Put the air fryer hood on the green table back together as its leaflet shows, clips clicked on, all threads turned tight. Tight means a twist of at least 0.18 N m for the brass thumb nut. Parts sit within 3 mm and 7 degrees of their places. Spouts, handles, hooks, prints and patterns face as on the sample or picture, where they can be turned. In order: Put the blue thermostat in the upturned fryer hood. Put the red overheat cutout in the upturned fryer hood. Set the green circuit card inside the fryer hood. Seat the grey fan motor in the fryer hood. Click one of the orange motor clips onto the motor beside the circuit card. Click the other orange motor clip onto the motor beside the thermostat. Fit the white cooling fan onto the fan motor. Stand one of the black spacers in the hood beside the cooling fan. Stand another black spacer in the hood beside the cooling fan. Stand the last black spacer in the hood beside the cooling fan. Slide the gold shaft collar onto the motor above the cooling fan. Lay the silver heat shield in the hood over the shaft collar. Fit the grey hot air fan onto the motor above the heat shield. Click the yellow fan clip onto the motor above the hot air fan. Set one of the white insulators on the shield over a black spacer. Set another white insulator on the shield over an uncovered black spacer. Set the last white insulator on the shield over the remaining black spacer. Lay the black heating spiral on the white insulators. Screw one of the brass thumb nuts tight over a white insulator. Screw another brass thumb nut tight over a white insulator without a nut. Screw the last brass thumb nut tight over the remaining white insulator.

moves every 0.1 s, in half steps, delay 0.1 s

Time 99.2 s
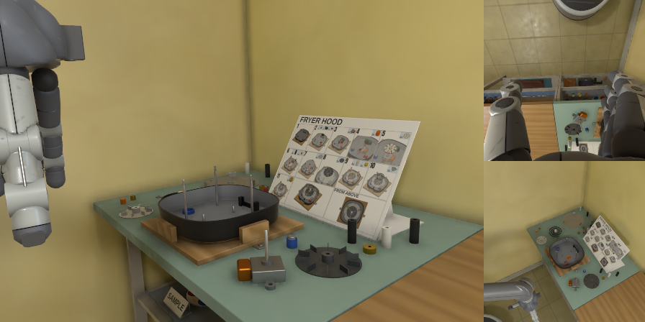C510 R448517334500600500449500586152t500408676i530590678m500590678r470590678e356429304

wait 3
R500502500e502490500
Re504482500
Re504478502
Re504476502
Re506472501
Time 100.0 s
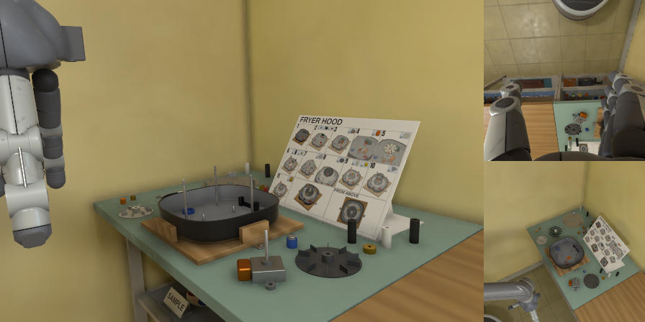C510 R448517334500600500449500586152t500408676i530590678m500590678r470590678e357425304

Re508470501
Re508468503
Re510466503
Re510466503
Re510466503
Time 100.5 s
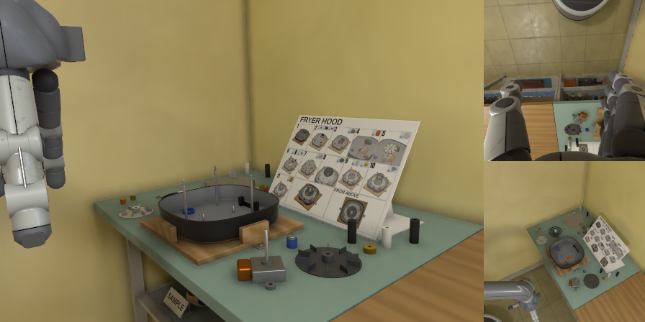C510 R448517334500600500449500586152t500408676i530590678m500590678r470590678e360416305

Re510466503
Re512466503
Re512466503
Re512466503
Re512468503
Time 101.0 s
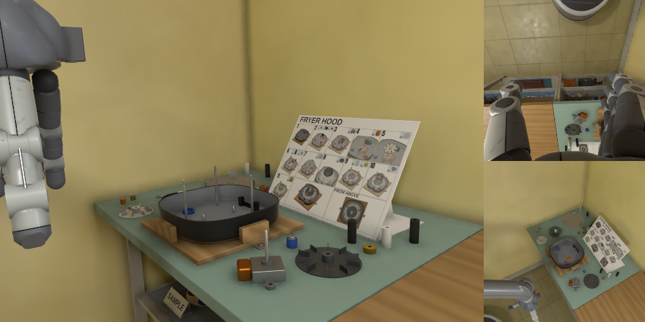C510 R448517334500600500449500586152t500408676i530590678m500590678r470590678e363406306

Re512472503
R500498500e510476503
Re508480503
Re506484503
hold
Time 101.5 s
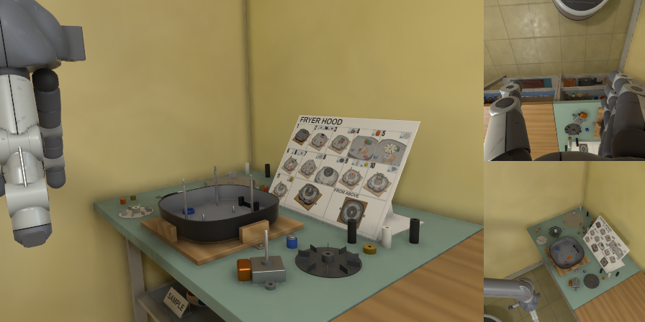C510 R448517334500600500449500586152t500408676i530590678m500590678r470590678e366400307

Re502492500
hold
hold
hold
hold
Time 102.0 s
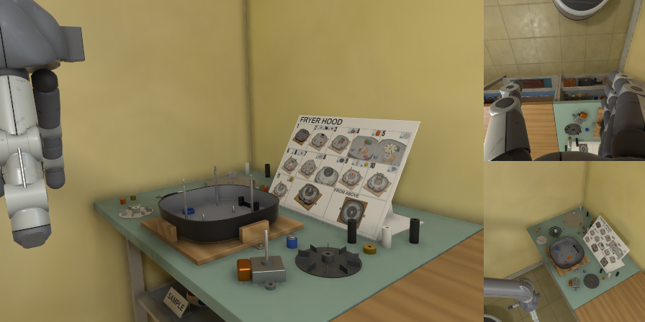C510 R448517334500600500449500586152t500408676i530590678m500590678r470590678e366399307

Ri500501500r500501500
Ri500508497r500508497
Ri500517491r500517491
Ri500528483r500528483
Ri500524485r500524485
Ri500518487r500518487
Ri500509493r500509493
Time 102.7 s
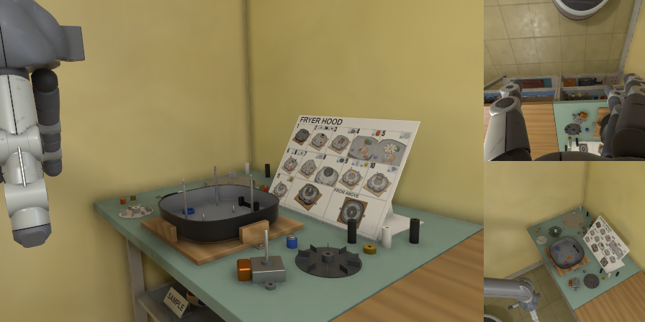C510 R448517334500600500449500586152t500407676i530618662m500590678r470618662e366399307

hold
hold
B501500501
B505500508
B512500519
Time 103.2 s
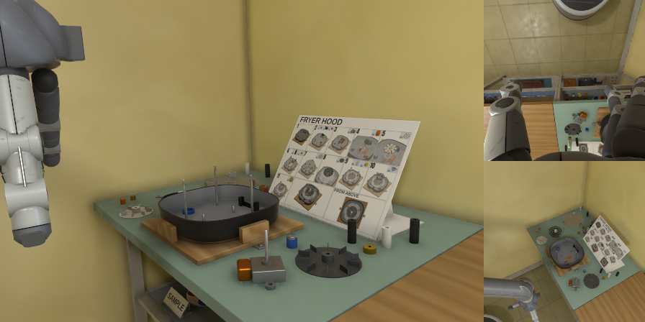C510 R448517335500600500449500586152t500407676i530624657m500590678r470624657e367399308

R502500504 B521501531
B528501542
R500502504 B534502551
B539502559
R500500504 B544503565
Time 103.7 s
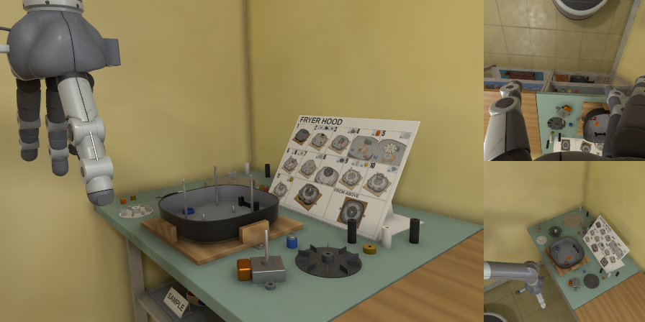C510 R450517365500600500436500577152t500407676i530624657m500590678r470624657e374399329

B547503570
B549503573
R498498500 B550503574
B549504574
B547503572
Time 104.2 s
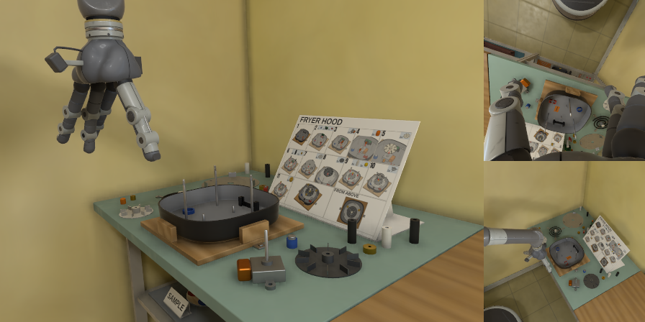C510 R442517420500600500417500556152t500407676i530624657m500590678r470624657e379399365

B544503565
B540503560
B534502552
R500498498 B528502541
B522501531
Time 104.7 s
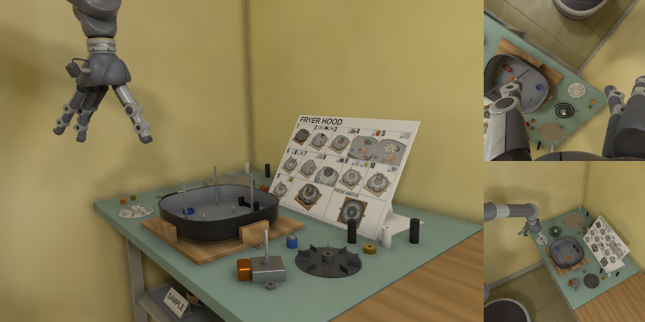C510 R423517463500600500406500535152t500407676i530624657m500590678r470624657e376399392

R502500496 B514501520
B506501509
R500498496 B505501498
B512501484
B522500469
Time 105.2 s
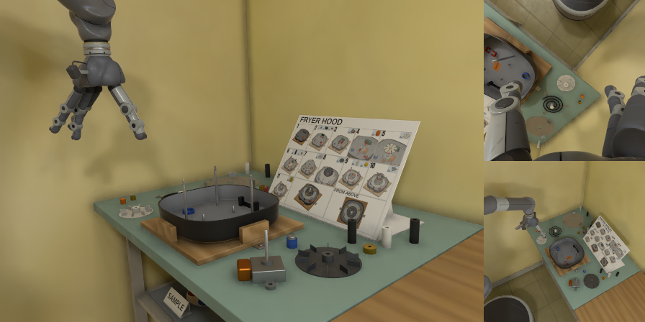C510 R420516472500600500405500531152t500407676i530624657m500590678r470625657e377399398

R505504505 B532499454
R506502499 B540499443
B546498435
B551497427
B553496423
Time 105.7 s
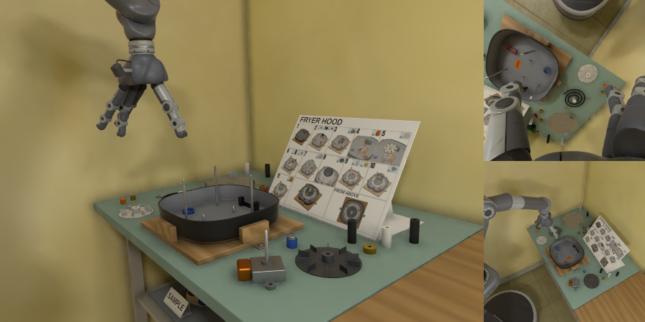C510 R453517474500600500413500549152t500407676i530624657m500590678r470625657e399399411

R504500498 B554496424
B553496427
B549496432
R500500500 B543497439
B536497451
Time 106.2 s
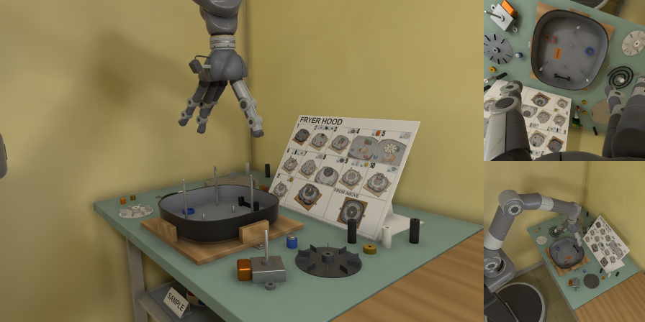C510 R499517465500600500429500571152t500407676i530624657m500590678r470624657e429399419

R496498500 B528498462
R496498502 B519498476
B509499490
R496498502
hold
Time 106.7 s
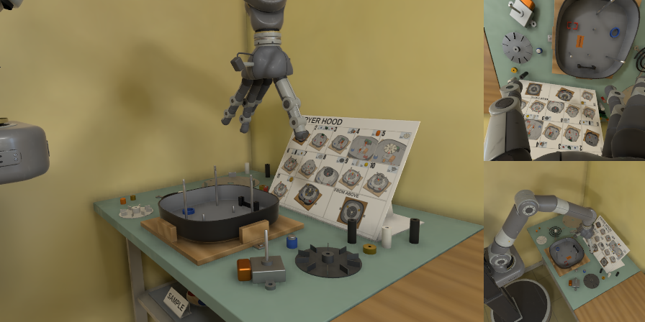C510 R516517459500600500437500578152t500407676i530624657m500590678r470625657e438399420

hold
hold
hold
hold
R494500499500508502500t500507500m500494500 B500500500
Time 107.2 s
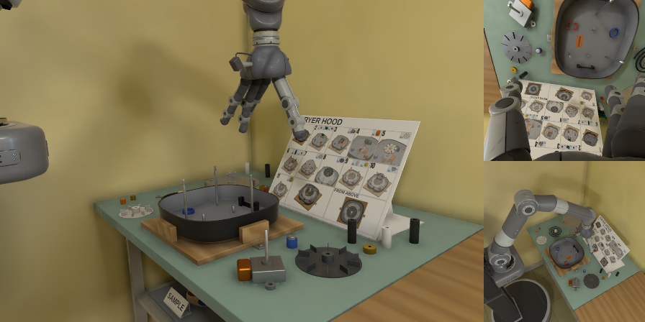C510 R515517459500600500437500577152t500407676i530624657m500590678r470625657e438399420

R488502499498520504500t500512500m500488500
R478504499497540508500t500511500m500489500
R470508498497558512500t500510499m500490499
R464510496494568513500t500508499m500489499
R460512497494572515500t500507500m500489500
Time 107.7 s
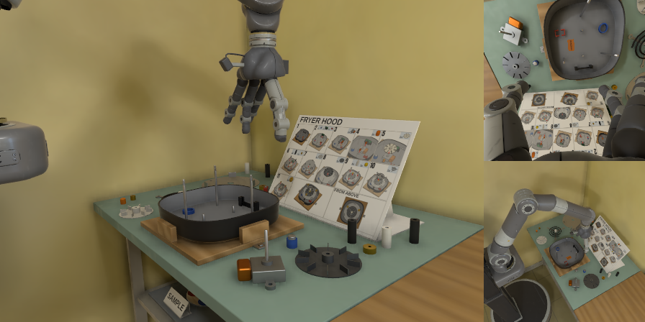C510 R509518459493600499469499595131t500421676i530624657m500576678r470625657e437399423

R458512497498574516500t500506500m500488500
R460512495502574516500t500507500m500487500
R463510494504570515500t500507500m500488500
R466508494505562513500t500508499m500488500
R474506497503544510500t500508499m500488500
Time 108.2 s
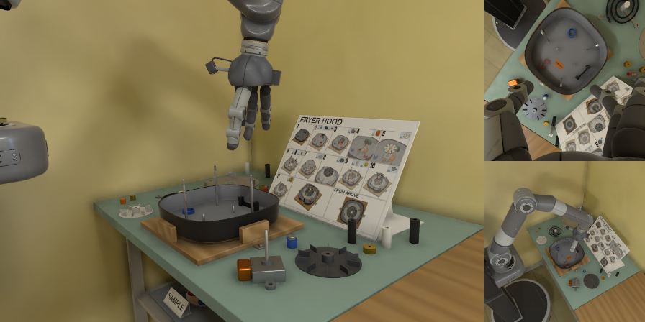C510 R498521458480598509538499593103t500431676i530625657m500557678r470625657e435398422

R484506498501526506500t500509500m500488500
R494504499502512504500t500509500m500488500
Rt500510500m500488500
Rt500510500m500488500
Rt500510500m500488500
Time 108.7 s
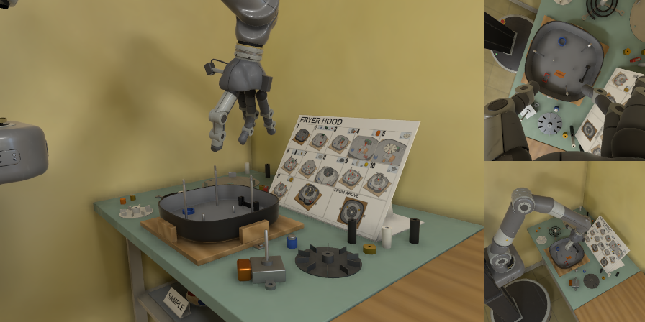C510 R495522458478596514554500584074t500443676i530624657m500540678r470625657e435398421

Rt500511500m500489500
Rt500512500m500495500
Rt500512500m500495500
Rt500512500
Rt500512500m500498500
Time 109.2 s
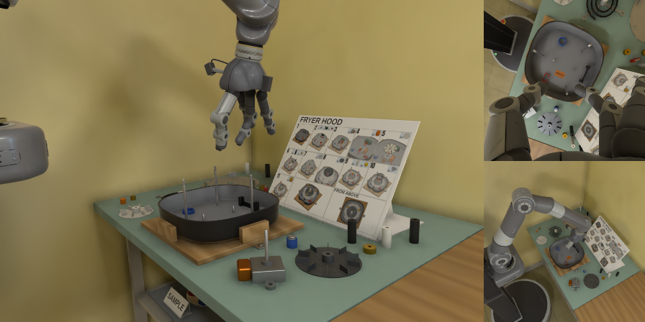C510 R495522458478596514554500584047t500458676i530624657m500528678r470625657e435398421

Rt500508500
Rt500506498i500499501m500490497r500499501
Rt500502500i500500499m500499500r500500499
Rt500505499i500499500m500493498r500499500 B505500500
Rt500514497i500497503m500483494r500497503 B518500500
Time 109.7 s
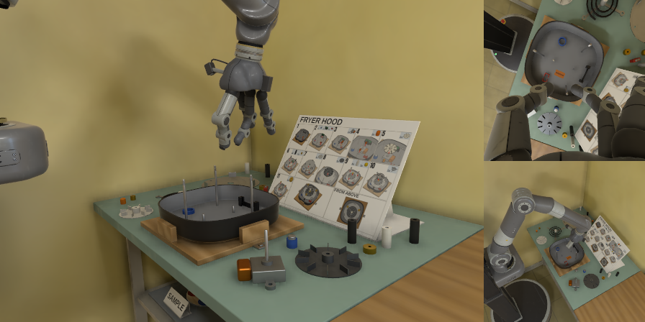C510 R495522458478597514554500584031t500468675i530623658m500522677r470623658e435398422

Rt500502500i500503497m500501500r500503497 B533500501
Rt500500501m500509503 B539500502
Rm500514504 B533500502
B519500501
hold
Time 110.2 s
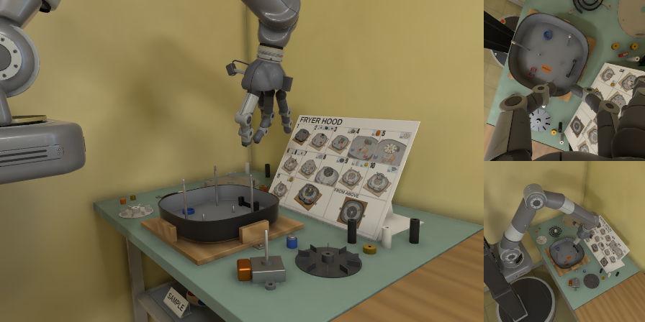C510 R509522469477596514554501584030t500472676i530624657m500525678r470624657e448398432

hold
hold
hold
hold
hold
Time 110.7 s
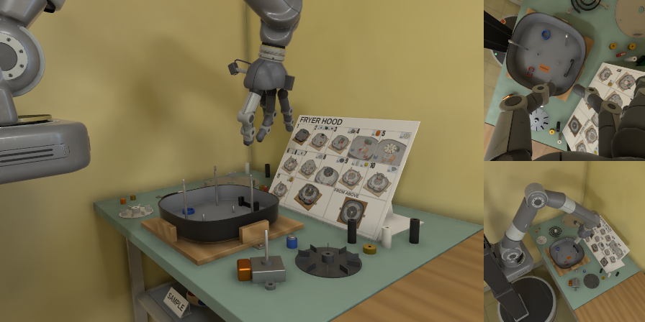C510 R508522469478596514554500584032t500472676i530625657m500527678r470625657e448398432

hold
hold
R503496494500502500500
R506498483498504498500
R515528457495512493500
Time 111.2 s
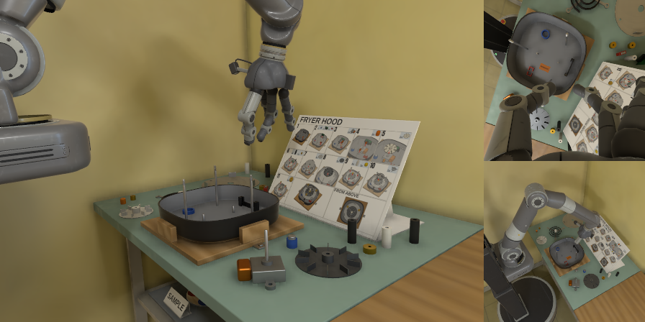C510 R509522467479597514555500583032t500472676i530625657m500527678r470625657e448397431

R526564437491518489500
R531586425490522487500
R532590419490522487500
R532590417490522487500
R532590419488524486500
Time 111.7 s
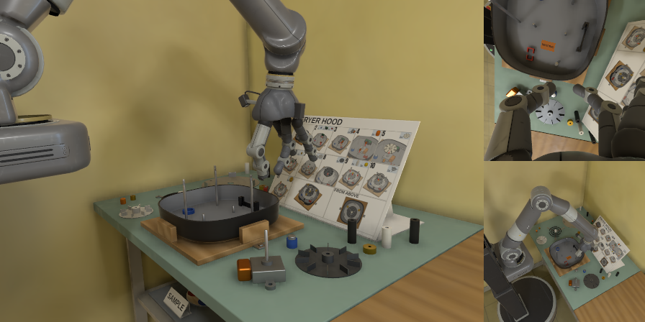C510 R517544446491599508571501571032t500472676i530625657m500527678r470625657e457403432

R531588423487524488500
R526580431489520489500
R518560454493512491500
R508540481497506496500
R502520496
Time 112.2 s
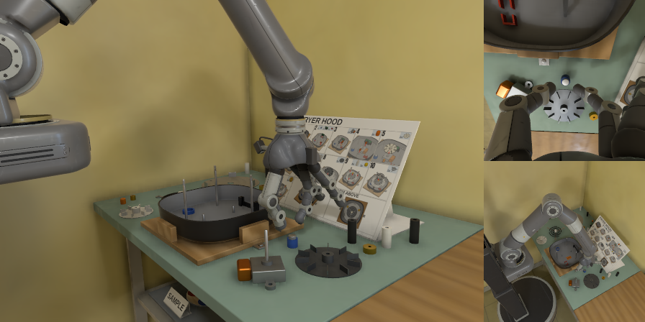C510 R524563431499600501581501559032t500472676i530625657m500527678r470625657e468413434

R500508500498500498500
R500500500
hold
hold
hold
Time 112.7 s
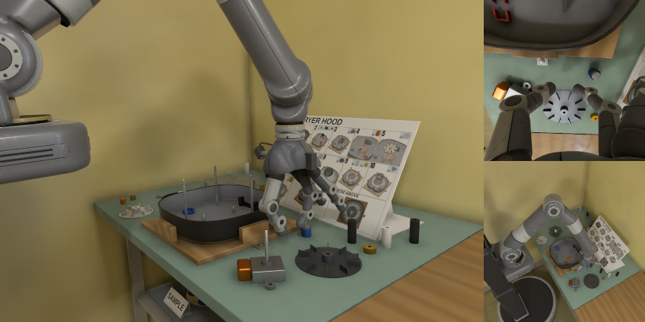C510 R524564431500600500581500559032t500472676i530625657m500527678r470625657e468413434

R500484500
R502470502500504500500
R503474506502524500500
R507486509504546500500
R509494509504564500500
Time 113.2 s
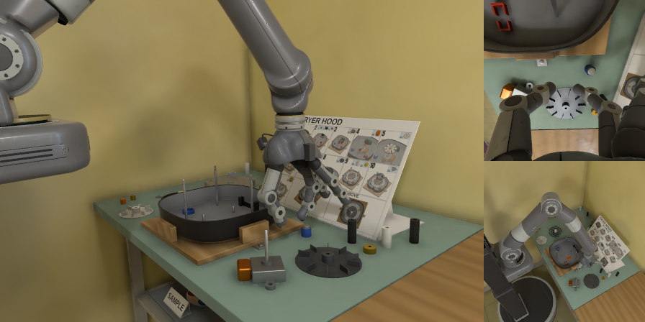C510 R525559432500600501591499542032t500472676i530625657m500527678r470625657e465411435

R509498511504572500500e494508532
R509500513506576499500e494510532
R509504513506576499500
R509504511506576501500
R509504513506576499500
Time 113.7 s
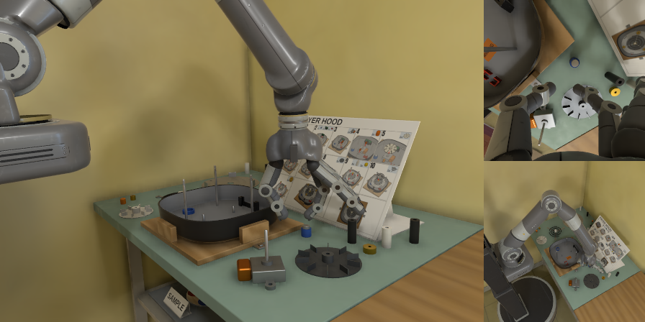C510 R527559436503600506596499470032t500472676i530625657m500527678r470625657e464414444

R509504513504576498500
R509504513502576498500
R510504515503576494500
R508504515503576494500
R508502515501578494500
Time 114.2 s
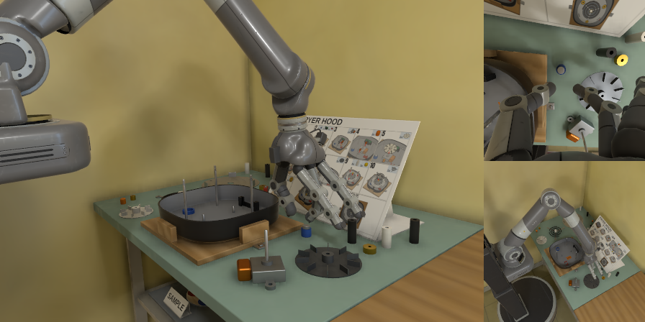C510 R530560439510599505549499413032t500472676i530625657m500527678r470625657e460418455

R508504515501578494500
R510504515501576494500e470538567
R510504513501574494500
R507504513501572494500
R505506511501564494500
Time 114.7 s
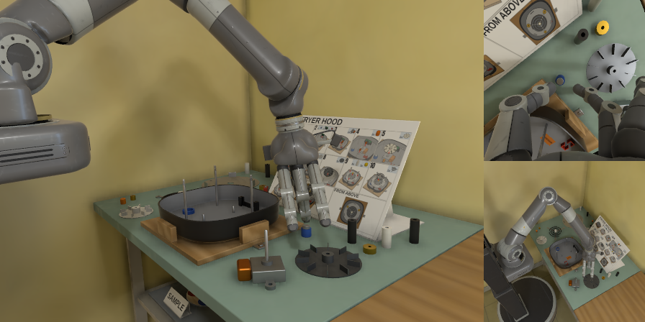C510 R532561443515599496478499403032t500472676i530625657m500527678r470625657e452429473

R505514507500540496500
R503520504500516498500
R502514502
R500506500
hold
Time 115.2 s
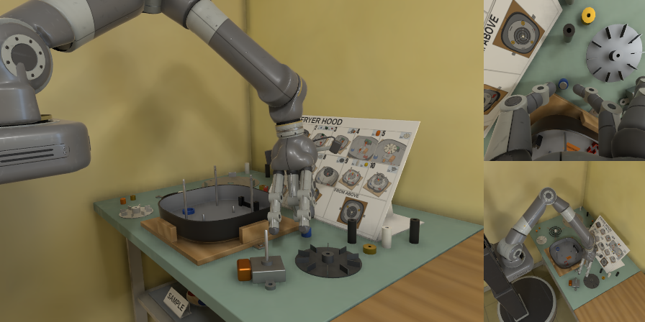C510 R533564444516598493460500409032t500472676i530625657m500527678r470625657e451434477

hold
hold
R500504500
R500512500
R500522500
R500526502
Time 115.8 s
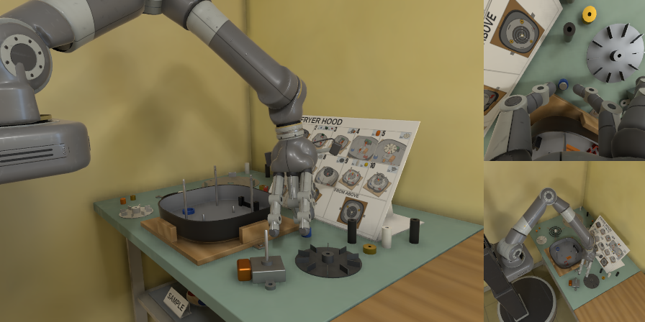C510 R533567444516598493460500408032t500472676i530625657m500527678r470625657e452436477

R500522502
R500514502
R500506500
hold
hold
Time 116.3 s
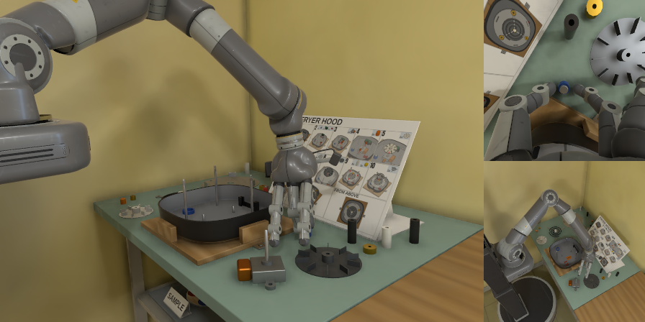C510 R533571445516598493460500408032t500472676i530625657m500527678r470625657e453438478

R500500500
Rt500504500m500496500
Rt500505500
Rm500495500
Rt500505500m500495500
Rt500505500m500495500
Rt500505500m500495500
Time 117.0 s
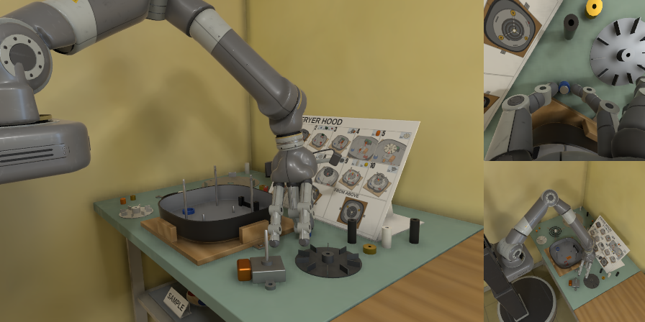C510 R533571445516598493460500408020t500477676i530625657m500521678r470625657e453438478

Rt500503499i500499501m500495498r500499501
Rt500509496i500495505m500484494r500495505
Rt500516493i500493506m500474488r500493506
Rt500518492i500493506m500472487r500493506
R500498500t500519492i500492506m500472487r500492506
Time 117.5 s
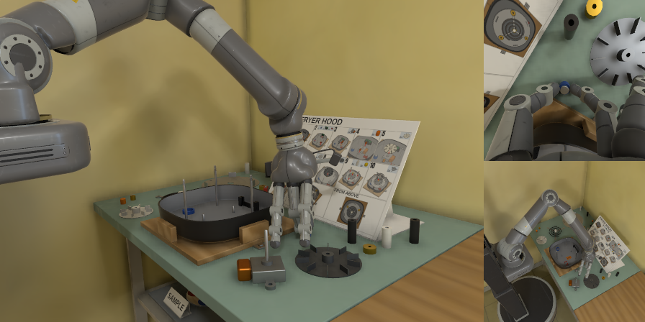C510 R533571445516598493460500408016t500479675i530619662m500519677r470619662e453438478

R500484500t500518493i500492506r500492506
R498464502i500492506r500492506
R491434507i500492505r500492505
R482414514498496502500i500492505r500492505
R471424525498468502500i500493504r500493504
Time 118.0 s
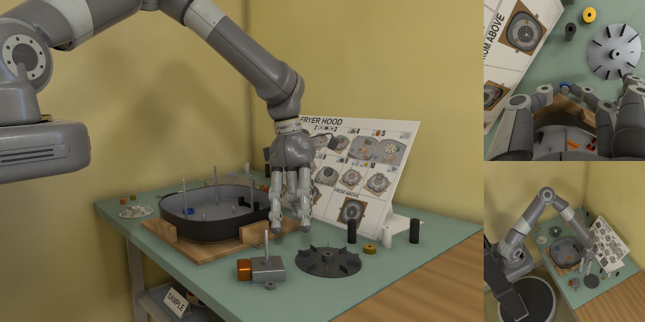C510 R531557446516598493461500408016t500480675i530607670m500519677r470607670e446430477

R462448534500438500500i500492504r500492504
R451460540500424500500
R442462547500420502500i500494503r500494503
R432462550500422502500i500494503r500494503
R426462546500422502500
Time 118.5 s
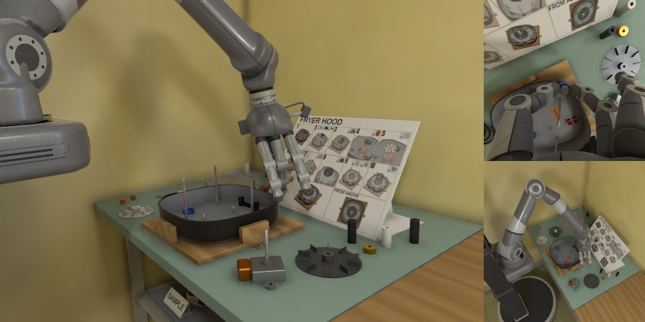C510 R516545458517598505529499404016t500480675i530598675m500519677r470598675e435407463

R421462541500422502500
R413464538500422502500
R403464533500422502500
R396462528500422502500
R390462523502422502500
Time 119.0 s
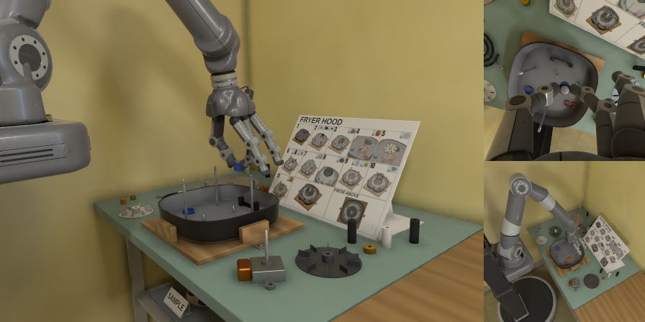C510 R491534469509598515588499452016t500480675i530595676m500519677r470595676e422391442

R389468521500424504500
R397484518500428504500
R413508518500438504500
R446554512500464502500e511514540
R477596505500490502500
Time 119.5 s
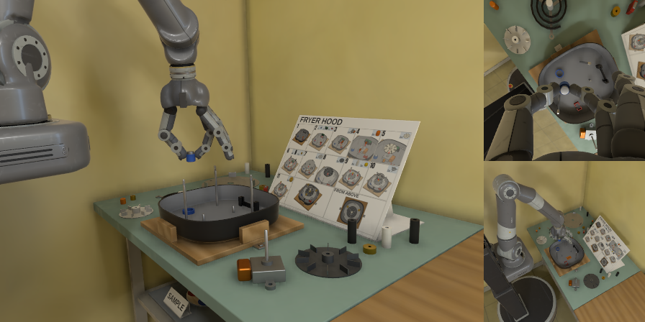C510 R466535473499598517599499510016t500480675i530595676m500519677r470595676e416387432

R494614501500500502500
R500608498
R501582494
R500550496
R500524498
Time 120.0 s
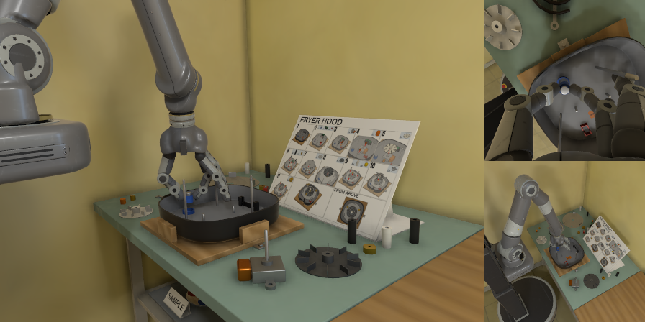C510 R464559473498599517599500511016t500480675i530595677m500519677r470595676e435398449

hold
hold
hold
hold
R502502502501500510500
R502504502500500520500
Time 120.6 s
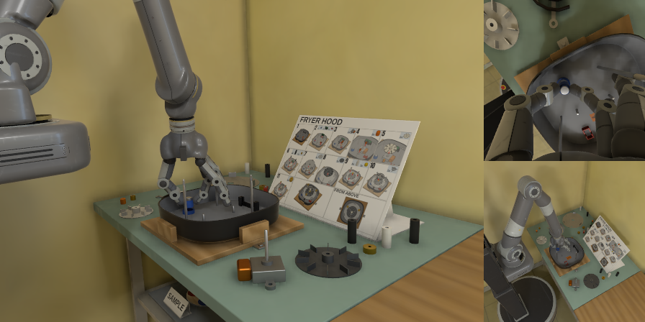C510 R464560473497598517599501511016t500480675i530595677m500519677r470595677e437400449

R504504500499500522500
R502504498499500522500
hold
R500502498500500504500
R498506500
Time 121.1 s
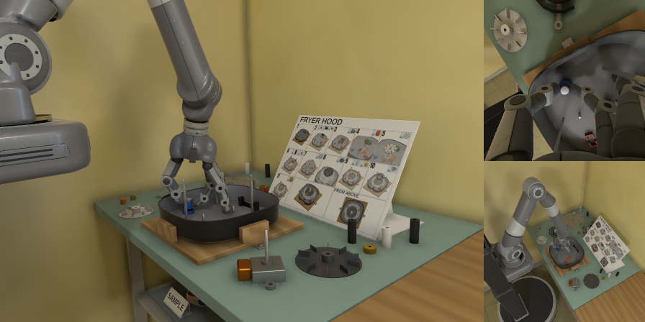C510 R465561473482597517598517511016t500480675i530595677m500519677r470595676e440403453

R500508500
hold
R502506500
R506506501
R510506501
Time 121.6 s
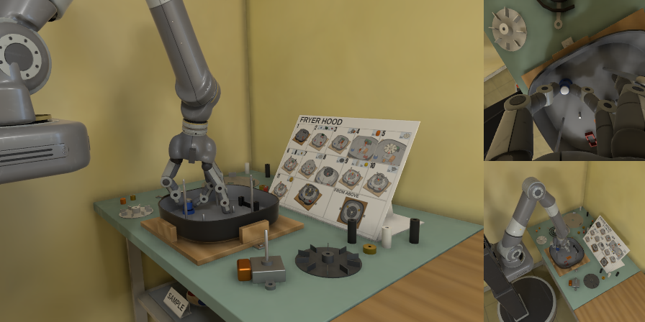C510 R465561473483597516598516511016t500480675i530595677m500519677r470595676e440403453

hold
R504508500502500504500
R500510500502500500500
R496512500501500494500
R494512499501500490500
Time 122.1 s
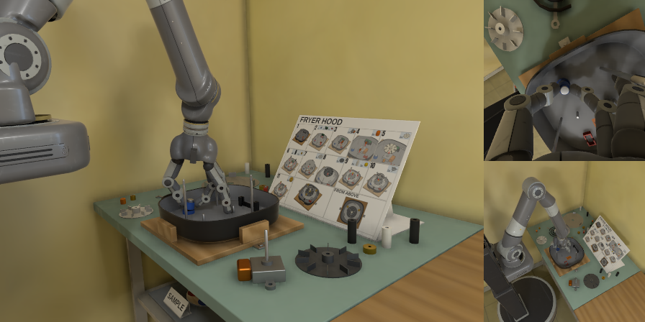C510 R466562474486598517599512510016t500480675i530595677m500519677r470594677e439403453

R492512499502500486500
R492512501502500486500
R492512499499500490500
R494512499499500494500m500474489
hold
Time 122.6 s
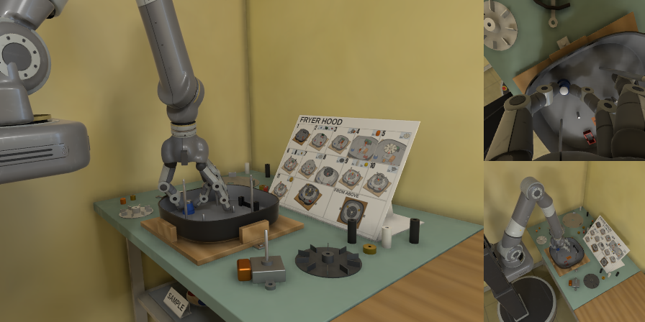C510 R464563474498598517599500510016t500479675i530595677m500518676r470594677e439400449

hold
hold
R498504500
R498496500
R498490500t500520491m500475490
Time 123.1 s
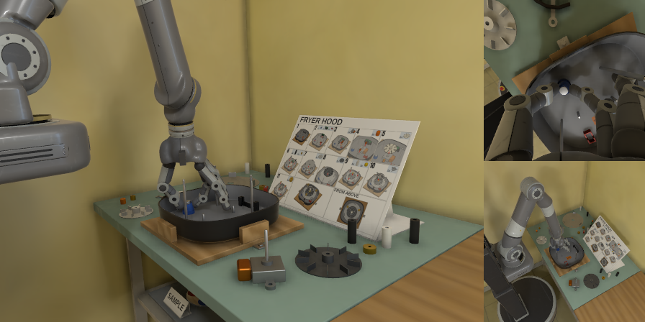C510 R464563473499598517599500510016t500479676i530595677m500518676r470594677e438400449

R500486500
hold
hold
Rt500518493m500472488
hold
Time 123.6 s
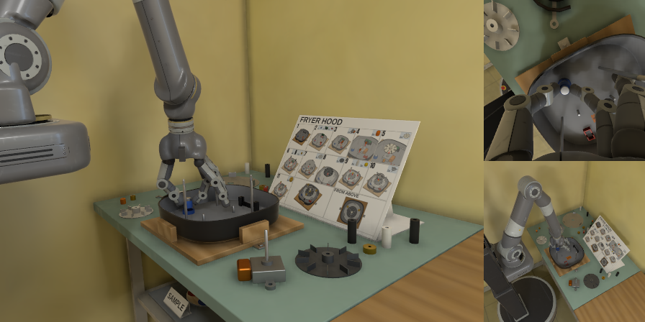C510 R464561474498599517599500510016t500480675i530595677m500520677r470594677e436399449

R500498498
hold
R500500500500500502500
R500502500499500506500
R502502500501498510500
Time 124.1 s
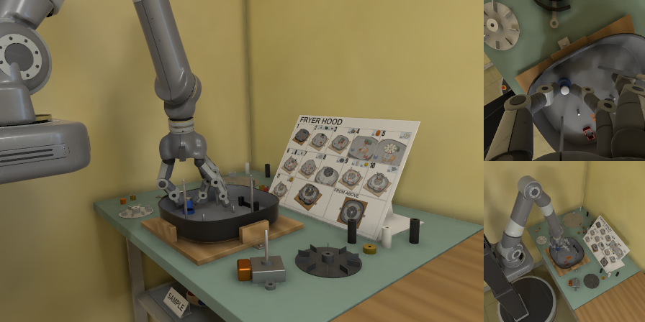C510 R464561473497598517599501510016t500480675i530595677m500520677r470594677e436399449

R504502500501498512500
R502504498501500512500
R500504498499500508500
R502504498
R500504500
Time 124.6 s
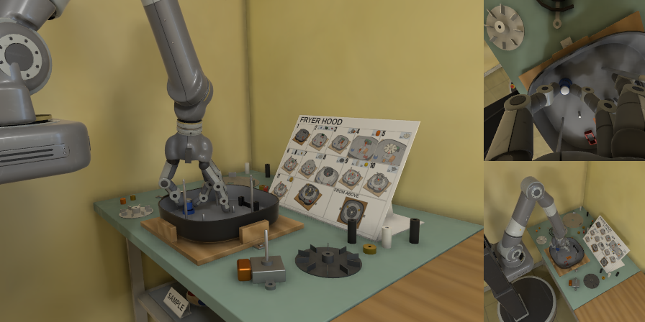C510 R464562473488598517599510511016t500480675i530595677m500520677r470594677e439402451

R500504500
hold
R502502498
R504502497
R509500495
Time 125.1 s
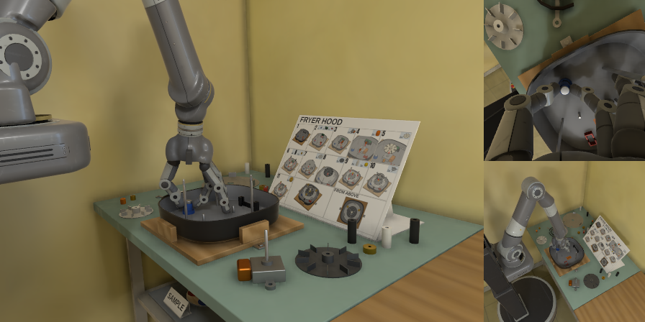C510 R464562473488598517599510511016t500480675i530595677m500520677r470594677e440402452

hold
R504502497
R502506498497500494500
R500506500493500489500e478500516
R498508500492500485500
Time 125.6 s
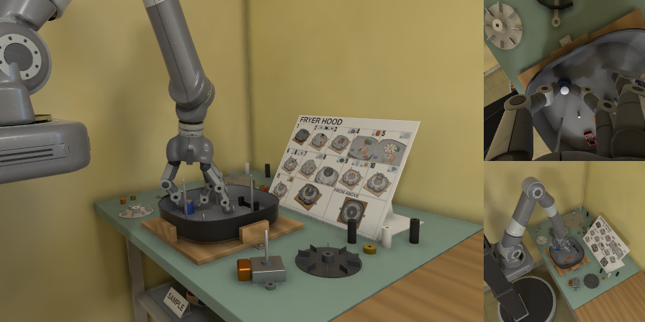C510 R465562473490598516599508511016t500480675i530595677m500519678r470594677e437402453

R496510502490500483500
R496510502492500485500
R496506500493500487500
hold
hold
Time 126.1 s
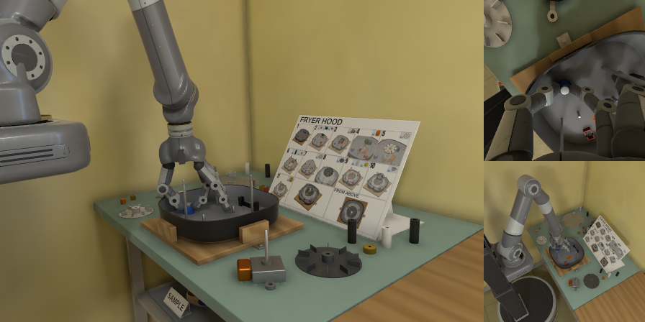C510 R464564474503600509599496511016t500480675i530595677m500519678r470594677e432402457

hold
R500500498t500509497m500485495
Rt500501500m500499500
Rt500498500m500501500
R500498500t500497500m500502500
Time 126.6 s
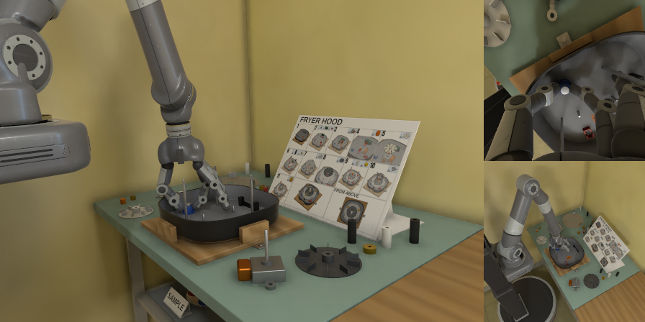C510 R464564473503600509599496511018t500479676i530595677m500521678r470594677e431402457

R500490500t500496499m500503499
R500478500t500496500m500503500
R498458500t500497500i500502499m500503500r500502499
R500436500t500497500i500516491r500516491
R500418502i500519489r500517491
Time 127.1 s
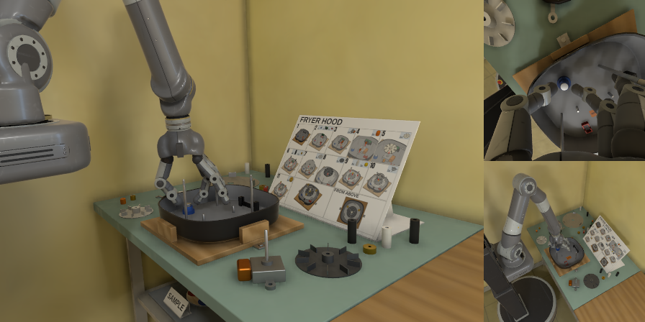C510 R464557473503600509599496511027t500474675i530596676m500524678r470595676e422397453

R500406502t500498501i500519488m500501500r500517490
R495404507i500515489r500516489
R492412517498498500500i500512491r500513490e448470433
R496450536498490500500r500510492e470490480
R500492554496478500500i500504496
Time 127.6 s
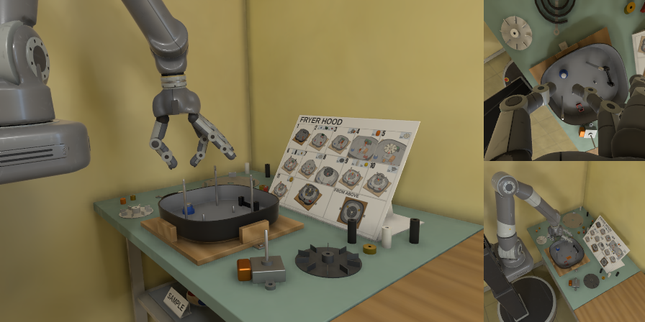C510 R463532476503599510599495512030t500472676i530622659m500525678r470621660e407388437

R511514556496456502500i500501499r500503497
R521518545498438502500
R530520538498432502500
R533524540498432502500r500503497
R535526544498432502500
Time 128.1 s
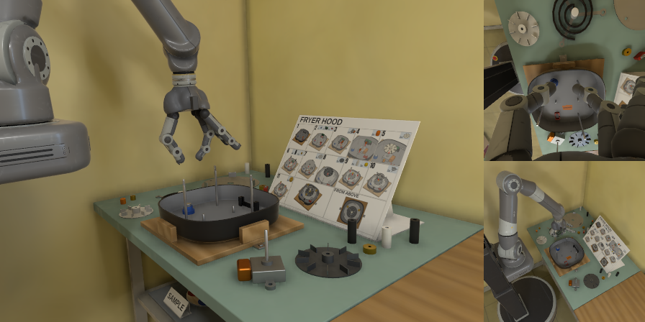C510 R467537489498600506581498559030t500472676i530625657m500525678r470622660e415394451

R535526542498432502500
R535524540500432502500
R535524544500432502500e540534537
R535524544498432500500
R535526544498432500500
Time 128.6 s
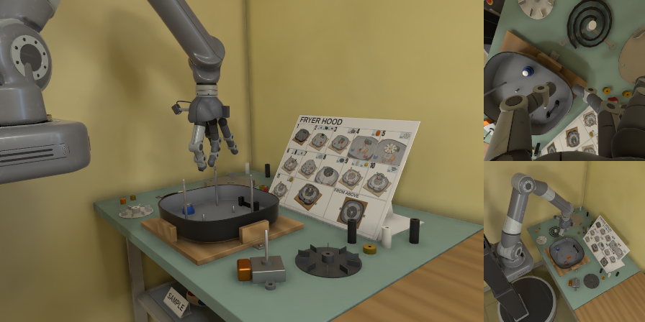C510 R477544502494600500526501597030t500472676i530624657m500525678r470622659e427404462

R535526542498432500500
R535526542500432498500
R533524544500432496500
R533524542500432496500
R533526542500432496500
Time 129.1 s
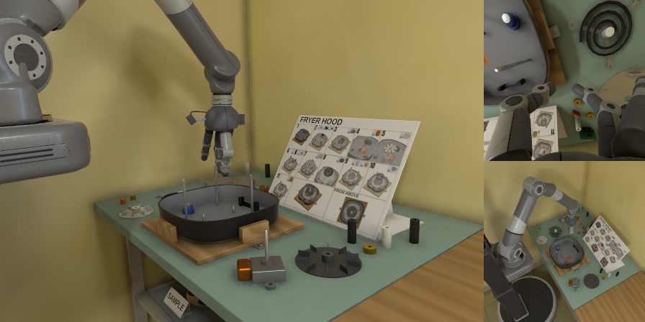C510 R487551514497600495460503592030t500472676i530624657m500525678r470622659e438415469

R535526542500432496500e526538521
R533524542500432496500
R531522542498432496500
R534520536498432496500
R535518530500436498500
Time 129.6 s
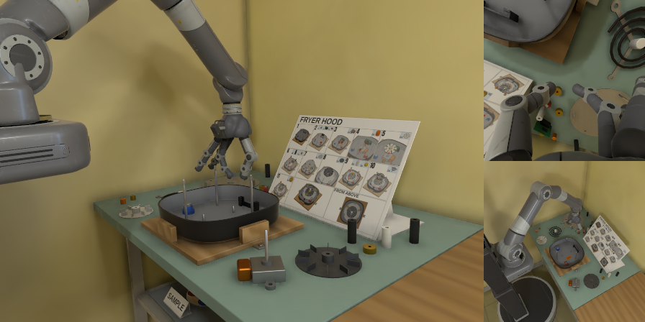C510 R496558526503600493412506547030t500472676i530624657m500525678r470622659e446425474

R553514526500456498500
R573512527500480498500
R576512521
R567508510
R542510503502500498500
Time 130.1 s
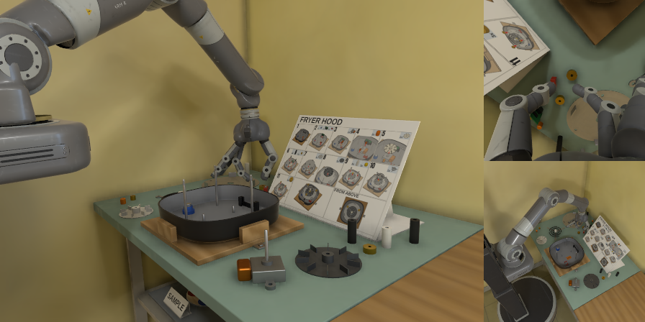C510 R513562532505600494402507520030t500472676i530624657m500526678r470622659e457438475

R516516502
R502512500
R498504500
hold
R500500500
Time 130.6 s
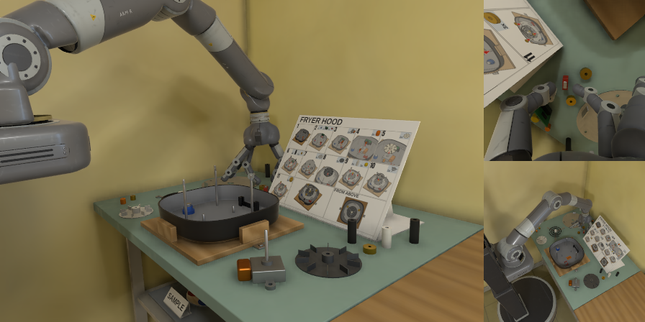C510 R517564533506600495402507520030t500472676i530624657m500526678r470622659e458440475

hold
hold
R498504500504498500500t500504500m500496500r500503497
R498510500506498499500t500504499m500494499r500502498
R500520500504498498500t500514495i500495504m500480493r500499500
R498528500t500504499i500499500m500495499r500503497
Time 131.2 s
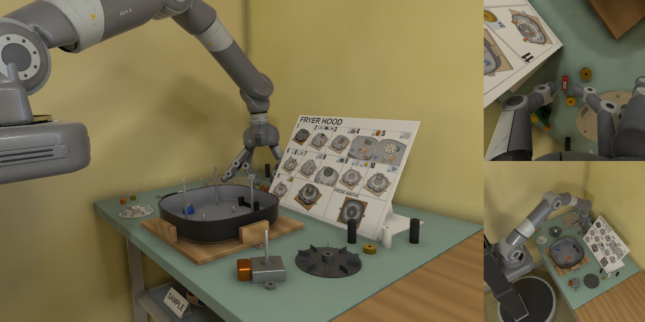C510 R517566533507600498402507519023t500475676i530624657m500521678r470621660e459440475

R500526500502500500500t500513495i500496504m500483493r500501499e501514508
R500518500t500497502i500503497m500508504r500506495
hold
Rt500495503m500510504
Ri500505496m500505502
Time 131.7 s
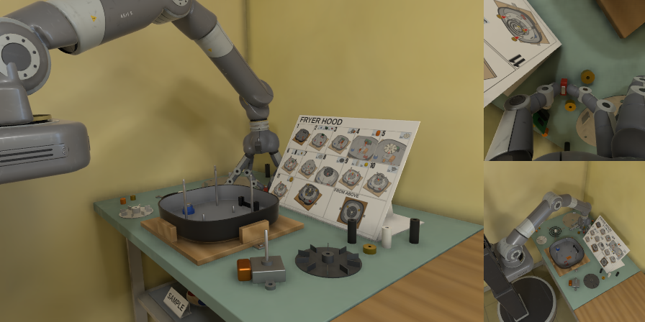C510 R517571533507600499402507519015t500479675i530620661m500518678r470623659e459442476

Ri500505496m500501500
Rt500499500
Rt500500499i500503497
Rt500506500m500495500
R500500500t500505500m500495500
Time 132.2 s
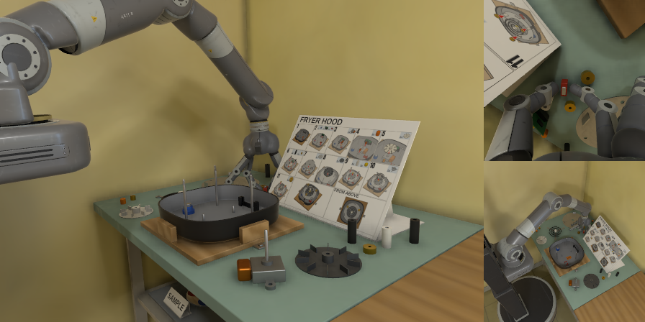C510 R517571533507600499402507519020t500477676i530624657m500520678r470624657e459442476

Rm500495500
Rt500505500m500495500
Rt500505500m500495500
Rt500504498i500499501m500494497
Rt500510495i500493506m500483492r500497503
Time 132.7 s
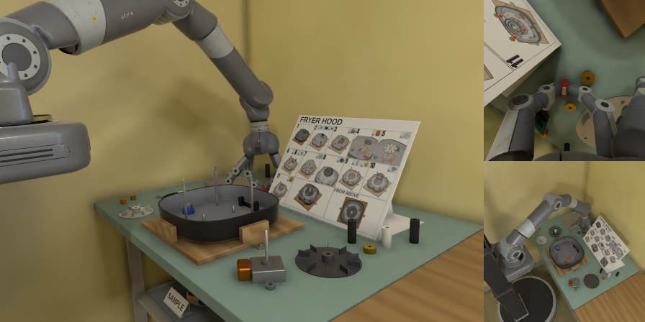C510 R517571533507600499402507519009t500483676i530625657m500515679r470624657e459442476

Rt500516492m500473486r500493506
R500492500t500517492i500492506m500472486r500491508
R500476500t500517493i500492506m500472486r500492506
R500450500i500492506r500492506
R500418500i500492505r500493505
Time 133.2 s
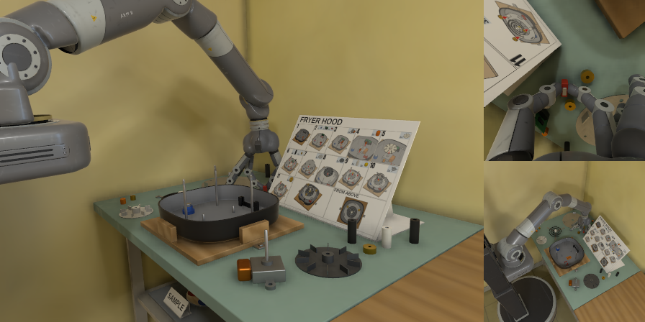C510 R517567533507600499402507519006t500485675i530615665m500514678r470613667e458439474

R500396498i500492505
R500384498i500492505
R494392483498510502500i500492505r500501499
R485416460498530500500i500492505
R476446433500550500500i500493504
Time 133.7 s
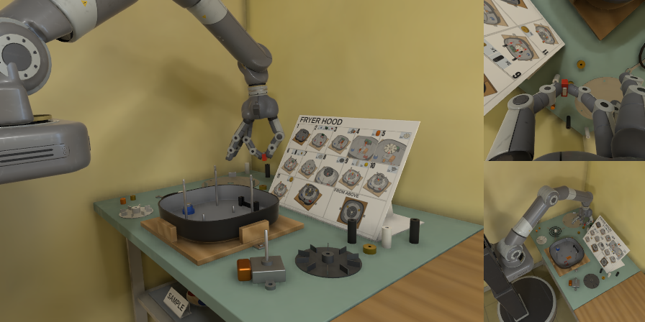C510 R516539530507600498403507525006t500485675i530603673m500514678r470605672e451421466

R470474410500566502500e457442471
R468492397498576502500
R464496397498578502500
R464496397498576502500
R466496393498576500500
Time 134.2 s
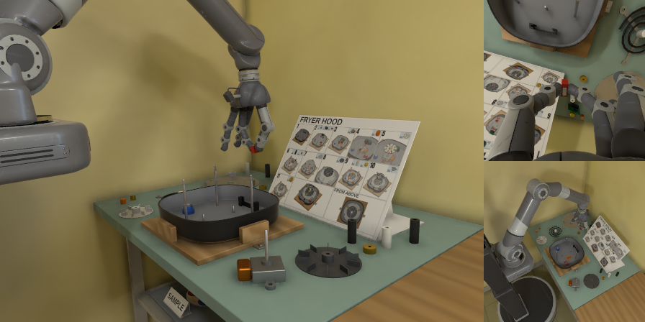C510 R507534504504600495440507580006t500485675i530597676m500514678r470603673e440406457

R466496395498578500500
R464496397498578502500
R464496395498576502500
R466496395498576502500
R466496395500576502500e472474466
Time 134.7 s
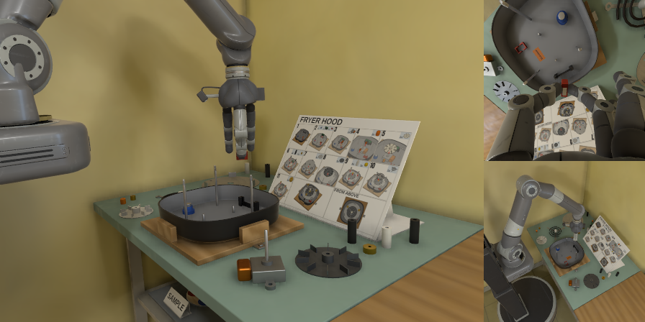C510 R497533475499600493512507599006t500485675i530597676m500514678r470603673e431396446

R464496395500576500500e472474464
R466498399498576502500
R471504408498576502500
R476532429498560502500
R484574452498530500500
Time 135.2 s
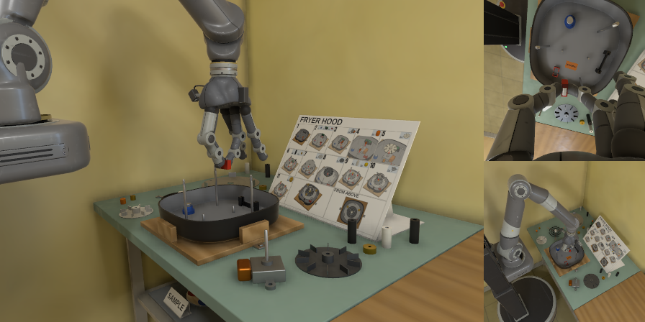C510 R488533447495600496575506566006t500485675i530597676m500514678r470603673e427391438

R491600473498510500500
R497606490
R500586498
R500558500
R500530502
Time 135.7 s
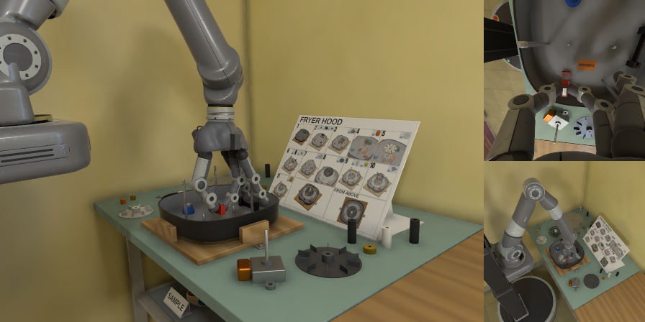C510 R486558442494600495581508558006t500485675i530597676m500514678r470603674e444403448

R500510500
hold
hold
hold
R498502500507500495500
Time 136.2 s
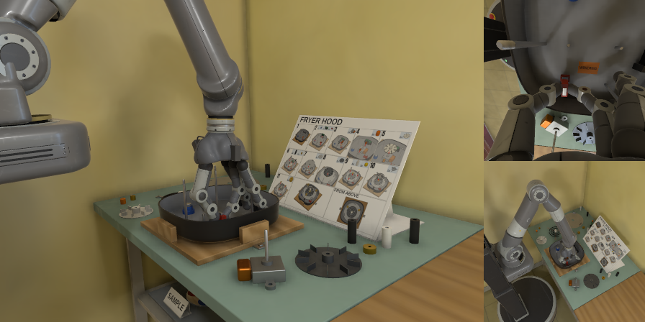C510 R486561442494600496581507559006t500485675i530597676m500514678r470603674e446403448

R496502500513500491500
R497500496517500490500e514482447
R498500498517502490500
R496500498515502490500
R497500496513500491500e520490430
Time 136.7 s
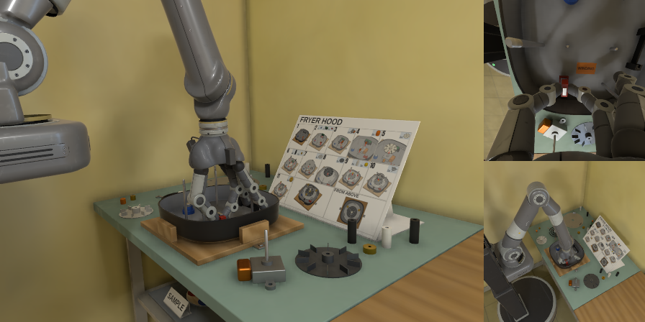C510 R486561442503600508581493558006t500485675i530597676m500514678r470603674e450399433

R498500496511500493500e517494442
R498502500509500493500
R498500500509500495500e520498434
R500498496506500497500e514500449
R498502498e510502471
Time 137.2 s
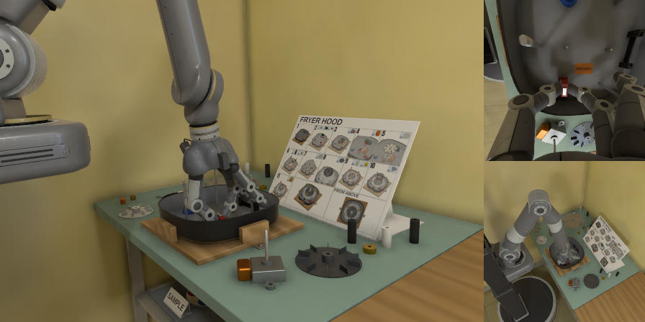C510 R485561441509598517580483557006t500485675i530597676m500514678r470603674e455398417

R498504502e510504485
R500506502e509504489
Re509504489
R500502498e505502493
R501500494e501500492
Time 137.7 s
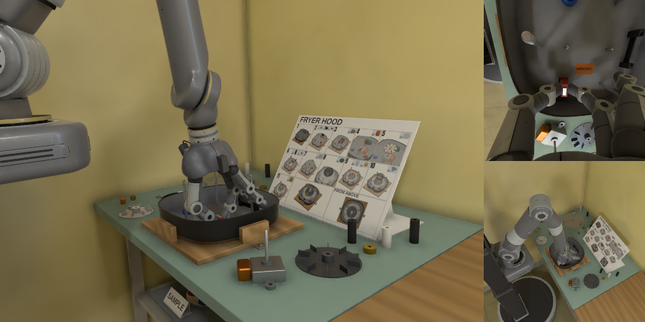C510 R485562441509598518580482557006t500485675i530597676m500514678r470603674e457399414

R499500490e499500488
R499500492e501500488
Rt500516493m500471485e503500490
R498504500e500502516
R498506502496502503500e494502552
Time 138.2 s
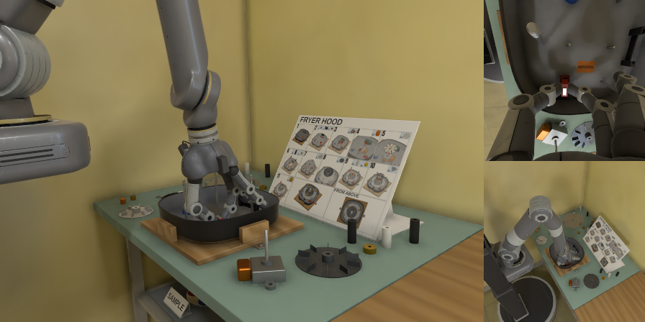C510 R485562440509598518580482557006t500485675i530597676m500514678r470603674e457399413

R500506502492500503500e485502573
R500502502492500503500
R500502504489500505500
R502504504487500505500
R501504506485500504500
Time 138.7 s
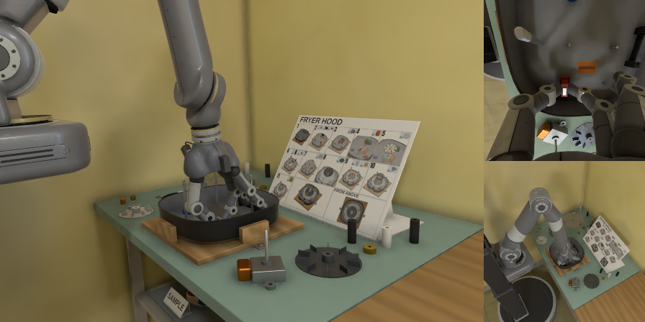C510 R485563441506599511581489558006t500485675i530597676m500514678r470603674e452401434

R501504506487500505500e478514570
R501506506487500505500
R502504502487500505500
hold
hold
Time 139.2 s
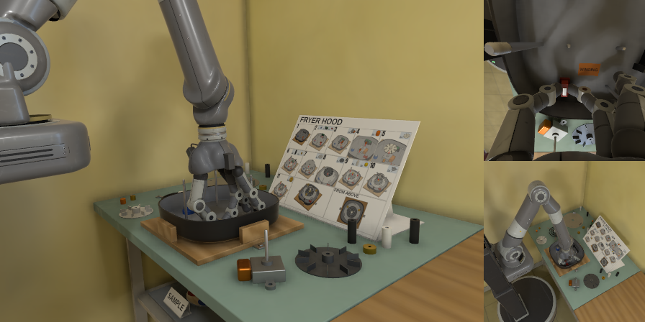C510 R486564442502600499581499559006t500485675i530597676m500514678r470603674e446404449

hold
Rt500510496m500482492r500503498
R500500502t500502499m500497499r500501500
Rt500499500m500501500
R500496500t500498500m500502500
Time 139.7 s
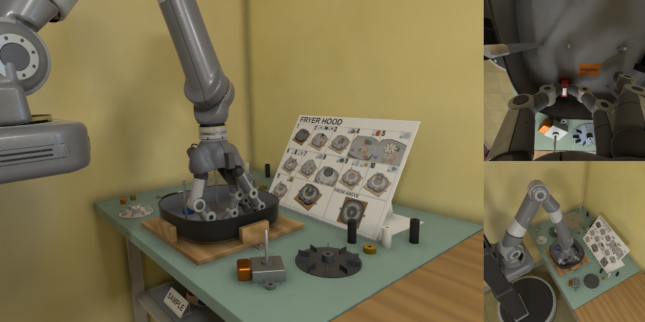C510 R486564442502600499581499559008t500484675i530597676m500515678r470603674e446404449

R500484500t500496500m500503500
R500466500t500496500m500503500
R500434500t500496500i500503498r500501499
R500406502i500514492m500502500r500511493
R499390506i500517490r500514491
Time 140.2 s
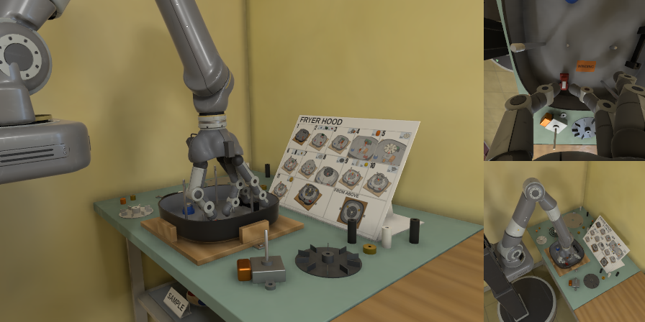C510 R486553442502600500581498559017t500479675i530598675m500519678r470604673e433396445

R501392512498496502500i500516490r500513491
R505422529498472504500t500499501i500513490m500501500r500508494
R510460548497446508500i500510492r500508493
R515486564497430510500t500499500i500508493r500506494
R513500574499424508500
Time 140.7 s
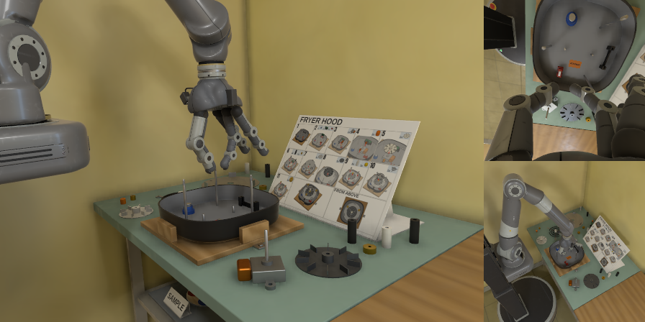C510 R487532450499600499561501579020t500478676i530621660m500520678r470619662e423390439

R511506576499424508500r500505496
R511508576499424508500i500502499
R513508576501424508500e526526537
R513506576501424508500r500505496e524526537
R511506576501424508500e526526535
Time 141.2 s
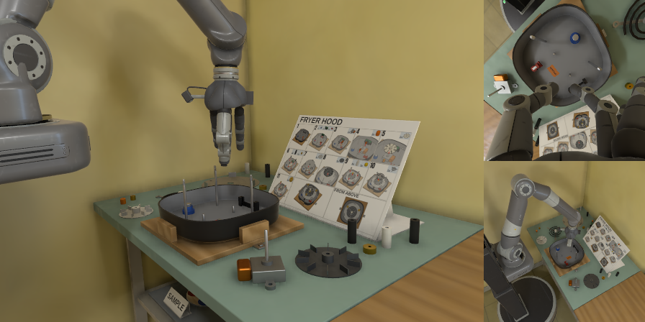C510 R490534472493600494490505599020t500477676i530624657m500521678r470622659e430397449

R511508576499424508500i500501499r500502498
R511508576495424505500i500502498
R509506578494424501500
R509506578494424499500
R509508576494426499500
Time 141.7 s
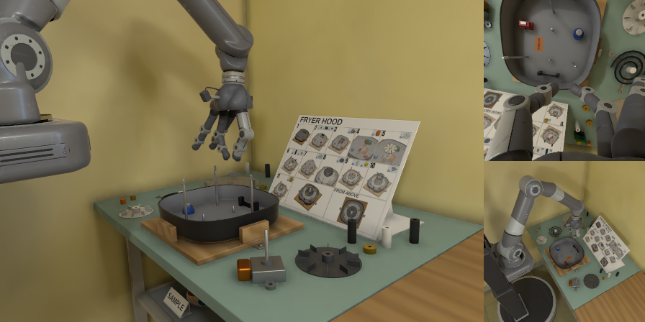C510 R493536493495599485424506565020t500477676i530623659m500521678r470625657e436405459

R509508576494424501500
R509506576492424499500e499532538
R509506576492424499500e496532538
R507508575494426499500e500530532
R510508568494430499500
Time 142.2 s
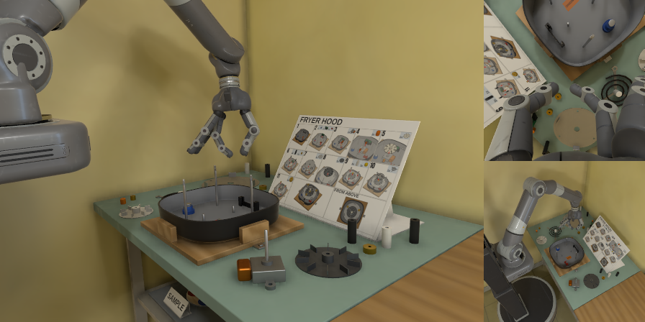C510 R496538514509597478400508496020t500477676i530623659m500521678r470625657e437414469

R507508557494436499500
R504514537498462500500
R502520516500486498500
R502514504
hold
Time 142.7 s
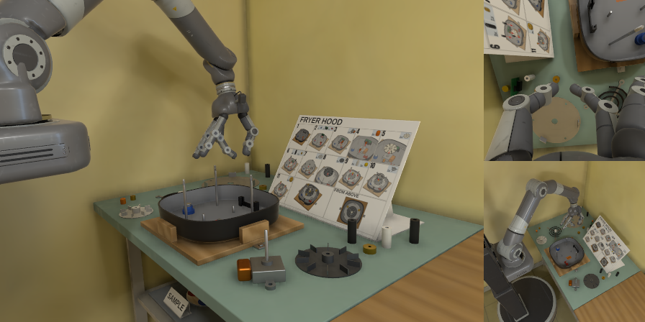C510 R498542525517596480410507458020t500477676i530623659m500521678r470625657e438419473

R498500500
R500500500
hold
hold
B501500500
B509500500
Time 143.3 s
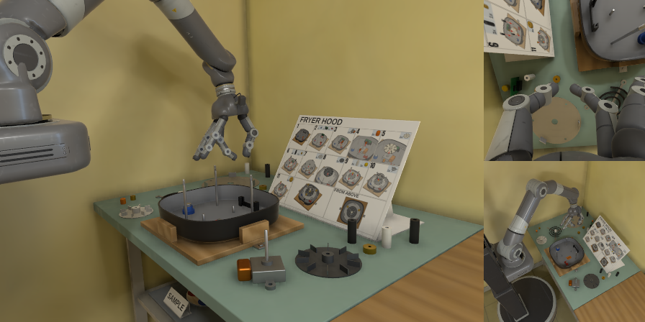C510 R497542525518596480409508458020t500477676i530623659m500521678r470625657e438419473

B521500500
B528500500
B523500500
hold
hold
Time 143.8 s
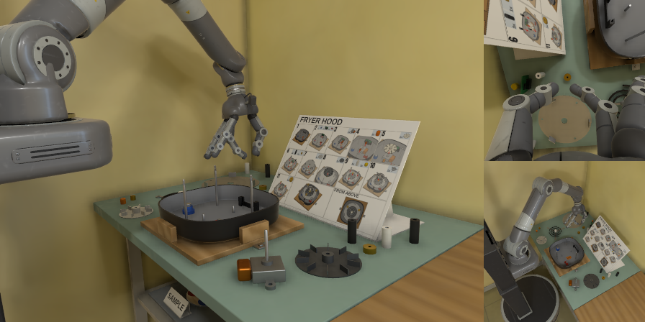C510 R506542532517596480409507458020t500477676i530623659m500521678r470625657e446419480

hold
hold
hold
hold
R506490503t500501500i500502498m500499500
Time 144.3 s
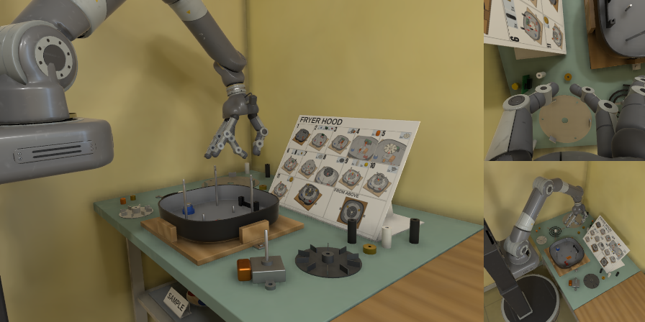C510 R505542532518596480409508458020t500477676i530623659m500521678r470625657e445419480

R517490510t500502499m500495498r500499501
R541510527500502500500t500499500m500499499r500499500
R563536546t500501500i500503497m500500501r500499500
R578550556502502498500t500500501m500502501r500501499
R582552556502504498500i500504496
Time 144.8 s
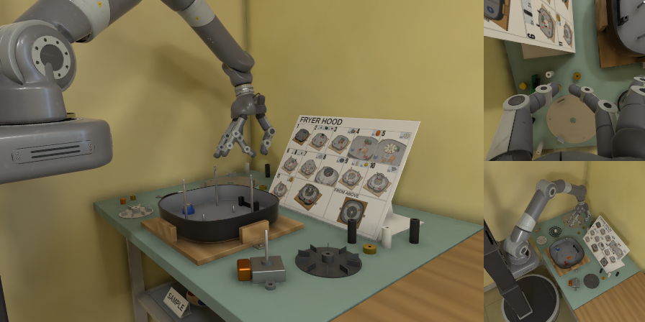C510 R516546540517596480409508459018t500478675i530622660m500519678r470623657e454433486

R575544549
R565540544504502498500
R552536536
R532534520
R513526508
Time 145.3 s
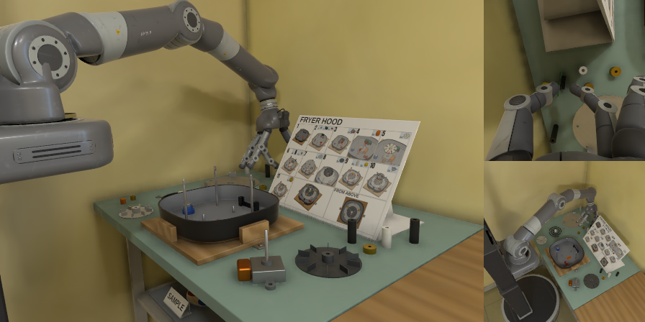C510 R533557551517597480408508462018t500478676i530622659m500520678r470625656e464461491

R504512502
hold
hold
R500504500500500498500
R500510500
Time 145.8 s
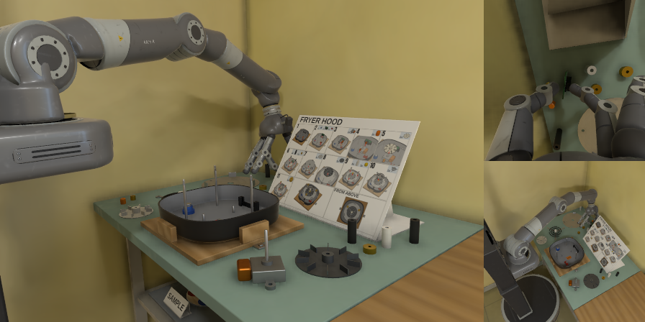C510 R534560552518597481408509462018t500478676i530622659m500520678r470625656e464462491

R500520500
R500526500
R500524500
R500514500
R500506500
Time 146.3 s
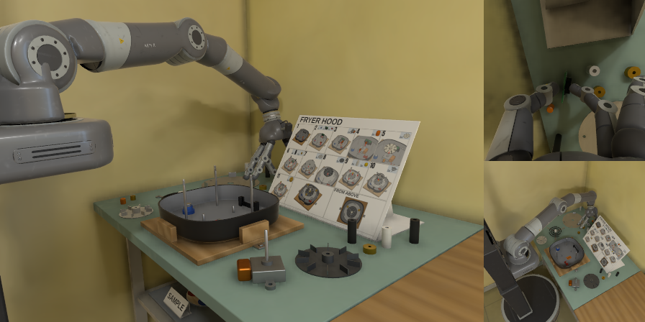C510 R534566552518596481408510462018t500478676i530622659m500520678r470625656e465466492

hold
hold
hold
Rt500506500i500503497m500495500
hold
Rm500495500
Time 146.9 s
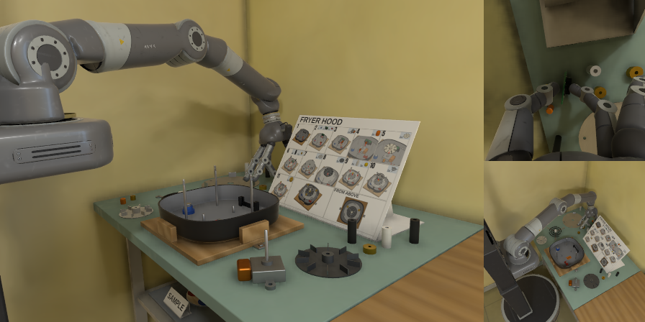C510 R534566552518596481408510462012t500481676i530622660m500517678r470625656e465466492

Rt500506500i500503497m500495500
Rt500506500m500495500
Rm500495500
Rt500501499m500498499
Rt500511494i500502498m500482491r500496504
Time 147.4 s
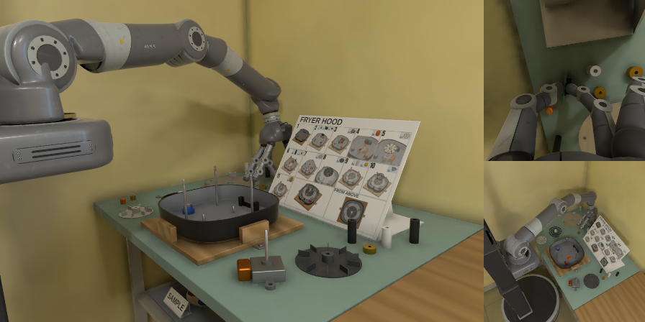C510 R534566552518596481408510462003t500487677i530621661m500513679r470625656e465466492

Rt500522488i500499501m500466480r500493506
Rt500529483i500495504m500457471r500493506
R500492500t500527485i500493505m500460474r500492506
R500476500i500492506r500492506
R500448500i500492506r500492506
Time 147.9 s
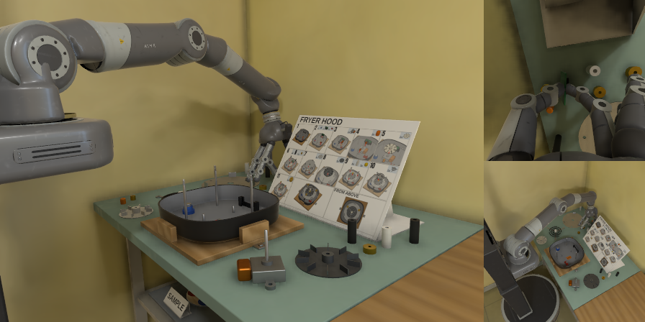C510 R534564552518596481408510462000t500490674i530613666m500509677r470615664e465464491

R500414500i500492505r500492505
R500390500i500495503r500492505
R500380500i500498501r500492505
R492386485i500496502r500492505
R478400461498498502500r500492504
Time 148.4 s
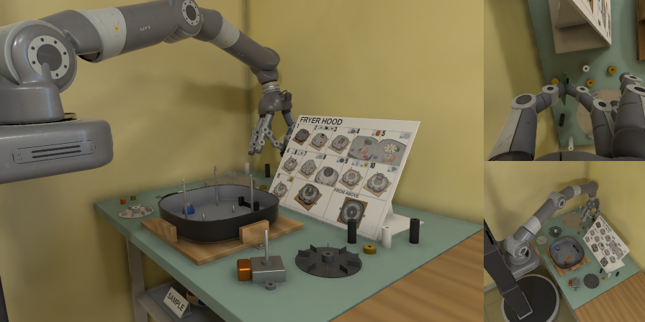C510 R534535551518597482408510462000t500490674i530606671m500509677r470604672e462446488

R467430442497496506500
R460474427497496506500i500496502r500496502
R457504420495496505500i500496502r500496502
R450512409495494507500
R444514399495492509500i500497501
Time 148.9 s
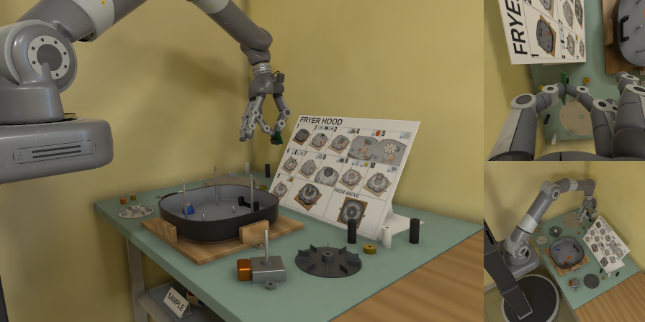C510 R522528530515597480410505457000t500490674i530599674m500509677r470596676e454420475

R445516391495492509500
R447518389495492509500i500497501m500460473
R451518387495490511500e495450437
R455520386493488511500e501460438
R463524385490488513500e511470441
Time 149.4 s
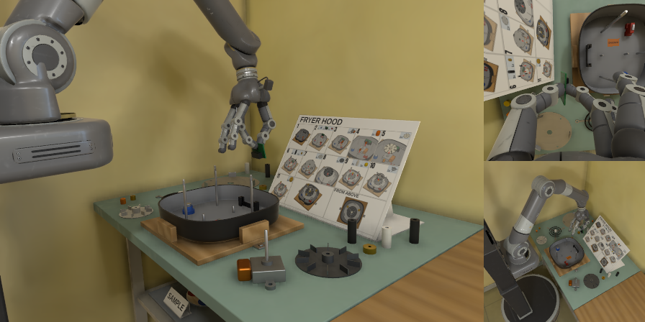C510 R508533499509597477415496448000t500490674i530596676m500509677r470595676e451404458

R469530388490486513500e519480446
R478552411493490511500e532500466
R487576444495494507500e547522492
R495572475e541530509
R499550494
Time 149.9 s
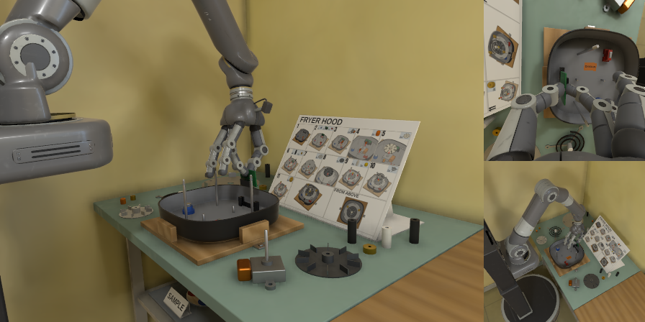C510 R503549479504596473420486441000t500490674i530596676m500509677r470595676e459405451

R498524500
R500508500
hold
hold
R502500500499502506500
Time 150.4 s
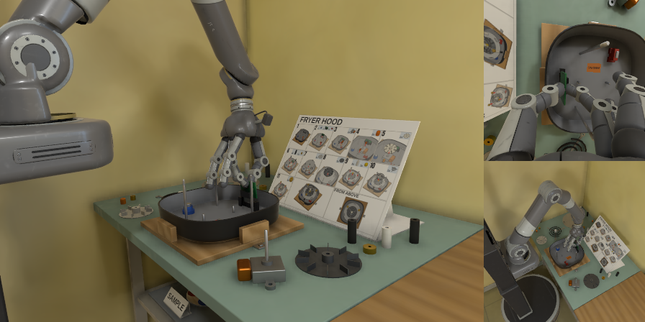C510 R502552478504596472420486441000t500490674i530596676m500509677r470595677e461407452

R504500500499502512500e530514487
R504502500498502516500e545520475
R504502498498502516500e548524471
R504502500e533518478
R502502500500500502500e518510488
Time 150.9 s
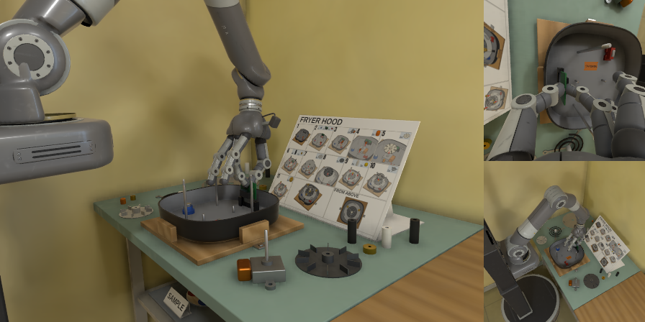C510 R503552479492595471421476443000t500490674i530596676m500509677r470595677e471411447

R498504500e508504497
hold
R498504498
hold
R497500496
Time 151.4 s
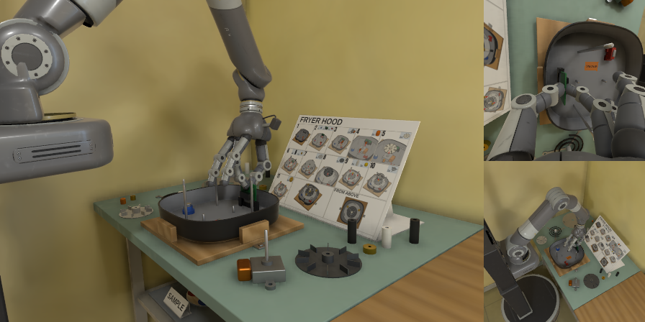C510 R503553478492595471421476443000t500490674i530596676m500509677r470595677e472412446

hold
R500502496498500498500
R502502498494500497500
R502502500
R502502502498500498500
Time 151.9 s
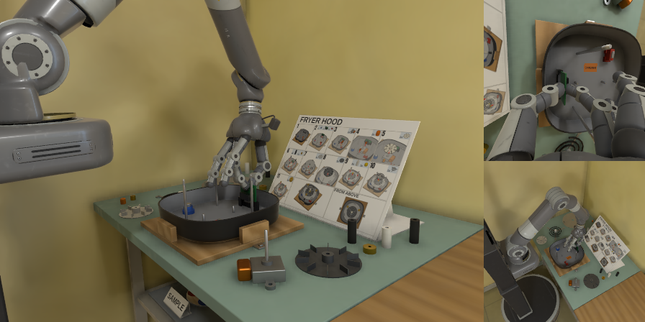C510 R503554478493595468421476444000t500490674i530596676m500509677r470595677e471412448

R504502502
R503502504
R500504504498500500500
R496506503496500498500
hold
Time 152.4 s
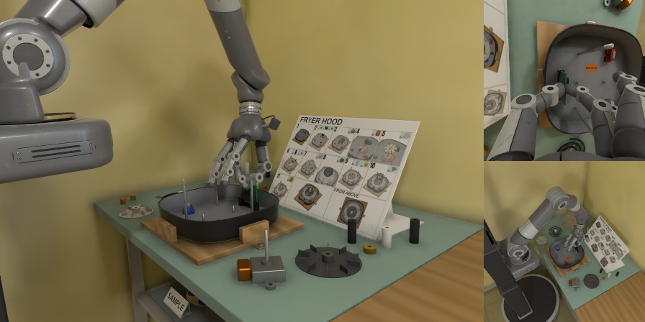C510 R503554478495594467421476444000t500490674i530596676m500510677r470595677e471413449

hold
hold
R498500500
R498494500
R500490500
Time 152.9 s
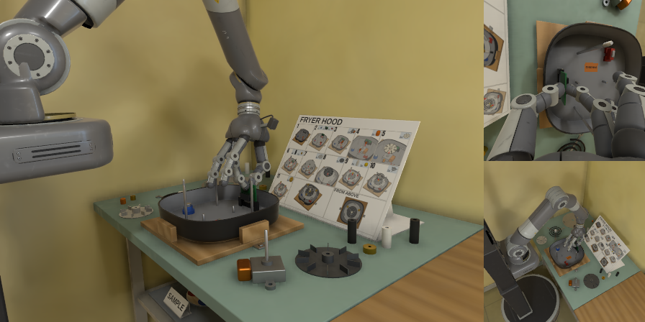C510 R503554479495594467421476444000t500490674i530596676m500510677r470595677e470412449

R500486500
hold
hold
hold
R500500498493502505500
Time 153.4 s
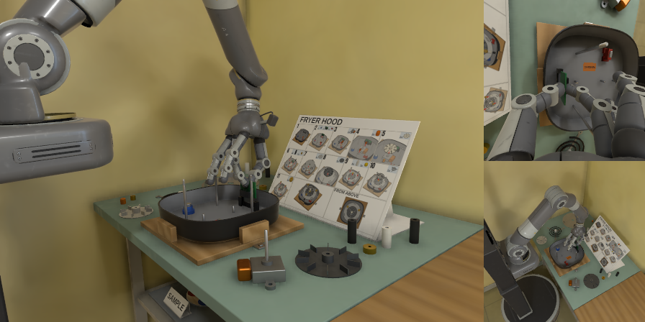C510 R503552479495594467421476444000t500490674i530596676m500510677r470595677e470411449

R500502500489502509500
R500504502487502510500e525530509
R500502500489504509500e530532500
R502502498493504505500
R500504500
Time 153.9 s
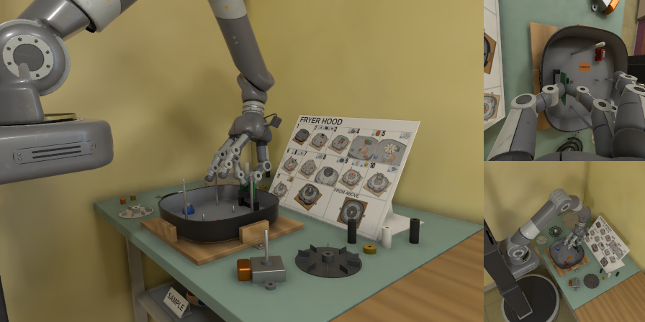C510 R503552478487590458421465449000t500490674i530596676m500510677r470595677e475418451

R500504500
R500504500
R502504500
R502502502
R502500504
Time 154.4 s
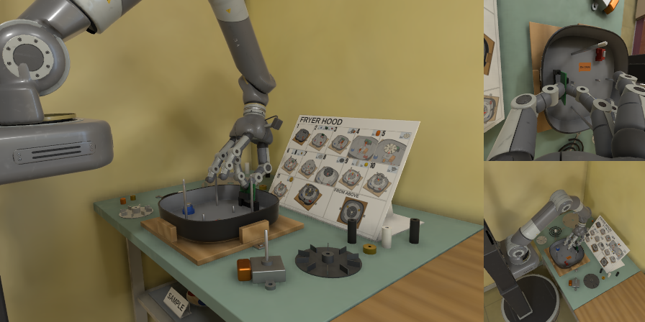C510 R503553479487590458421464449000t500490674i530596676m500510677r470595677e476419451

R502500504
R502500502502500502500e509504491
R500502502504500502500e514504484
R498502500504500502500
R496502498
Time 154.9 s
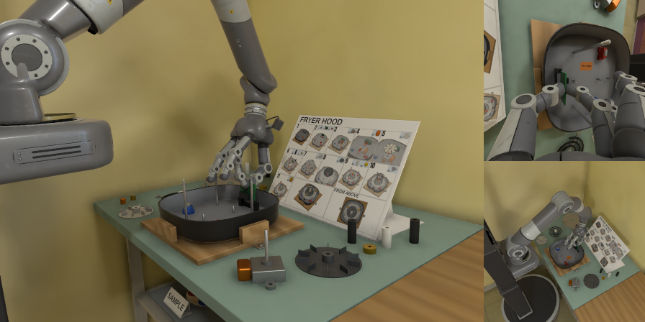C510 R503554479485590459422464449000t500490674i530596676m500510677r470595677e478420449

R494500497
R496500498502500500500
R500504496504500502500
R504506497504500502500e514506486
hold
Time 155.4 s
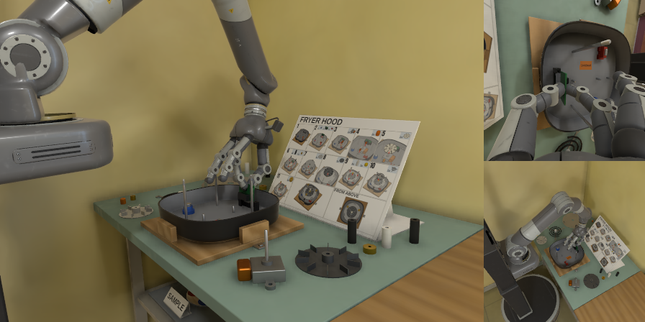C510 R503554479484591461422464448000t500490674i530596676m500510677r470595677e479420447

hold
hold
R502500498t500524486i500498501m500459472
R502494498e503500490
R500488500e504498486
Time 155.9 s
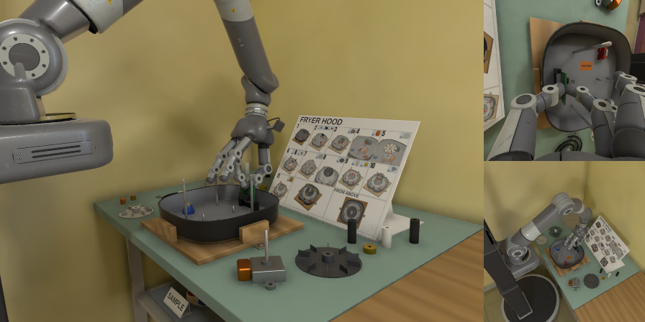C510 R503554478484591461422464448000t500490674i530595676m500509677r470595677e479420446

R500486500e503496488
R500492500
hold
hold
R498500498504498497500
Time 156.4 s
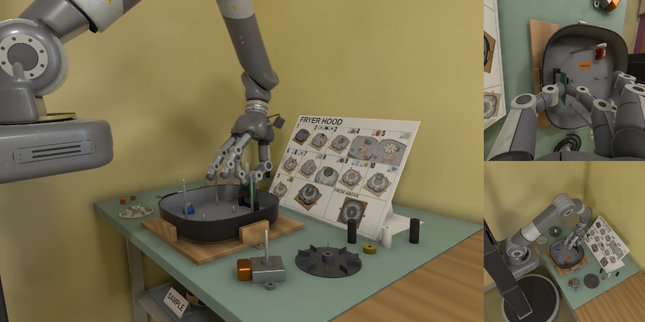C510 R503552479484591462422464448000t500490674i530594676m500509677r470595677e480419444

R496500498509498491500
R496500498511498489500
R496500498509496489500
R498502498505498495500
R500502500502500498500
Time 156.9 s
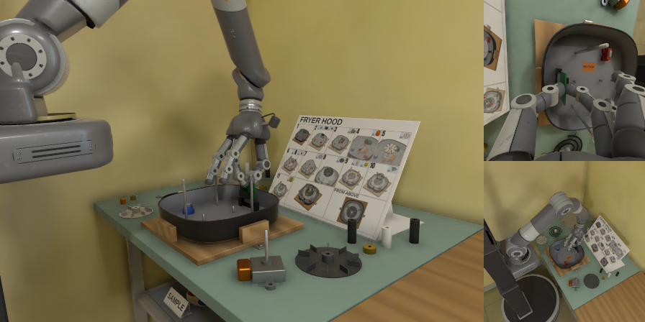C510 R502552478493595468421475444000t500490674i530594677m500509677r470595677e477414441

R500504500
R500504500
R502504500
R504502502
R506500503
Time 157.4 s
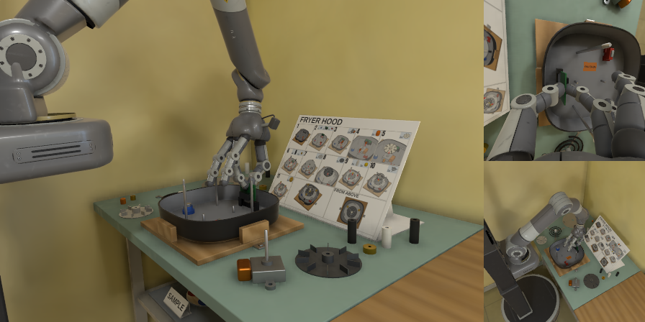C510 R503553478493595469421475444000t500490674i530594677m500509677r470595677e477415441

hold
R504500498498500498500
R502502496496500498500
R498502498496500498500
R496502498
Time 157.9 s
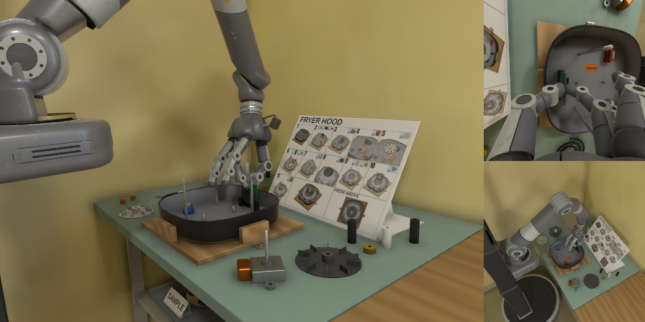C510 R504554478494594467421475444000t500490674i530594677m500509677r470595677e477415442

R494500497
R496500498
R498504502498500498500
R499506506496500498500
R499506506
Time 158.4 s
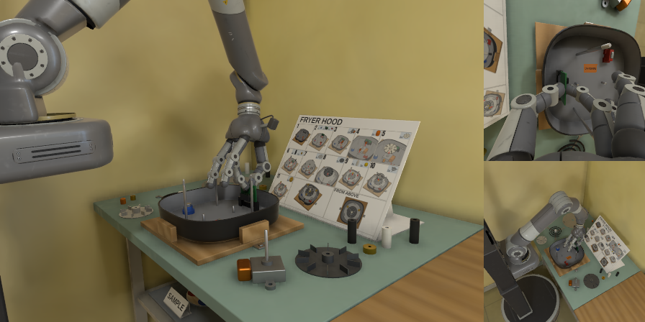C510 R503554478495594465420476444000t500490674i530594677m500510677r470595677e476415444

hold
hold
R500510498503500494500
R500518498507500489500
R498524498510500487500
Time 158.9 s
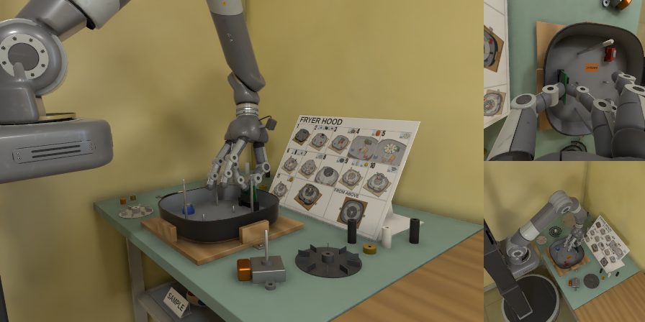C510 R502555479499594467419480444000t500491674i530594677m500510676r470595677e475414444

R500528496509500489500
R505534495507498493500t500525486m500459474
R507538493
R509540491
R509540489
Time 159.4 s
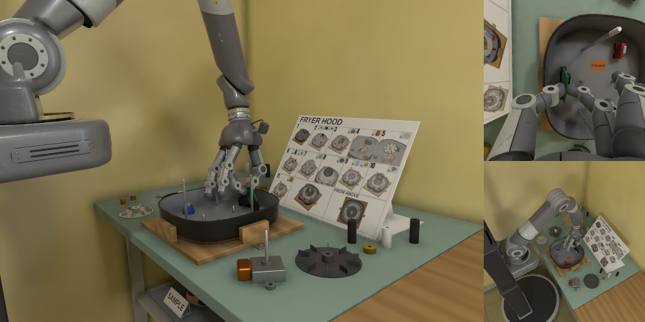C510 R501558480506595471419487443000t500492673i530594677m500511675r470595677e474413446

R509540489
Rm500458476
hold
hold
R507534489
R505526491
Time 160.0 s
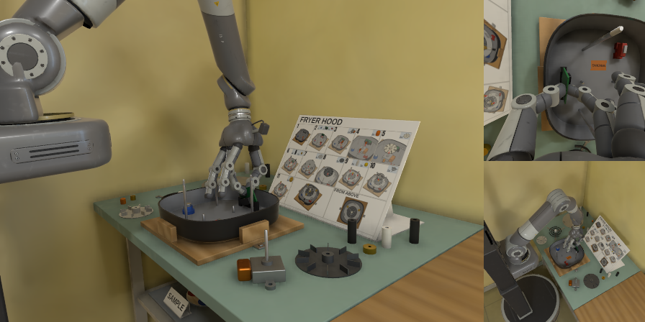C510 R501558480505595471419487443000t500492672i530594677m500512674r470595677e474414446

R503518492502500500500
R500508496
R498502496
R498500498
R500500498500500500500
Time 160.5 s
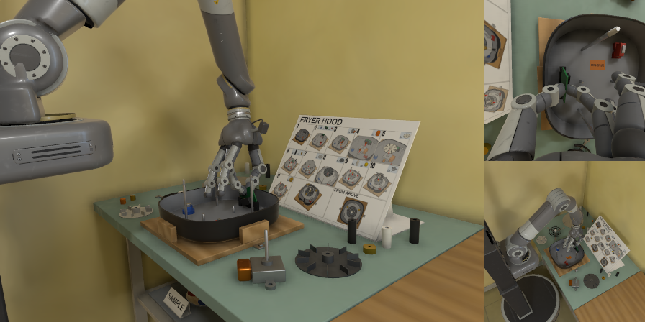C510 R501557480505595471418487444000t500491674i530594677m500510676r470595677e473413445

hold
hold
R502496498508502503500
R502492498511504505500
R502492498513502510500
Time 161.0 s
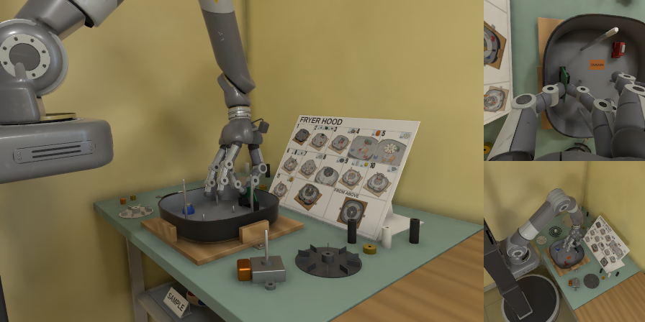C510 R501556479503596473418488445000t500490674i530594677m500510676r470595677e473412443

R502492500514500514500
R504492500516500514500
R502492498516498514500
R502492498516498514500
R504494498514500514500
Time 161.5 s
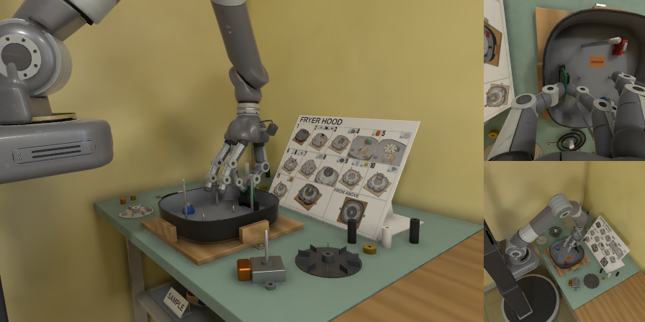C510 R502555479491599486420485442000t500490674i530594677m500510676r470595677e478412431

R504496497513500512500
R502494496511500507500e515508459
R500496500505500505500
R500498502
hold
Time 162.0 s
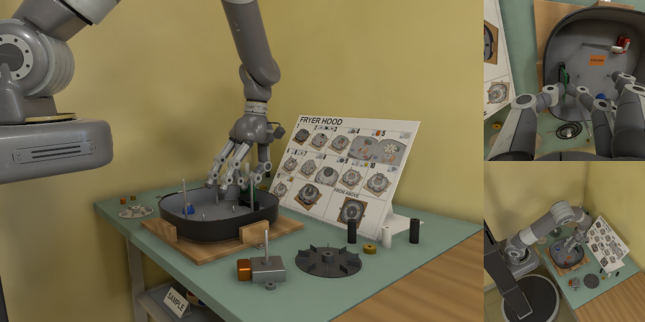C510 R502554478485599493421483441000t500490674i530594677m500510676r470595677e481413424

R498500502502500500500
hold
hold
R498500500502500502500
R498502500505500505500e513510477
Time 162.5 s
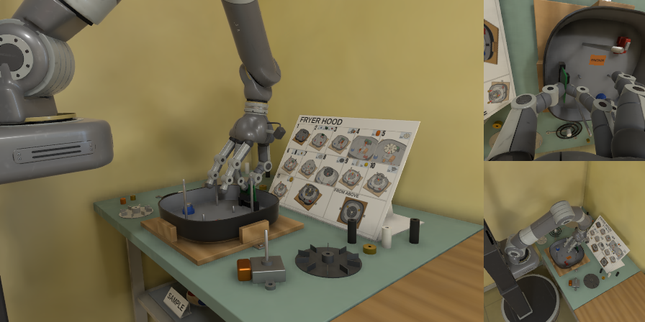C510 R502554478484599494421484441000t500490674i530594677m500510676r470595677e481413423

R500504498507500505500e518516468
R502506496507500505500
R500508498507500505500e518518468
R500508498507500505500e520520466
R500510498e515518474
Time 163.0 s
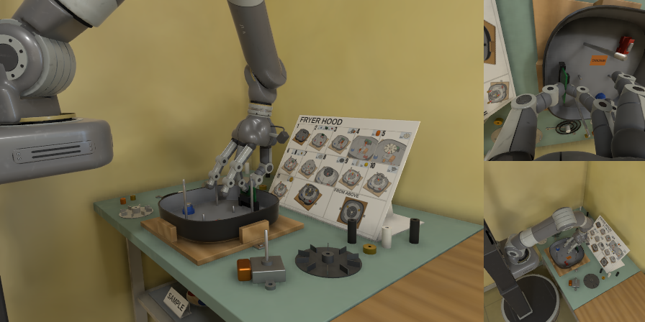C510 R503555477480598500422484440000t500490674i530594677m500510676r470595677e486417415

R498510500502500500500e512514483
hold
hold
R498506504
hold
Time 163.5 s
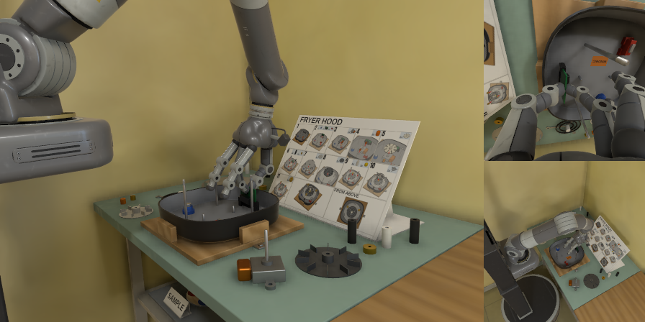C510 R503556477480598501422485439000t500490674i530594677m500510676r470595677e487419412

R498506502
R498500500498500500500
R500494498e501502494
R500492498496500498500e501504492
R500494498495500495500e500502500
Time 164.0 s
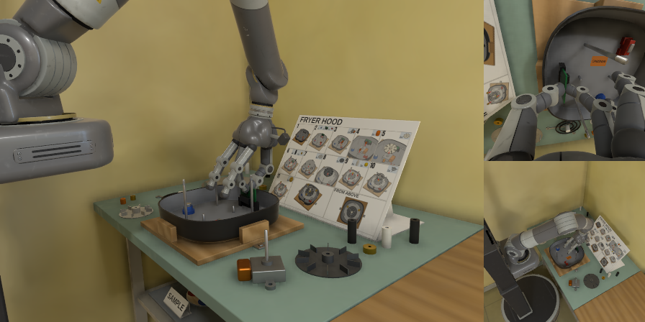C510 R503555477481598499422484440000t500490674i530594677m500510676r470595677e487419412

R500498502493500495500
R500500504493500495500
R498504504493500495500
R496506503495500493500
R498508504
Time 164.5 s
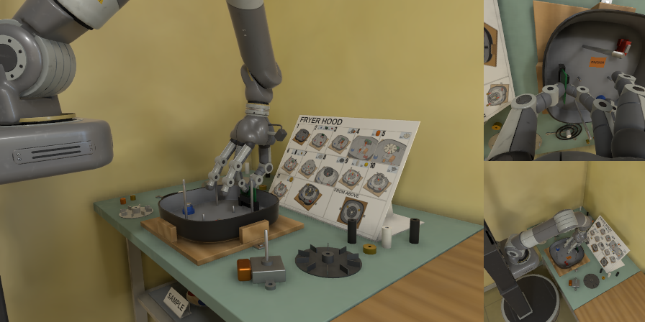C510 R503555477486599493421484441000t500490674i530594677m500510676r470595677e486418417

R498510502
hold
hold
hold
R498510500500500498500
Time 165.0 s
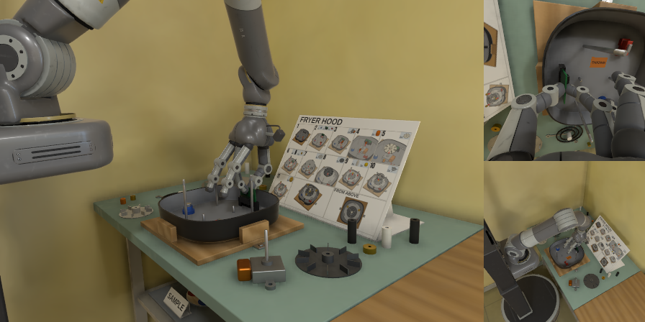C510 R503556477487599493421485441000t500490674i530594677m500510676r470595677e486418417

R498516500502500496500
R498520500
R498522500502500498500
R498524500
R498524500
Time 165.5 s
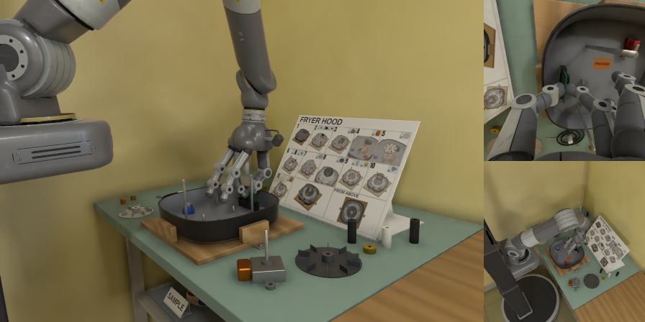C510 R502560478489599494420487441000t500490674i530594677m500510676r470595677e487419418

R498524500
R498526498
R498526498500500500500
Rt500525486m500463478
hold
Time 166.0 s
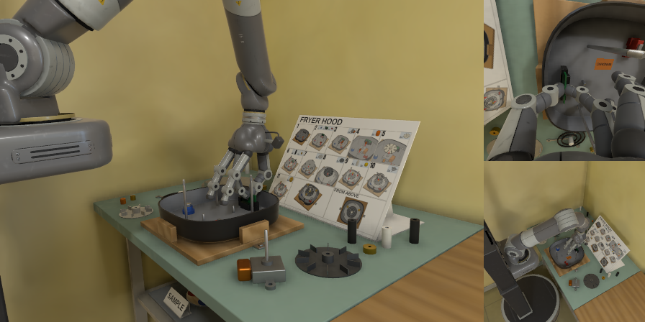C510 R503560478489599494420487441000t500490674i530594677m500508674r470595677e487420419

Rt500526485m500462477
R496524498t500520489m500470484
R496512498t500507497m500489496
R496502498t500499500m500501500
R498500498t500498500m500502500
R498500498t500497500m500504500
Rt500496500m500505501
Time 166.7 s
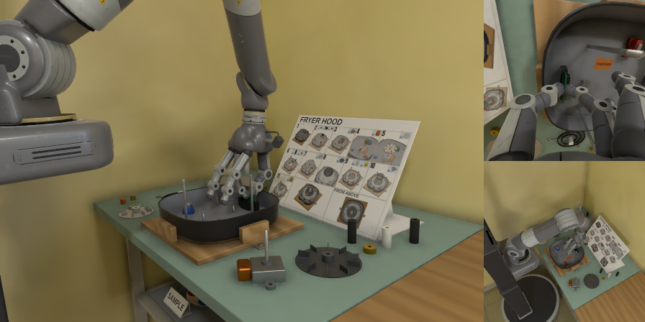C510 R503560478489599494420487441000t500487675i530594677m500510675r470595677e487419418

R498498500t500492500i500515492m500508502r500515492
R500484500t500491501i500520489m500509503r500522487
R500462500t500493501i500523485m500506502r500522486
R500430500t500497501i500516489r500514490
R500406496500502500500i500511491m500501501r500510492
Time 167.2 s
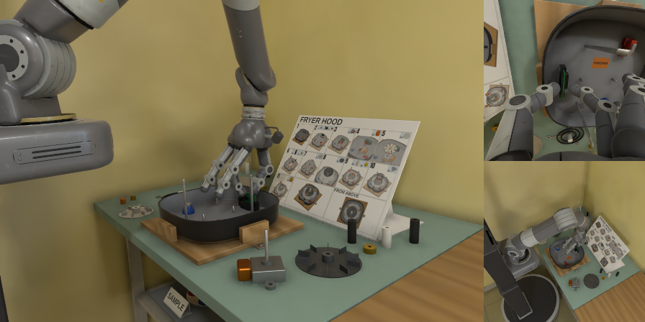C510 R502554478489599494420488441017t500478675i530615665m500519677r470616664e482414416

R500406484500516500500i500507494r500507494
R502422468500532502500
R503452460502552502500i500505496
R503480454502572502500
R504498448502580502500
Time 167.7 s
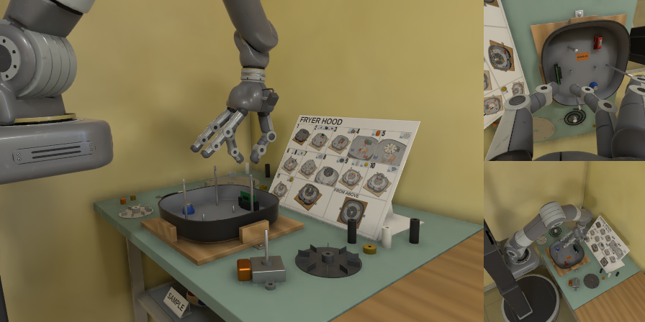C510 R503534470488599499406488469019t500478676i530621660m500520678r470624657e468401407

R505504444502580500500
R505506442502578500500
R505504444502578502500
R503504444502580502500
R503506442500580500500
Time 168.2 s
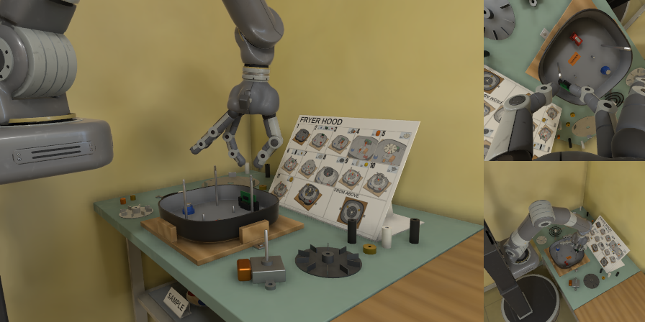C510 R504535455490599510411487544019t500478676i530623658m500520678r470624657e458395402

R503506444500578498500
R502504446502578498500
R503504444502578498500
R503506444500578500500
R502506446500578500500
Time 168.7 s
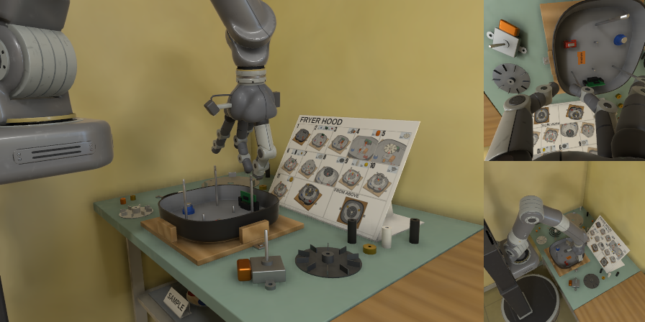C510 R505536439501599515468486594019t500478676i530623658m500520678r470624657e448391402

R502506446500578498500
R502504446500578498500
R502504446500578500500
R504504446498580500500
R504506446496580500500
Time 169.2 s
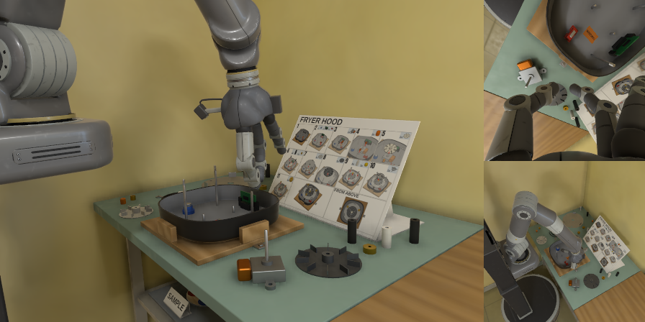C510 R506538424512599510543486589019t500478676i530623658m500520678r470624657e443388406

R502504448498578498500
R502504448498578498500
R504506448498578500500
R506508452498576500500
R505524458498564500500
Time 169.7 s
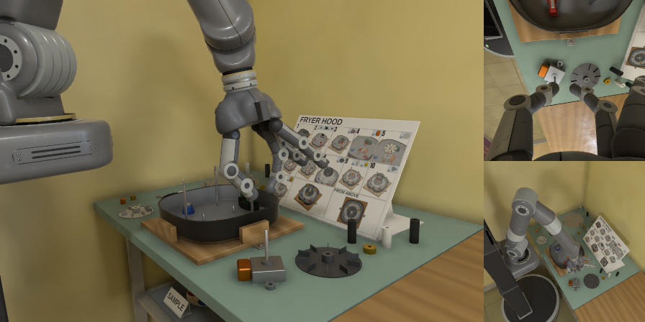C510 R508539409516599498593486534019t500478676i530623658m500520678r470624657e443388411

R502538466498546500500
R502542480498524500500
R501536494
R498522502498500500500
hold
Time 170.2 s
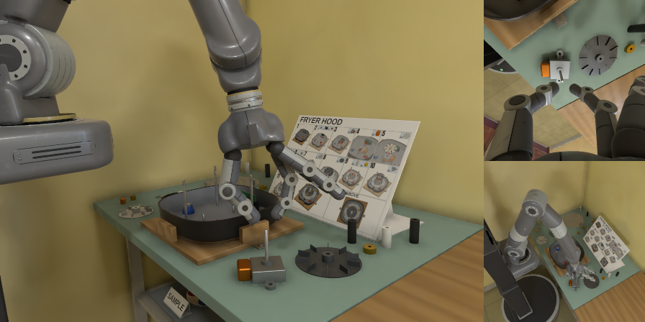C510 R508549403514599493599486505019t500478676i530623658m500520678r470624657e454392413

R500500500
hold
hold
hold
R500510500
R500524500
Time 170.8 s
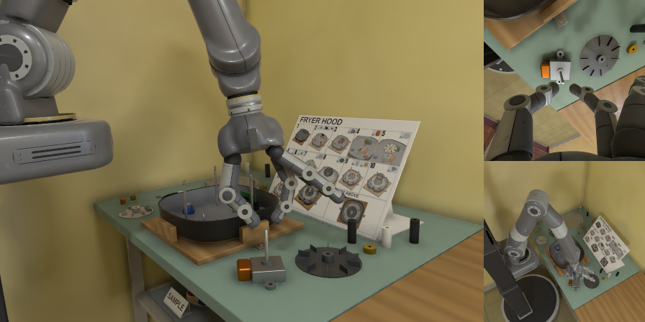C510 R508549403515599492599486506019t500478676i530623658m500520678r470624657e455393413

R502538500
R502546500
R500540500
R502528500
R500514500
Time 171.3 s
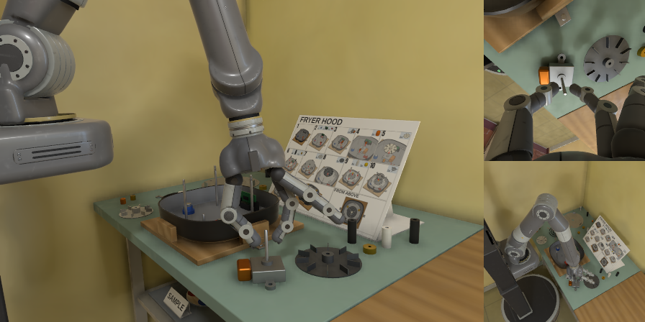C510 R508559403514599492599486506019t500478676i530623658m500520678r470624657e465399415

hold
hold
hold
Rt500505500i500501499m500495500
hold
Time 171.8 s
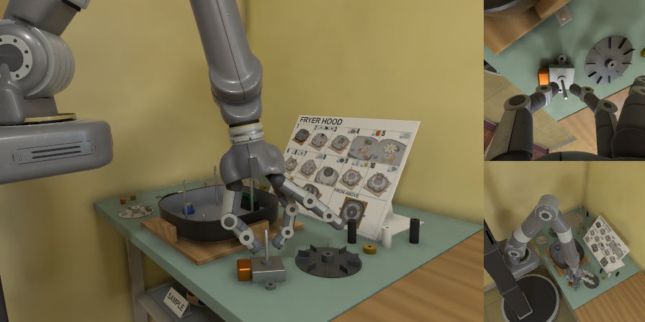C510 R508561403514599492599486506017t500478676i530623658m500519678r470624657e465399415

Rt500505500m500495500
Rt500505500i500502498m500494500
Rt500505500m500495500
Rt500505500m500494500
Rt500500499m500494500
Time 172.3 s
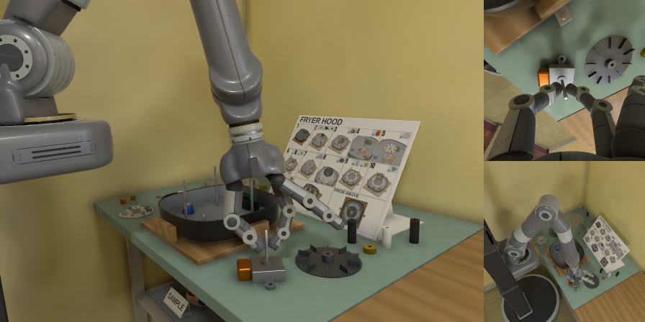C510 R508560403514599492599486506003t500485676i530622659m500512679r470624657e465399415

Rt500510496i500501499m500484493r500497502
Rt500520490i500497502m500470483r500493506
Rt500528485i500494505m500461473r500492506
R500492500i500492506m500462474r500492506
R500476500t500528485i500494504m500461474r500492506
R500448504i500496503r500492505
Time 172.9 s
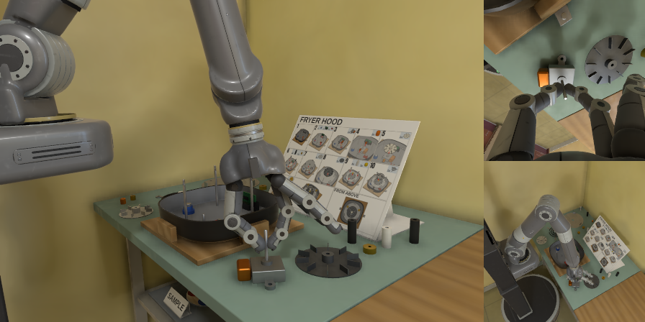C510 R509560403514599492599486506000t500486675i530612667m500509678r470615664e464398414

R494418513i500499501r500492505
R489410527500484500500i500501499r500492505
R481432540500454500500r500492505
R476452553500434500500r500492504
R472462565500426502500i500497502r500492504
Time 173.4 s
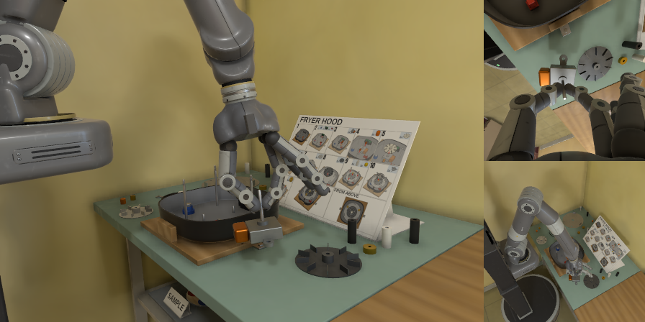C510 R506541410517599496595485528000t500486675i530608670m500509678r470604672e442388412

R469464575500422502500i500495503r500493504
R469466577500422500500
R471464575500422500500
R469464577502422502500
R469464577502422502500i500498501r500499500
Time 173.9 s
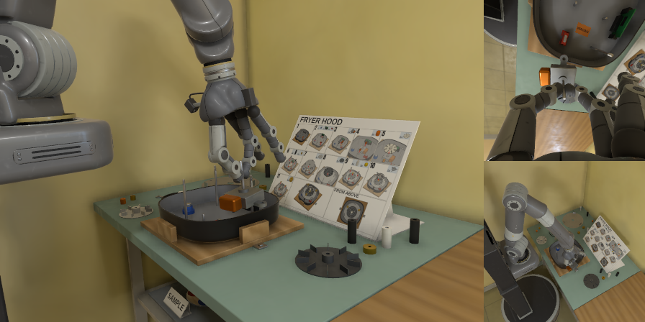C510 R497532431515599507550486586000t500486675i530603673m500509678r470596676e428384413

R471464577502422502500
R471464577502422500500
R470464579502422500500i500498501
R473468575500422502500
R476476570500422502500
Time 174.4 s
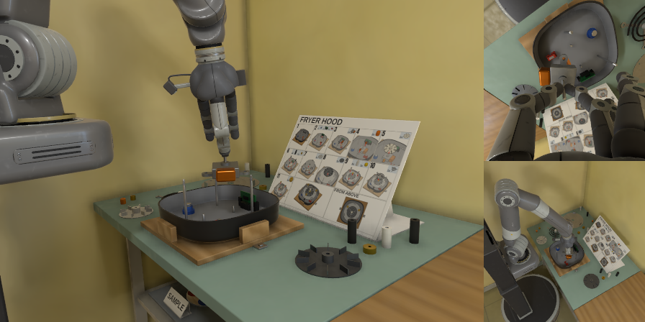C510 R488522452506599515478487597000t500486675i530601674m500509678r470595676e420383416

R481508558502438500500
R485554543502464500500e583514496
R491588525502484502500e616522494
R499600510e619534502
R500586502
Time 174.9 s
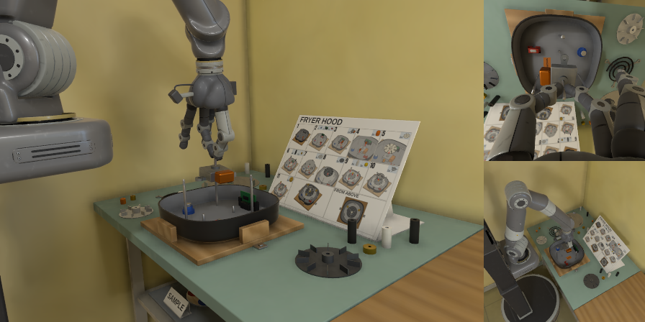C510 R484535464498599516442486580000t500486675i530600674m500509678r470595676e443388416

R498556500500500498500
R498528500
hold
R500498498
hold
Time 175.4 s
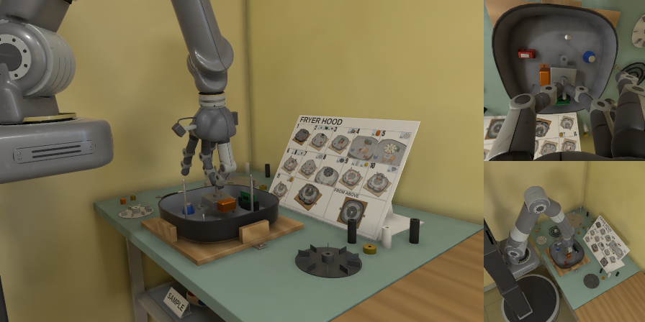C510 R484547464499599516441486580000t500486675i530600674m500509678r470595676e452392418

hold
hold
R498500500496498498500
R498504502493496495500
R498504504491496495500
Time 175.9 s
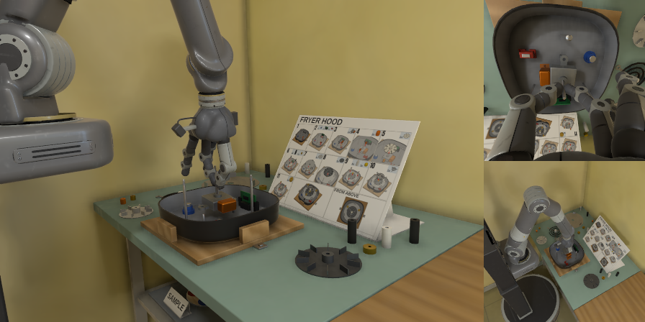C510 R484547464500599515440488579000t500486675i530600674m500509678r470595676e452392421

R500504502491496495500
R500506500
R500510500
hold
hold
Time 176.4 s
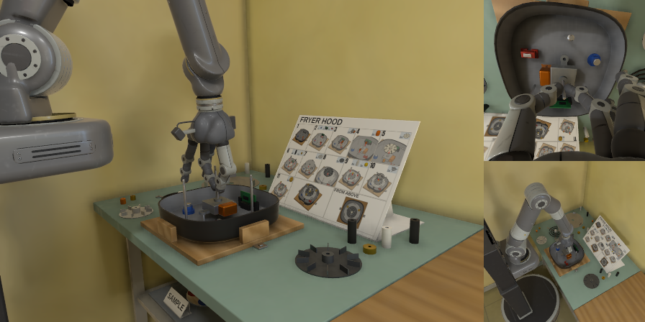C510 R484550464502599510439494579000t500486675i530600674m500509678r470595676e452393426

hold
hold
R500496498498500500500
R500502500
R500510500
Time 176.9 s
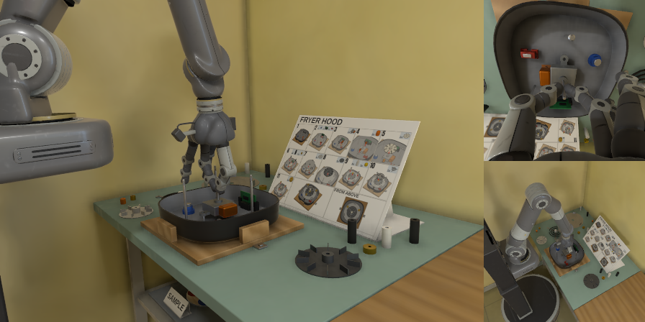C510 R484550464502600509438494579000t500486675i530600674m500509678r470595676e453393426

R500514500
R498512500
R498506500
R500500498
hold
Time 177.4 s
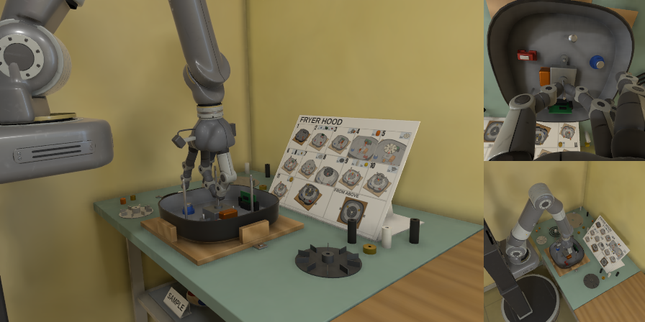C510 R483554464502600509439494579000t500487675i530600674m500509678r470595676e455395428

R500498500
hold
R500500500t500514494i500499500m500479489
Rt500501500i500501500m500499500
Rt500498500i500501500m500501500
Rt500497500m500502500
Rt500496499i500499500m500503499
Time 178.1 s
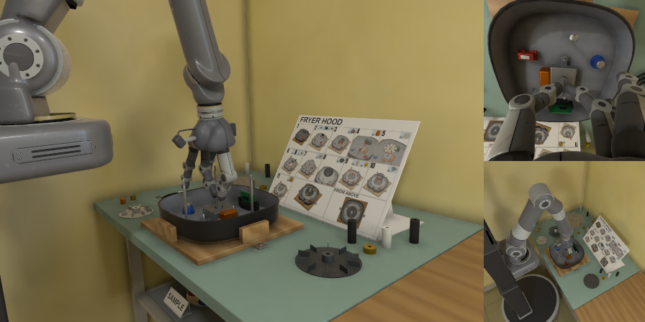C510 R484554464502600509439494579004t500484676i530601674m500511678r470595676e455395428

R500500500t500492500i500506496m500509500r500509496
R500490500t500488500i500515490m500513500r500517491
R500476500t500493500i500518487m500510500r500517490
R498450500t500496500i500514490r500516489
R498418500i500511491r500515489
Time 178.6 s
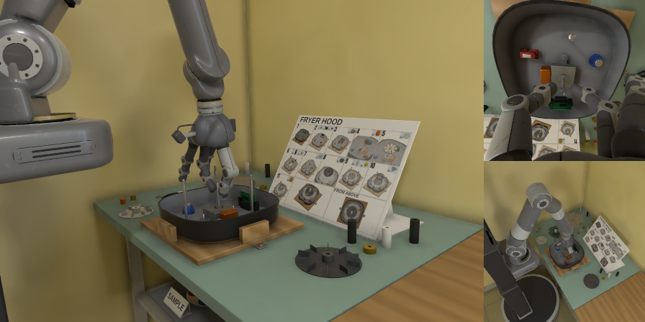C510 R484548464502600509438494579025t500474676i530617663m500523678r470612666e450391425

R489404507500496500500
R469408523500488500500i500505496r500507494
R447446542498476502500
R424500559496466502500
R413536568496460502500
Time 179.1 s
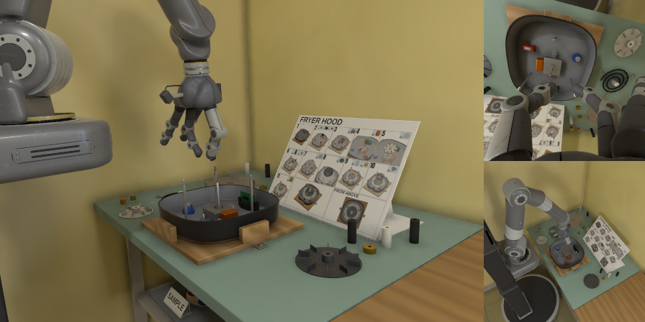C510 R472531473502600508426496567026t500474676i530625657m500524678r470624657e431385421

R409544572498458502500r500501499
R407544571498458500500
R407544571498458500500
R409544572498460502500
R409544570498460500500
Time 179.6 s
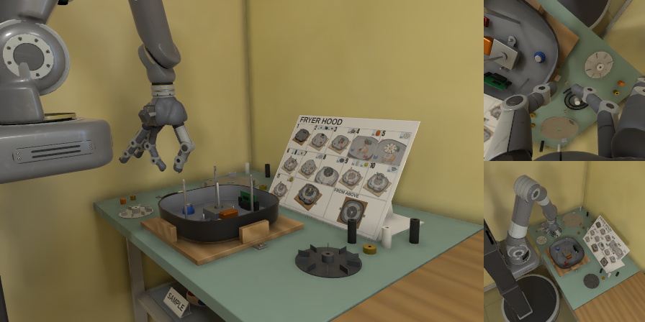C510 R446544492499600504406498533026t500474676i530625657m500524678r470624657e440391438

R409542570500458500500
R407542570498458500500
R409544568498460498500
R409544568500460498500
R412540566500460500500
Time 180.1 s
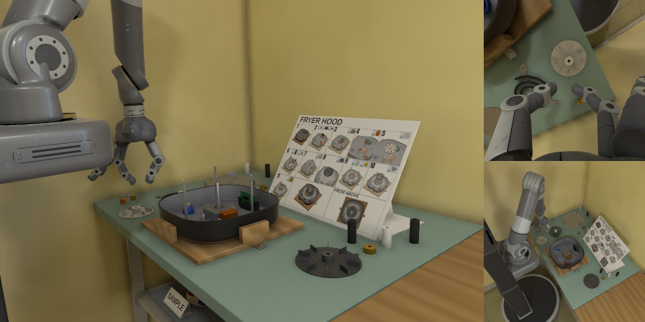C510 R420556512500600501400500493026t500474676i530625657m500524678r470625657e437402464

R420538563498462500500
R440536547500472500500
R467532524502488500500
R489522507502496500500
hold
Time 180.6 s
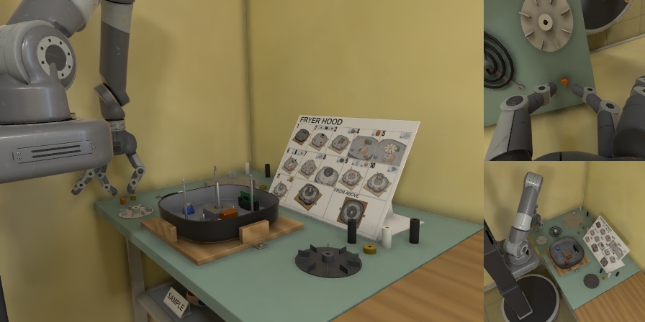C510 R407566522500600500404500472026t500474676i530625657m500524678r470625657e432412478

hold
hold
hold
R500512500
R500522498
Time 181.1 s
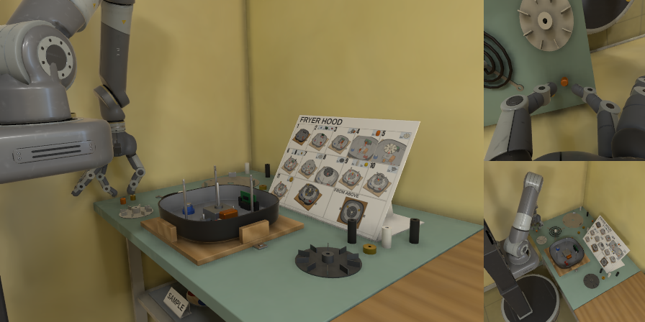C510 R407567522500600500404500472026t500474676i530625657m500524678r470625657e432412479

R498526498
R498524500
R498516500
hold
R500498500
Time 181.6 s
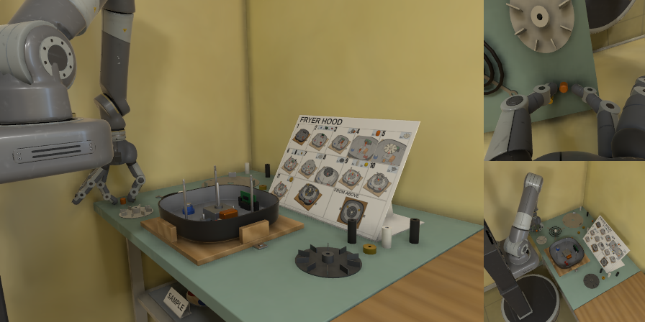C510 R406572522500600500404500472026t500474676i530625657m500524678r470625657e431416482

hold
Rt500504500m500496500
hold
Rt500504500m500496500
Rt500504500m500495500
Rt500504500
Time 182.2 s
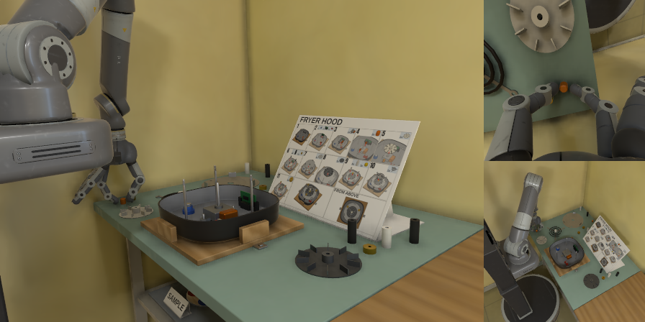C510 R406572522500600500404500472019t500478676i530625657m500520678r470625657e431415482

Rt500504500m500496500
Rt500501500m500499500
Rt500502499i500499501m500495498r500499502
Rt500506498i500496504m500489496r500496504
Rt500509497i500491507m500485494r500493506
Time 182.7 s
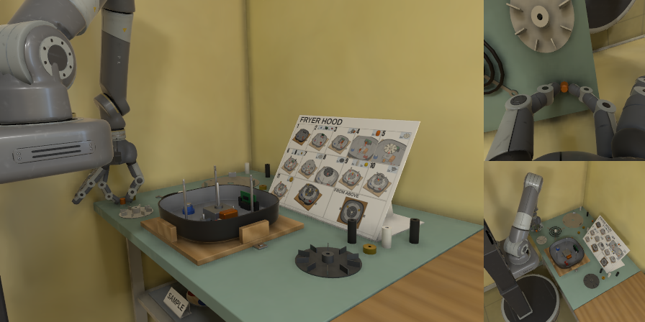C510 R406572522500600500404500472013t500480676i530624658m500516678r470624658e431415482

R500498500i500491507r500493506
R502484498t500509497i500492506r500492506
R509470495500502500500i500492506m500486495r500492506
R537462478500514500500i500492505r500492506
R567460458500528500500i500492505r500492505
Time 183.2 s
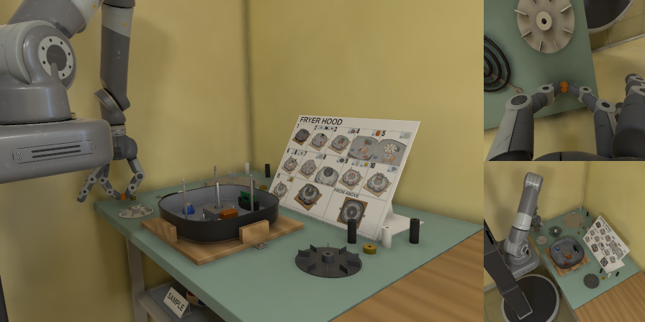C510 R410566520500600500403500477011t500481676i530610668m500516678r470612667e433411477

R589460446500536500500i500492505r500492505
R598462441498538500500i500492505r500492505
R600462439498538500500i500492504r500492505
R600462439500540500500
R600462439500540500500
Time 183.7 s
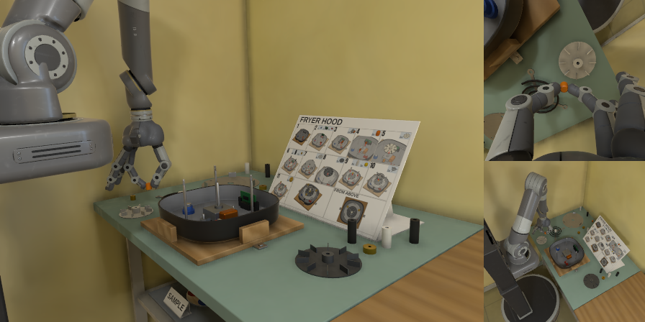C510 R437555504500600501401500513011t500481676i530599675m500516678r470601674e443399456

R602462440498540500500i500496502
R602462442498538500500
R600462441498538500500
R600462439498540500500
R600462439500540500500
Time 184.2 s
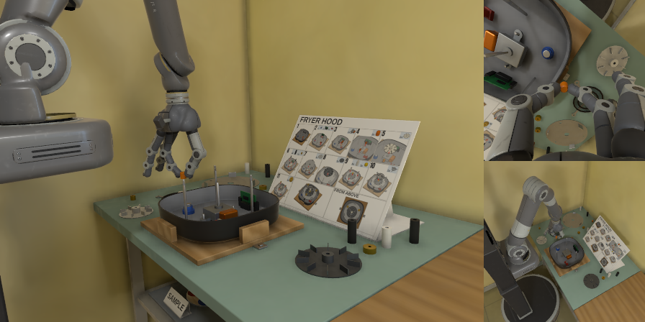C510 R465544487500600500413500549011t500481676i530595677m500516678r470599675e447392436

R600462439500538500500
R600468441498538500500
R591498448498536498500
R576534457498530498500e541520507
R543572475498516500500
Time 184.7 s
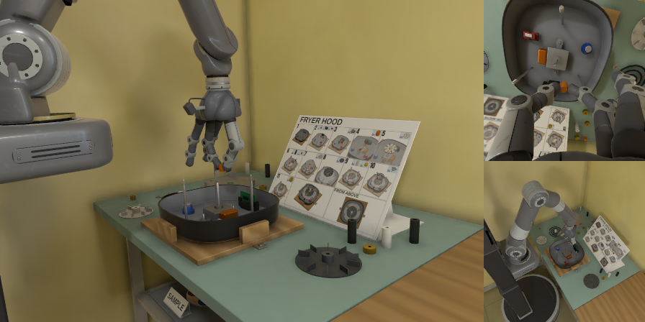C510 R491542472500600501435499576011t500481676i530595677m500516678r470599675e452393428

R515592494
R500576500500500498500
R496546502
R496520502
R498506502
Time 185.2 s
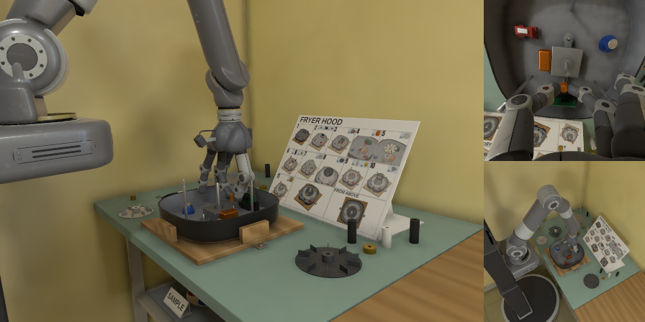C510 R493558471500600500437500578011t500481676i530595677m500516678r470599675e464401435

hold
hold
R500506500
R500514500
R500516500
R500514500
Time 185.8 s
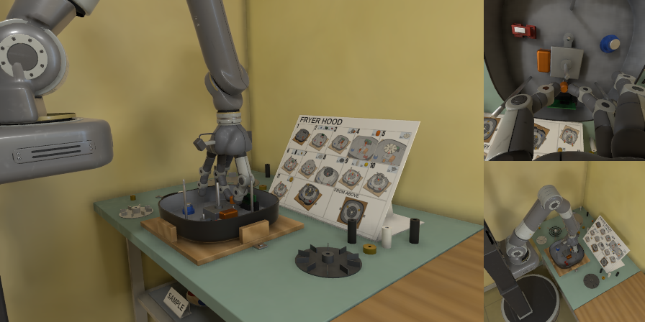C510 R493560471500600500437500578011t500481676i530595677m500516678r470599675e465403437

R500508500
hold
R500500500
hold
R500502500t500512495i500502499m500482492r500501499
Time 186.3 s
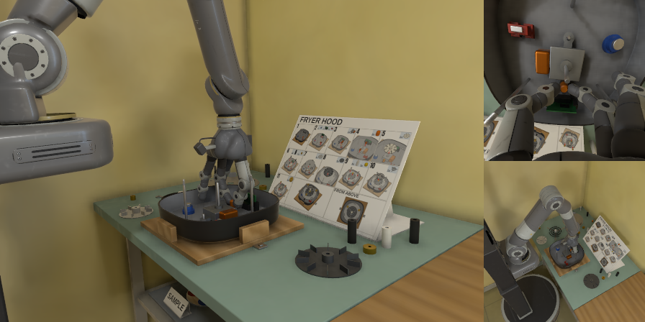C510 R493562471500600500437500578011t500481676i530595677m500516678r470599675e466403437

R500508500t500521491i500505497m500469484r500502498
R500514500t500529485i500503498m500458474r500501499
R500518500i500501500r500498501
R500520500t500529485i500498501m500457474r500495502
R500524500
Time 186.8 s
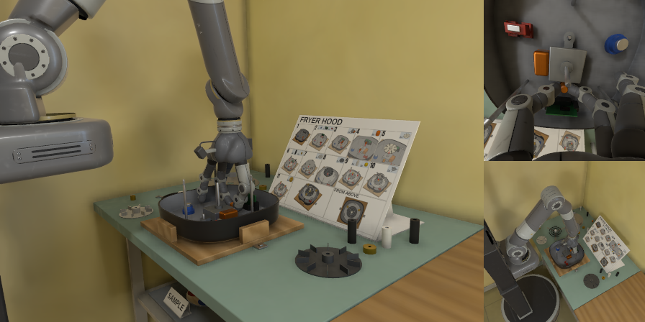C510 R493564471500600500437500578009t500483675i530598675m500515677r470599674e467405439

R500528502i500497501
R498526502
R498524502
hold
hold
R498512502
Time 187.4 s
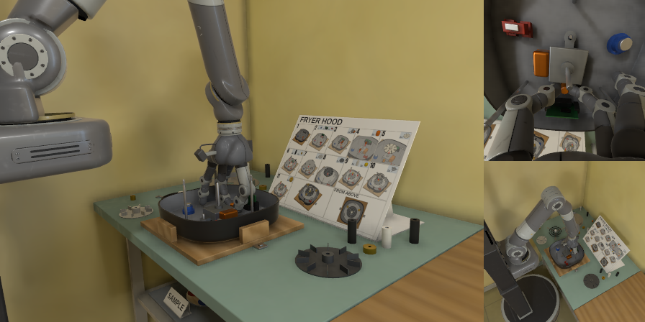C510 R493565471501600501437500578008t500483674i530595676m500515676r470595676e468406439

R498502502
R498502502
hold
hold
Rt500490500m500506499r500499501
Rt500485499m500507498
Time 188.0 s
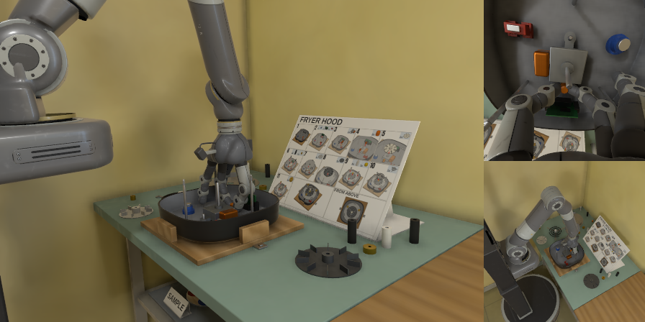C510 R493564471500600500437500578009t500483674i530595676m500515677r470595676e467405439

Rt500485498m500508498
Rt500486499m500510500
Rt500492500m500505502
Rt500497502m500506504
Rt500498502
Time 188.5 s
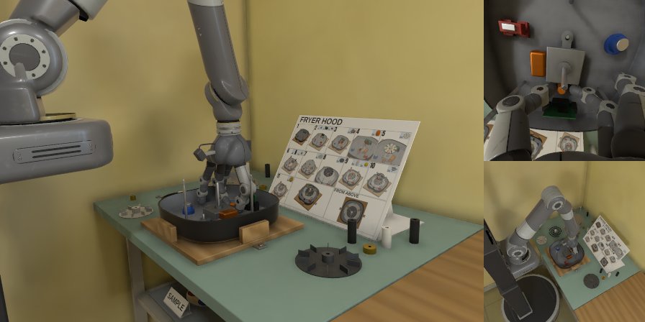C510 R492565472500600500437500577025t500473673i530595676m500521676r470594677e467406440

Rm500506503
Rm500502501
Rt500498501m500498499
Rm500496498
hold
R502498496
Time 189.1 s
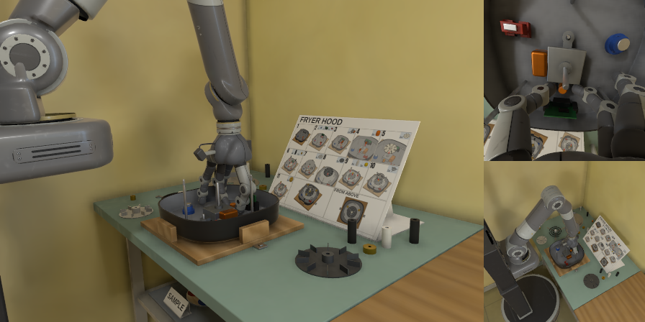C510 R492565471500600500437500577028t500472675i530595676m500524678r470594677e467405440

R502486496t500498501
R502474496
R502468496
R500470496
R500480498
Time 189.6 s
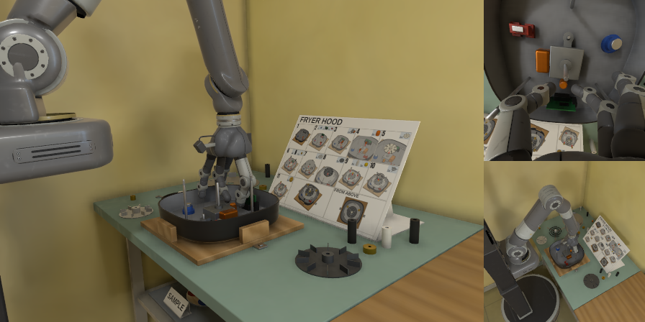C510 R493559471500600500437500577028t500472676i530595676m500523677r470594677e464402436

Rt500498501
hold
hold
R502484498t500503499i500530481m500498500r500530481
R502464498t500509497i500525485m500490497r500526484
R500436498t500514495i500513492m500481493r500513492
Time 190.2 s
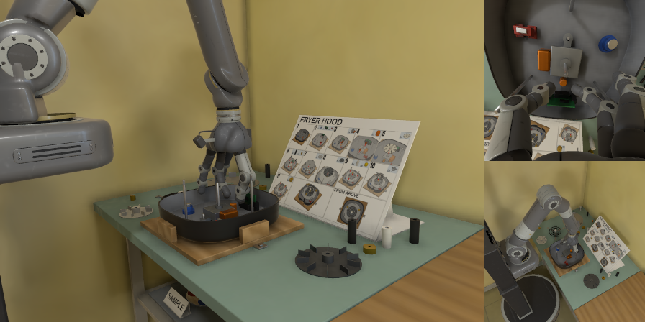C510 R493556471500600500437500578027t500472676i530609669m500522677r470609669e461399433

R501414506t500501500i500509492m500503501r500507494
R510416537502494498500r500506495
R522436573505486495500r500508493
R533466599507484493500i500504497r500505496
R537490611509482491500t500498501r500505496
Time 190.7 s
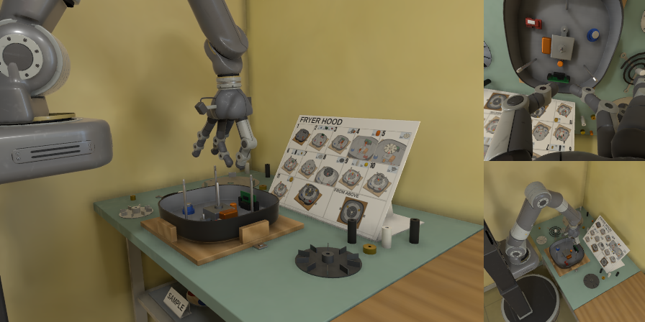C510 R496536482503600503432500573024t500476675i530624658m500522678r470619662e453394431

R539500613509482491500r500505496
R541500612511482491500r500505496
R543502610511482491500
R547502610509484493500
R549500611509486493500r500502498
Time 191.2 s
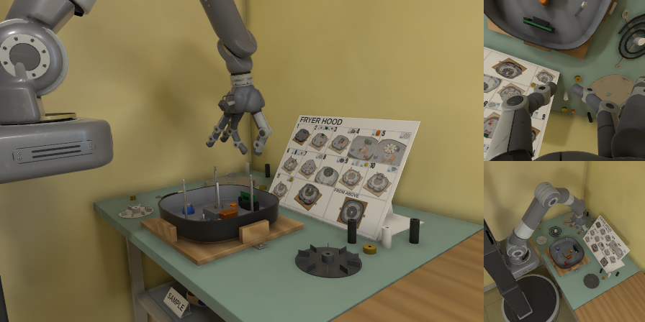C510 R508536513509599512420500561026t500474676i530625657m500523678r470623659e463404443

R551500609511486493500
R552500605511486493500
R554502605509486495500r500503497
R556502607509488495500
R556502605511488493500
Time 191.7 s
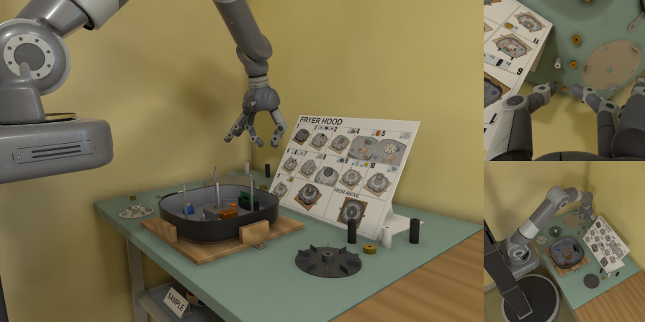C510 R522536544511597521413499550026t500474676i530625657m500523678r470623659e474420456

R556506603511486493500
R553520597511486493500
R538558573
R523594541504496497500
R510606517
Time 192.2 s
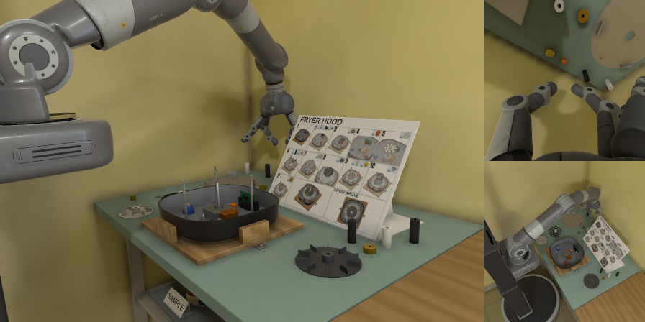C510 R535545568512595528409500541026t500474676i530625657m500523678r470622659e481445470

R503600504502500498500
R500574500
R500544498
R500518498
hold
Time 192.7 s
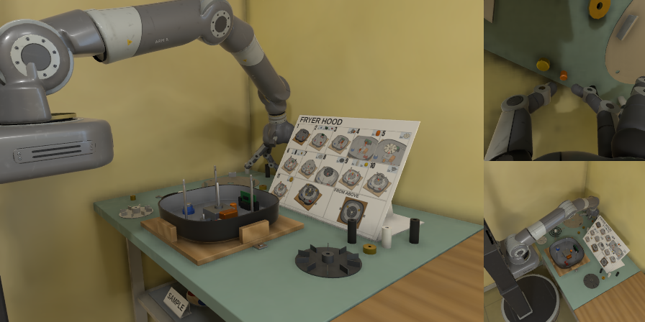C510 R536565569513595529408500540026t500474676i530625657m500523678r470622659e482455473

hold
hold
R500506498
R500512498
R502522500
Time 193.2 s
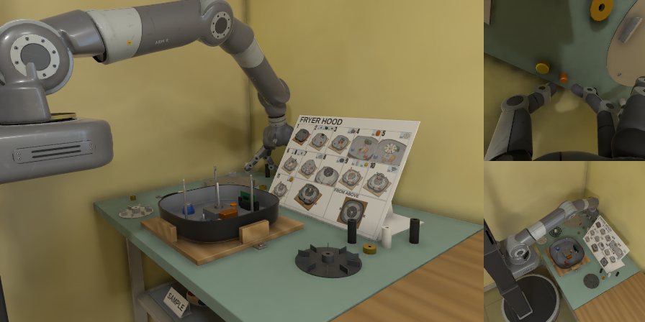C510 R536567569513595529408500540026t500474676i530625657m500523678r470622659e483456473

R502526500
R500524500
R500514500
R500506500
hold
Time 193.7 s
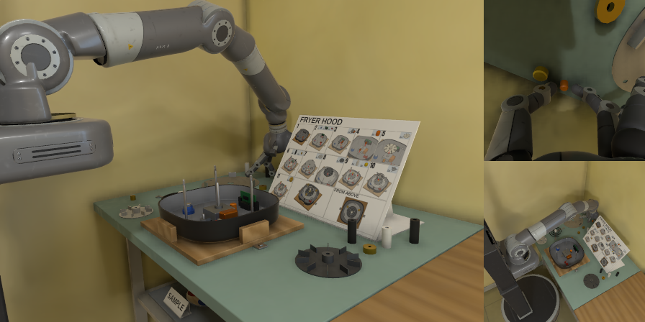C510 R536572569513595529408500540026t500474676i530625657m500523678r470622659e483459474

hold
Rt500504500m500496500r500502498
Rt500505500
Rt500505500m500496500
Rt500505500m500496500r500503497
Rt500505500m500496500
Rt500505500m500496500
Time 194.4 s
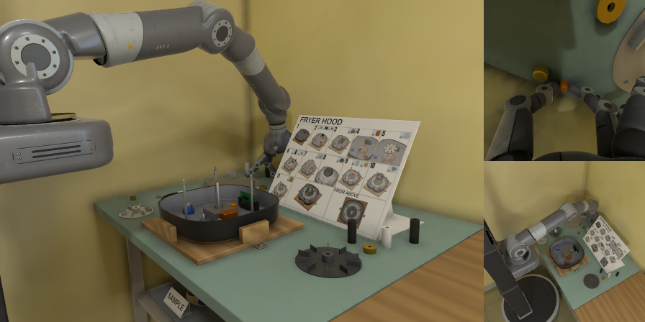C510 R536572569513595529408500540016t500480676i530625657m500519678r470621660e483459474

Rt500501500m500499500
Rt500503498i500499501m500494497r500502498
Rt500507497i500495505m500488495r500499501
Rt500509496i500491508m500485494r500495504
R500498498i500491507m500487495r500492506
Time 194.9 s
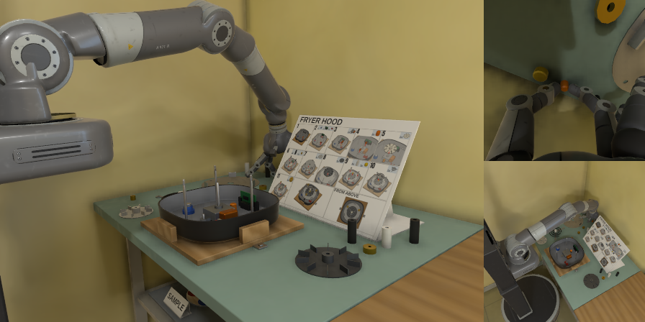C510 R536572569513595529408500540012t500482676i530622659m500516677r470619662e483459474

R500484498i500492506r500492506
R500462500t500509497i500492506r500492506
R498430498i500492505m500487495r500492505
R495408491500504500500i500492505r500495503
R485414474500524500500i500493504r500498501
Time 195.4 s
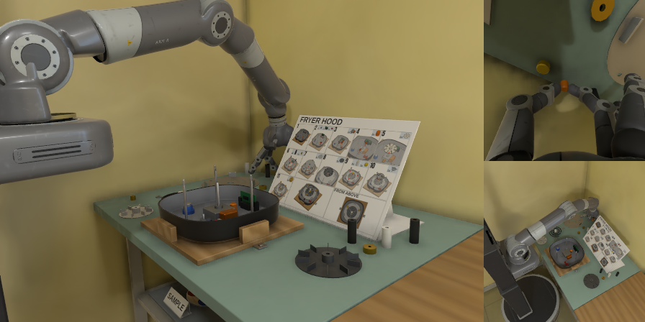C510 R536561569513595529409500541011t500482675i530609669m500516677r470607671e482449471

R471438454500544500500i500493504r500496502
R463462441500558500500i500493504r500495503e433404506
R462478433498568502500
R458484429498572502500i500496502r500496502
R455486422498576500500
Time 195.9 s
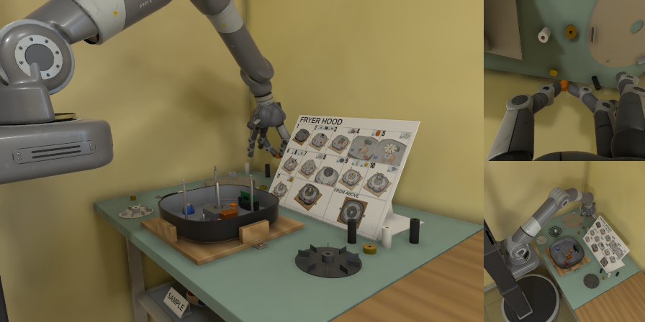C510 R527547554525595520440499580011t500482675i530600674m500516677r470602674e464424472

R453484420498580500500
R451484420498580502500i500498501r500498501
R453486420498580502500
R455486420498580502500
R453486420496580502500
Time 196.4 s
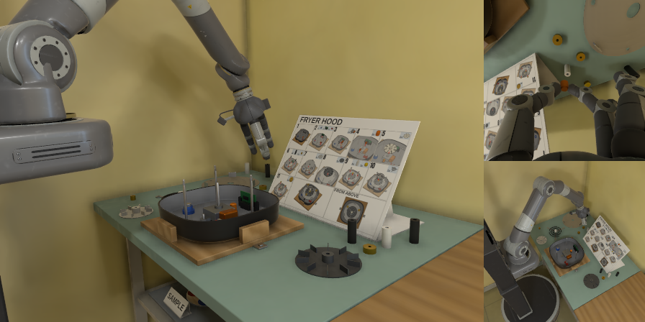C510 R515543530532595498512498599011t500482675i530597676m500516677r470599675e444412474

R453486420496580502500
R455486420498578500500
R455486418498578500500
R455486418498580502500
R457486420498580504500
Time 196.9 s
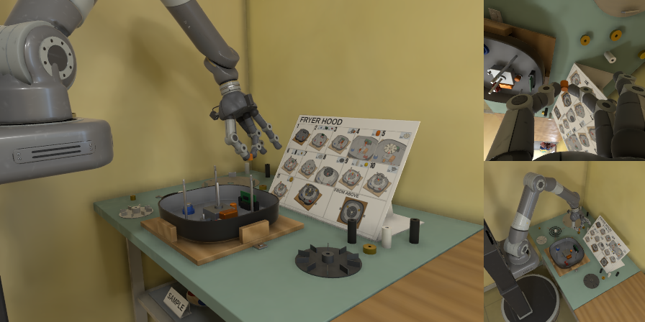C510 R502539507521595477578498563011t500482675i530597676m500516677r470598675e434406472

R457486420498580504500
R458486416498580502500
R458484416498578502500
R456484416498578502500
R458486416500578502500
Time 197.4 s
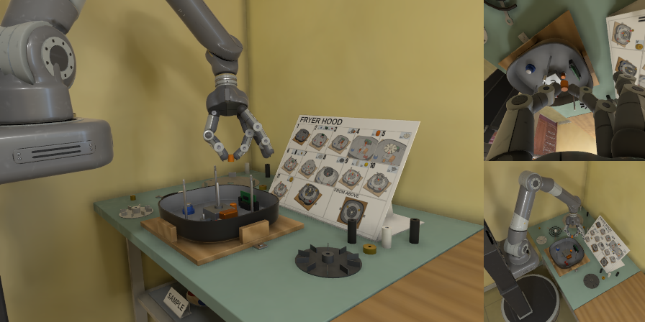C510 R489534483498595469600499490011t500482675i530597676m500516677r470598675e431400464

R458486416500580502500
R459488421498580502500
R464496427498578502500
R473530442500558502500
R481572459500530502500
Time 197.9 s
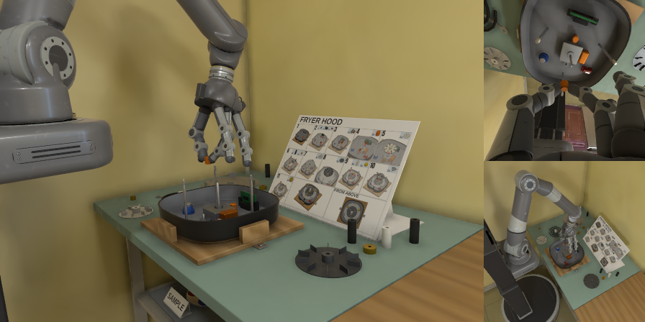C510 R478533462477595480566500425011t500482675i530597676m500516677r470598675e432395454

R488596478498510500500
R497604494498502500500
R500584500e542552555
R502554500e524534533
R500526500e512516514
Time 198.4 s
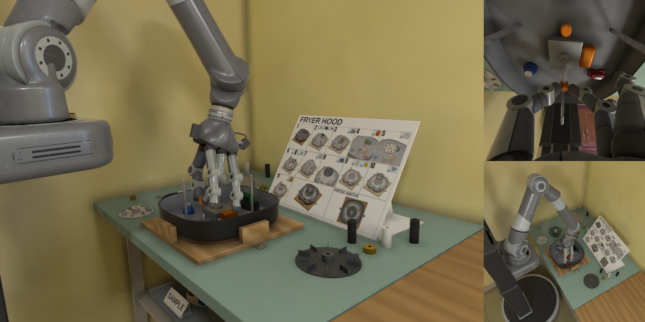C510 R476557458474595481559500419011t500482675i530597676m500516677r470598675e444408468

R498508500502500498500t500508497i500499500m500488496r500499500e504504502
R500500500t500505498m500492497
Rt500503499m500495499
Ri500503498r500502499
Ri500505498r500503498
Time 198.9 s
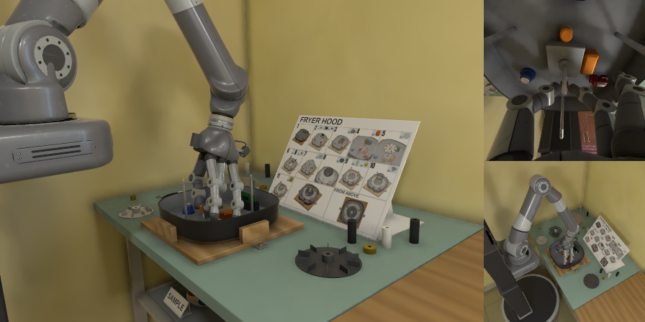C510 R476559458475595481559500419012t500482676i530596676m500517678r470597675e444408469

Ri500505497m500494498r500504498
R500498500502500498500
R498498500505500495500
R498496500505500493500
R496496500503500492500i500502499r500501499
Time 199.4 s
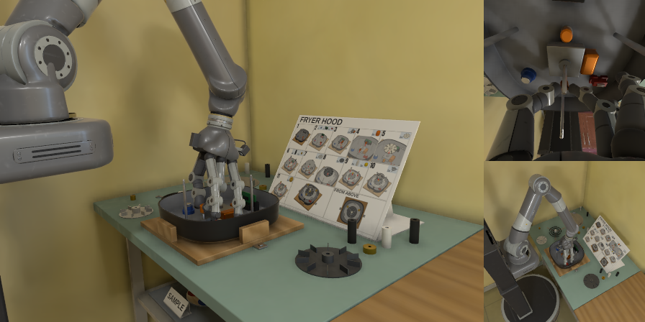C510 R476559458477596484559500419012t500482676i530601673m500517678r470601673e443406467

R498498502503500494500
hold
hold
hold
R500502498
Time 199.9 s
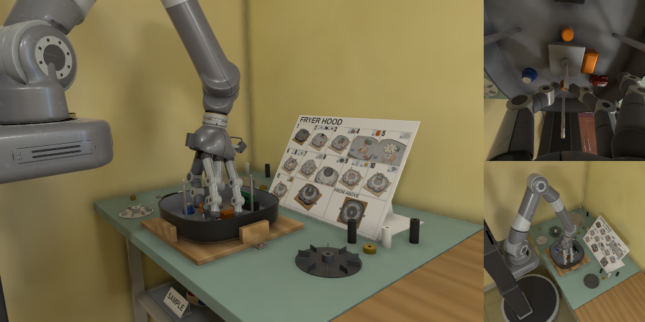C510 R475558458480597485559500419012t500482676i530602672m500517678r470602672e442405466

R500506498
R500512500
R500514500
R500510500
hold
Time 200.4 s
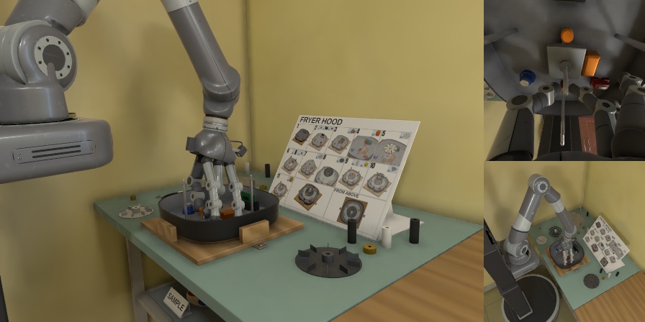C510 R475561458480597485559500419012t500482676i530602672m500517678r470602672e444407467

hold
R500506500t500505498i500501500m500491496r500501499
R500514500t500509497m500485494
R500520500t500513495i500498501m500479491r500499501
R500520500i500495503r500496503
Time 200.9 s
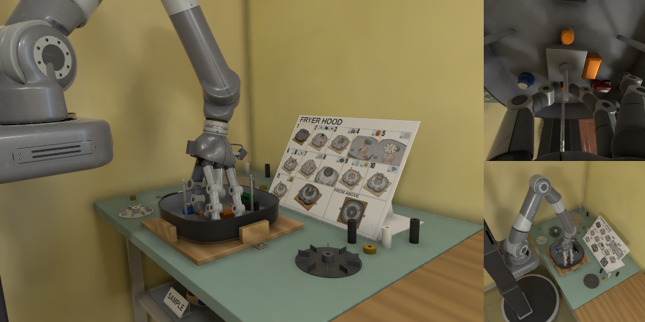C510 R475564458480597485559500419010t500482675i530603672m500516677r470603672e445408469

R500522498t500516493i500494503m500476489r500495503
R500526498t500519492i500495503m500472487r500494503
R500524498t500521490i500496502m500468484
Rt500524489m500464482r500497501
Rt500527487m500461478r500498501
Rt500528486i500497501m500459476
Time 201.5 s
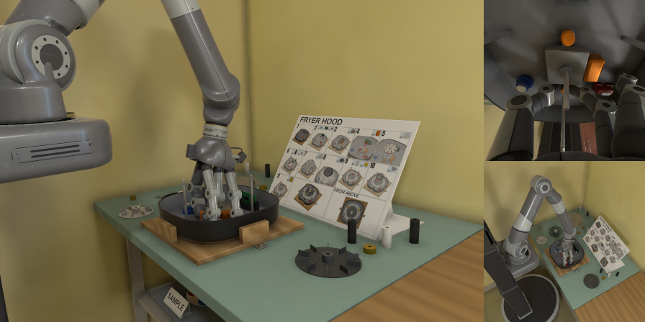C510 R475565458480597485559500419009t500483674i530597675m500515675r470595676e446409469

R502518498t500521490i500498501m500468484
R502510500t500507497i500499500m500488496
R502502498t500499500i500501500m500500501
R502502498t500498500i500501500m500501500
Rt500497500m500503500r500501500
Rt500497500m500503500
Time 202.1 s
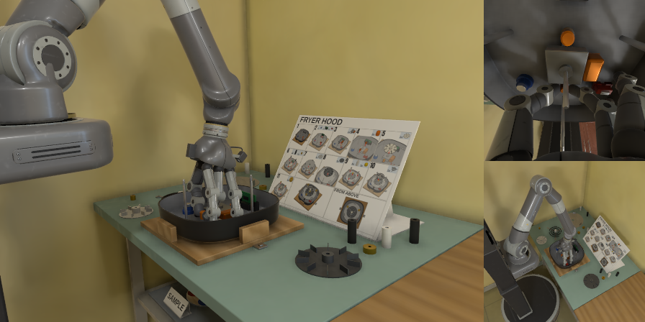C510 R475565458480597485559500419014t500480674i530598675m500517676r470595676e446409469

R500500500m500503500
R500484500t500498500
R500464500
R500434500t500498501i500513492m500502501r500514492
R500406500t500497501i500520487m500503501r500521487
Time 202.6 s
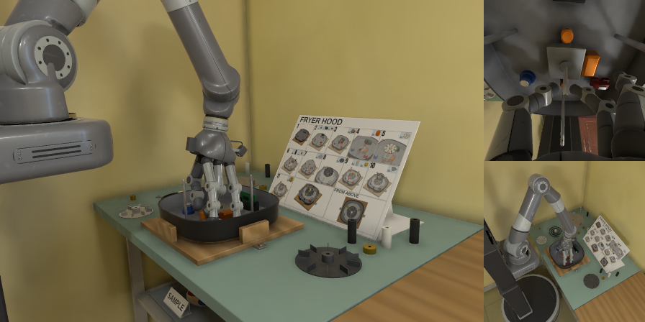C510 R476556458480597485559500419020t500477674i530599675m500520676r470598675e440403465

R495390507t500497501i500520487r500520487
R485394520500504500500t500497501i500515489m500503501r500515489
R466434552500524496500i500510493r500510492
R446480584503544492500i500506495r500507494
R432510599503550490500i500504497
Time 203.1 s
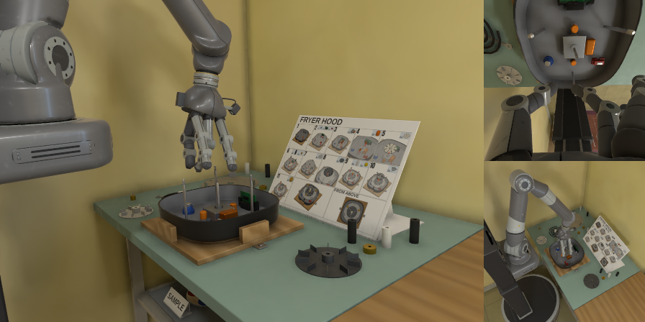C510 R468536469482598491543499410026t500474676i530623659m500524678r470622659e424391450

R426520594505550489500r500502498
R417524585505552489500
R407526573503552488500
R403524557501548488500
R404522543501546488500
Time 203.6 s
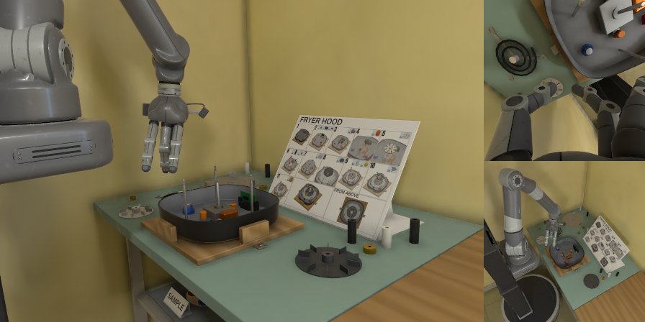C510 R445542491492600499496499400027t500474676i530625657m500524678r470624657e408392454

R403530533501546488500
R402546531499546488500
R425568523499534492500
R460588511500516498500
R490582503
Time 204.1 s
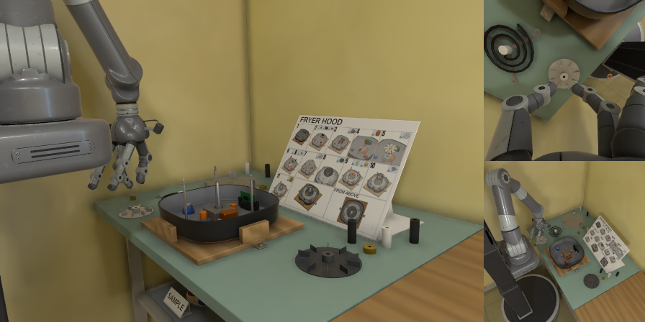C510 R423558498501600499462500407027t500474676i530625657m500524678r470624657e391401466

R502556500
R500528498
R500510498
hold
hold
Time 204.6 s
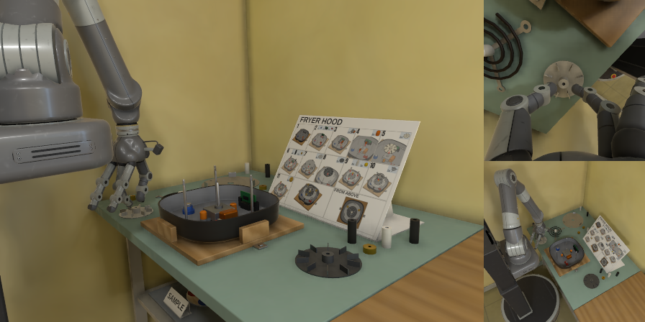C510 R423566498500600500462500407027t500474676i530625657m500524678r470624657e395406473

hold
R500508500
R500520500
R500524500
R500520500
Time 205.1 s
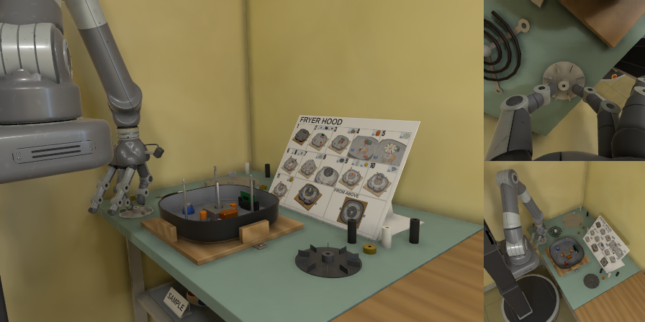C510 R423570498500600500462500407027t500474676i530625657m500524678r470624657e397408476

R500512498
hold
hold
R500500500
R500498500t500499500
hold
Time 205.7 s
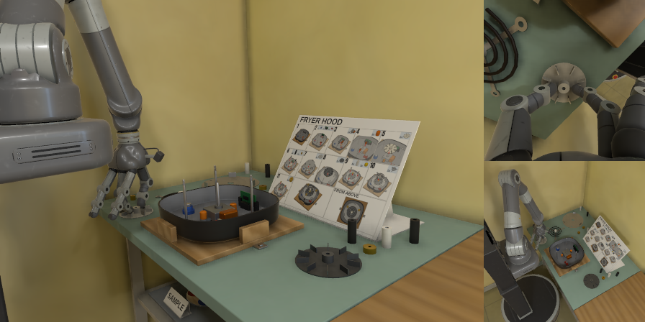C510 R423571498500600500462500407027t500474676i530625657m500524678r470624657e398409477

hold
hold
Rt500503500m500497500
Rt500504500m500496500
Rt500504500
Rt500504500m500496500
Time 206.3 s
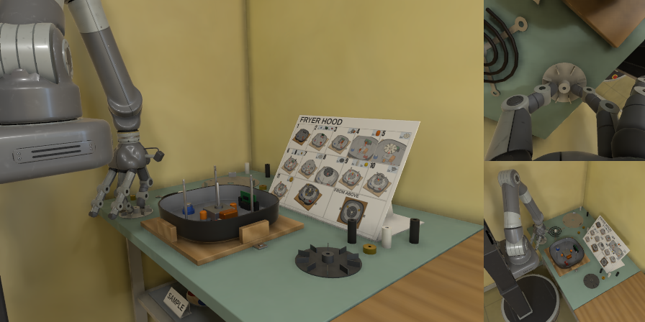C510 R423571498500600500462500407021t500477676i530625657m500521678r470624657e398409477

Rt500504500m500501500
Rt500504500m500501500
Rt500501500m500498500
Rt500502499i500498501m500493498r500498502
Rt500505498i500494505m500488497r500495504
Rt500506497i500492506m500488496r500493506
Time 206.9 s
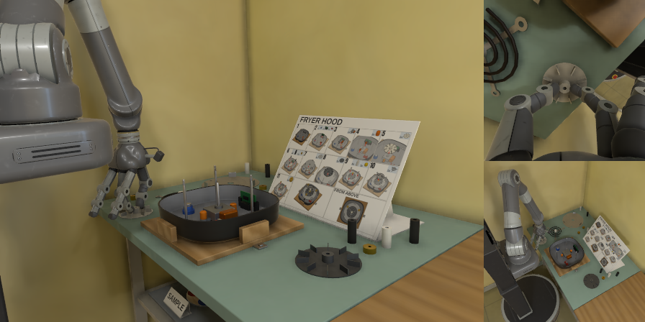C510 R423571498500600500462500407017t500479676i530622659m500519678r470623658e398409477

R500498500t500508497i500492506r500492506
R500482500i500492506r500492506
R500462500i500492505r500492506
R500430500i500492505r500492505
R502402498i500492505r500492505
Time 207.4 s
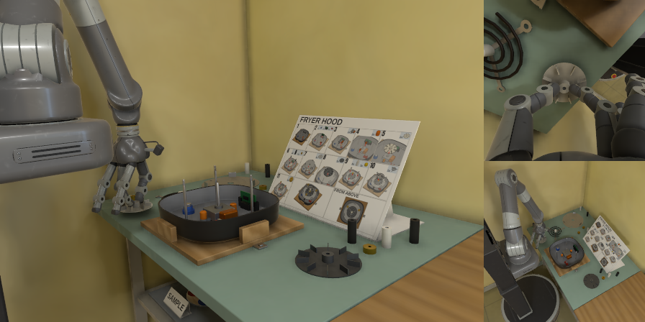C510 R423562498500600500462500407016t500479675i530610668m500519678r470611667e393403469

R511386491500498498500i500492505r500492505
R528390483500494498500i500492505r500492505
R563422465498482500500i500492504r500492504
R595458447498470500500i500492504r500492504
R610478441498466500500i500494503r500493503
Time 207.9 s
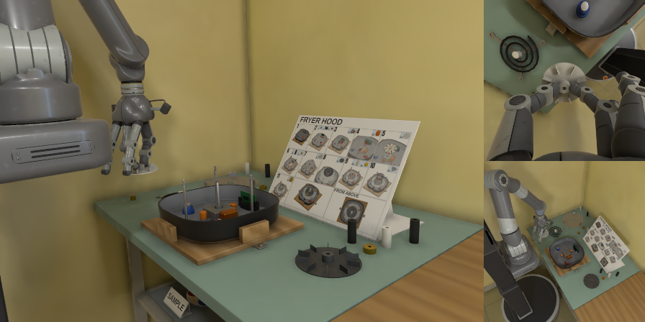C510 R436538491500600501475501403016t500479675i530598674m500518678r470599674e399389446

R612484437498468500500
R612486437498468498500
R612486437500466498500
R610486439500468498500
R608490438498470498500
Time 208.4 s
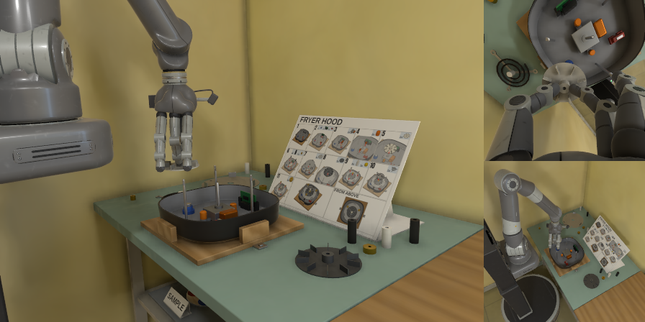C510 R467534474499600501507501400016t500479675i530595676m500518678r470595676e415387441

R593506447498474498500e540514533
R578522457498478498500e543522545
R552532472498486498500
R522536488
R502526498
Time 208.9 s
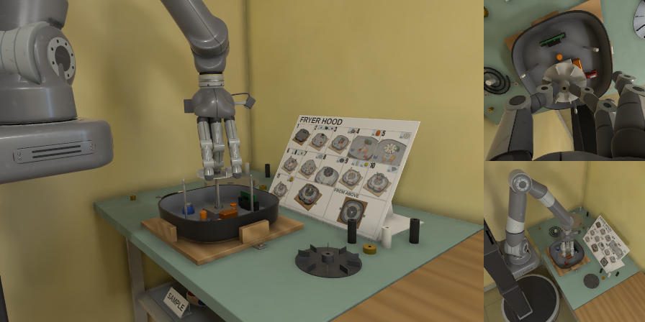C510 R484540464499600500523500403016t500479675i530595676m500519678r470595676e426392451

hold
R498502500
hold
R500500500
hold
hold
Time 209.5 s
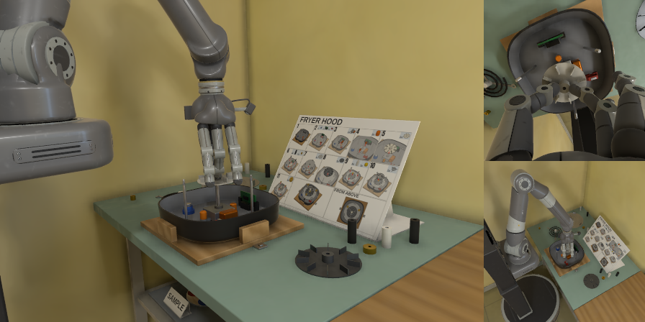C510 R484541464500600500523500403016t500479675i530595676m500519678r470595676e426392452

R500502502500498500500
R500504504498498500500
R502504502
R500504500
R500508500
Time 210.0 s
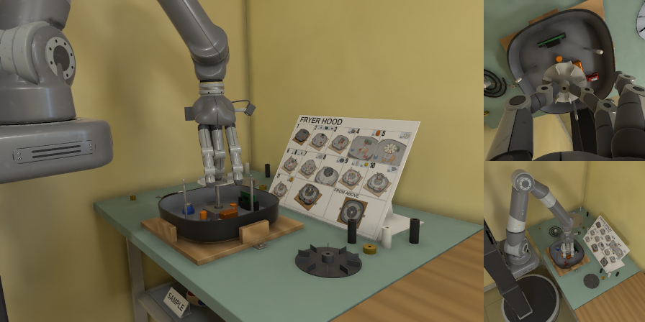C510 R484542464500600499524499403016t500479675i530595676m500519678r470595676e427393453

R500510500
R500508500
hold
hold
R500510500
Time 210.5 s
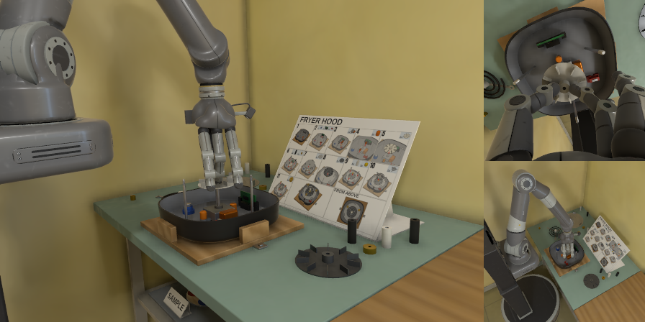C510 R484544464500600499524499403016t500479675i530595676m500519678r470595676e428394454

R500524500
R500540500
R500550500
R500546500
R500536500
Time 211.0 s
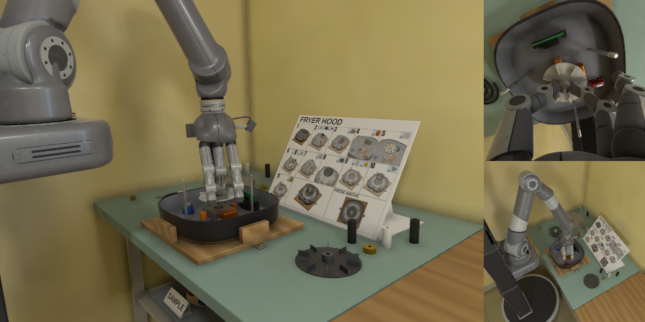C510 R484554464500600499524499403016t500479675i530595676m500519678r470595676e435399461

R500524500
R500516500
hold
hold
Rt500505499m500492498
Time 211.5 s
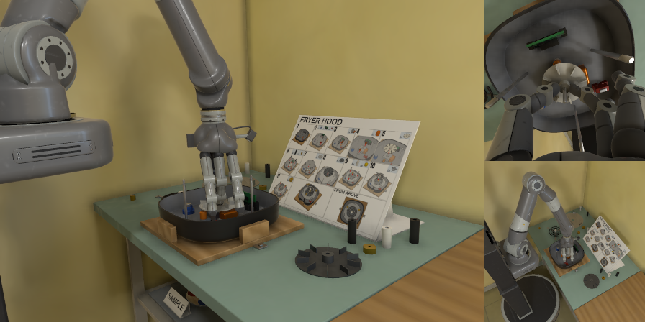C510 R484557464500600499524499403016t500480675i530595676m500519677r470595676e438401462

R500500500t500502499m500497499
Rt500499500m500501500
R500498500t500498500m500502500
R500486500t500497500m500503500
R500468500t500497500
R500438500i500509496m500502500r500509496
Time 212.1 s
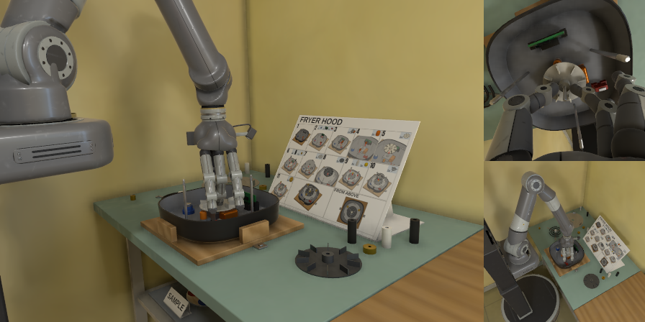C510 R484554464500600499524499403022t500477675i530595676m500522678r470595676e435399460

R502414498t500498500i500517491m500502500r500516492
R520406488t500498500i500517490r500521488
R545418479i500515490r500519488
R576460469i500513490m500501500r500514489e518504502
R596502459498498502500i500512491r500509493
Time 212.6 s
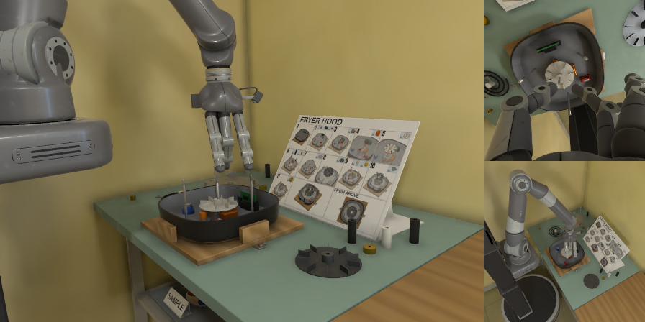C510 R493533460501600500524500403026t500474675i530616664m500524678r470619662e427392450

R606524456
R608526454500498500500r500503498
R606526452502498498500
R604526454i500501499
R606526454500498498500
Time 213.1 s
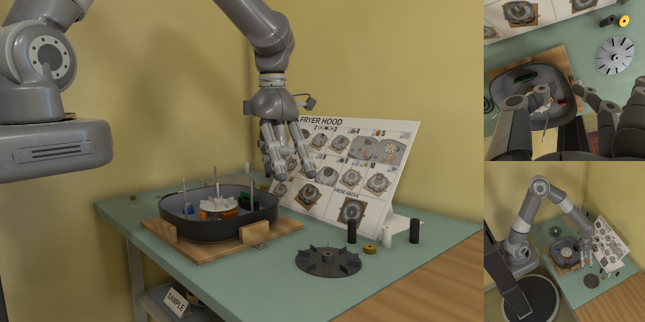C510 R523541448499600500526500403027t500474675i530624657m500524678r470624657e452404457

R608526454
R606526454500498498500
R602526454502498498500
R587538462
R566552474
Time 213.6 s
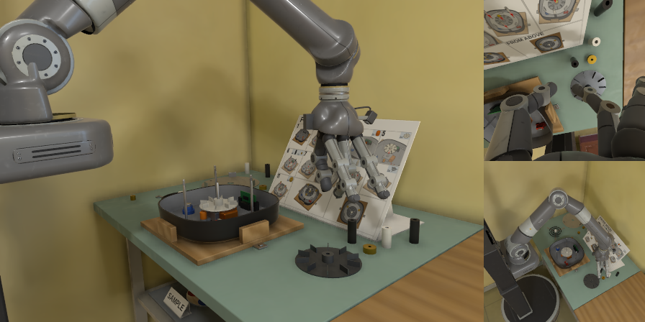C510 R551549435499600500528501404027t500474675i530625657m500524678r470624657e476420454

R536550486
R510538497
R500518500
R498504500
hold
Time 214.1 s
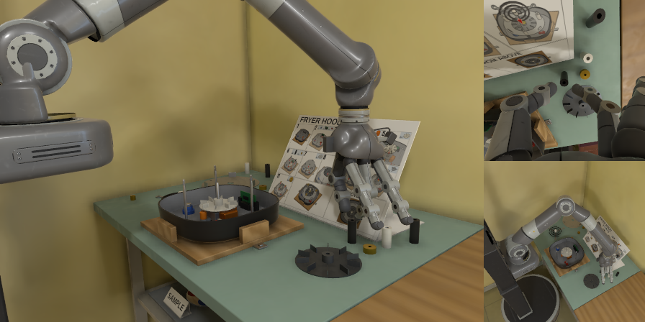C510 R555558433499600500528500404027t500474675i530625657m500524678r470624657e481427453

hold
hold
hold
R504504500
R506510503
R504522502
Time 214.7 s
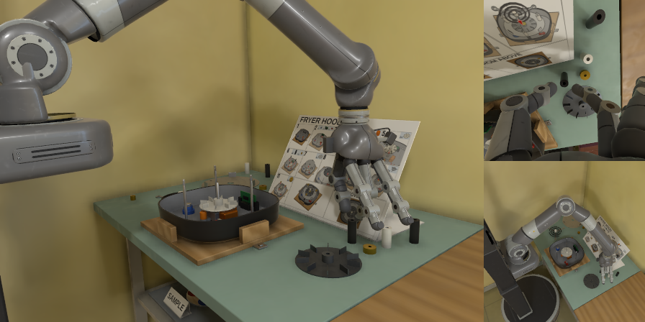C510 R556559434500600500528500404027t500474675i530625657m500524678r470624657e482427453

R502528500
R500524498
R500514500
R500506500
R500502500
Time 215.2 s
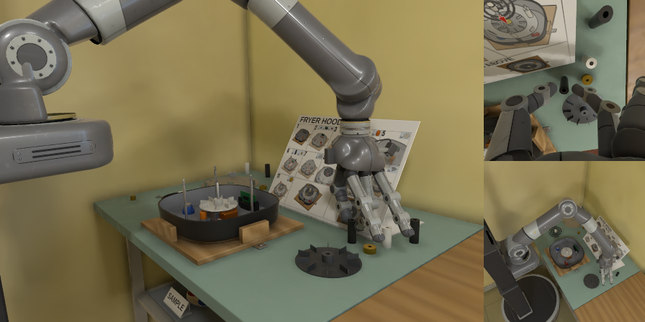C510 R556564434500600500528500404027t500474675i530625657m500524678r470624657e484431453

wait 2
Rt500504500m500496500
hold
Rm500496500
Rt500504500m500496500
Rm500496500
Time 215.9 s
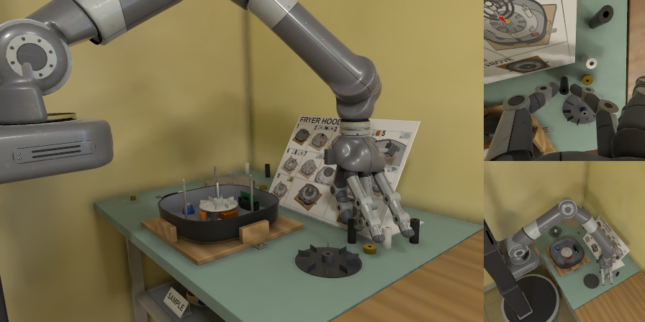C510 R556564434500600500528500404019t500478675i530625657m500520678r470624657e484431453

Rt500504500m500496500
Rt500499500m500499500
Rt500502499i500498502m500495498r500499501
Rt500505498i500493506m500491496r500495505
Rt500506498m500490496r500493506
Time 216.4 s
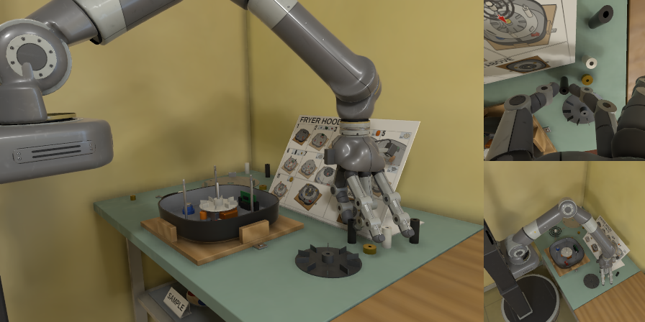C510 R556564434500600500528500404015t500479675i530623658m500517677r470623658e484431453

R500492500t500506498i500492506r500492507
R500476500t500506498i500492506r500492506
R487452505500498500500i500492506r500492506
R468428512500496500500i500492505m500491497r500492506
R443422525500494500500t500507498i500492505r500492505
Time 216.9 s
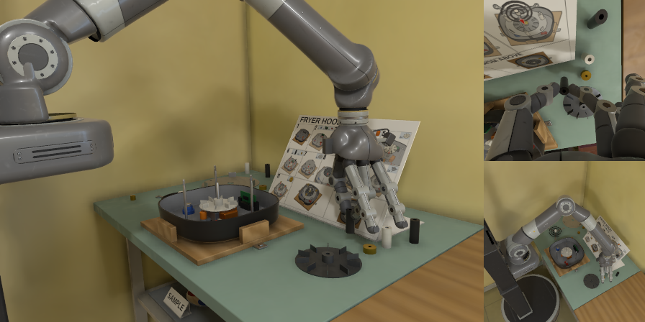C510 R553554435500600500529500404014t500480675i530611668m500517677r470612668e478423453

R415432536500492500500i500492505
R400442543500490502500i500492505m500490497r500498501
R396446542498490502500t500506498i500492504r500496502
R396446542498490502500r500495503
R396444544500490502500
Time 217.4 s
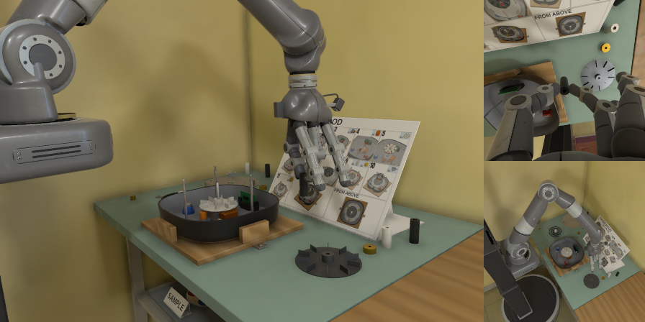C510 R527537446501600500538500407013t500481675i530599675m500517678r470604672e453402453

R398446542500490502500i500496502r500496502
R403450539500490502500
R426470531500492504500
R457496519r500498501
R485510508
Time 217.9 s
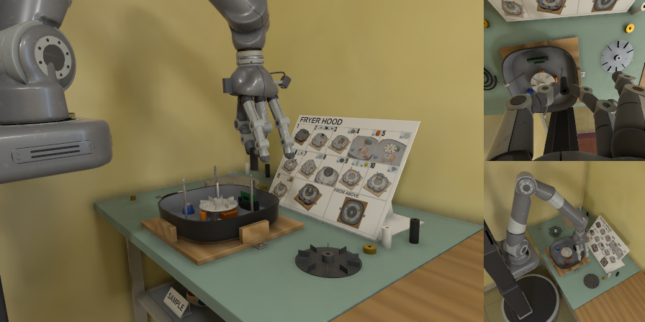C510 R505527455501600500544500410013t500481675i530595676m500517678r470599675e433391445

R496508502
hold
hold
hold
R500502502496500500500
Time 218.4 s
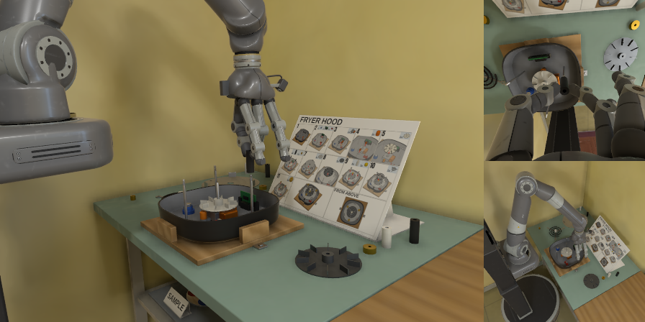C510 R505528455500600500544500410013t500481675i530595676m500517678r470598675e433391446

R500506504494500499500
R500506504
R500506502
R500508498
R500510498
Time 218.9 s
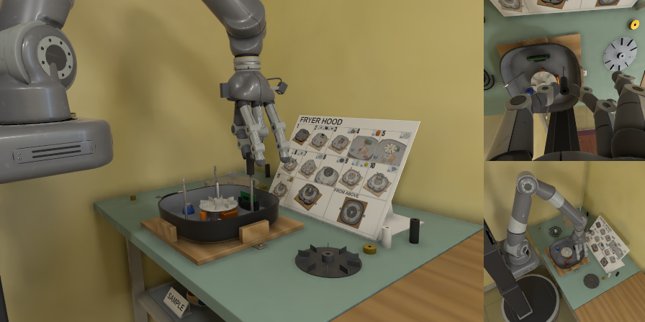C510 R504530455500600498544498410013t500481675i530595676m500517678r470598675e434392449

hold
R498502500
R498500500
hold
R502502502
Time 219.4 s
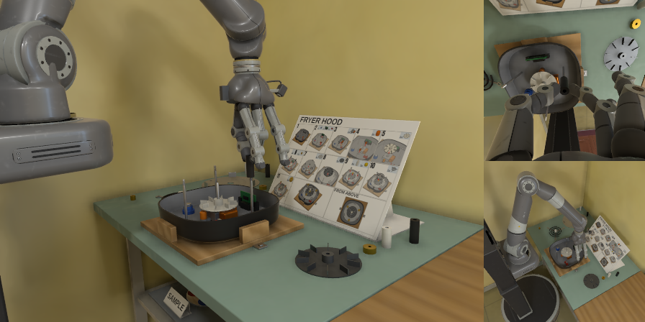C510 R504531455500600498544498410013t500481675i530595676m500517678r470598675e434393449

R500510500
R500522500
R500538500
R500552500
R500562500
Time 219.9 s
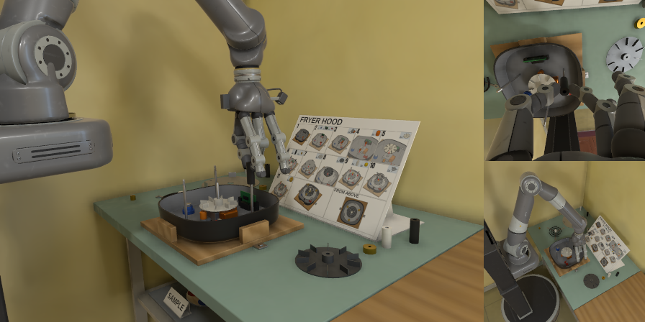C510 R504539456500600497544498410013t500481675i530595676m500517678r470598675e439396454

R500558500
R500556500
R500554500
R500546500
R500532500
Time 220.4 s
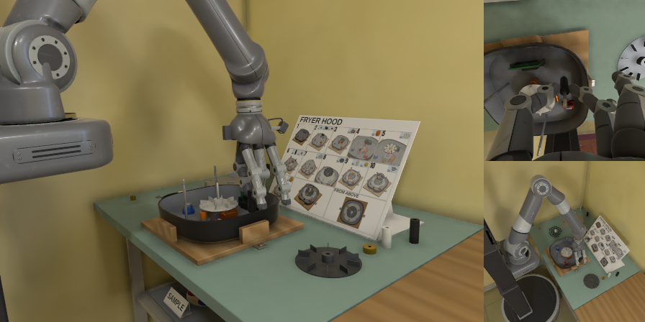C510 R504555456500600497544498410013t500481675i530595676m500517678r470598675e449404460

R500520500
R500514500
hold
hold
Rt500504498m500492497r500499500
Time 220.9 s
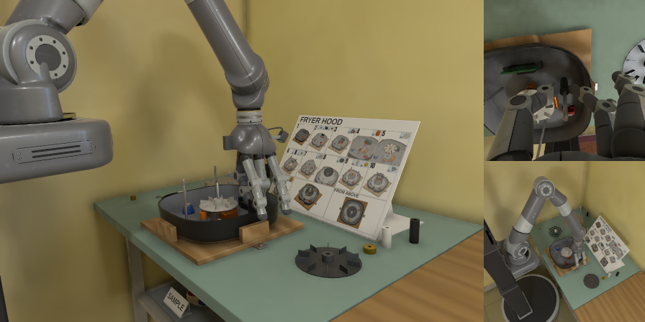C510 R505558456500600498544498410013t500480675i530595676m500517677r470597676e451406460

Rt500501499m500497499
R500500500t500499500m500501500r500501500
R498498500t500498500m500502500r500501500
R498490500t500497500m500503500
R500478500t500496500m500504500
R500456500
R500434500i500513493m500504500r500512493
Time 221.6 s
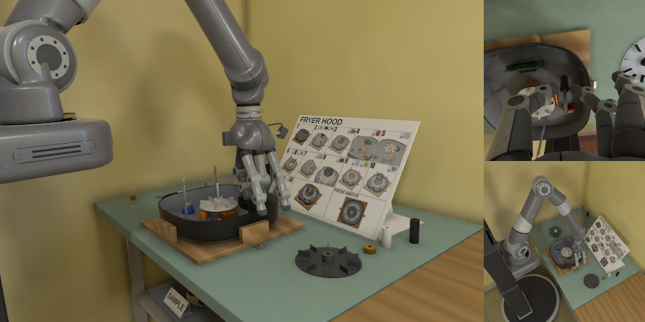C510 R504553456500600498544498410022t500476675i530595676m500521678r470598675e447402459

R500416498t500498500i500519490r500515491
R502406496500498500500i500523486r500515490e440460467
R514412488500490500500t500498501r500513491e454466460
R527432473500480500500i500511491r500512491
R544472455502464498500i500505495r500510492
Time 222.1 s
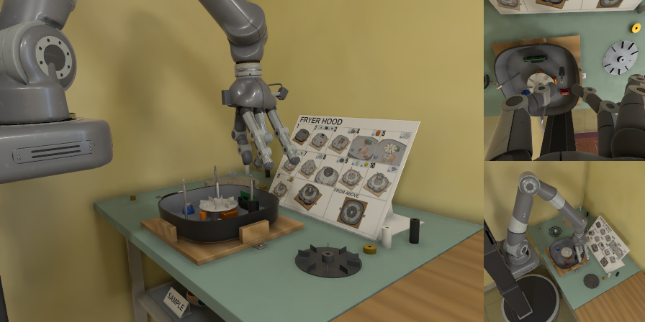C510 R507530453502600499551498414027t500474676i530619662m500524678r470619662e435392448

R555510444504452498500i500505495
R561528441504448497500r500503497
R562532439504448497500
R560532439504450497500
R560534437507450495500r500503497
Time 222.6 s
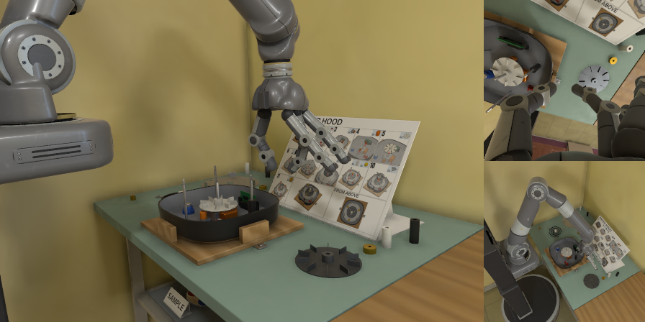C510 R524536436503600504585499448028t500473676i530624657m500524678r470622660e453397441

R562536437507448495500
R566534435506446497500
R568534434506444499500
R569536432508444501500
R569538432508442501500r500504496
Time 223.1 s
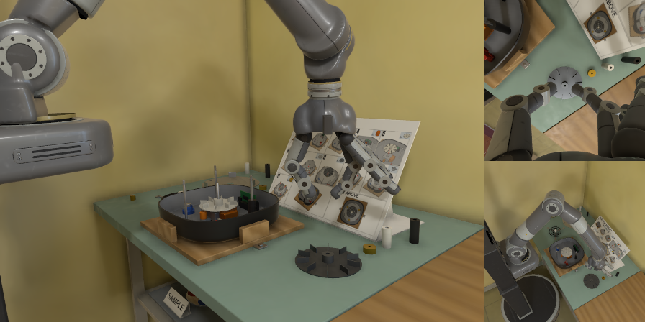C510 R542546418499599512600501499028t500473676i530624657m500524678r470622660e474407426

R571538432508440499500
R573536442506444499500
R581528475504458500500r500503497
R587520514504472500500
R583510548502486498500r500503497
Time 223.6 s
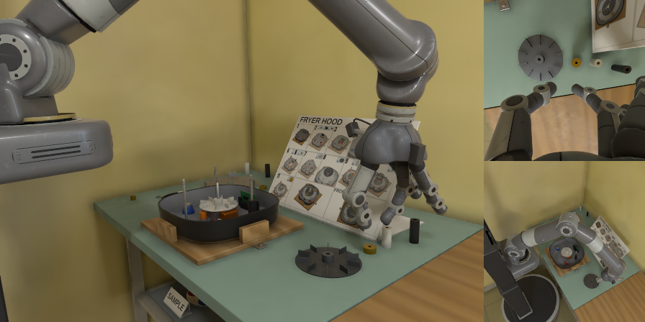C510 R564555409491598516590501543028t500473676i530624657m500524678r470621660e493427414

R577502566
R574498573
R572500571r500503497
R563502562
R549504546
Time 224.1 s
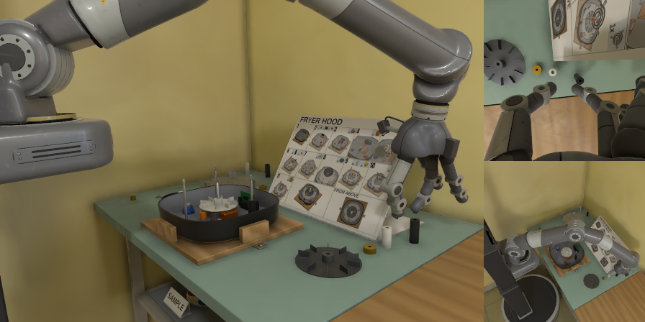C510 R584555427491598516589501545028t500473676i530624657m500524678r470620661e501444421

R527512525r500503497
R509518507
Rr500503497
R500500500r500503497
Rr500503497
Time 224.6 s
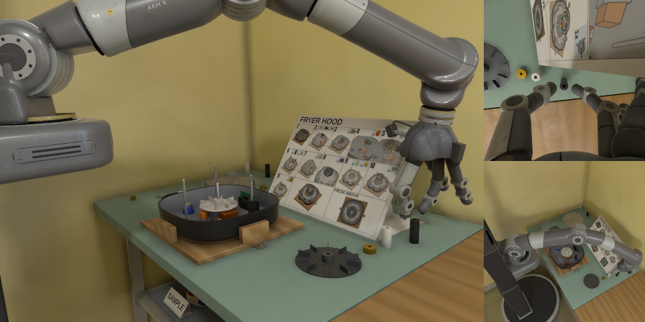C510 R588558430492598516590500545028t500473676i530624657m500524678r470618663e503450422

R500500500r500503497
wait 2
R500506500
R500512500
R500522498r500506495
R502526498
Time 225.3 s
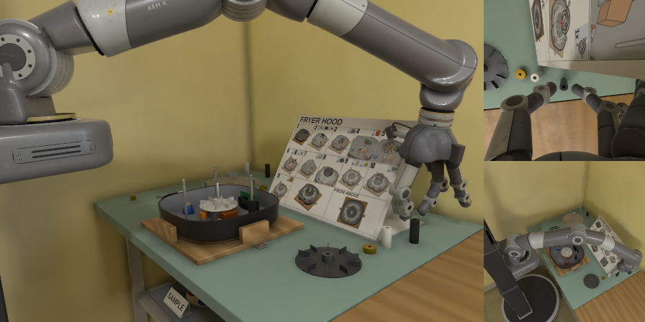C510 R588560431492598516589500545028t500473676i530624657m500524678r470616665e503452422

R500524500
R500514500r500505496
R500506498r500505496
Rr500505496
R500502500498500500500r500504496
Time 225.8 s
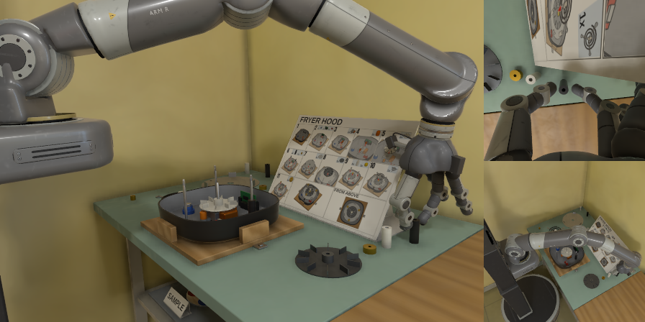C510 R588564430492598516590500545028t500473676i530624657m500524678r470621660e504454422

hold
hold
Rt500505500m500497500
Rm500496500
Rt500505500
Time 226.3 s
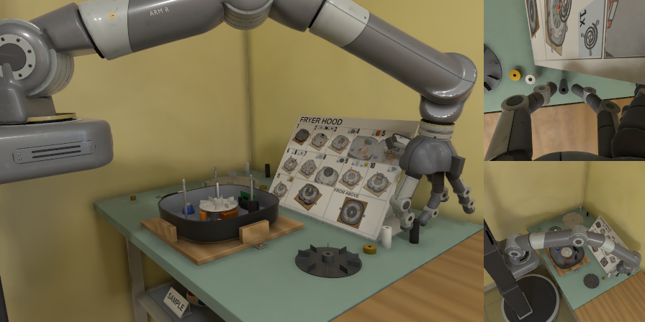C510 R588564430492599515590500545023t500476676i530624657m500522678r470624657e504454422

Rt500505500m500496500
Rt500505500m500496500
Rt500505500m500496500
Rt500501500m500499500
Rt500502499i500499501m500496499r500499501
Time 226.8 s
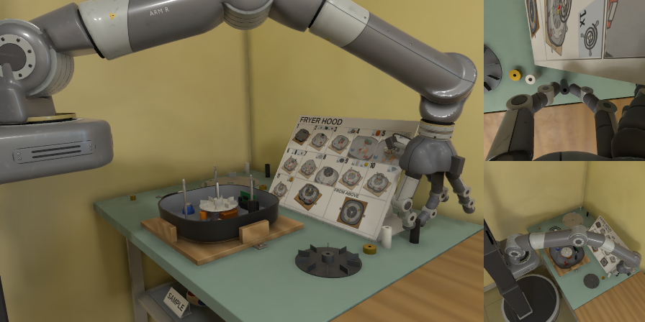C510 R588564430492599515590500545015t500481676i530624657m500519678r470624657e504454422

Rt500505498i500496504m500491497r500494505
Rt500508497i500493506m500488496r500493506
R500498500i500492506r500492506
R500488500t500508497i500492506m500489496r500492506
R500476500t500508497i500492506r500492506
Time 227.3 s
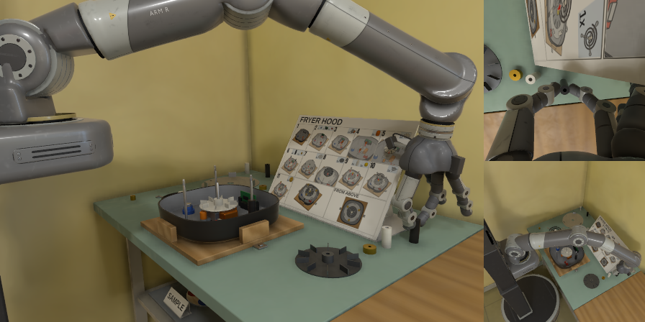C510 R588563430492599515590500545013t500482676i530616664m500517678r470616664e504453422

R498458500i500492505r500492505
R500438500i500492505r500492505
R500416500i500492505r500492505
R496406498i500492505r500492505
R486408486i500492505r500492505e476442501
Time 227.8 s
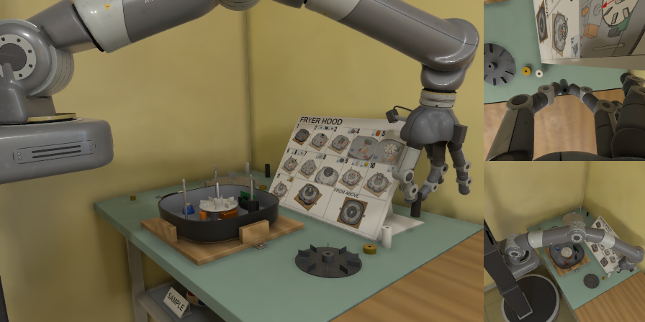C510 R588545430493599515590500544012t500482676i530604671m500517678r470604672e500442422

R472420468i500491504r500492504e470436496
R454450446
R438480432
R422496444i500498501m500488495r500497501
R413496473500496502500
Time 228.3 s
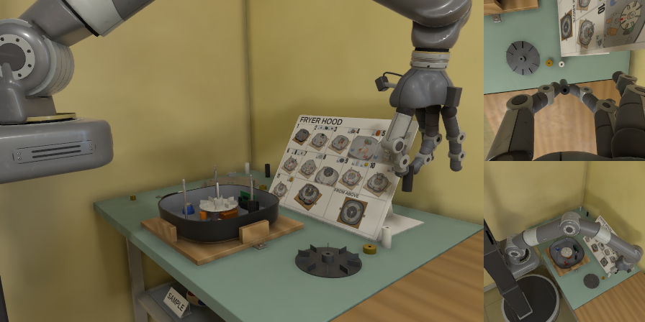C510 R573533416493599516590499544012t500482676i530595676m500517678r470596676e490423418

R414494516500492502500
R417494551500492500500
R422494565498490502500
R421492569498490502500
R423494567500492502500
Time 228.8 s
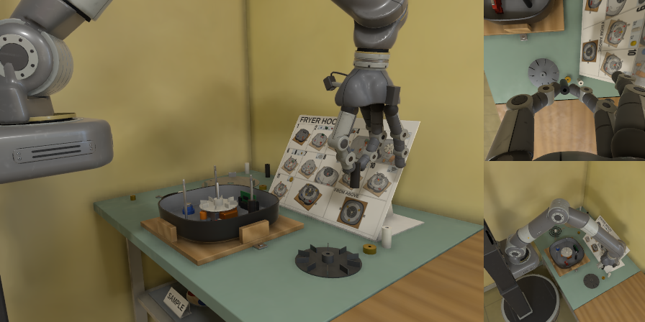C510 R550531428492599514586499552012t500482676i530594676m500517678r470594676e475407423

R424494565500492502500
R424494565500490502500
R422494567500490502500
R422492567500492502500
R423492567500492500500
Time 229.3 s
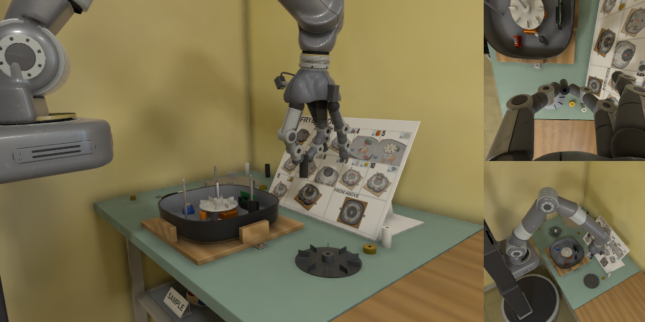C510 R528530447490599514581500558012t500482676i530594676m500517678r470594676e460397428

R424494565502492500500
R424494565502490502500
R424494565500490502500
R423494567500492502500
R422492567500492500500
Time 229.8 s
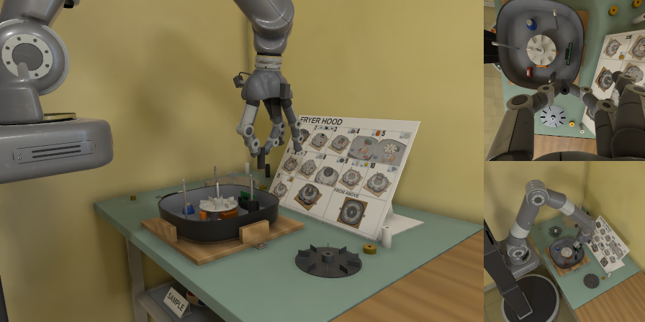C510 R507528465489599513576500565012t500482676i530594676m500517678r470594676e447391431

R424492565500492500500
R424494565500490502500
R426494564500490502500
R435496555502492500500
R449500542502494500500
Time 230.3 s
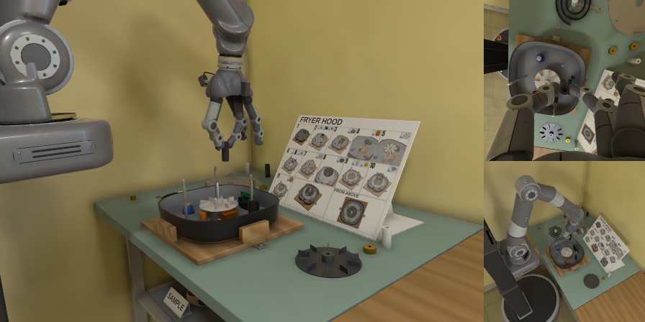C510 R486526483489599512570500571012t500482676i530594676m500517678r470594676e437388433

R471510525
R491518509
hold
hold
hold
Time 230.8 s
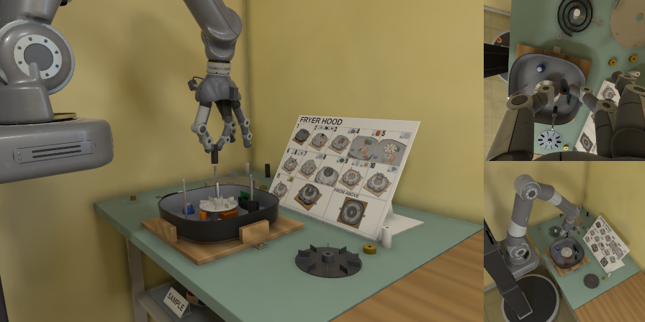C510 R482529486488599512569500572012t500482676i530594676m500517678r470594676e438389435

R500500500
hold
hold
R498504498502500498500
R498506498503500494500
R498504498
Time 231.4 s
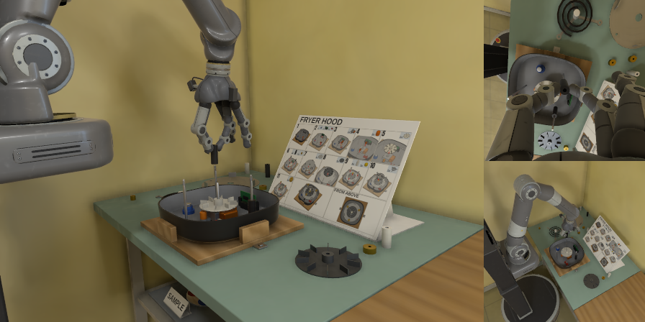C510 R482530486490599513569498572012t500482676i530594676m500517678r470594676e437389434

R498504500
R500508500
R500510500
R500506500
R500502500
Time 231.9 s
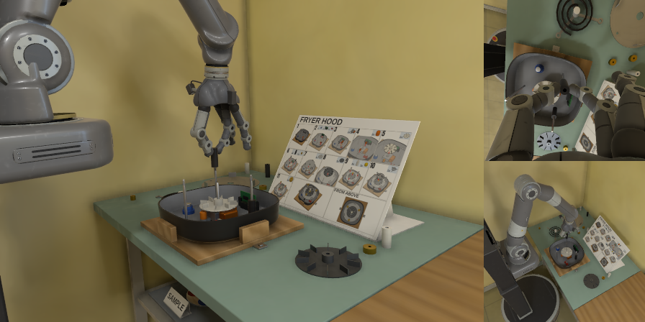C510 R482531486490599513569497572012t500482676i530594676m500517678r470594676e438389435

hold
hold
R500510500
R500524500
R500540500
R500552500
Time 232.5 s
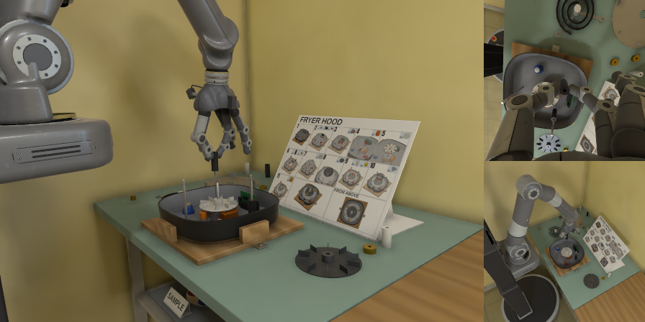C510 R482537486490599513569497572012t500482676i530594676m500517677r470594676e441391438

R500558500
R500558498
R500556498e535526528
R500554500e535528526
R500546500e532524518
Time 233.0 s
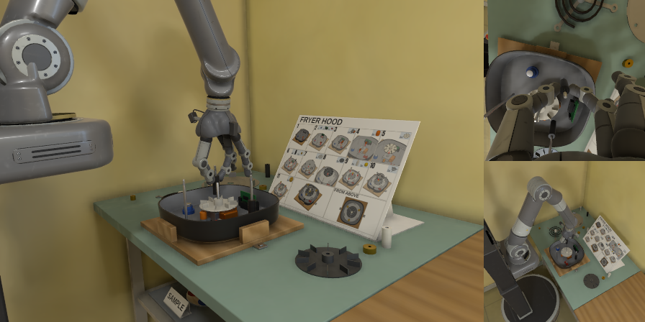C510 R482553486490599513569497572012t500482676i530594676m500517677r470594676e452398446

R500534498e525518511
R500520500e515512508
R500512500e509506505
R500506500e506504503
Re502502500
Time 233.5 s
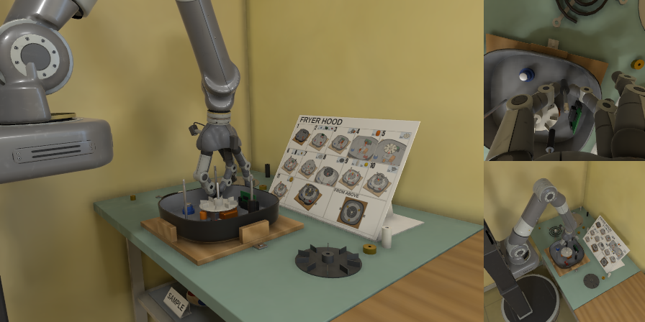C510 R482558486490599513569497572012t500482676i530594676m500517677r470594676e456401448

hold
R500504500
Rt500506498m500491497
R500502500t500502499m500497499
Rt500499500m500501500
R500502500t500498500m500502500
R500498500t500497500m500503500
R500486500t500496500m500504500
R500468500t500493500i500514493m500505500r500514493
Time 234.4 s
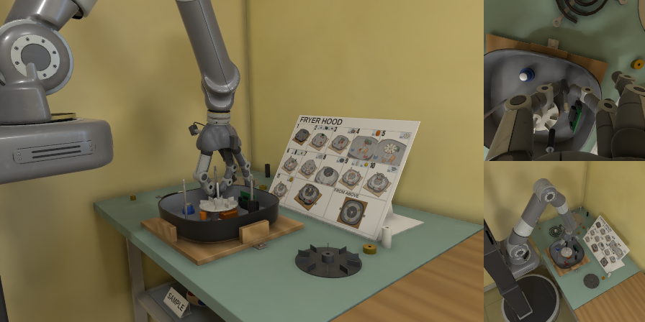C510 R482557486490599513569497572019t500479676i530594676m500520677r470594676e455400447

R500436500t500495500i500520489r500517491
R500408500i500522486m500502501r500517490
R498392500i500516489r500516489
R502388504500498500500i500512491r500514490
R512408532498486498500r500511492
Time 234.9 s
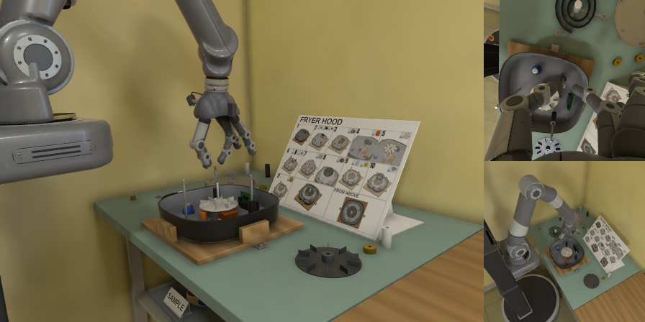C510 R482532486491599514569496572027t500474676i530621660m500524678r470619662e438389436

R525440563495472493500i500504497r500506495
R536486591493462489500
R540520603491456487500
R542536608492454485500r500502498
R541538610494454485500i500502498
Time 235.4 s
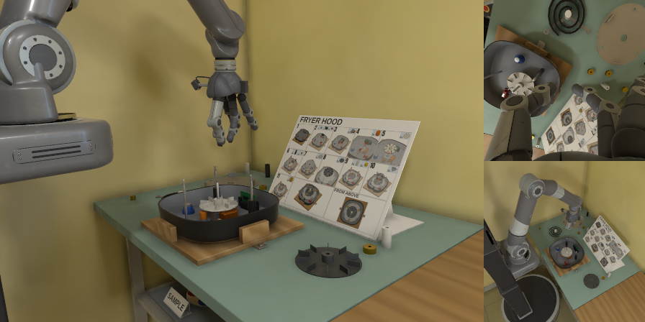C510 R491529510498600505538496592027t500474676i530623659m500524678r470623659e443396449

R542536608496454485500
R542536608496452483500
R542536608498452484500
R540538607500454484500i500503497
R542538606504454482500
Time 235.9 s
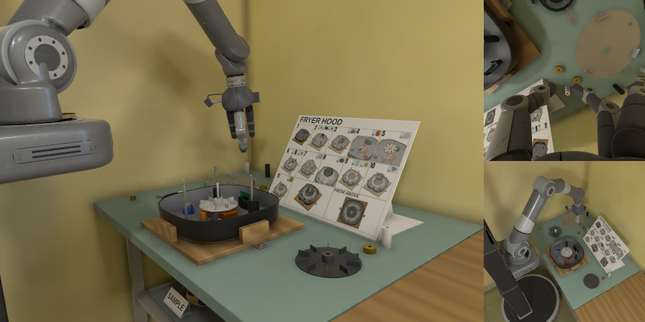C510 R503539540510600502494498600027t500474676i530623659m500524678r470623659e452413470

R542536604506452483500
R542536606508452483500
R542538606508452485500
R542538606508452485500r500503497
R544536604510454483500
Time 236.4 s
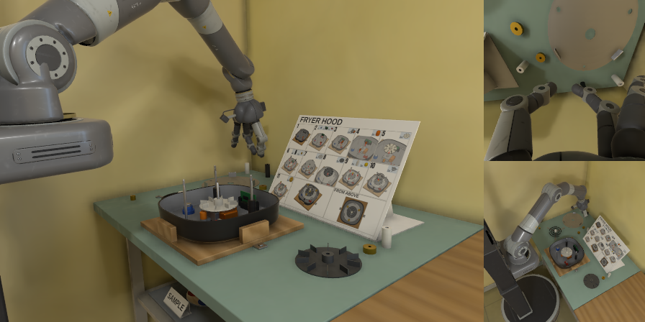C510 R515549569520597514450498587027t500474676i530622659m500524678r470623659e459435483

R539534595510456485500
R535532581508460487500
R522530551505476491500
R511528524505492495500
R503516508
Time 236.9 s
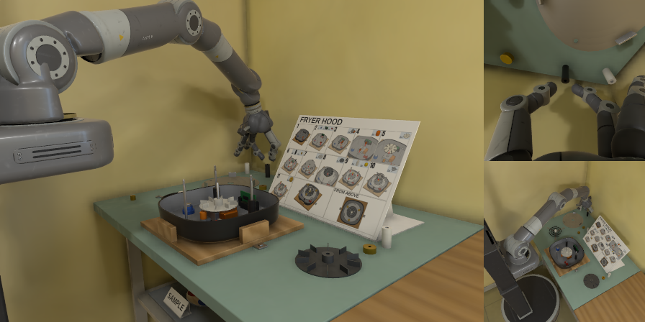C510 R522558587524594524428501570027t500474676i530622659m500524678r470622659e463454490

hold
hold
hold
R500512500
R500522500
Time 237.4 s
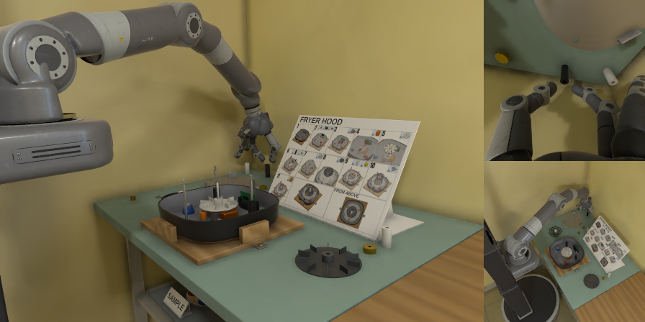C510 R522559587524594525428500570027t500474676i530622659m500524678r470622659e464455490

R498528500
R498524502
R500514500
hold
hold
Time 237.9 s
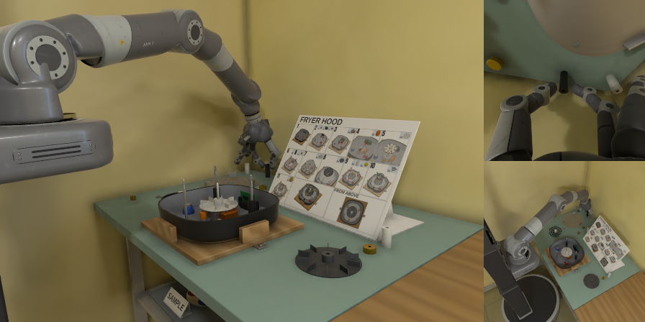C510 R522564588524594525428500570027t500474676i530622659m500524678r470622659e464458491

hold
Rt500504500i500502498m500495500r500502498
Rt500505500
Rm500494500
Rt500505500m500494500
Rt500505500m500494500
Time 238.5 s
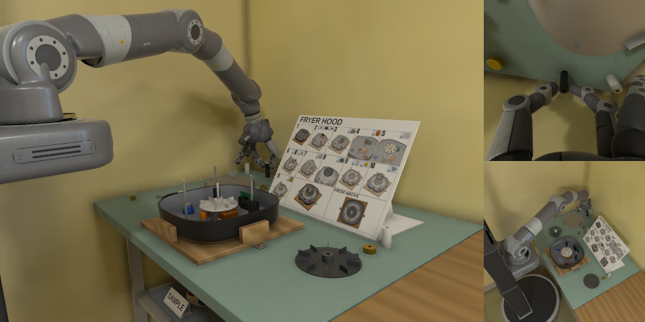C510 R522564587524594525428500570018t500478676i530621660m500519678r470621660e464458491

Rt500501500m500498499
Rt500503499i500502498m500494497r500502498
Rt500505497i500498501m500489495r500498501
R498498500t500507497i500494505m500488495r500494505
R498484498i500492506r500493506
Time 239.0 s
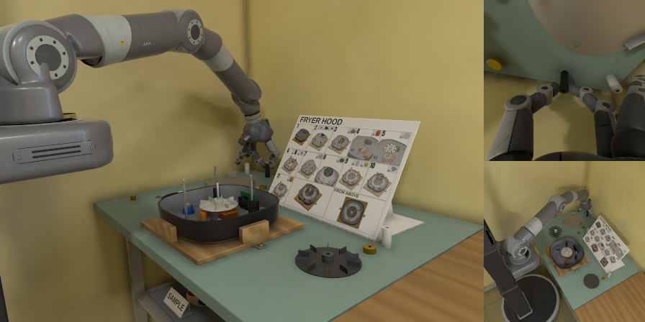C510 R522564587524594525428500570014t500479676i530618663m500517678r470618663e464458491

R497468492500502500500t500508498i500494504m500488496r500494504
R484462464500520500500i500495503r500495504
R470464432500542500500i500499501r500495503
R459462408500556500500i500502499r500494504
R456462396498562502500e423404491
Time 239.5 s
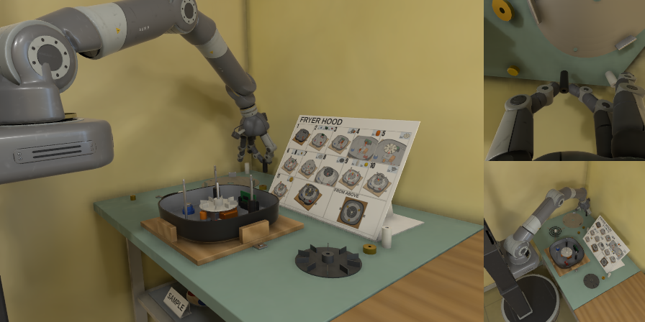C510 R517556577529594520445500583014t500480676i530605672m500517678r470609670e455438488

R457462390498566502500t500507497r500495503e419416490
R455462390498568500500e425428487
R455464390498566500500e431438484
R455464390496566502500
R454464392496566502500r500498501
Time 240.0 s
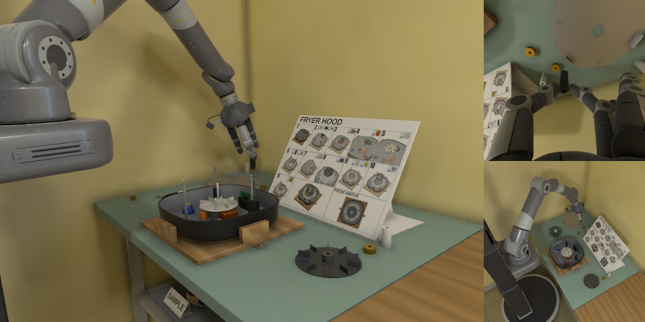C510 R505545546535594500504498600014t500480675i530608670m500517678r470603673e435417482

R454464392498566502500
R456462392498566502500
R456462392496566502500
R457464390496568502500
R457464390496568502500r500498501
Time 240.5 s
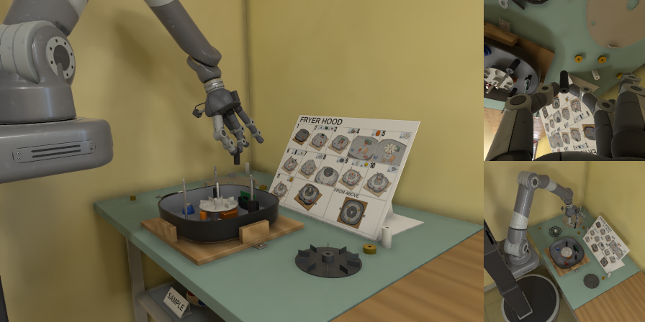C510 R492535515527594480562499578014t500480675i530608670m500517678r470601674e424404472

R457462390496566502500
R456462392498564502500
R457464390498566502500
R459464390498566502500
R459462390498566502500
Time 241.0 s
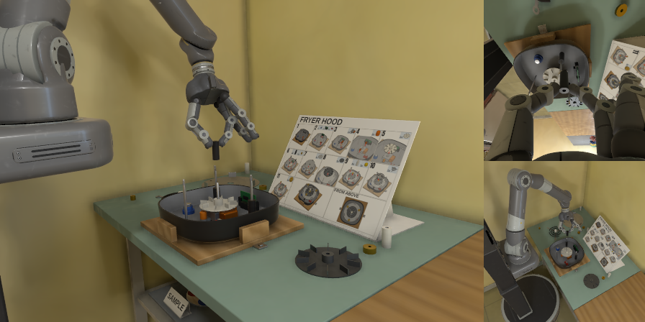C510 R480525484509594468597499526014t500480675i530608670m500517678r470600675e420392454

R459464390496566502500
R460466393496568502500
R463476403498566502500
R473514426498546502500
R482550451498522502500
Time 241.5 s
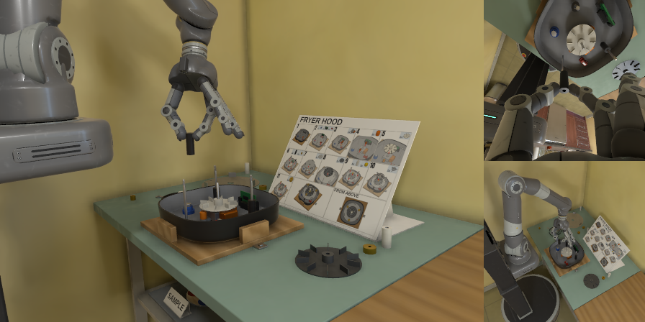C510 R468518456488594469594500465014t500480675i530608670m500517678r470600675e419385434

R492556479
R499540494498502500500
R500520498
hold
hold
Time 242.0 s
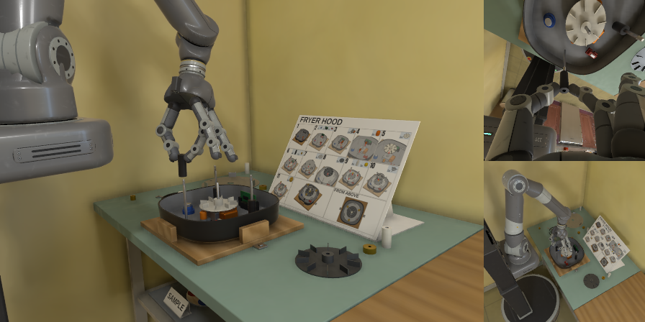C510 R467528451486594469591500459014t500480675i530608670m500517678r470600675e421388442

hold
hold
R500504502496500498500
R498508502494500497500
R498512502e493508521
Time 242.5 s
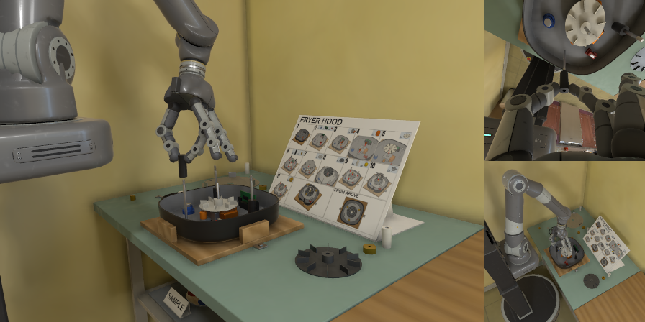C510 R467529452487594467591499459014t500480675i530608670m500517678r470600675e421388444

R500512500
R500508498
hold
R500500500
hold
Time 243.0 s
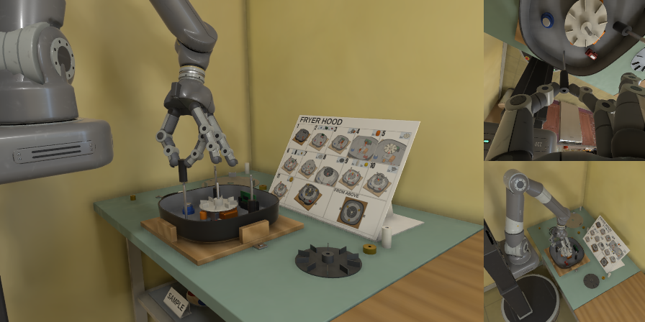C510 R466531452487593466591498459014t500480675i530608670m500517678r470600675e421389447

R500502500
R500510500
R500522500
R500538500
R500552500
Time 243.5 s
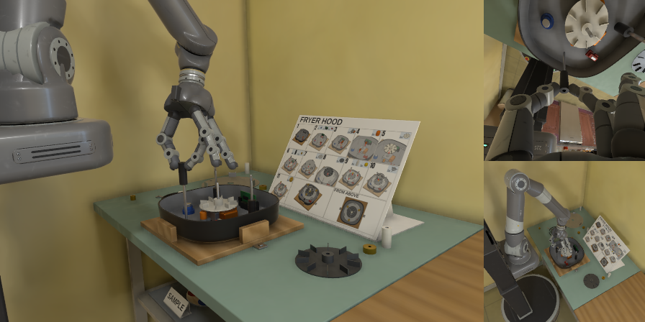C510 R466535452487593466591498459014t500480675i530608670m500517678r470600675e422392452

R500558500
R500558500
R500558500
R500554500
R500544500
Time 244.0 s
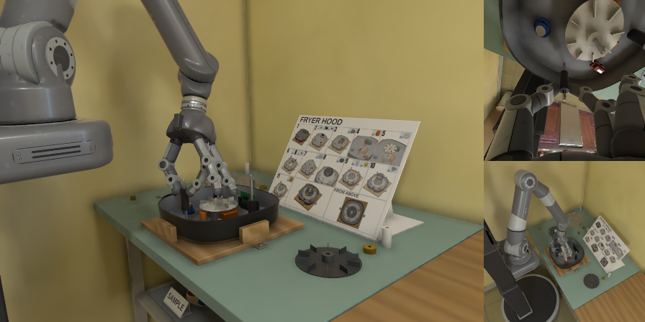C510 R466551452487593466591498459014t500480675i530608670m500517678r470600675e429401467

R500532500
R500520500
R500514500
hold
hold
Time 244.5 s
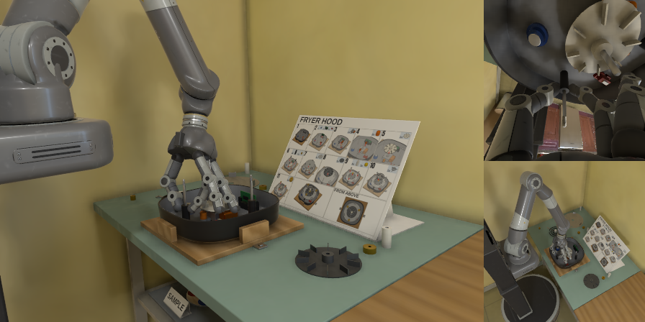C510 R466558452487593466591498459013t500480675i530608670m500517678r470600675e432405470

hold
Rt500505499m500491497r500499500
R500500500t500502499m500497499
Rt500499500m500501500r500501500
R502498500t500498500m500502500r500501500
R502490500t500497500m500503500
R500476500t500496500m500503500
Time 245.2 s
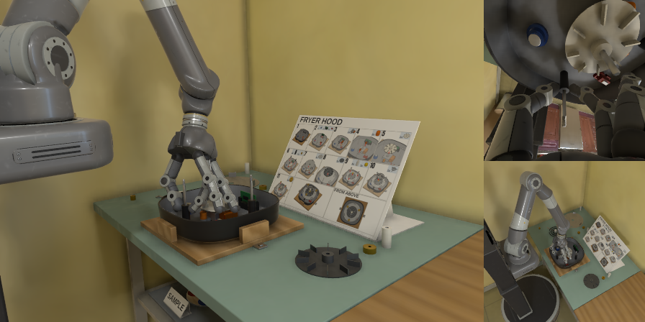C510 R467557452487593466591498459018t500478675i530608670m500519678r470600675e432404469

R498452498
R498434498t500498500i500507495m500503500r500511493
R500426500i500512491r500518488
R500430500498500500500r500518488
R500448498i500510492r500513490
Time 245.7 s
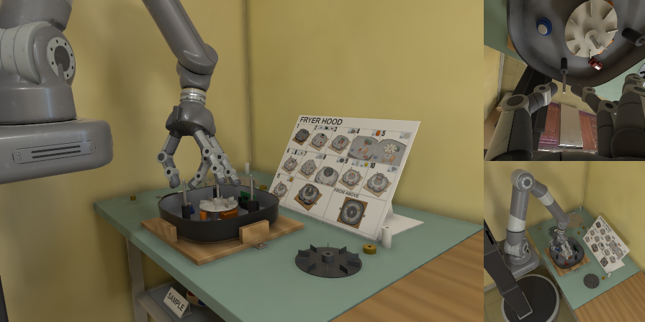C510 R467540452488594467591498459025t500475675i530617663m500523678r470615665e423393455

R500468498r500509493
R500486500i500505496
hold
R500500500r500505496
hold
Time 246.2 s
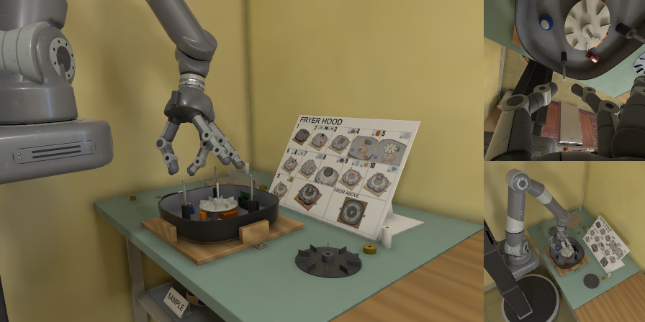C510 R466536452488593466591498459025t500475675i530624658m500523678r470622659e422391451

Rt500499501i500501499m500501500
Rt500490504m500510503
Rt500470507m500531506
Rt500447504m500548503
Rt500443498m500552498
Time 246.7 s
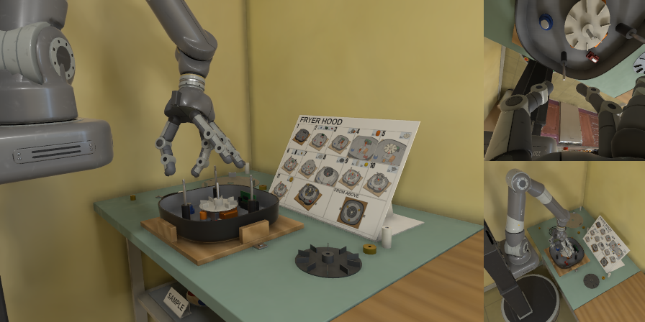C510 R466536452487593466591498459076t500451682i530625657m500550684r470625657e422391451

Rt500457494m500541494
hold
Rt500489496m500510497
hold
Rt500501499m500497500
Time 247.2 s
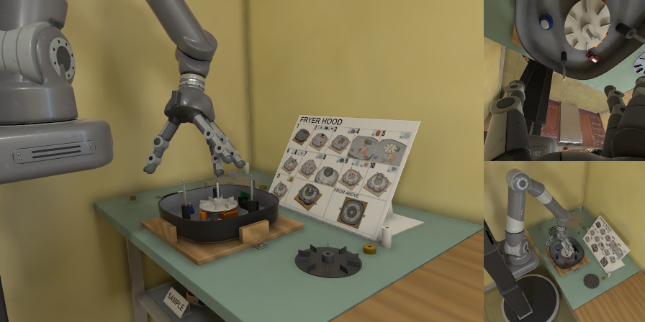C510 R466536452487593466591498459152t500409677i530625657m500590678r470625657e422391451

R500496500t500511499m500488500
R500490500
R500482502t500509499m500490499
R498478504t500508499m500490499
R493484511502506498500t500507499m500489499
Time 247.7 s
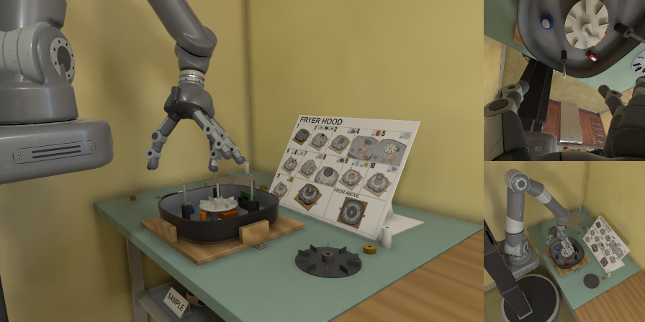C510 R466532452488593466591498460130t500421676i530625657m500575678r470625657e421390448

R485494522502512498500t500507500m500488500
R476506533502518498500t500507500m500488500
R471516543504522497500t500507500m500487500
R470520547504522497500t500508500m500488500
R468520547504522497500t500508499m500488500
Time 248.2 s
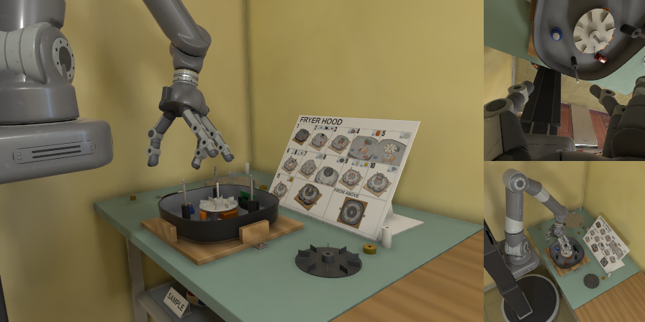C510 R460534462485595472583496444102t500431676i530625657m500556678r470625657e419390450

R469520545506524497500t500509500m500488496
R469520545507524495500t500509500m500488492
R469520545507524495500t500510500m500487485
R468520547506524497500t500510500m500488486
R468520547506524497500t500510500m500489490
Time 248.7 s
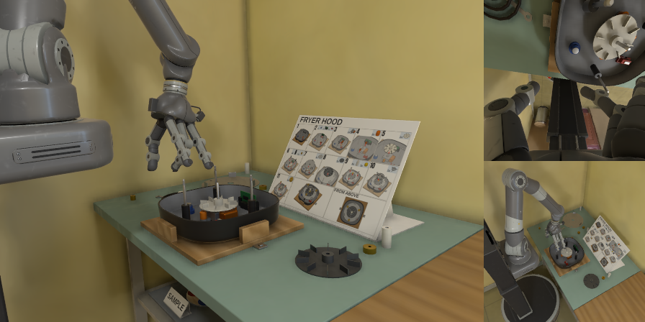C510 R450540475483596480567496426069t500444676i530625657m500536664r470625657e415393456

R469520545506522497500t500510497m500490496
R469520545506522497500t500512490m500491499
R468520547507524495500t500512486m500495500e479510522
R468522547507524495500t500511485m500496500e475512521
R466520546506524497500t500511490
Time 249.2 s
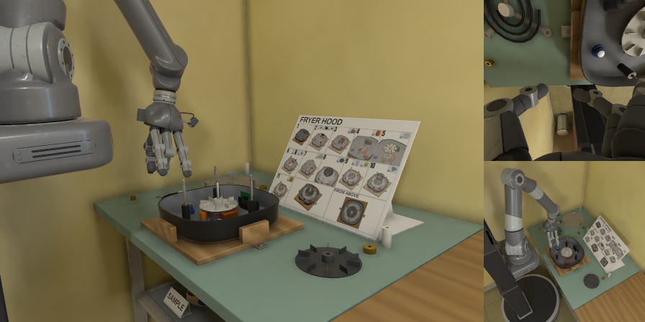C510 R441546489484598488549497413040t500461663i530625657m500525660r470625657e410396462

R468520547505524495500t500508495
R469520545503522494500t500507498
R467520544503522494500t500505500
R468520547503524494500t500506501
R468520547503524494500t500504500i500499501m500496499r500499501
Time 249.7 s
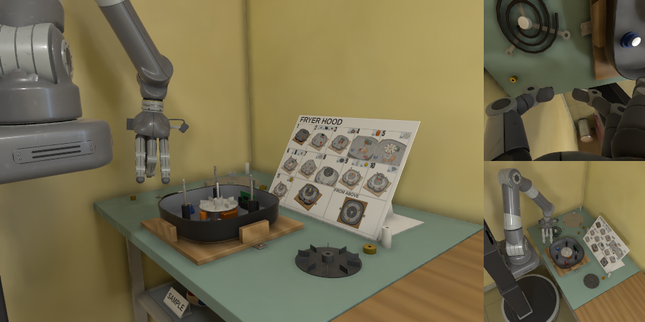C510 R432552502487599494527497404028t500472658i530625657m500523660r470625657e402401468

R468520547503522494500i500499500m500500499r500499500
R466520546503522492500t500502499i500498502m500495498r500498502
R466520546501524492500t500501500i500501499m500502500r500501499
R468520547501524494500m500502501r500501499
R468522547503522494500
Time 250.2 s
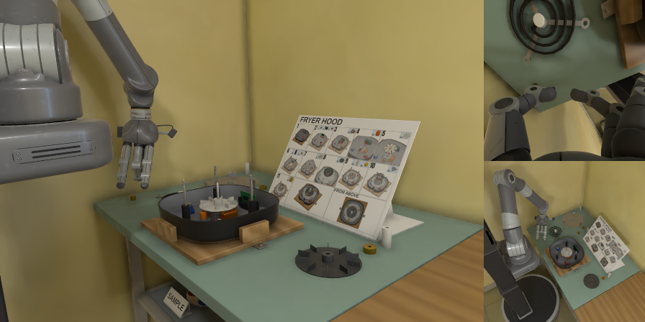C510 R423558515493600497504497400024t500474658i530623658m500522659r470623658e391408475

R468522547503522494500i500502498r500502498
R466520546503524494500r500503497
R466520546503524494500r500503497
R471520543503522494500r500505496
R478522534503516494500r500503497
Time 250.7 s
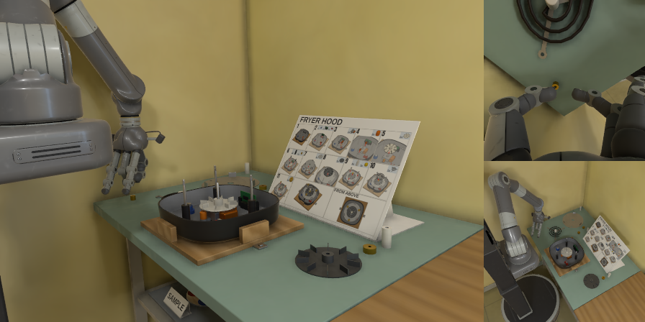C510 R414564528498600499481499402025t500474658i530623659m500523660r470621660e378418479

R483526524502510496500r500504496
R492526513500506498500
R498524504r500501499
R500518498
R500510498
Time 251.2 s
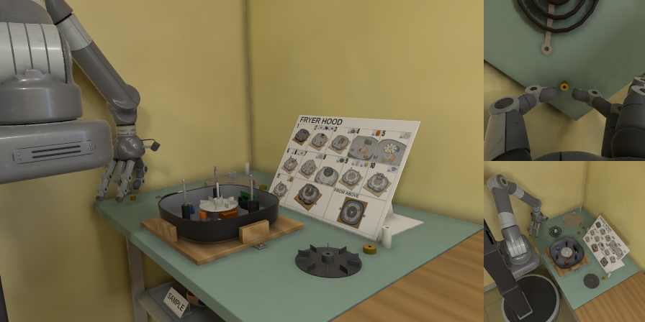C510 R412571531500600499476499403025t500474658i530623659m500523660r470625657e374424483

R500504500
hold
hold
hold
R500510498
R500522498
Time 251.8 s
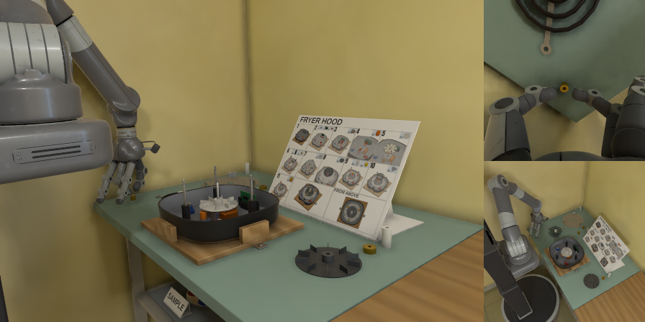C510 R412572531500600500476500403025t500474658i530623659m500523660r470625657e375425484

R498528500
R498524498
R500512498
R500504498
hold
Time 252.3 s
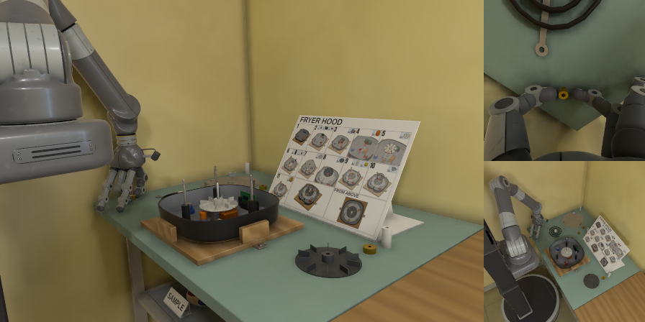C510 R412577531500600500476500403025t500474658i530623659m500523660r470625657e375428486

R500500500
Rt500504500i500502498m500496500
Rt500505500m500495500
Rm500495500
Rt500504500m500495500
Rt500503500m500495500
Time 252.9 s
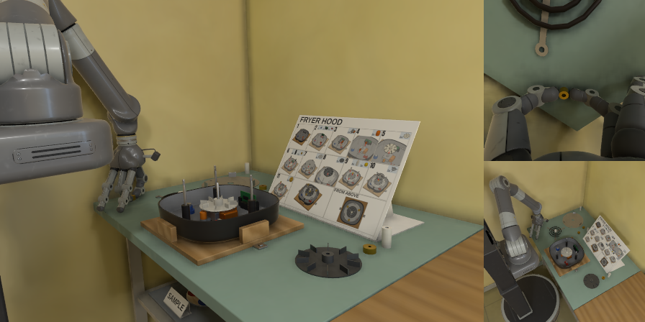C510 R412577531500600500476500403016t500479658i530622660m500518660r470625657e375428486

Rt500503500m500495500
Rt500499499m500499499
Rt500501498i500501499m500497497r500496503
Rt500503497i500496503m500494496r500493506
Ri500493506r500493506
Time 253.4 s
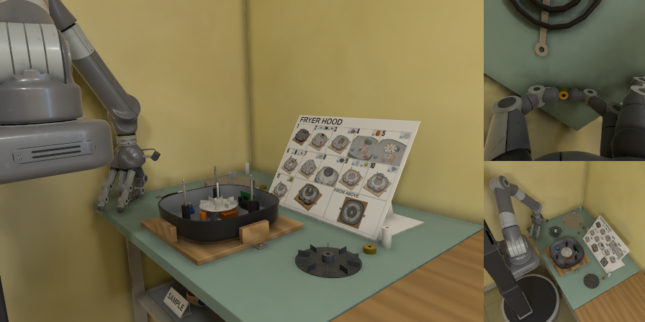C510 R412577531500600500476500403013t500480657i530620661m500516659r470621659e375428486

R500496500t500504499i500492506m500493498r500492506
R500484502t500504499i500492506r500492506
R502468498i500492506r500492506
R518444484502498500500t500505499i500493505m500493497r500492505
R536426466r500492505
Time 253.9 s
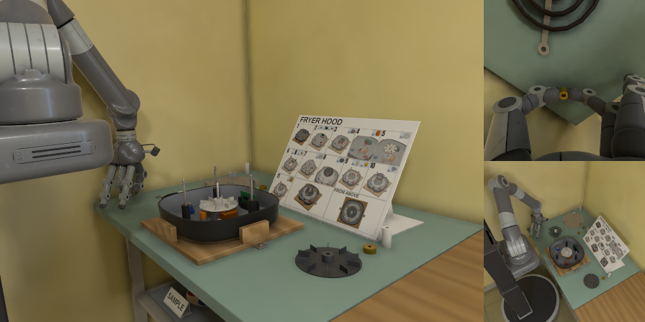C510 R413570530500600500477500403011t500481657i530610669m500515660r470610668e376422482

R559432445500496500500t500505498i500498501r500492505
R577448429498494500500m500492496r500492505
R584456421498494500500i500500499r500492504
R586458420498494500500i500497502r500494503
R586456422498494500500i500495503r500496502
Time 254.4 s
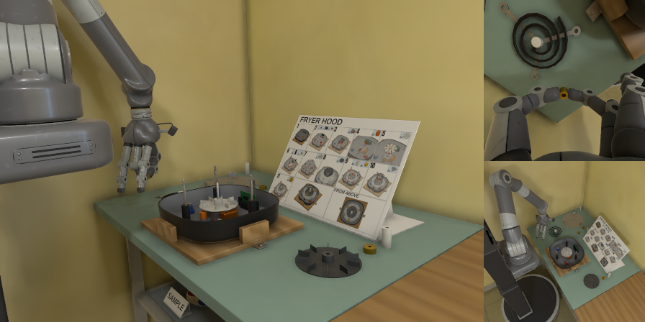C510 R434554511500600501482501402011t500481657i530607671m500515660r470598675e390405471

R584456421498494500500i500493504r500496502
R584458421498494500500i500497501r500497501
R586458422500496500500i500498501
R586456422498496500500i500498501
R586456422498494500500i500496502
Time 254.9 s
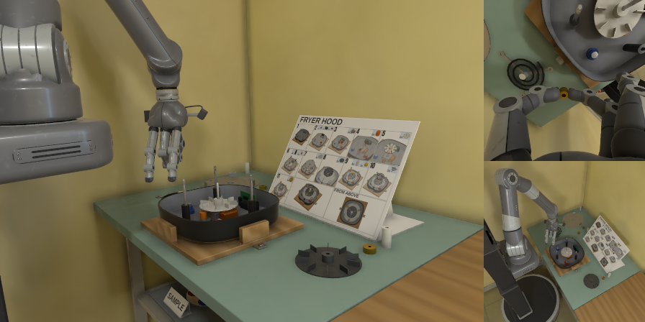C510 R457542489499600501487501401011t500481657i530601674m500515660r470594676e405394458

R584456421498494498500
R586458422498494498500
R586466422498494500500
R581486425498494500500i500498500
R556534450
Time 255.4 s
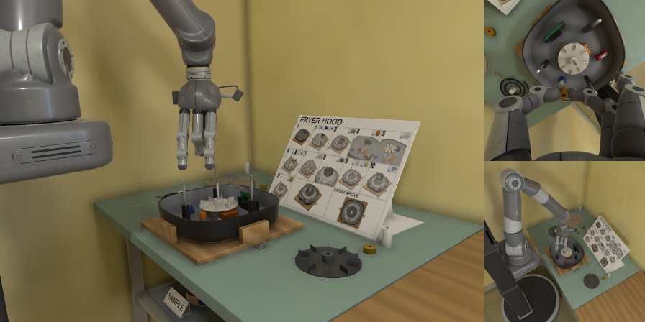C510 R480533467499600501493501400011t500481657i530597676m500515660r470594676e418390448

R527576477i500498501
R511574495
R502548498
R498520498
hold
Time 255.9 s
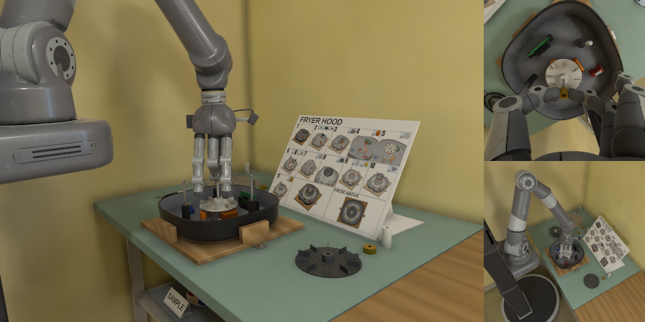C510 R484547463500600500494500400011t500481657i530595676m500515660r470594676e428397460

R500500502
hold
hold
R500504500
R500508500
R500510500
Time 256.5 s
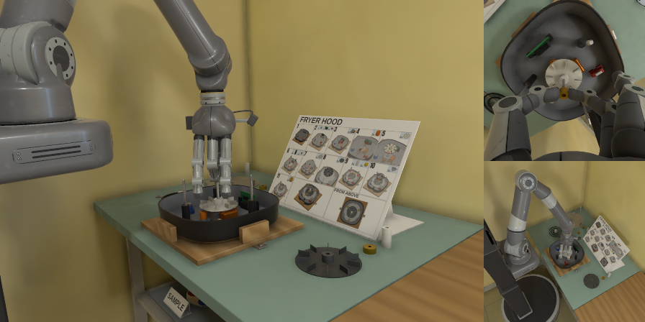C510 R484548464500600500494500400011t500481657i530595677m500515660r470594676e429397460

R500512500
R498510500
hold
hold
R500498500
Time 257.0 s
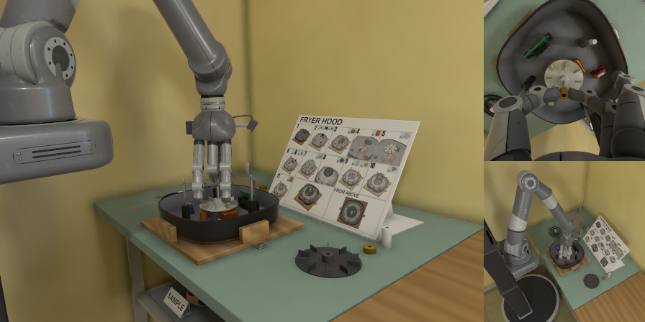C510 R484550464500600500494500400011t500481657i530595677m500515660r470594676e430398461

R500500500
R500512500
R500526500
R502536500
R500538500
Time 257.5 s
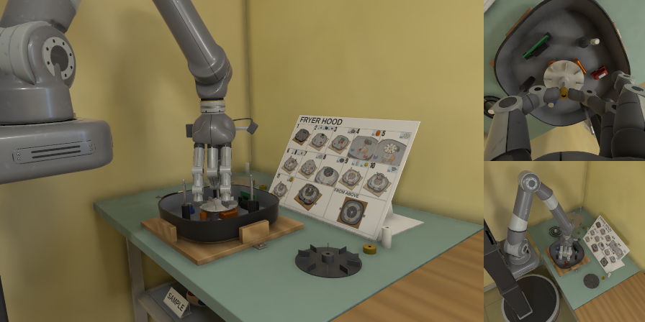C510 R484554464500600500494500400011t500481657i530595677m500515660r470594676e434401464

R500530500
R500518500
hold
hold
Rt500503499m500494497
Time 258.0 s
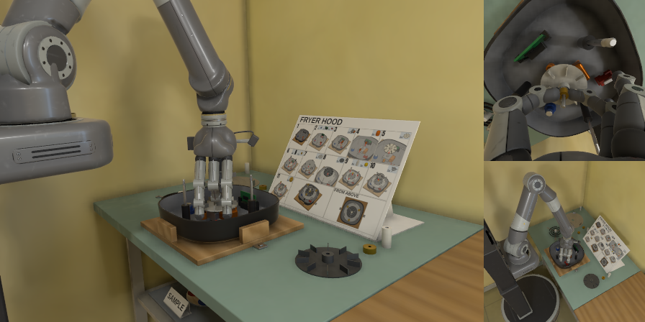C510 R484559464500600500494500400010t500481657i530595677m500515659r470594676e437403466

R500500500t500501500m500498500
Rt500499500m500501500
R500498500t500498500m500502500
R500484500t500496500m500503500
R498462500t500495500m500504500
R498428500t500495500i500514492m500506500r500514493
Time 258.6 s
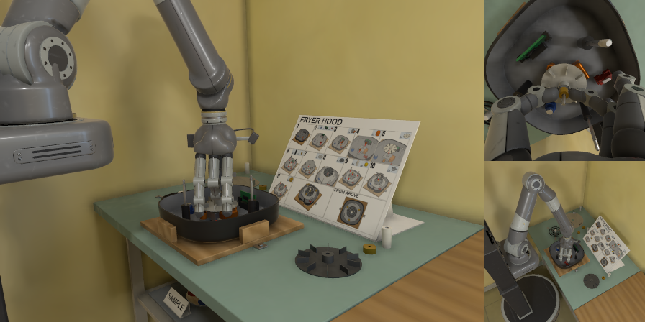C510 R484555464500600500494500400017t500477657i530595677m500518660r470594676e434401464

R500404504500498500500t500498500i500517491r500520489
R499408526500486500500i500517490m500503500r500522486
R500430554500472500500i500516489r500516489
R500476589498456498500t500500501r500512491
R499516613500442496500i500510492r500507494
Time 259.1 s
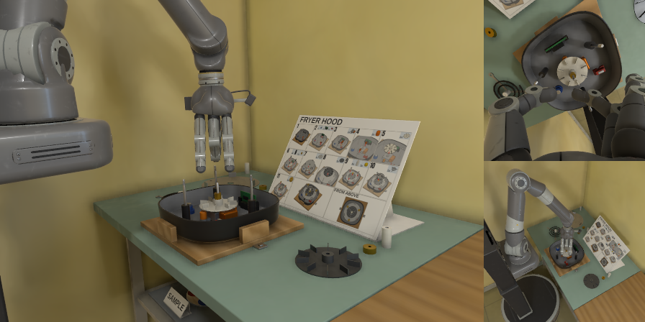C510 R484536475501600501514501401024t500475657i530619662m500523660r470621660e421393455

R497534625502436496500i500506495r500503497
R495536624502436496500r500501499
R494538622502434496500r500505496
R490540622504432497500r500505496
R486540621504428497500r500503497
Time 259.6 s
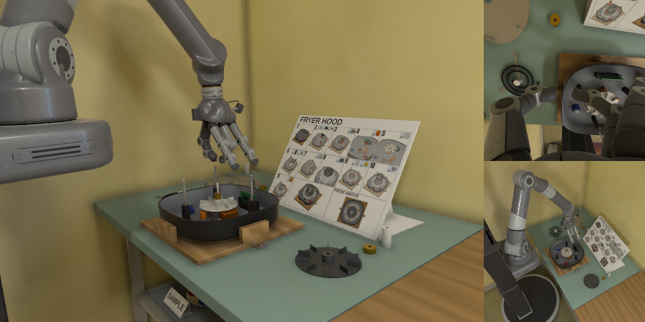C510 R482546509503600503570500429024t500475658i530623658m500523660r470624657e425404471

R482542619506426497500
R476544616506424499500
R470546613506420501500r500503497
R465546609508420501500
R464546602508420501500
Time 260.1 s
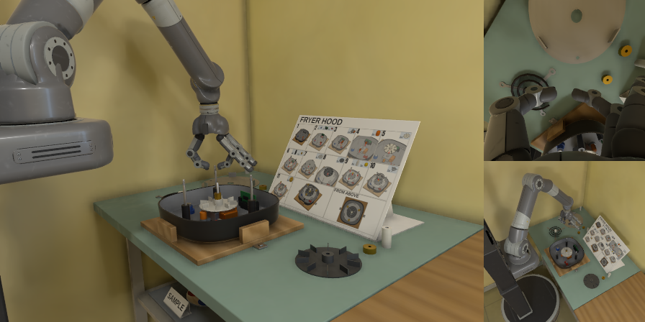C510 R474559541499600508600501496024t500475658i530623658m500523660r470622659e432417483

R465542594508424499500
R468540583508432499500
R480534552506458501500
R491530521504484500500
R497518506502496500500
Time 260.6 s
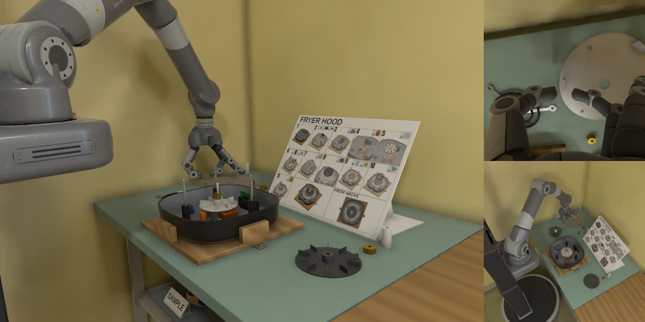C510 R468569559495599510590500544024t500475658i530623658m500523660r470622659e438430491

hold
hold
hold
R502504500t500504500m500496501r500502498
R500512500t500503499i500501499m500497499
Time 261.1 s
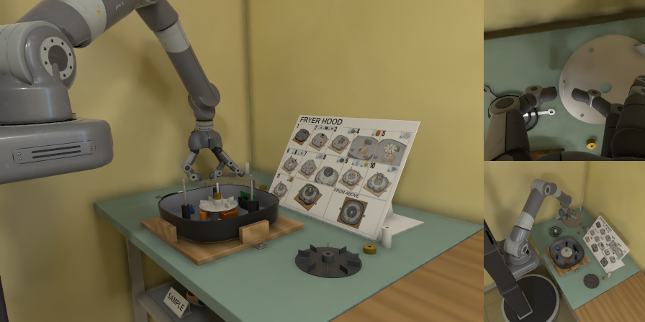C510 R467570559495599511590500544023t500476658i530623658m500522660r470622659e439430491

R500522498t500508496i500498501m500487494r500499501
R502528498502498500500t500501499i500501499m500497499r500503497
R502524498t500507497i500499500m500488495r500501499
R500516498t500499502i500505495m500504504r500504496
R500506500t500503499i500503497m500496499r500502498
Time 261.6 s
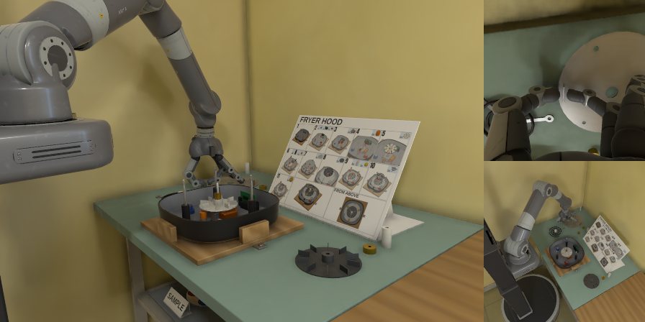C510 R468576559495599511589500545006t500482656i530618662m500512656r470621660e441434492

Rt500498502i500506494m500507504r500503498
Rr500503497
Rm500505502r500503497
Rt500504501m500496501r500503497
Rt500506500m500495500r500502499
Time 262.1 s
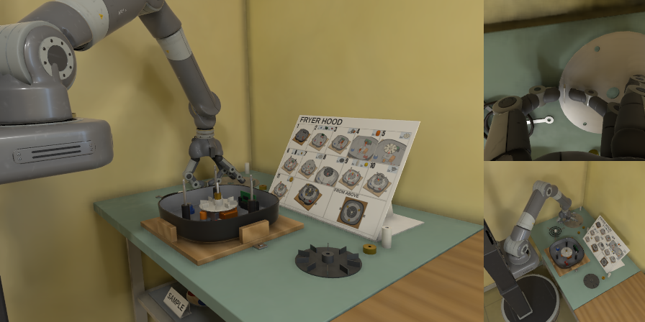C510 R467576559495599511589500545013t500481658i530619662m500517660r470624657e441434493

Rm500495500
Rt500505500m500495500
Rm500495500
Rt500503500m500495500
Rt500501498i500505495m500495497
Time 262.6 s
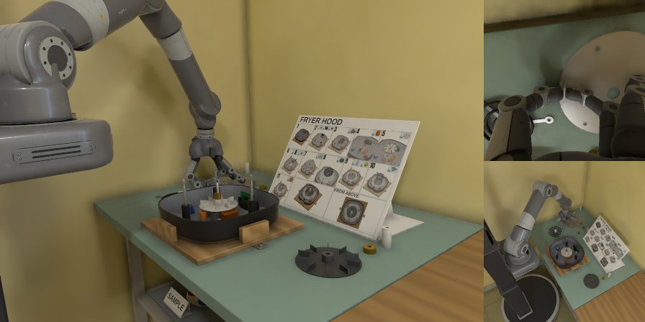C510 R468576559495599511589500545000t500487658i530619662m500510661r470624658e441434492

Rt500508494i500502498m500485490r500497502
Rt500515489i500499501m500476481r500494505
Rt500517488i500495504m500474480r500490508
Rt500517489i500494504m500474481r500490508
R500498500500500496500i500494505r500489508
R500496498503500492500i500494504r500490508
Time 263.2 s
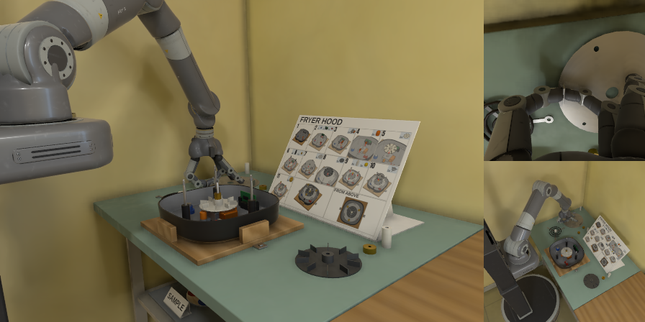C510 R468576559498599512589497545000t500488657i530611668m500508659r470616664e439433493

R498492500505502491500i500492505r500492506
R500490500508502487500
R500488500508502487500
R498486500505502489500i500496502
R500484500503500492500
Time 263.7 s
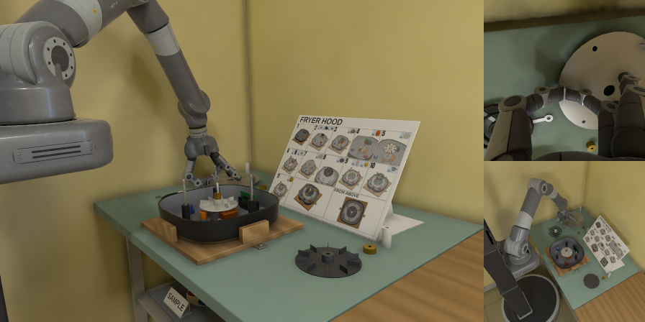C510 R468573559509598518589484543000t500488657i530603673m500508659r470609670e431429492

R502476500i500496502
R500458498
R500440498i500496502
R500422498
R501412492
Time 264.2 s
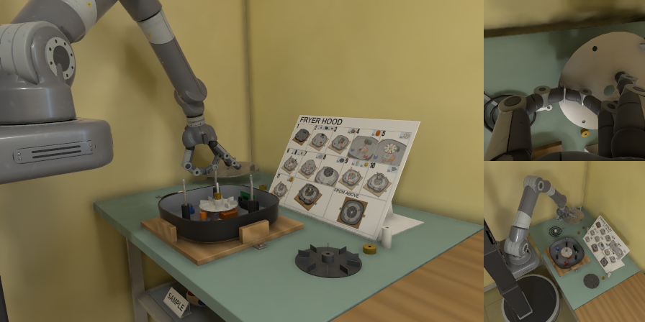C510 R468560559510598519589483543000t500488657i530598675m500508660r470608670e428420487

R504420470500492500500
R509434445500484498500
R513458421500478500500
R515480411500472500500
R517490407498472500500
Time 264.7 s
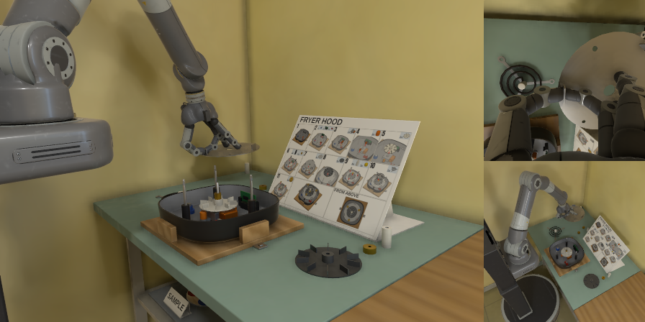C510 R470545542507598521580482557000t500488657i530598675m500508660r470608670e432405470

R515488407498472500500
R513488405500472500500
R515488405500472500500
R517488407500472500500
R515488407500474500500
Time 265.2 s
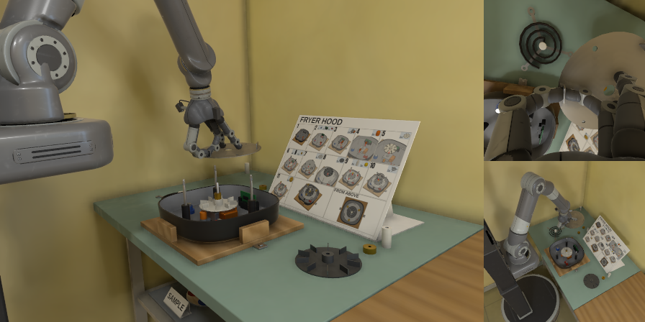C510 R475542516502598522561482577000t500488657i530598675m500508660r470608670e441396451

R515488405500474502500
R515488405498472502500
R515490407498472500500
R515490407500474500500
R515488407500474500500
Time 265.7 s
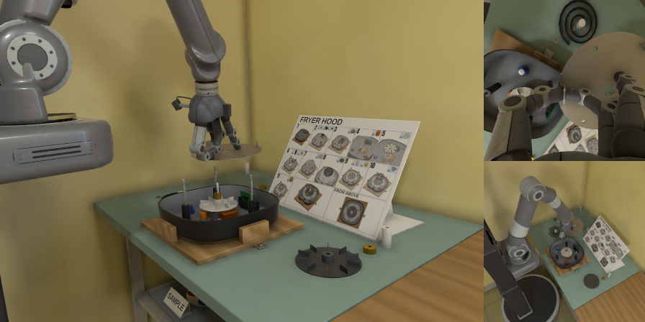C510 R479539489496598521539482590000t500488657i530598675m500508660r470608670e444390433

R515488407500472500500
R515490407500472500500
R515490407500472500500
R515488407498472500500
R515488407498472500500
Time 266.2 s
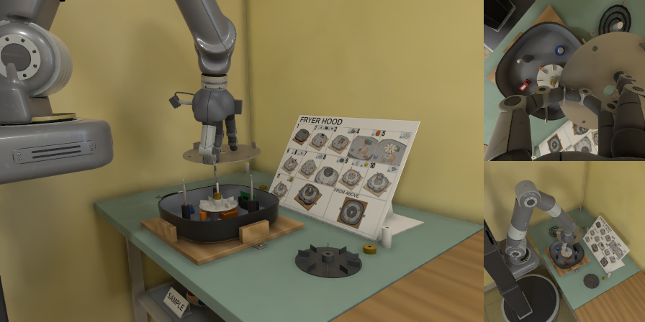C510 R483536463491598519513482598000t500488657i530598675m500508660r470608670e441387420

R515488407500472500500
R515492411500474500500
R512506431498480500500
R509520455498486502500
R505526478e530510504
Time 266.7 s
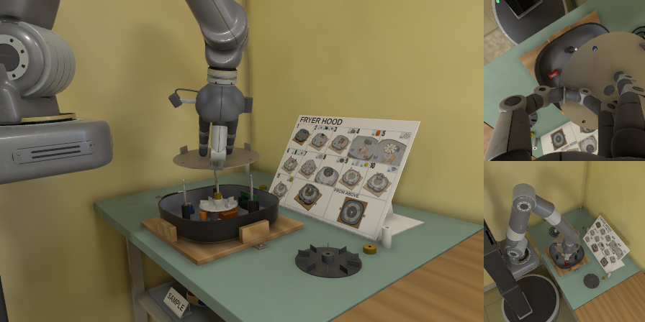C510 R486536442486598516492483598000t500488657i530598675m500508660r470608670e442388414

R503522494
hold
R500502500500500498500
hold
R500498500
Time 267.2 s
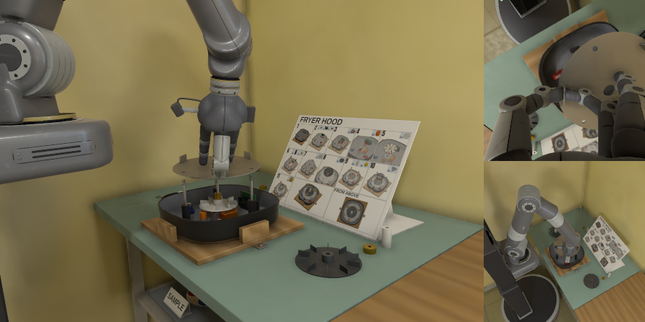C510 R486540441487598516491483598000t500488657i530598675m500508660r470608670e445389415

hold
R500498500502500500500
hold
hold
R500502500498500500500
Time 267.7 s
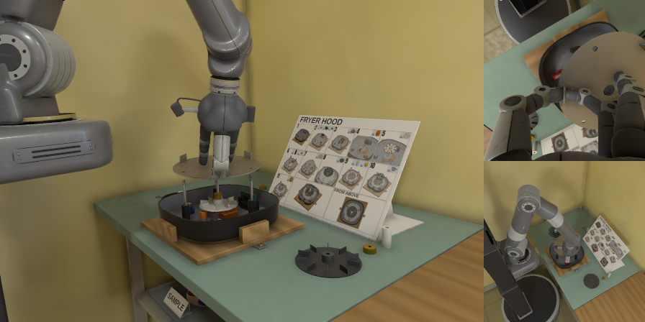C510 R486539442487598516491483598000t500488657i530598675m500508660r470608670e445388415

R500506500494498499500
R500508500494498497500
R500506500494500497500
R498504498
R500504500
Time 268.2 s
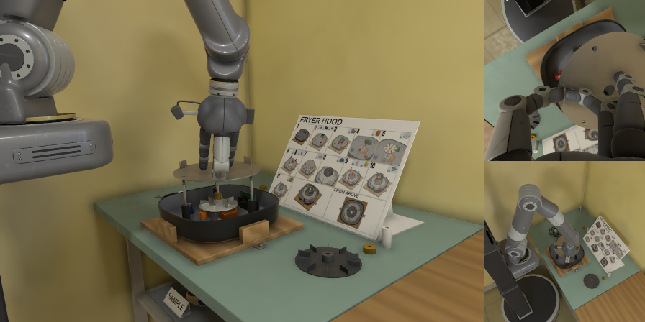C510 R486541441488599511491488599000t500488657i530598675m500508660r470608670e445389417

R500508500
R500508500
R500504500
hold
hold
R500510500
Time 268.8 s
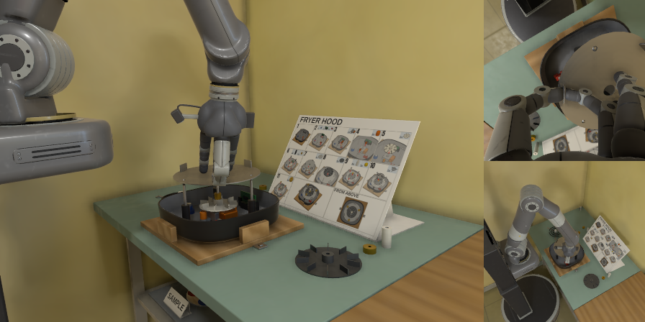C510 R486543441488599511491488599000t500488657i530598675m500508660r470608670e447390417

R498522500
R498536500
R500546500
R500544500
R500538500
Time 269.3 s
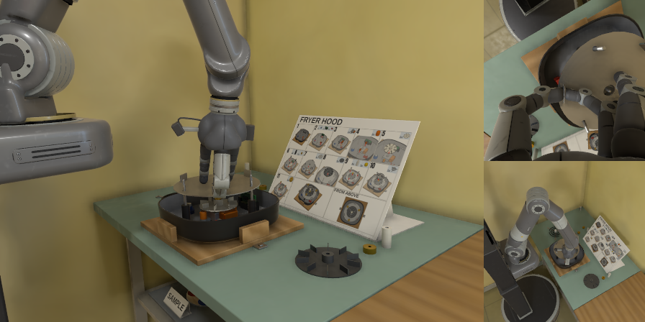C510 R486552441488599511491488599000t500488657i530598675m500508660r470608670e458395418

R500526500
R500514500
hold
hold
R498500500500500500500t500513492i500499500m500479485r500502499
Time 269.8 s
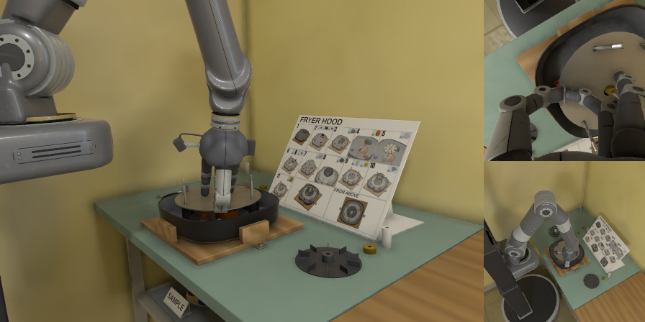C510 R486557441488599511491488599000t500488657i530598675m500508660r470608670e462397419

R500500500t500504498m500492496r500501500
R500500500t500499500i500501500m500500501
Rt500498500i500501500m500502500
Rt500496500m500503500
Rt500496500i500499500m500504499
Rt500487501i500512493m500514499r500508494
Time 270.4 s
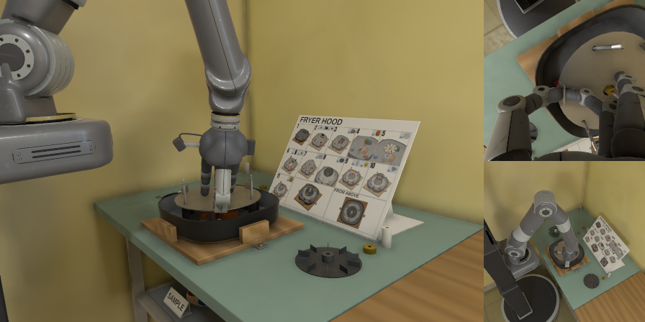C510 R486557441488599511491488599002t500486657i530599675m500511660r470608670e462397419

Rt500481501i500519488m500515500
Rt500480501i500520487r500513489
Rt500485501i500513490m500505501r500511491
Rt500499500i500509492r500508493
Rt500505500i500506495r500505496
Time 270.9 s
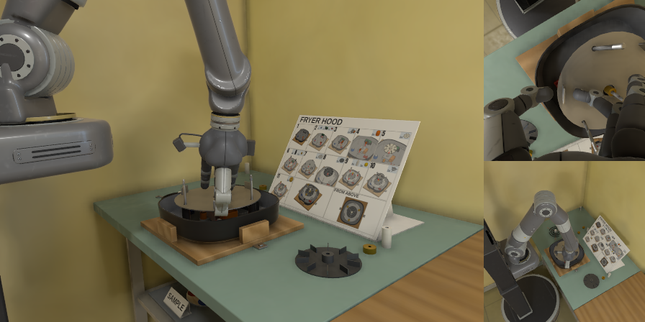C510 R486557441488599511491488599037t500465658i530619662m500526660r470616665e462397419

Rr500505496
Ri500502498
Rr500505496
Rr500505495
Rr500504496
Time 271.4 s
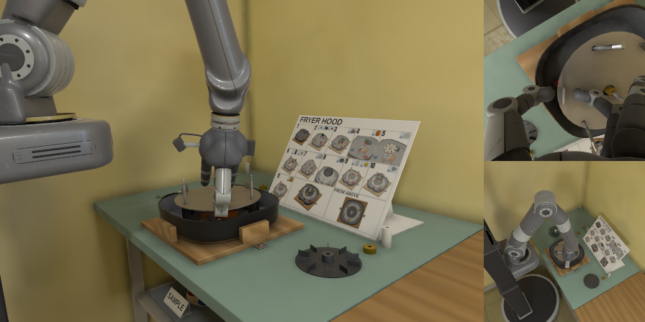C510 R486557441488599511491488599031t500471658i530621660m500526660r470621661e462397419

Ri500503497r500504496
R500496500i500503497
R500484500i500503497
R500464498i500503497
R509432495i500506494
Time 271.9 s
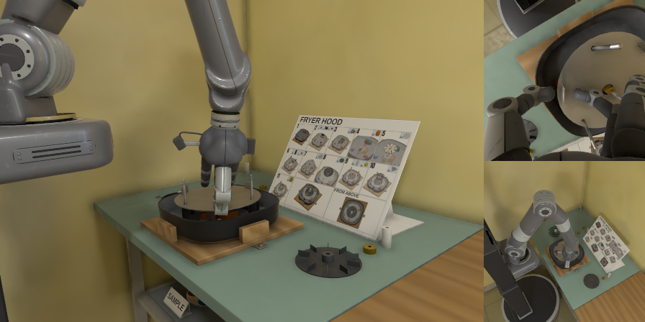C510 R486555441488599511491488599031t500471658i530618663m500526660r470621660e458395418

R524414487498500500500
R558432469496500498500
R592462451495502495500r500505496
R610484441493504493500
R612492439493504493500
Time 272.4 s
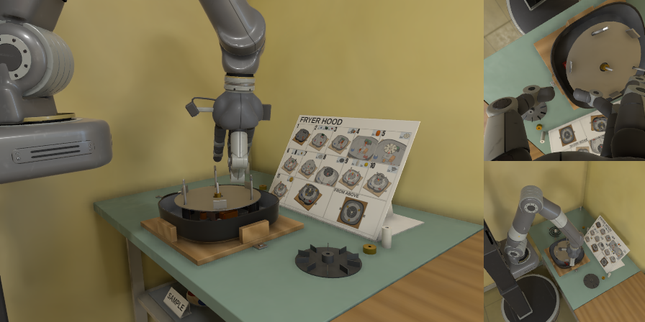C510 R502539433491599508491491599031t500471658i530619662m500526660r470623659e451391415

R610494443493502493500r500501499
R610498441493502491500
R608508442491502491500
R597528447493502491500
R564570467495502493500
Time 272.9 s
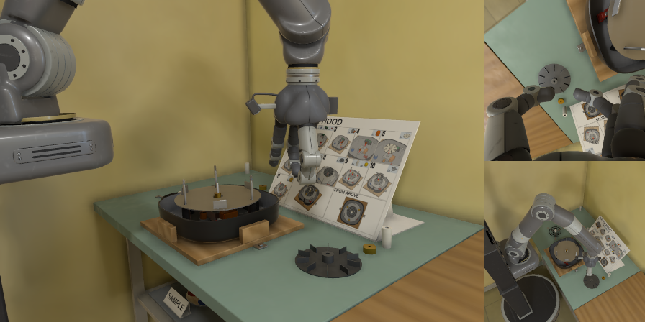C510 R532539416498600501493498600031t500471658i530619662m500526660r470625657e467400412

R528606485
R506616497
R498608500
R498580502
R498550504
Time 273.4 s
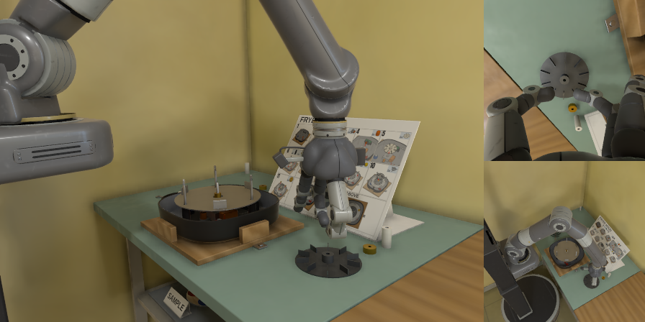C510 R538566413499600500494500600031t500471658i530619662m500526660r470625657e484416412

R498522504
hold
hold
R500510500
R500520500
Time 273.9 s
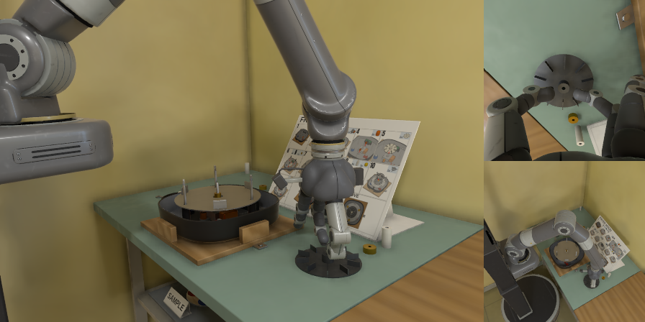C510 R538571413500600500494500600031t500471658i530619662m500526660r470625657e486418412

R500524500
R500522500
R500512500
hold
hold
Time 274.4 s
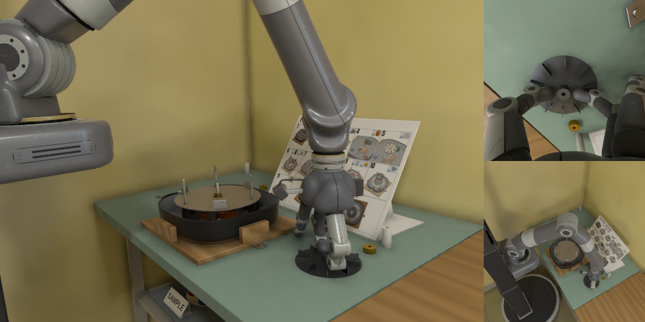C510 R538576413500600500494500600031t500471658i530619662m500526660r470625657e489421412

Rt500504500m500495500
Rt500505500
Rm500494500
Rt500504500m500494500
Rm500495500
Rt500503500m500494500
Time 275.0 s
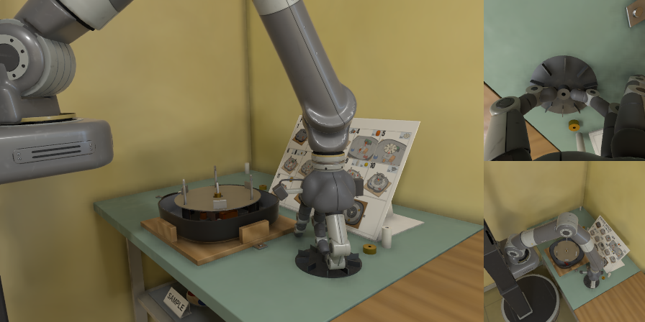C510 R538576413500600500494500600019t500476658i530619662m500519661r470625657e489421412

Rt500499499m500498498r500499501
Rt500501498i500503497m500495497r500496503
Rt500503497i500499501m500493495r500493506
Ri500495504r500493506
R500498500t500505498i500494504m500493497r500492506
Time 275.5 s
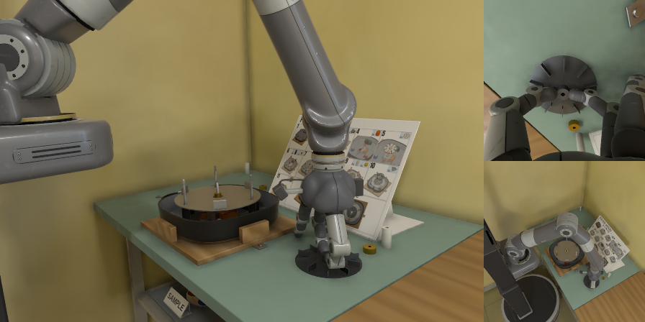C510 R538576413500600500494500600017t500476657i530617664m500517659r470620661e489421412

R500484500t500505499i500494505r500492506
R500462500i500493505r500492506
R500428500i500492505r500492505
R500400500i500494504m500492497r500492505e445438504
R498382502r500492505e433432506
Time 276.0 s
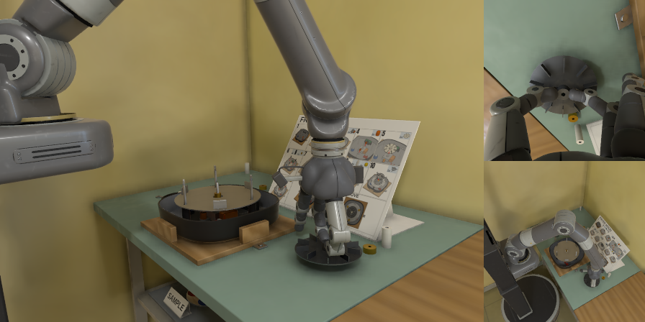C510 R538564413500600500494500600016t500477657i530607671m500517660r470608670e480412412

R491380509502498502500i500496502r500492504e427434505
R466402534500484502500i500498501
R436432561500470500500
R418460579500462500500i500498501r500495502
R411480586500458502500
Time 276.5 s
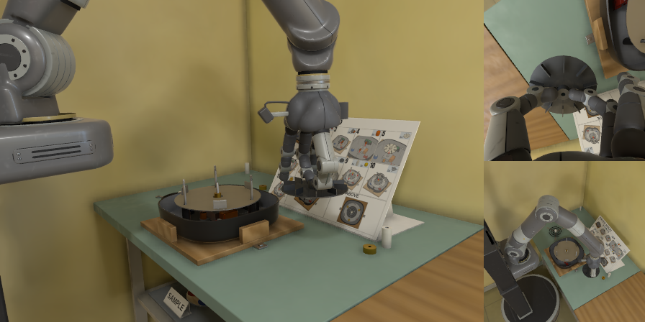C510 R528538422501600500478500598016t500477657i530603673m500517660r470599674e459395415

R409488588500456502500
R409488588500456502500i500498501
R407486588500458502500
R407486586500458502500
R409488586500456502500i500498501
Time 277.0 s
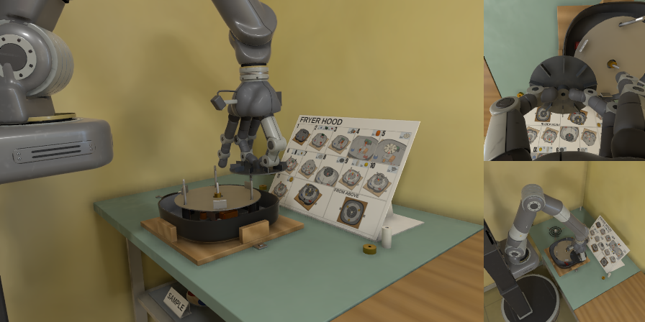C510 R502534447501600500440501580016t500477657i530600674m500517660r470595676e444388421

R413496584502458502500
R432530566502468502500
R457562543502480500500
R479562522502490502500
R493542505
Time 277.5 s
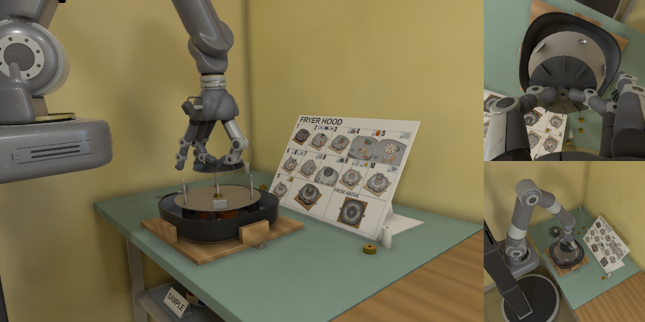C510 R484542464500600500419500558016t500477657i530599675m500517660r470595676e446390428

R498522498
hold
hold
hold
Ri500503498m500492496r500506497
Ri500506497
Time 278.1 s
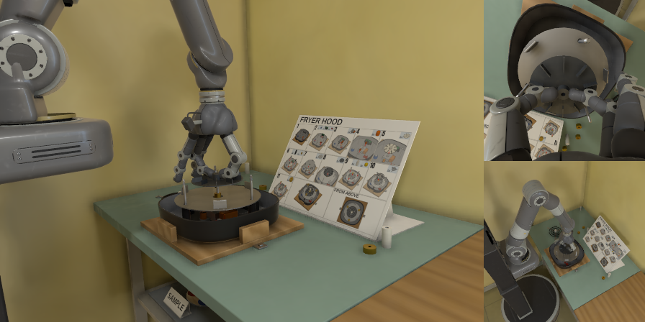C510 R484546464500600500419500558016t500477657i530599675m500517660r470595676e449392429

hold
Ri500506497r500506497
Ri500505497r500506497
Ri500505497r500506497
Ri500505496r500505497
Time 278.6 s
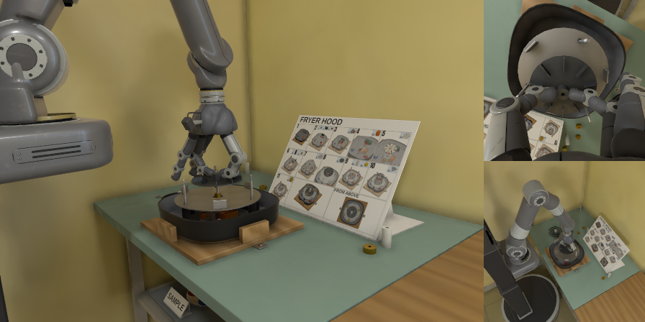C510 R484546464500600500419500558016t500477657i530607671m500517660r470605671e449392429

Ri500505497r500505497
hold
hold
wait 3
R500502500
R500506500
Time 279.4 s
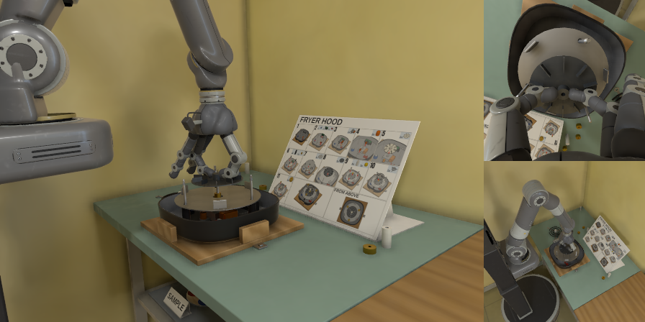C510 R484546464500600500419500558016t500477657i530613667m500517660r470610668e449392429

R500510500502500502500
R500512500
R500508500
hold
hold
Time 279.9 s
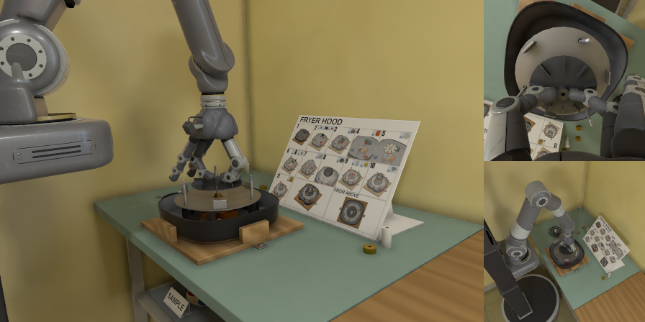C510 R484549465499600501419498558016t500477657i530613667m500517660r470610668e451393430

hold
R500510498
R500518500
R500522500
R500522500
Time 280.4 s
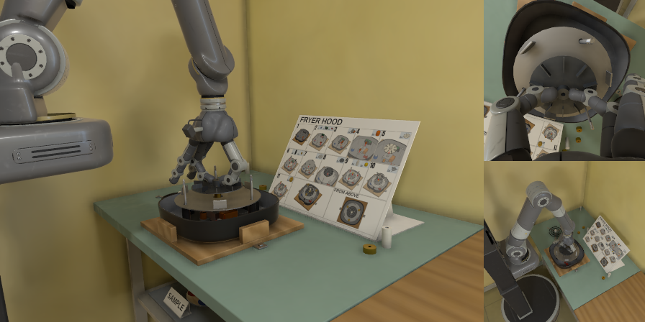C510 R484551464499600501419498558016t500477657i530613667m500517660r470610668e454395431

R498518500
R500512500
hold
hold
Rt500503499i500501499m500494497r500504497
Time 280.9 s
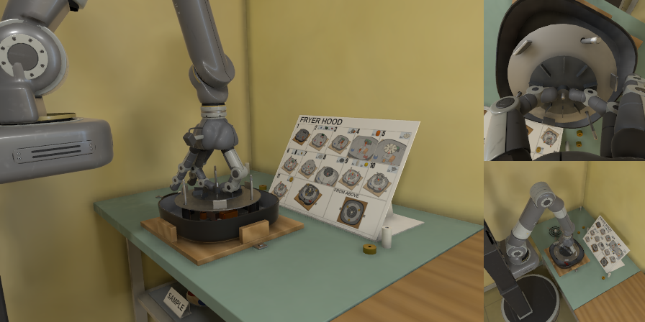C510 R484555464499600501419498558016t500477657i530613667m500517660r470610668e456396433

R500500500t500501500m500498499r500501499
Rt500499500i500501500m500501500r500499500
R500498498t500498500m500502500
R500488498t500496500i500499501m500503500r500499501
R500478500t500495500m500504499
R500472500t500495500i500505496m500506500r500507496
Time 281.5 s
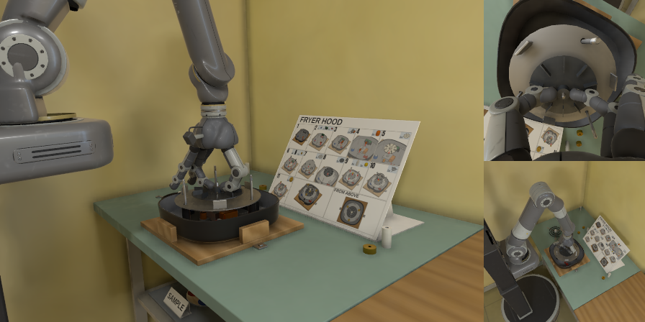C510 R484553464499600501419498558022t500475657i530613667m500520660r470610668e454394431

R500474500t500498500i500506495r500510493
R498484500r500511492
Ri500505496r500508494
Rt500501501i500505496
Ri500505496r500503497
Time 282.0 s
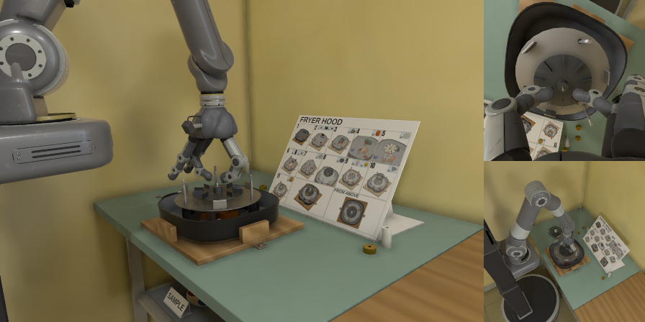C510 R483548464499600501419498558030t500472657i530617664m500525660r470623659e451393429

Rt500499501i500505496m500503500
R502490500t500498500i500505495
R502476500i500504496m500502500r500504496
R500456500i500504496
R502440504
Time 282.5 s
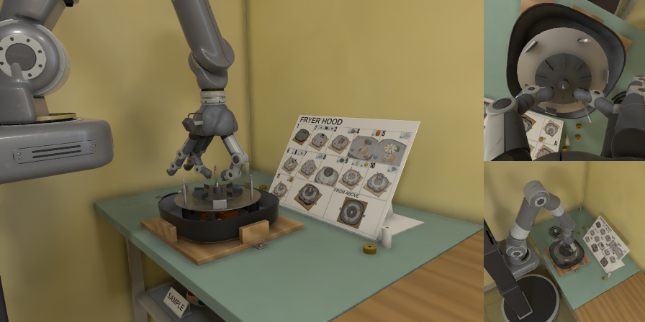C510 R484544464499600501419498558034t500471658i530621661m500527660r470622660e446390427

R509440529502502498500
R517454556502504496500
R527488578504504497500
R530522588506504497500
R531538592506504497500
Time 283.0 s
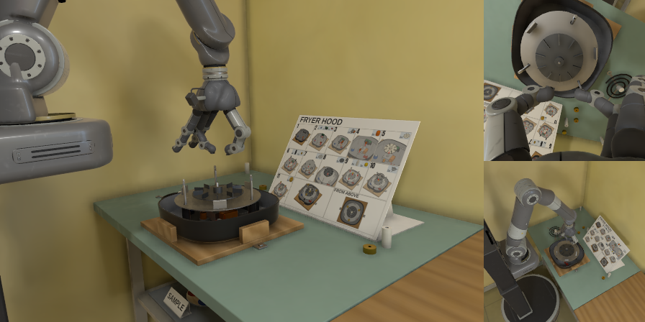C510 R488534478502600504420499560034t500470658i530621660m500527660r470622660e446391430

R531540592507504495500
R529538592509504495500
R529538592509504495500
R532538590509504495500
R531540592509502493500
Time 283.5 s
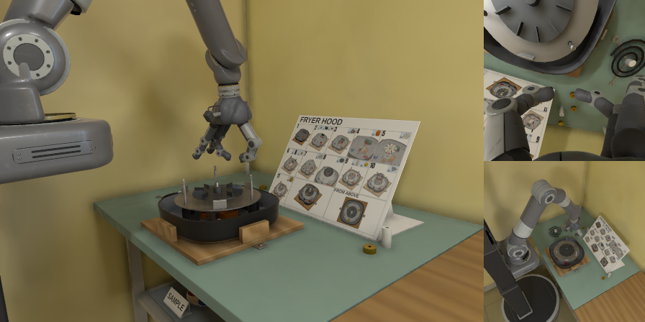C510 R497545504505599510423498564034t500470658i530621660m500527660r470622660e459402446

R529540592509502493500
R529538592507504495500
R531538592507504495500
R531538592509504493500
R532538590509504493500
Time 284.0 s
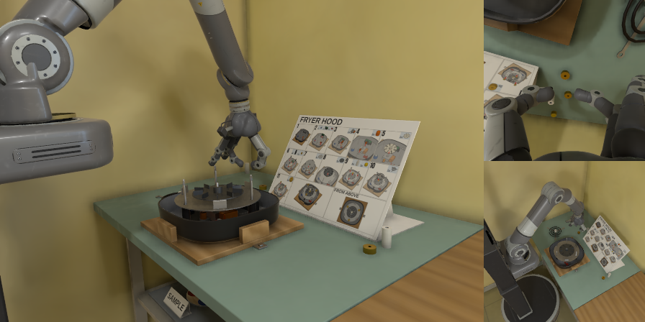C510 R505556530510598515425497566034t500470658i530621660m500527660r470622660e465417463

R532538590509504493500
R534540591509504493500
R540538587509504493500
R560528570
R583520548504502497500
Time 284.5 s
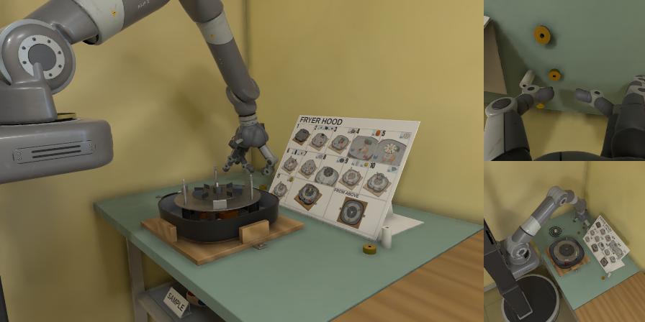C510 R515566555515597521427497569034t500470658i530621660m500527660r470622660e469436477

R600510524e536564506
R602504508e539560495
R593502501
R575506499
R542512501
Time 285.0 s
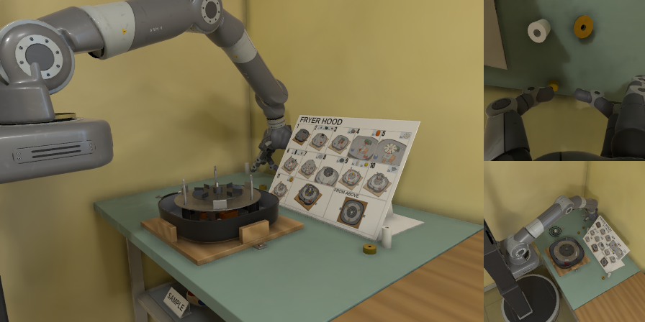C510 R540568560516596522428496569034t500470658i530621660m500527660r470622660e479453476

R514518500
R502512498
hold
hold
R500500500
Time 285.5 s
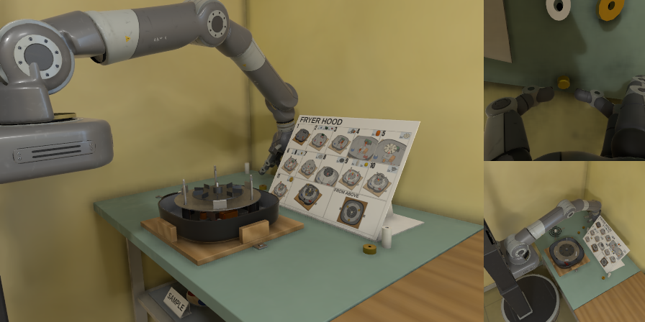C510 R544571560517596522428496569034t500470658i530621660m500527660r470622660e480456476

hold
hold
R500510500
R500522500
R500528500
R500524500
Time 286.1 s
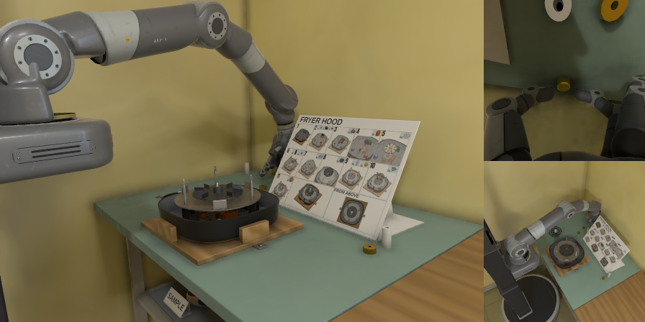C510 R544574560517596522428497569034t500470658i530621660m500527660r470622660e480459477

R498512500
R498504500i500502498
Ri500503497
hold
Rt500505500i500505496m500496500r500503497
Ri500504496m500495500
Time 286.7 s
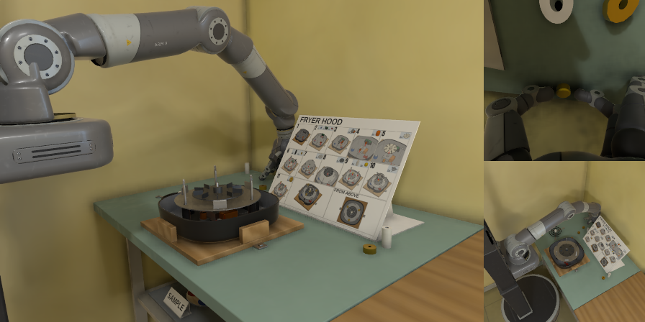C510 R544576560516596523428496569033t500471658i530621660m500527660r470622660e480460477

Rm500495500
Rt500503500m500495500
Rt500502500m500495500
Rt500503500m500495500
Rt500499500i500500501m500498499
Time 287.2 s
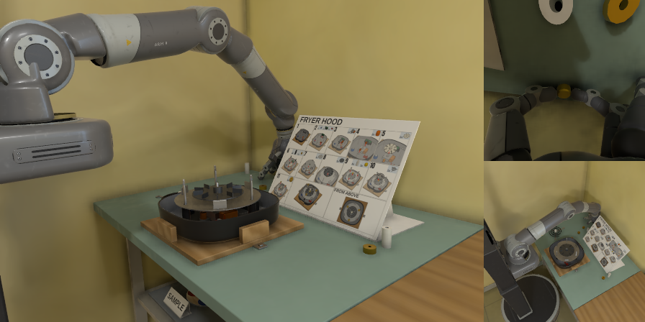C510 R544576560517596522428496569022t500475658i530625657m500520661r470621660e480460477

Rt500501499i500496503m500496498r500502499
Rt500503498i500493506m500494496r500497502
Ri500493506r500493506
Rt500505498i500492506m500493497r500492506
R502492498i500492506r500492506
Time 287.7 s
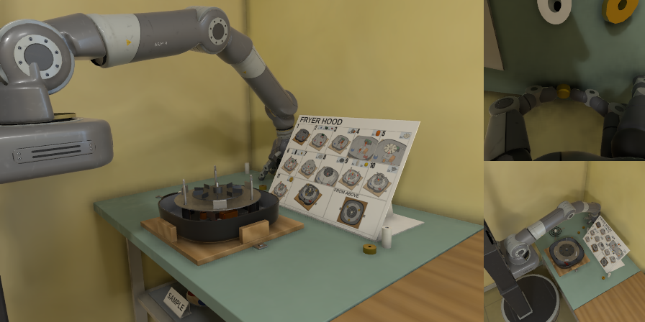C510 R544576560516596522428496569020t500475658i530621660m500519659r470616664e480460477

R500478498r500492506
R494460497t500505498i500492506m500493498r500492505
R482446496i500492505r500492505
R451456486i500492505r500497502
R420476476i500492505r500495502
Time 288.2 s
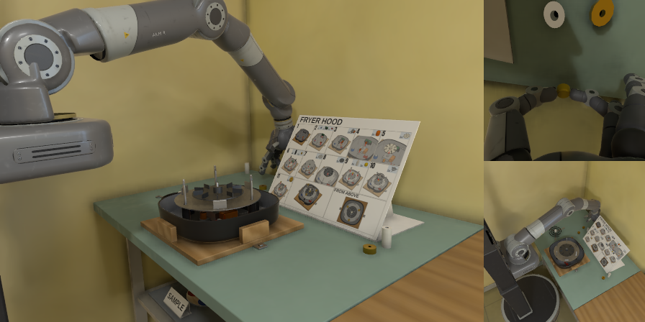C510 R539566559517596523428496569020t500476658i530608669m500519660r470605672e478448475

R407490469i500492505r500496502
R408492461500502500500i500492505r500497501
R422490442498520500500i500491504r500496502
R436484426498536502500
R450480415500544502500i500495502r500495502
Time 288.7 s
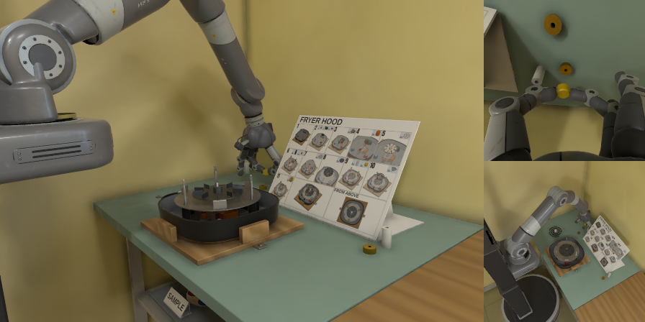C510 R516563545520596520438497579020t500476658i530596675m500519660r470599674e464426473

R461480409498548502500
R465478407498548502500r500497501
R464478409498546502500
R464478409498546502500
R464478409498548500500
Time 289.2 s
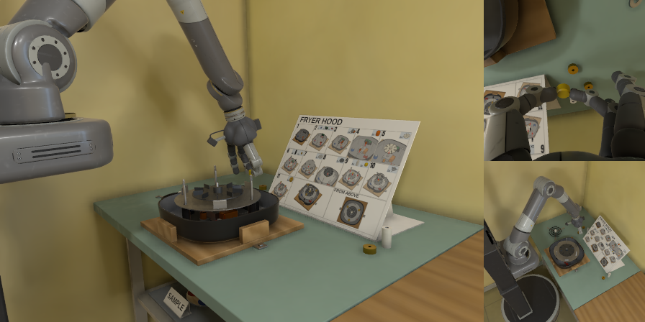C510 R506557519526596510480495598020t500476658i530594676m500519660r470596676e446411471

R464478409498548500500
R464478409498548502500
R464478409496546502500
R464478409496546502500
R464478409498548500500e450476484
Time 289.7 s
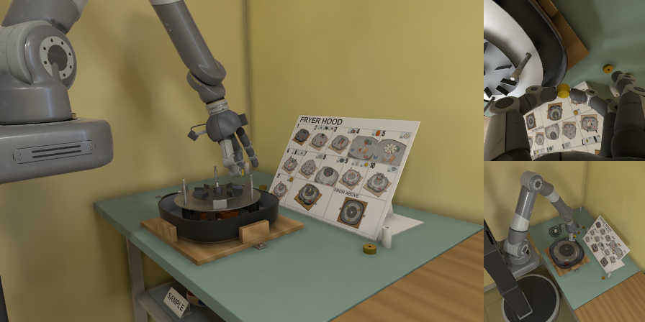C510 R495550493527596497525496597020t500476658i530594676m500519660r470596676e431401465

R466478409498548500500e452478482
R466478409498546502500e460478477
R468478414498544502500e467480474
R473484426498538500500e474484479
R479492443496530500500
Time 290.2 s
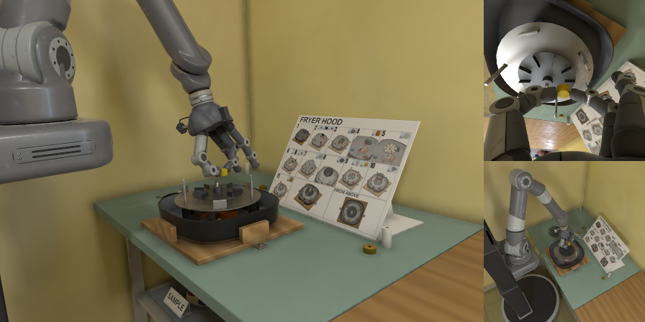C510 R486545468524596487563495577020t500476658i530594676m500519660r470596676e421394458

R490504469496518502500
R497514490
R500512498
hold
hold
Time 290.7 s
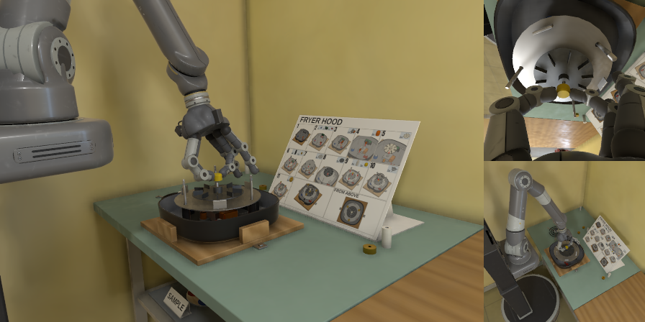C510 R484546464522596483569497572020t500476658i530594676m500519660r470596676e421395459

hold
hold
R500504500
R500508500
R502512502
R502514500
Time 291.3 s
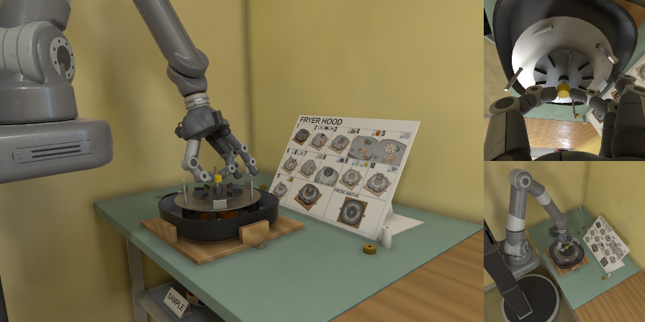C510 R485548464522596483569497572020t500476658i530594676m500519660r470596676e422396461

hold
hold
hold
R500508500t500510495i500505498m500486493r500504498
R500514500t500516491i500506497m500477486r500505498
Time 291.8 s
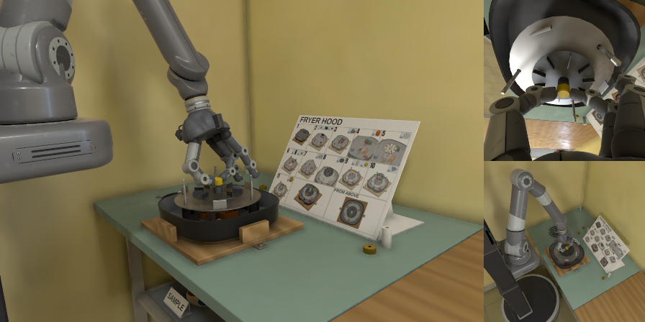C510 R485550464522596483569497572019t500476658i530595676m500519660r470596676e423397462

R500516500t500519489i500503499m500472482r500502499
R500520500t500518490i500499500r500499501
R500524500t500518491i500497501m500472484r500496502
R500528502i500497501m500471484
R500526500500500500500t500517493i500498501
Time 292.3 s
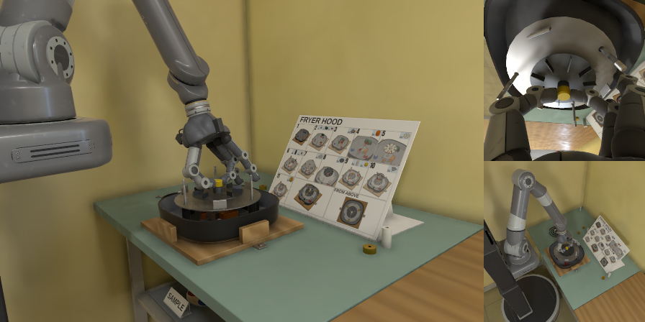C510 R485552464522596483569497572018t500478654i530596675m500519657r470596676e425399464

hold
hold
R498510500t500513496m500478490r500499500
R498502500t500504499m500491498
R500502500t500499500m500499500r500501500
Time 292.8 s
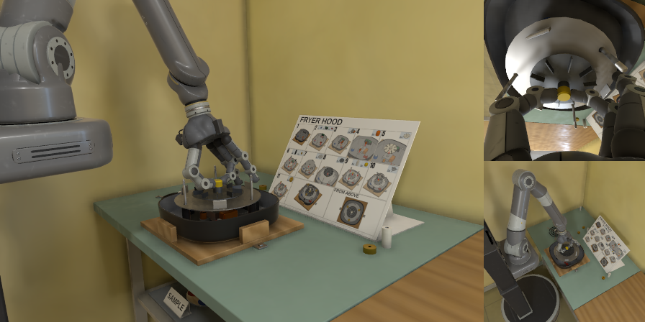C510 R485552464522596484569496572018t500477655i530595676m500519658r470595676e425398463

Rt500498499m500501500r500501500
Rt500497500m500502500
R500502500m500502500
R500488500t500498501m500502500
R506474497500502500500t500498501
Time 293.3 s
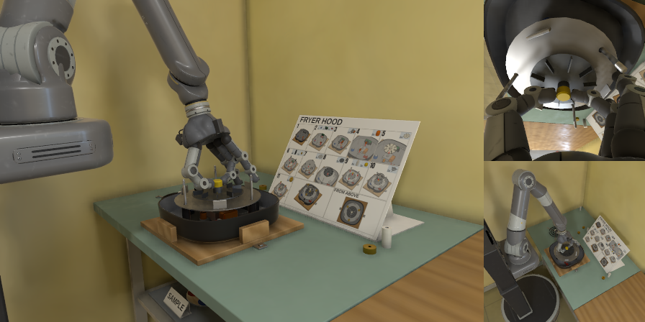C510 R485551464522596484569497572024t500474655i530595676m500521658r470596676e424398463

R534466484502510502500t500499499
R568464470503518504500t500500501i500513494m500503501r500512494
R593468461505526505500t500499502i500517491m500504502r500517490e553498474
R606472456507530505500i500517490m500504502r500521487e563506481
R608474454507530507500t500498502i500516489r500517487e571512482
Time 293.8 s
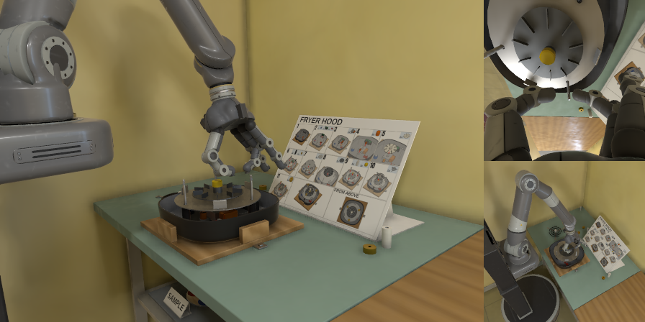C510 R504542456515598484582497558030t500472656i530609669m500525659r470611668e435396455

R608474452507530507500i500514489r500512490e570516484
R606474452509530505500i500510492e570520486
R606474454509530505500i500506495e570526486
R606474454508530503500r500508492
R608476452508530501500
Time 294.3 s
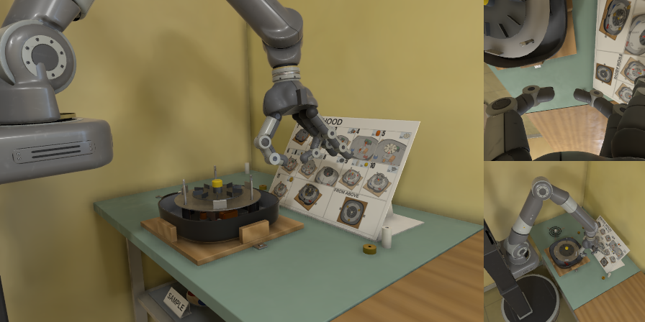C510 R534535443505599489595499531032t500471657i530625657m500526660r470618662e455402451

R606474452510530501500m500501501
R606474452510530501500r500505496
R606476452510530501500r500505496
R602484456510530501500r500505496
R585522464508524501500r500502498
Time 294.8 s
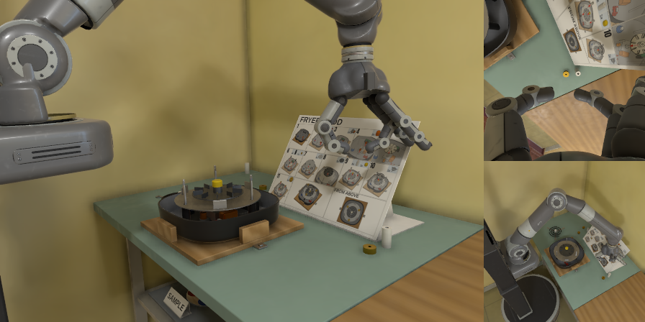C510 R564528430500600497600500501033t500471657i530625657m500527660r470624657e476415444

R562566473506516499500
R532600488504508498500
R508612497
R498610502
R498600504e525548513
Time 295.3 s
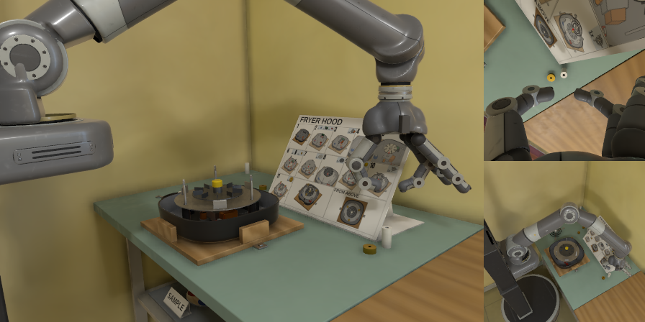C510 R572553426499600501600501494033t500471657i530625657m500527660r470625657e490432442

R498574502
R498544502
R498518500
hold
hold
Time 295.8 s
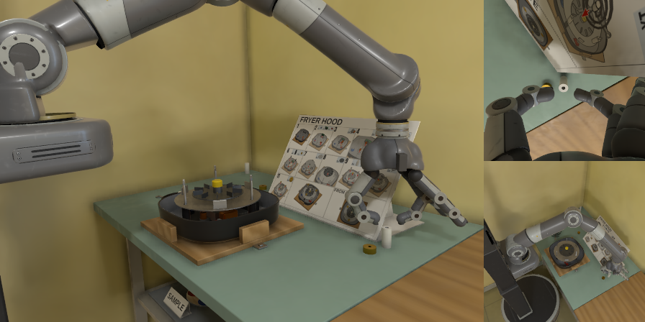C510 R572565426500600500600500494033t500471657i530625657m500527660r470625657e493439443

hold
R500506502t500501500m500497499r500499501
R500512502t500505498i500497502m500491496r500495504
R500522500t500502500i500499500m500496499r500499501
R500528500t500506498i500496503m500491496r500495504
R500524500t500500501i500503498m500504502r500503498
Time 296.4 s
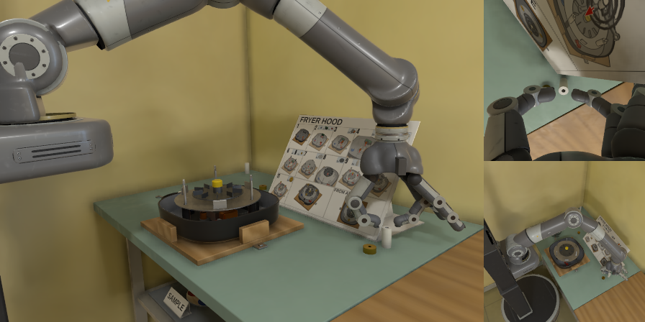C510 R572568427500600500600500494025t500473657i530622659m500521658r470623659e495441443

R500514500t500499501
R500506500
R500502500
hold
hold
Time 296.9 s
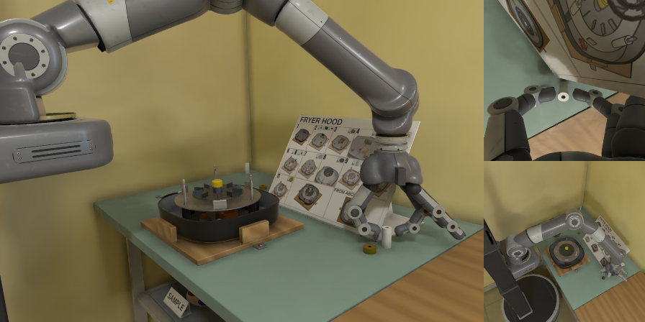C510 R572571427500600500600500494028t500473658i530624657m500525660r470625657e495442443

Rt500505500m500496500
Rt500506500m500495500
hold
Rt500504500m500495500
Rm500495500
Rt500502500m500495500
Rt500499499m500499499
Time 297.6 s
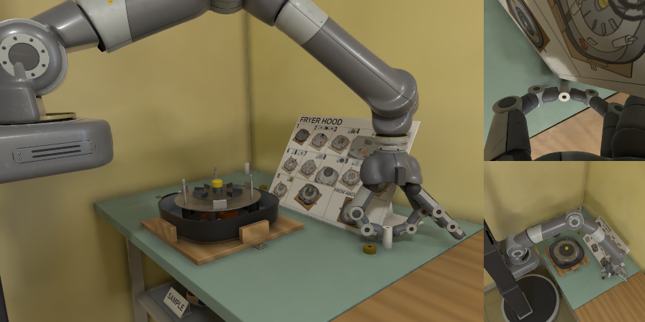C510 R572571427500600500600500494016t500479658i530624657m500518660r470625657e495442443

Rt500501499i500498501m500497498r500497503
Rt500503497i500494505m500494496r500493506
Ri500491508
R500496500t500505498i500492506m500493497r500492506
R500484500t500504499i500494505r500492506
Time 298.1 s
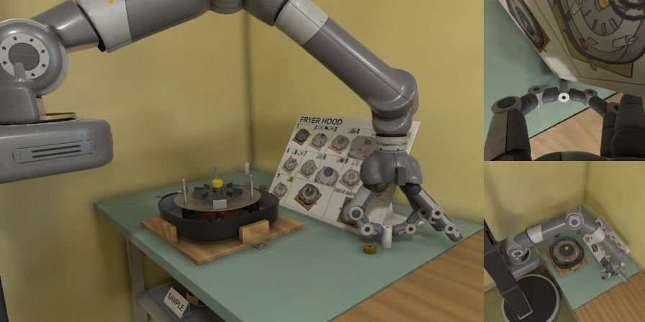C510 R572571427500600500600500494014t500479657i530614666m500517659r470618663e495442443

R500466500i500495504r500492506
R500436500i500495504r500492505
R500408500500502500500i500497502m500493497r500492505
R498392500r500492505
R492388503r500492505
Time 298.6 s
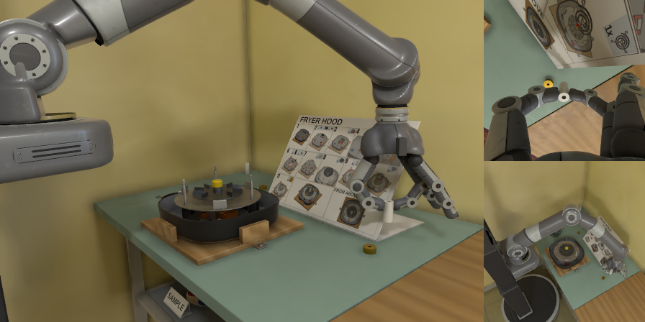C510 R572551427501600501600500493014t500480657i530607671m500517659r470606671e489430443

R466400514
R436422529
R411452540
R396480546e422440529
R390492547
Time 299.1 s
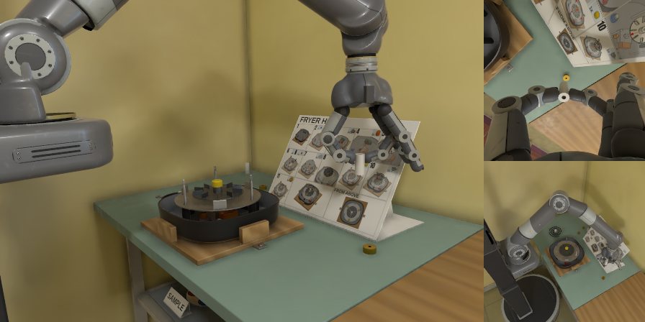C510 R553533435501600501600499493014t500480657i530606672m500517659r470600675e470411447

R389492549
R390492547
R390492547
R390492547
R392492546
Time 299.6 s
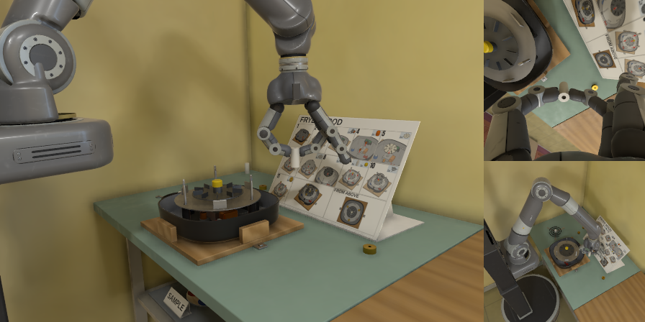C510 R522531448501600501600499493014t500480657i530606672m500517659r470600675e447397447

R400500543
R417510536
R453522523
R485528506
R500520500
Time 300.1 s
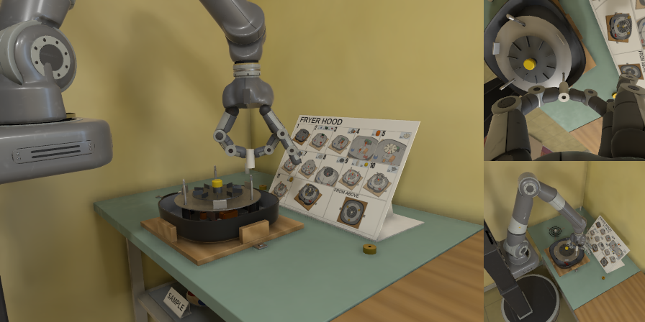C510 R504535456500600500600500493014t500480657i530606672m500517659r470600675e438393447

hold
R500500500
R500500500
hold
hold
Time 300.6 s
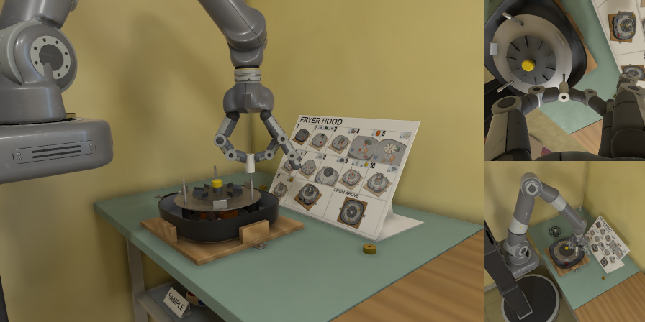C510 R504536456500600500600500493014t500480657i530606672m500517659r470600675e439393447

R500502500500500498500
R500508500
R498512500
R500514500
R500508500
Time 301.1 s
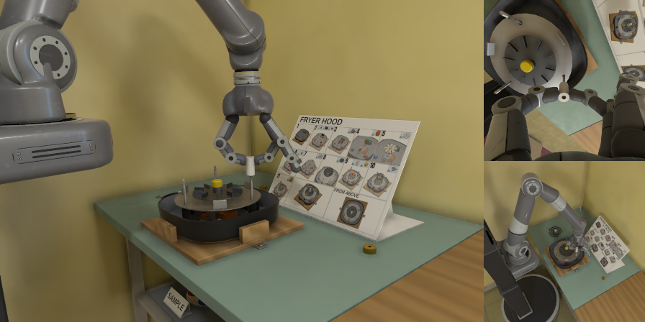C510 R504538456501600500600499493014t500480657i530606672m500517659r470600675e440394448

hold
hold
R500510500
R500524500
R500540498
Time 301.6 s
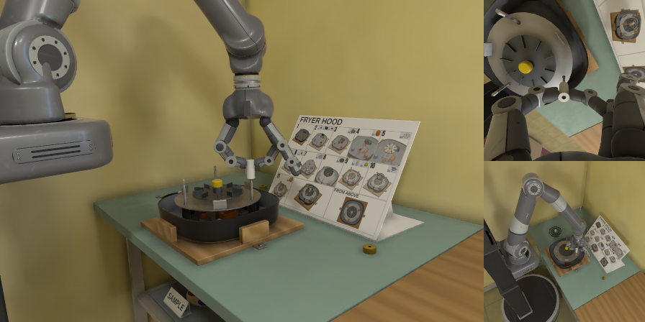C510 R504541456501600500600499493014t500480657i530606672m500517659r470600675e441395450

R500550498
R500546500
R500534500
R500522500e513512512
R498514500e507508509
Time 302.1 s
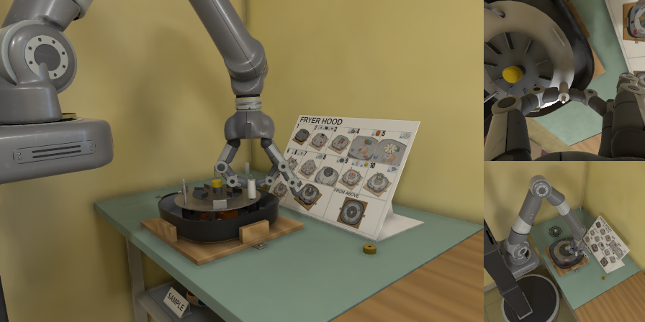C510 R504552455501600500600499493014t500480657i530606672m500517659r470600675e449401454

R500506500
R500504500
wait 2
R500502500t500502500i500501499m500496499
R500500500t500500501i500501500m500499500
Rt500498500m500501500
R500500500t500497500i500502499m500503500
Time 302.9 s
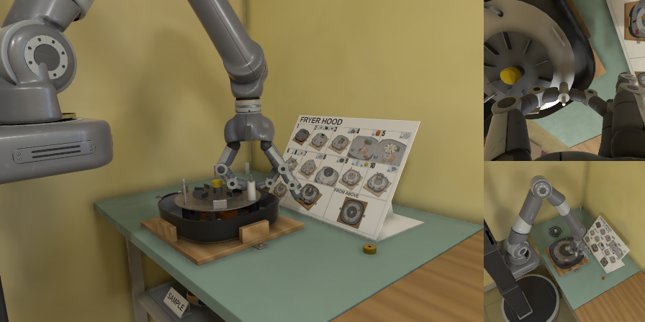C510 R504552455501600500600499493015t500479657i530605672m500517659r470600675e449401454

R500486500t500496500m500504500
R500466500t500494501i500505496m500506500r500507496
R498434500t500496500i500511492r500514491
R497410506500496500500t500497501i500514489m500504501r500514491
R489410527498480500500i500513490r500513491
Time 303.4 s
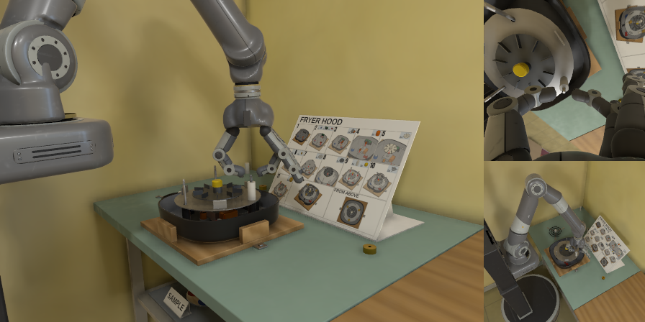C510 R504539456501600501600499494027t500474657i530615665m500524659r470610668e440394448

R480424552494464499500i500508493r500513490
R472450581490446499500i500505496r500510492
R474470604488432499500r500507494
R492482616488434499500i500502498
R516486619490444497500
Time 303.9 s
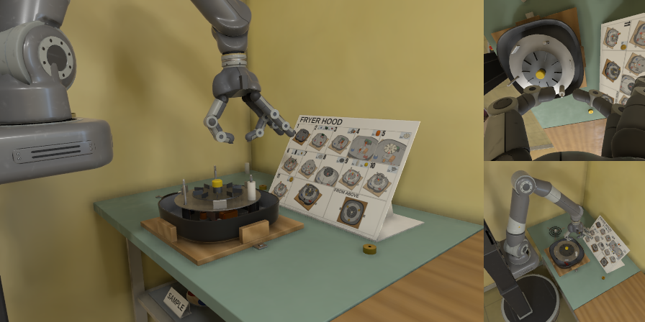C510 R499525479505600494589499545029t500473658i530624657m500525660r470624658e430392449

R533488615494452497500
R543490612496458498500e517538562
R551492609498464496500
R554492607498466496500
R558490606498468496500
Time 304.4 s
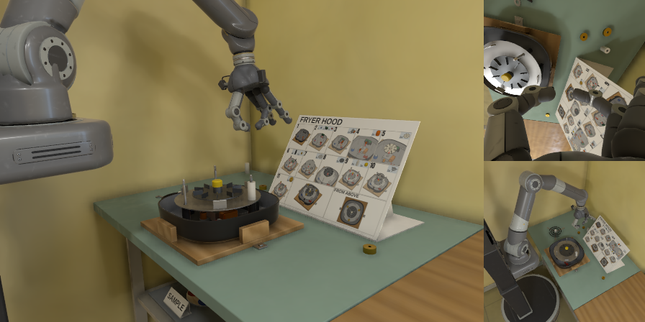C510 R511522511510599492565500576029t500473658i530625657m500525660r470624657e436403466

R560492604498468496500
R558500604498466496500
R555516597498466496500
R541556565500480496500
R522596533
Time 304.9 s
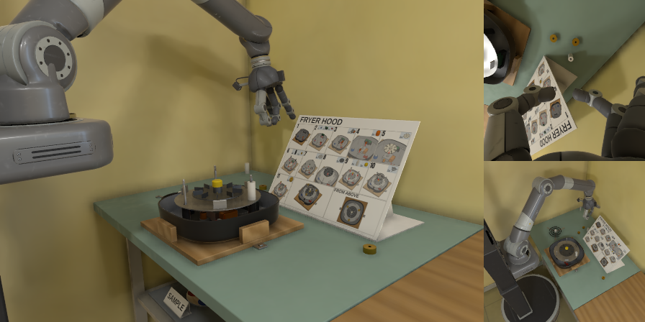C510 R525527537515599492541501591029t500473658i530625657m500525660r470624657e447421480

R509616511
R504620502502500498500
R500614498e513552528
R500602496
R500574496
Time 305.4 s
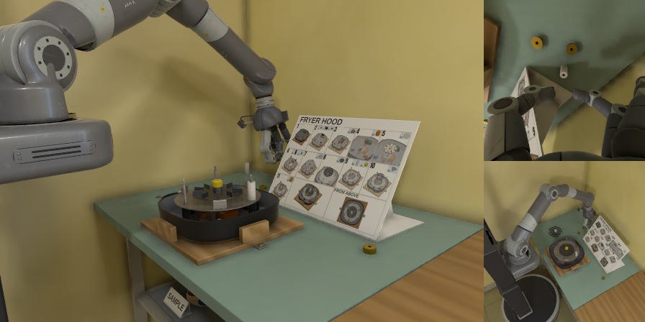C510 R526558538515598492540501592029t500473658i530625657m500525660r470624657e453437489

R500544496
R500518496
hold
hold
hold
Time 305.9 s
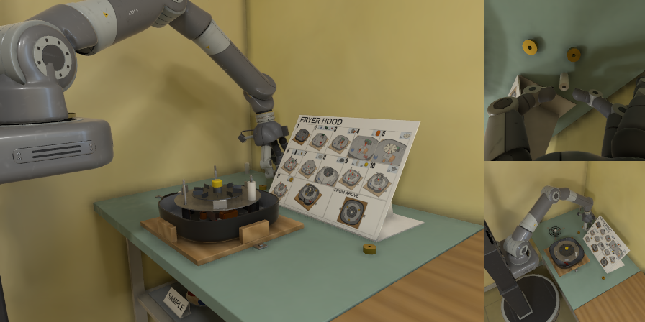C510 R526564538516598493540500591029t500473658i530625657m500525660r470624657e454440490

hold
R500506500
R500512500
R500522500
R502526502
R500524500
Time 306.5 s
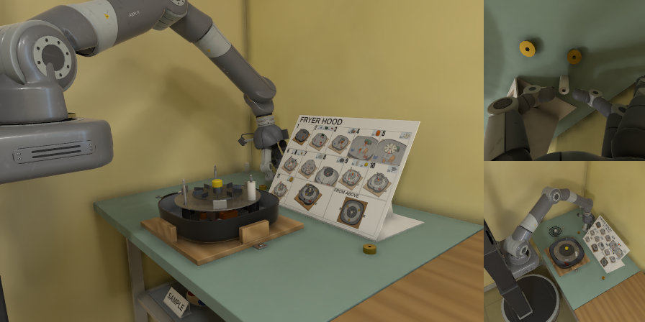C510 R527569538516598493540500591029t500473658i530625657m500525660r470624657e455443491

R500516500
R500506500
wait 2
Rt500505500m500495500
hold
Rt500505500m500495500
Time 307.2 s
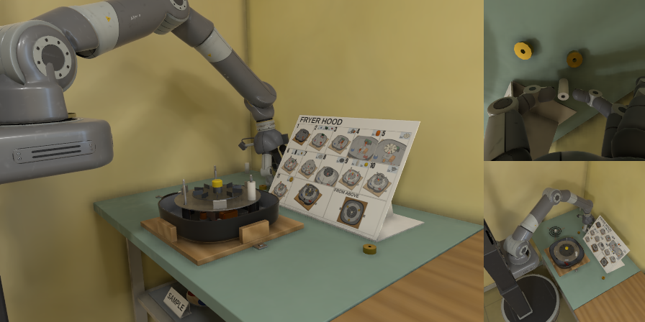C510 R527571538516598493540500591025t500474658i530625657m500523660r470624657e455444491

Rt500504500m500495500
Rm500495500
Rt500503500m500495500
Rt500499499m500499499
Rt500501498i500498502m500497498r500499501
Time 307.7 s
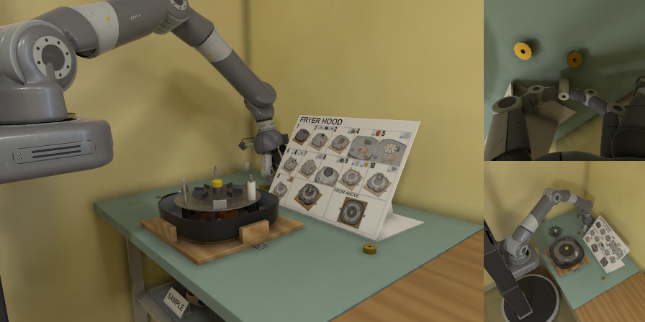C510 R527571538516598493540500591015t500479659i530625657m500517661r470624657e455444491

Rt500503497i500493506m500495496r500495504
Ri500493506m500493497r500491508
R498492500i500492506
R498478498t500504499i500492506r500492506
R488464484i500492506m500494498r500492506
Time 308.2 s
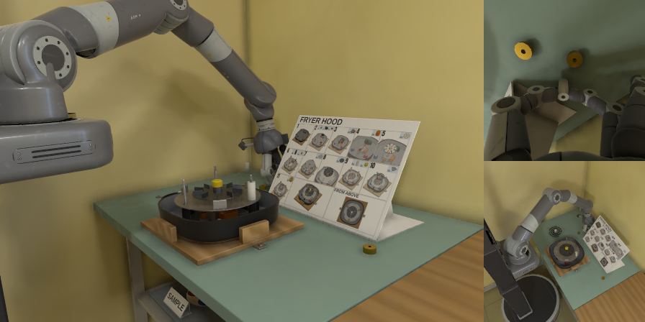C510 R526570538516598493540500591013t500479657i530617663m500515659r470616664e455443490

R467454460t500505499i500492505r500492506
R447448437i500492505m500493497r500492505
R434446426i500492505r500496502
R431446421i500492505m500492496
R431446417i500492505r500496502
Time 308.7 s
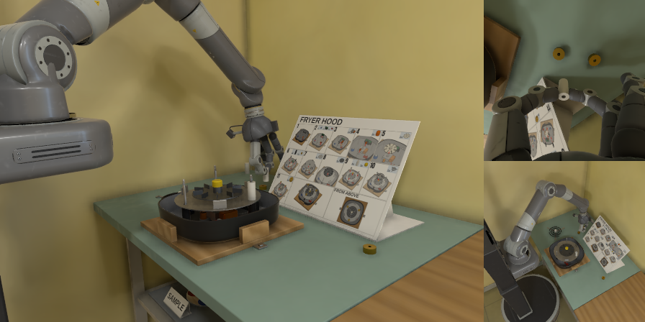C510 R514556524516598494540499592013t500480658i530605671m500516660r470606671e444419481

R431448417i500493503r500494503
R431448419e444428443
R431448419i500497501r500495503e443432439
R431448419i500497501r500495502
R435450422
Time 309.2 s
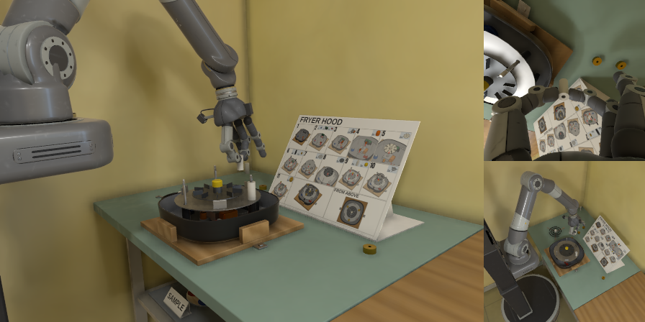C510 R494542501516598494540499592013t500480658i530596675m500516660r470600674e429398462

R440452426
R454470444r500498501
R474498469
R491512489
hold
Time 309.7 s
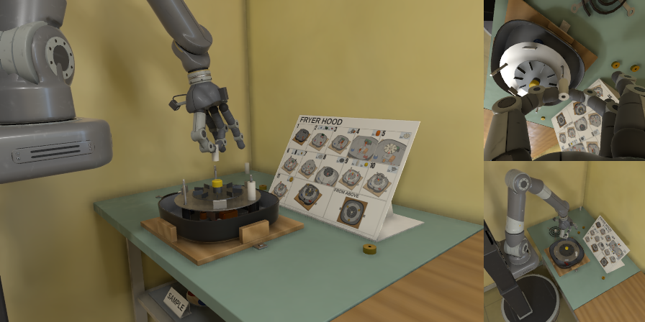C510 R482535486516598494540499591013t500480658i530594676m500516660r470595676e423391450

hold
hold
hold
R500504500502500500500
R500506500504500498500
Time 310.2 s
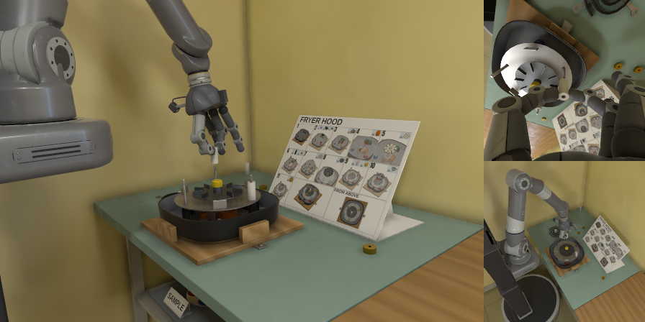C510 R482535486516598493540500591013t500480658i530594676m500516660r470595676e423391450

R502510500
R500514500
hold
hold
hold
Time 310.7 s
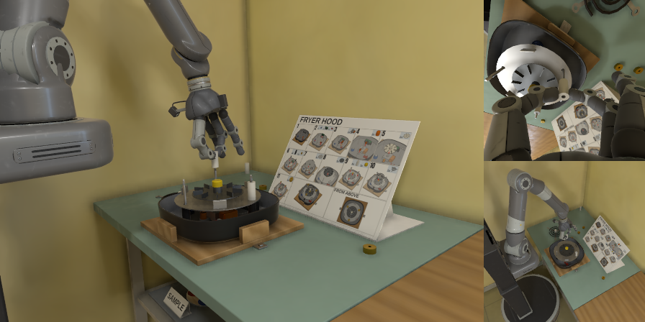C510 R482538486517598495540498591013t500480658i530594676m500516660r470595676e423392452

hold
R500512500
R500524500
R502540500
R500550500
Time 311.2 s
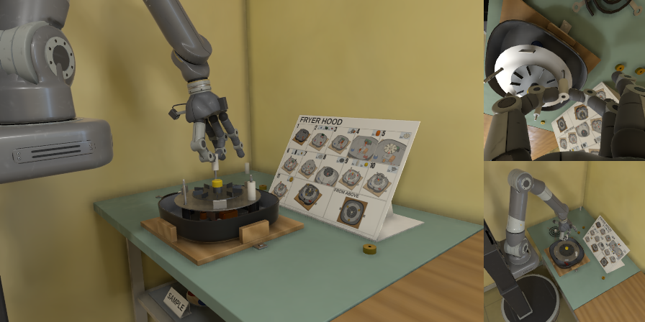C510 R482542486516598495540498591013t500480658i530594676m500516660r470595676e425394456

R500546500
R500534500502500500500
R500522498
R500514500
hold
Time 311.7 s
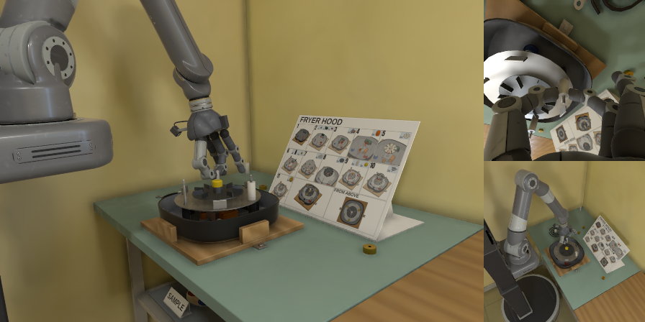C510 R482552486516599495540498591013t500480657i530594676m500515659r470595676e429398462

hold
R500504498
hold
Rt500503499m500494498
R500502498t500501500m500498500
R500500498t500499500m500501500
Rt500498500m500502500
R500500500t500496500m500503500
R500490500t500495500m500504500
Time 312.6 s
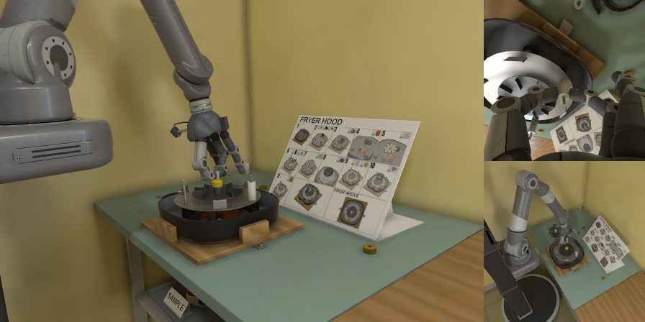C510 R482552486516599495540498591017t500478657i530594676m500518659r470595676e429398462

R500476500t500495500i500514493m500506500r500515492
R500454498t500498500i500517491r500517491
R500436500i500521488r500517490
R501430508t500500501i500518488r500515489
R504438517i500513490r500513490
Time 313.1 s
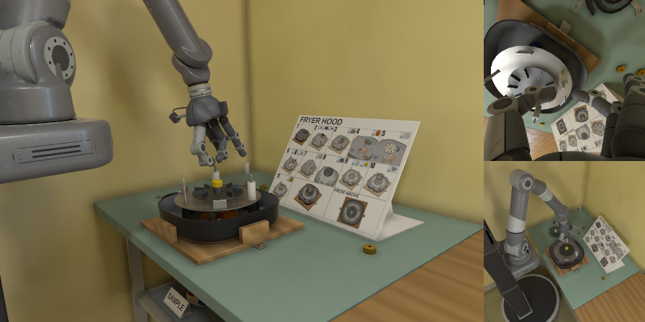C510 R482538487516599496540497591026t500474657i530616664m500523660r470613666e424392452

R505464523i500508493r500511492
R503486525
R502498514r500502498
hold
Rr500502498
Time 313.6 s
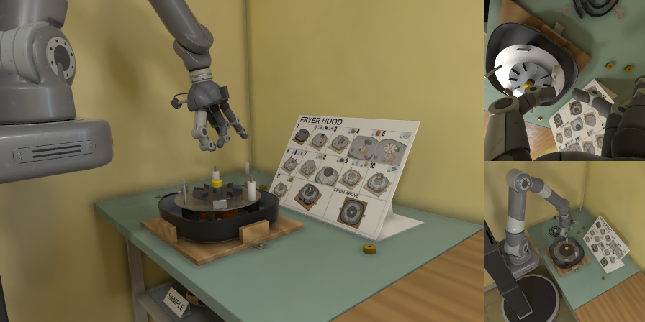C510 R483533491516599495540498591026t500474658i530624657m500524660r470622660e423391450

R500500500r500504496
Rt500502503i500495504m500498501r500502498
Rr500495504
Rt500502503i500495504m500498501
Rt500502503i500495504m500498501r500495504
Rt500503502i500495504m500498501r500495504
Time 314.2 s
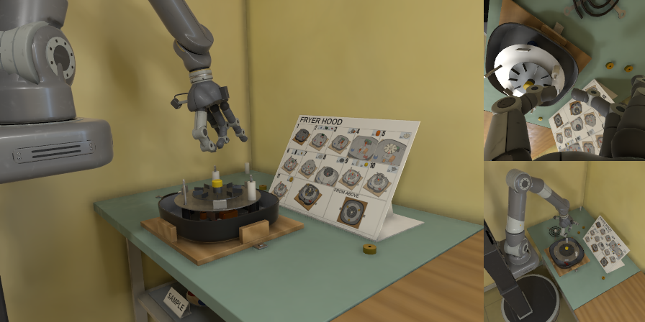C510 R483533491516599495540498591023t500476662i530619662m500522661r470614666e423391450

Rt500504502i500495504m500498501r500495504
Rt500504501i500495504m500498501r500495504
Rt500505501i500495504m500498501r500495504
Rt500505500i500495504m500498501r500495503
Rt500505500i500495504m500498501r500495503
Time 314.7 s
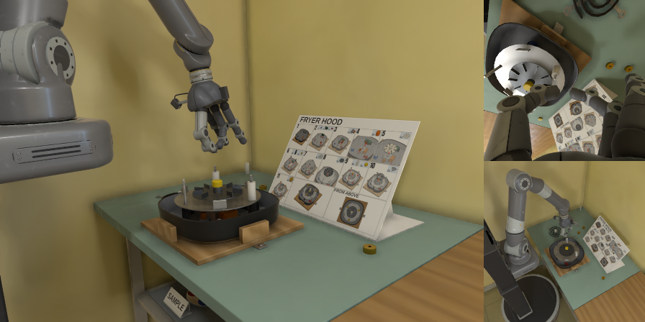C510 R483533491516599495540498591014t500481664i530611668m500519662r470605672e423391450

Ri500495503m500498501r500494503
Ri500495503m500498501r500494503
Ri500495503m500498501r500494503
R500500502500498500500t500499503i500482509m500493502r500481508
R503502512500492498500i500482509m500494502r500481508
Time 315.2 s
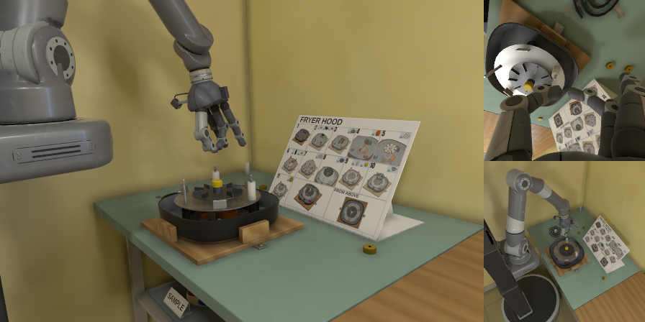C510 R483533491516599495540498592008t500484664i530602673m500516664r470595677e423391450

R507504529500484496500t500499503i500481508m500496503r500481507
R511512560499468494500t500499502i500481507m500501504r500481505e500518536
R516520586499450492500i500481506m500503504r500480505e504526551
R518526605499440490500i500480505m500504504r500480504e514530552
R521526613501436488500t500500501i500481504m500504504r500480503
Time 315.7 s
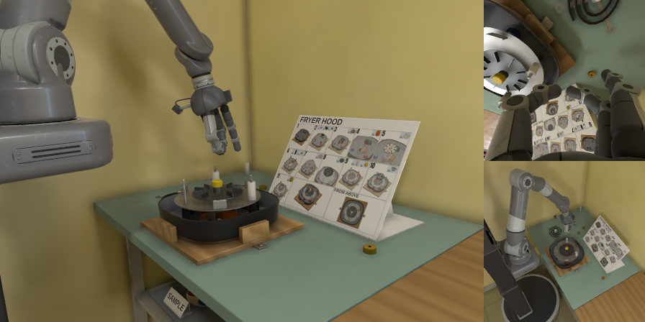C510 R486537510523597502504497600009t500482669i530572685m500514670r470564687e425397461

R522526615501434488500t500498502i500486502m500504504r500480502
R521526615501434488500t500492506i500489501m500504504r500480501
R521528615505434489500i500492500m500505504r500480499
R523528613507434489500i500493499m500505504r500480499
R525526614509434491500i500494499m500505503r500480497
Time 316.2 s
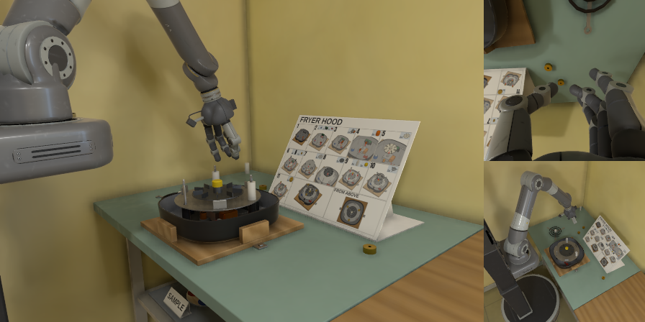C510 R492545543527594519443499582024t500474675i530554687m500522676r470534688e436408473

R525526614511434493500i500494499m500503502r500481496
R527526614513432493500i500494499r500481495
R525526614513434493500i500494499r500481494
R525526608513438493500i500494498r500482493
R523522595513444493500i500494498r500482493
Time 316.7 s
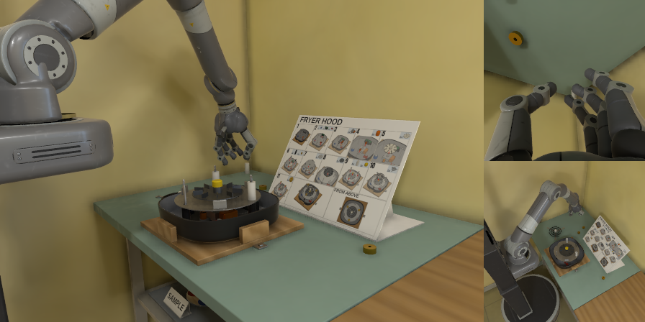C510 R498553575513591540406499533028t500473676i530545685m500525678r470506681e462427476

R518514569511460495500i500494498r500486493
R512510538506478499500i500494498r500489494
R504504517504490500500i500494498r500493495
Ri500494498r500495495
Ri500494497r500496496
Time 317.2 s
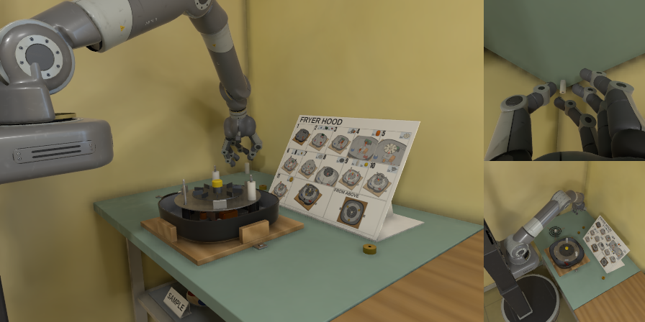C510 R501555586506588546401500513028t500473676i530535682m500525678r470489672e472439475

Ri500495497r500496496
Ri500495497r500497495
Rr500497495
R500500500r500499498
R501504508r500499498
R502508516r500498498
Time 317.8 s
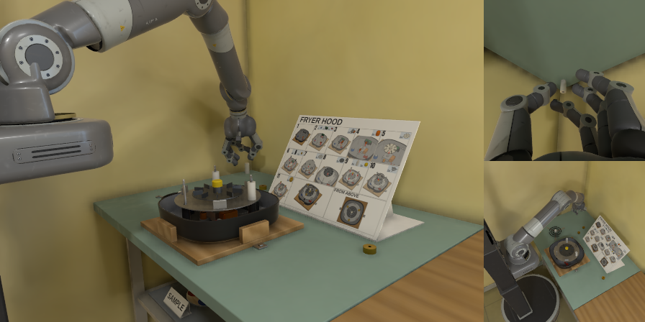C510 R501556586506588547401500513028t500473676i530529678m500525678r470484665e472439476

R504514531
R507518545r500499498
R506522553r500499498
R506522553
R505520545r500499498
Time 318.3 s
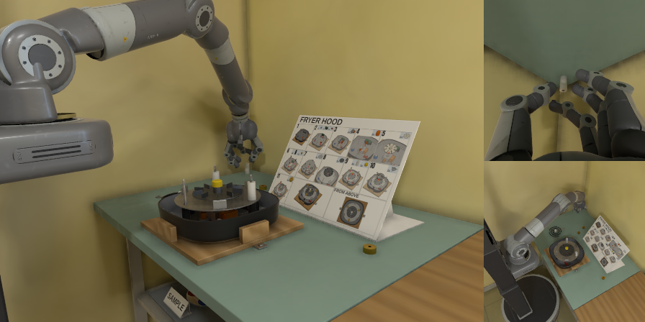C510 R502561598506588546401499513028t500473676i530529678m500525678r470482662e471453484

R506518535r500499498
R505516529r500499498
R503516523r500499498
R500516516r500499498
R501512510r500499498
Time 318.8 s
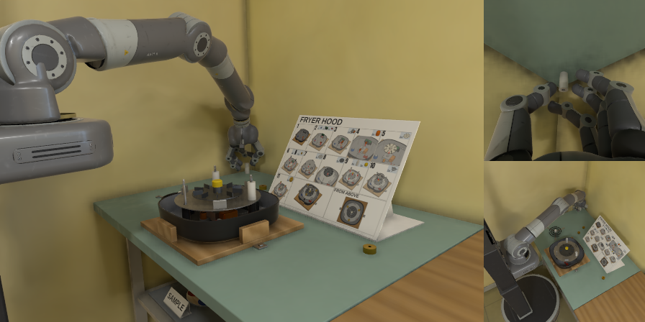C510 R503566606506588546401500513028t500473676i530529678m500525678r470480659e468464489

R502506504r500499498
Rr500499498
R500500500r500499498
Rr500499498
Rt500505501m500497501r500499498
Rr500499498
Rt500505500r500499498
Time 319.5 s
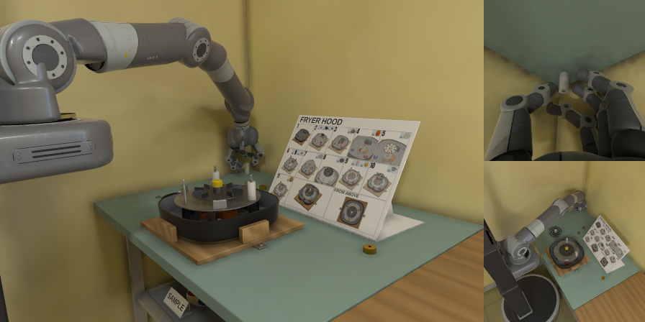C510 R503567606506588547401500513026t500475676i530529678m500524679r470478655e468465490

Rt500505499m500497500r500499498
Rm500497500r500499498
Rm500496500r500499498
Rt500502500m500496500r500499498
Rm500496500r500499498
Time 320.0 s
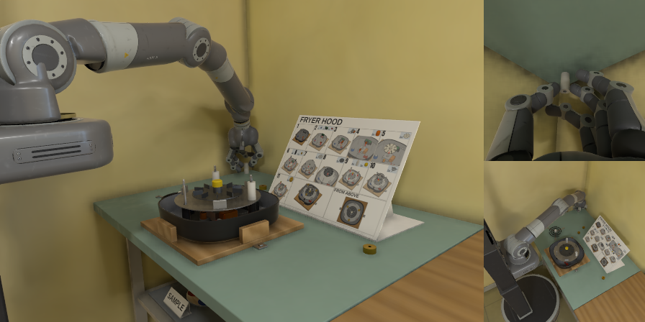C510 R503567606506588547401500513016t500480676i530529678m500519679r470477652e468465489

Rt500502500m500496499r500499498
Rt500503500m500495499
Rt500504500m500494499r500499498
Rt500505499m500494498
Rm500493498r500500498
R500498498t500505498r500500498
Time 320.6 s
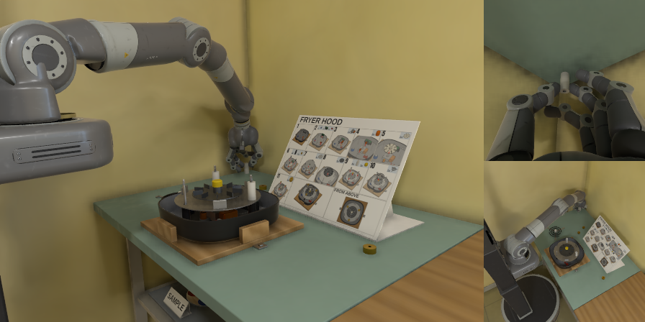C510 R503567606506588547401500513013t500481677i530529678m500518680r470476649e468465489

R499486494
R498472484
R495452457
R492438431
R485438420500514500500
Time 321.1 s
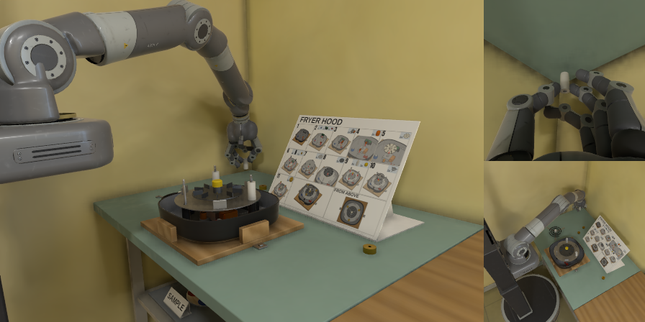C510 R502557597506588547401500513013t500482676i530529678m500518680r470476647e470449482

R480448417498532500500
R477462423498544500500
R480470429498554500500
R482474433498560502500
R482472435498560502500
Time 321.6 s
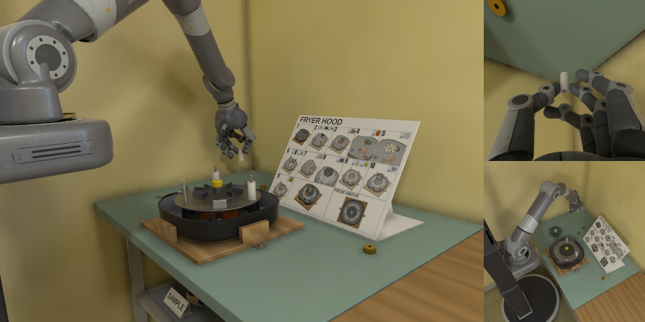C510 R497547576525588540416499554013t500482676i530529678m500518680r470476647e449421480

R482474435498558500500
R480474433498560498500e396468510
R478474429498564498500e403476507
R479472425498568500500e405484505
R477472421498572500500
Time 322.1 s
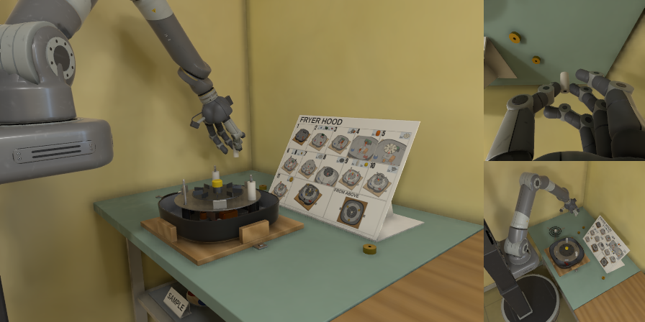C510 R492539556543588520460499592013t500482676i530529678m500518680r470476647e422412481

R476472415498578500500
R474474410498580500500
R476474411496582500500
R476478411496582500500
R476480413498580500500
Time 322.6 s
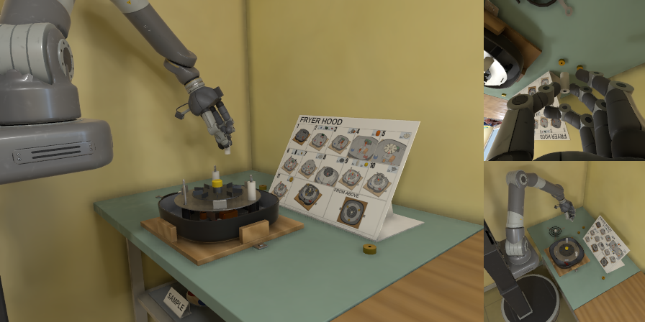C510 R486532530544589485534499594013t500482676i530529678m500518680r470476647e407410480

R478482411498580500500
R481482409498582500500
R479484409498582500500
R479486409498580502500
R481490407498580502500e512498499
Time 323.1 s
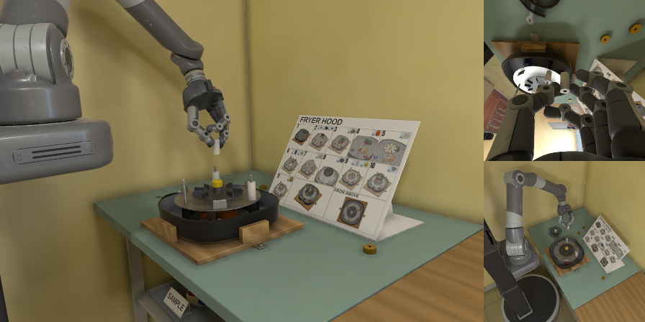C510 R479528504521589459590499544013t500482676i530529678m500518680r470476647e406409478

R481492407498582502500e514498500
R481492407498582502500
R481492405498580502500
R481494403498580502500
R481496403500580500500
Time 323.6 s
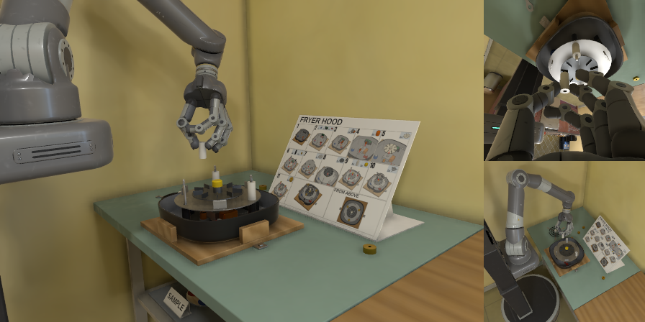C510 R473526477485589456595500468013t500482676i530529678m500518680r470476647e412405475

R481498405500580500500
R481500405500578502500
R484504416498570502500e528492487
R486508432498558500500e525498495
R489518458500534500500e521506507
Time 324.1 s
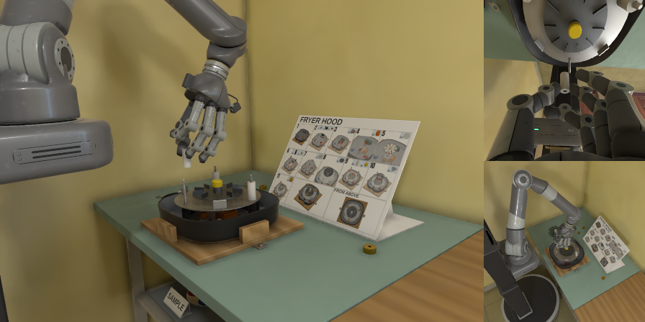C510 R468527454460589476552500415013t500482676i530529678m500518680r470476647e420402469

R496526483e516514516
R500520496498500500500e509514513
hold
hold
hold
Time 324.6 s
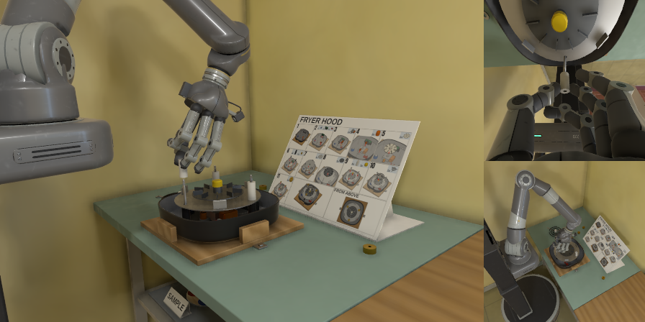C510 R467531451459588478548500412013t500482676i530529678m500518680r470476647e422404472

R500500502
hold
hold
R500502500496500500500
R500506502492500499500
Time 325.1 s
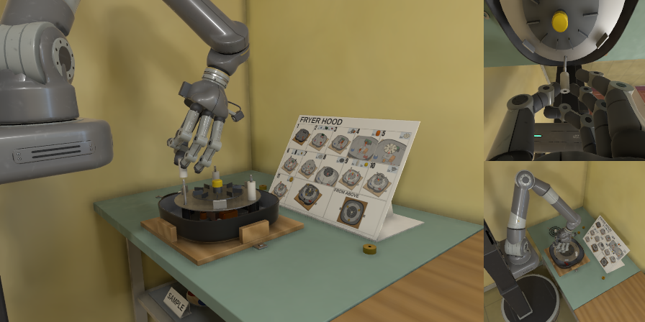C510 R467531452459588476548499412013t500482676i530529678m500518680r470476647e422404472

R500506504
R500506502
R500508498
R500510498
hold
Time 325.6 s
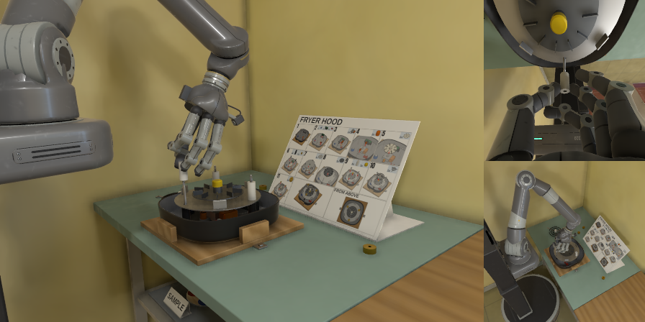C510 R467533452459588474548497412013t500482676i530529678m500518680r470476647e422406475

hold
hold
R500510500
R500522500
R500536500
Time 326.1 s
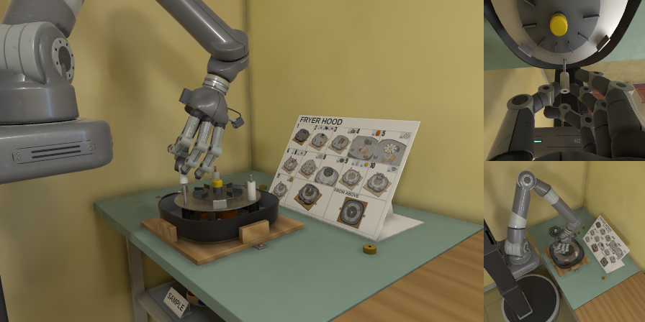C510 R467536452459588474548496412013t500482676i530529678m500518680r470476647e423408477

R498546500
R500546500
R500536500
R500524500
R500514498
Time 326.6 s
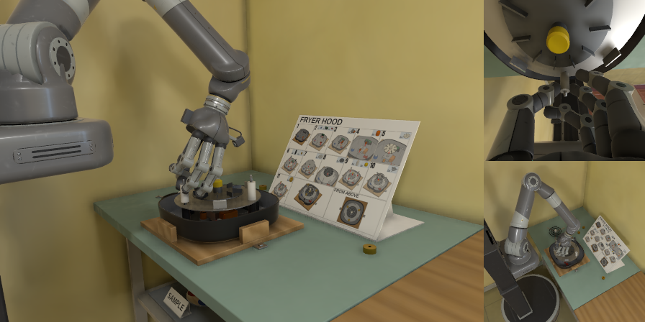C510 R467547452459588474548496412013t500482676i530529678m500518680r470476647e428415483

R500506500
hold
hold
Rt500496499m500503500r500499498
hold
Rr500499498
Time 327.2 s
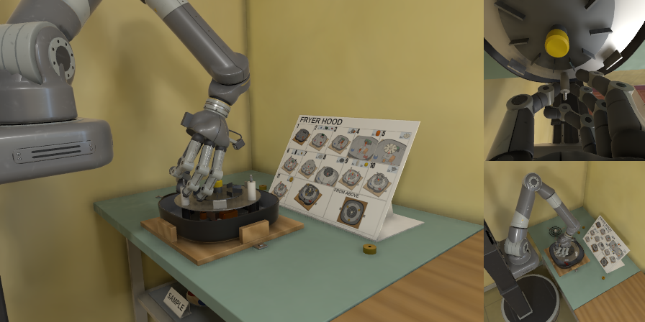C510 R467547452460588474548496412017t500480675i530529678m500520680r470475646e428415483

Rt500496499m500504500r500499498
Rt500494500m500503499
Rr500500498
Rt500496501m500502499r500500498
Rr500500498
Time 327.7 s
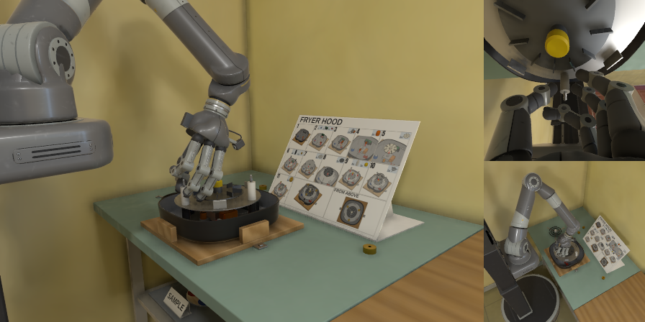C510 R467547452460588474548496412027t500473676i530529678m500524679r470475643e428415483

Rr500500498
Rr500500498
Rr500500498
Rr500500498
R500498500r500499498
R500488500r500499498
R500474500r500499498
R500452502r500500498
R499440506r500500498
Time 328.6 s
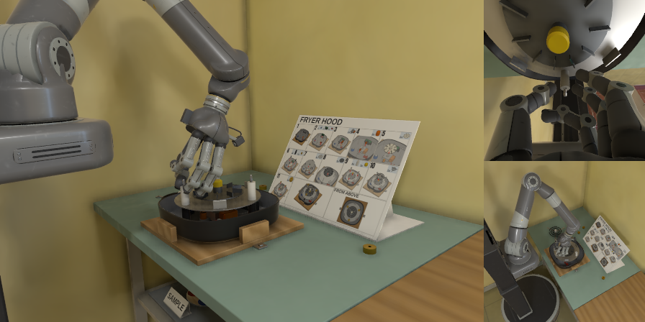C510 R467543452460588474548496412028t500473676i530529678m500524679r470474638e425411479

R496456516r500500498
R495480522r500500498
R498494514r500500498
Rr500500498
Rr500500498
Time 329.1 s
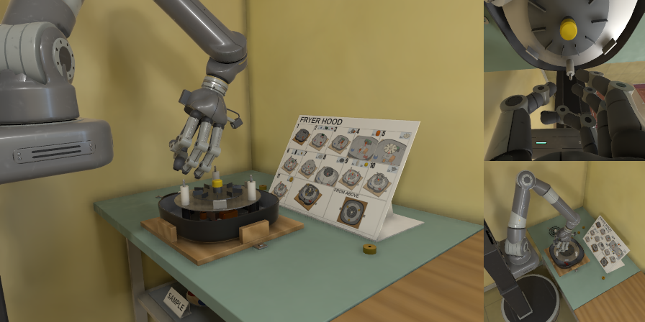C510 R466535456460588474548496412028t500473676i530529678m500524679r470473635e422407476

R500500500r500500498
R500498502t500487497i500539504m500516495r500521527
R500484500t500488490i500596479m500510481r500598549
R500470502500498500500t500492483m500508482r500649518
R496464516502482498500t500498485m500499488e468478478
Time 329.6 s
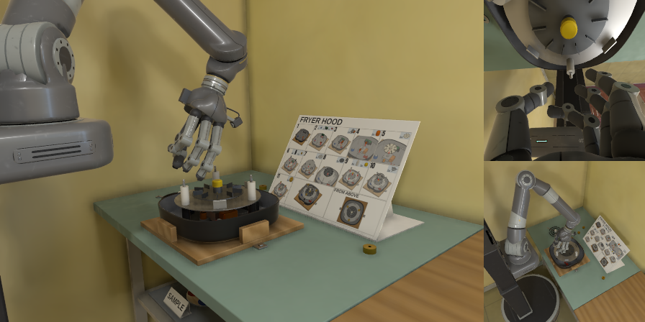C510 R466532456460588474548496412044t500465671i530590678m500532668r470521679e420405474

R490470533504462497500t500503490m500494496
R486490549507442495500m500495499
R485510557509428493500m500495500r500506495
R484518563509424493500t500501500
R482520562511424491500t500499504m500499500
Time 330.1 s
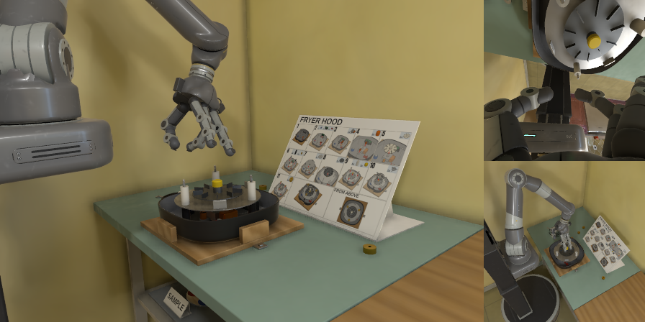C510 R464529467480591464584498446036t500468656i530624657m500527660r470624657e407400468

R483520560511424491500t500504501m500499500
R483520558511424493500
R483520560512424499500
R485520561514424504500e490488479
R487520559514424504500
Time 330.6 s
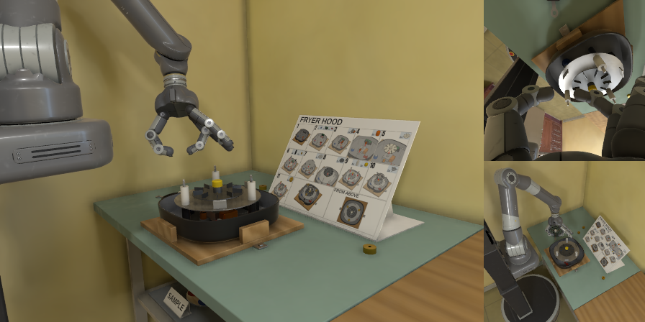C510 R460535485509595471598496518032t500471658i530624657m500526660r470624657e400397463

R485518557513424506500
R487518557513424506500
R489520557513424506500
R489520557511424507500
R489520559509424511500
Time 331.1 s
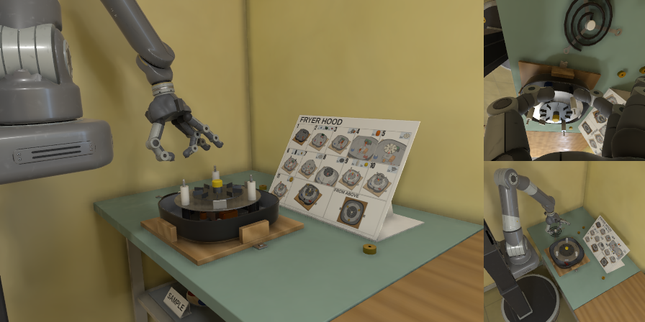C510 R456541502518598493559495580031t500471658i530624657m500526660r470624657e406395460

R491520559507424513500
R493520558504424515500
R491520557502426514500
R493522556504426515500
R494532550504430515500
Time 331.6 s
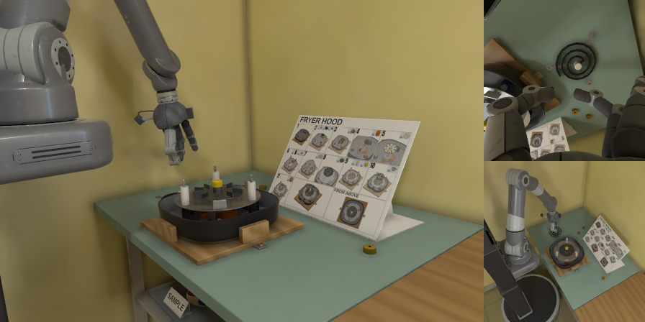C510 R452547519506600506489495599031t500471658i530624657m500526660r470624657e423399464

R497544542503440512500
R497572528501466508500e550548550
R498590514
R499576506
R502548498502502500500
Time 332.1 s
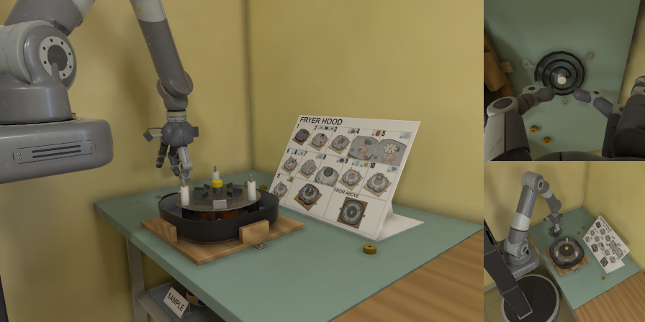C510 R451565528496600507455492589031t500471658i530624657m500526660r470624657e435411477

R502520496
hold
R500500498
hold
hold
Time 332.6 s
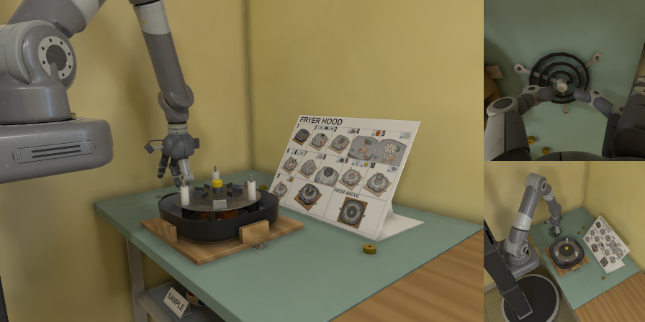C510 R451569527496600508455491589031t500471658i530624657m500526660r470624657e436413478

hold
R500512500
R500524500
R502526500
R500524498
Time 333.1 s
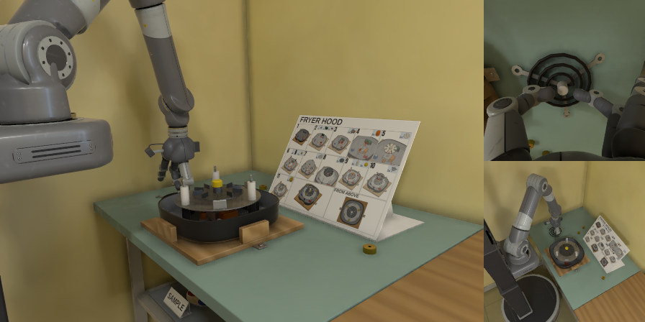C510 R451573528496600508455491589031t500471658i530624657m500526660r470624657e438416480

R500514498
R500504500
hold
Rt500500501
Rt500502501m500496500
Rt500503501m500495500
Rt500504500m500495500
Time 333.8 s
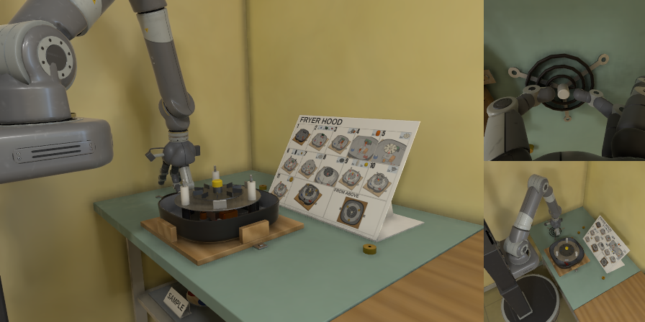C510 R451574527496600508456491589029t500473658i530624657m500524660r470624657e438417481

Rt500504500m500495500
Rm500495500
Rt500503500m500495500
Rt500503500m500495500
Rt500502498m500495497r500499501
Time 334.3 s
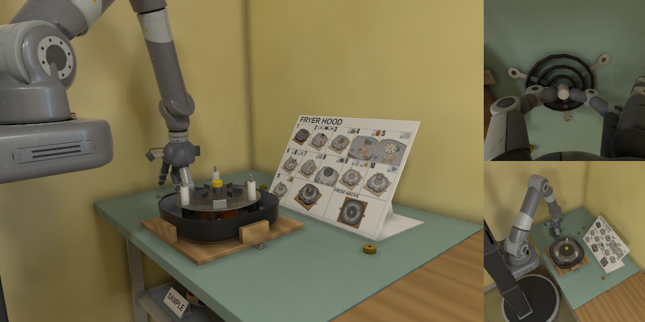C510 R451575527496600508455491589017t500477658i530624657m500518661r470624657e438417481

Rt500508495i500497503m500484491r500497503
Rt500515491i500493506m500475483r500494505
R500498500t500517490i500492507m500473481r500492506
R500484500t500518490i500492506m500472481r500492506
R500464500i500492506m500472482r500492506
R500434500t500518490i500492506r500492505
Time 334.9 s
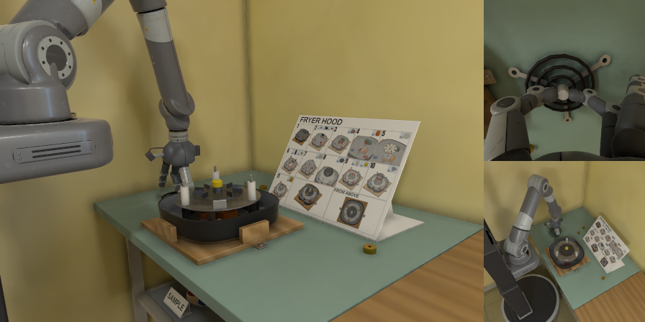C510 R451572527496600508455491589014t500478657i530615665m500515659r470616664e437414479

R500406500i500492505r500492505
R500388500i500493504r500492505
R503386494498504500500i500497502r500493504
R510404483498520502500i500495503r500493504
R516432470500540502500i500494503r500493504
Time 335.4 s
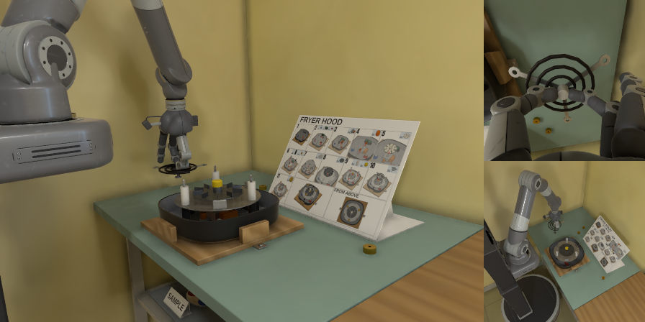C510 R451545527497600508458491590014t500478657i530607671m500515659r470604671e429398462

R523462458500560500500i500497502r500494503
R524482450498572500500i500497501r500494503e469482476
R524492449498576500500i500497501r500495503e470488482
R526496449500576500500i500498501e478488483
R529496445500576500500i500497501
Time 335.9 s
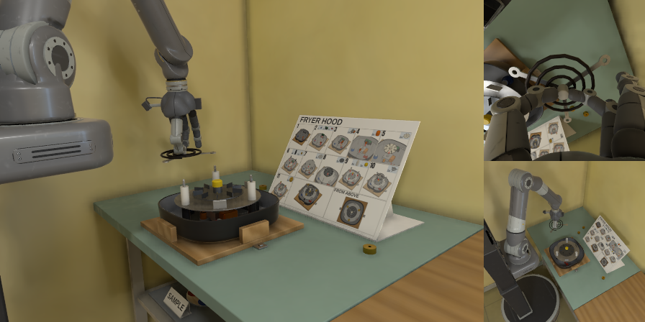C510 R458538514502600509520491598014t500478657i530599674m500515659r470596675e422393454

R529496445500576500500i500496501
R526498447498576500500i500497501
R526498449498576500500i500497501
R526496447498576500500
R526496447500576500500
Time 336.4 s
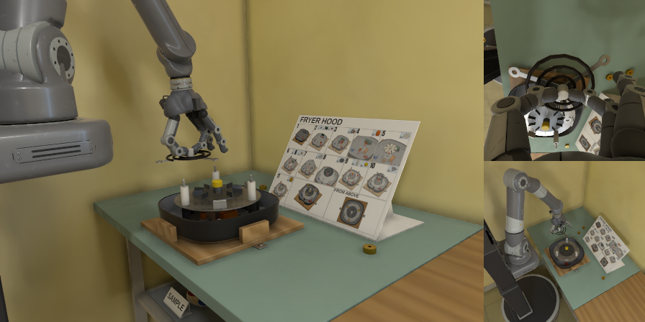C510 R466537499507600505581491557014t500478657i530596676m500515659r470595676e418390451

R526498447500576500500
R528498447498576500500
R528498447498574500500
R528496447498574500500e487504510
R528496447498576500500
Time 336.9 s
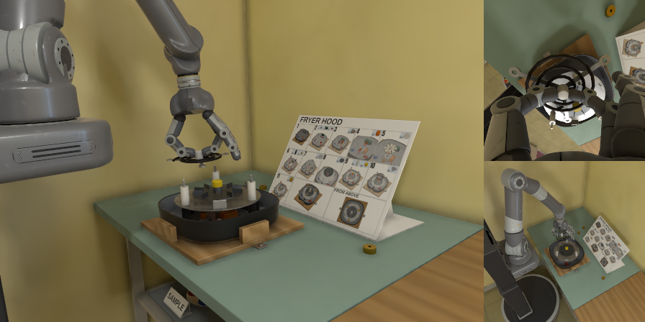C510 R474536484508600499599492487014t500478657i530595676m500515659r470595676e416391451

R528498447500576498500
R528498447500576498500
R528496447498574500500
R526496455498570500500
R521500462500562500500
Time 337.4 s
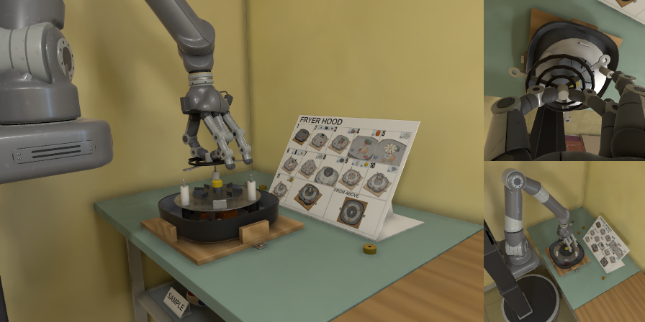C510 R482536469505600494564492424014t500478657i530595676m500515659r470595676e415393456

R513510473500538500500
R508518485
R503514494
hold
hold
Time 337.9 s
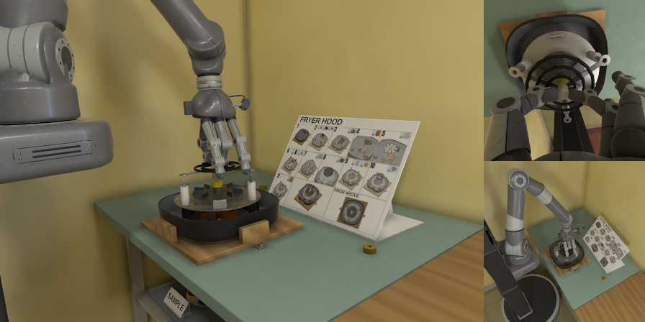C510 R484539464504600492544492411014t500478657i530595676m500515659r470595676e418395459

hold
hold
R500504500504500500500
R502510500506500503500
R502512498504500502500
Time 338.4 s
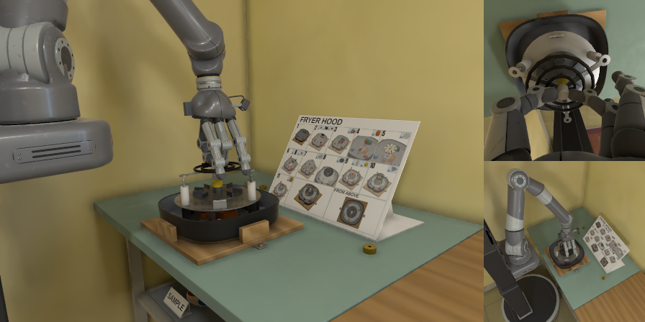C510 R484539464503600494545493411014t500478657i530595676m500515659r470595676e420395459

R500512500
R498508500
hold
hold
hold
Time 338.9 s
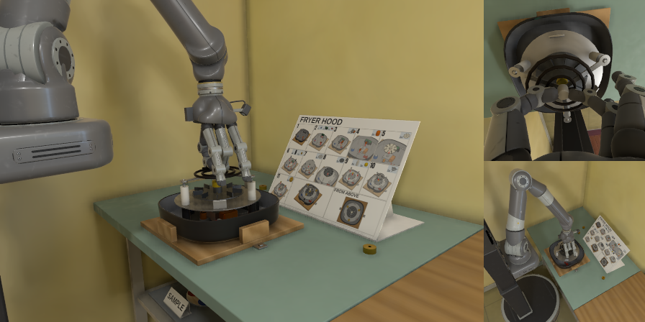C510 R484542464503600495545494411014t500478657i530595676m500515659r470595676e421395460

R500506500
R500514500
R500514500t500519489m500473483
R500512500
hold
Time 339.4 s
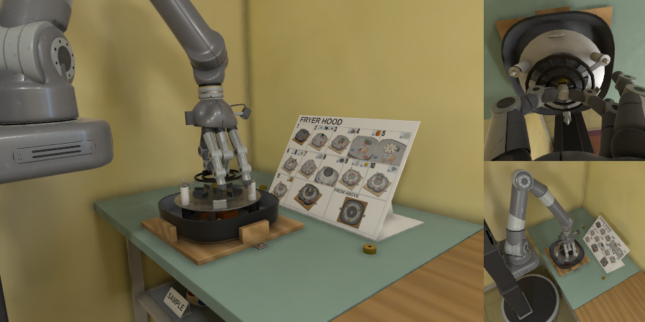C510 R484545464502600495545494411014t500479657i530595676m500516659r470595676e423397462

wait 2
Rt500509495m500485492
R500500500t500500499m500499500
Rt500498500m500501500
Rt500497500m500502500
Rt500497500m500503500
R500498500t500493500i500509496m500509500r500509496
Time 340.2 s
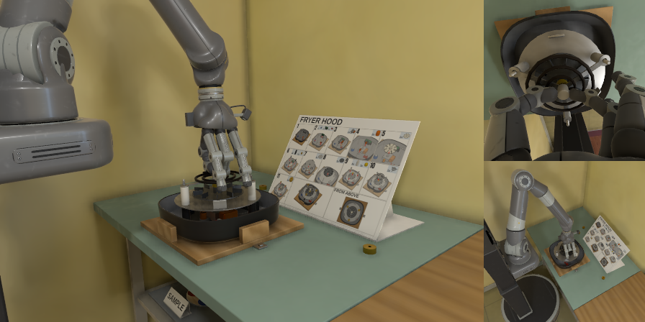C510 R484545464503600495545494411019t500476657i530595676m500518660r470595676e423397462

R500490500t500491501i500519490m500511500r500517491
R500478500t500495501i500520489m500508500r500523486
R499458508i500516489r500519487
R500446520502496500500i500511491
R504468551502478500500t500501500i500509492r500508493
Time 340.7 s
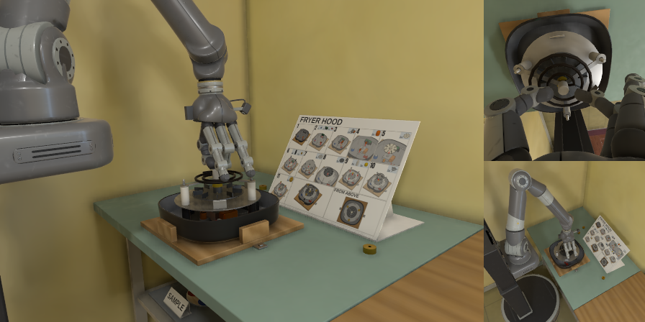C510 R484538465503600496545495411035t500469658i530616664m500528660r470618663e418393456

R509498580500460502500i500507494
R511518596500452502500
R510526600502452502500i500502498
R510526600502454502500r500501499
R510526602502454502500
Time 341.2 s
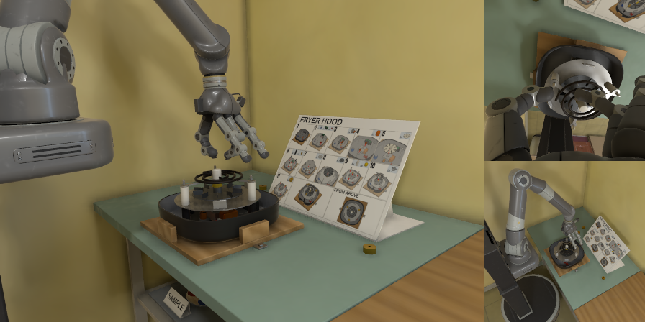C510 R486539488503600497576496435035t500470658i530624657m500528660r470624657e422400467

R508528602504454502500
R508528600504452500500e521540545
R510526600504452500500
R510526604502454502500
R512526602502454502500
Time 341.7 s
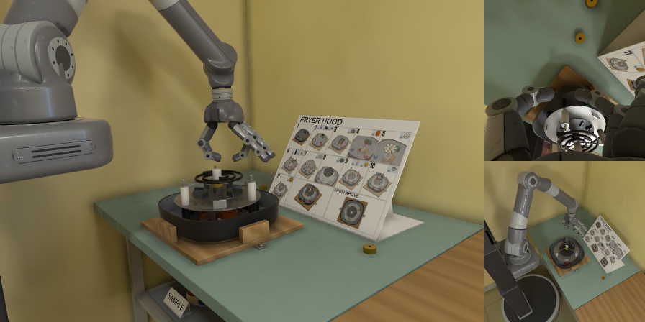C510 R489547517502600499597498476035t500470658i530624657m500528660r470625657e428412480

R516526599504454502500
R536520589504462500500
R561516578502472500500
R584510556502486500500
R594510535
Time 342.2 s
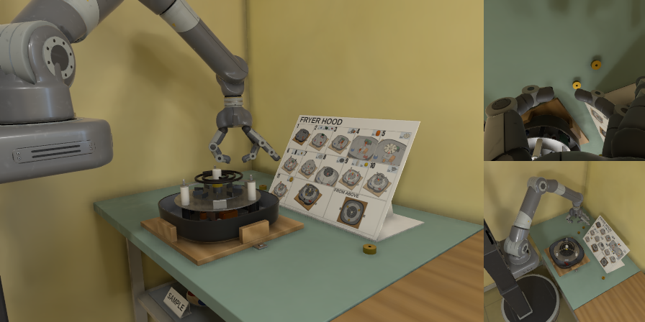C510 R499553542500600499599500511035t500470658i530624657m500528660r470625657e440429489

R584532522
R567560516
R537574510
R512570503
R500548498502500498500
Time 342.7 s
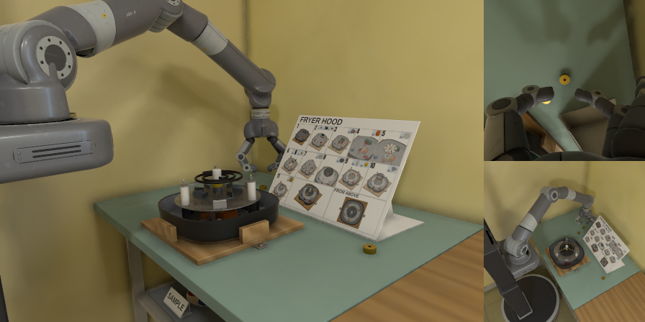C510 R516566547499600499599501511035t500470658i530624657m500528660r470625657e452446493

R500528498
R502514498
hold
hold
hold
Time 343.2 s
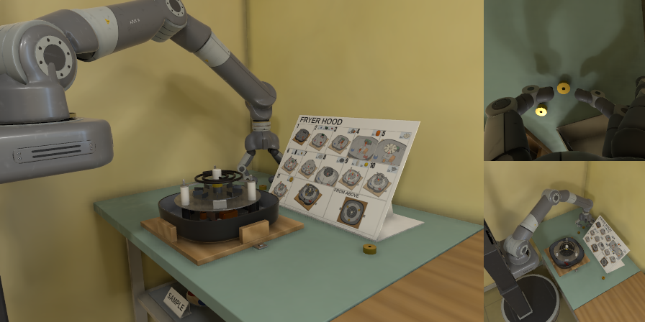C510 R516572547500600500599500511035t500470658i530624657m500528660r470625657e453448494

R500510500
R500520500
R500524500
R500520500
R500512500
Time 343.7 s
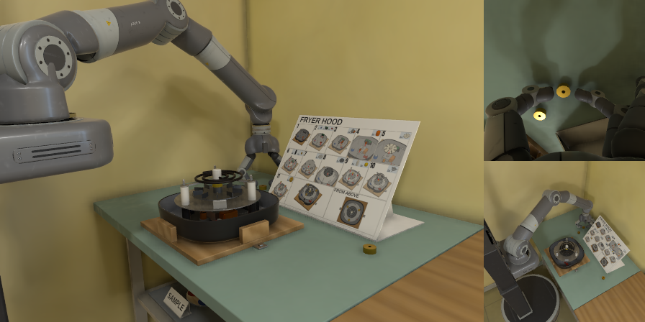C510 R516576547500600500599500511035t500470658i530624657m500528660r470625657e454451494

hold
hold
Rt500504500m500496500
Rt500505500
Rm500496500
Rt500503500m500496500
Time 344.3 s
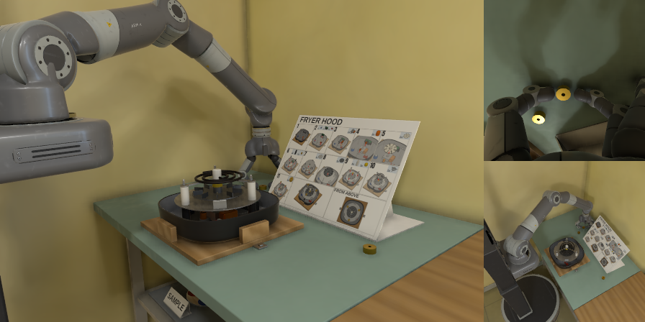C510 R516577547500600500599500511028t500473658i530624657m500525659r470625657e454452495

Rt500502500m500496500
Rt500502500m500496500
Rt500503500m500496500
Rt500499500m500500501
Rt500501499i500499502m500497499r500498502
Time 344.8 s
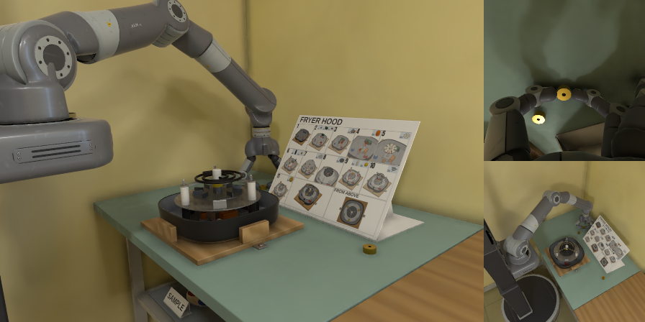C510 R516577547500600500599500511022t500476658i530624657m500521660r470625657e454452495

Rt500502498i500496504m500495497r500493506
Rt500504498i500493506m500493496
R500490500i500493506m500494497r500492506
R498478500t500505499i500492506m500493498r500492506
R494460497i500492506m500494498r500492506
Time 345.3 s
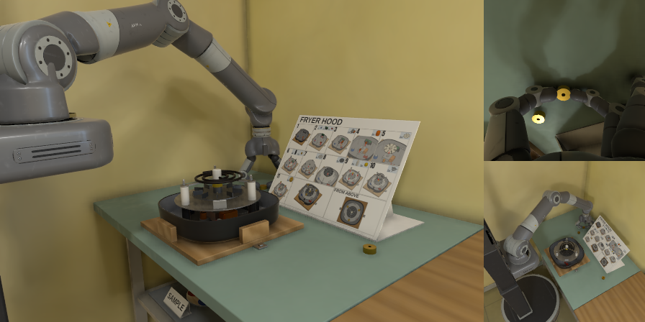C510 R516576547500600500599500511020t500476657i530618662m500519659r470617663e454450494

R485448494i500492506r500492505e476458495
R453456486t500505498i500492505m500493497r500492505e458446497
R422474479i500492505r500492505
R409486471i500492505r500492505
R410488461i500492505r500492505
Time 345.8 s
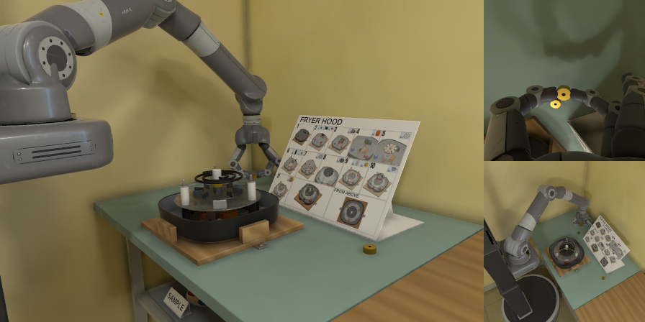C510 R503566543500600501599499511020t500476658i530606671m500519659r470605671e442434492

R426478445i500493504r500493504
R446466431
R463456421
R474452416
R476450415
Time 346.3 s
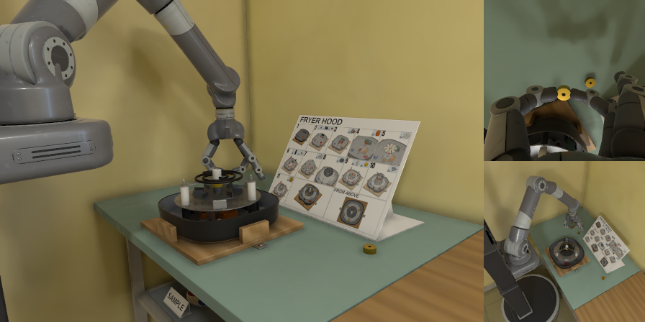C510 R487557525501600501599499511020t500476658i530599675m500519659r470598675e433414481

R478450415
R480450417
R480450417
R482452415
R488456416
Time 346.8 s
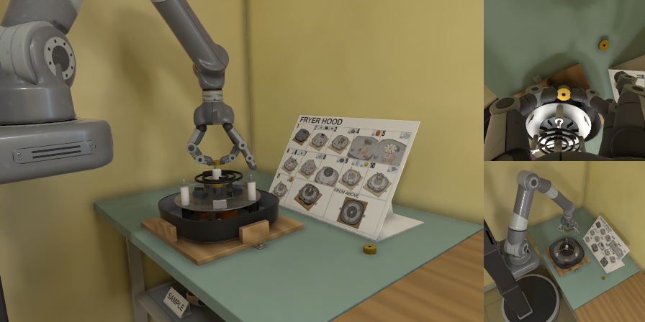C510 R480544502501600501599499511020t500476658i530599675m500519659r470598676e427398462

R505472426
R519492442
R518508468
R509516489
R502512498
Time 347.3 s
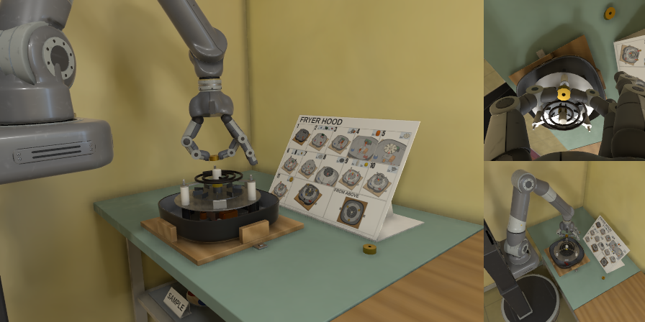C510 R482540486500600501599500511020t500476658i530599675m500519659r470598676e429394455

hold
hold
R500502500
R500508500
R500512500
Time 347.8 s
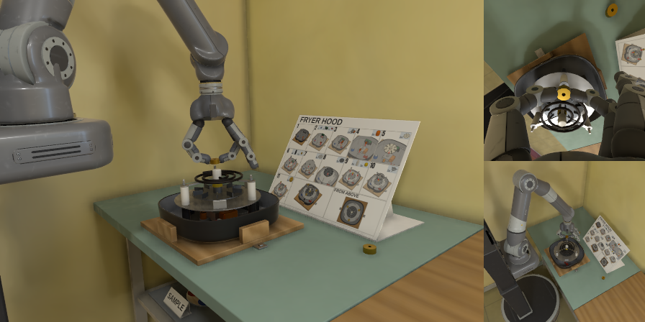C510 R482542486500600500599500511020t500476658i530599675m500519659r470598676e429395456

R500512500
R500508500
hold
hold
hold
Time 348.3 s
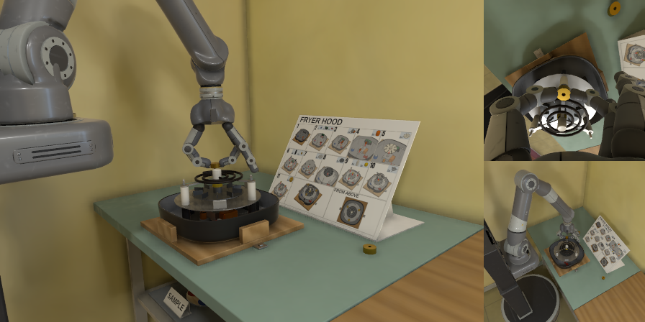C510 R482544486500600500599500511020t500477658i530599675m500519659r470598676e430396457

R500504500
R500508498
R500508498
R500506500
R500504500
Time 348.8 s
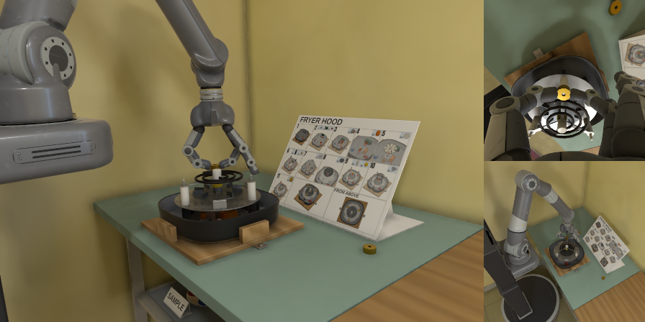C510 R482546486500600500599500511020t500477657i530599675m500519659r470598676e431397458

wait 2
Rt500502499m500496499
R502500498t500500501m500499500
R510502499t500498500m500501500
R516506502t500497500m500503500
R516506514
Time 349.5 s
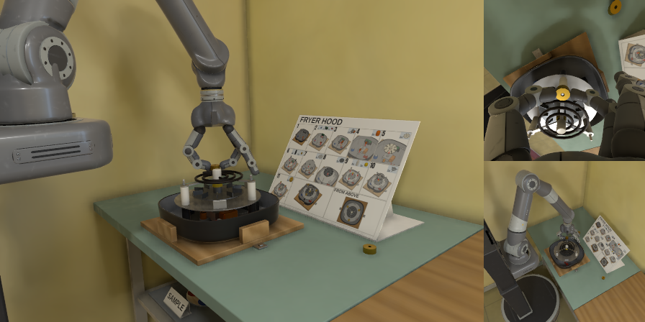C510 R483546486500600500599500511024t500473658i530599675m500520659r470598676e432397459

R517504528e501514522
R524504533t500503500e503516525
R519504526t500505500
R465502508t500505500
R414500492
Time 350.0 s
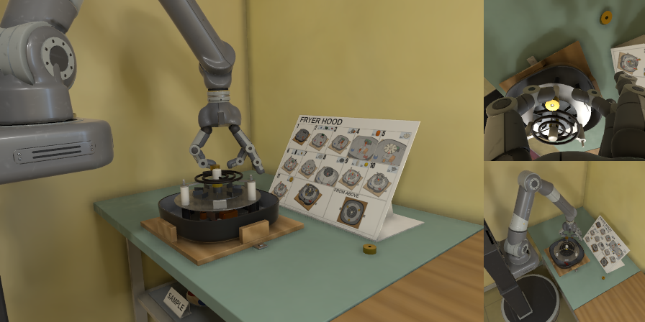C510 R483547492500600500599500511026t500473658i530599675m500523660r470598676e430399462

R439498485t500501500i500511494m500501500r500511494
R498500482i500516490r500516490
R525502475r500515490
R519500462t500499500i500510493r500511492
R499500456m500499500
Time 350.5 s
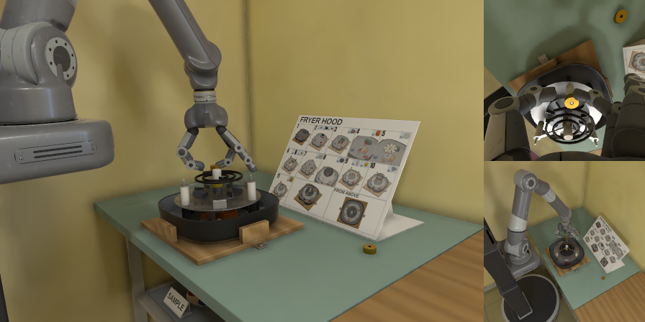C510 R479546488501600500599499512032t500474658i530614666m500529661r470613666e429396459

R495502461
R522502483i500501499m500490498
R552504502m500489497
R538502517i500502498m500495498r500502499
R505500523i500504497m500499500r500504497
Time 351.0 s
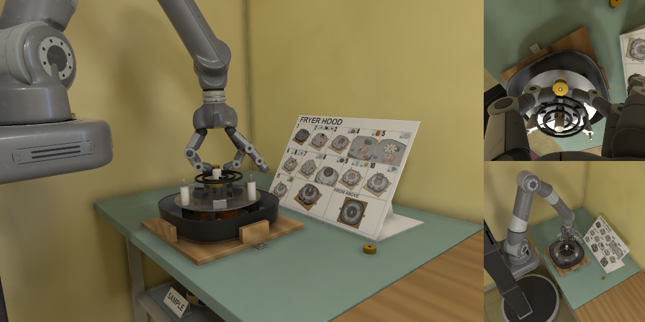C510 R484547484499600500599501511028t500470658i530617663m500522659r470617663e433397459

R502500534t500504500i500504497m500502501
R510502537t500506499
R522500535
R519500524t500508498
R463500506
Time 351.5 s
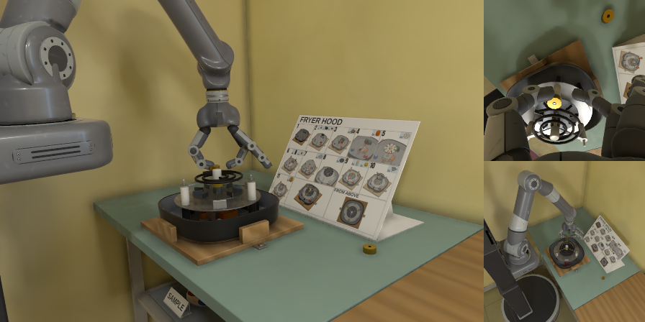C510 R486547492500600500599500511028t500473659i530621661m500523660r470620661e432400463

R412500492t500505498
R439498485t500500499i500501499r500502499
R500500482t500498500i500503498r500503498
R525502475t500497501
R516500464r500501499
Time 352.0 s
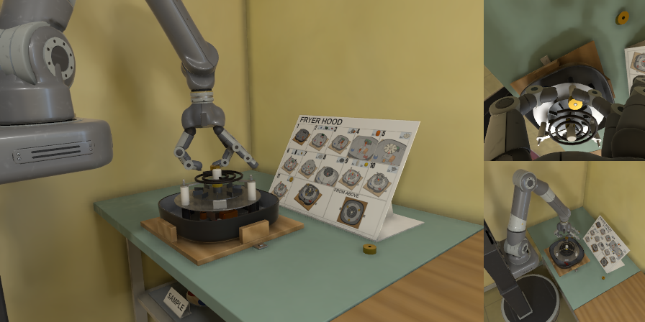C510 R478547490501600500599499512027t500475657i530623658m500525660r470623658e428396459

R499500456i500501499
R497502461m500494498
R524502481m500490497r500502498
R550502502m500489496r500503497
R536502516m500495498
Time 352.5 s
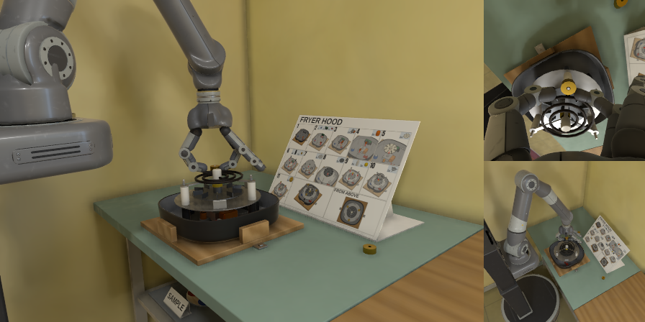C510 R484546483500600500599500511027t500473658i530622659m500524660r470621660e433397458

R505500523m500499500r500504496
R502500534m500502501
R510502537t500505499
R522500535t500506498r500505496e499514524
R517502524t500507498
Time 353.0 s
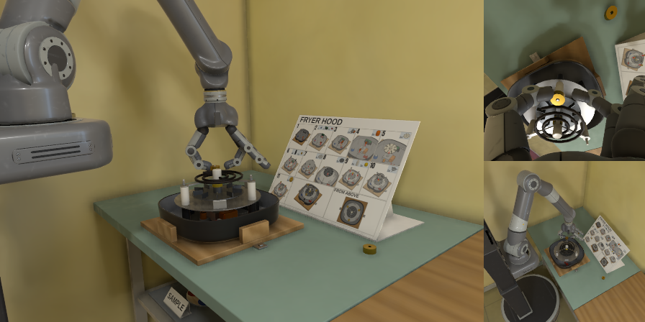C510 R485546491500600500599500511030t500470659i530622659m500524660r470621660e432399462

R465500508t500507497
R417500490t500506498r500500499
R447498476t500501500i500503497
R510498469t500498501r500499500
R540502470r500501499
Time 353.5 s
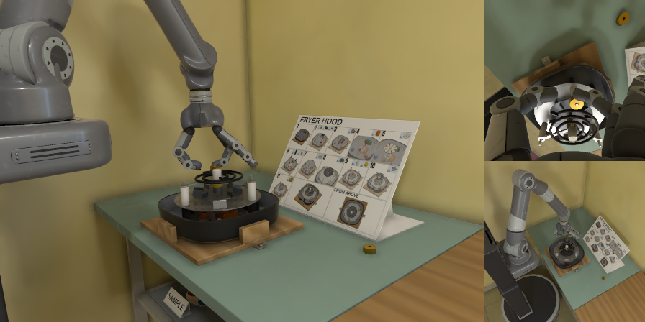C510 R477546490501600500599499512027t500476657i530622659m500526661r470623657e428397460

R535502474i500504497r500501500
R516500488m500497499
R506500499t500499500i500502498m500499500
hold
hold
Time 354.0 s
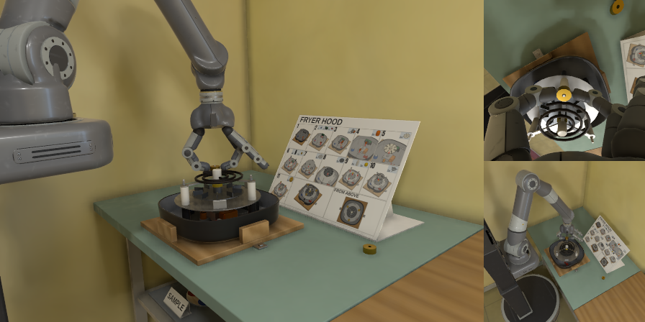C510 R482547486500600500599500511027t500474658i530625657m500524660r470625657e431397459

R510498501
R518500504
R516500514
R515500528
R522500533t500505499
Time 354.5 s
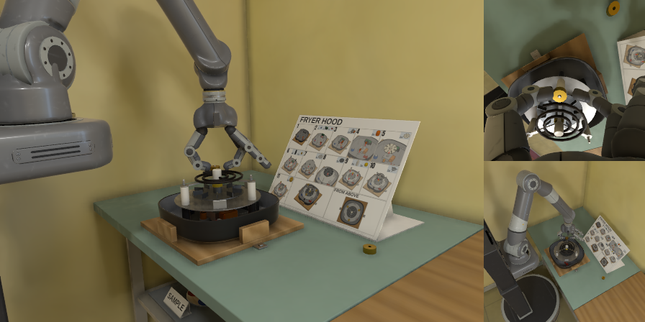C510 R484546489500600500599500511031t500470659i530624657m500524660r470624657e432398461

R519502524
R465500506t500507498
R414500492
R444498477t500501500
R508500469t500499500
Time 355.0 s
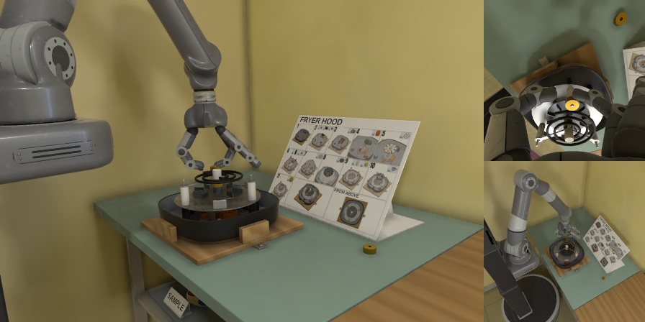C510 R475546490501600500599499511026t500476657i530624657m500525661r470624657e427396460

R530502465r500500499
R515500457
R492500463t500499500r500501499
R490502469m500495498
R517504478m500491497
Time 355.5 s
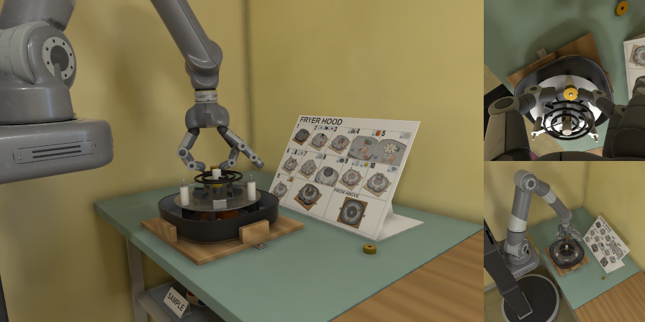C510 R479546485501600500599499512035t500474657i530624657m500533662r470625656e429395457

R544502489m500488496
R537500514m500493498
R509502527m500499500
R504498535m500502501
R510500537t500504499m500502501
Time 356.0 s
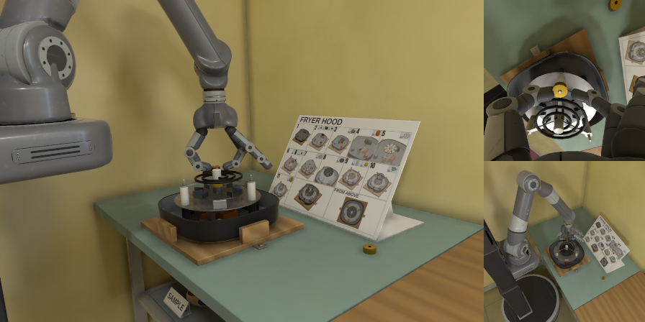C510 R483547486500600500599500511029t500470659i530624657m500522659r470625657e432398460

R520500539
R520500533t500508498
R483500506
R444500481t500508497
R455498474t500503499
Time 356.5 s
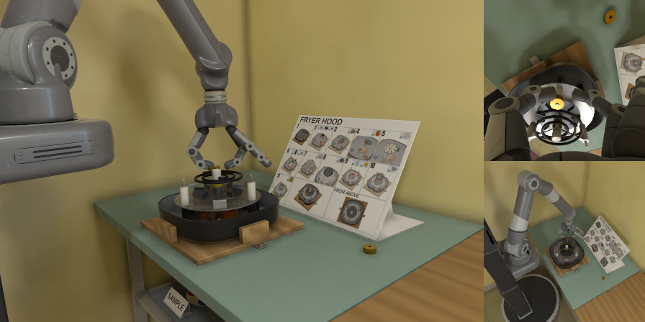C510 R480547490500600500599500511025t500476658i530624657m500524660r470625657e430397461

R488498478t500499500
R505502476
R502502468t500497501m500496499
R492500465m500495498
R489502473m500493497
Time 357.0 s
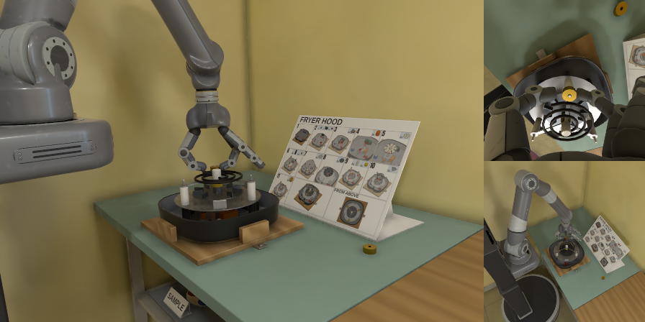C510 R479546485501600500599499512034t500474658i530624657m500531662r470625657e430396457

R516502484m500489496e507504505
R542500499m500487496
R534500516m500493498
R511502524m500500501
R506498531m500503501
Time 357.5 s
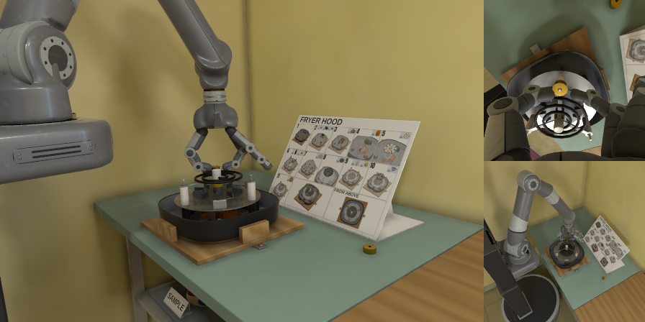C510 R484547485500600500599500511026t500471659i530624657m500520659r470625657e432397459

R509500539t500504499
R519500541m500503501
R520500533t500508497
R481500504t500508497
R444500479t500507497
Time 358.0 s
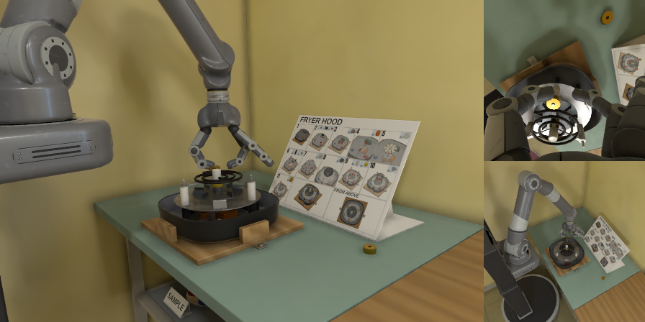C510 R484547492500600500599500511027t500474658i530624657m500524660r470625657e431399462

R455498474
R492498481500496500500t500499500
R516502482500472502500t500498501m500496498
R524502481500446502500t500497501m500495498
R517500490500434500500
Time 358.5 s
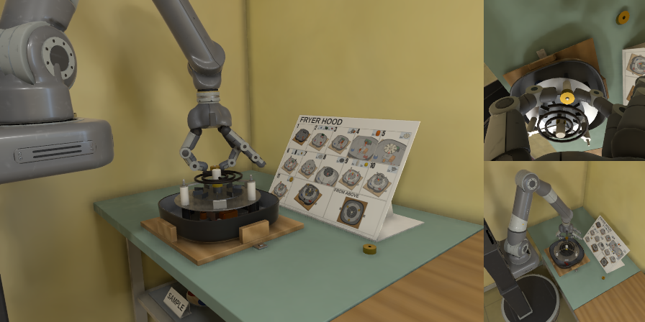C510 R481547486500600500595500533026t500475657i530624657m500525660r470625657e432396458

R506500501500438500500m500499500
R500500502500462500500
hold
hold
hold
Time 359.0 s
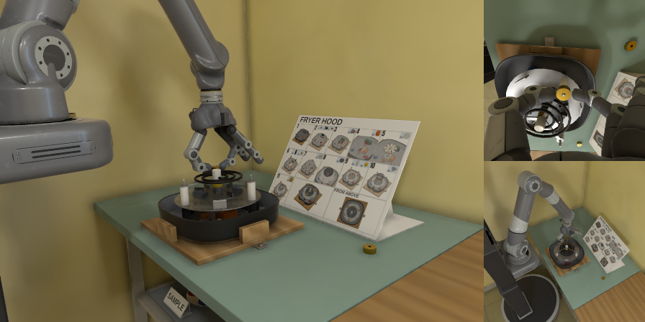C510 R482547486500600500580500559026t500474658i530624657m500523660r470625657e435396456

Rm500496500
Rm500495500
hold
Rm500499500
Rt500508497i500497503m500490495r500496503
Rt500515493i500493506m500479487r500493506
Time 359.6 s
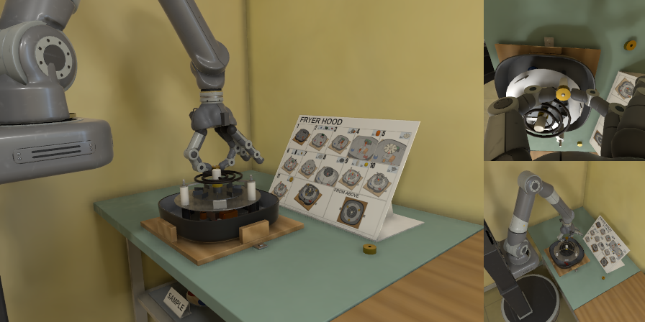C510 R482547486500600500581500559023t500473658i530624657m500520660r470625657e435396456

R500500500500502500500t500519490i500493506m500472482r500493506
R500498500500516500500i500492506r500492506
R500498500500530500500t500519491i500492506m500472483r500492506
R500498500500534500500i500492506r500492506
R500498500500534500500i500492505r500492505
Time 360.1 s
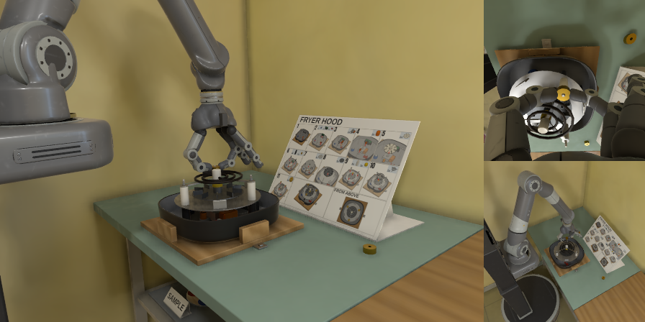C510 R482547486500600500589500546018t500477657i530614666m500518659r470614666e434396457

R500498500500536500500i500492505r500492505
R500498500500536500500i500493504r500492505
R502498500500536500500t500517490i500492504r500492505
R502498500500538500500i500493504r500492504
R500498498500538500500i500494503r500495502e484504514
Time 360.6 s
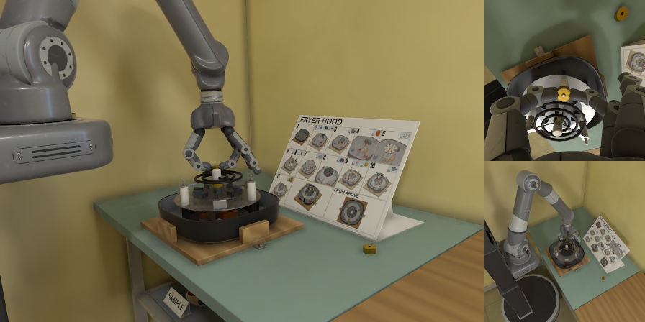C510 R482547486500600500599500514017t500477657i530602673m500518659r470602673e431397459

R500498498500534500500i500495502r500497501
R500498500500526500500r500496501
R500498500500518500500i500497501
R500498500500514500500
R500498500498514500500
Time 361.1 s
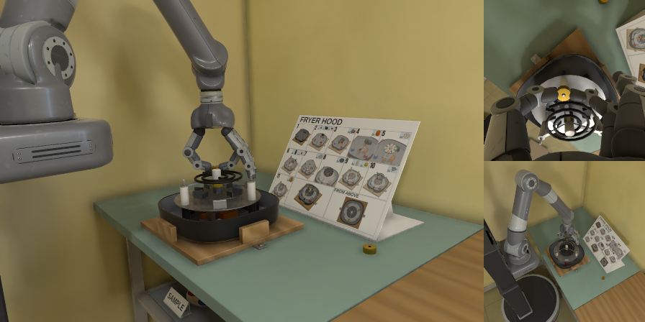C510 R482547486500600501599500489017t500478657i530595676m500518659r470594676e429398461

R500498500498514500500
R500498498500514500500
hold
hold
R500498500500504500500t500513493m500478488
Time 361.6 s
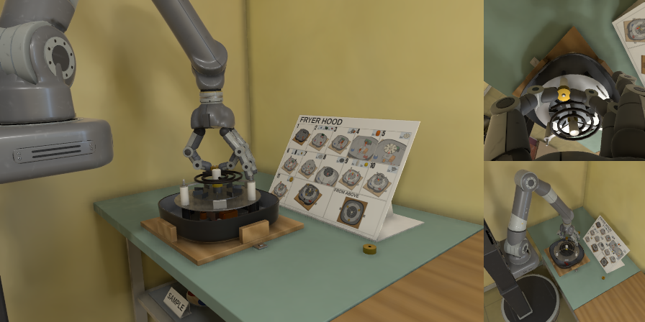C510 R482547486500600500598500481017t500478657i530595676m500518659r470594676e428398462

Rt500505498m500492497
Rt500499500m500500501
Rt500498500m500501500
Rt500497499m500502499
Rt500496500m500503499
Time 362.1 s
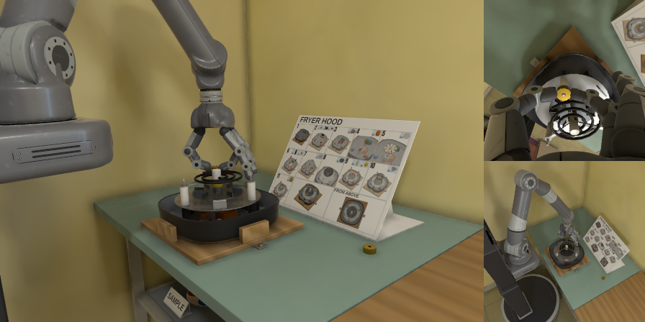C510 R482547486500600500598500480022t500475658i530595676m500520660r470594676e428398462

Rt500493500i500514493m500508499r500514493
Rt500495500i500520489m500508500r500517491
Rt500497501i500522486m500505501r500521488
Ri500515489r500515490
Rt500500501i500511491r500512491
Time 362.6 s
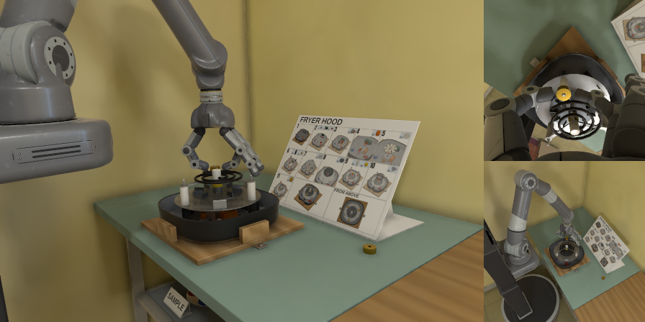C510 R482547486500600500598500480035t500469658i530617663m500528660r470615665e428398462

Rt500501500i500507494r500509493
hold
Rr500504497
R500496498i500501499
R500484498
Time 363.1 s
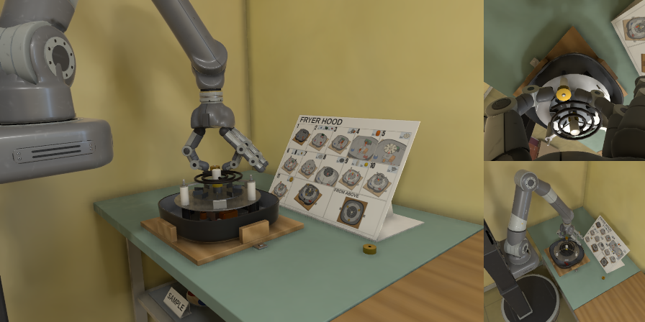C510 R482546486500600500598500480034t500470658i530624657m500528660r470625657e428398462

R500468500500498500500
R492448501500488500500
R487434509500474500500
R496446532500456500500
R513468562498444502500
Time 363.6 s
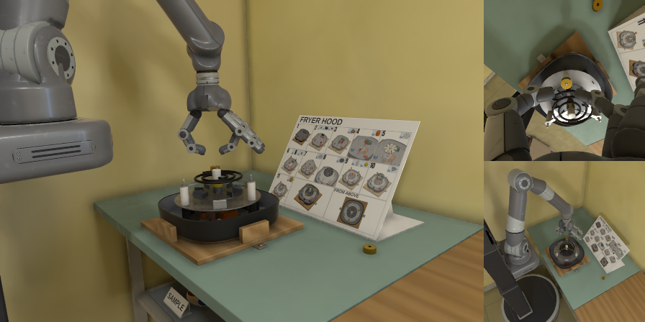C510 R480533489501600501600499500034t500470658i530624657m500528660r470625657e423392452

R538484585498452502500
R559488598500466500500
R567490599500474500500
R569492597500476500500
R569502597502476500500
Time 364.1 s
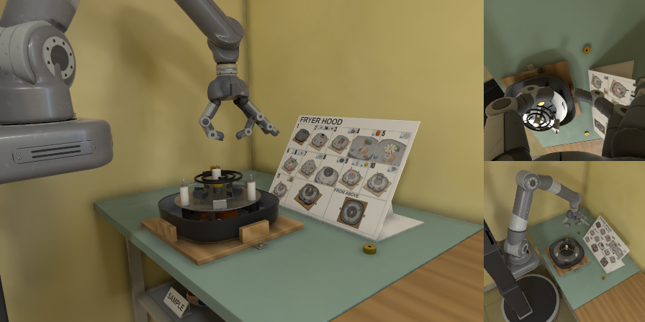C510 R495529515500600499594500534034t500470658i530624657m500528660r470625657e432402467

R566516590502478500500
R545556562502488498500e538564557
R524598531502496498500
R509618513
R502620502
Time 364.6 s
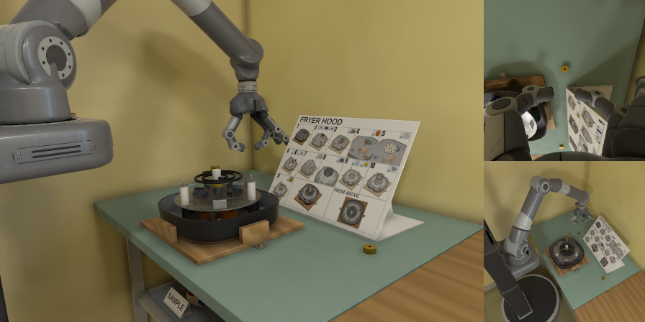C510 R506548530499600499589501545034t500470658i530624657m500528660r470625657e443420482

R500614498
R498600498
R500574498
R500544496
R498520498
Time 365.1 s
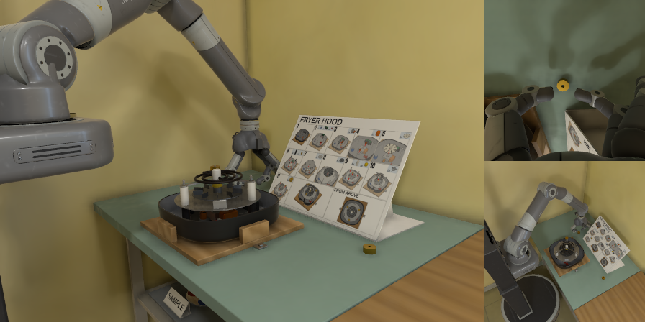C510 R506571530500600500590501544034t500470658i530624657m500528660r470625657e450433488

hold
R500500498
hold
hold
hold
R500510500
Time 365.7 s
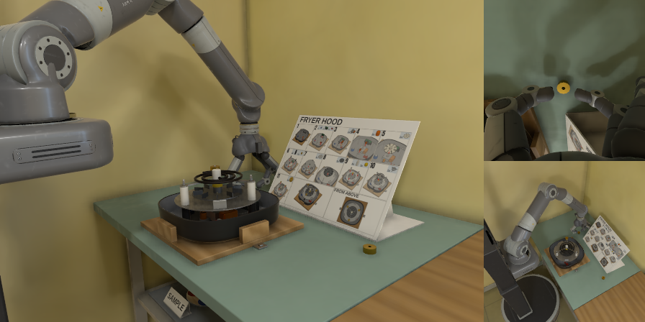C510 R506572530500600500590500544034t500470658i530624657m500528660r470625657e450433488

R500520500
R500524500
R500522500
hold
R500502500
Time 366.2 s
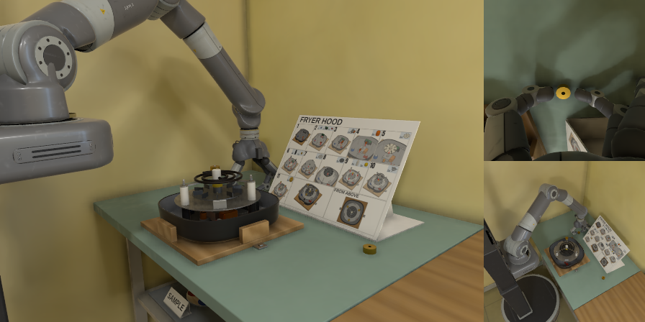C510 R506577530500600500590500544034t500470658i530624657m500528660r470625657e451436489

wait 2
Rt500505500m500495500
hold
Rm500495500
Rt500503500m500495500
Rt500503500m500495500
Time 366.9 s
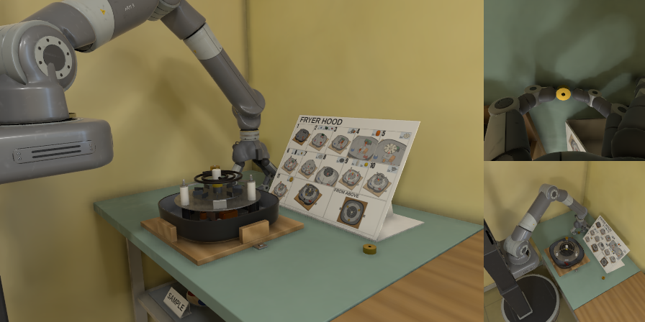C510 R506577530500600500590500544025t500474658i530624657m500523660r470625657e451436489

Rm500495500
Rt500499500m500499500
Rt500500499i500498502m500497498r500499501
Rt500502498i500495504m500494497r500495504
Rt500504498i500493506m500493497r500491508
R500492500i500492506m500494497
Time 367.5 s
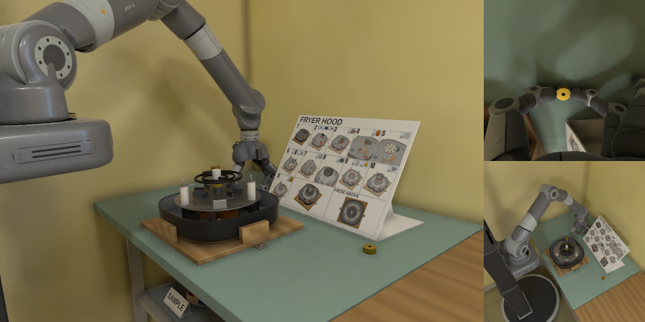C510 R506577530500600500590500544021t500475657i530621659m500519659r470622660e451436489

R498476500t500505498i500492506m500493497r500492506
R498448500i500492506r500492506
R500416500i500492505r500492506
R502392498t500505498i500492505r500492505
R500380498i500492505e465438470
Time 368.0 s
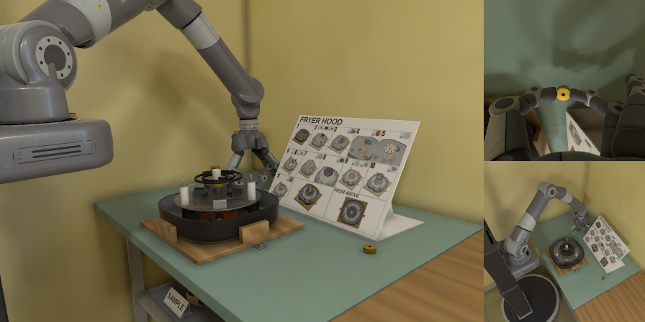C510 R506563530500600500590499544019t500476657i530610668m500518659r470611668e447425484

R498378498i500492505r500497502e464440467
R497376492i500492504r500495502e467440460
R488392466498496500500i500492504r500495503
R472418430498486502500i500493504r500497502
R461442405498480502500r500496502
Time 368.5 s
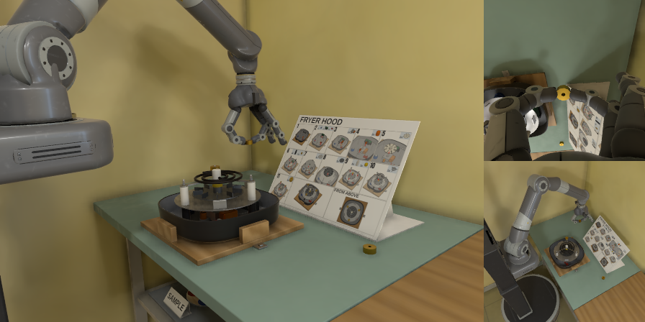C510 R503531524501600501588499547019t500476657i530598674m500519659r470602673e437406470

R458456392498480500500r500498501
R457464388498480502500
R459464386498478502500r500499500
R465462385498478502500
R474458384498476502500
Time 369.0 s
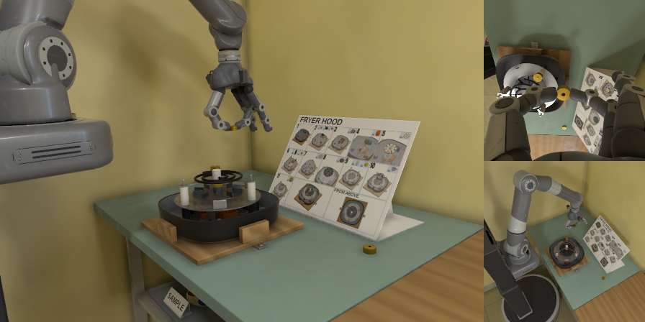C510 R492520494501600501577499564019t500476657i530595677m500518659r470599675e428389444

R489452386498472502500r500497501
R511446391498468502500
R536442400498464502500
R559440414498462500500
R564476433496466500500
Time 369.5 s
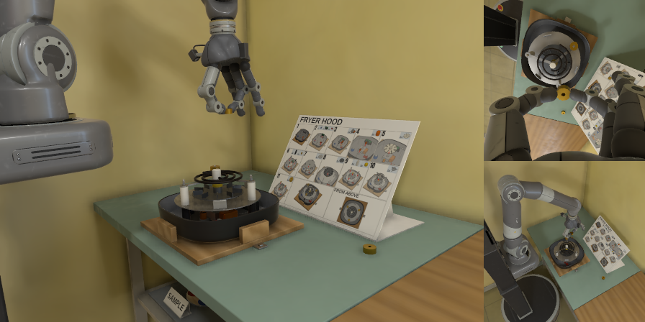C510 R495505465500600502554499584019t500476657i530595677m500518659r470596676e422384421

R550540452496476502500
R531592474498486502500
R513616490e554524575
R502618496
R498612500
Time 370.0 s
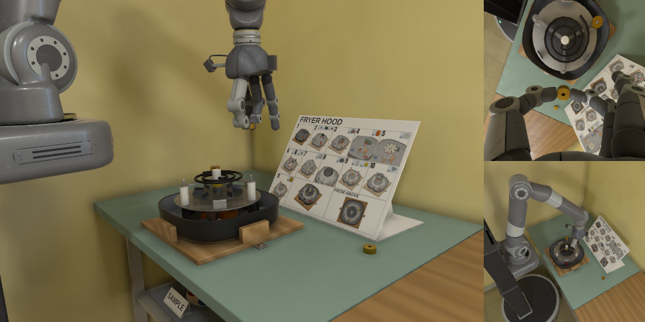C510 R504523456499600500540500592019t500476657i530595677m500519659r470596676e435389438

R500592500
R500562498
R500532500
R500512500500500498500
hold
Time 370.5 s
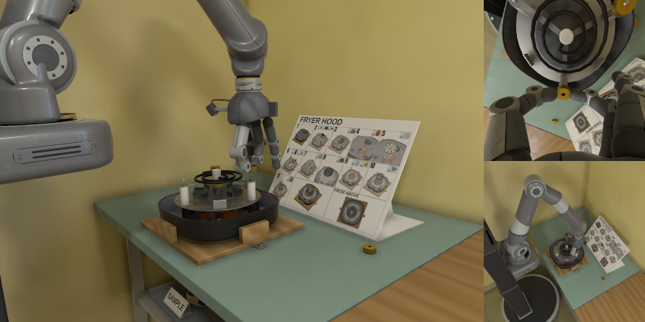C510 R504541456499600500540500592019t500476657i530595677m500519659r470596676e444395445

hold
R500502500
R500508500
R500512500
R498514500
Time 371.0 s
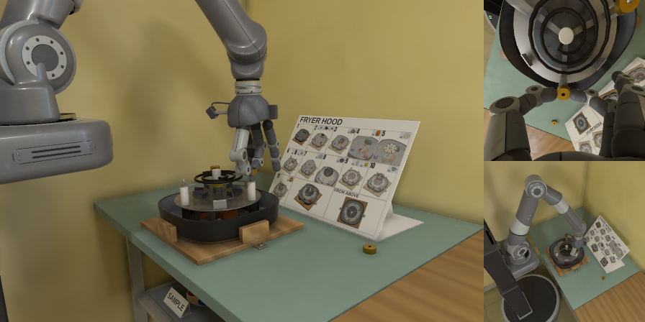C510 R504543456500600500540500592019t500476657i530595677m500519659r470596676e445395446

hold
R500502500
hold
hold
R500502500
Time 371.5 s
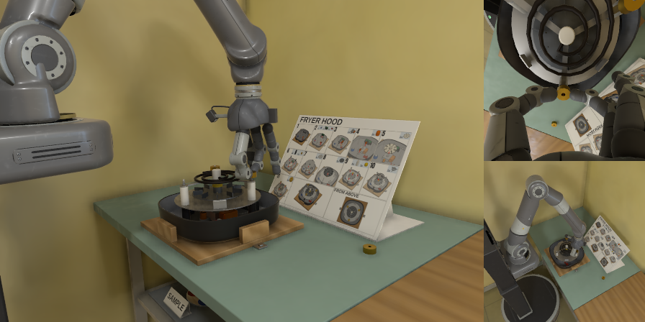C510 R504544456500600500540500592019t500476657i530595677m500519659r470596676e446396446

R500506500
R500510500
R500508500
R500504500
hold
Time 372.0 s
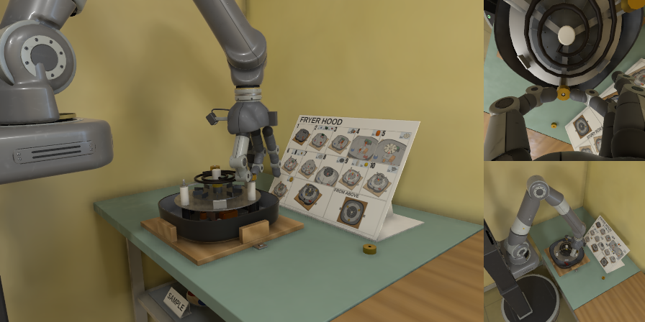C510 R504546456500600500540500592019t500476657i530595677m500519659r470596676e447397447

hold
Rt500502499m500496499
R500500498t500500501m500499500
R495502487t500498500m500501500
R491506475t500497500m500503500
R502506468
R514504467t500499500
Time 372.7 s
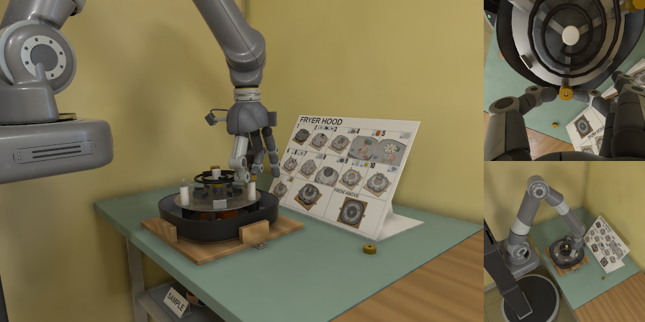C510 R504546453500600500540500592030t500474657i530595677m500528661r470596676e447396445

R514506463m500492498
R511506471m500490498
R525502527m500489497
R539500581
R515500560i500514493m500501500r500513493
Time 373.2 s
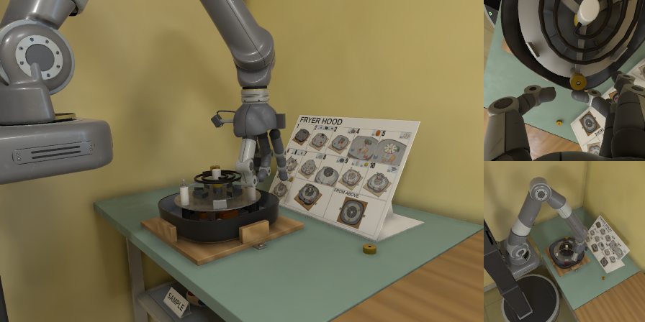C510 R510546453500600500541500591023t500474657i530595677m500520659r470596676e451399448

R483500510i500520488m500504501r500517491
R465498492i500519488m500505501r500517490
R457500503i500511492m500503501r500511492
R463500520
R471500523t500504499
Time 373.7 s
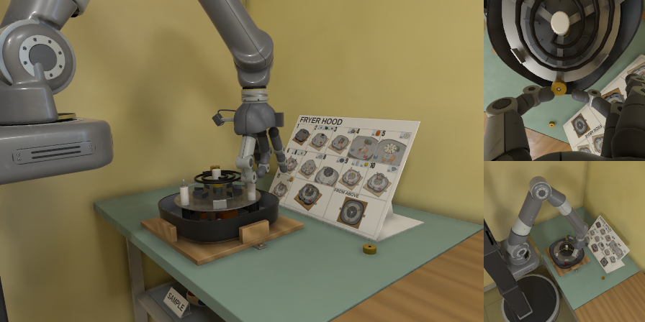C510 R506546457500600500540500592031t500469659i530615664m500523660r470614665e448397448

R473502491t500507498r500502499e482490498
R475502453t500508498
R495500457t500504499i500502499r500502499
R520498480t500501500i500504497r500503497
R530502483t500499501m500493498
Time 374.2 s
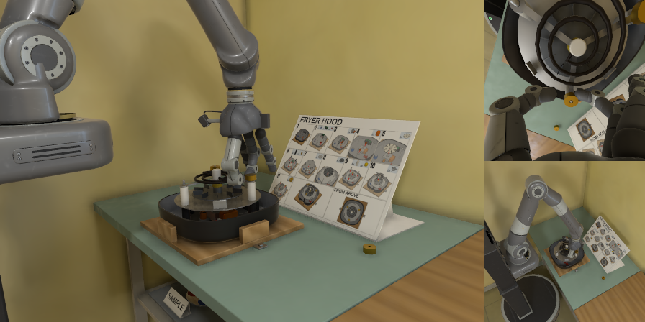C510 R501546453500600500540500592032t500475657i530618663m500531662r470618663e447396446

R529502473m500491497
R518500464m500490497
R513502471t500499500m500488496r500501500
R525500529m500489496
R537500581m500495498
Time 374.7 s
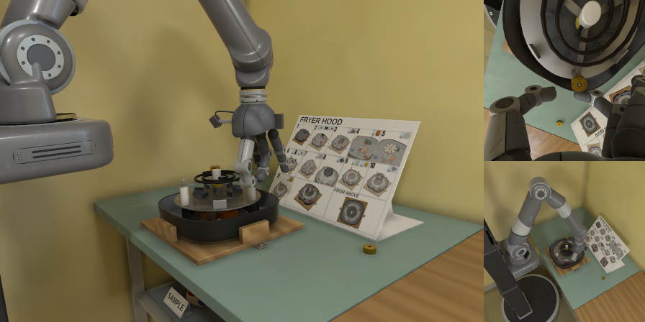C510 R508547448500600500541500591025t500474658i530620661m500522659r470621660e451398446

R515500560i500502498m500502501r500501499
R483500510i500503497m500504502r500502498
R465498492m500504502
R457500503
R463500520i500501499r500501499
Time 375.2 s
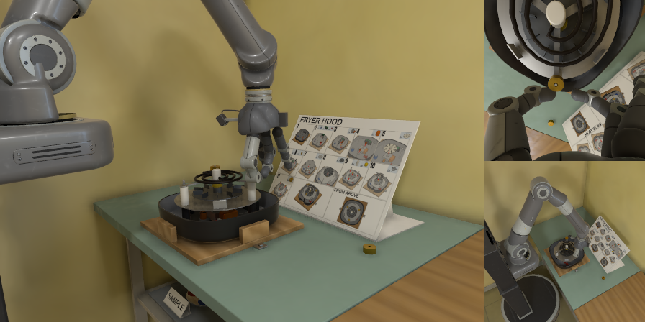C510 R508547456500600500540500592028t500471659i530623658m500523660r470623658e449398448

R471500523t500504498m500501500
R473500491t500507498
R475500455t500508498
R495500457t500504499i500501500
R520500480t500501500
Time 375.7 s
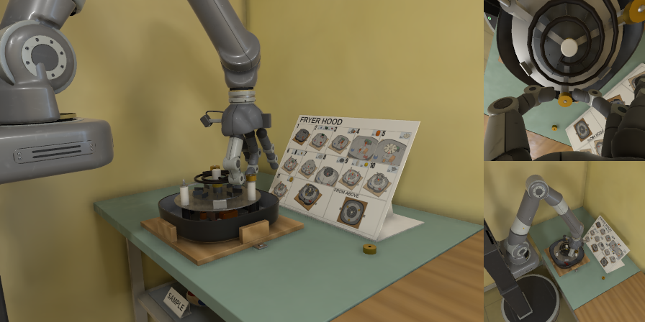C510 R500546454500600500540500592031t500475657i530623658m500529661r470623658e446395445

R532502484t500499500m500493498
R529502473m500491498
R518500464m500490497e513504495
R511500471m500489497r500501500
R525502529m500489497
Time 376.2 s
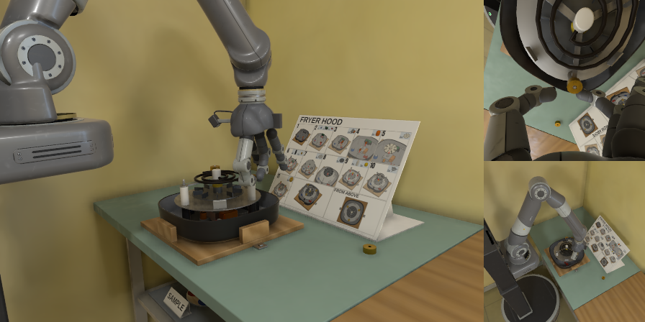C510 R507547448500600500540500592029t500475657i530624657m500527661r470624658e450397444

R539500579m500493498
R515500560m500501500
R480500512m500504501
R465498492m500505501
R457500503m500503501
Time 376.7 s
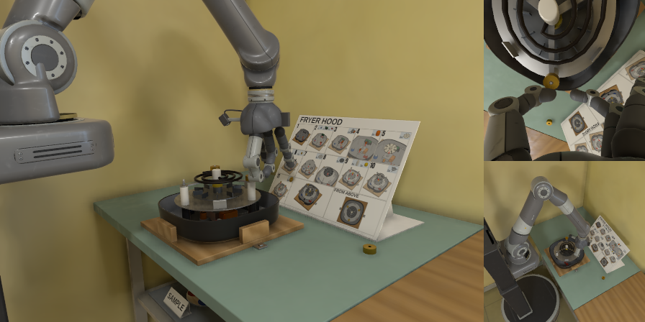C510 R510547457500600500540500592025t500474658i530624657m500522659r470624657e450398449

R463500522t500501500
R469500524
R473500491t500506498
R475502453t500507498
R495500457t500504499
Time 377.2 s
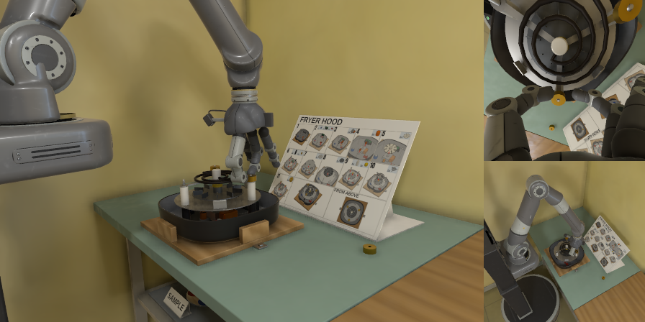C510 R501547456500600500540500592028t500473658i530624657m500524660r470624657e446395446

R518500482t500501500i500500499
R530502483m500493498
R529502475t500499500i500501499m500491497
R518500466i500505496m500490497
R511500471i500505496m500488496
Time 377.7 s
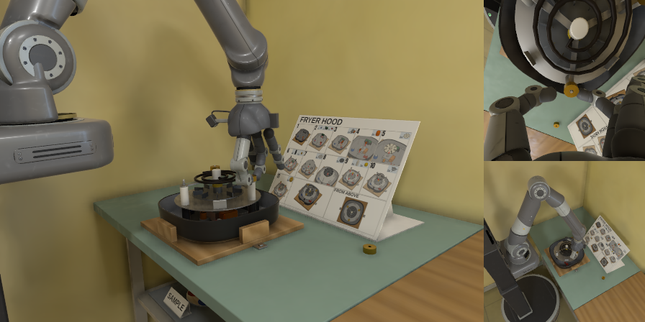C510 R506546450500600500540500592033t500474657i530621660m500531662r470624657e449396444

R512502516i500503497m500487496e502508516
R511500560e496512538
R500500554m500501501
R487500521i500503497m500504502
R479500508m500505502
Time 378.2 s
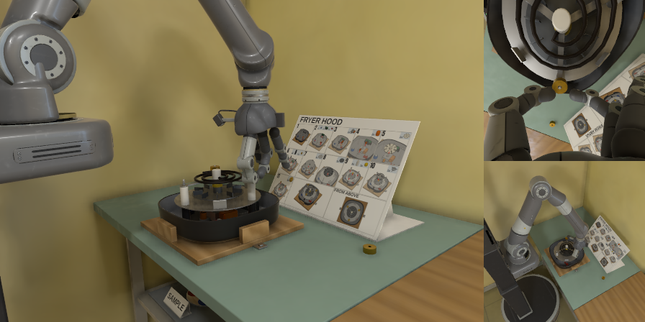C510 R508546456500600500540500592025t500471658i530622659m500520659r470624657e449398449

R474502513t500503500
R477500521t500503499
R481500522t500504499
R478500495t500506498
R478500465t500507497
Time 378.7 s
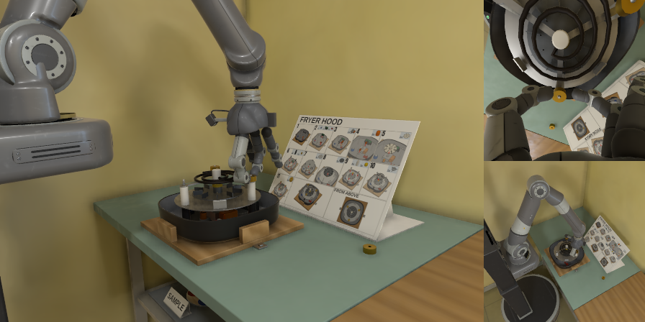C510 R503547458500600500540500592030t500470659i530622659m500523660r470624657e446396448

R495500461t500505498
R515500476t500501500
R529502479t500499501
R534502472m500494498
R531500461m500492498
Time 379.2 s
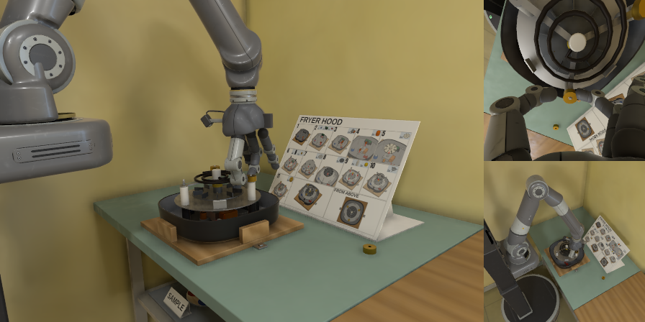C510 R503546453500600500539500592033t500475658i530622659m500531662r470624657e448396445

R525500463500504500500t500499500m500488496
R515502512m500486496
R511500562m500493498
R500500554m500500501
R487500521m500504501
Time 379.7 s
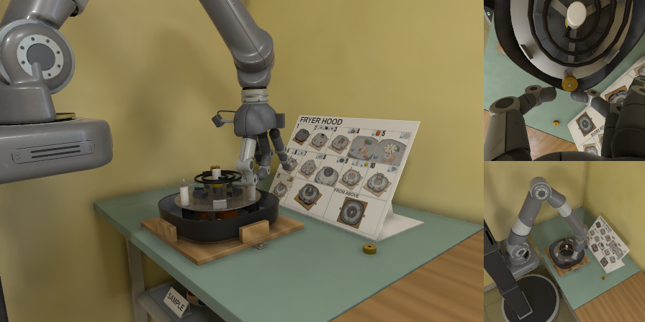C510 R508547456500600500540500591023t500474658i530623659m500520659r470624657e450398448

R479500508m500504501
R474502515
R477500523500500500500t500502499
R481500528
R483502526t500507498
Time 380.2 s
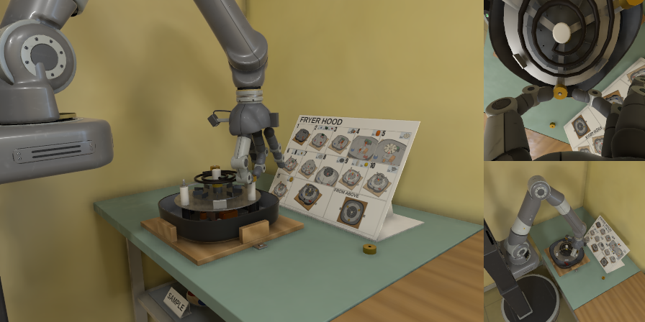C510 R504546457500600500540500592032t500468659i530623659m500524660r470624657e447397448

R494500517t500508497
Rt500510497
R503500504t500511496
R502498502t500511496
R492498479t500511496
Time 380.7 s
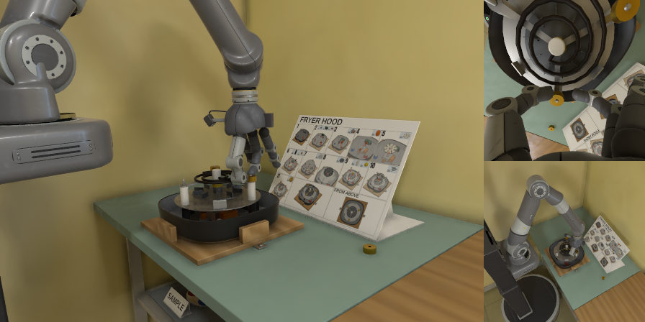C510 R502547459500600500540500591031t500470659i530623659m500524660r470624657e446397449

R485498456t500511495
R497498461t500507497
R516500482500498500500t500498501
R522502503498484500500t500495503m500495499e511508509
R521502513500468500500t500494502m500494498e509508509
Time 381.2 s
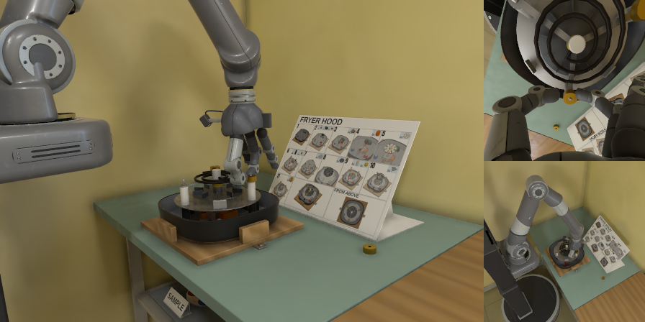C510 R502546454500600500538500593026t500479656i530623659m500528661r470624657e447396446

R511500511500460500500m500494498e508504499
R503500506500462500500m500498499
R500500502500478500500m500500501
Rm500501501
hold
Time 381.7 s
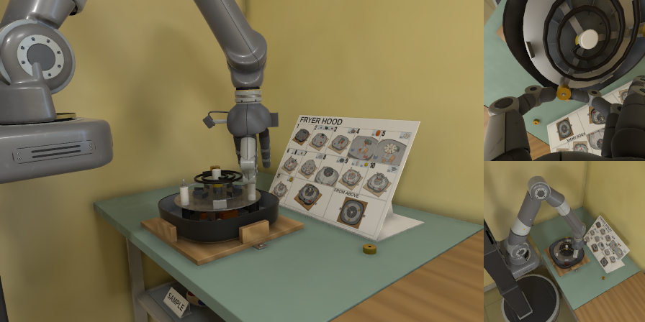C510 R504547456500600500510500599026t500474657i530623659m500523660r470624657e449396445

R500500500500500500500m500501500
Rt500504500i500502498m500496500
Rt500505500m500495500
Rm500495500
Rt500499500m500495500
Rt500505497i500501499m500489494r500497502
Rt500513493i500498502m500479487r500494505
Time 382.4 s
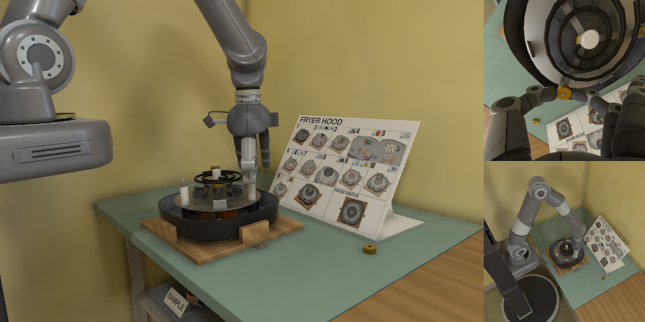C510 R504547456500600500510500599020t500476658i530621660m500519661r470623658e449396445

R498500500500502500500t500519489i500494505m500472480r500493506
R498498500500516500500i500492506m500473482r500492506
R500498500500530500500t500519490i500492506m500472482r500492506
R500498500500534500500i500494504r500492506
R500498500500536500500i500498502r500492505
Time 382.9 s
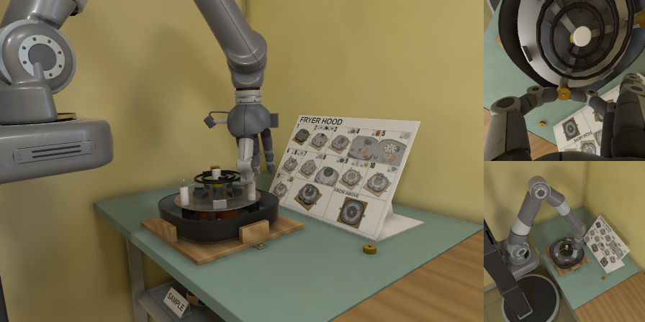C510 R504547455500600500528500596017t500478657i530608670m500518659r470612667e448397446

R500498502500538500500r500492505
R500498502500538500500i500501499r500492505
R500498502500536500500i500499500r500492505
R500498502500536500500i500497502r500493504
R500498502500528500500i500495503
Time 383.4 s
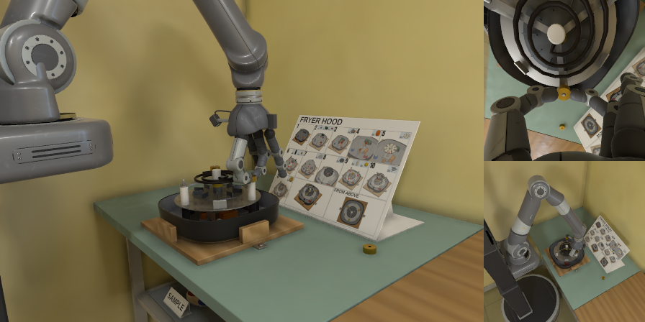C510 R504547455500600500558500581017t500478657i530607671m500518659r470601674e447397449

R500498502500518500500
R500498502498516498500
R500498502498516498500r500498501
R500498502500514500500
R500500500500498500500
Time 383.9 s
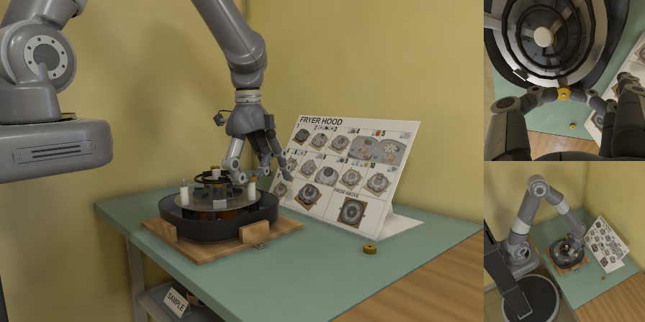C510 R504547455500600500568500573017t500478657i530603673m500518659r470598675e447398450

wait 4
Rt500516492i500499500m500475486
Rt500507497m500489495
Rt500499500i500501500m500499500
Rt500498500m500501500
Rt500497500m500502500
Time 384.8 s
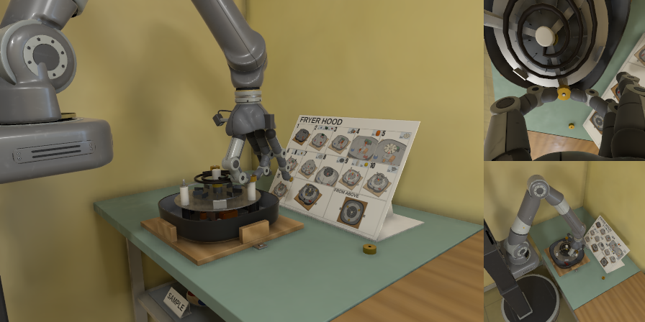C510 R504547455500600500566500575020t500476657i530604673m500519660r470597676e447397450

Rt500496500m500503500
R500500500500502500500t500493501i500509494m500508500r500511494
Rt500493500m500508500r500516490
Rt500497500i500516488m500505500r500516490
Rr500515490
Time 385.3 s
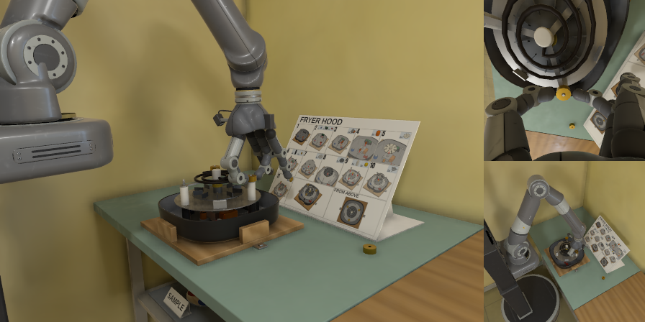C510 R504547455500600500567500575035t500469658i530611668m500527660r470608670e446398450

Ri500509493r500513490
Ri500509492r500510492
Ri500508493
Ri500505496
Ri500505496r500501499
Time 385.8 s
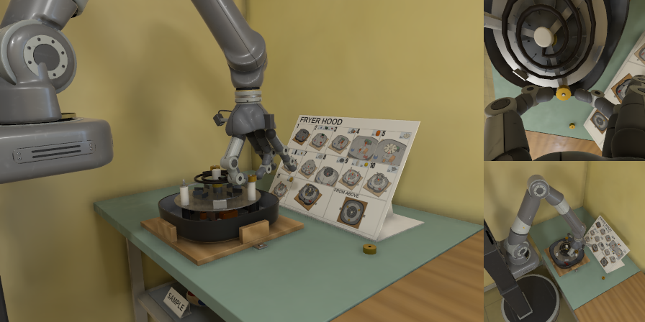C510 R504547455500600500567500575035t500470657i530622660m500528660r470624657e446398450

R500488500i500502498
R504476498500498500500
R524484485500482500500i500501499
R550506468500460500500i500503497
R574524454500442502500i500503497
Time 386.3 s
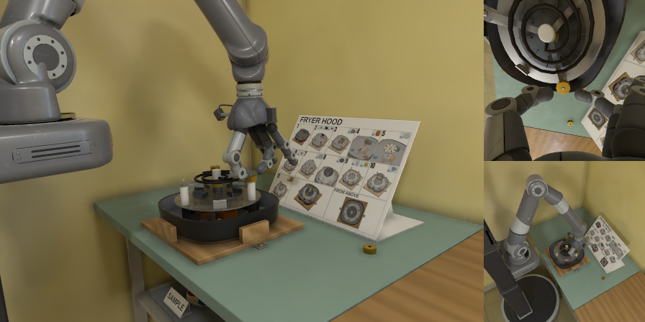C510 R508544453501600500558500581035t500470657i530622659m500528660r470625657e449397447

R587534446500434500500
R589538442500430500500i500503497
R591540442500428500500
R593540443500428498500
R594540441500428498500e576552453
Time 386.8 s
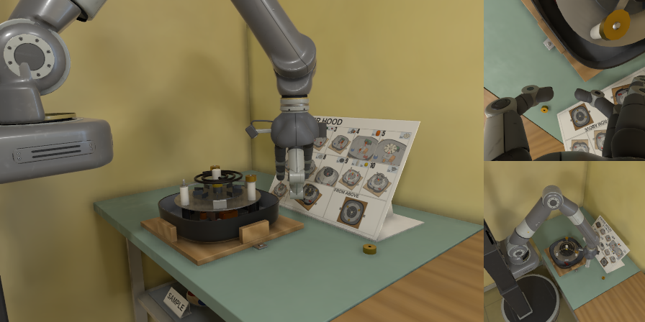C510 R533554438499600500496500600035t500470657i530622659m500528660r470625657e473409436

R592540440500428498500e570556450
R593540443500428498500e567560444
R581540449500436498500e559558447
R563542459500450498500e547554457
R537540476500470498500e533542474
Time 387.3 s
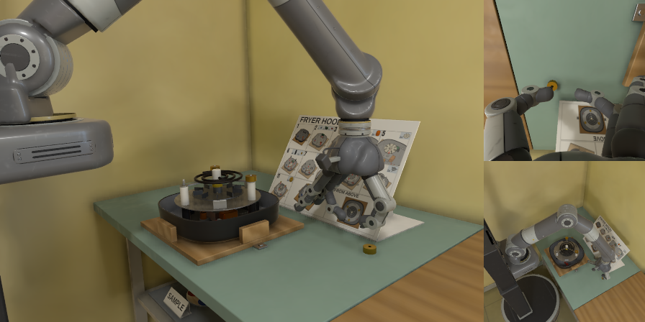C510 R557566422499600499436500577035t500470657i530622659m500528660r470625657e491426423

R515534494e519528490
R502522500500498498500e508514501
hold
hold
hold
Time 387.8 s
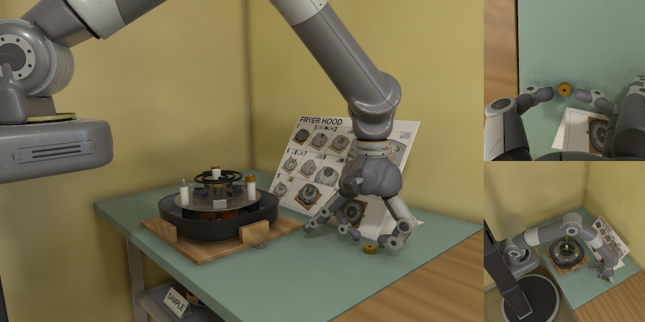C510 R560572421500600500429500570035t500470657i530622659m500528660r470625657e494430422

hold
R502510504
R503520508
R501524506
R500522502
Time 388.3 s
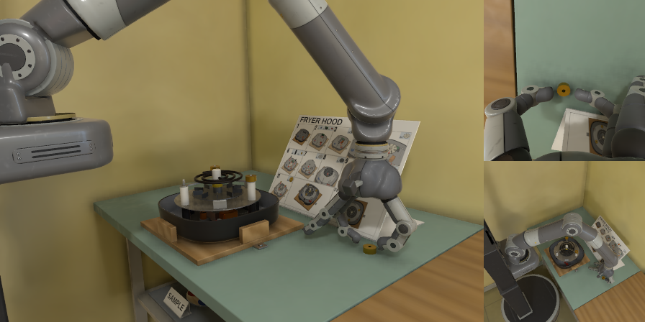C510 R561575422500600500429500570035t500470657i530622659m500528660r470625657e495432422

R500514500
hold
hold
Rt500504501i500503498m500496501
Rt500505500
Rm500496500
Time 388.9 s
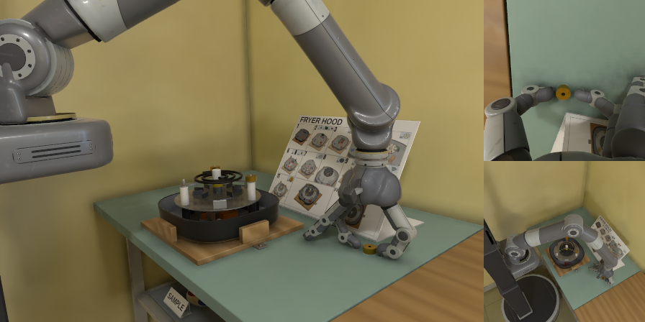C510 R561577422500600500429500570032t500471658i530623658m500526660r470625657e496434422

Rt500504500m500495500
Rm500495500
Rt500503500
Rt500503500m500499500
Rt500500499i500499501m500498499r500499501
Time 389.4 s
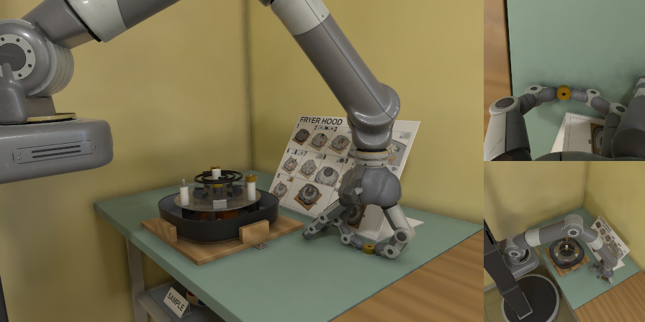C510 R561577422500600500429500570022t500475658i530625657m500521660r470625657e496434422

Rt500501499i500494505m500495498r500495504
Rt500502498i500493506m500492497r500493506
R500498500i500492506m500493497r500493506
R500482498t500505498i500492506m500493497r500492506
R502462498i500492506r500492506
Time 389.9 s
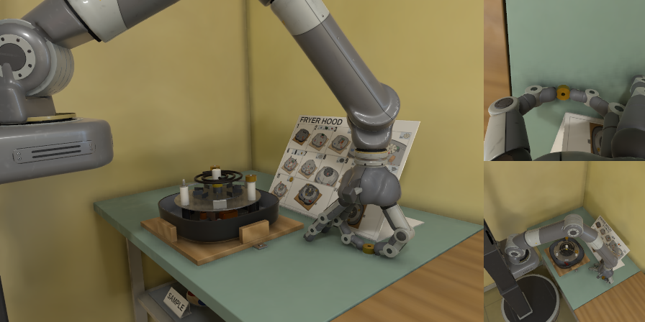C510 R561576422500600500429500570020t500475657i530617663m500519659r470618663e495433422

R500428500i500492505r500492506
R498398502i500492505r500492505
R491384511i500492505r500492505
R477388525500502500500i500492505r500492505
R451416555500506502500i500492505r500492505e438436531
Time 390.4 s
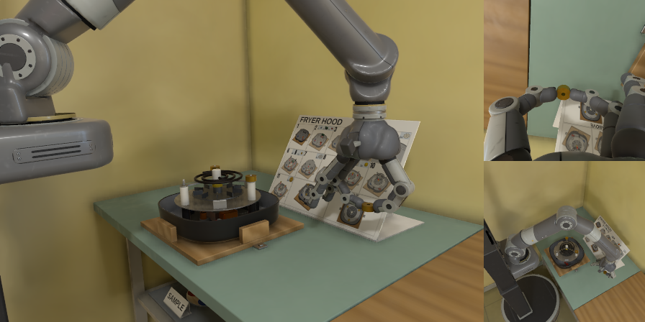C510 R558549424501600500429501571020t500476657i530605671m500519659r470606671e483415422

R428450582500508502500i500491504r500493504e440446545
R414472593500508502500i500492504r500496502e438452545
R407478588500508502500
R400480577500508502500r500498501
R397482570500508500500
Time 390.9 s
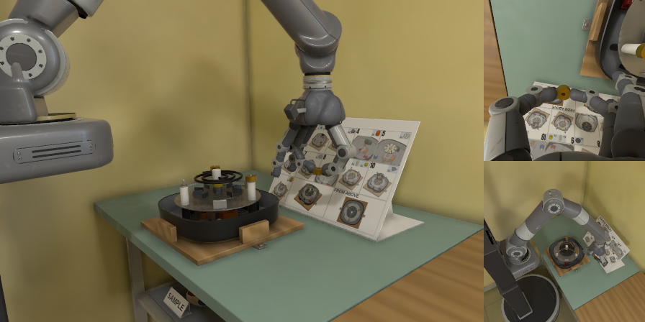C510 R534540447501600500435500576020t500476657i530595676m500519659r470599675e465401433

R392484564500506502500
R388482559500506502500
R385482555500506502500
R383484551500506502500
R390486547
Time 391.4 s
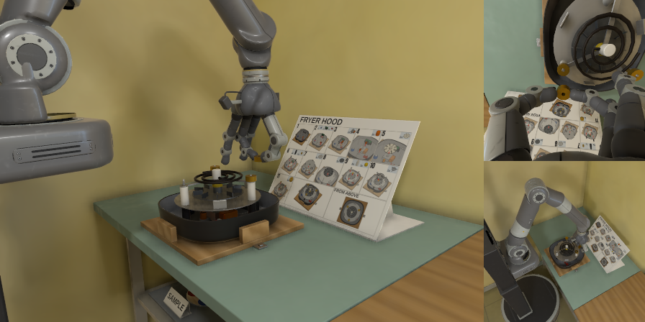C510 R503535463501600499440501580020t500476657i530595676m500519659r470598676e444391435

R402490543502504502500
R436506527
R470520513500502502500
R494516503
hold
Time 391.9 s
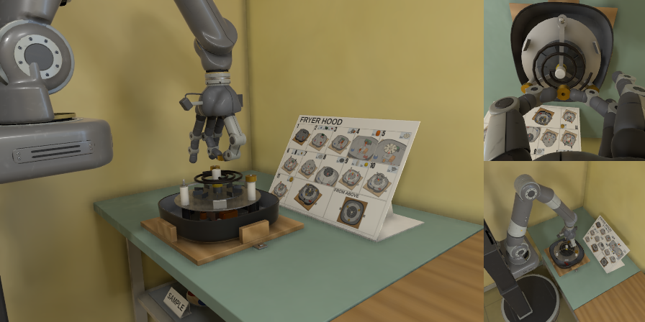C510 R488537470500600499442501582020t500476657i530595676m500519659r470598676e438389436

R500498500
R500500500
hold
hold
B499500500
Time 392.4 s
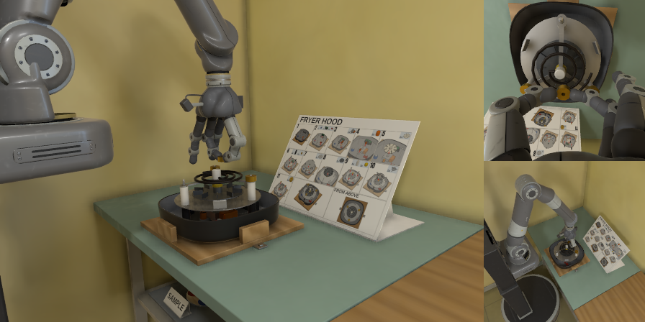C510 R488537470500600500442500582020t500476657i530595676m500519659r470598676e438389436

B490500500
B476500500
B461500500
B453500500
B453500500
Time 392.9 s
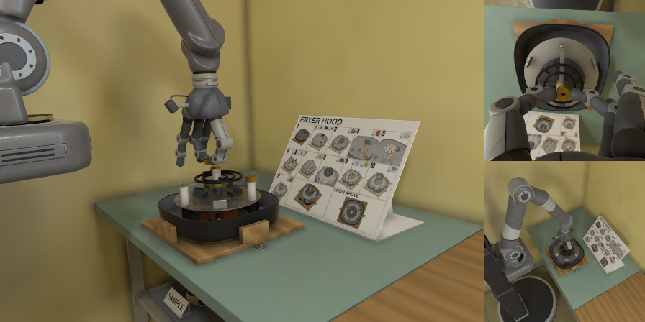C510 R475537460500600500442500582020t500476657i530595676m500519659r470598676e426389426

B460500500
B473500500
hold
hold
hold
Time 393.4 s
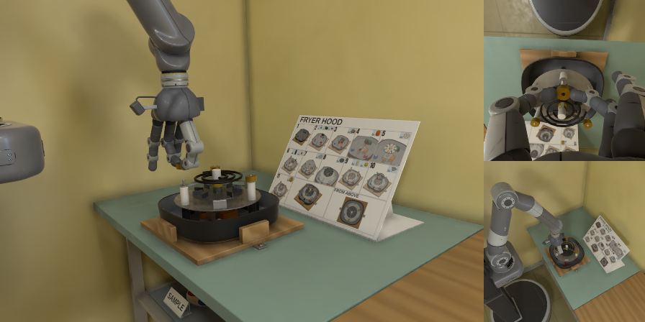C510 R466537452500600500442500582020t500476657i530595676m500519659r470598676e417389418

hold
hold
hold
hold
R498508498
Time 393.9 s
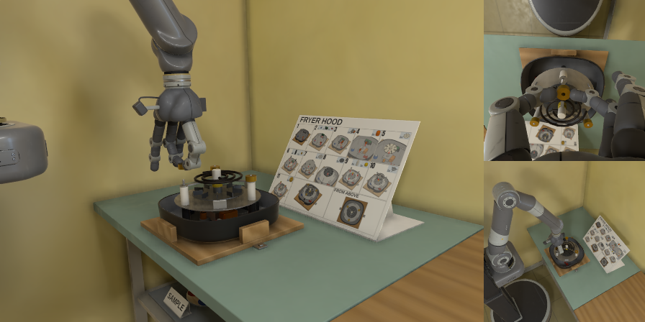C510 R466537452500600500442500582020t500476657i530595676m500519659r470598676e417389418

R498516496
R500520496
R498520496
hold
hold
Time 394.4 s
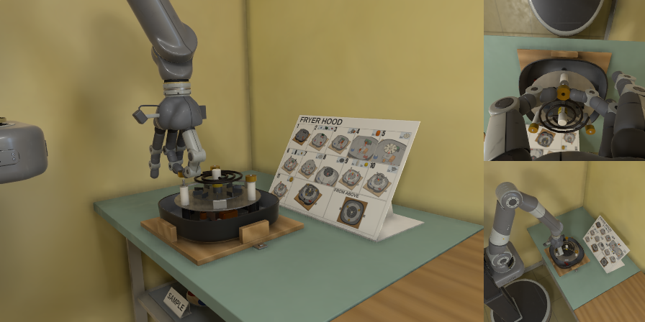C510 R466541451500600500442500582020t500476657i530595676m500519659r470598676e420391420

R500500500
hold
hold
R500502500
R498506500
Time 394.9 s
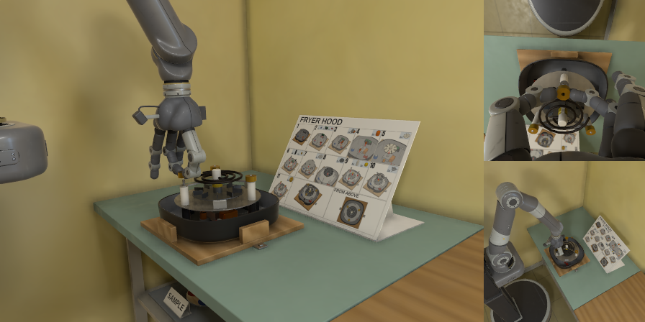C510 R466542451500600500442500582020t500476657i530595676m500519659r470598676e420391420

R500512500
R500514500
R500510500
hold
hold
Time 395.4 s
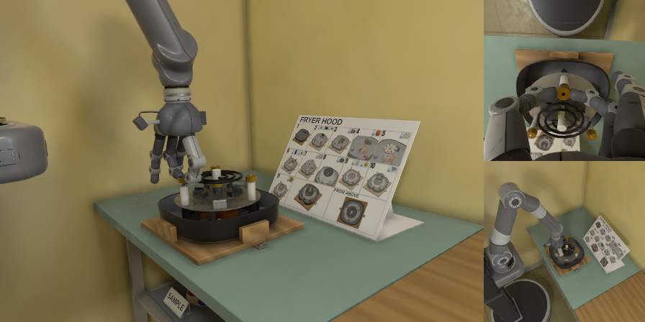C510 R466544452500600500442500582020t500476657i530595676m500519659r470598676e422392422

hold
R500502500
R500506500
R500508500
R498508500
hold
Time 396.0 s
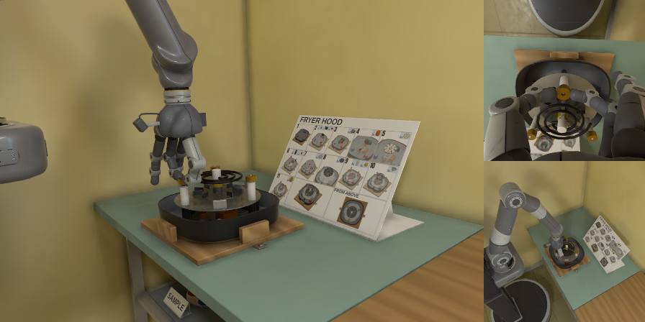C510 R466546451500600500442500582020t500476657i530595676m500519659r470598676e423393423

R500502500
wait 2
Rt500502499m500496499
Rt500500501m500499500
R495502507500498500500t500498500m500501500
R489504511t500497500m500503500
R479506506500498500500
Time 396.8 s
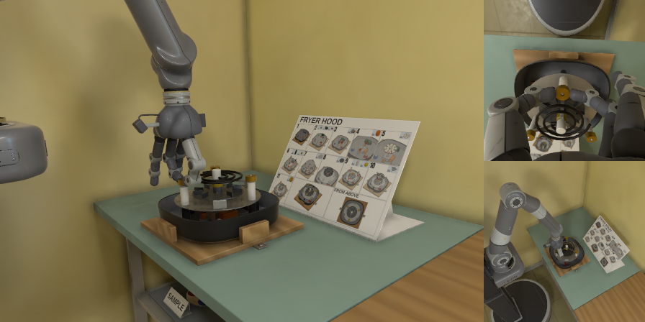C510 R465546452500600500441500581024t500472657i530595676m500520659r470598676e423392423

R468504500m500502500
R461504503t500503500
R470502502
R512502465t500505499
R549502427t500504499
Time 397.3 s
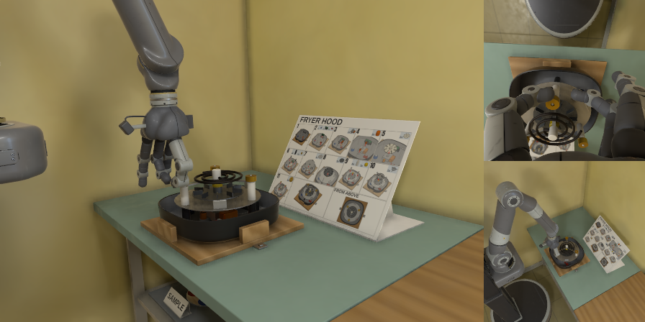C510 R460546449501600500441501581026t500472657i530595676m500522659r470598676e420391421

R542500455t500502500i500511494m500502500r500510494
R517500508i500519489r500516490
R510500535t500500501i500519489r500516490
R524498537m500503501r500511492
R539498525m500500501r500506496
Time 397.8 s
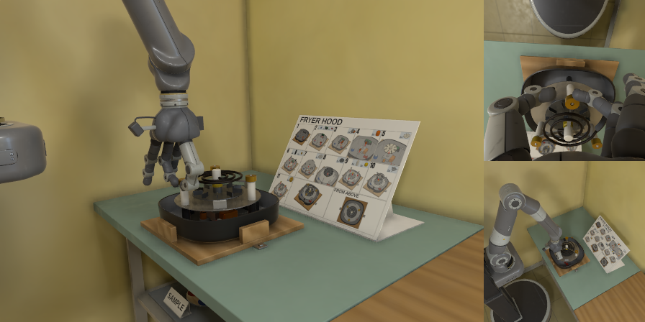C510 R466546447500600500440500580032t500474657i530614666m500530661r470614666e424392421

R538502517
R505502529m500490498
R473502543m500489498
R465500524i500502498m500494499r500501499
R475500493i500505496m500499500r500504497
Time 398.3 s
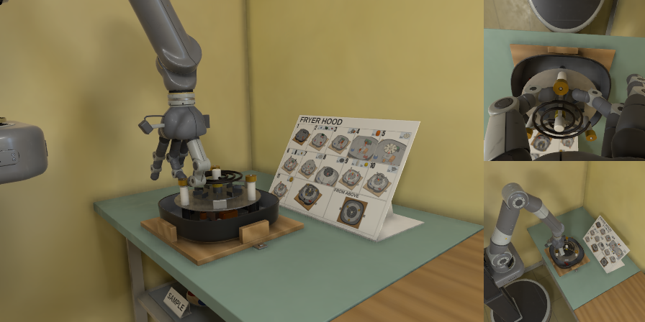C510 R467546455501600500441501581028t500471659i530615665m500522660r470617663e424393424

R470502480m500502500
R463502488t500505498
R459502503t500506498
R469500504t500506498
R514500465t500507498
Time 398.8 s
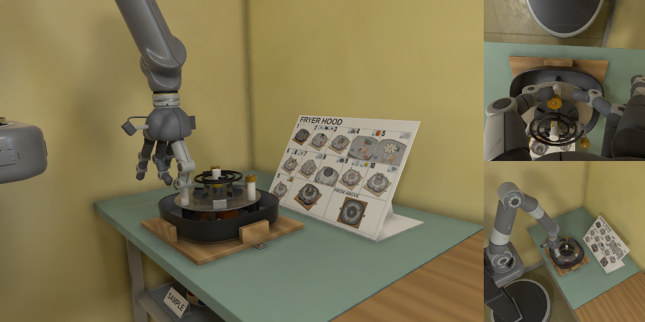C510 R459547452500600500441500581029t500472658i530619661m500524660r470621660e420391422

R551500430t500506498
R544500455t500501500i500502499r500501499
R517500508t500498501i500503497r500502498
R508500533r500503497e501506522
R522498535e503508523
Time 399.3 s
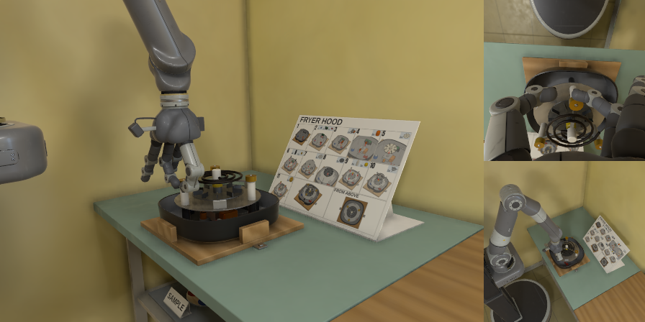C510 R465547445499600500441500580025t500475658i530620661m500523659r470620661e424392420

R541496529i500505496r500503497e510510515
R540500521i500505496e515510512
R506502531m500490498e502506518
R473500543i500503497m500489498r500503497
R465500526m500495499r500503497
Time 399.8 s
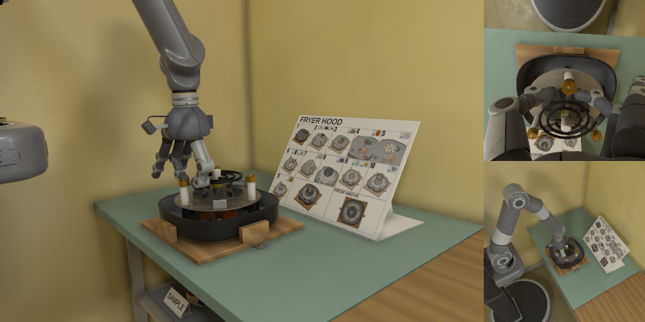C510 R468547454500600500441500581027t500474658i530623659m500524660r470619662e424394425

R475500493m500499500r500503497
R468502478m500501500r500503497
R459502485t500505498m500502500r500506494
R459502503t500506498
R469500504m500501500
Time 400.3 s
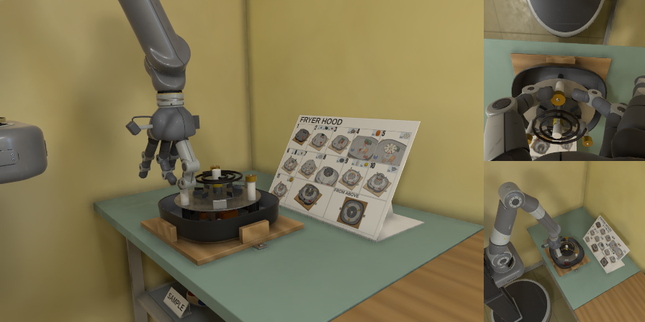C510 R460547452500600500441500581030t500471659i530624658m500524660r470617663e421392423

R514500465t500507498
R551500428
R544500455t500501500
R517500508t500498501i500501499r500506494
R510498533
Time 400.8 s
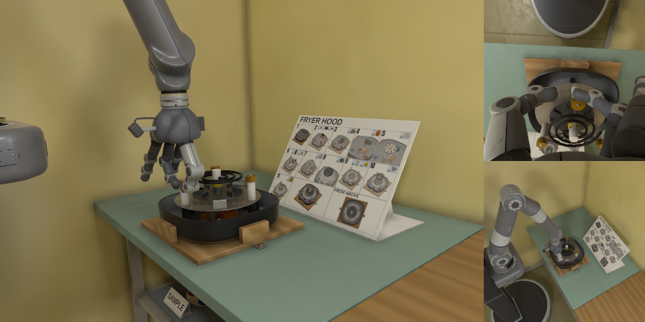C510 R465547444499600500441500581025t500476657i530624658m500524660r470618663e424392419

R522498535
R538498523
R538500517t500499500m500493498
R504502531m500489497
R473502543m500488497
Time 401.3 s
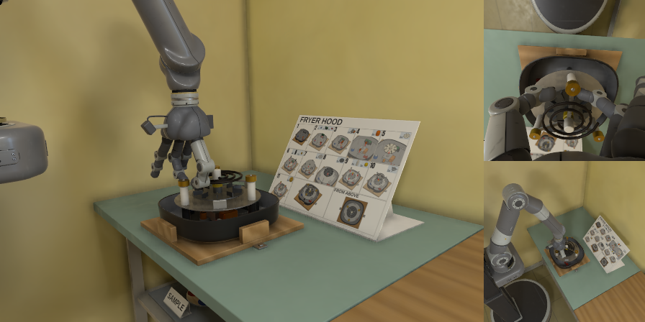C510 R470547452500600500441500581029t500474658i530625657m500527661r470618662e426394423

R467500524m500495498
R475498493m500500501
R470500480t500504499m500502501
R463502488t500505498
R458502497t500506498
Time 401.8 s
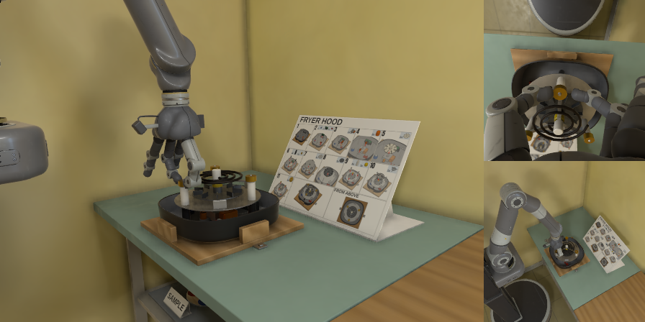C510 R463547452500600500441500580031t500469660i530625657m500523660r470618662e422392423

R462502499t500508497m500501500
R498500480t500510496
R545498463t500508497
R545500473t500503499
R524500499t500499501
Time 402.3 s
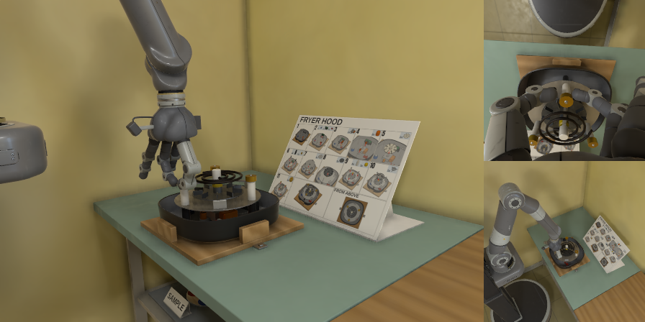C510 R465547447499600500441500581027t500477656i530625657m500527661r470618662e424392420

R518500514t500497501
R526502517t500497501m500496499
R535500512m500495499e509508513
R535498510m500493498
R515500528m500489497
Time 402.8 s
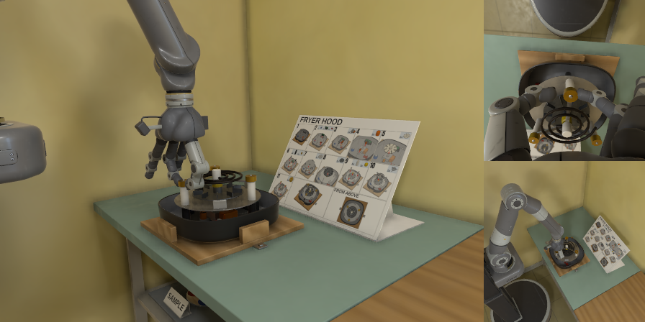C510 R468547449500600500440500580034t500474658i530625657m500532662r470618662e425393422

R495500546m500487496
R473502525
R470498496m500500501
R469500486m500503501
R463502488m500504502
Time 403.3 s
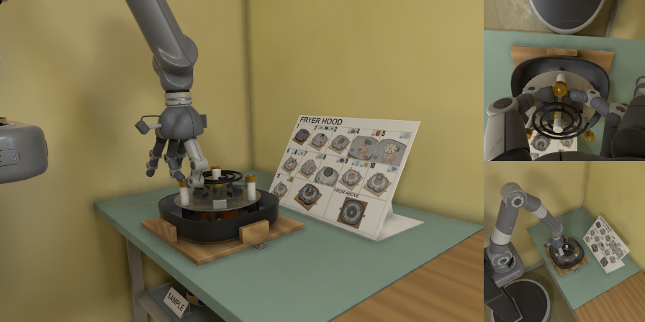C510 R466546453501600500440500580028t500470659i530625657m500521659r470618662e423393424

R452502494t500505498
R451502492t500507497
R498500480t500510497
R545500463t500509497
R546500471t500502500
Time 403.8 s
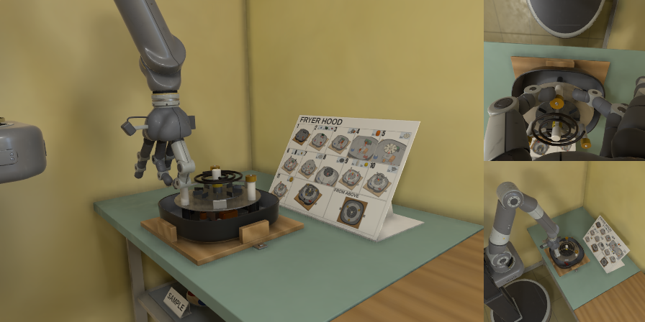C510 R464547448500600500441500581025t500476657i530625657m500524660r470618662e422392421

R524500499t500499501
R518500514t500497501
R526500517m500494498
R531500508
R534498502m500491497
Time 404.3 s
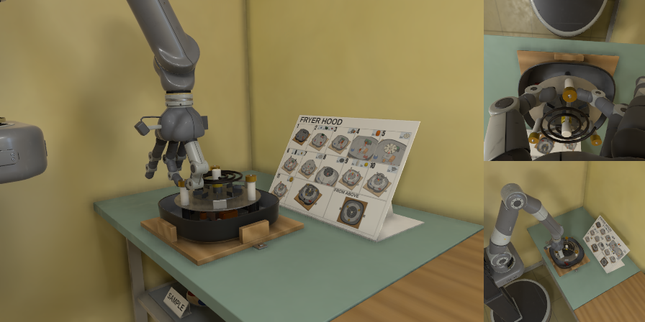C510 R468547449499600500440500580034t500474658i530625657m500531662r470618662e425393422

R532498502m500488496
Rm500485495
Rm500484494
Rm500483494
Rm500481493
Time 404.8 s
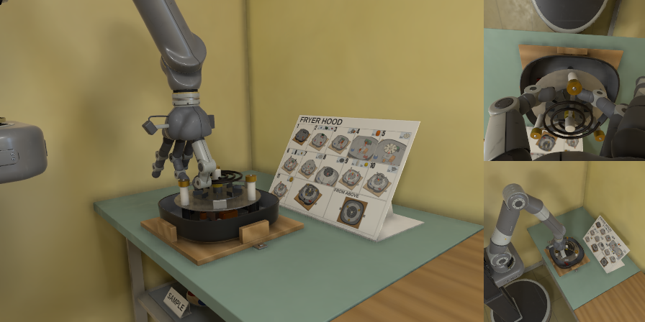C510 R471547450500600500441500580035t500474658i530625657m500532662r470618662e426394422

R500500502m500481493
R483500522m500480492
R472500533m500481492
R470498515m500488494
R479498491500492500500m500502501
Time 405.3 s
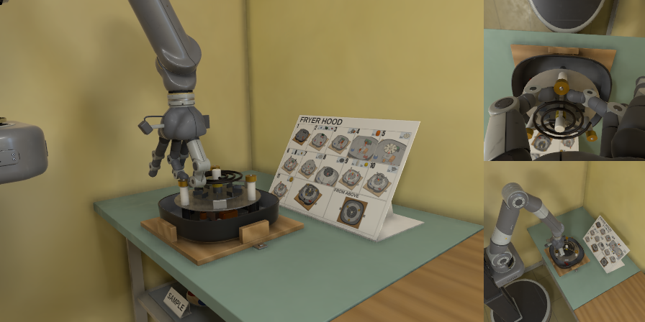C510 R467547454501600500441501581017t500472659i530625657m500512655r470618662e424393424

R488502482500466502500m500510505
R494502481500442502500t500503498m500511505
R499500488500434500500t500503498m500510504
R500500496502442500500t500502499m500506502
R500500500500468500500t500501500m500502500
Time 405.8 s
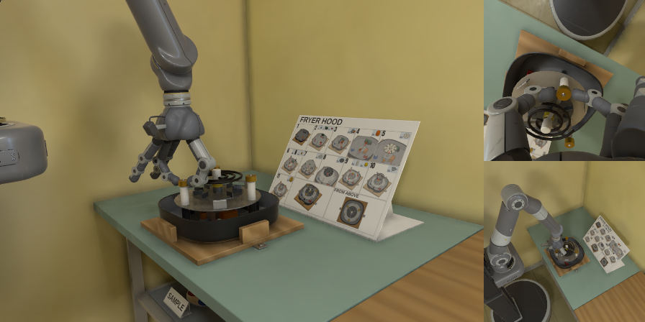C510 R466547451500600500410500544028t500474657i530625657m500525660r470619662e426393419

Rt500500501m500499500
R500500502500500500500
R500500500
hold
Rt500505500m500495500
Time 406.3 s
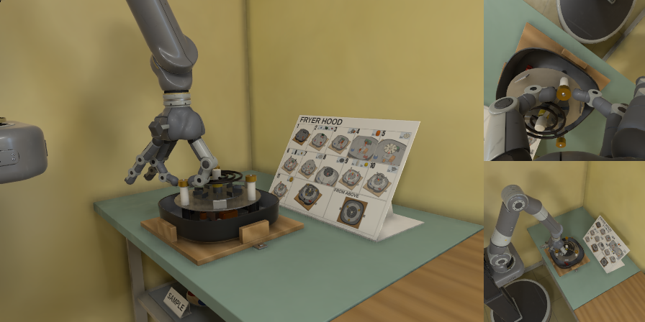C510 R466547451500600500409500540027t500474658i530625657m500524660r470618662e426393419

hold
Rt500500499m500495500
Rt500500499m500498499
Rt500507496i500496504m500487493r500504497
Rt500515492i500493506m500477486r500501500
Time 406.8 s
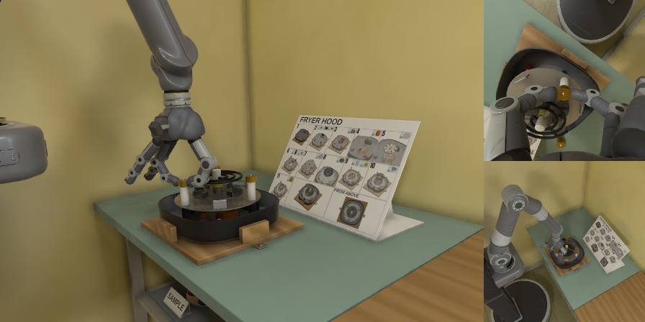C510 R466547451500600500409500541021t500475658i530624657m500520660r470619662e426393419

R500500500500504500500t500519489i500493506m500472481r500496503
R500498500500518500500t500518490i500492506m500473483r500492506e493500509
R500498500500530500500t500519490i500492506m500472483r500492506
R500498500500534500500t500518491i500492506m500473484r500495503
R500498500500536500500t500517491i500492505m500474485r500498501
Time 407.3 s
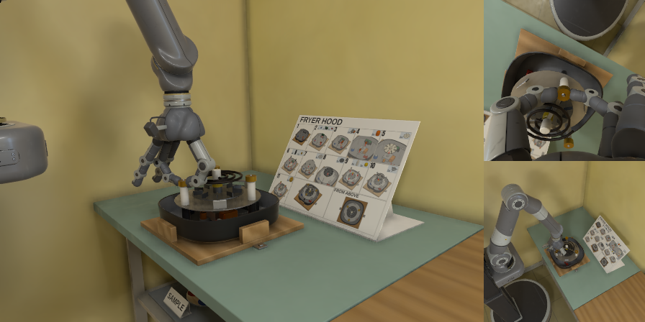C510 R466547451500600500418500557017t500478657i530613667m500518659r470608670e425393421

R500498500500538500500t500518490i500492505m500473483
R500498500500534500500i500492505m500472483
R500498500500524500500i500492505
R500498500500518500500i500493504r500505497
R500498500500514498500
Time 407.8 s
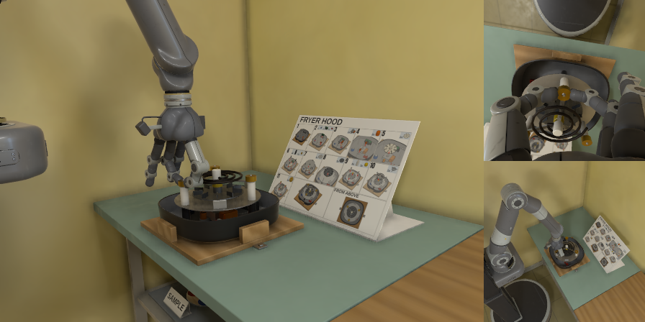C510 R466547451500600500436500577017t500478657i530601674m500518659r470603673e424393422

R500498500500514498500
R500498500500514500500
R500498500500514500500i500498501
R500500500500498500500
hold
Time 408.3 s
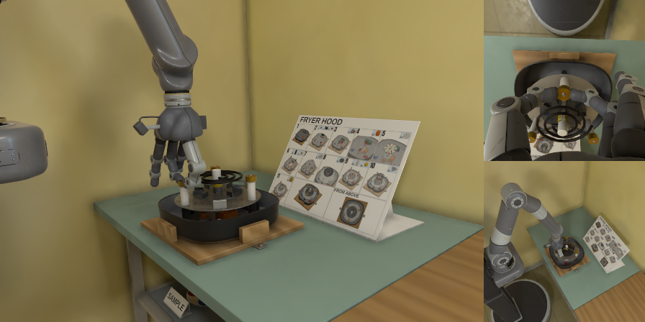C510 R466547451500600500440500580017t500478657i530598675m500518659r470608670e424393423

hold
hold
hold
R500498500500514500500
R500496500500526500500
R498498500500528498500
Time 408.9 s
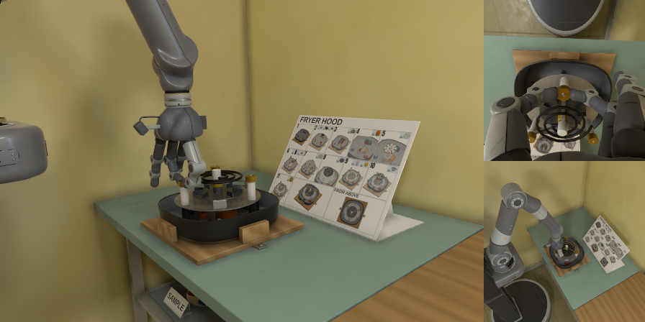C510 R466547451500600500446500584017t500478657i530597676m500518659r470608670e424393423

R498498500500528498500
R498498500500518500500
hold
R500500500500500500500
hold
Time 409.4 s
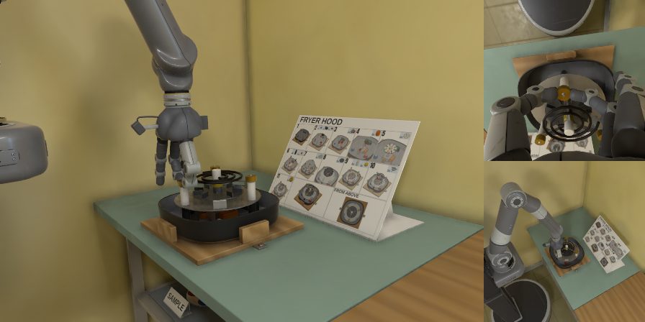C510 R466547451500600500455500589017t500478657i530597676m500518659r470608670e423393424

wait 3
Ri500499500m500473484
Rt500509496m500486493
Rt500499500i500501500m500499500
Rt500498500i500501500m500501500
Rt500497500m500502500
Rt500497500m500503500
Rt500491502i500509495m500509500r500506496
Rt500485503i500515491m500520504r500507495
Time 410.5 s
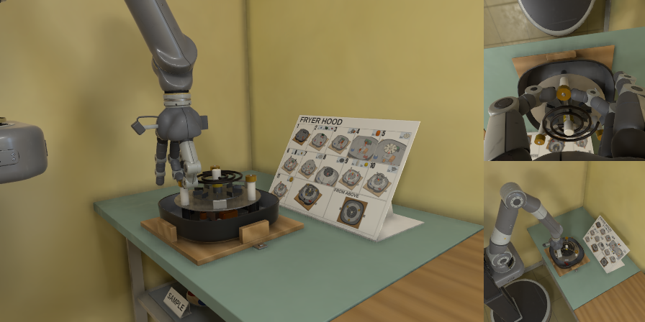C510 R466547451500600500456500590024t500474658i530598676m500522660r470608670e423393424

Rt500484509i500515490m500518509
Rt500489507i500514490r500511492
Ri500513490r500509492
Ri500511491r500509492
Rr500505496
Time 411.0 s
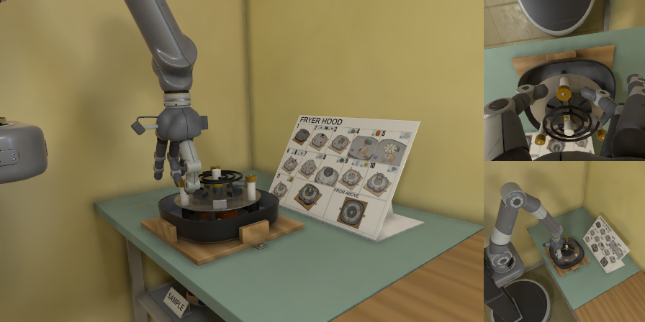C510 R466547451500600500456500590060t500458666i530619661m500541669r470618663e423393424

hold
Ri500502499r500505496
Rr500503497
Rr500502498
Rr500502498
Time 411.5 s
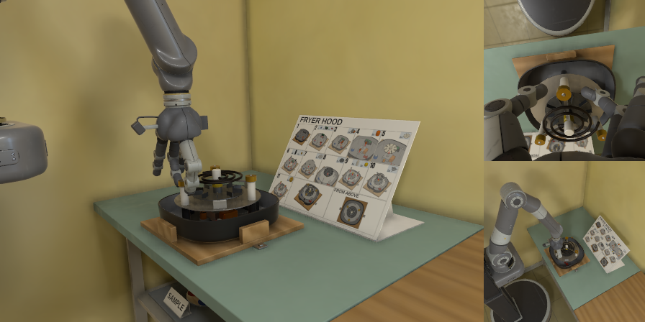C510 R466547451500600500456500590060t500458667i530625657m500541669r470622659e423393424

Rr500504496
R500492500
R500480500
R498458500t500499501r500504496
R498434500
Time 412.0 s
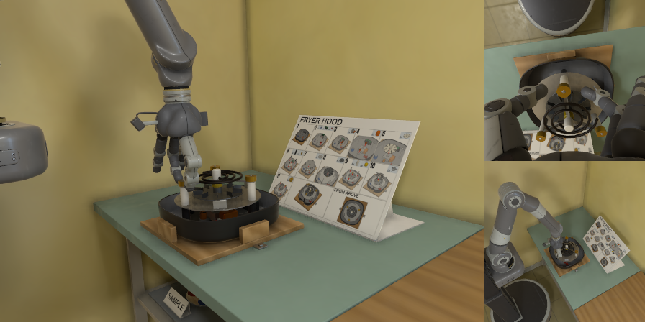C510 R466542451500600500456500590060t500458666i530625657m500541669r470622660e419391421

R500414500r500503497
R500402498
R500402498
R502410500
R502442500
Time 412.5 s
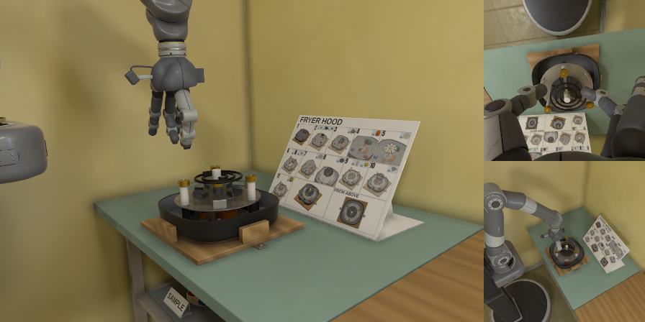C510 R466516451501600501456500590061t500457667i530625657m500541669r470621660e404384406

R502482500r500503497
R502504500
hold
Rr500503497
hold
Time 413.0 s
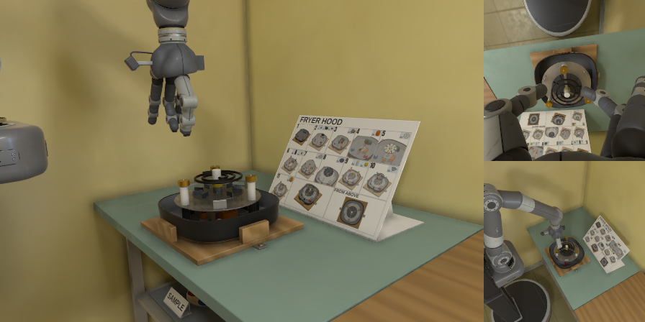C510 R466514451500600500456500590061t500457667i530625657m500541669r470620661e403384406

hold
Rr500503497
hold
Rr500503497
Rr500507494
Rr500507494
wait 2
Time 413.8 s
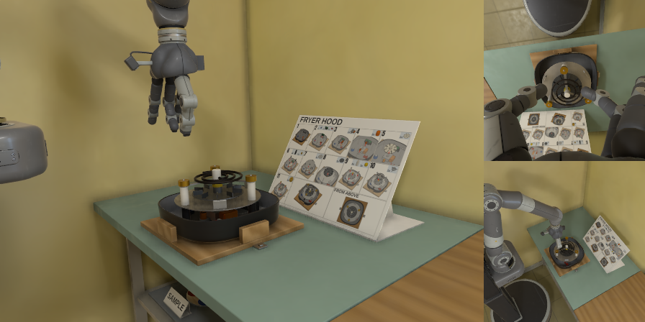C510 R466514451500600500456500590061t500457667i530625657m500541669r470624658e403384406

hold
hold
hold
hold
hold
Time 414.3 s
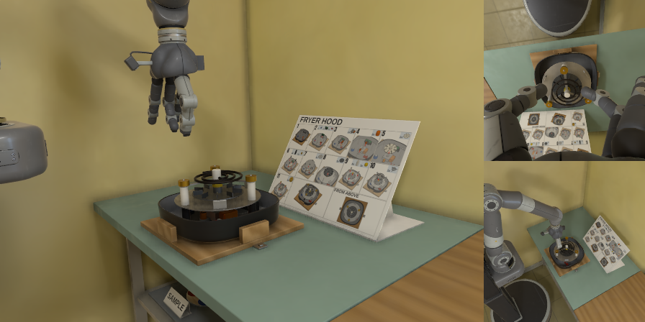C510 R466514451500600500456500590061t500457667i530625657m500541669r470625657e403384406

done
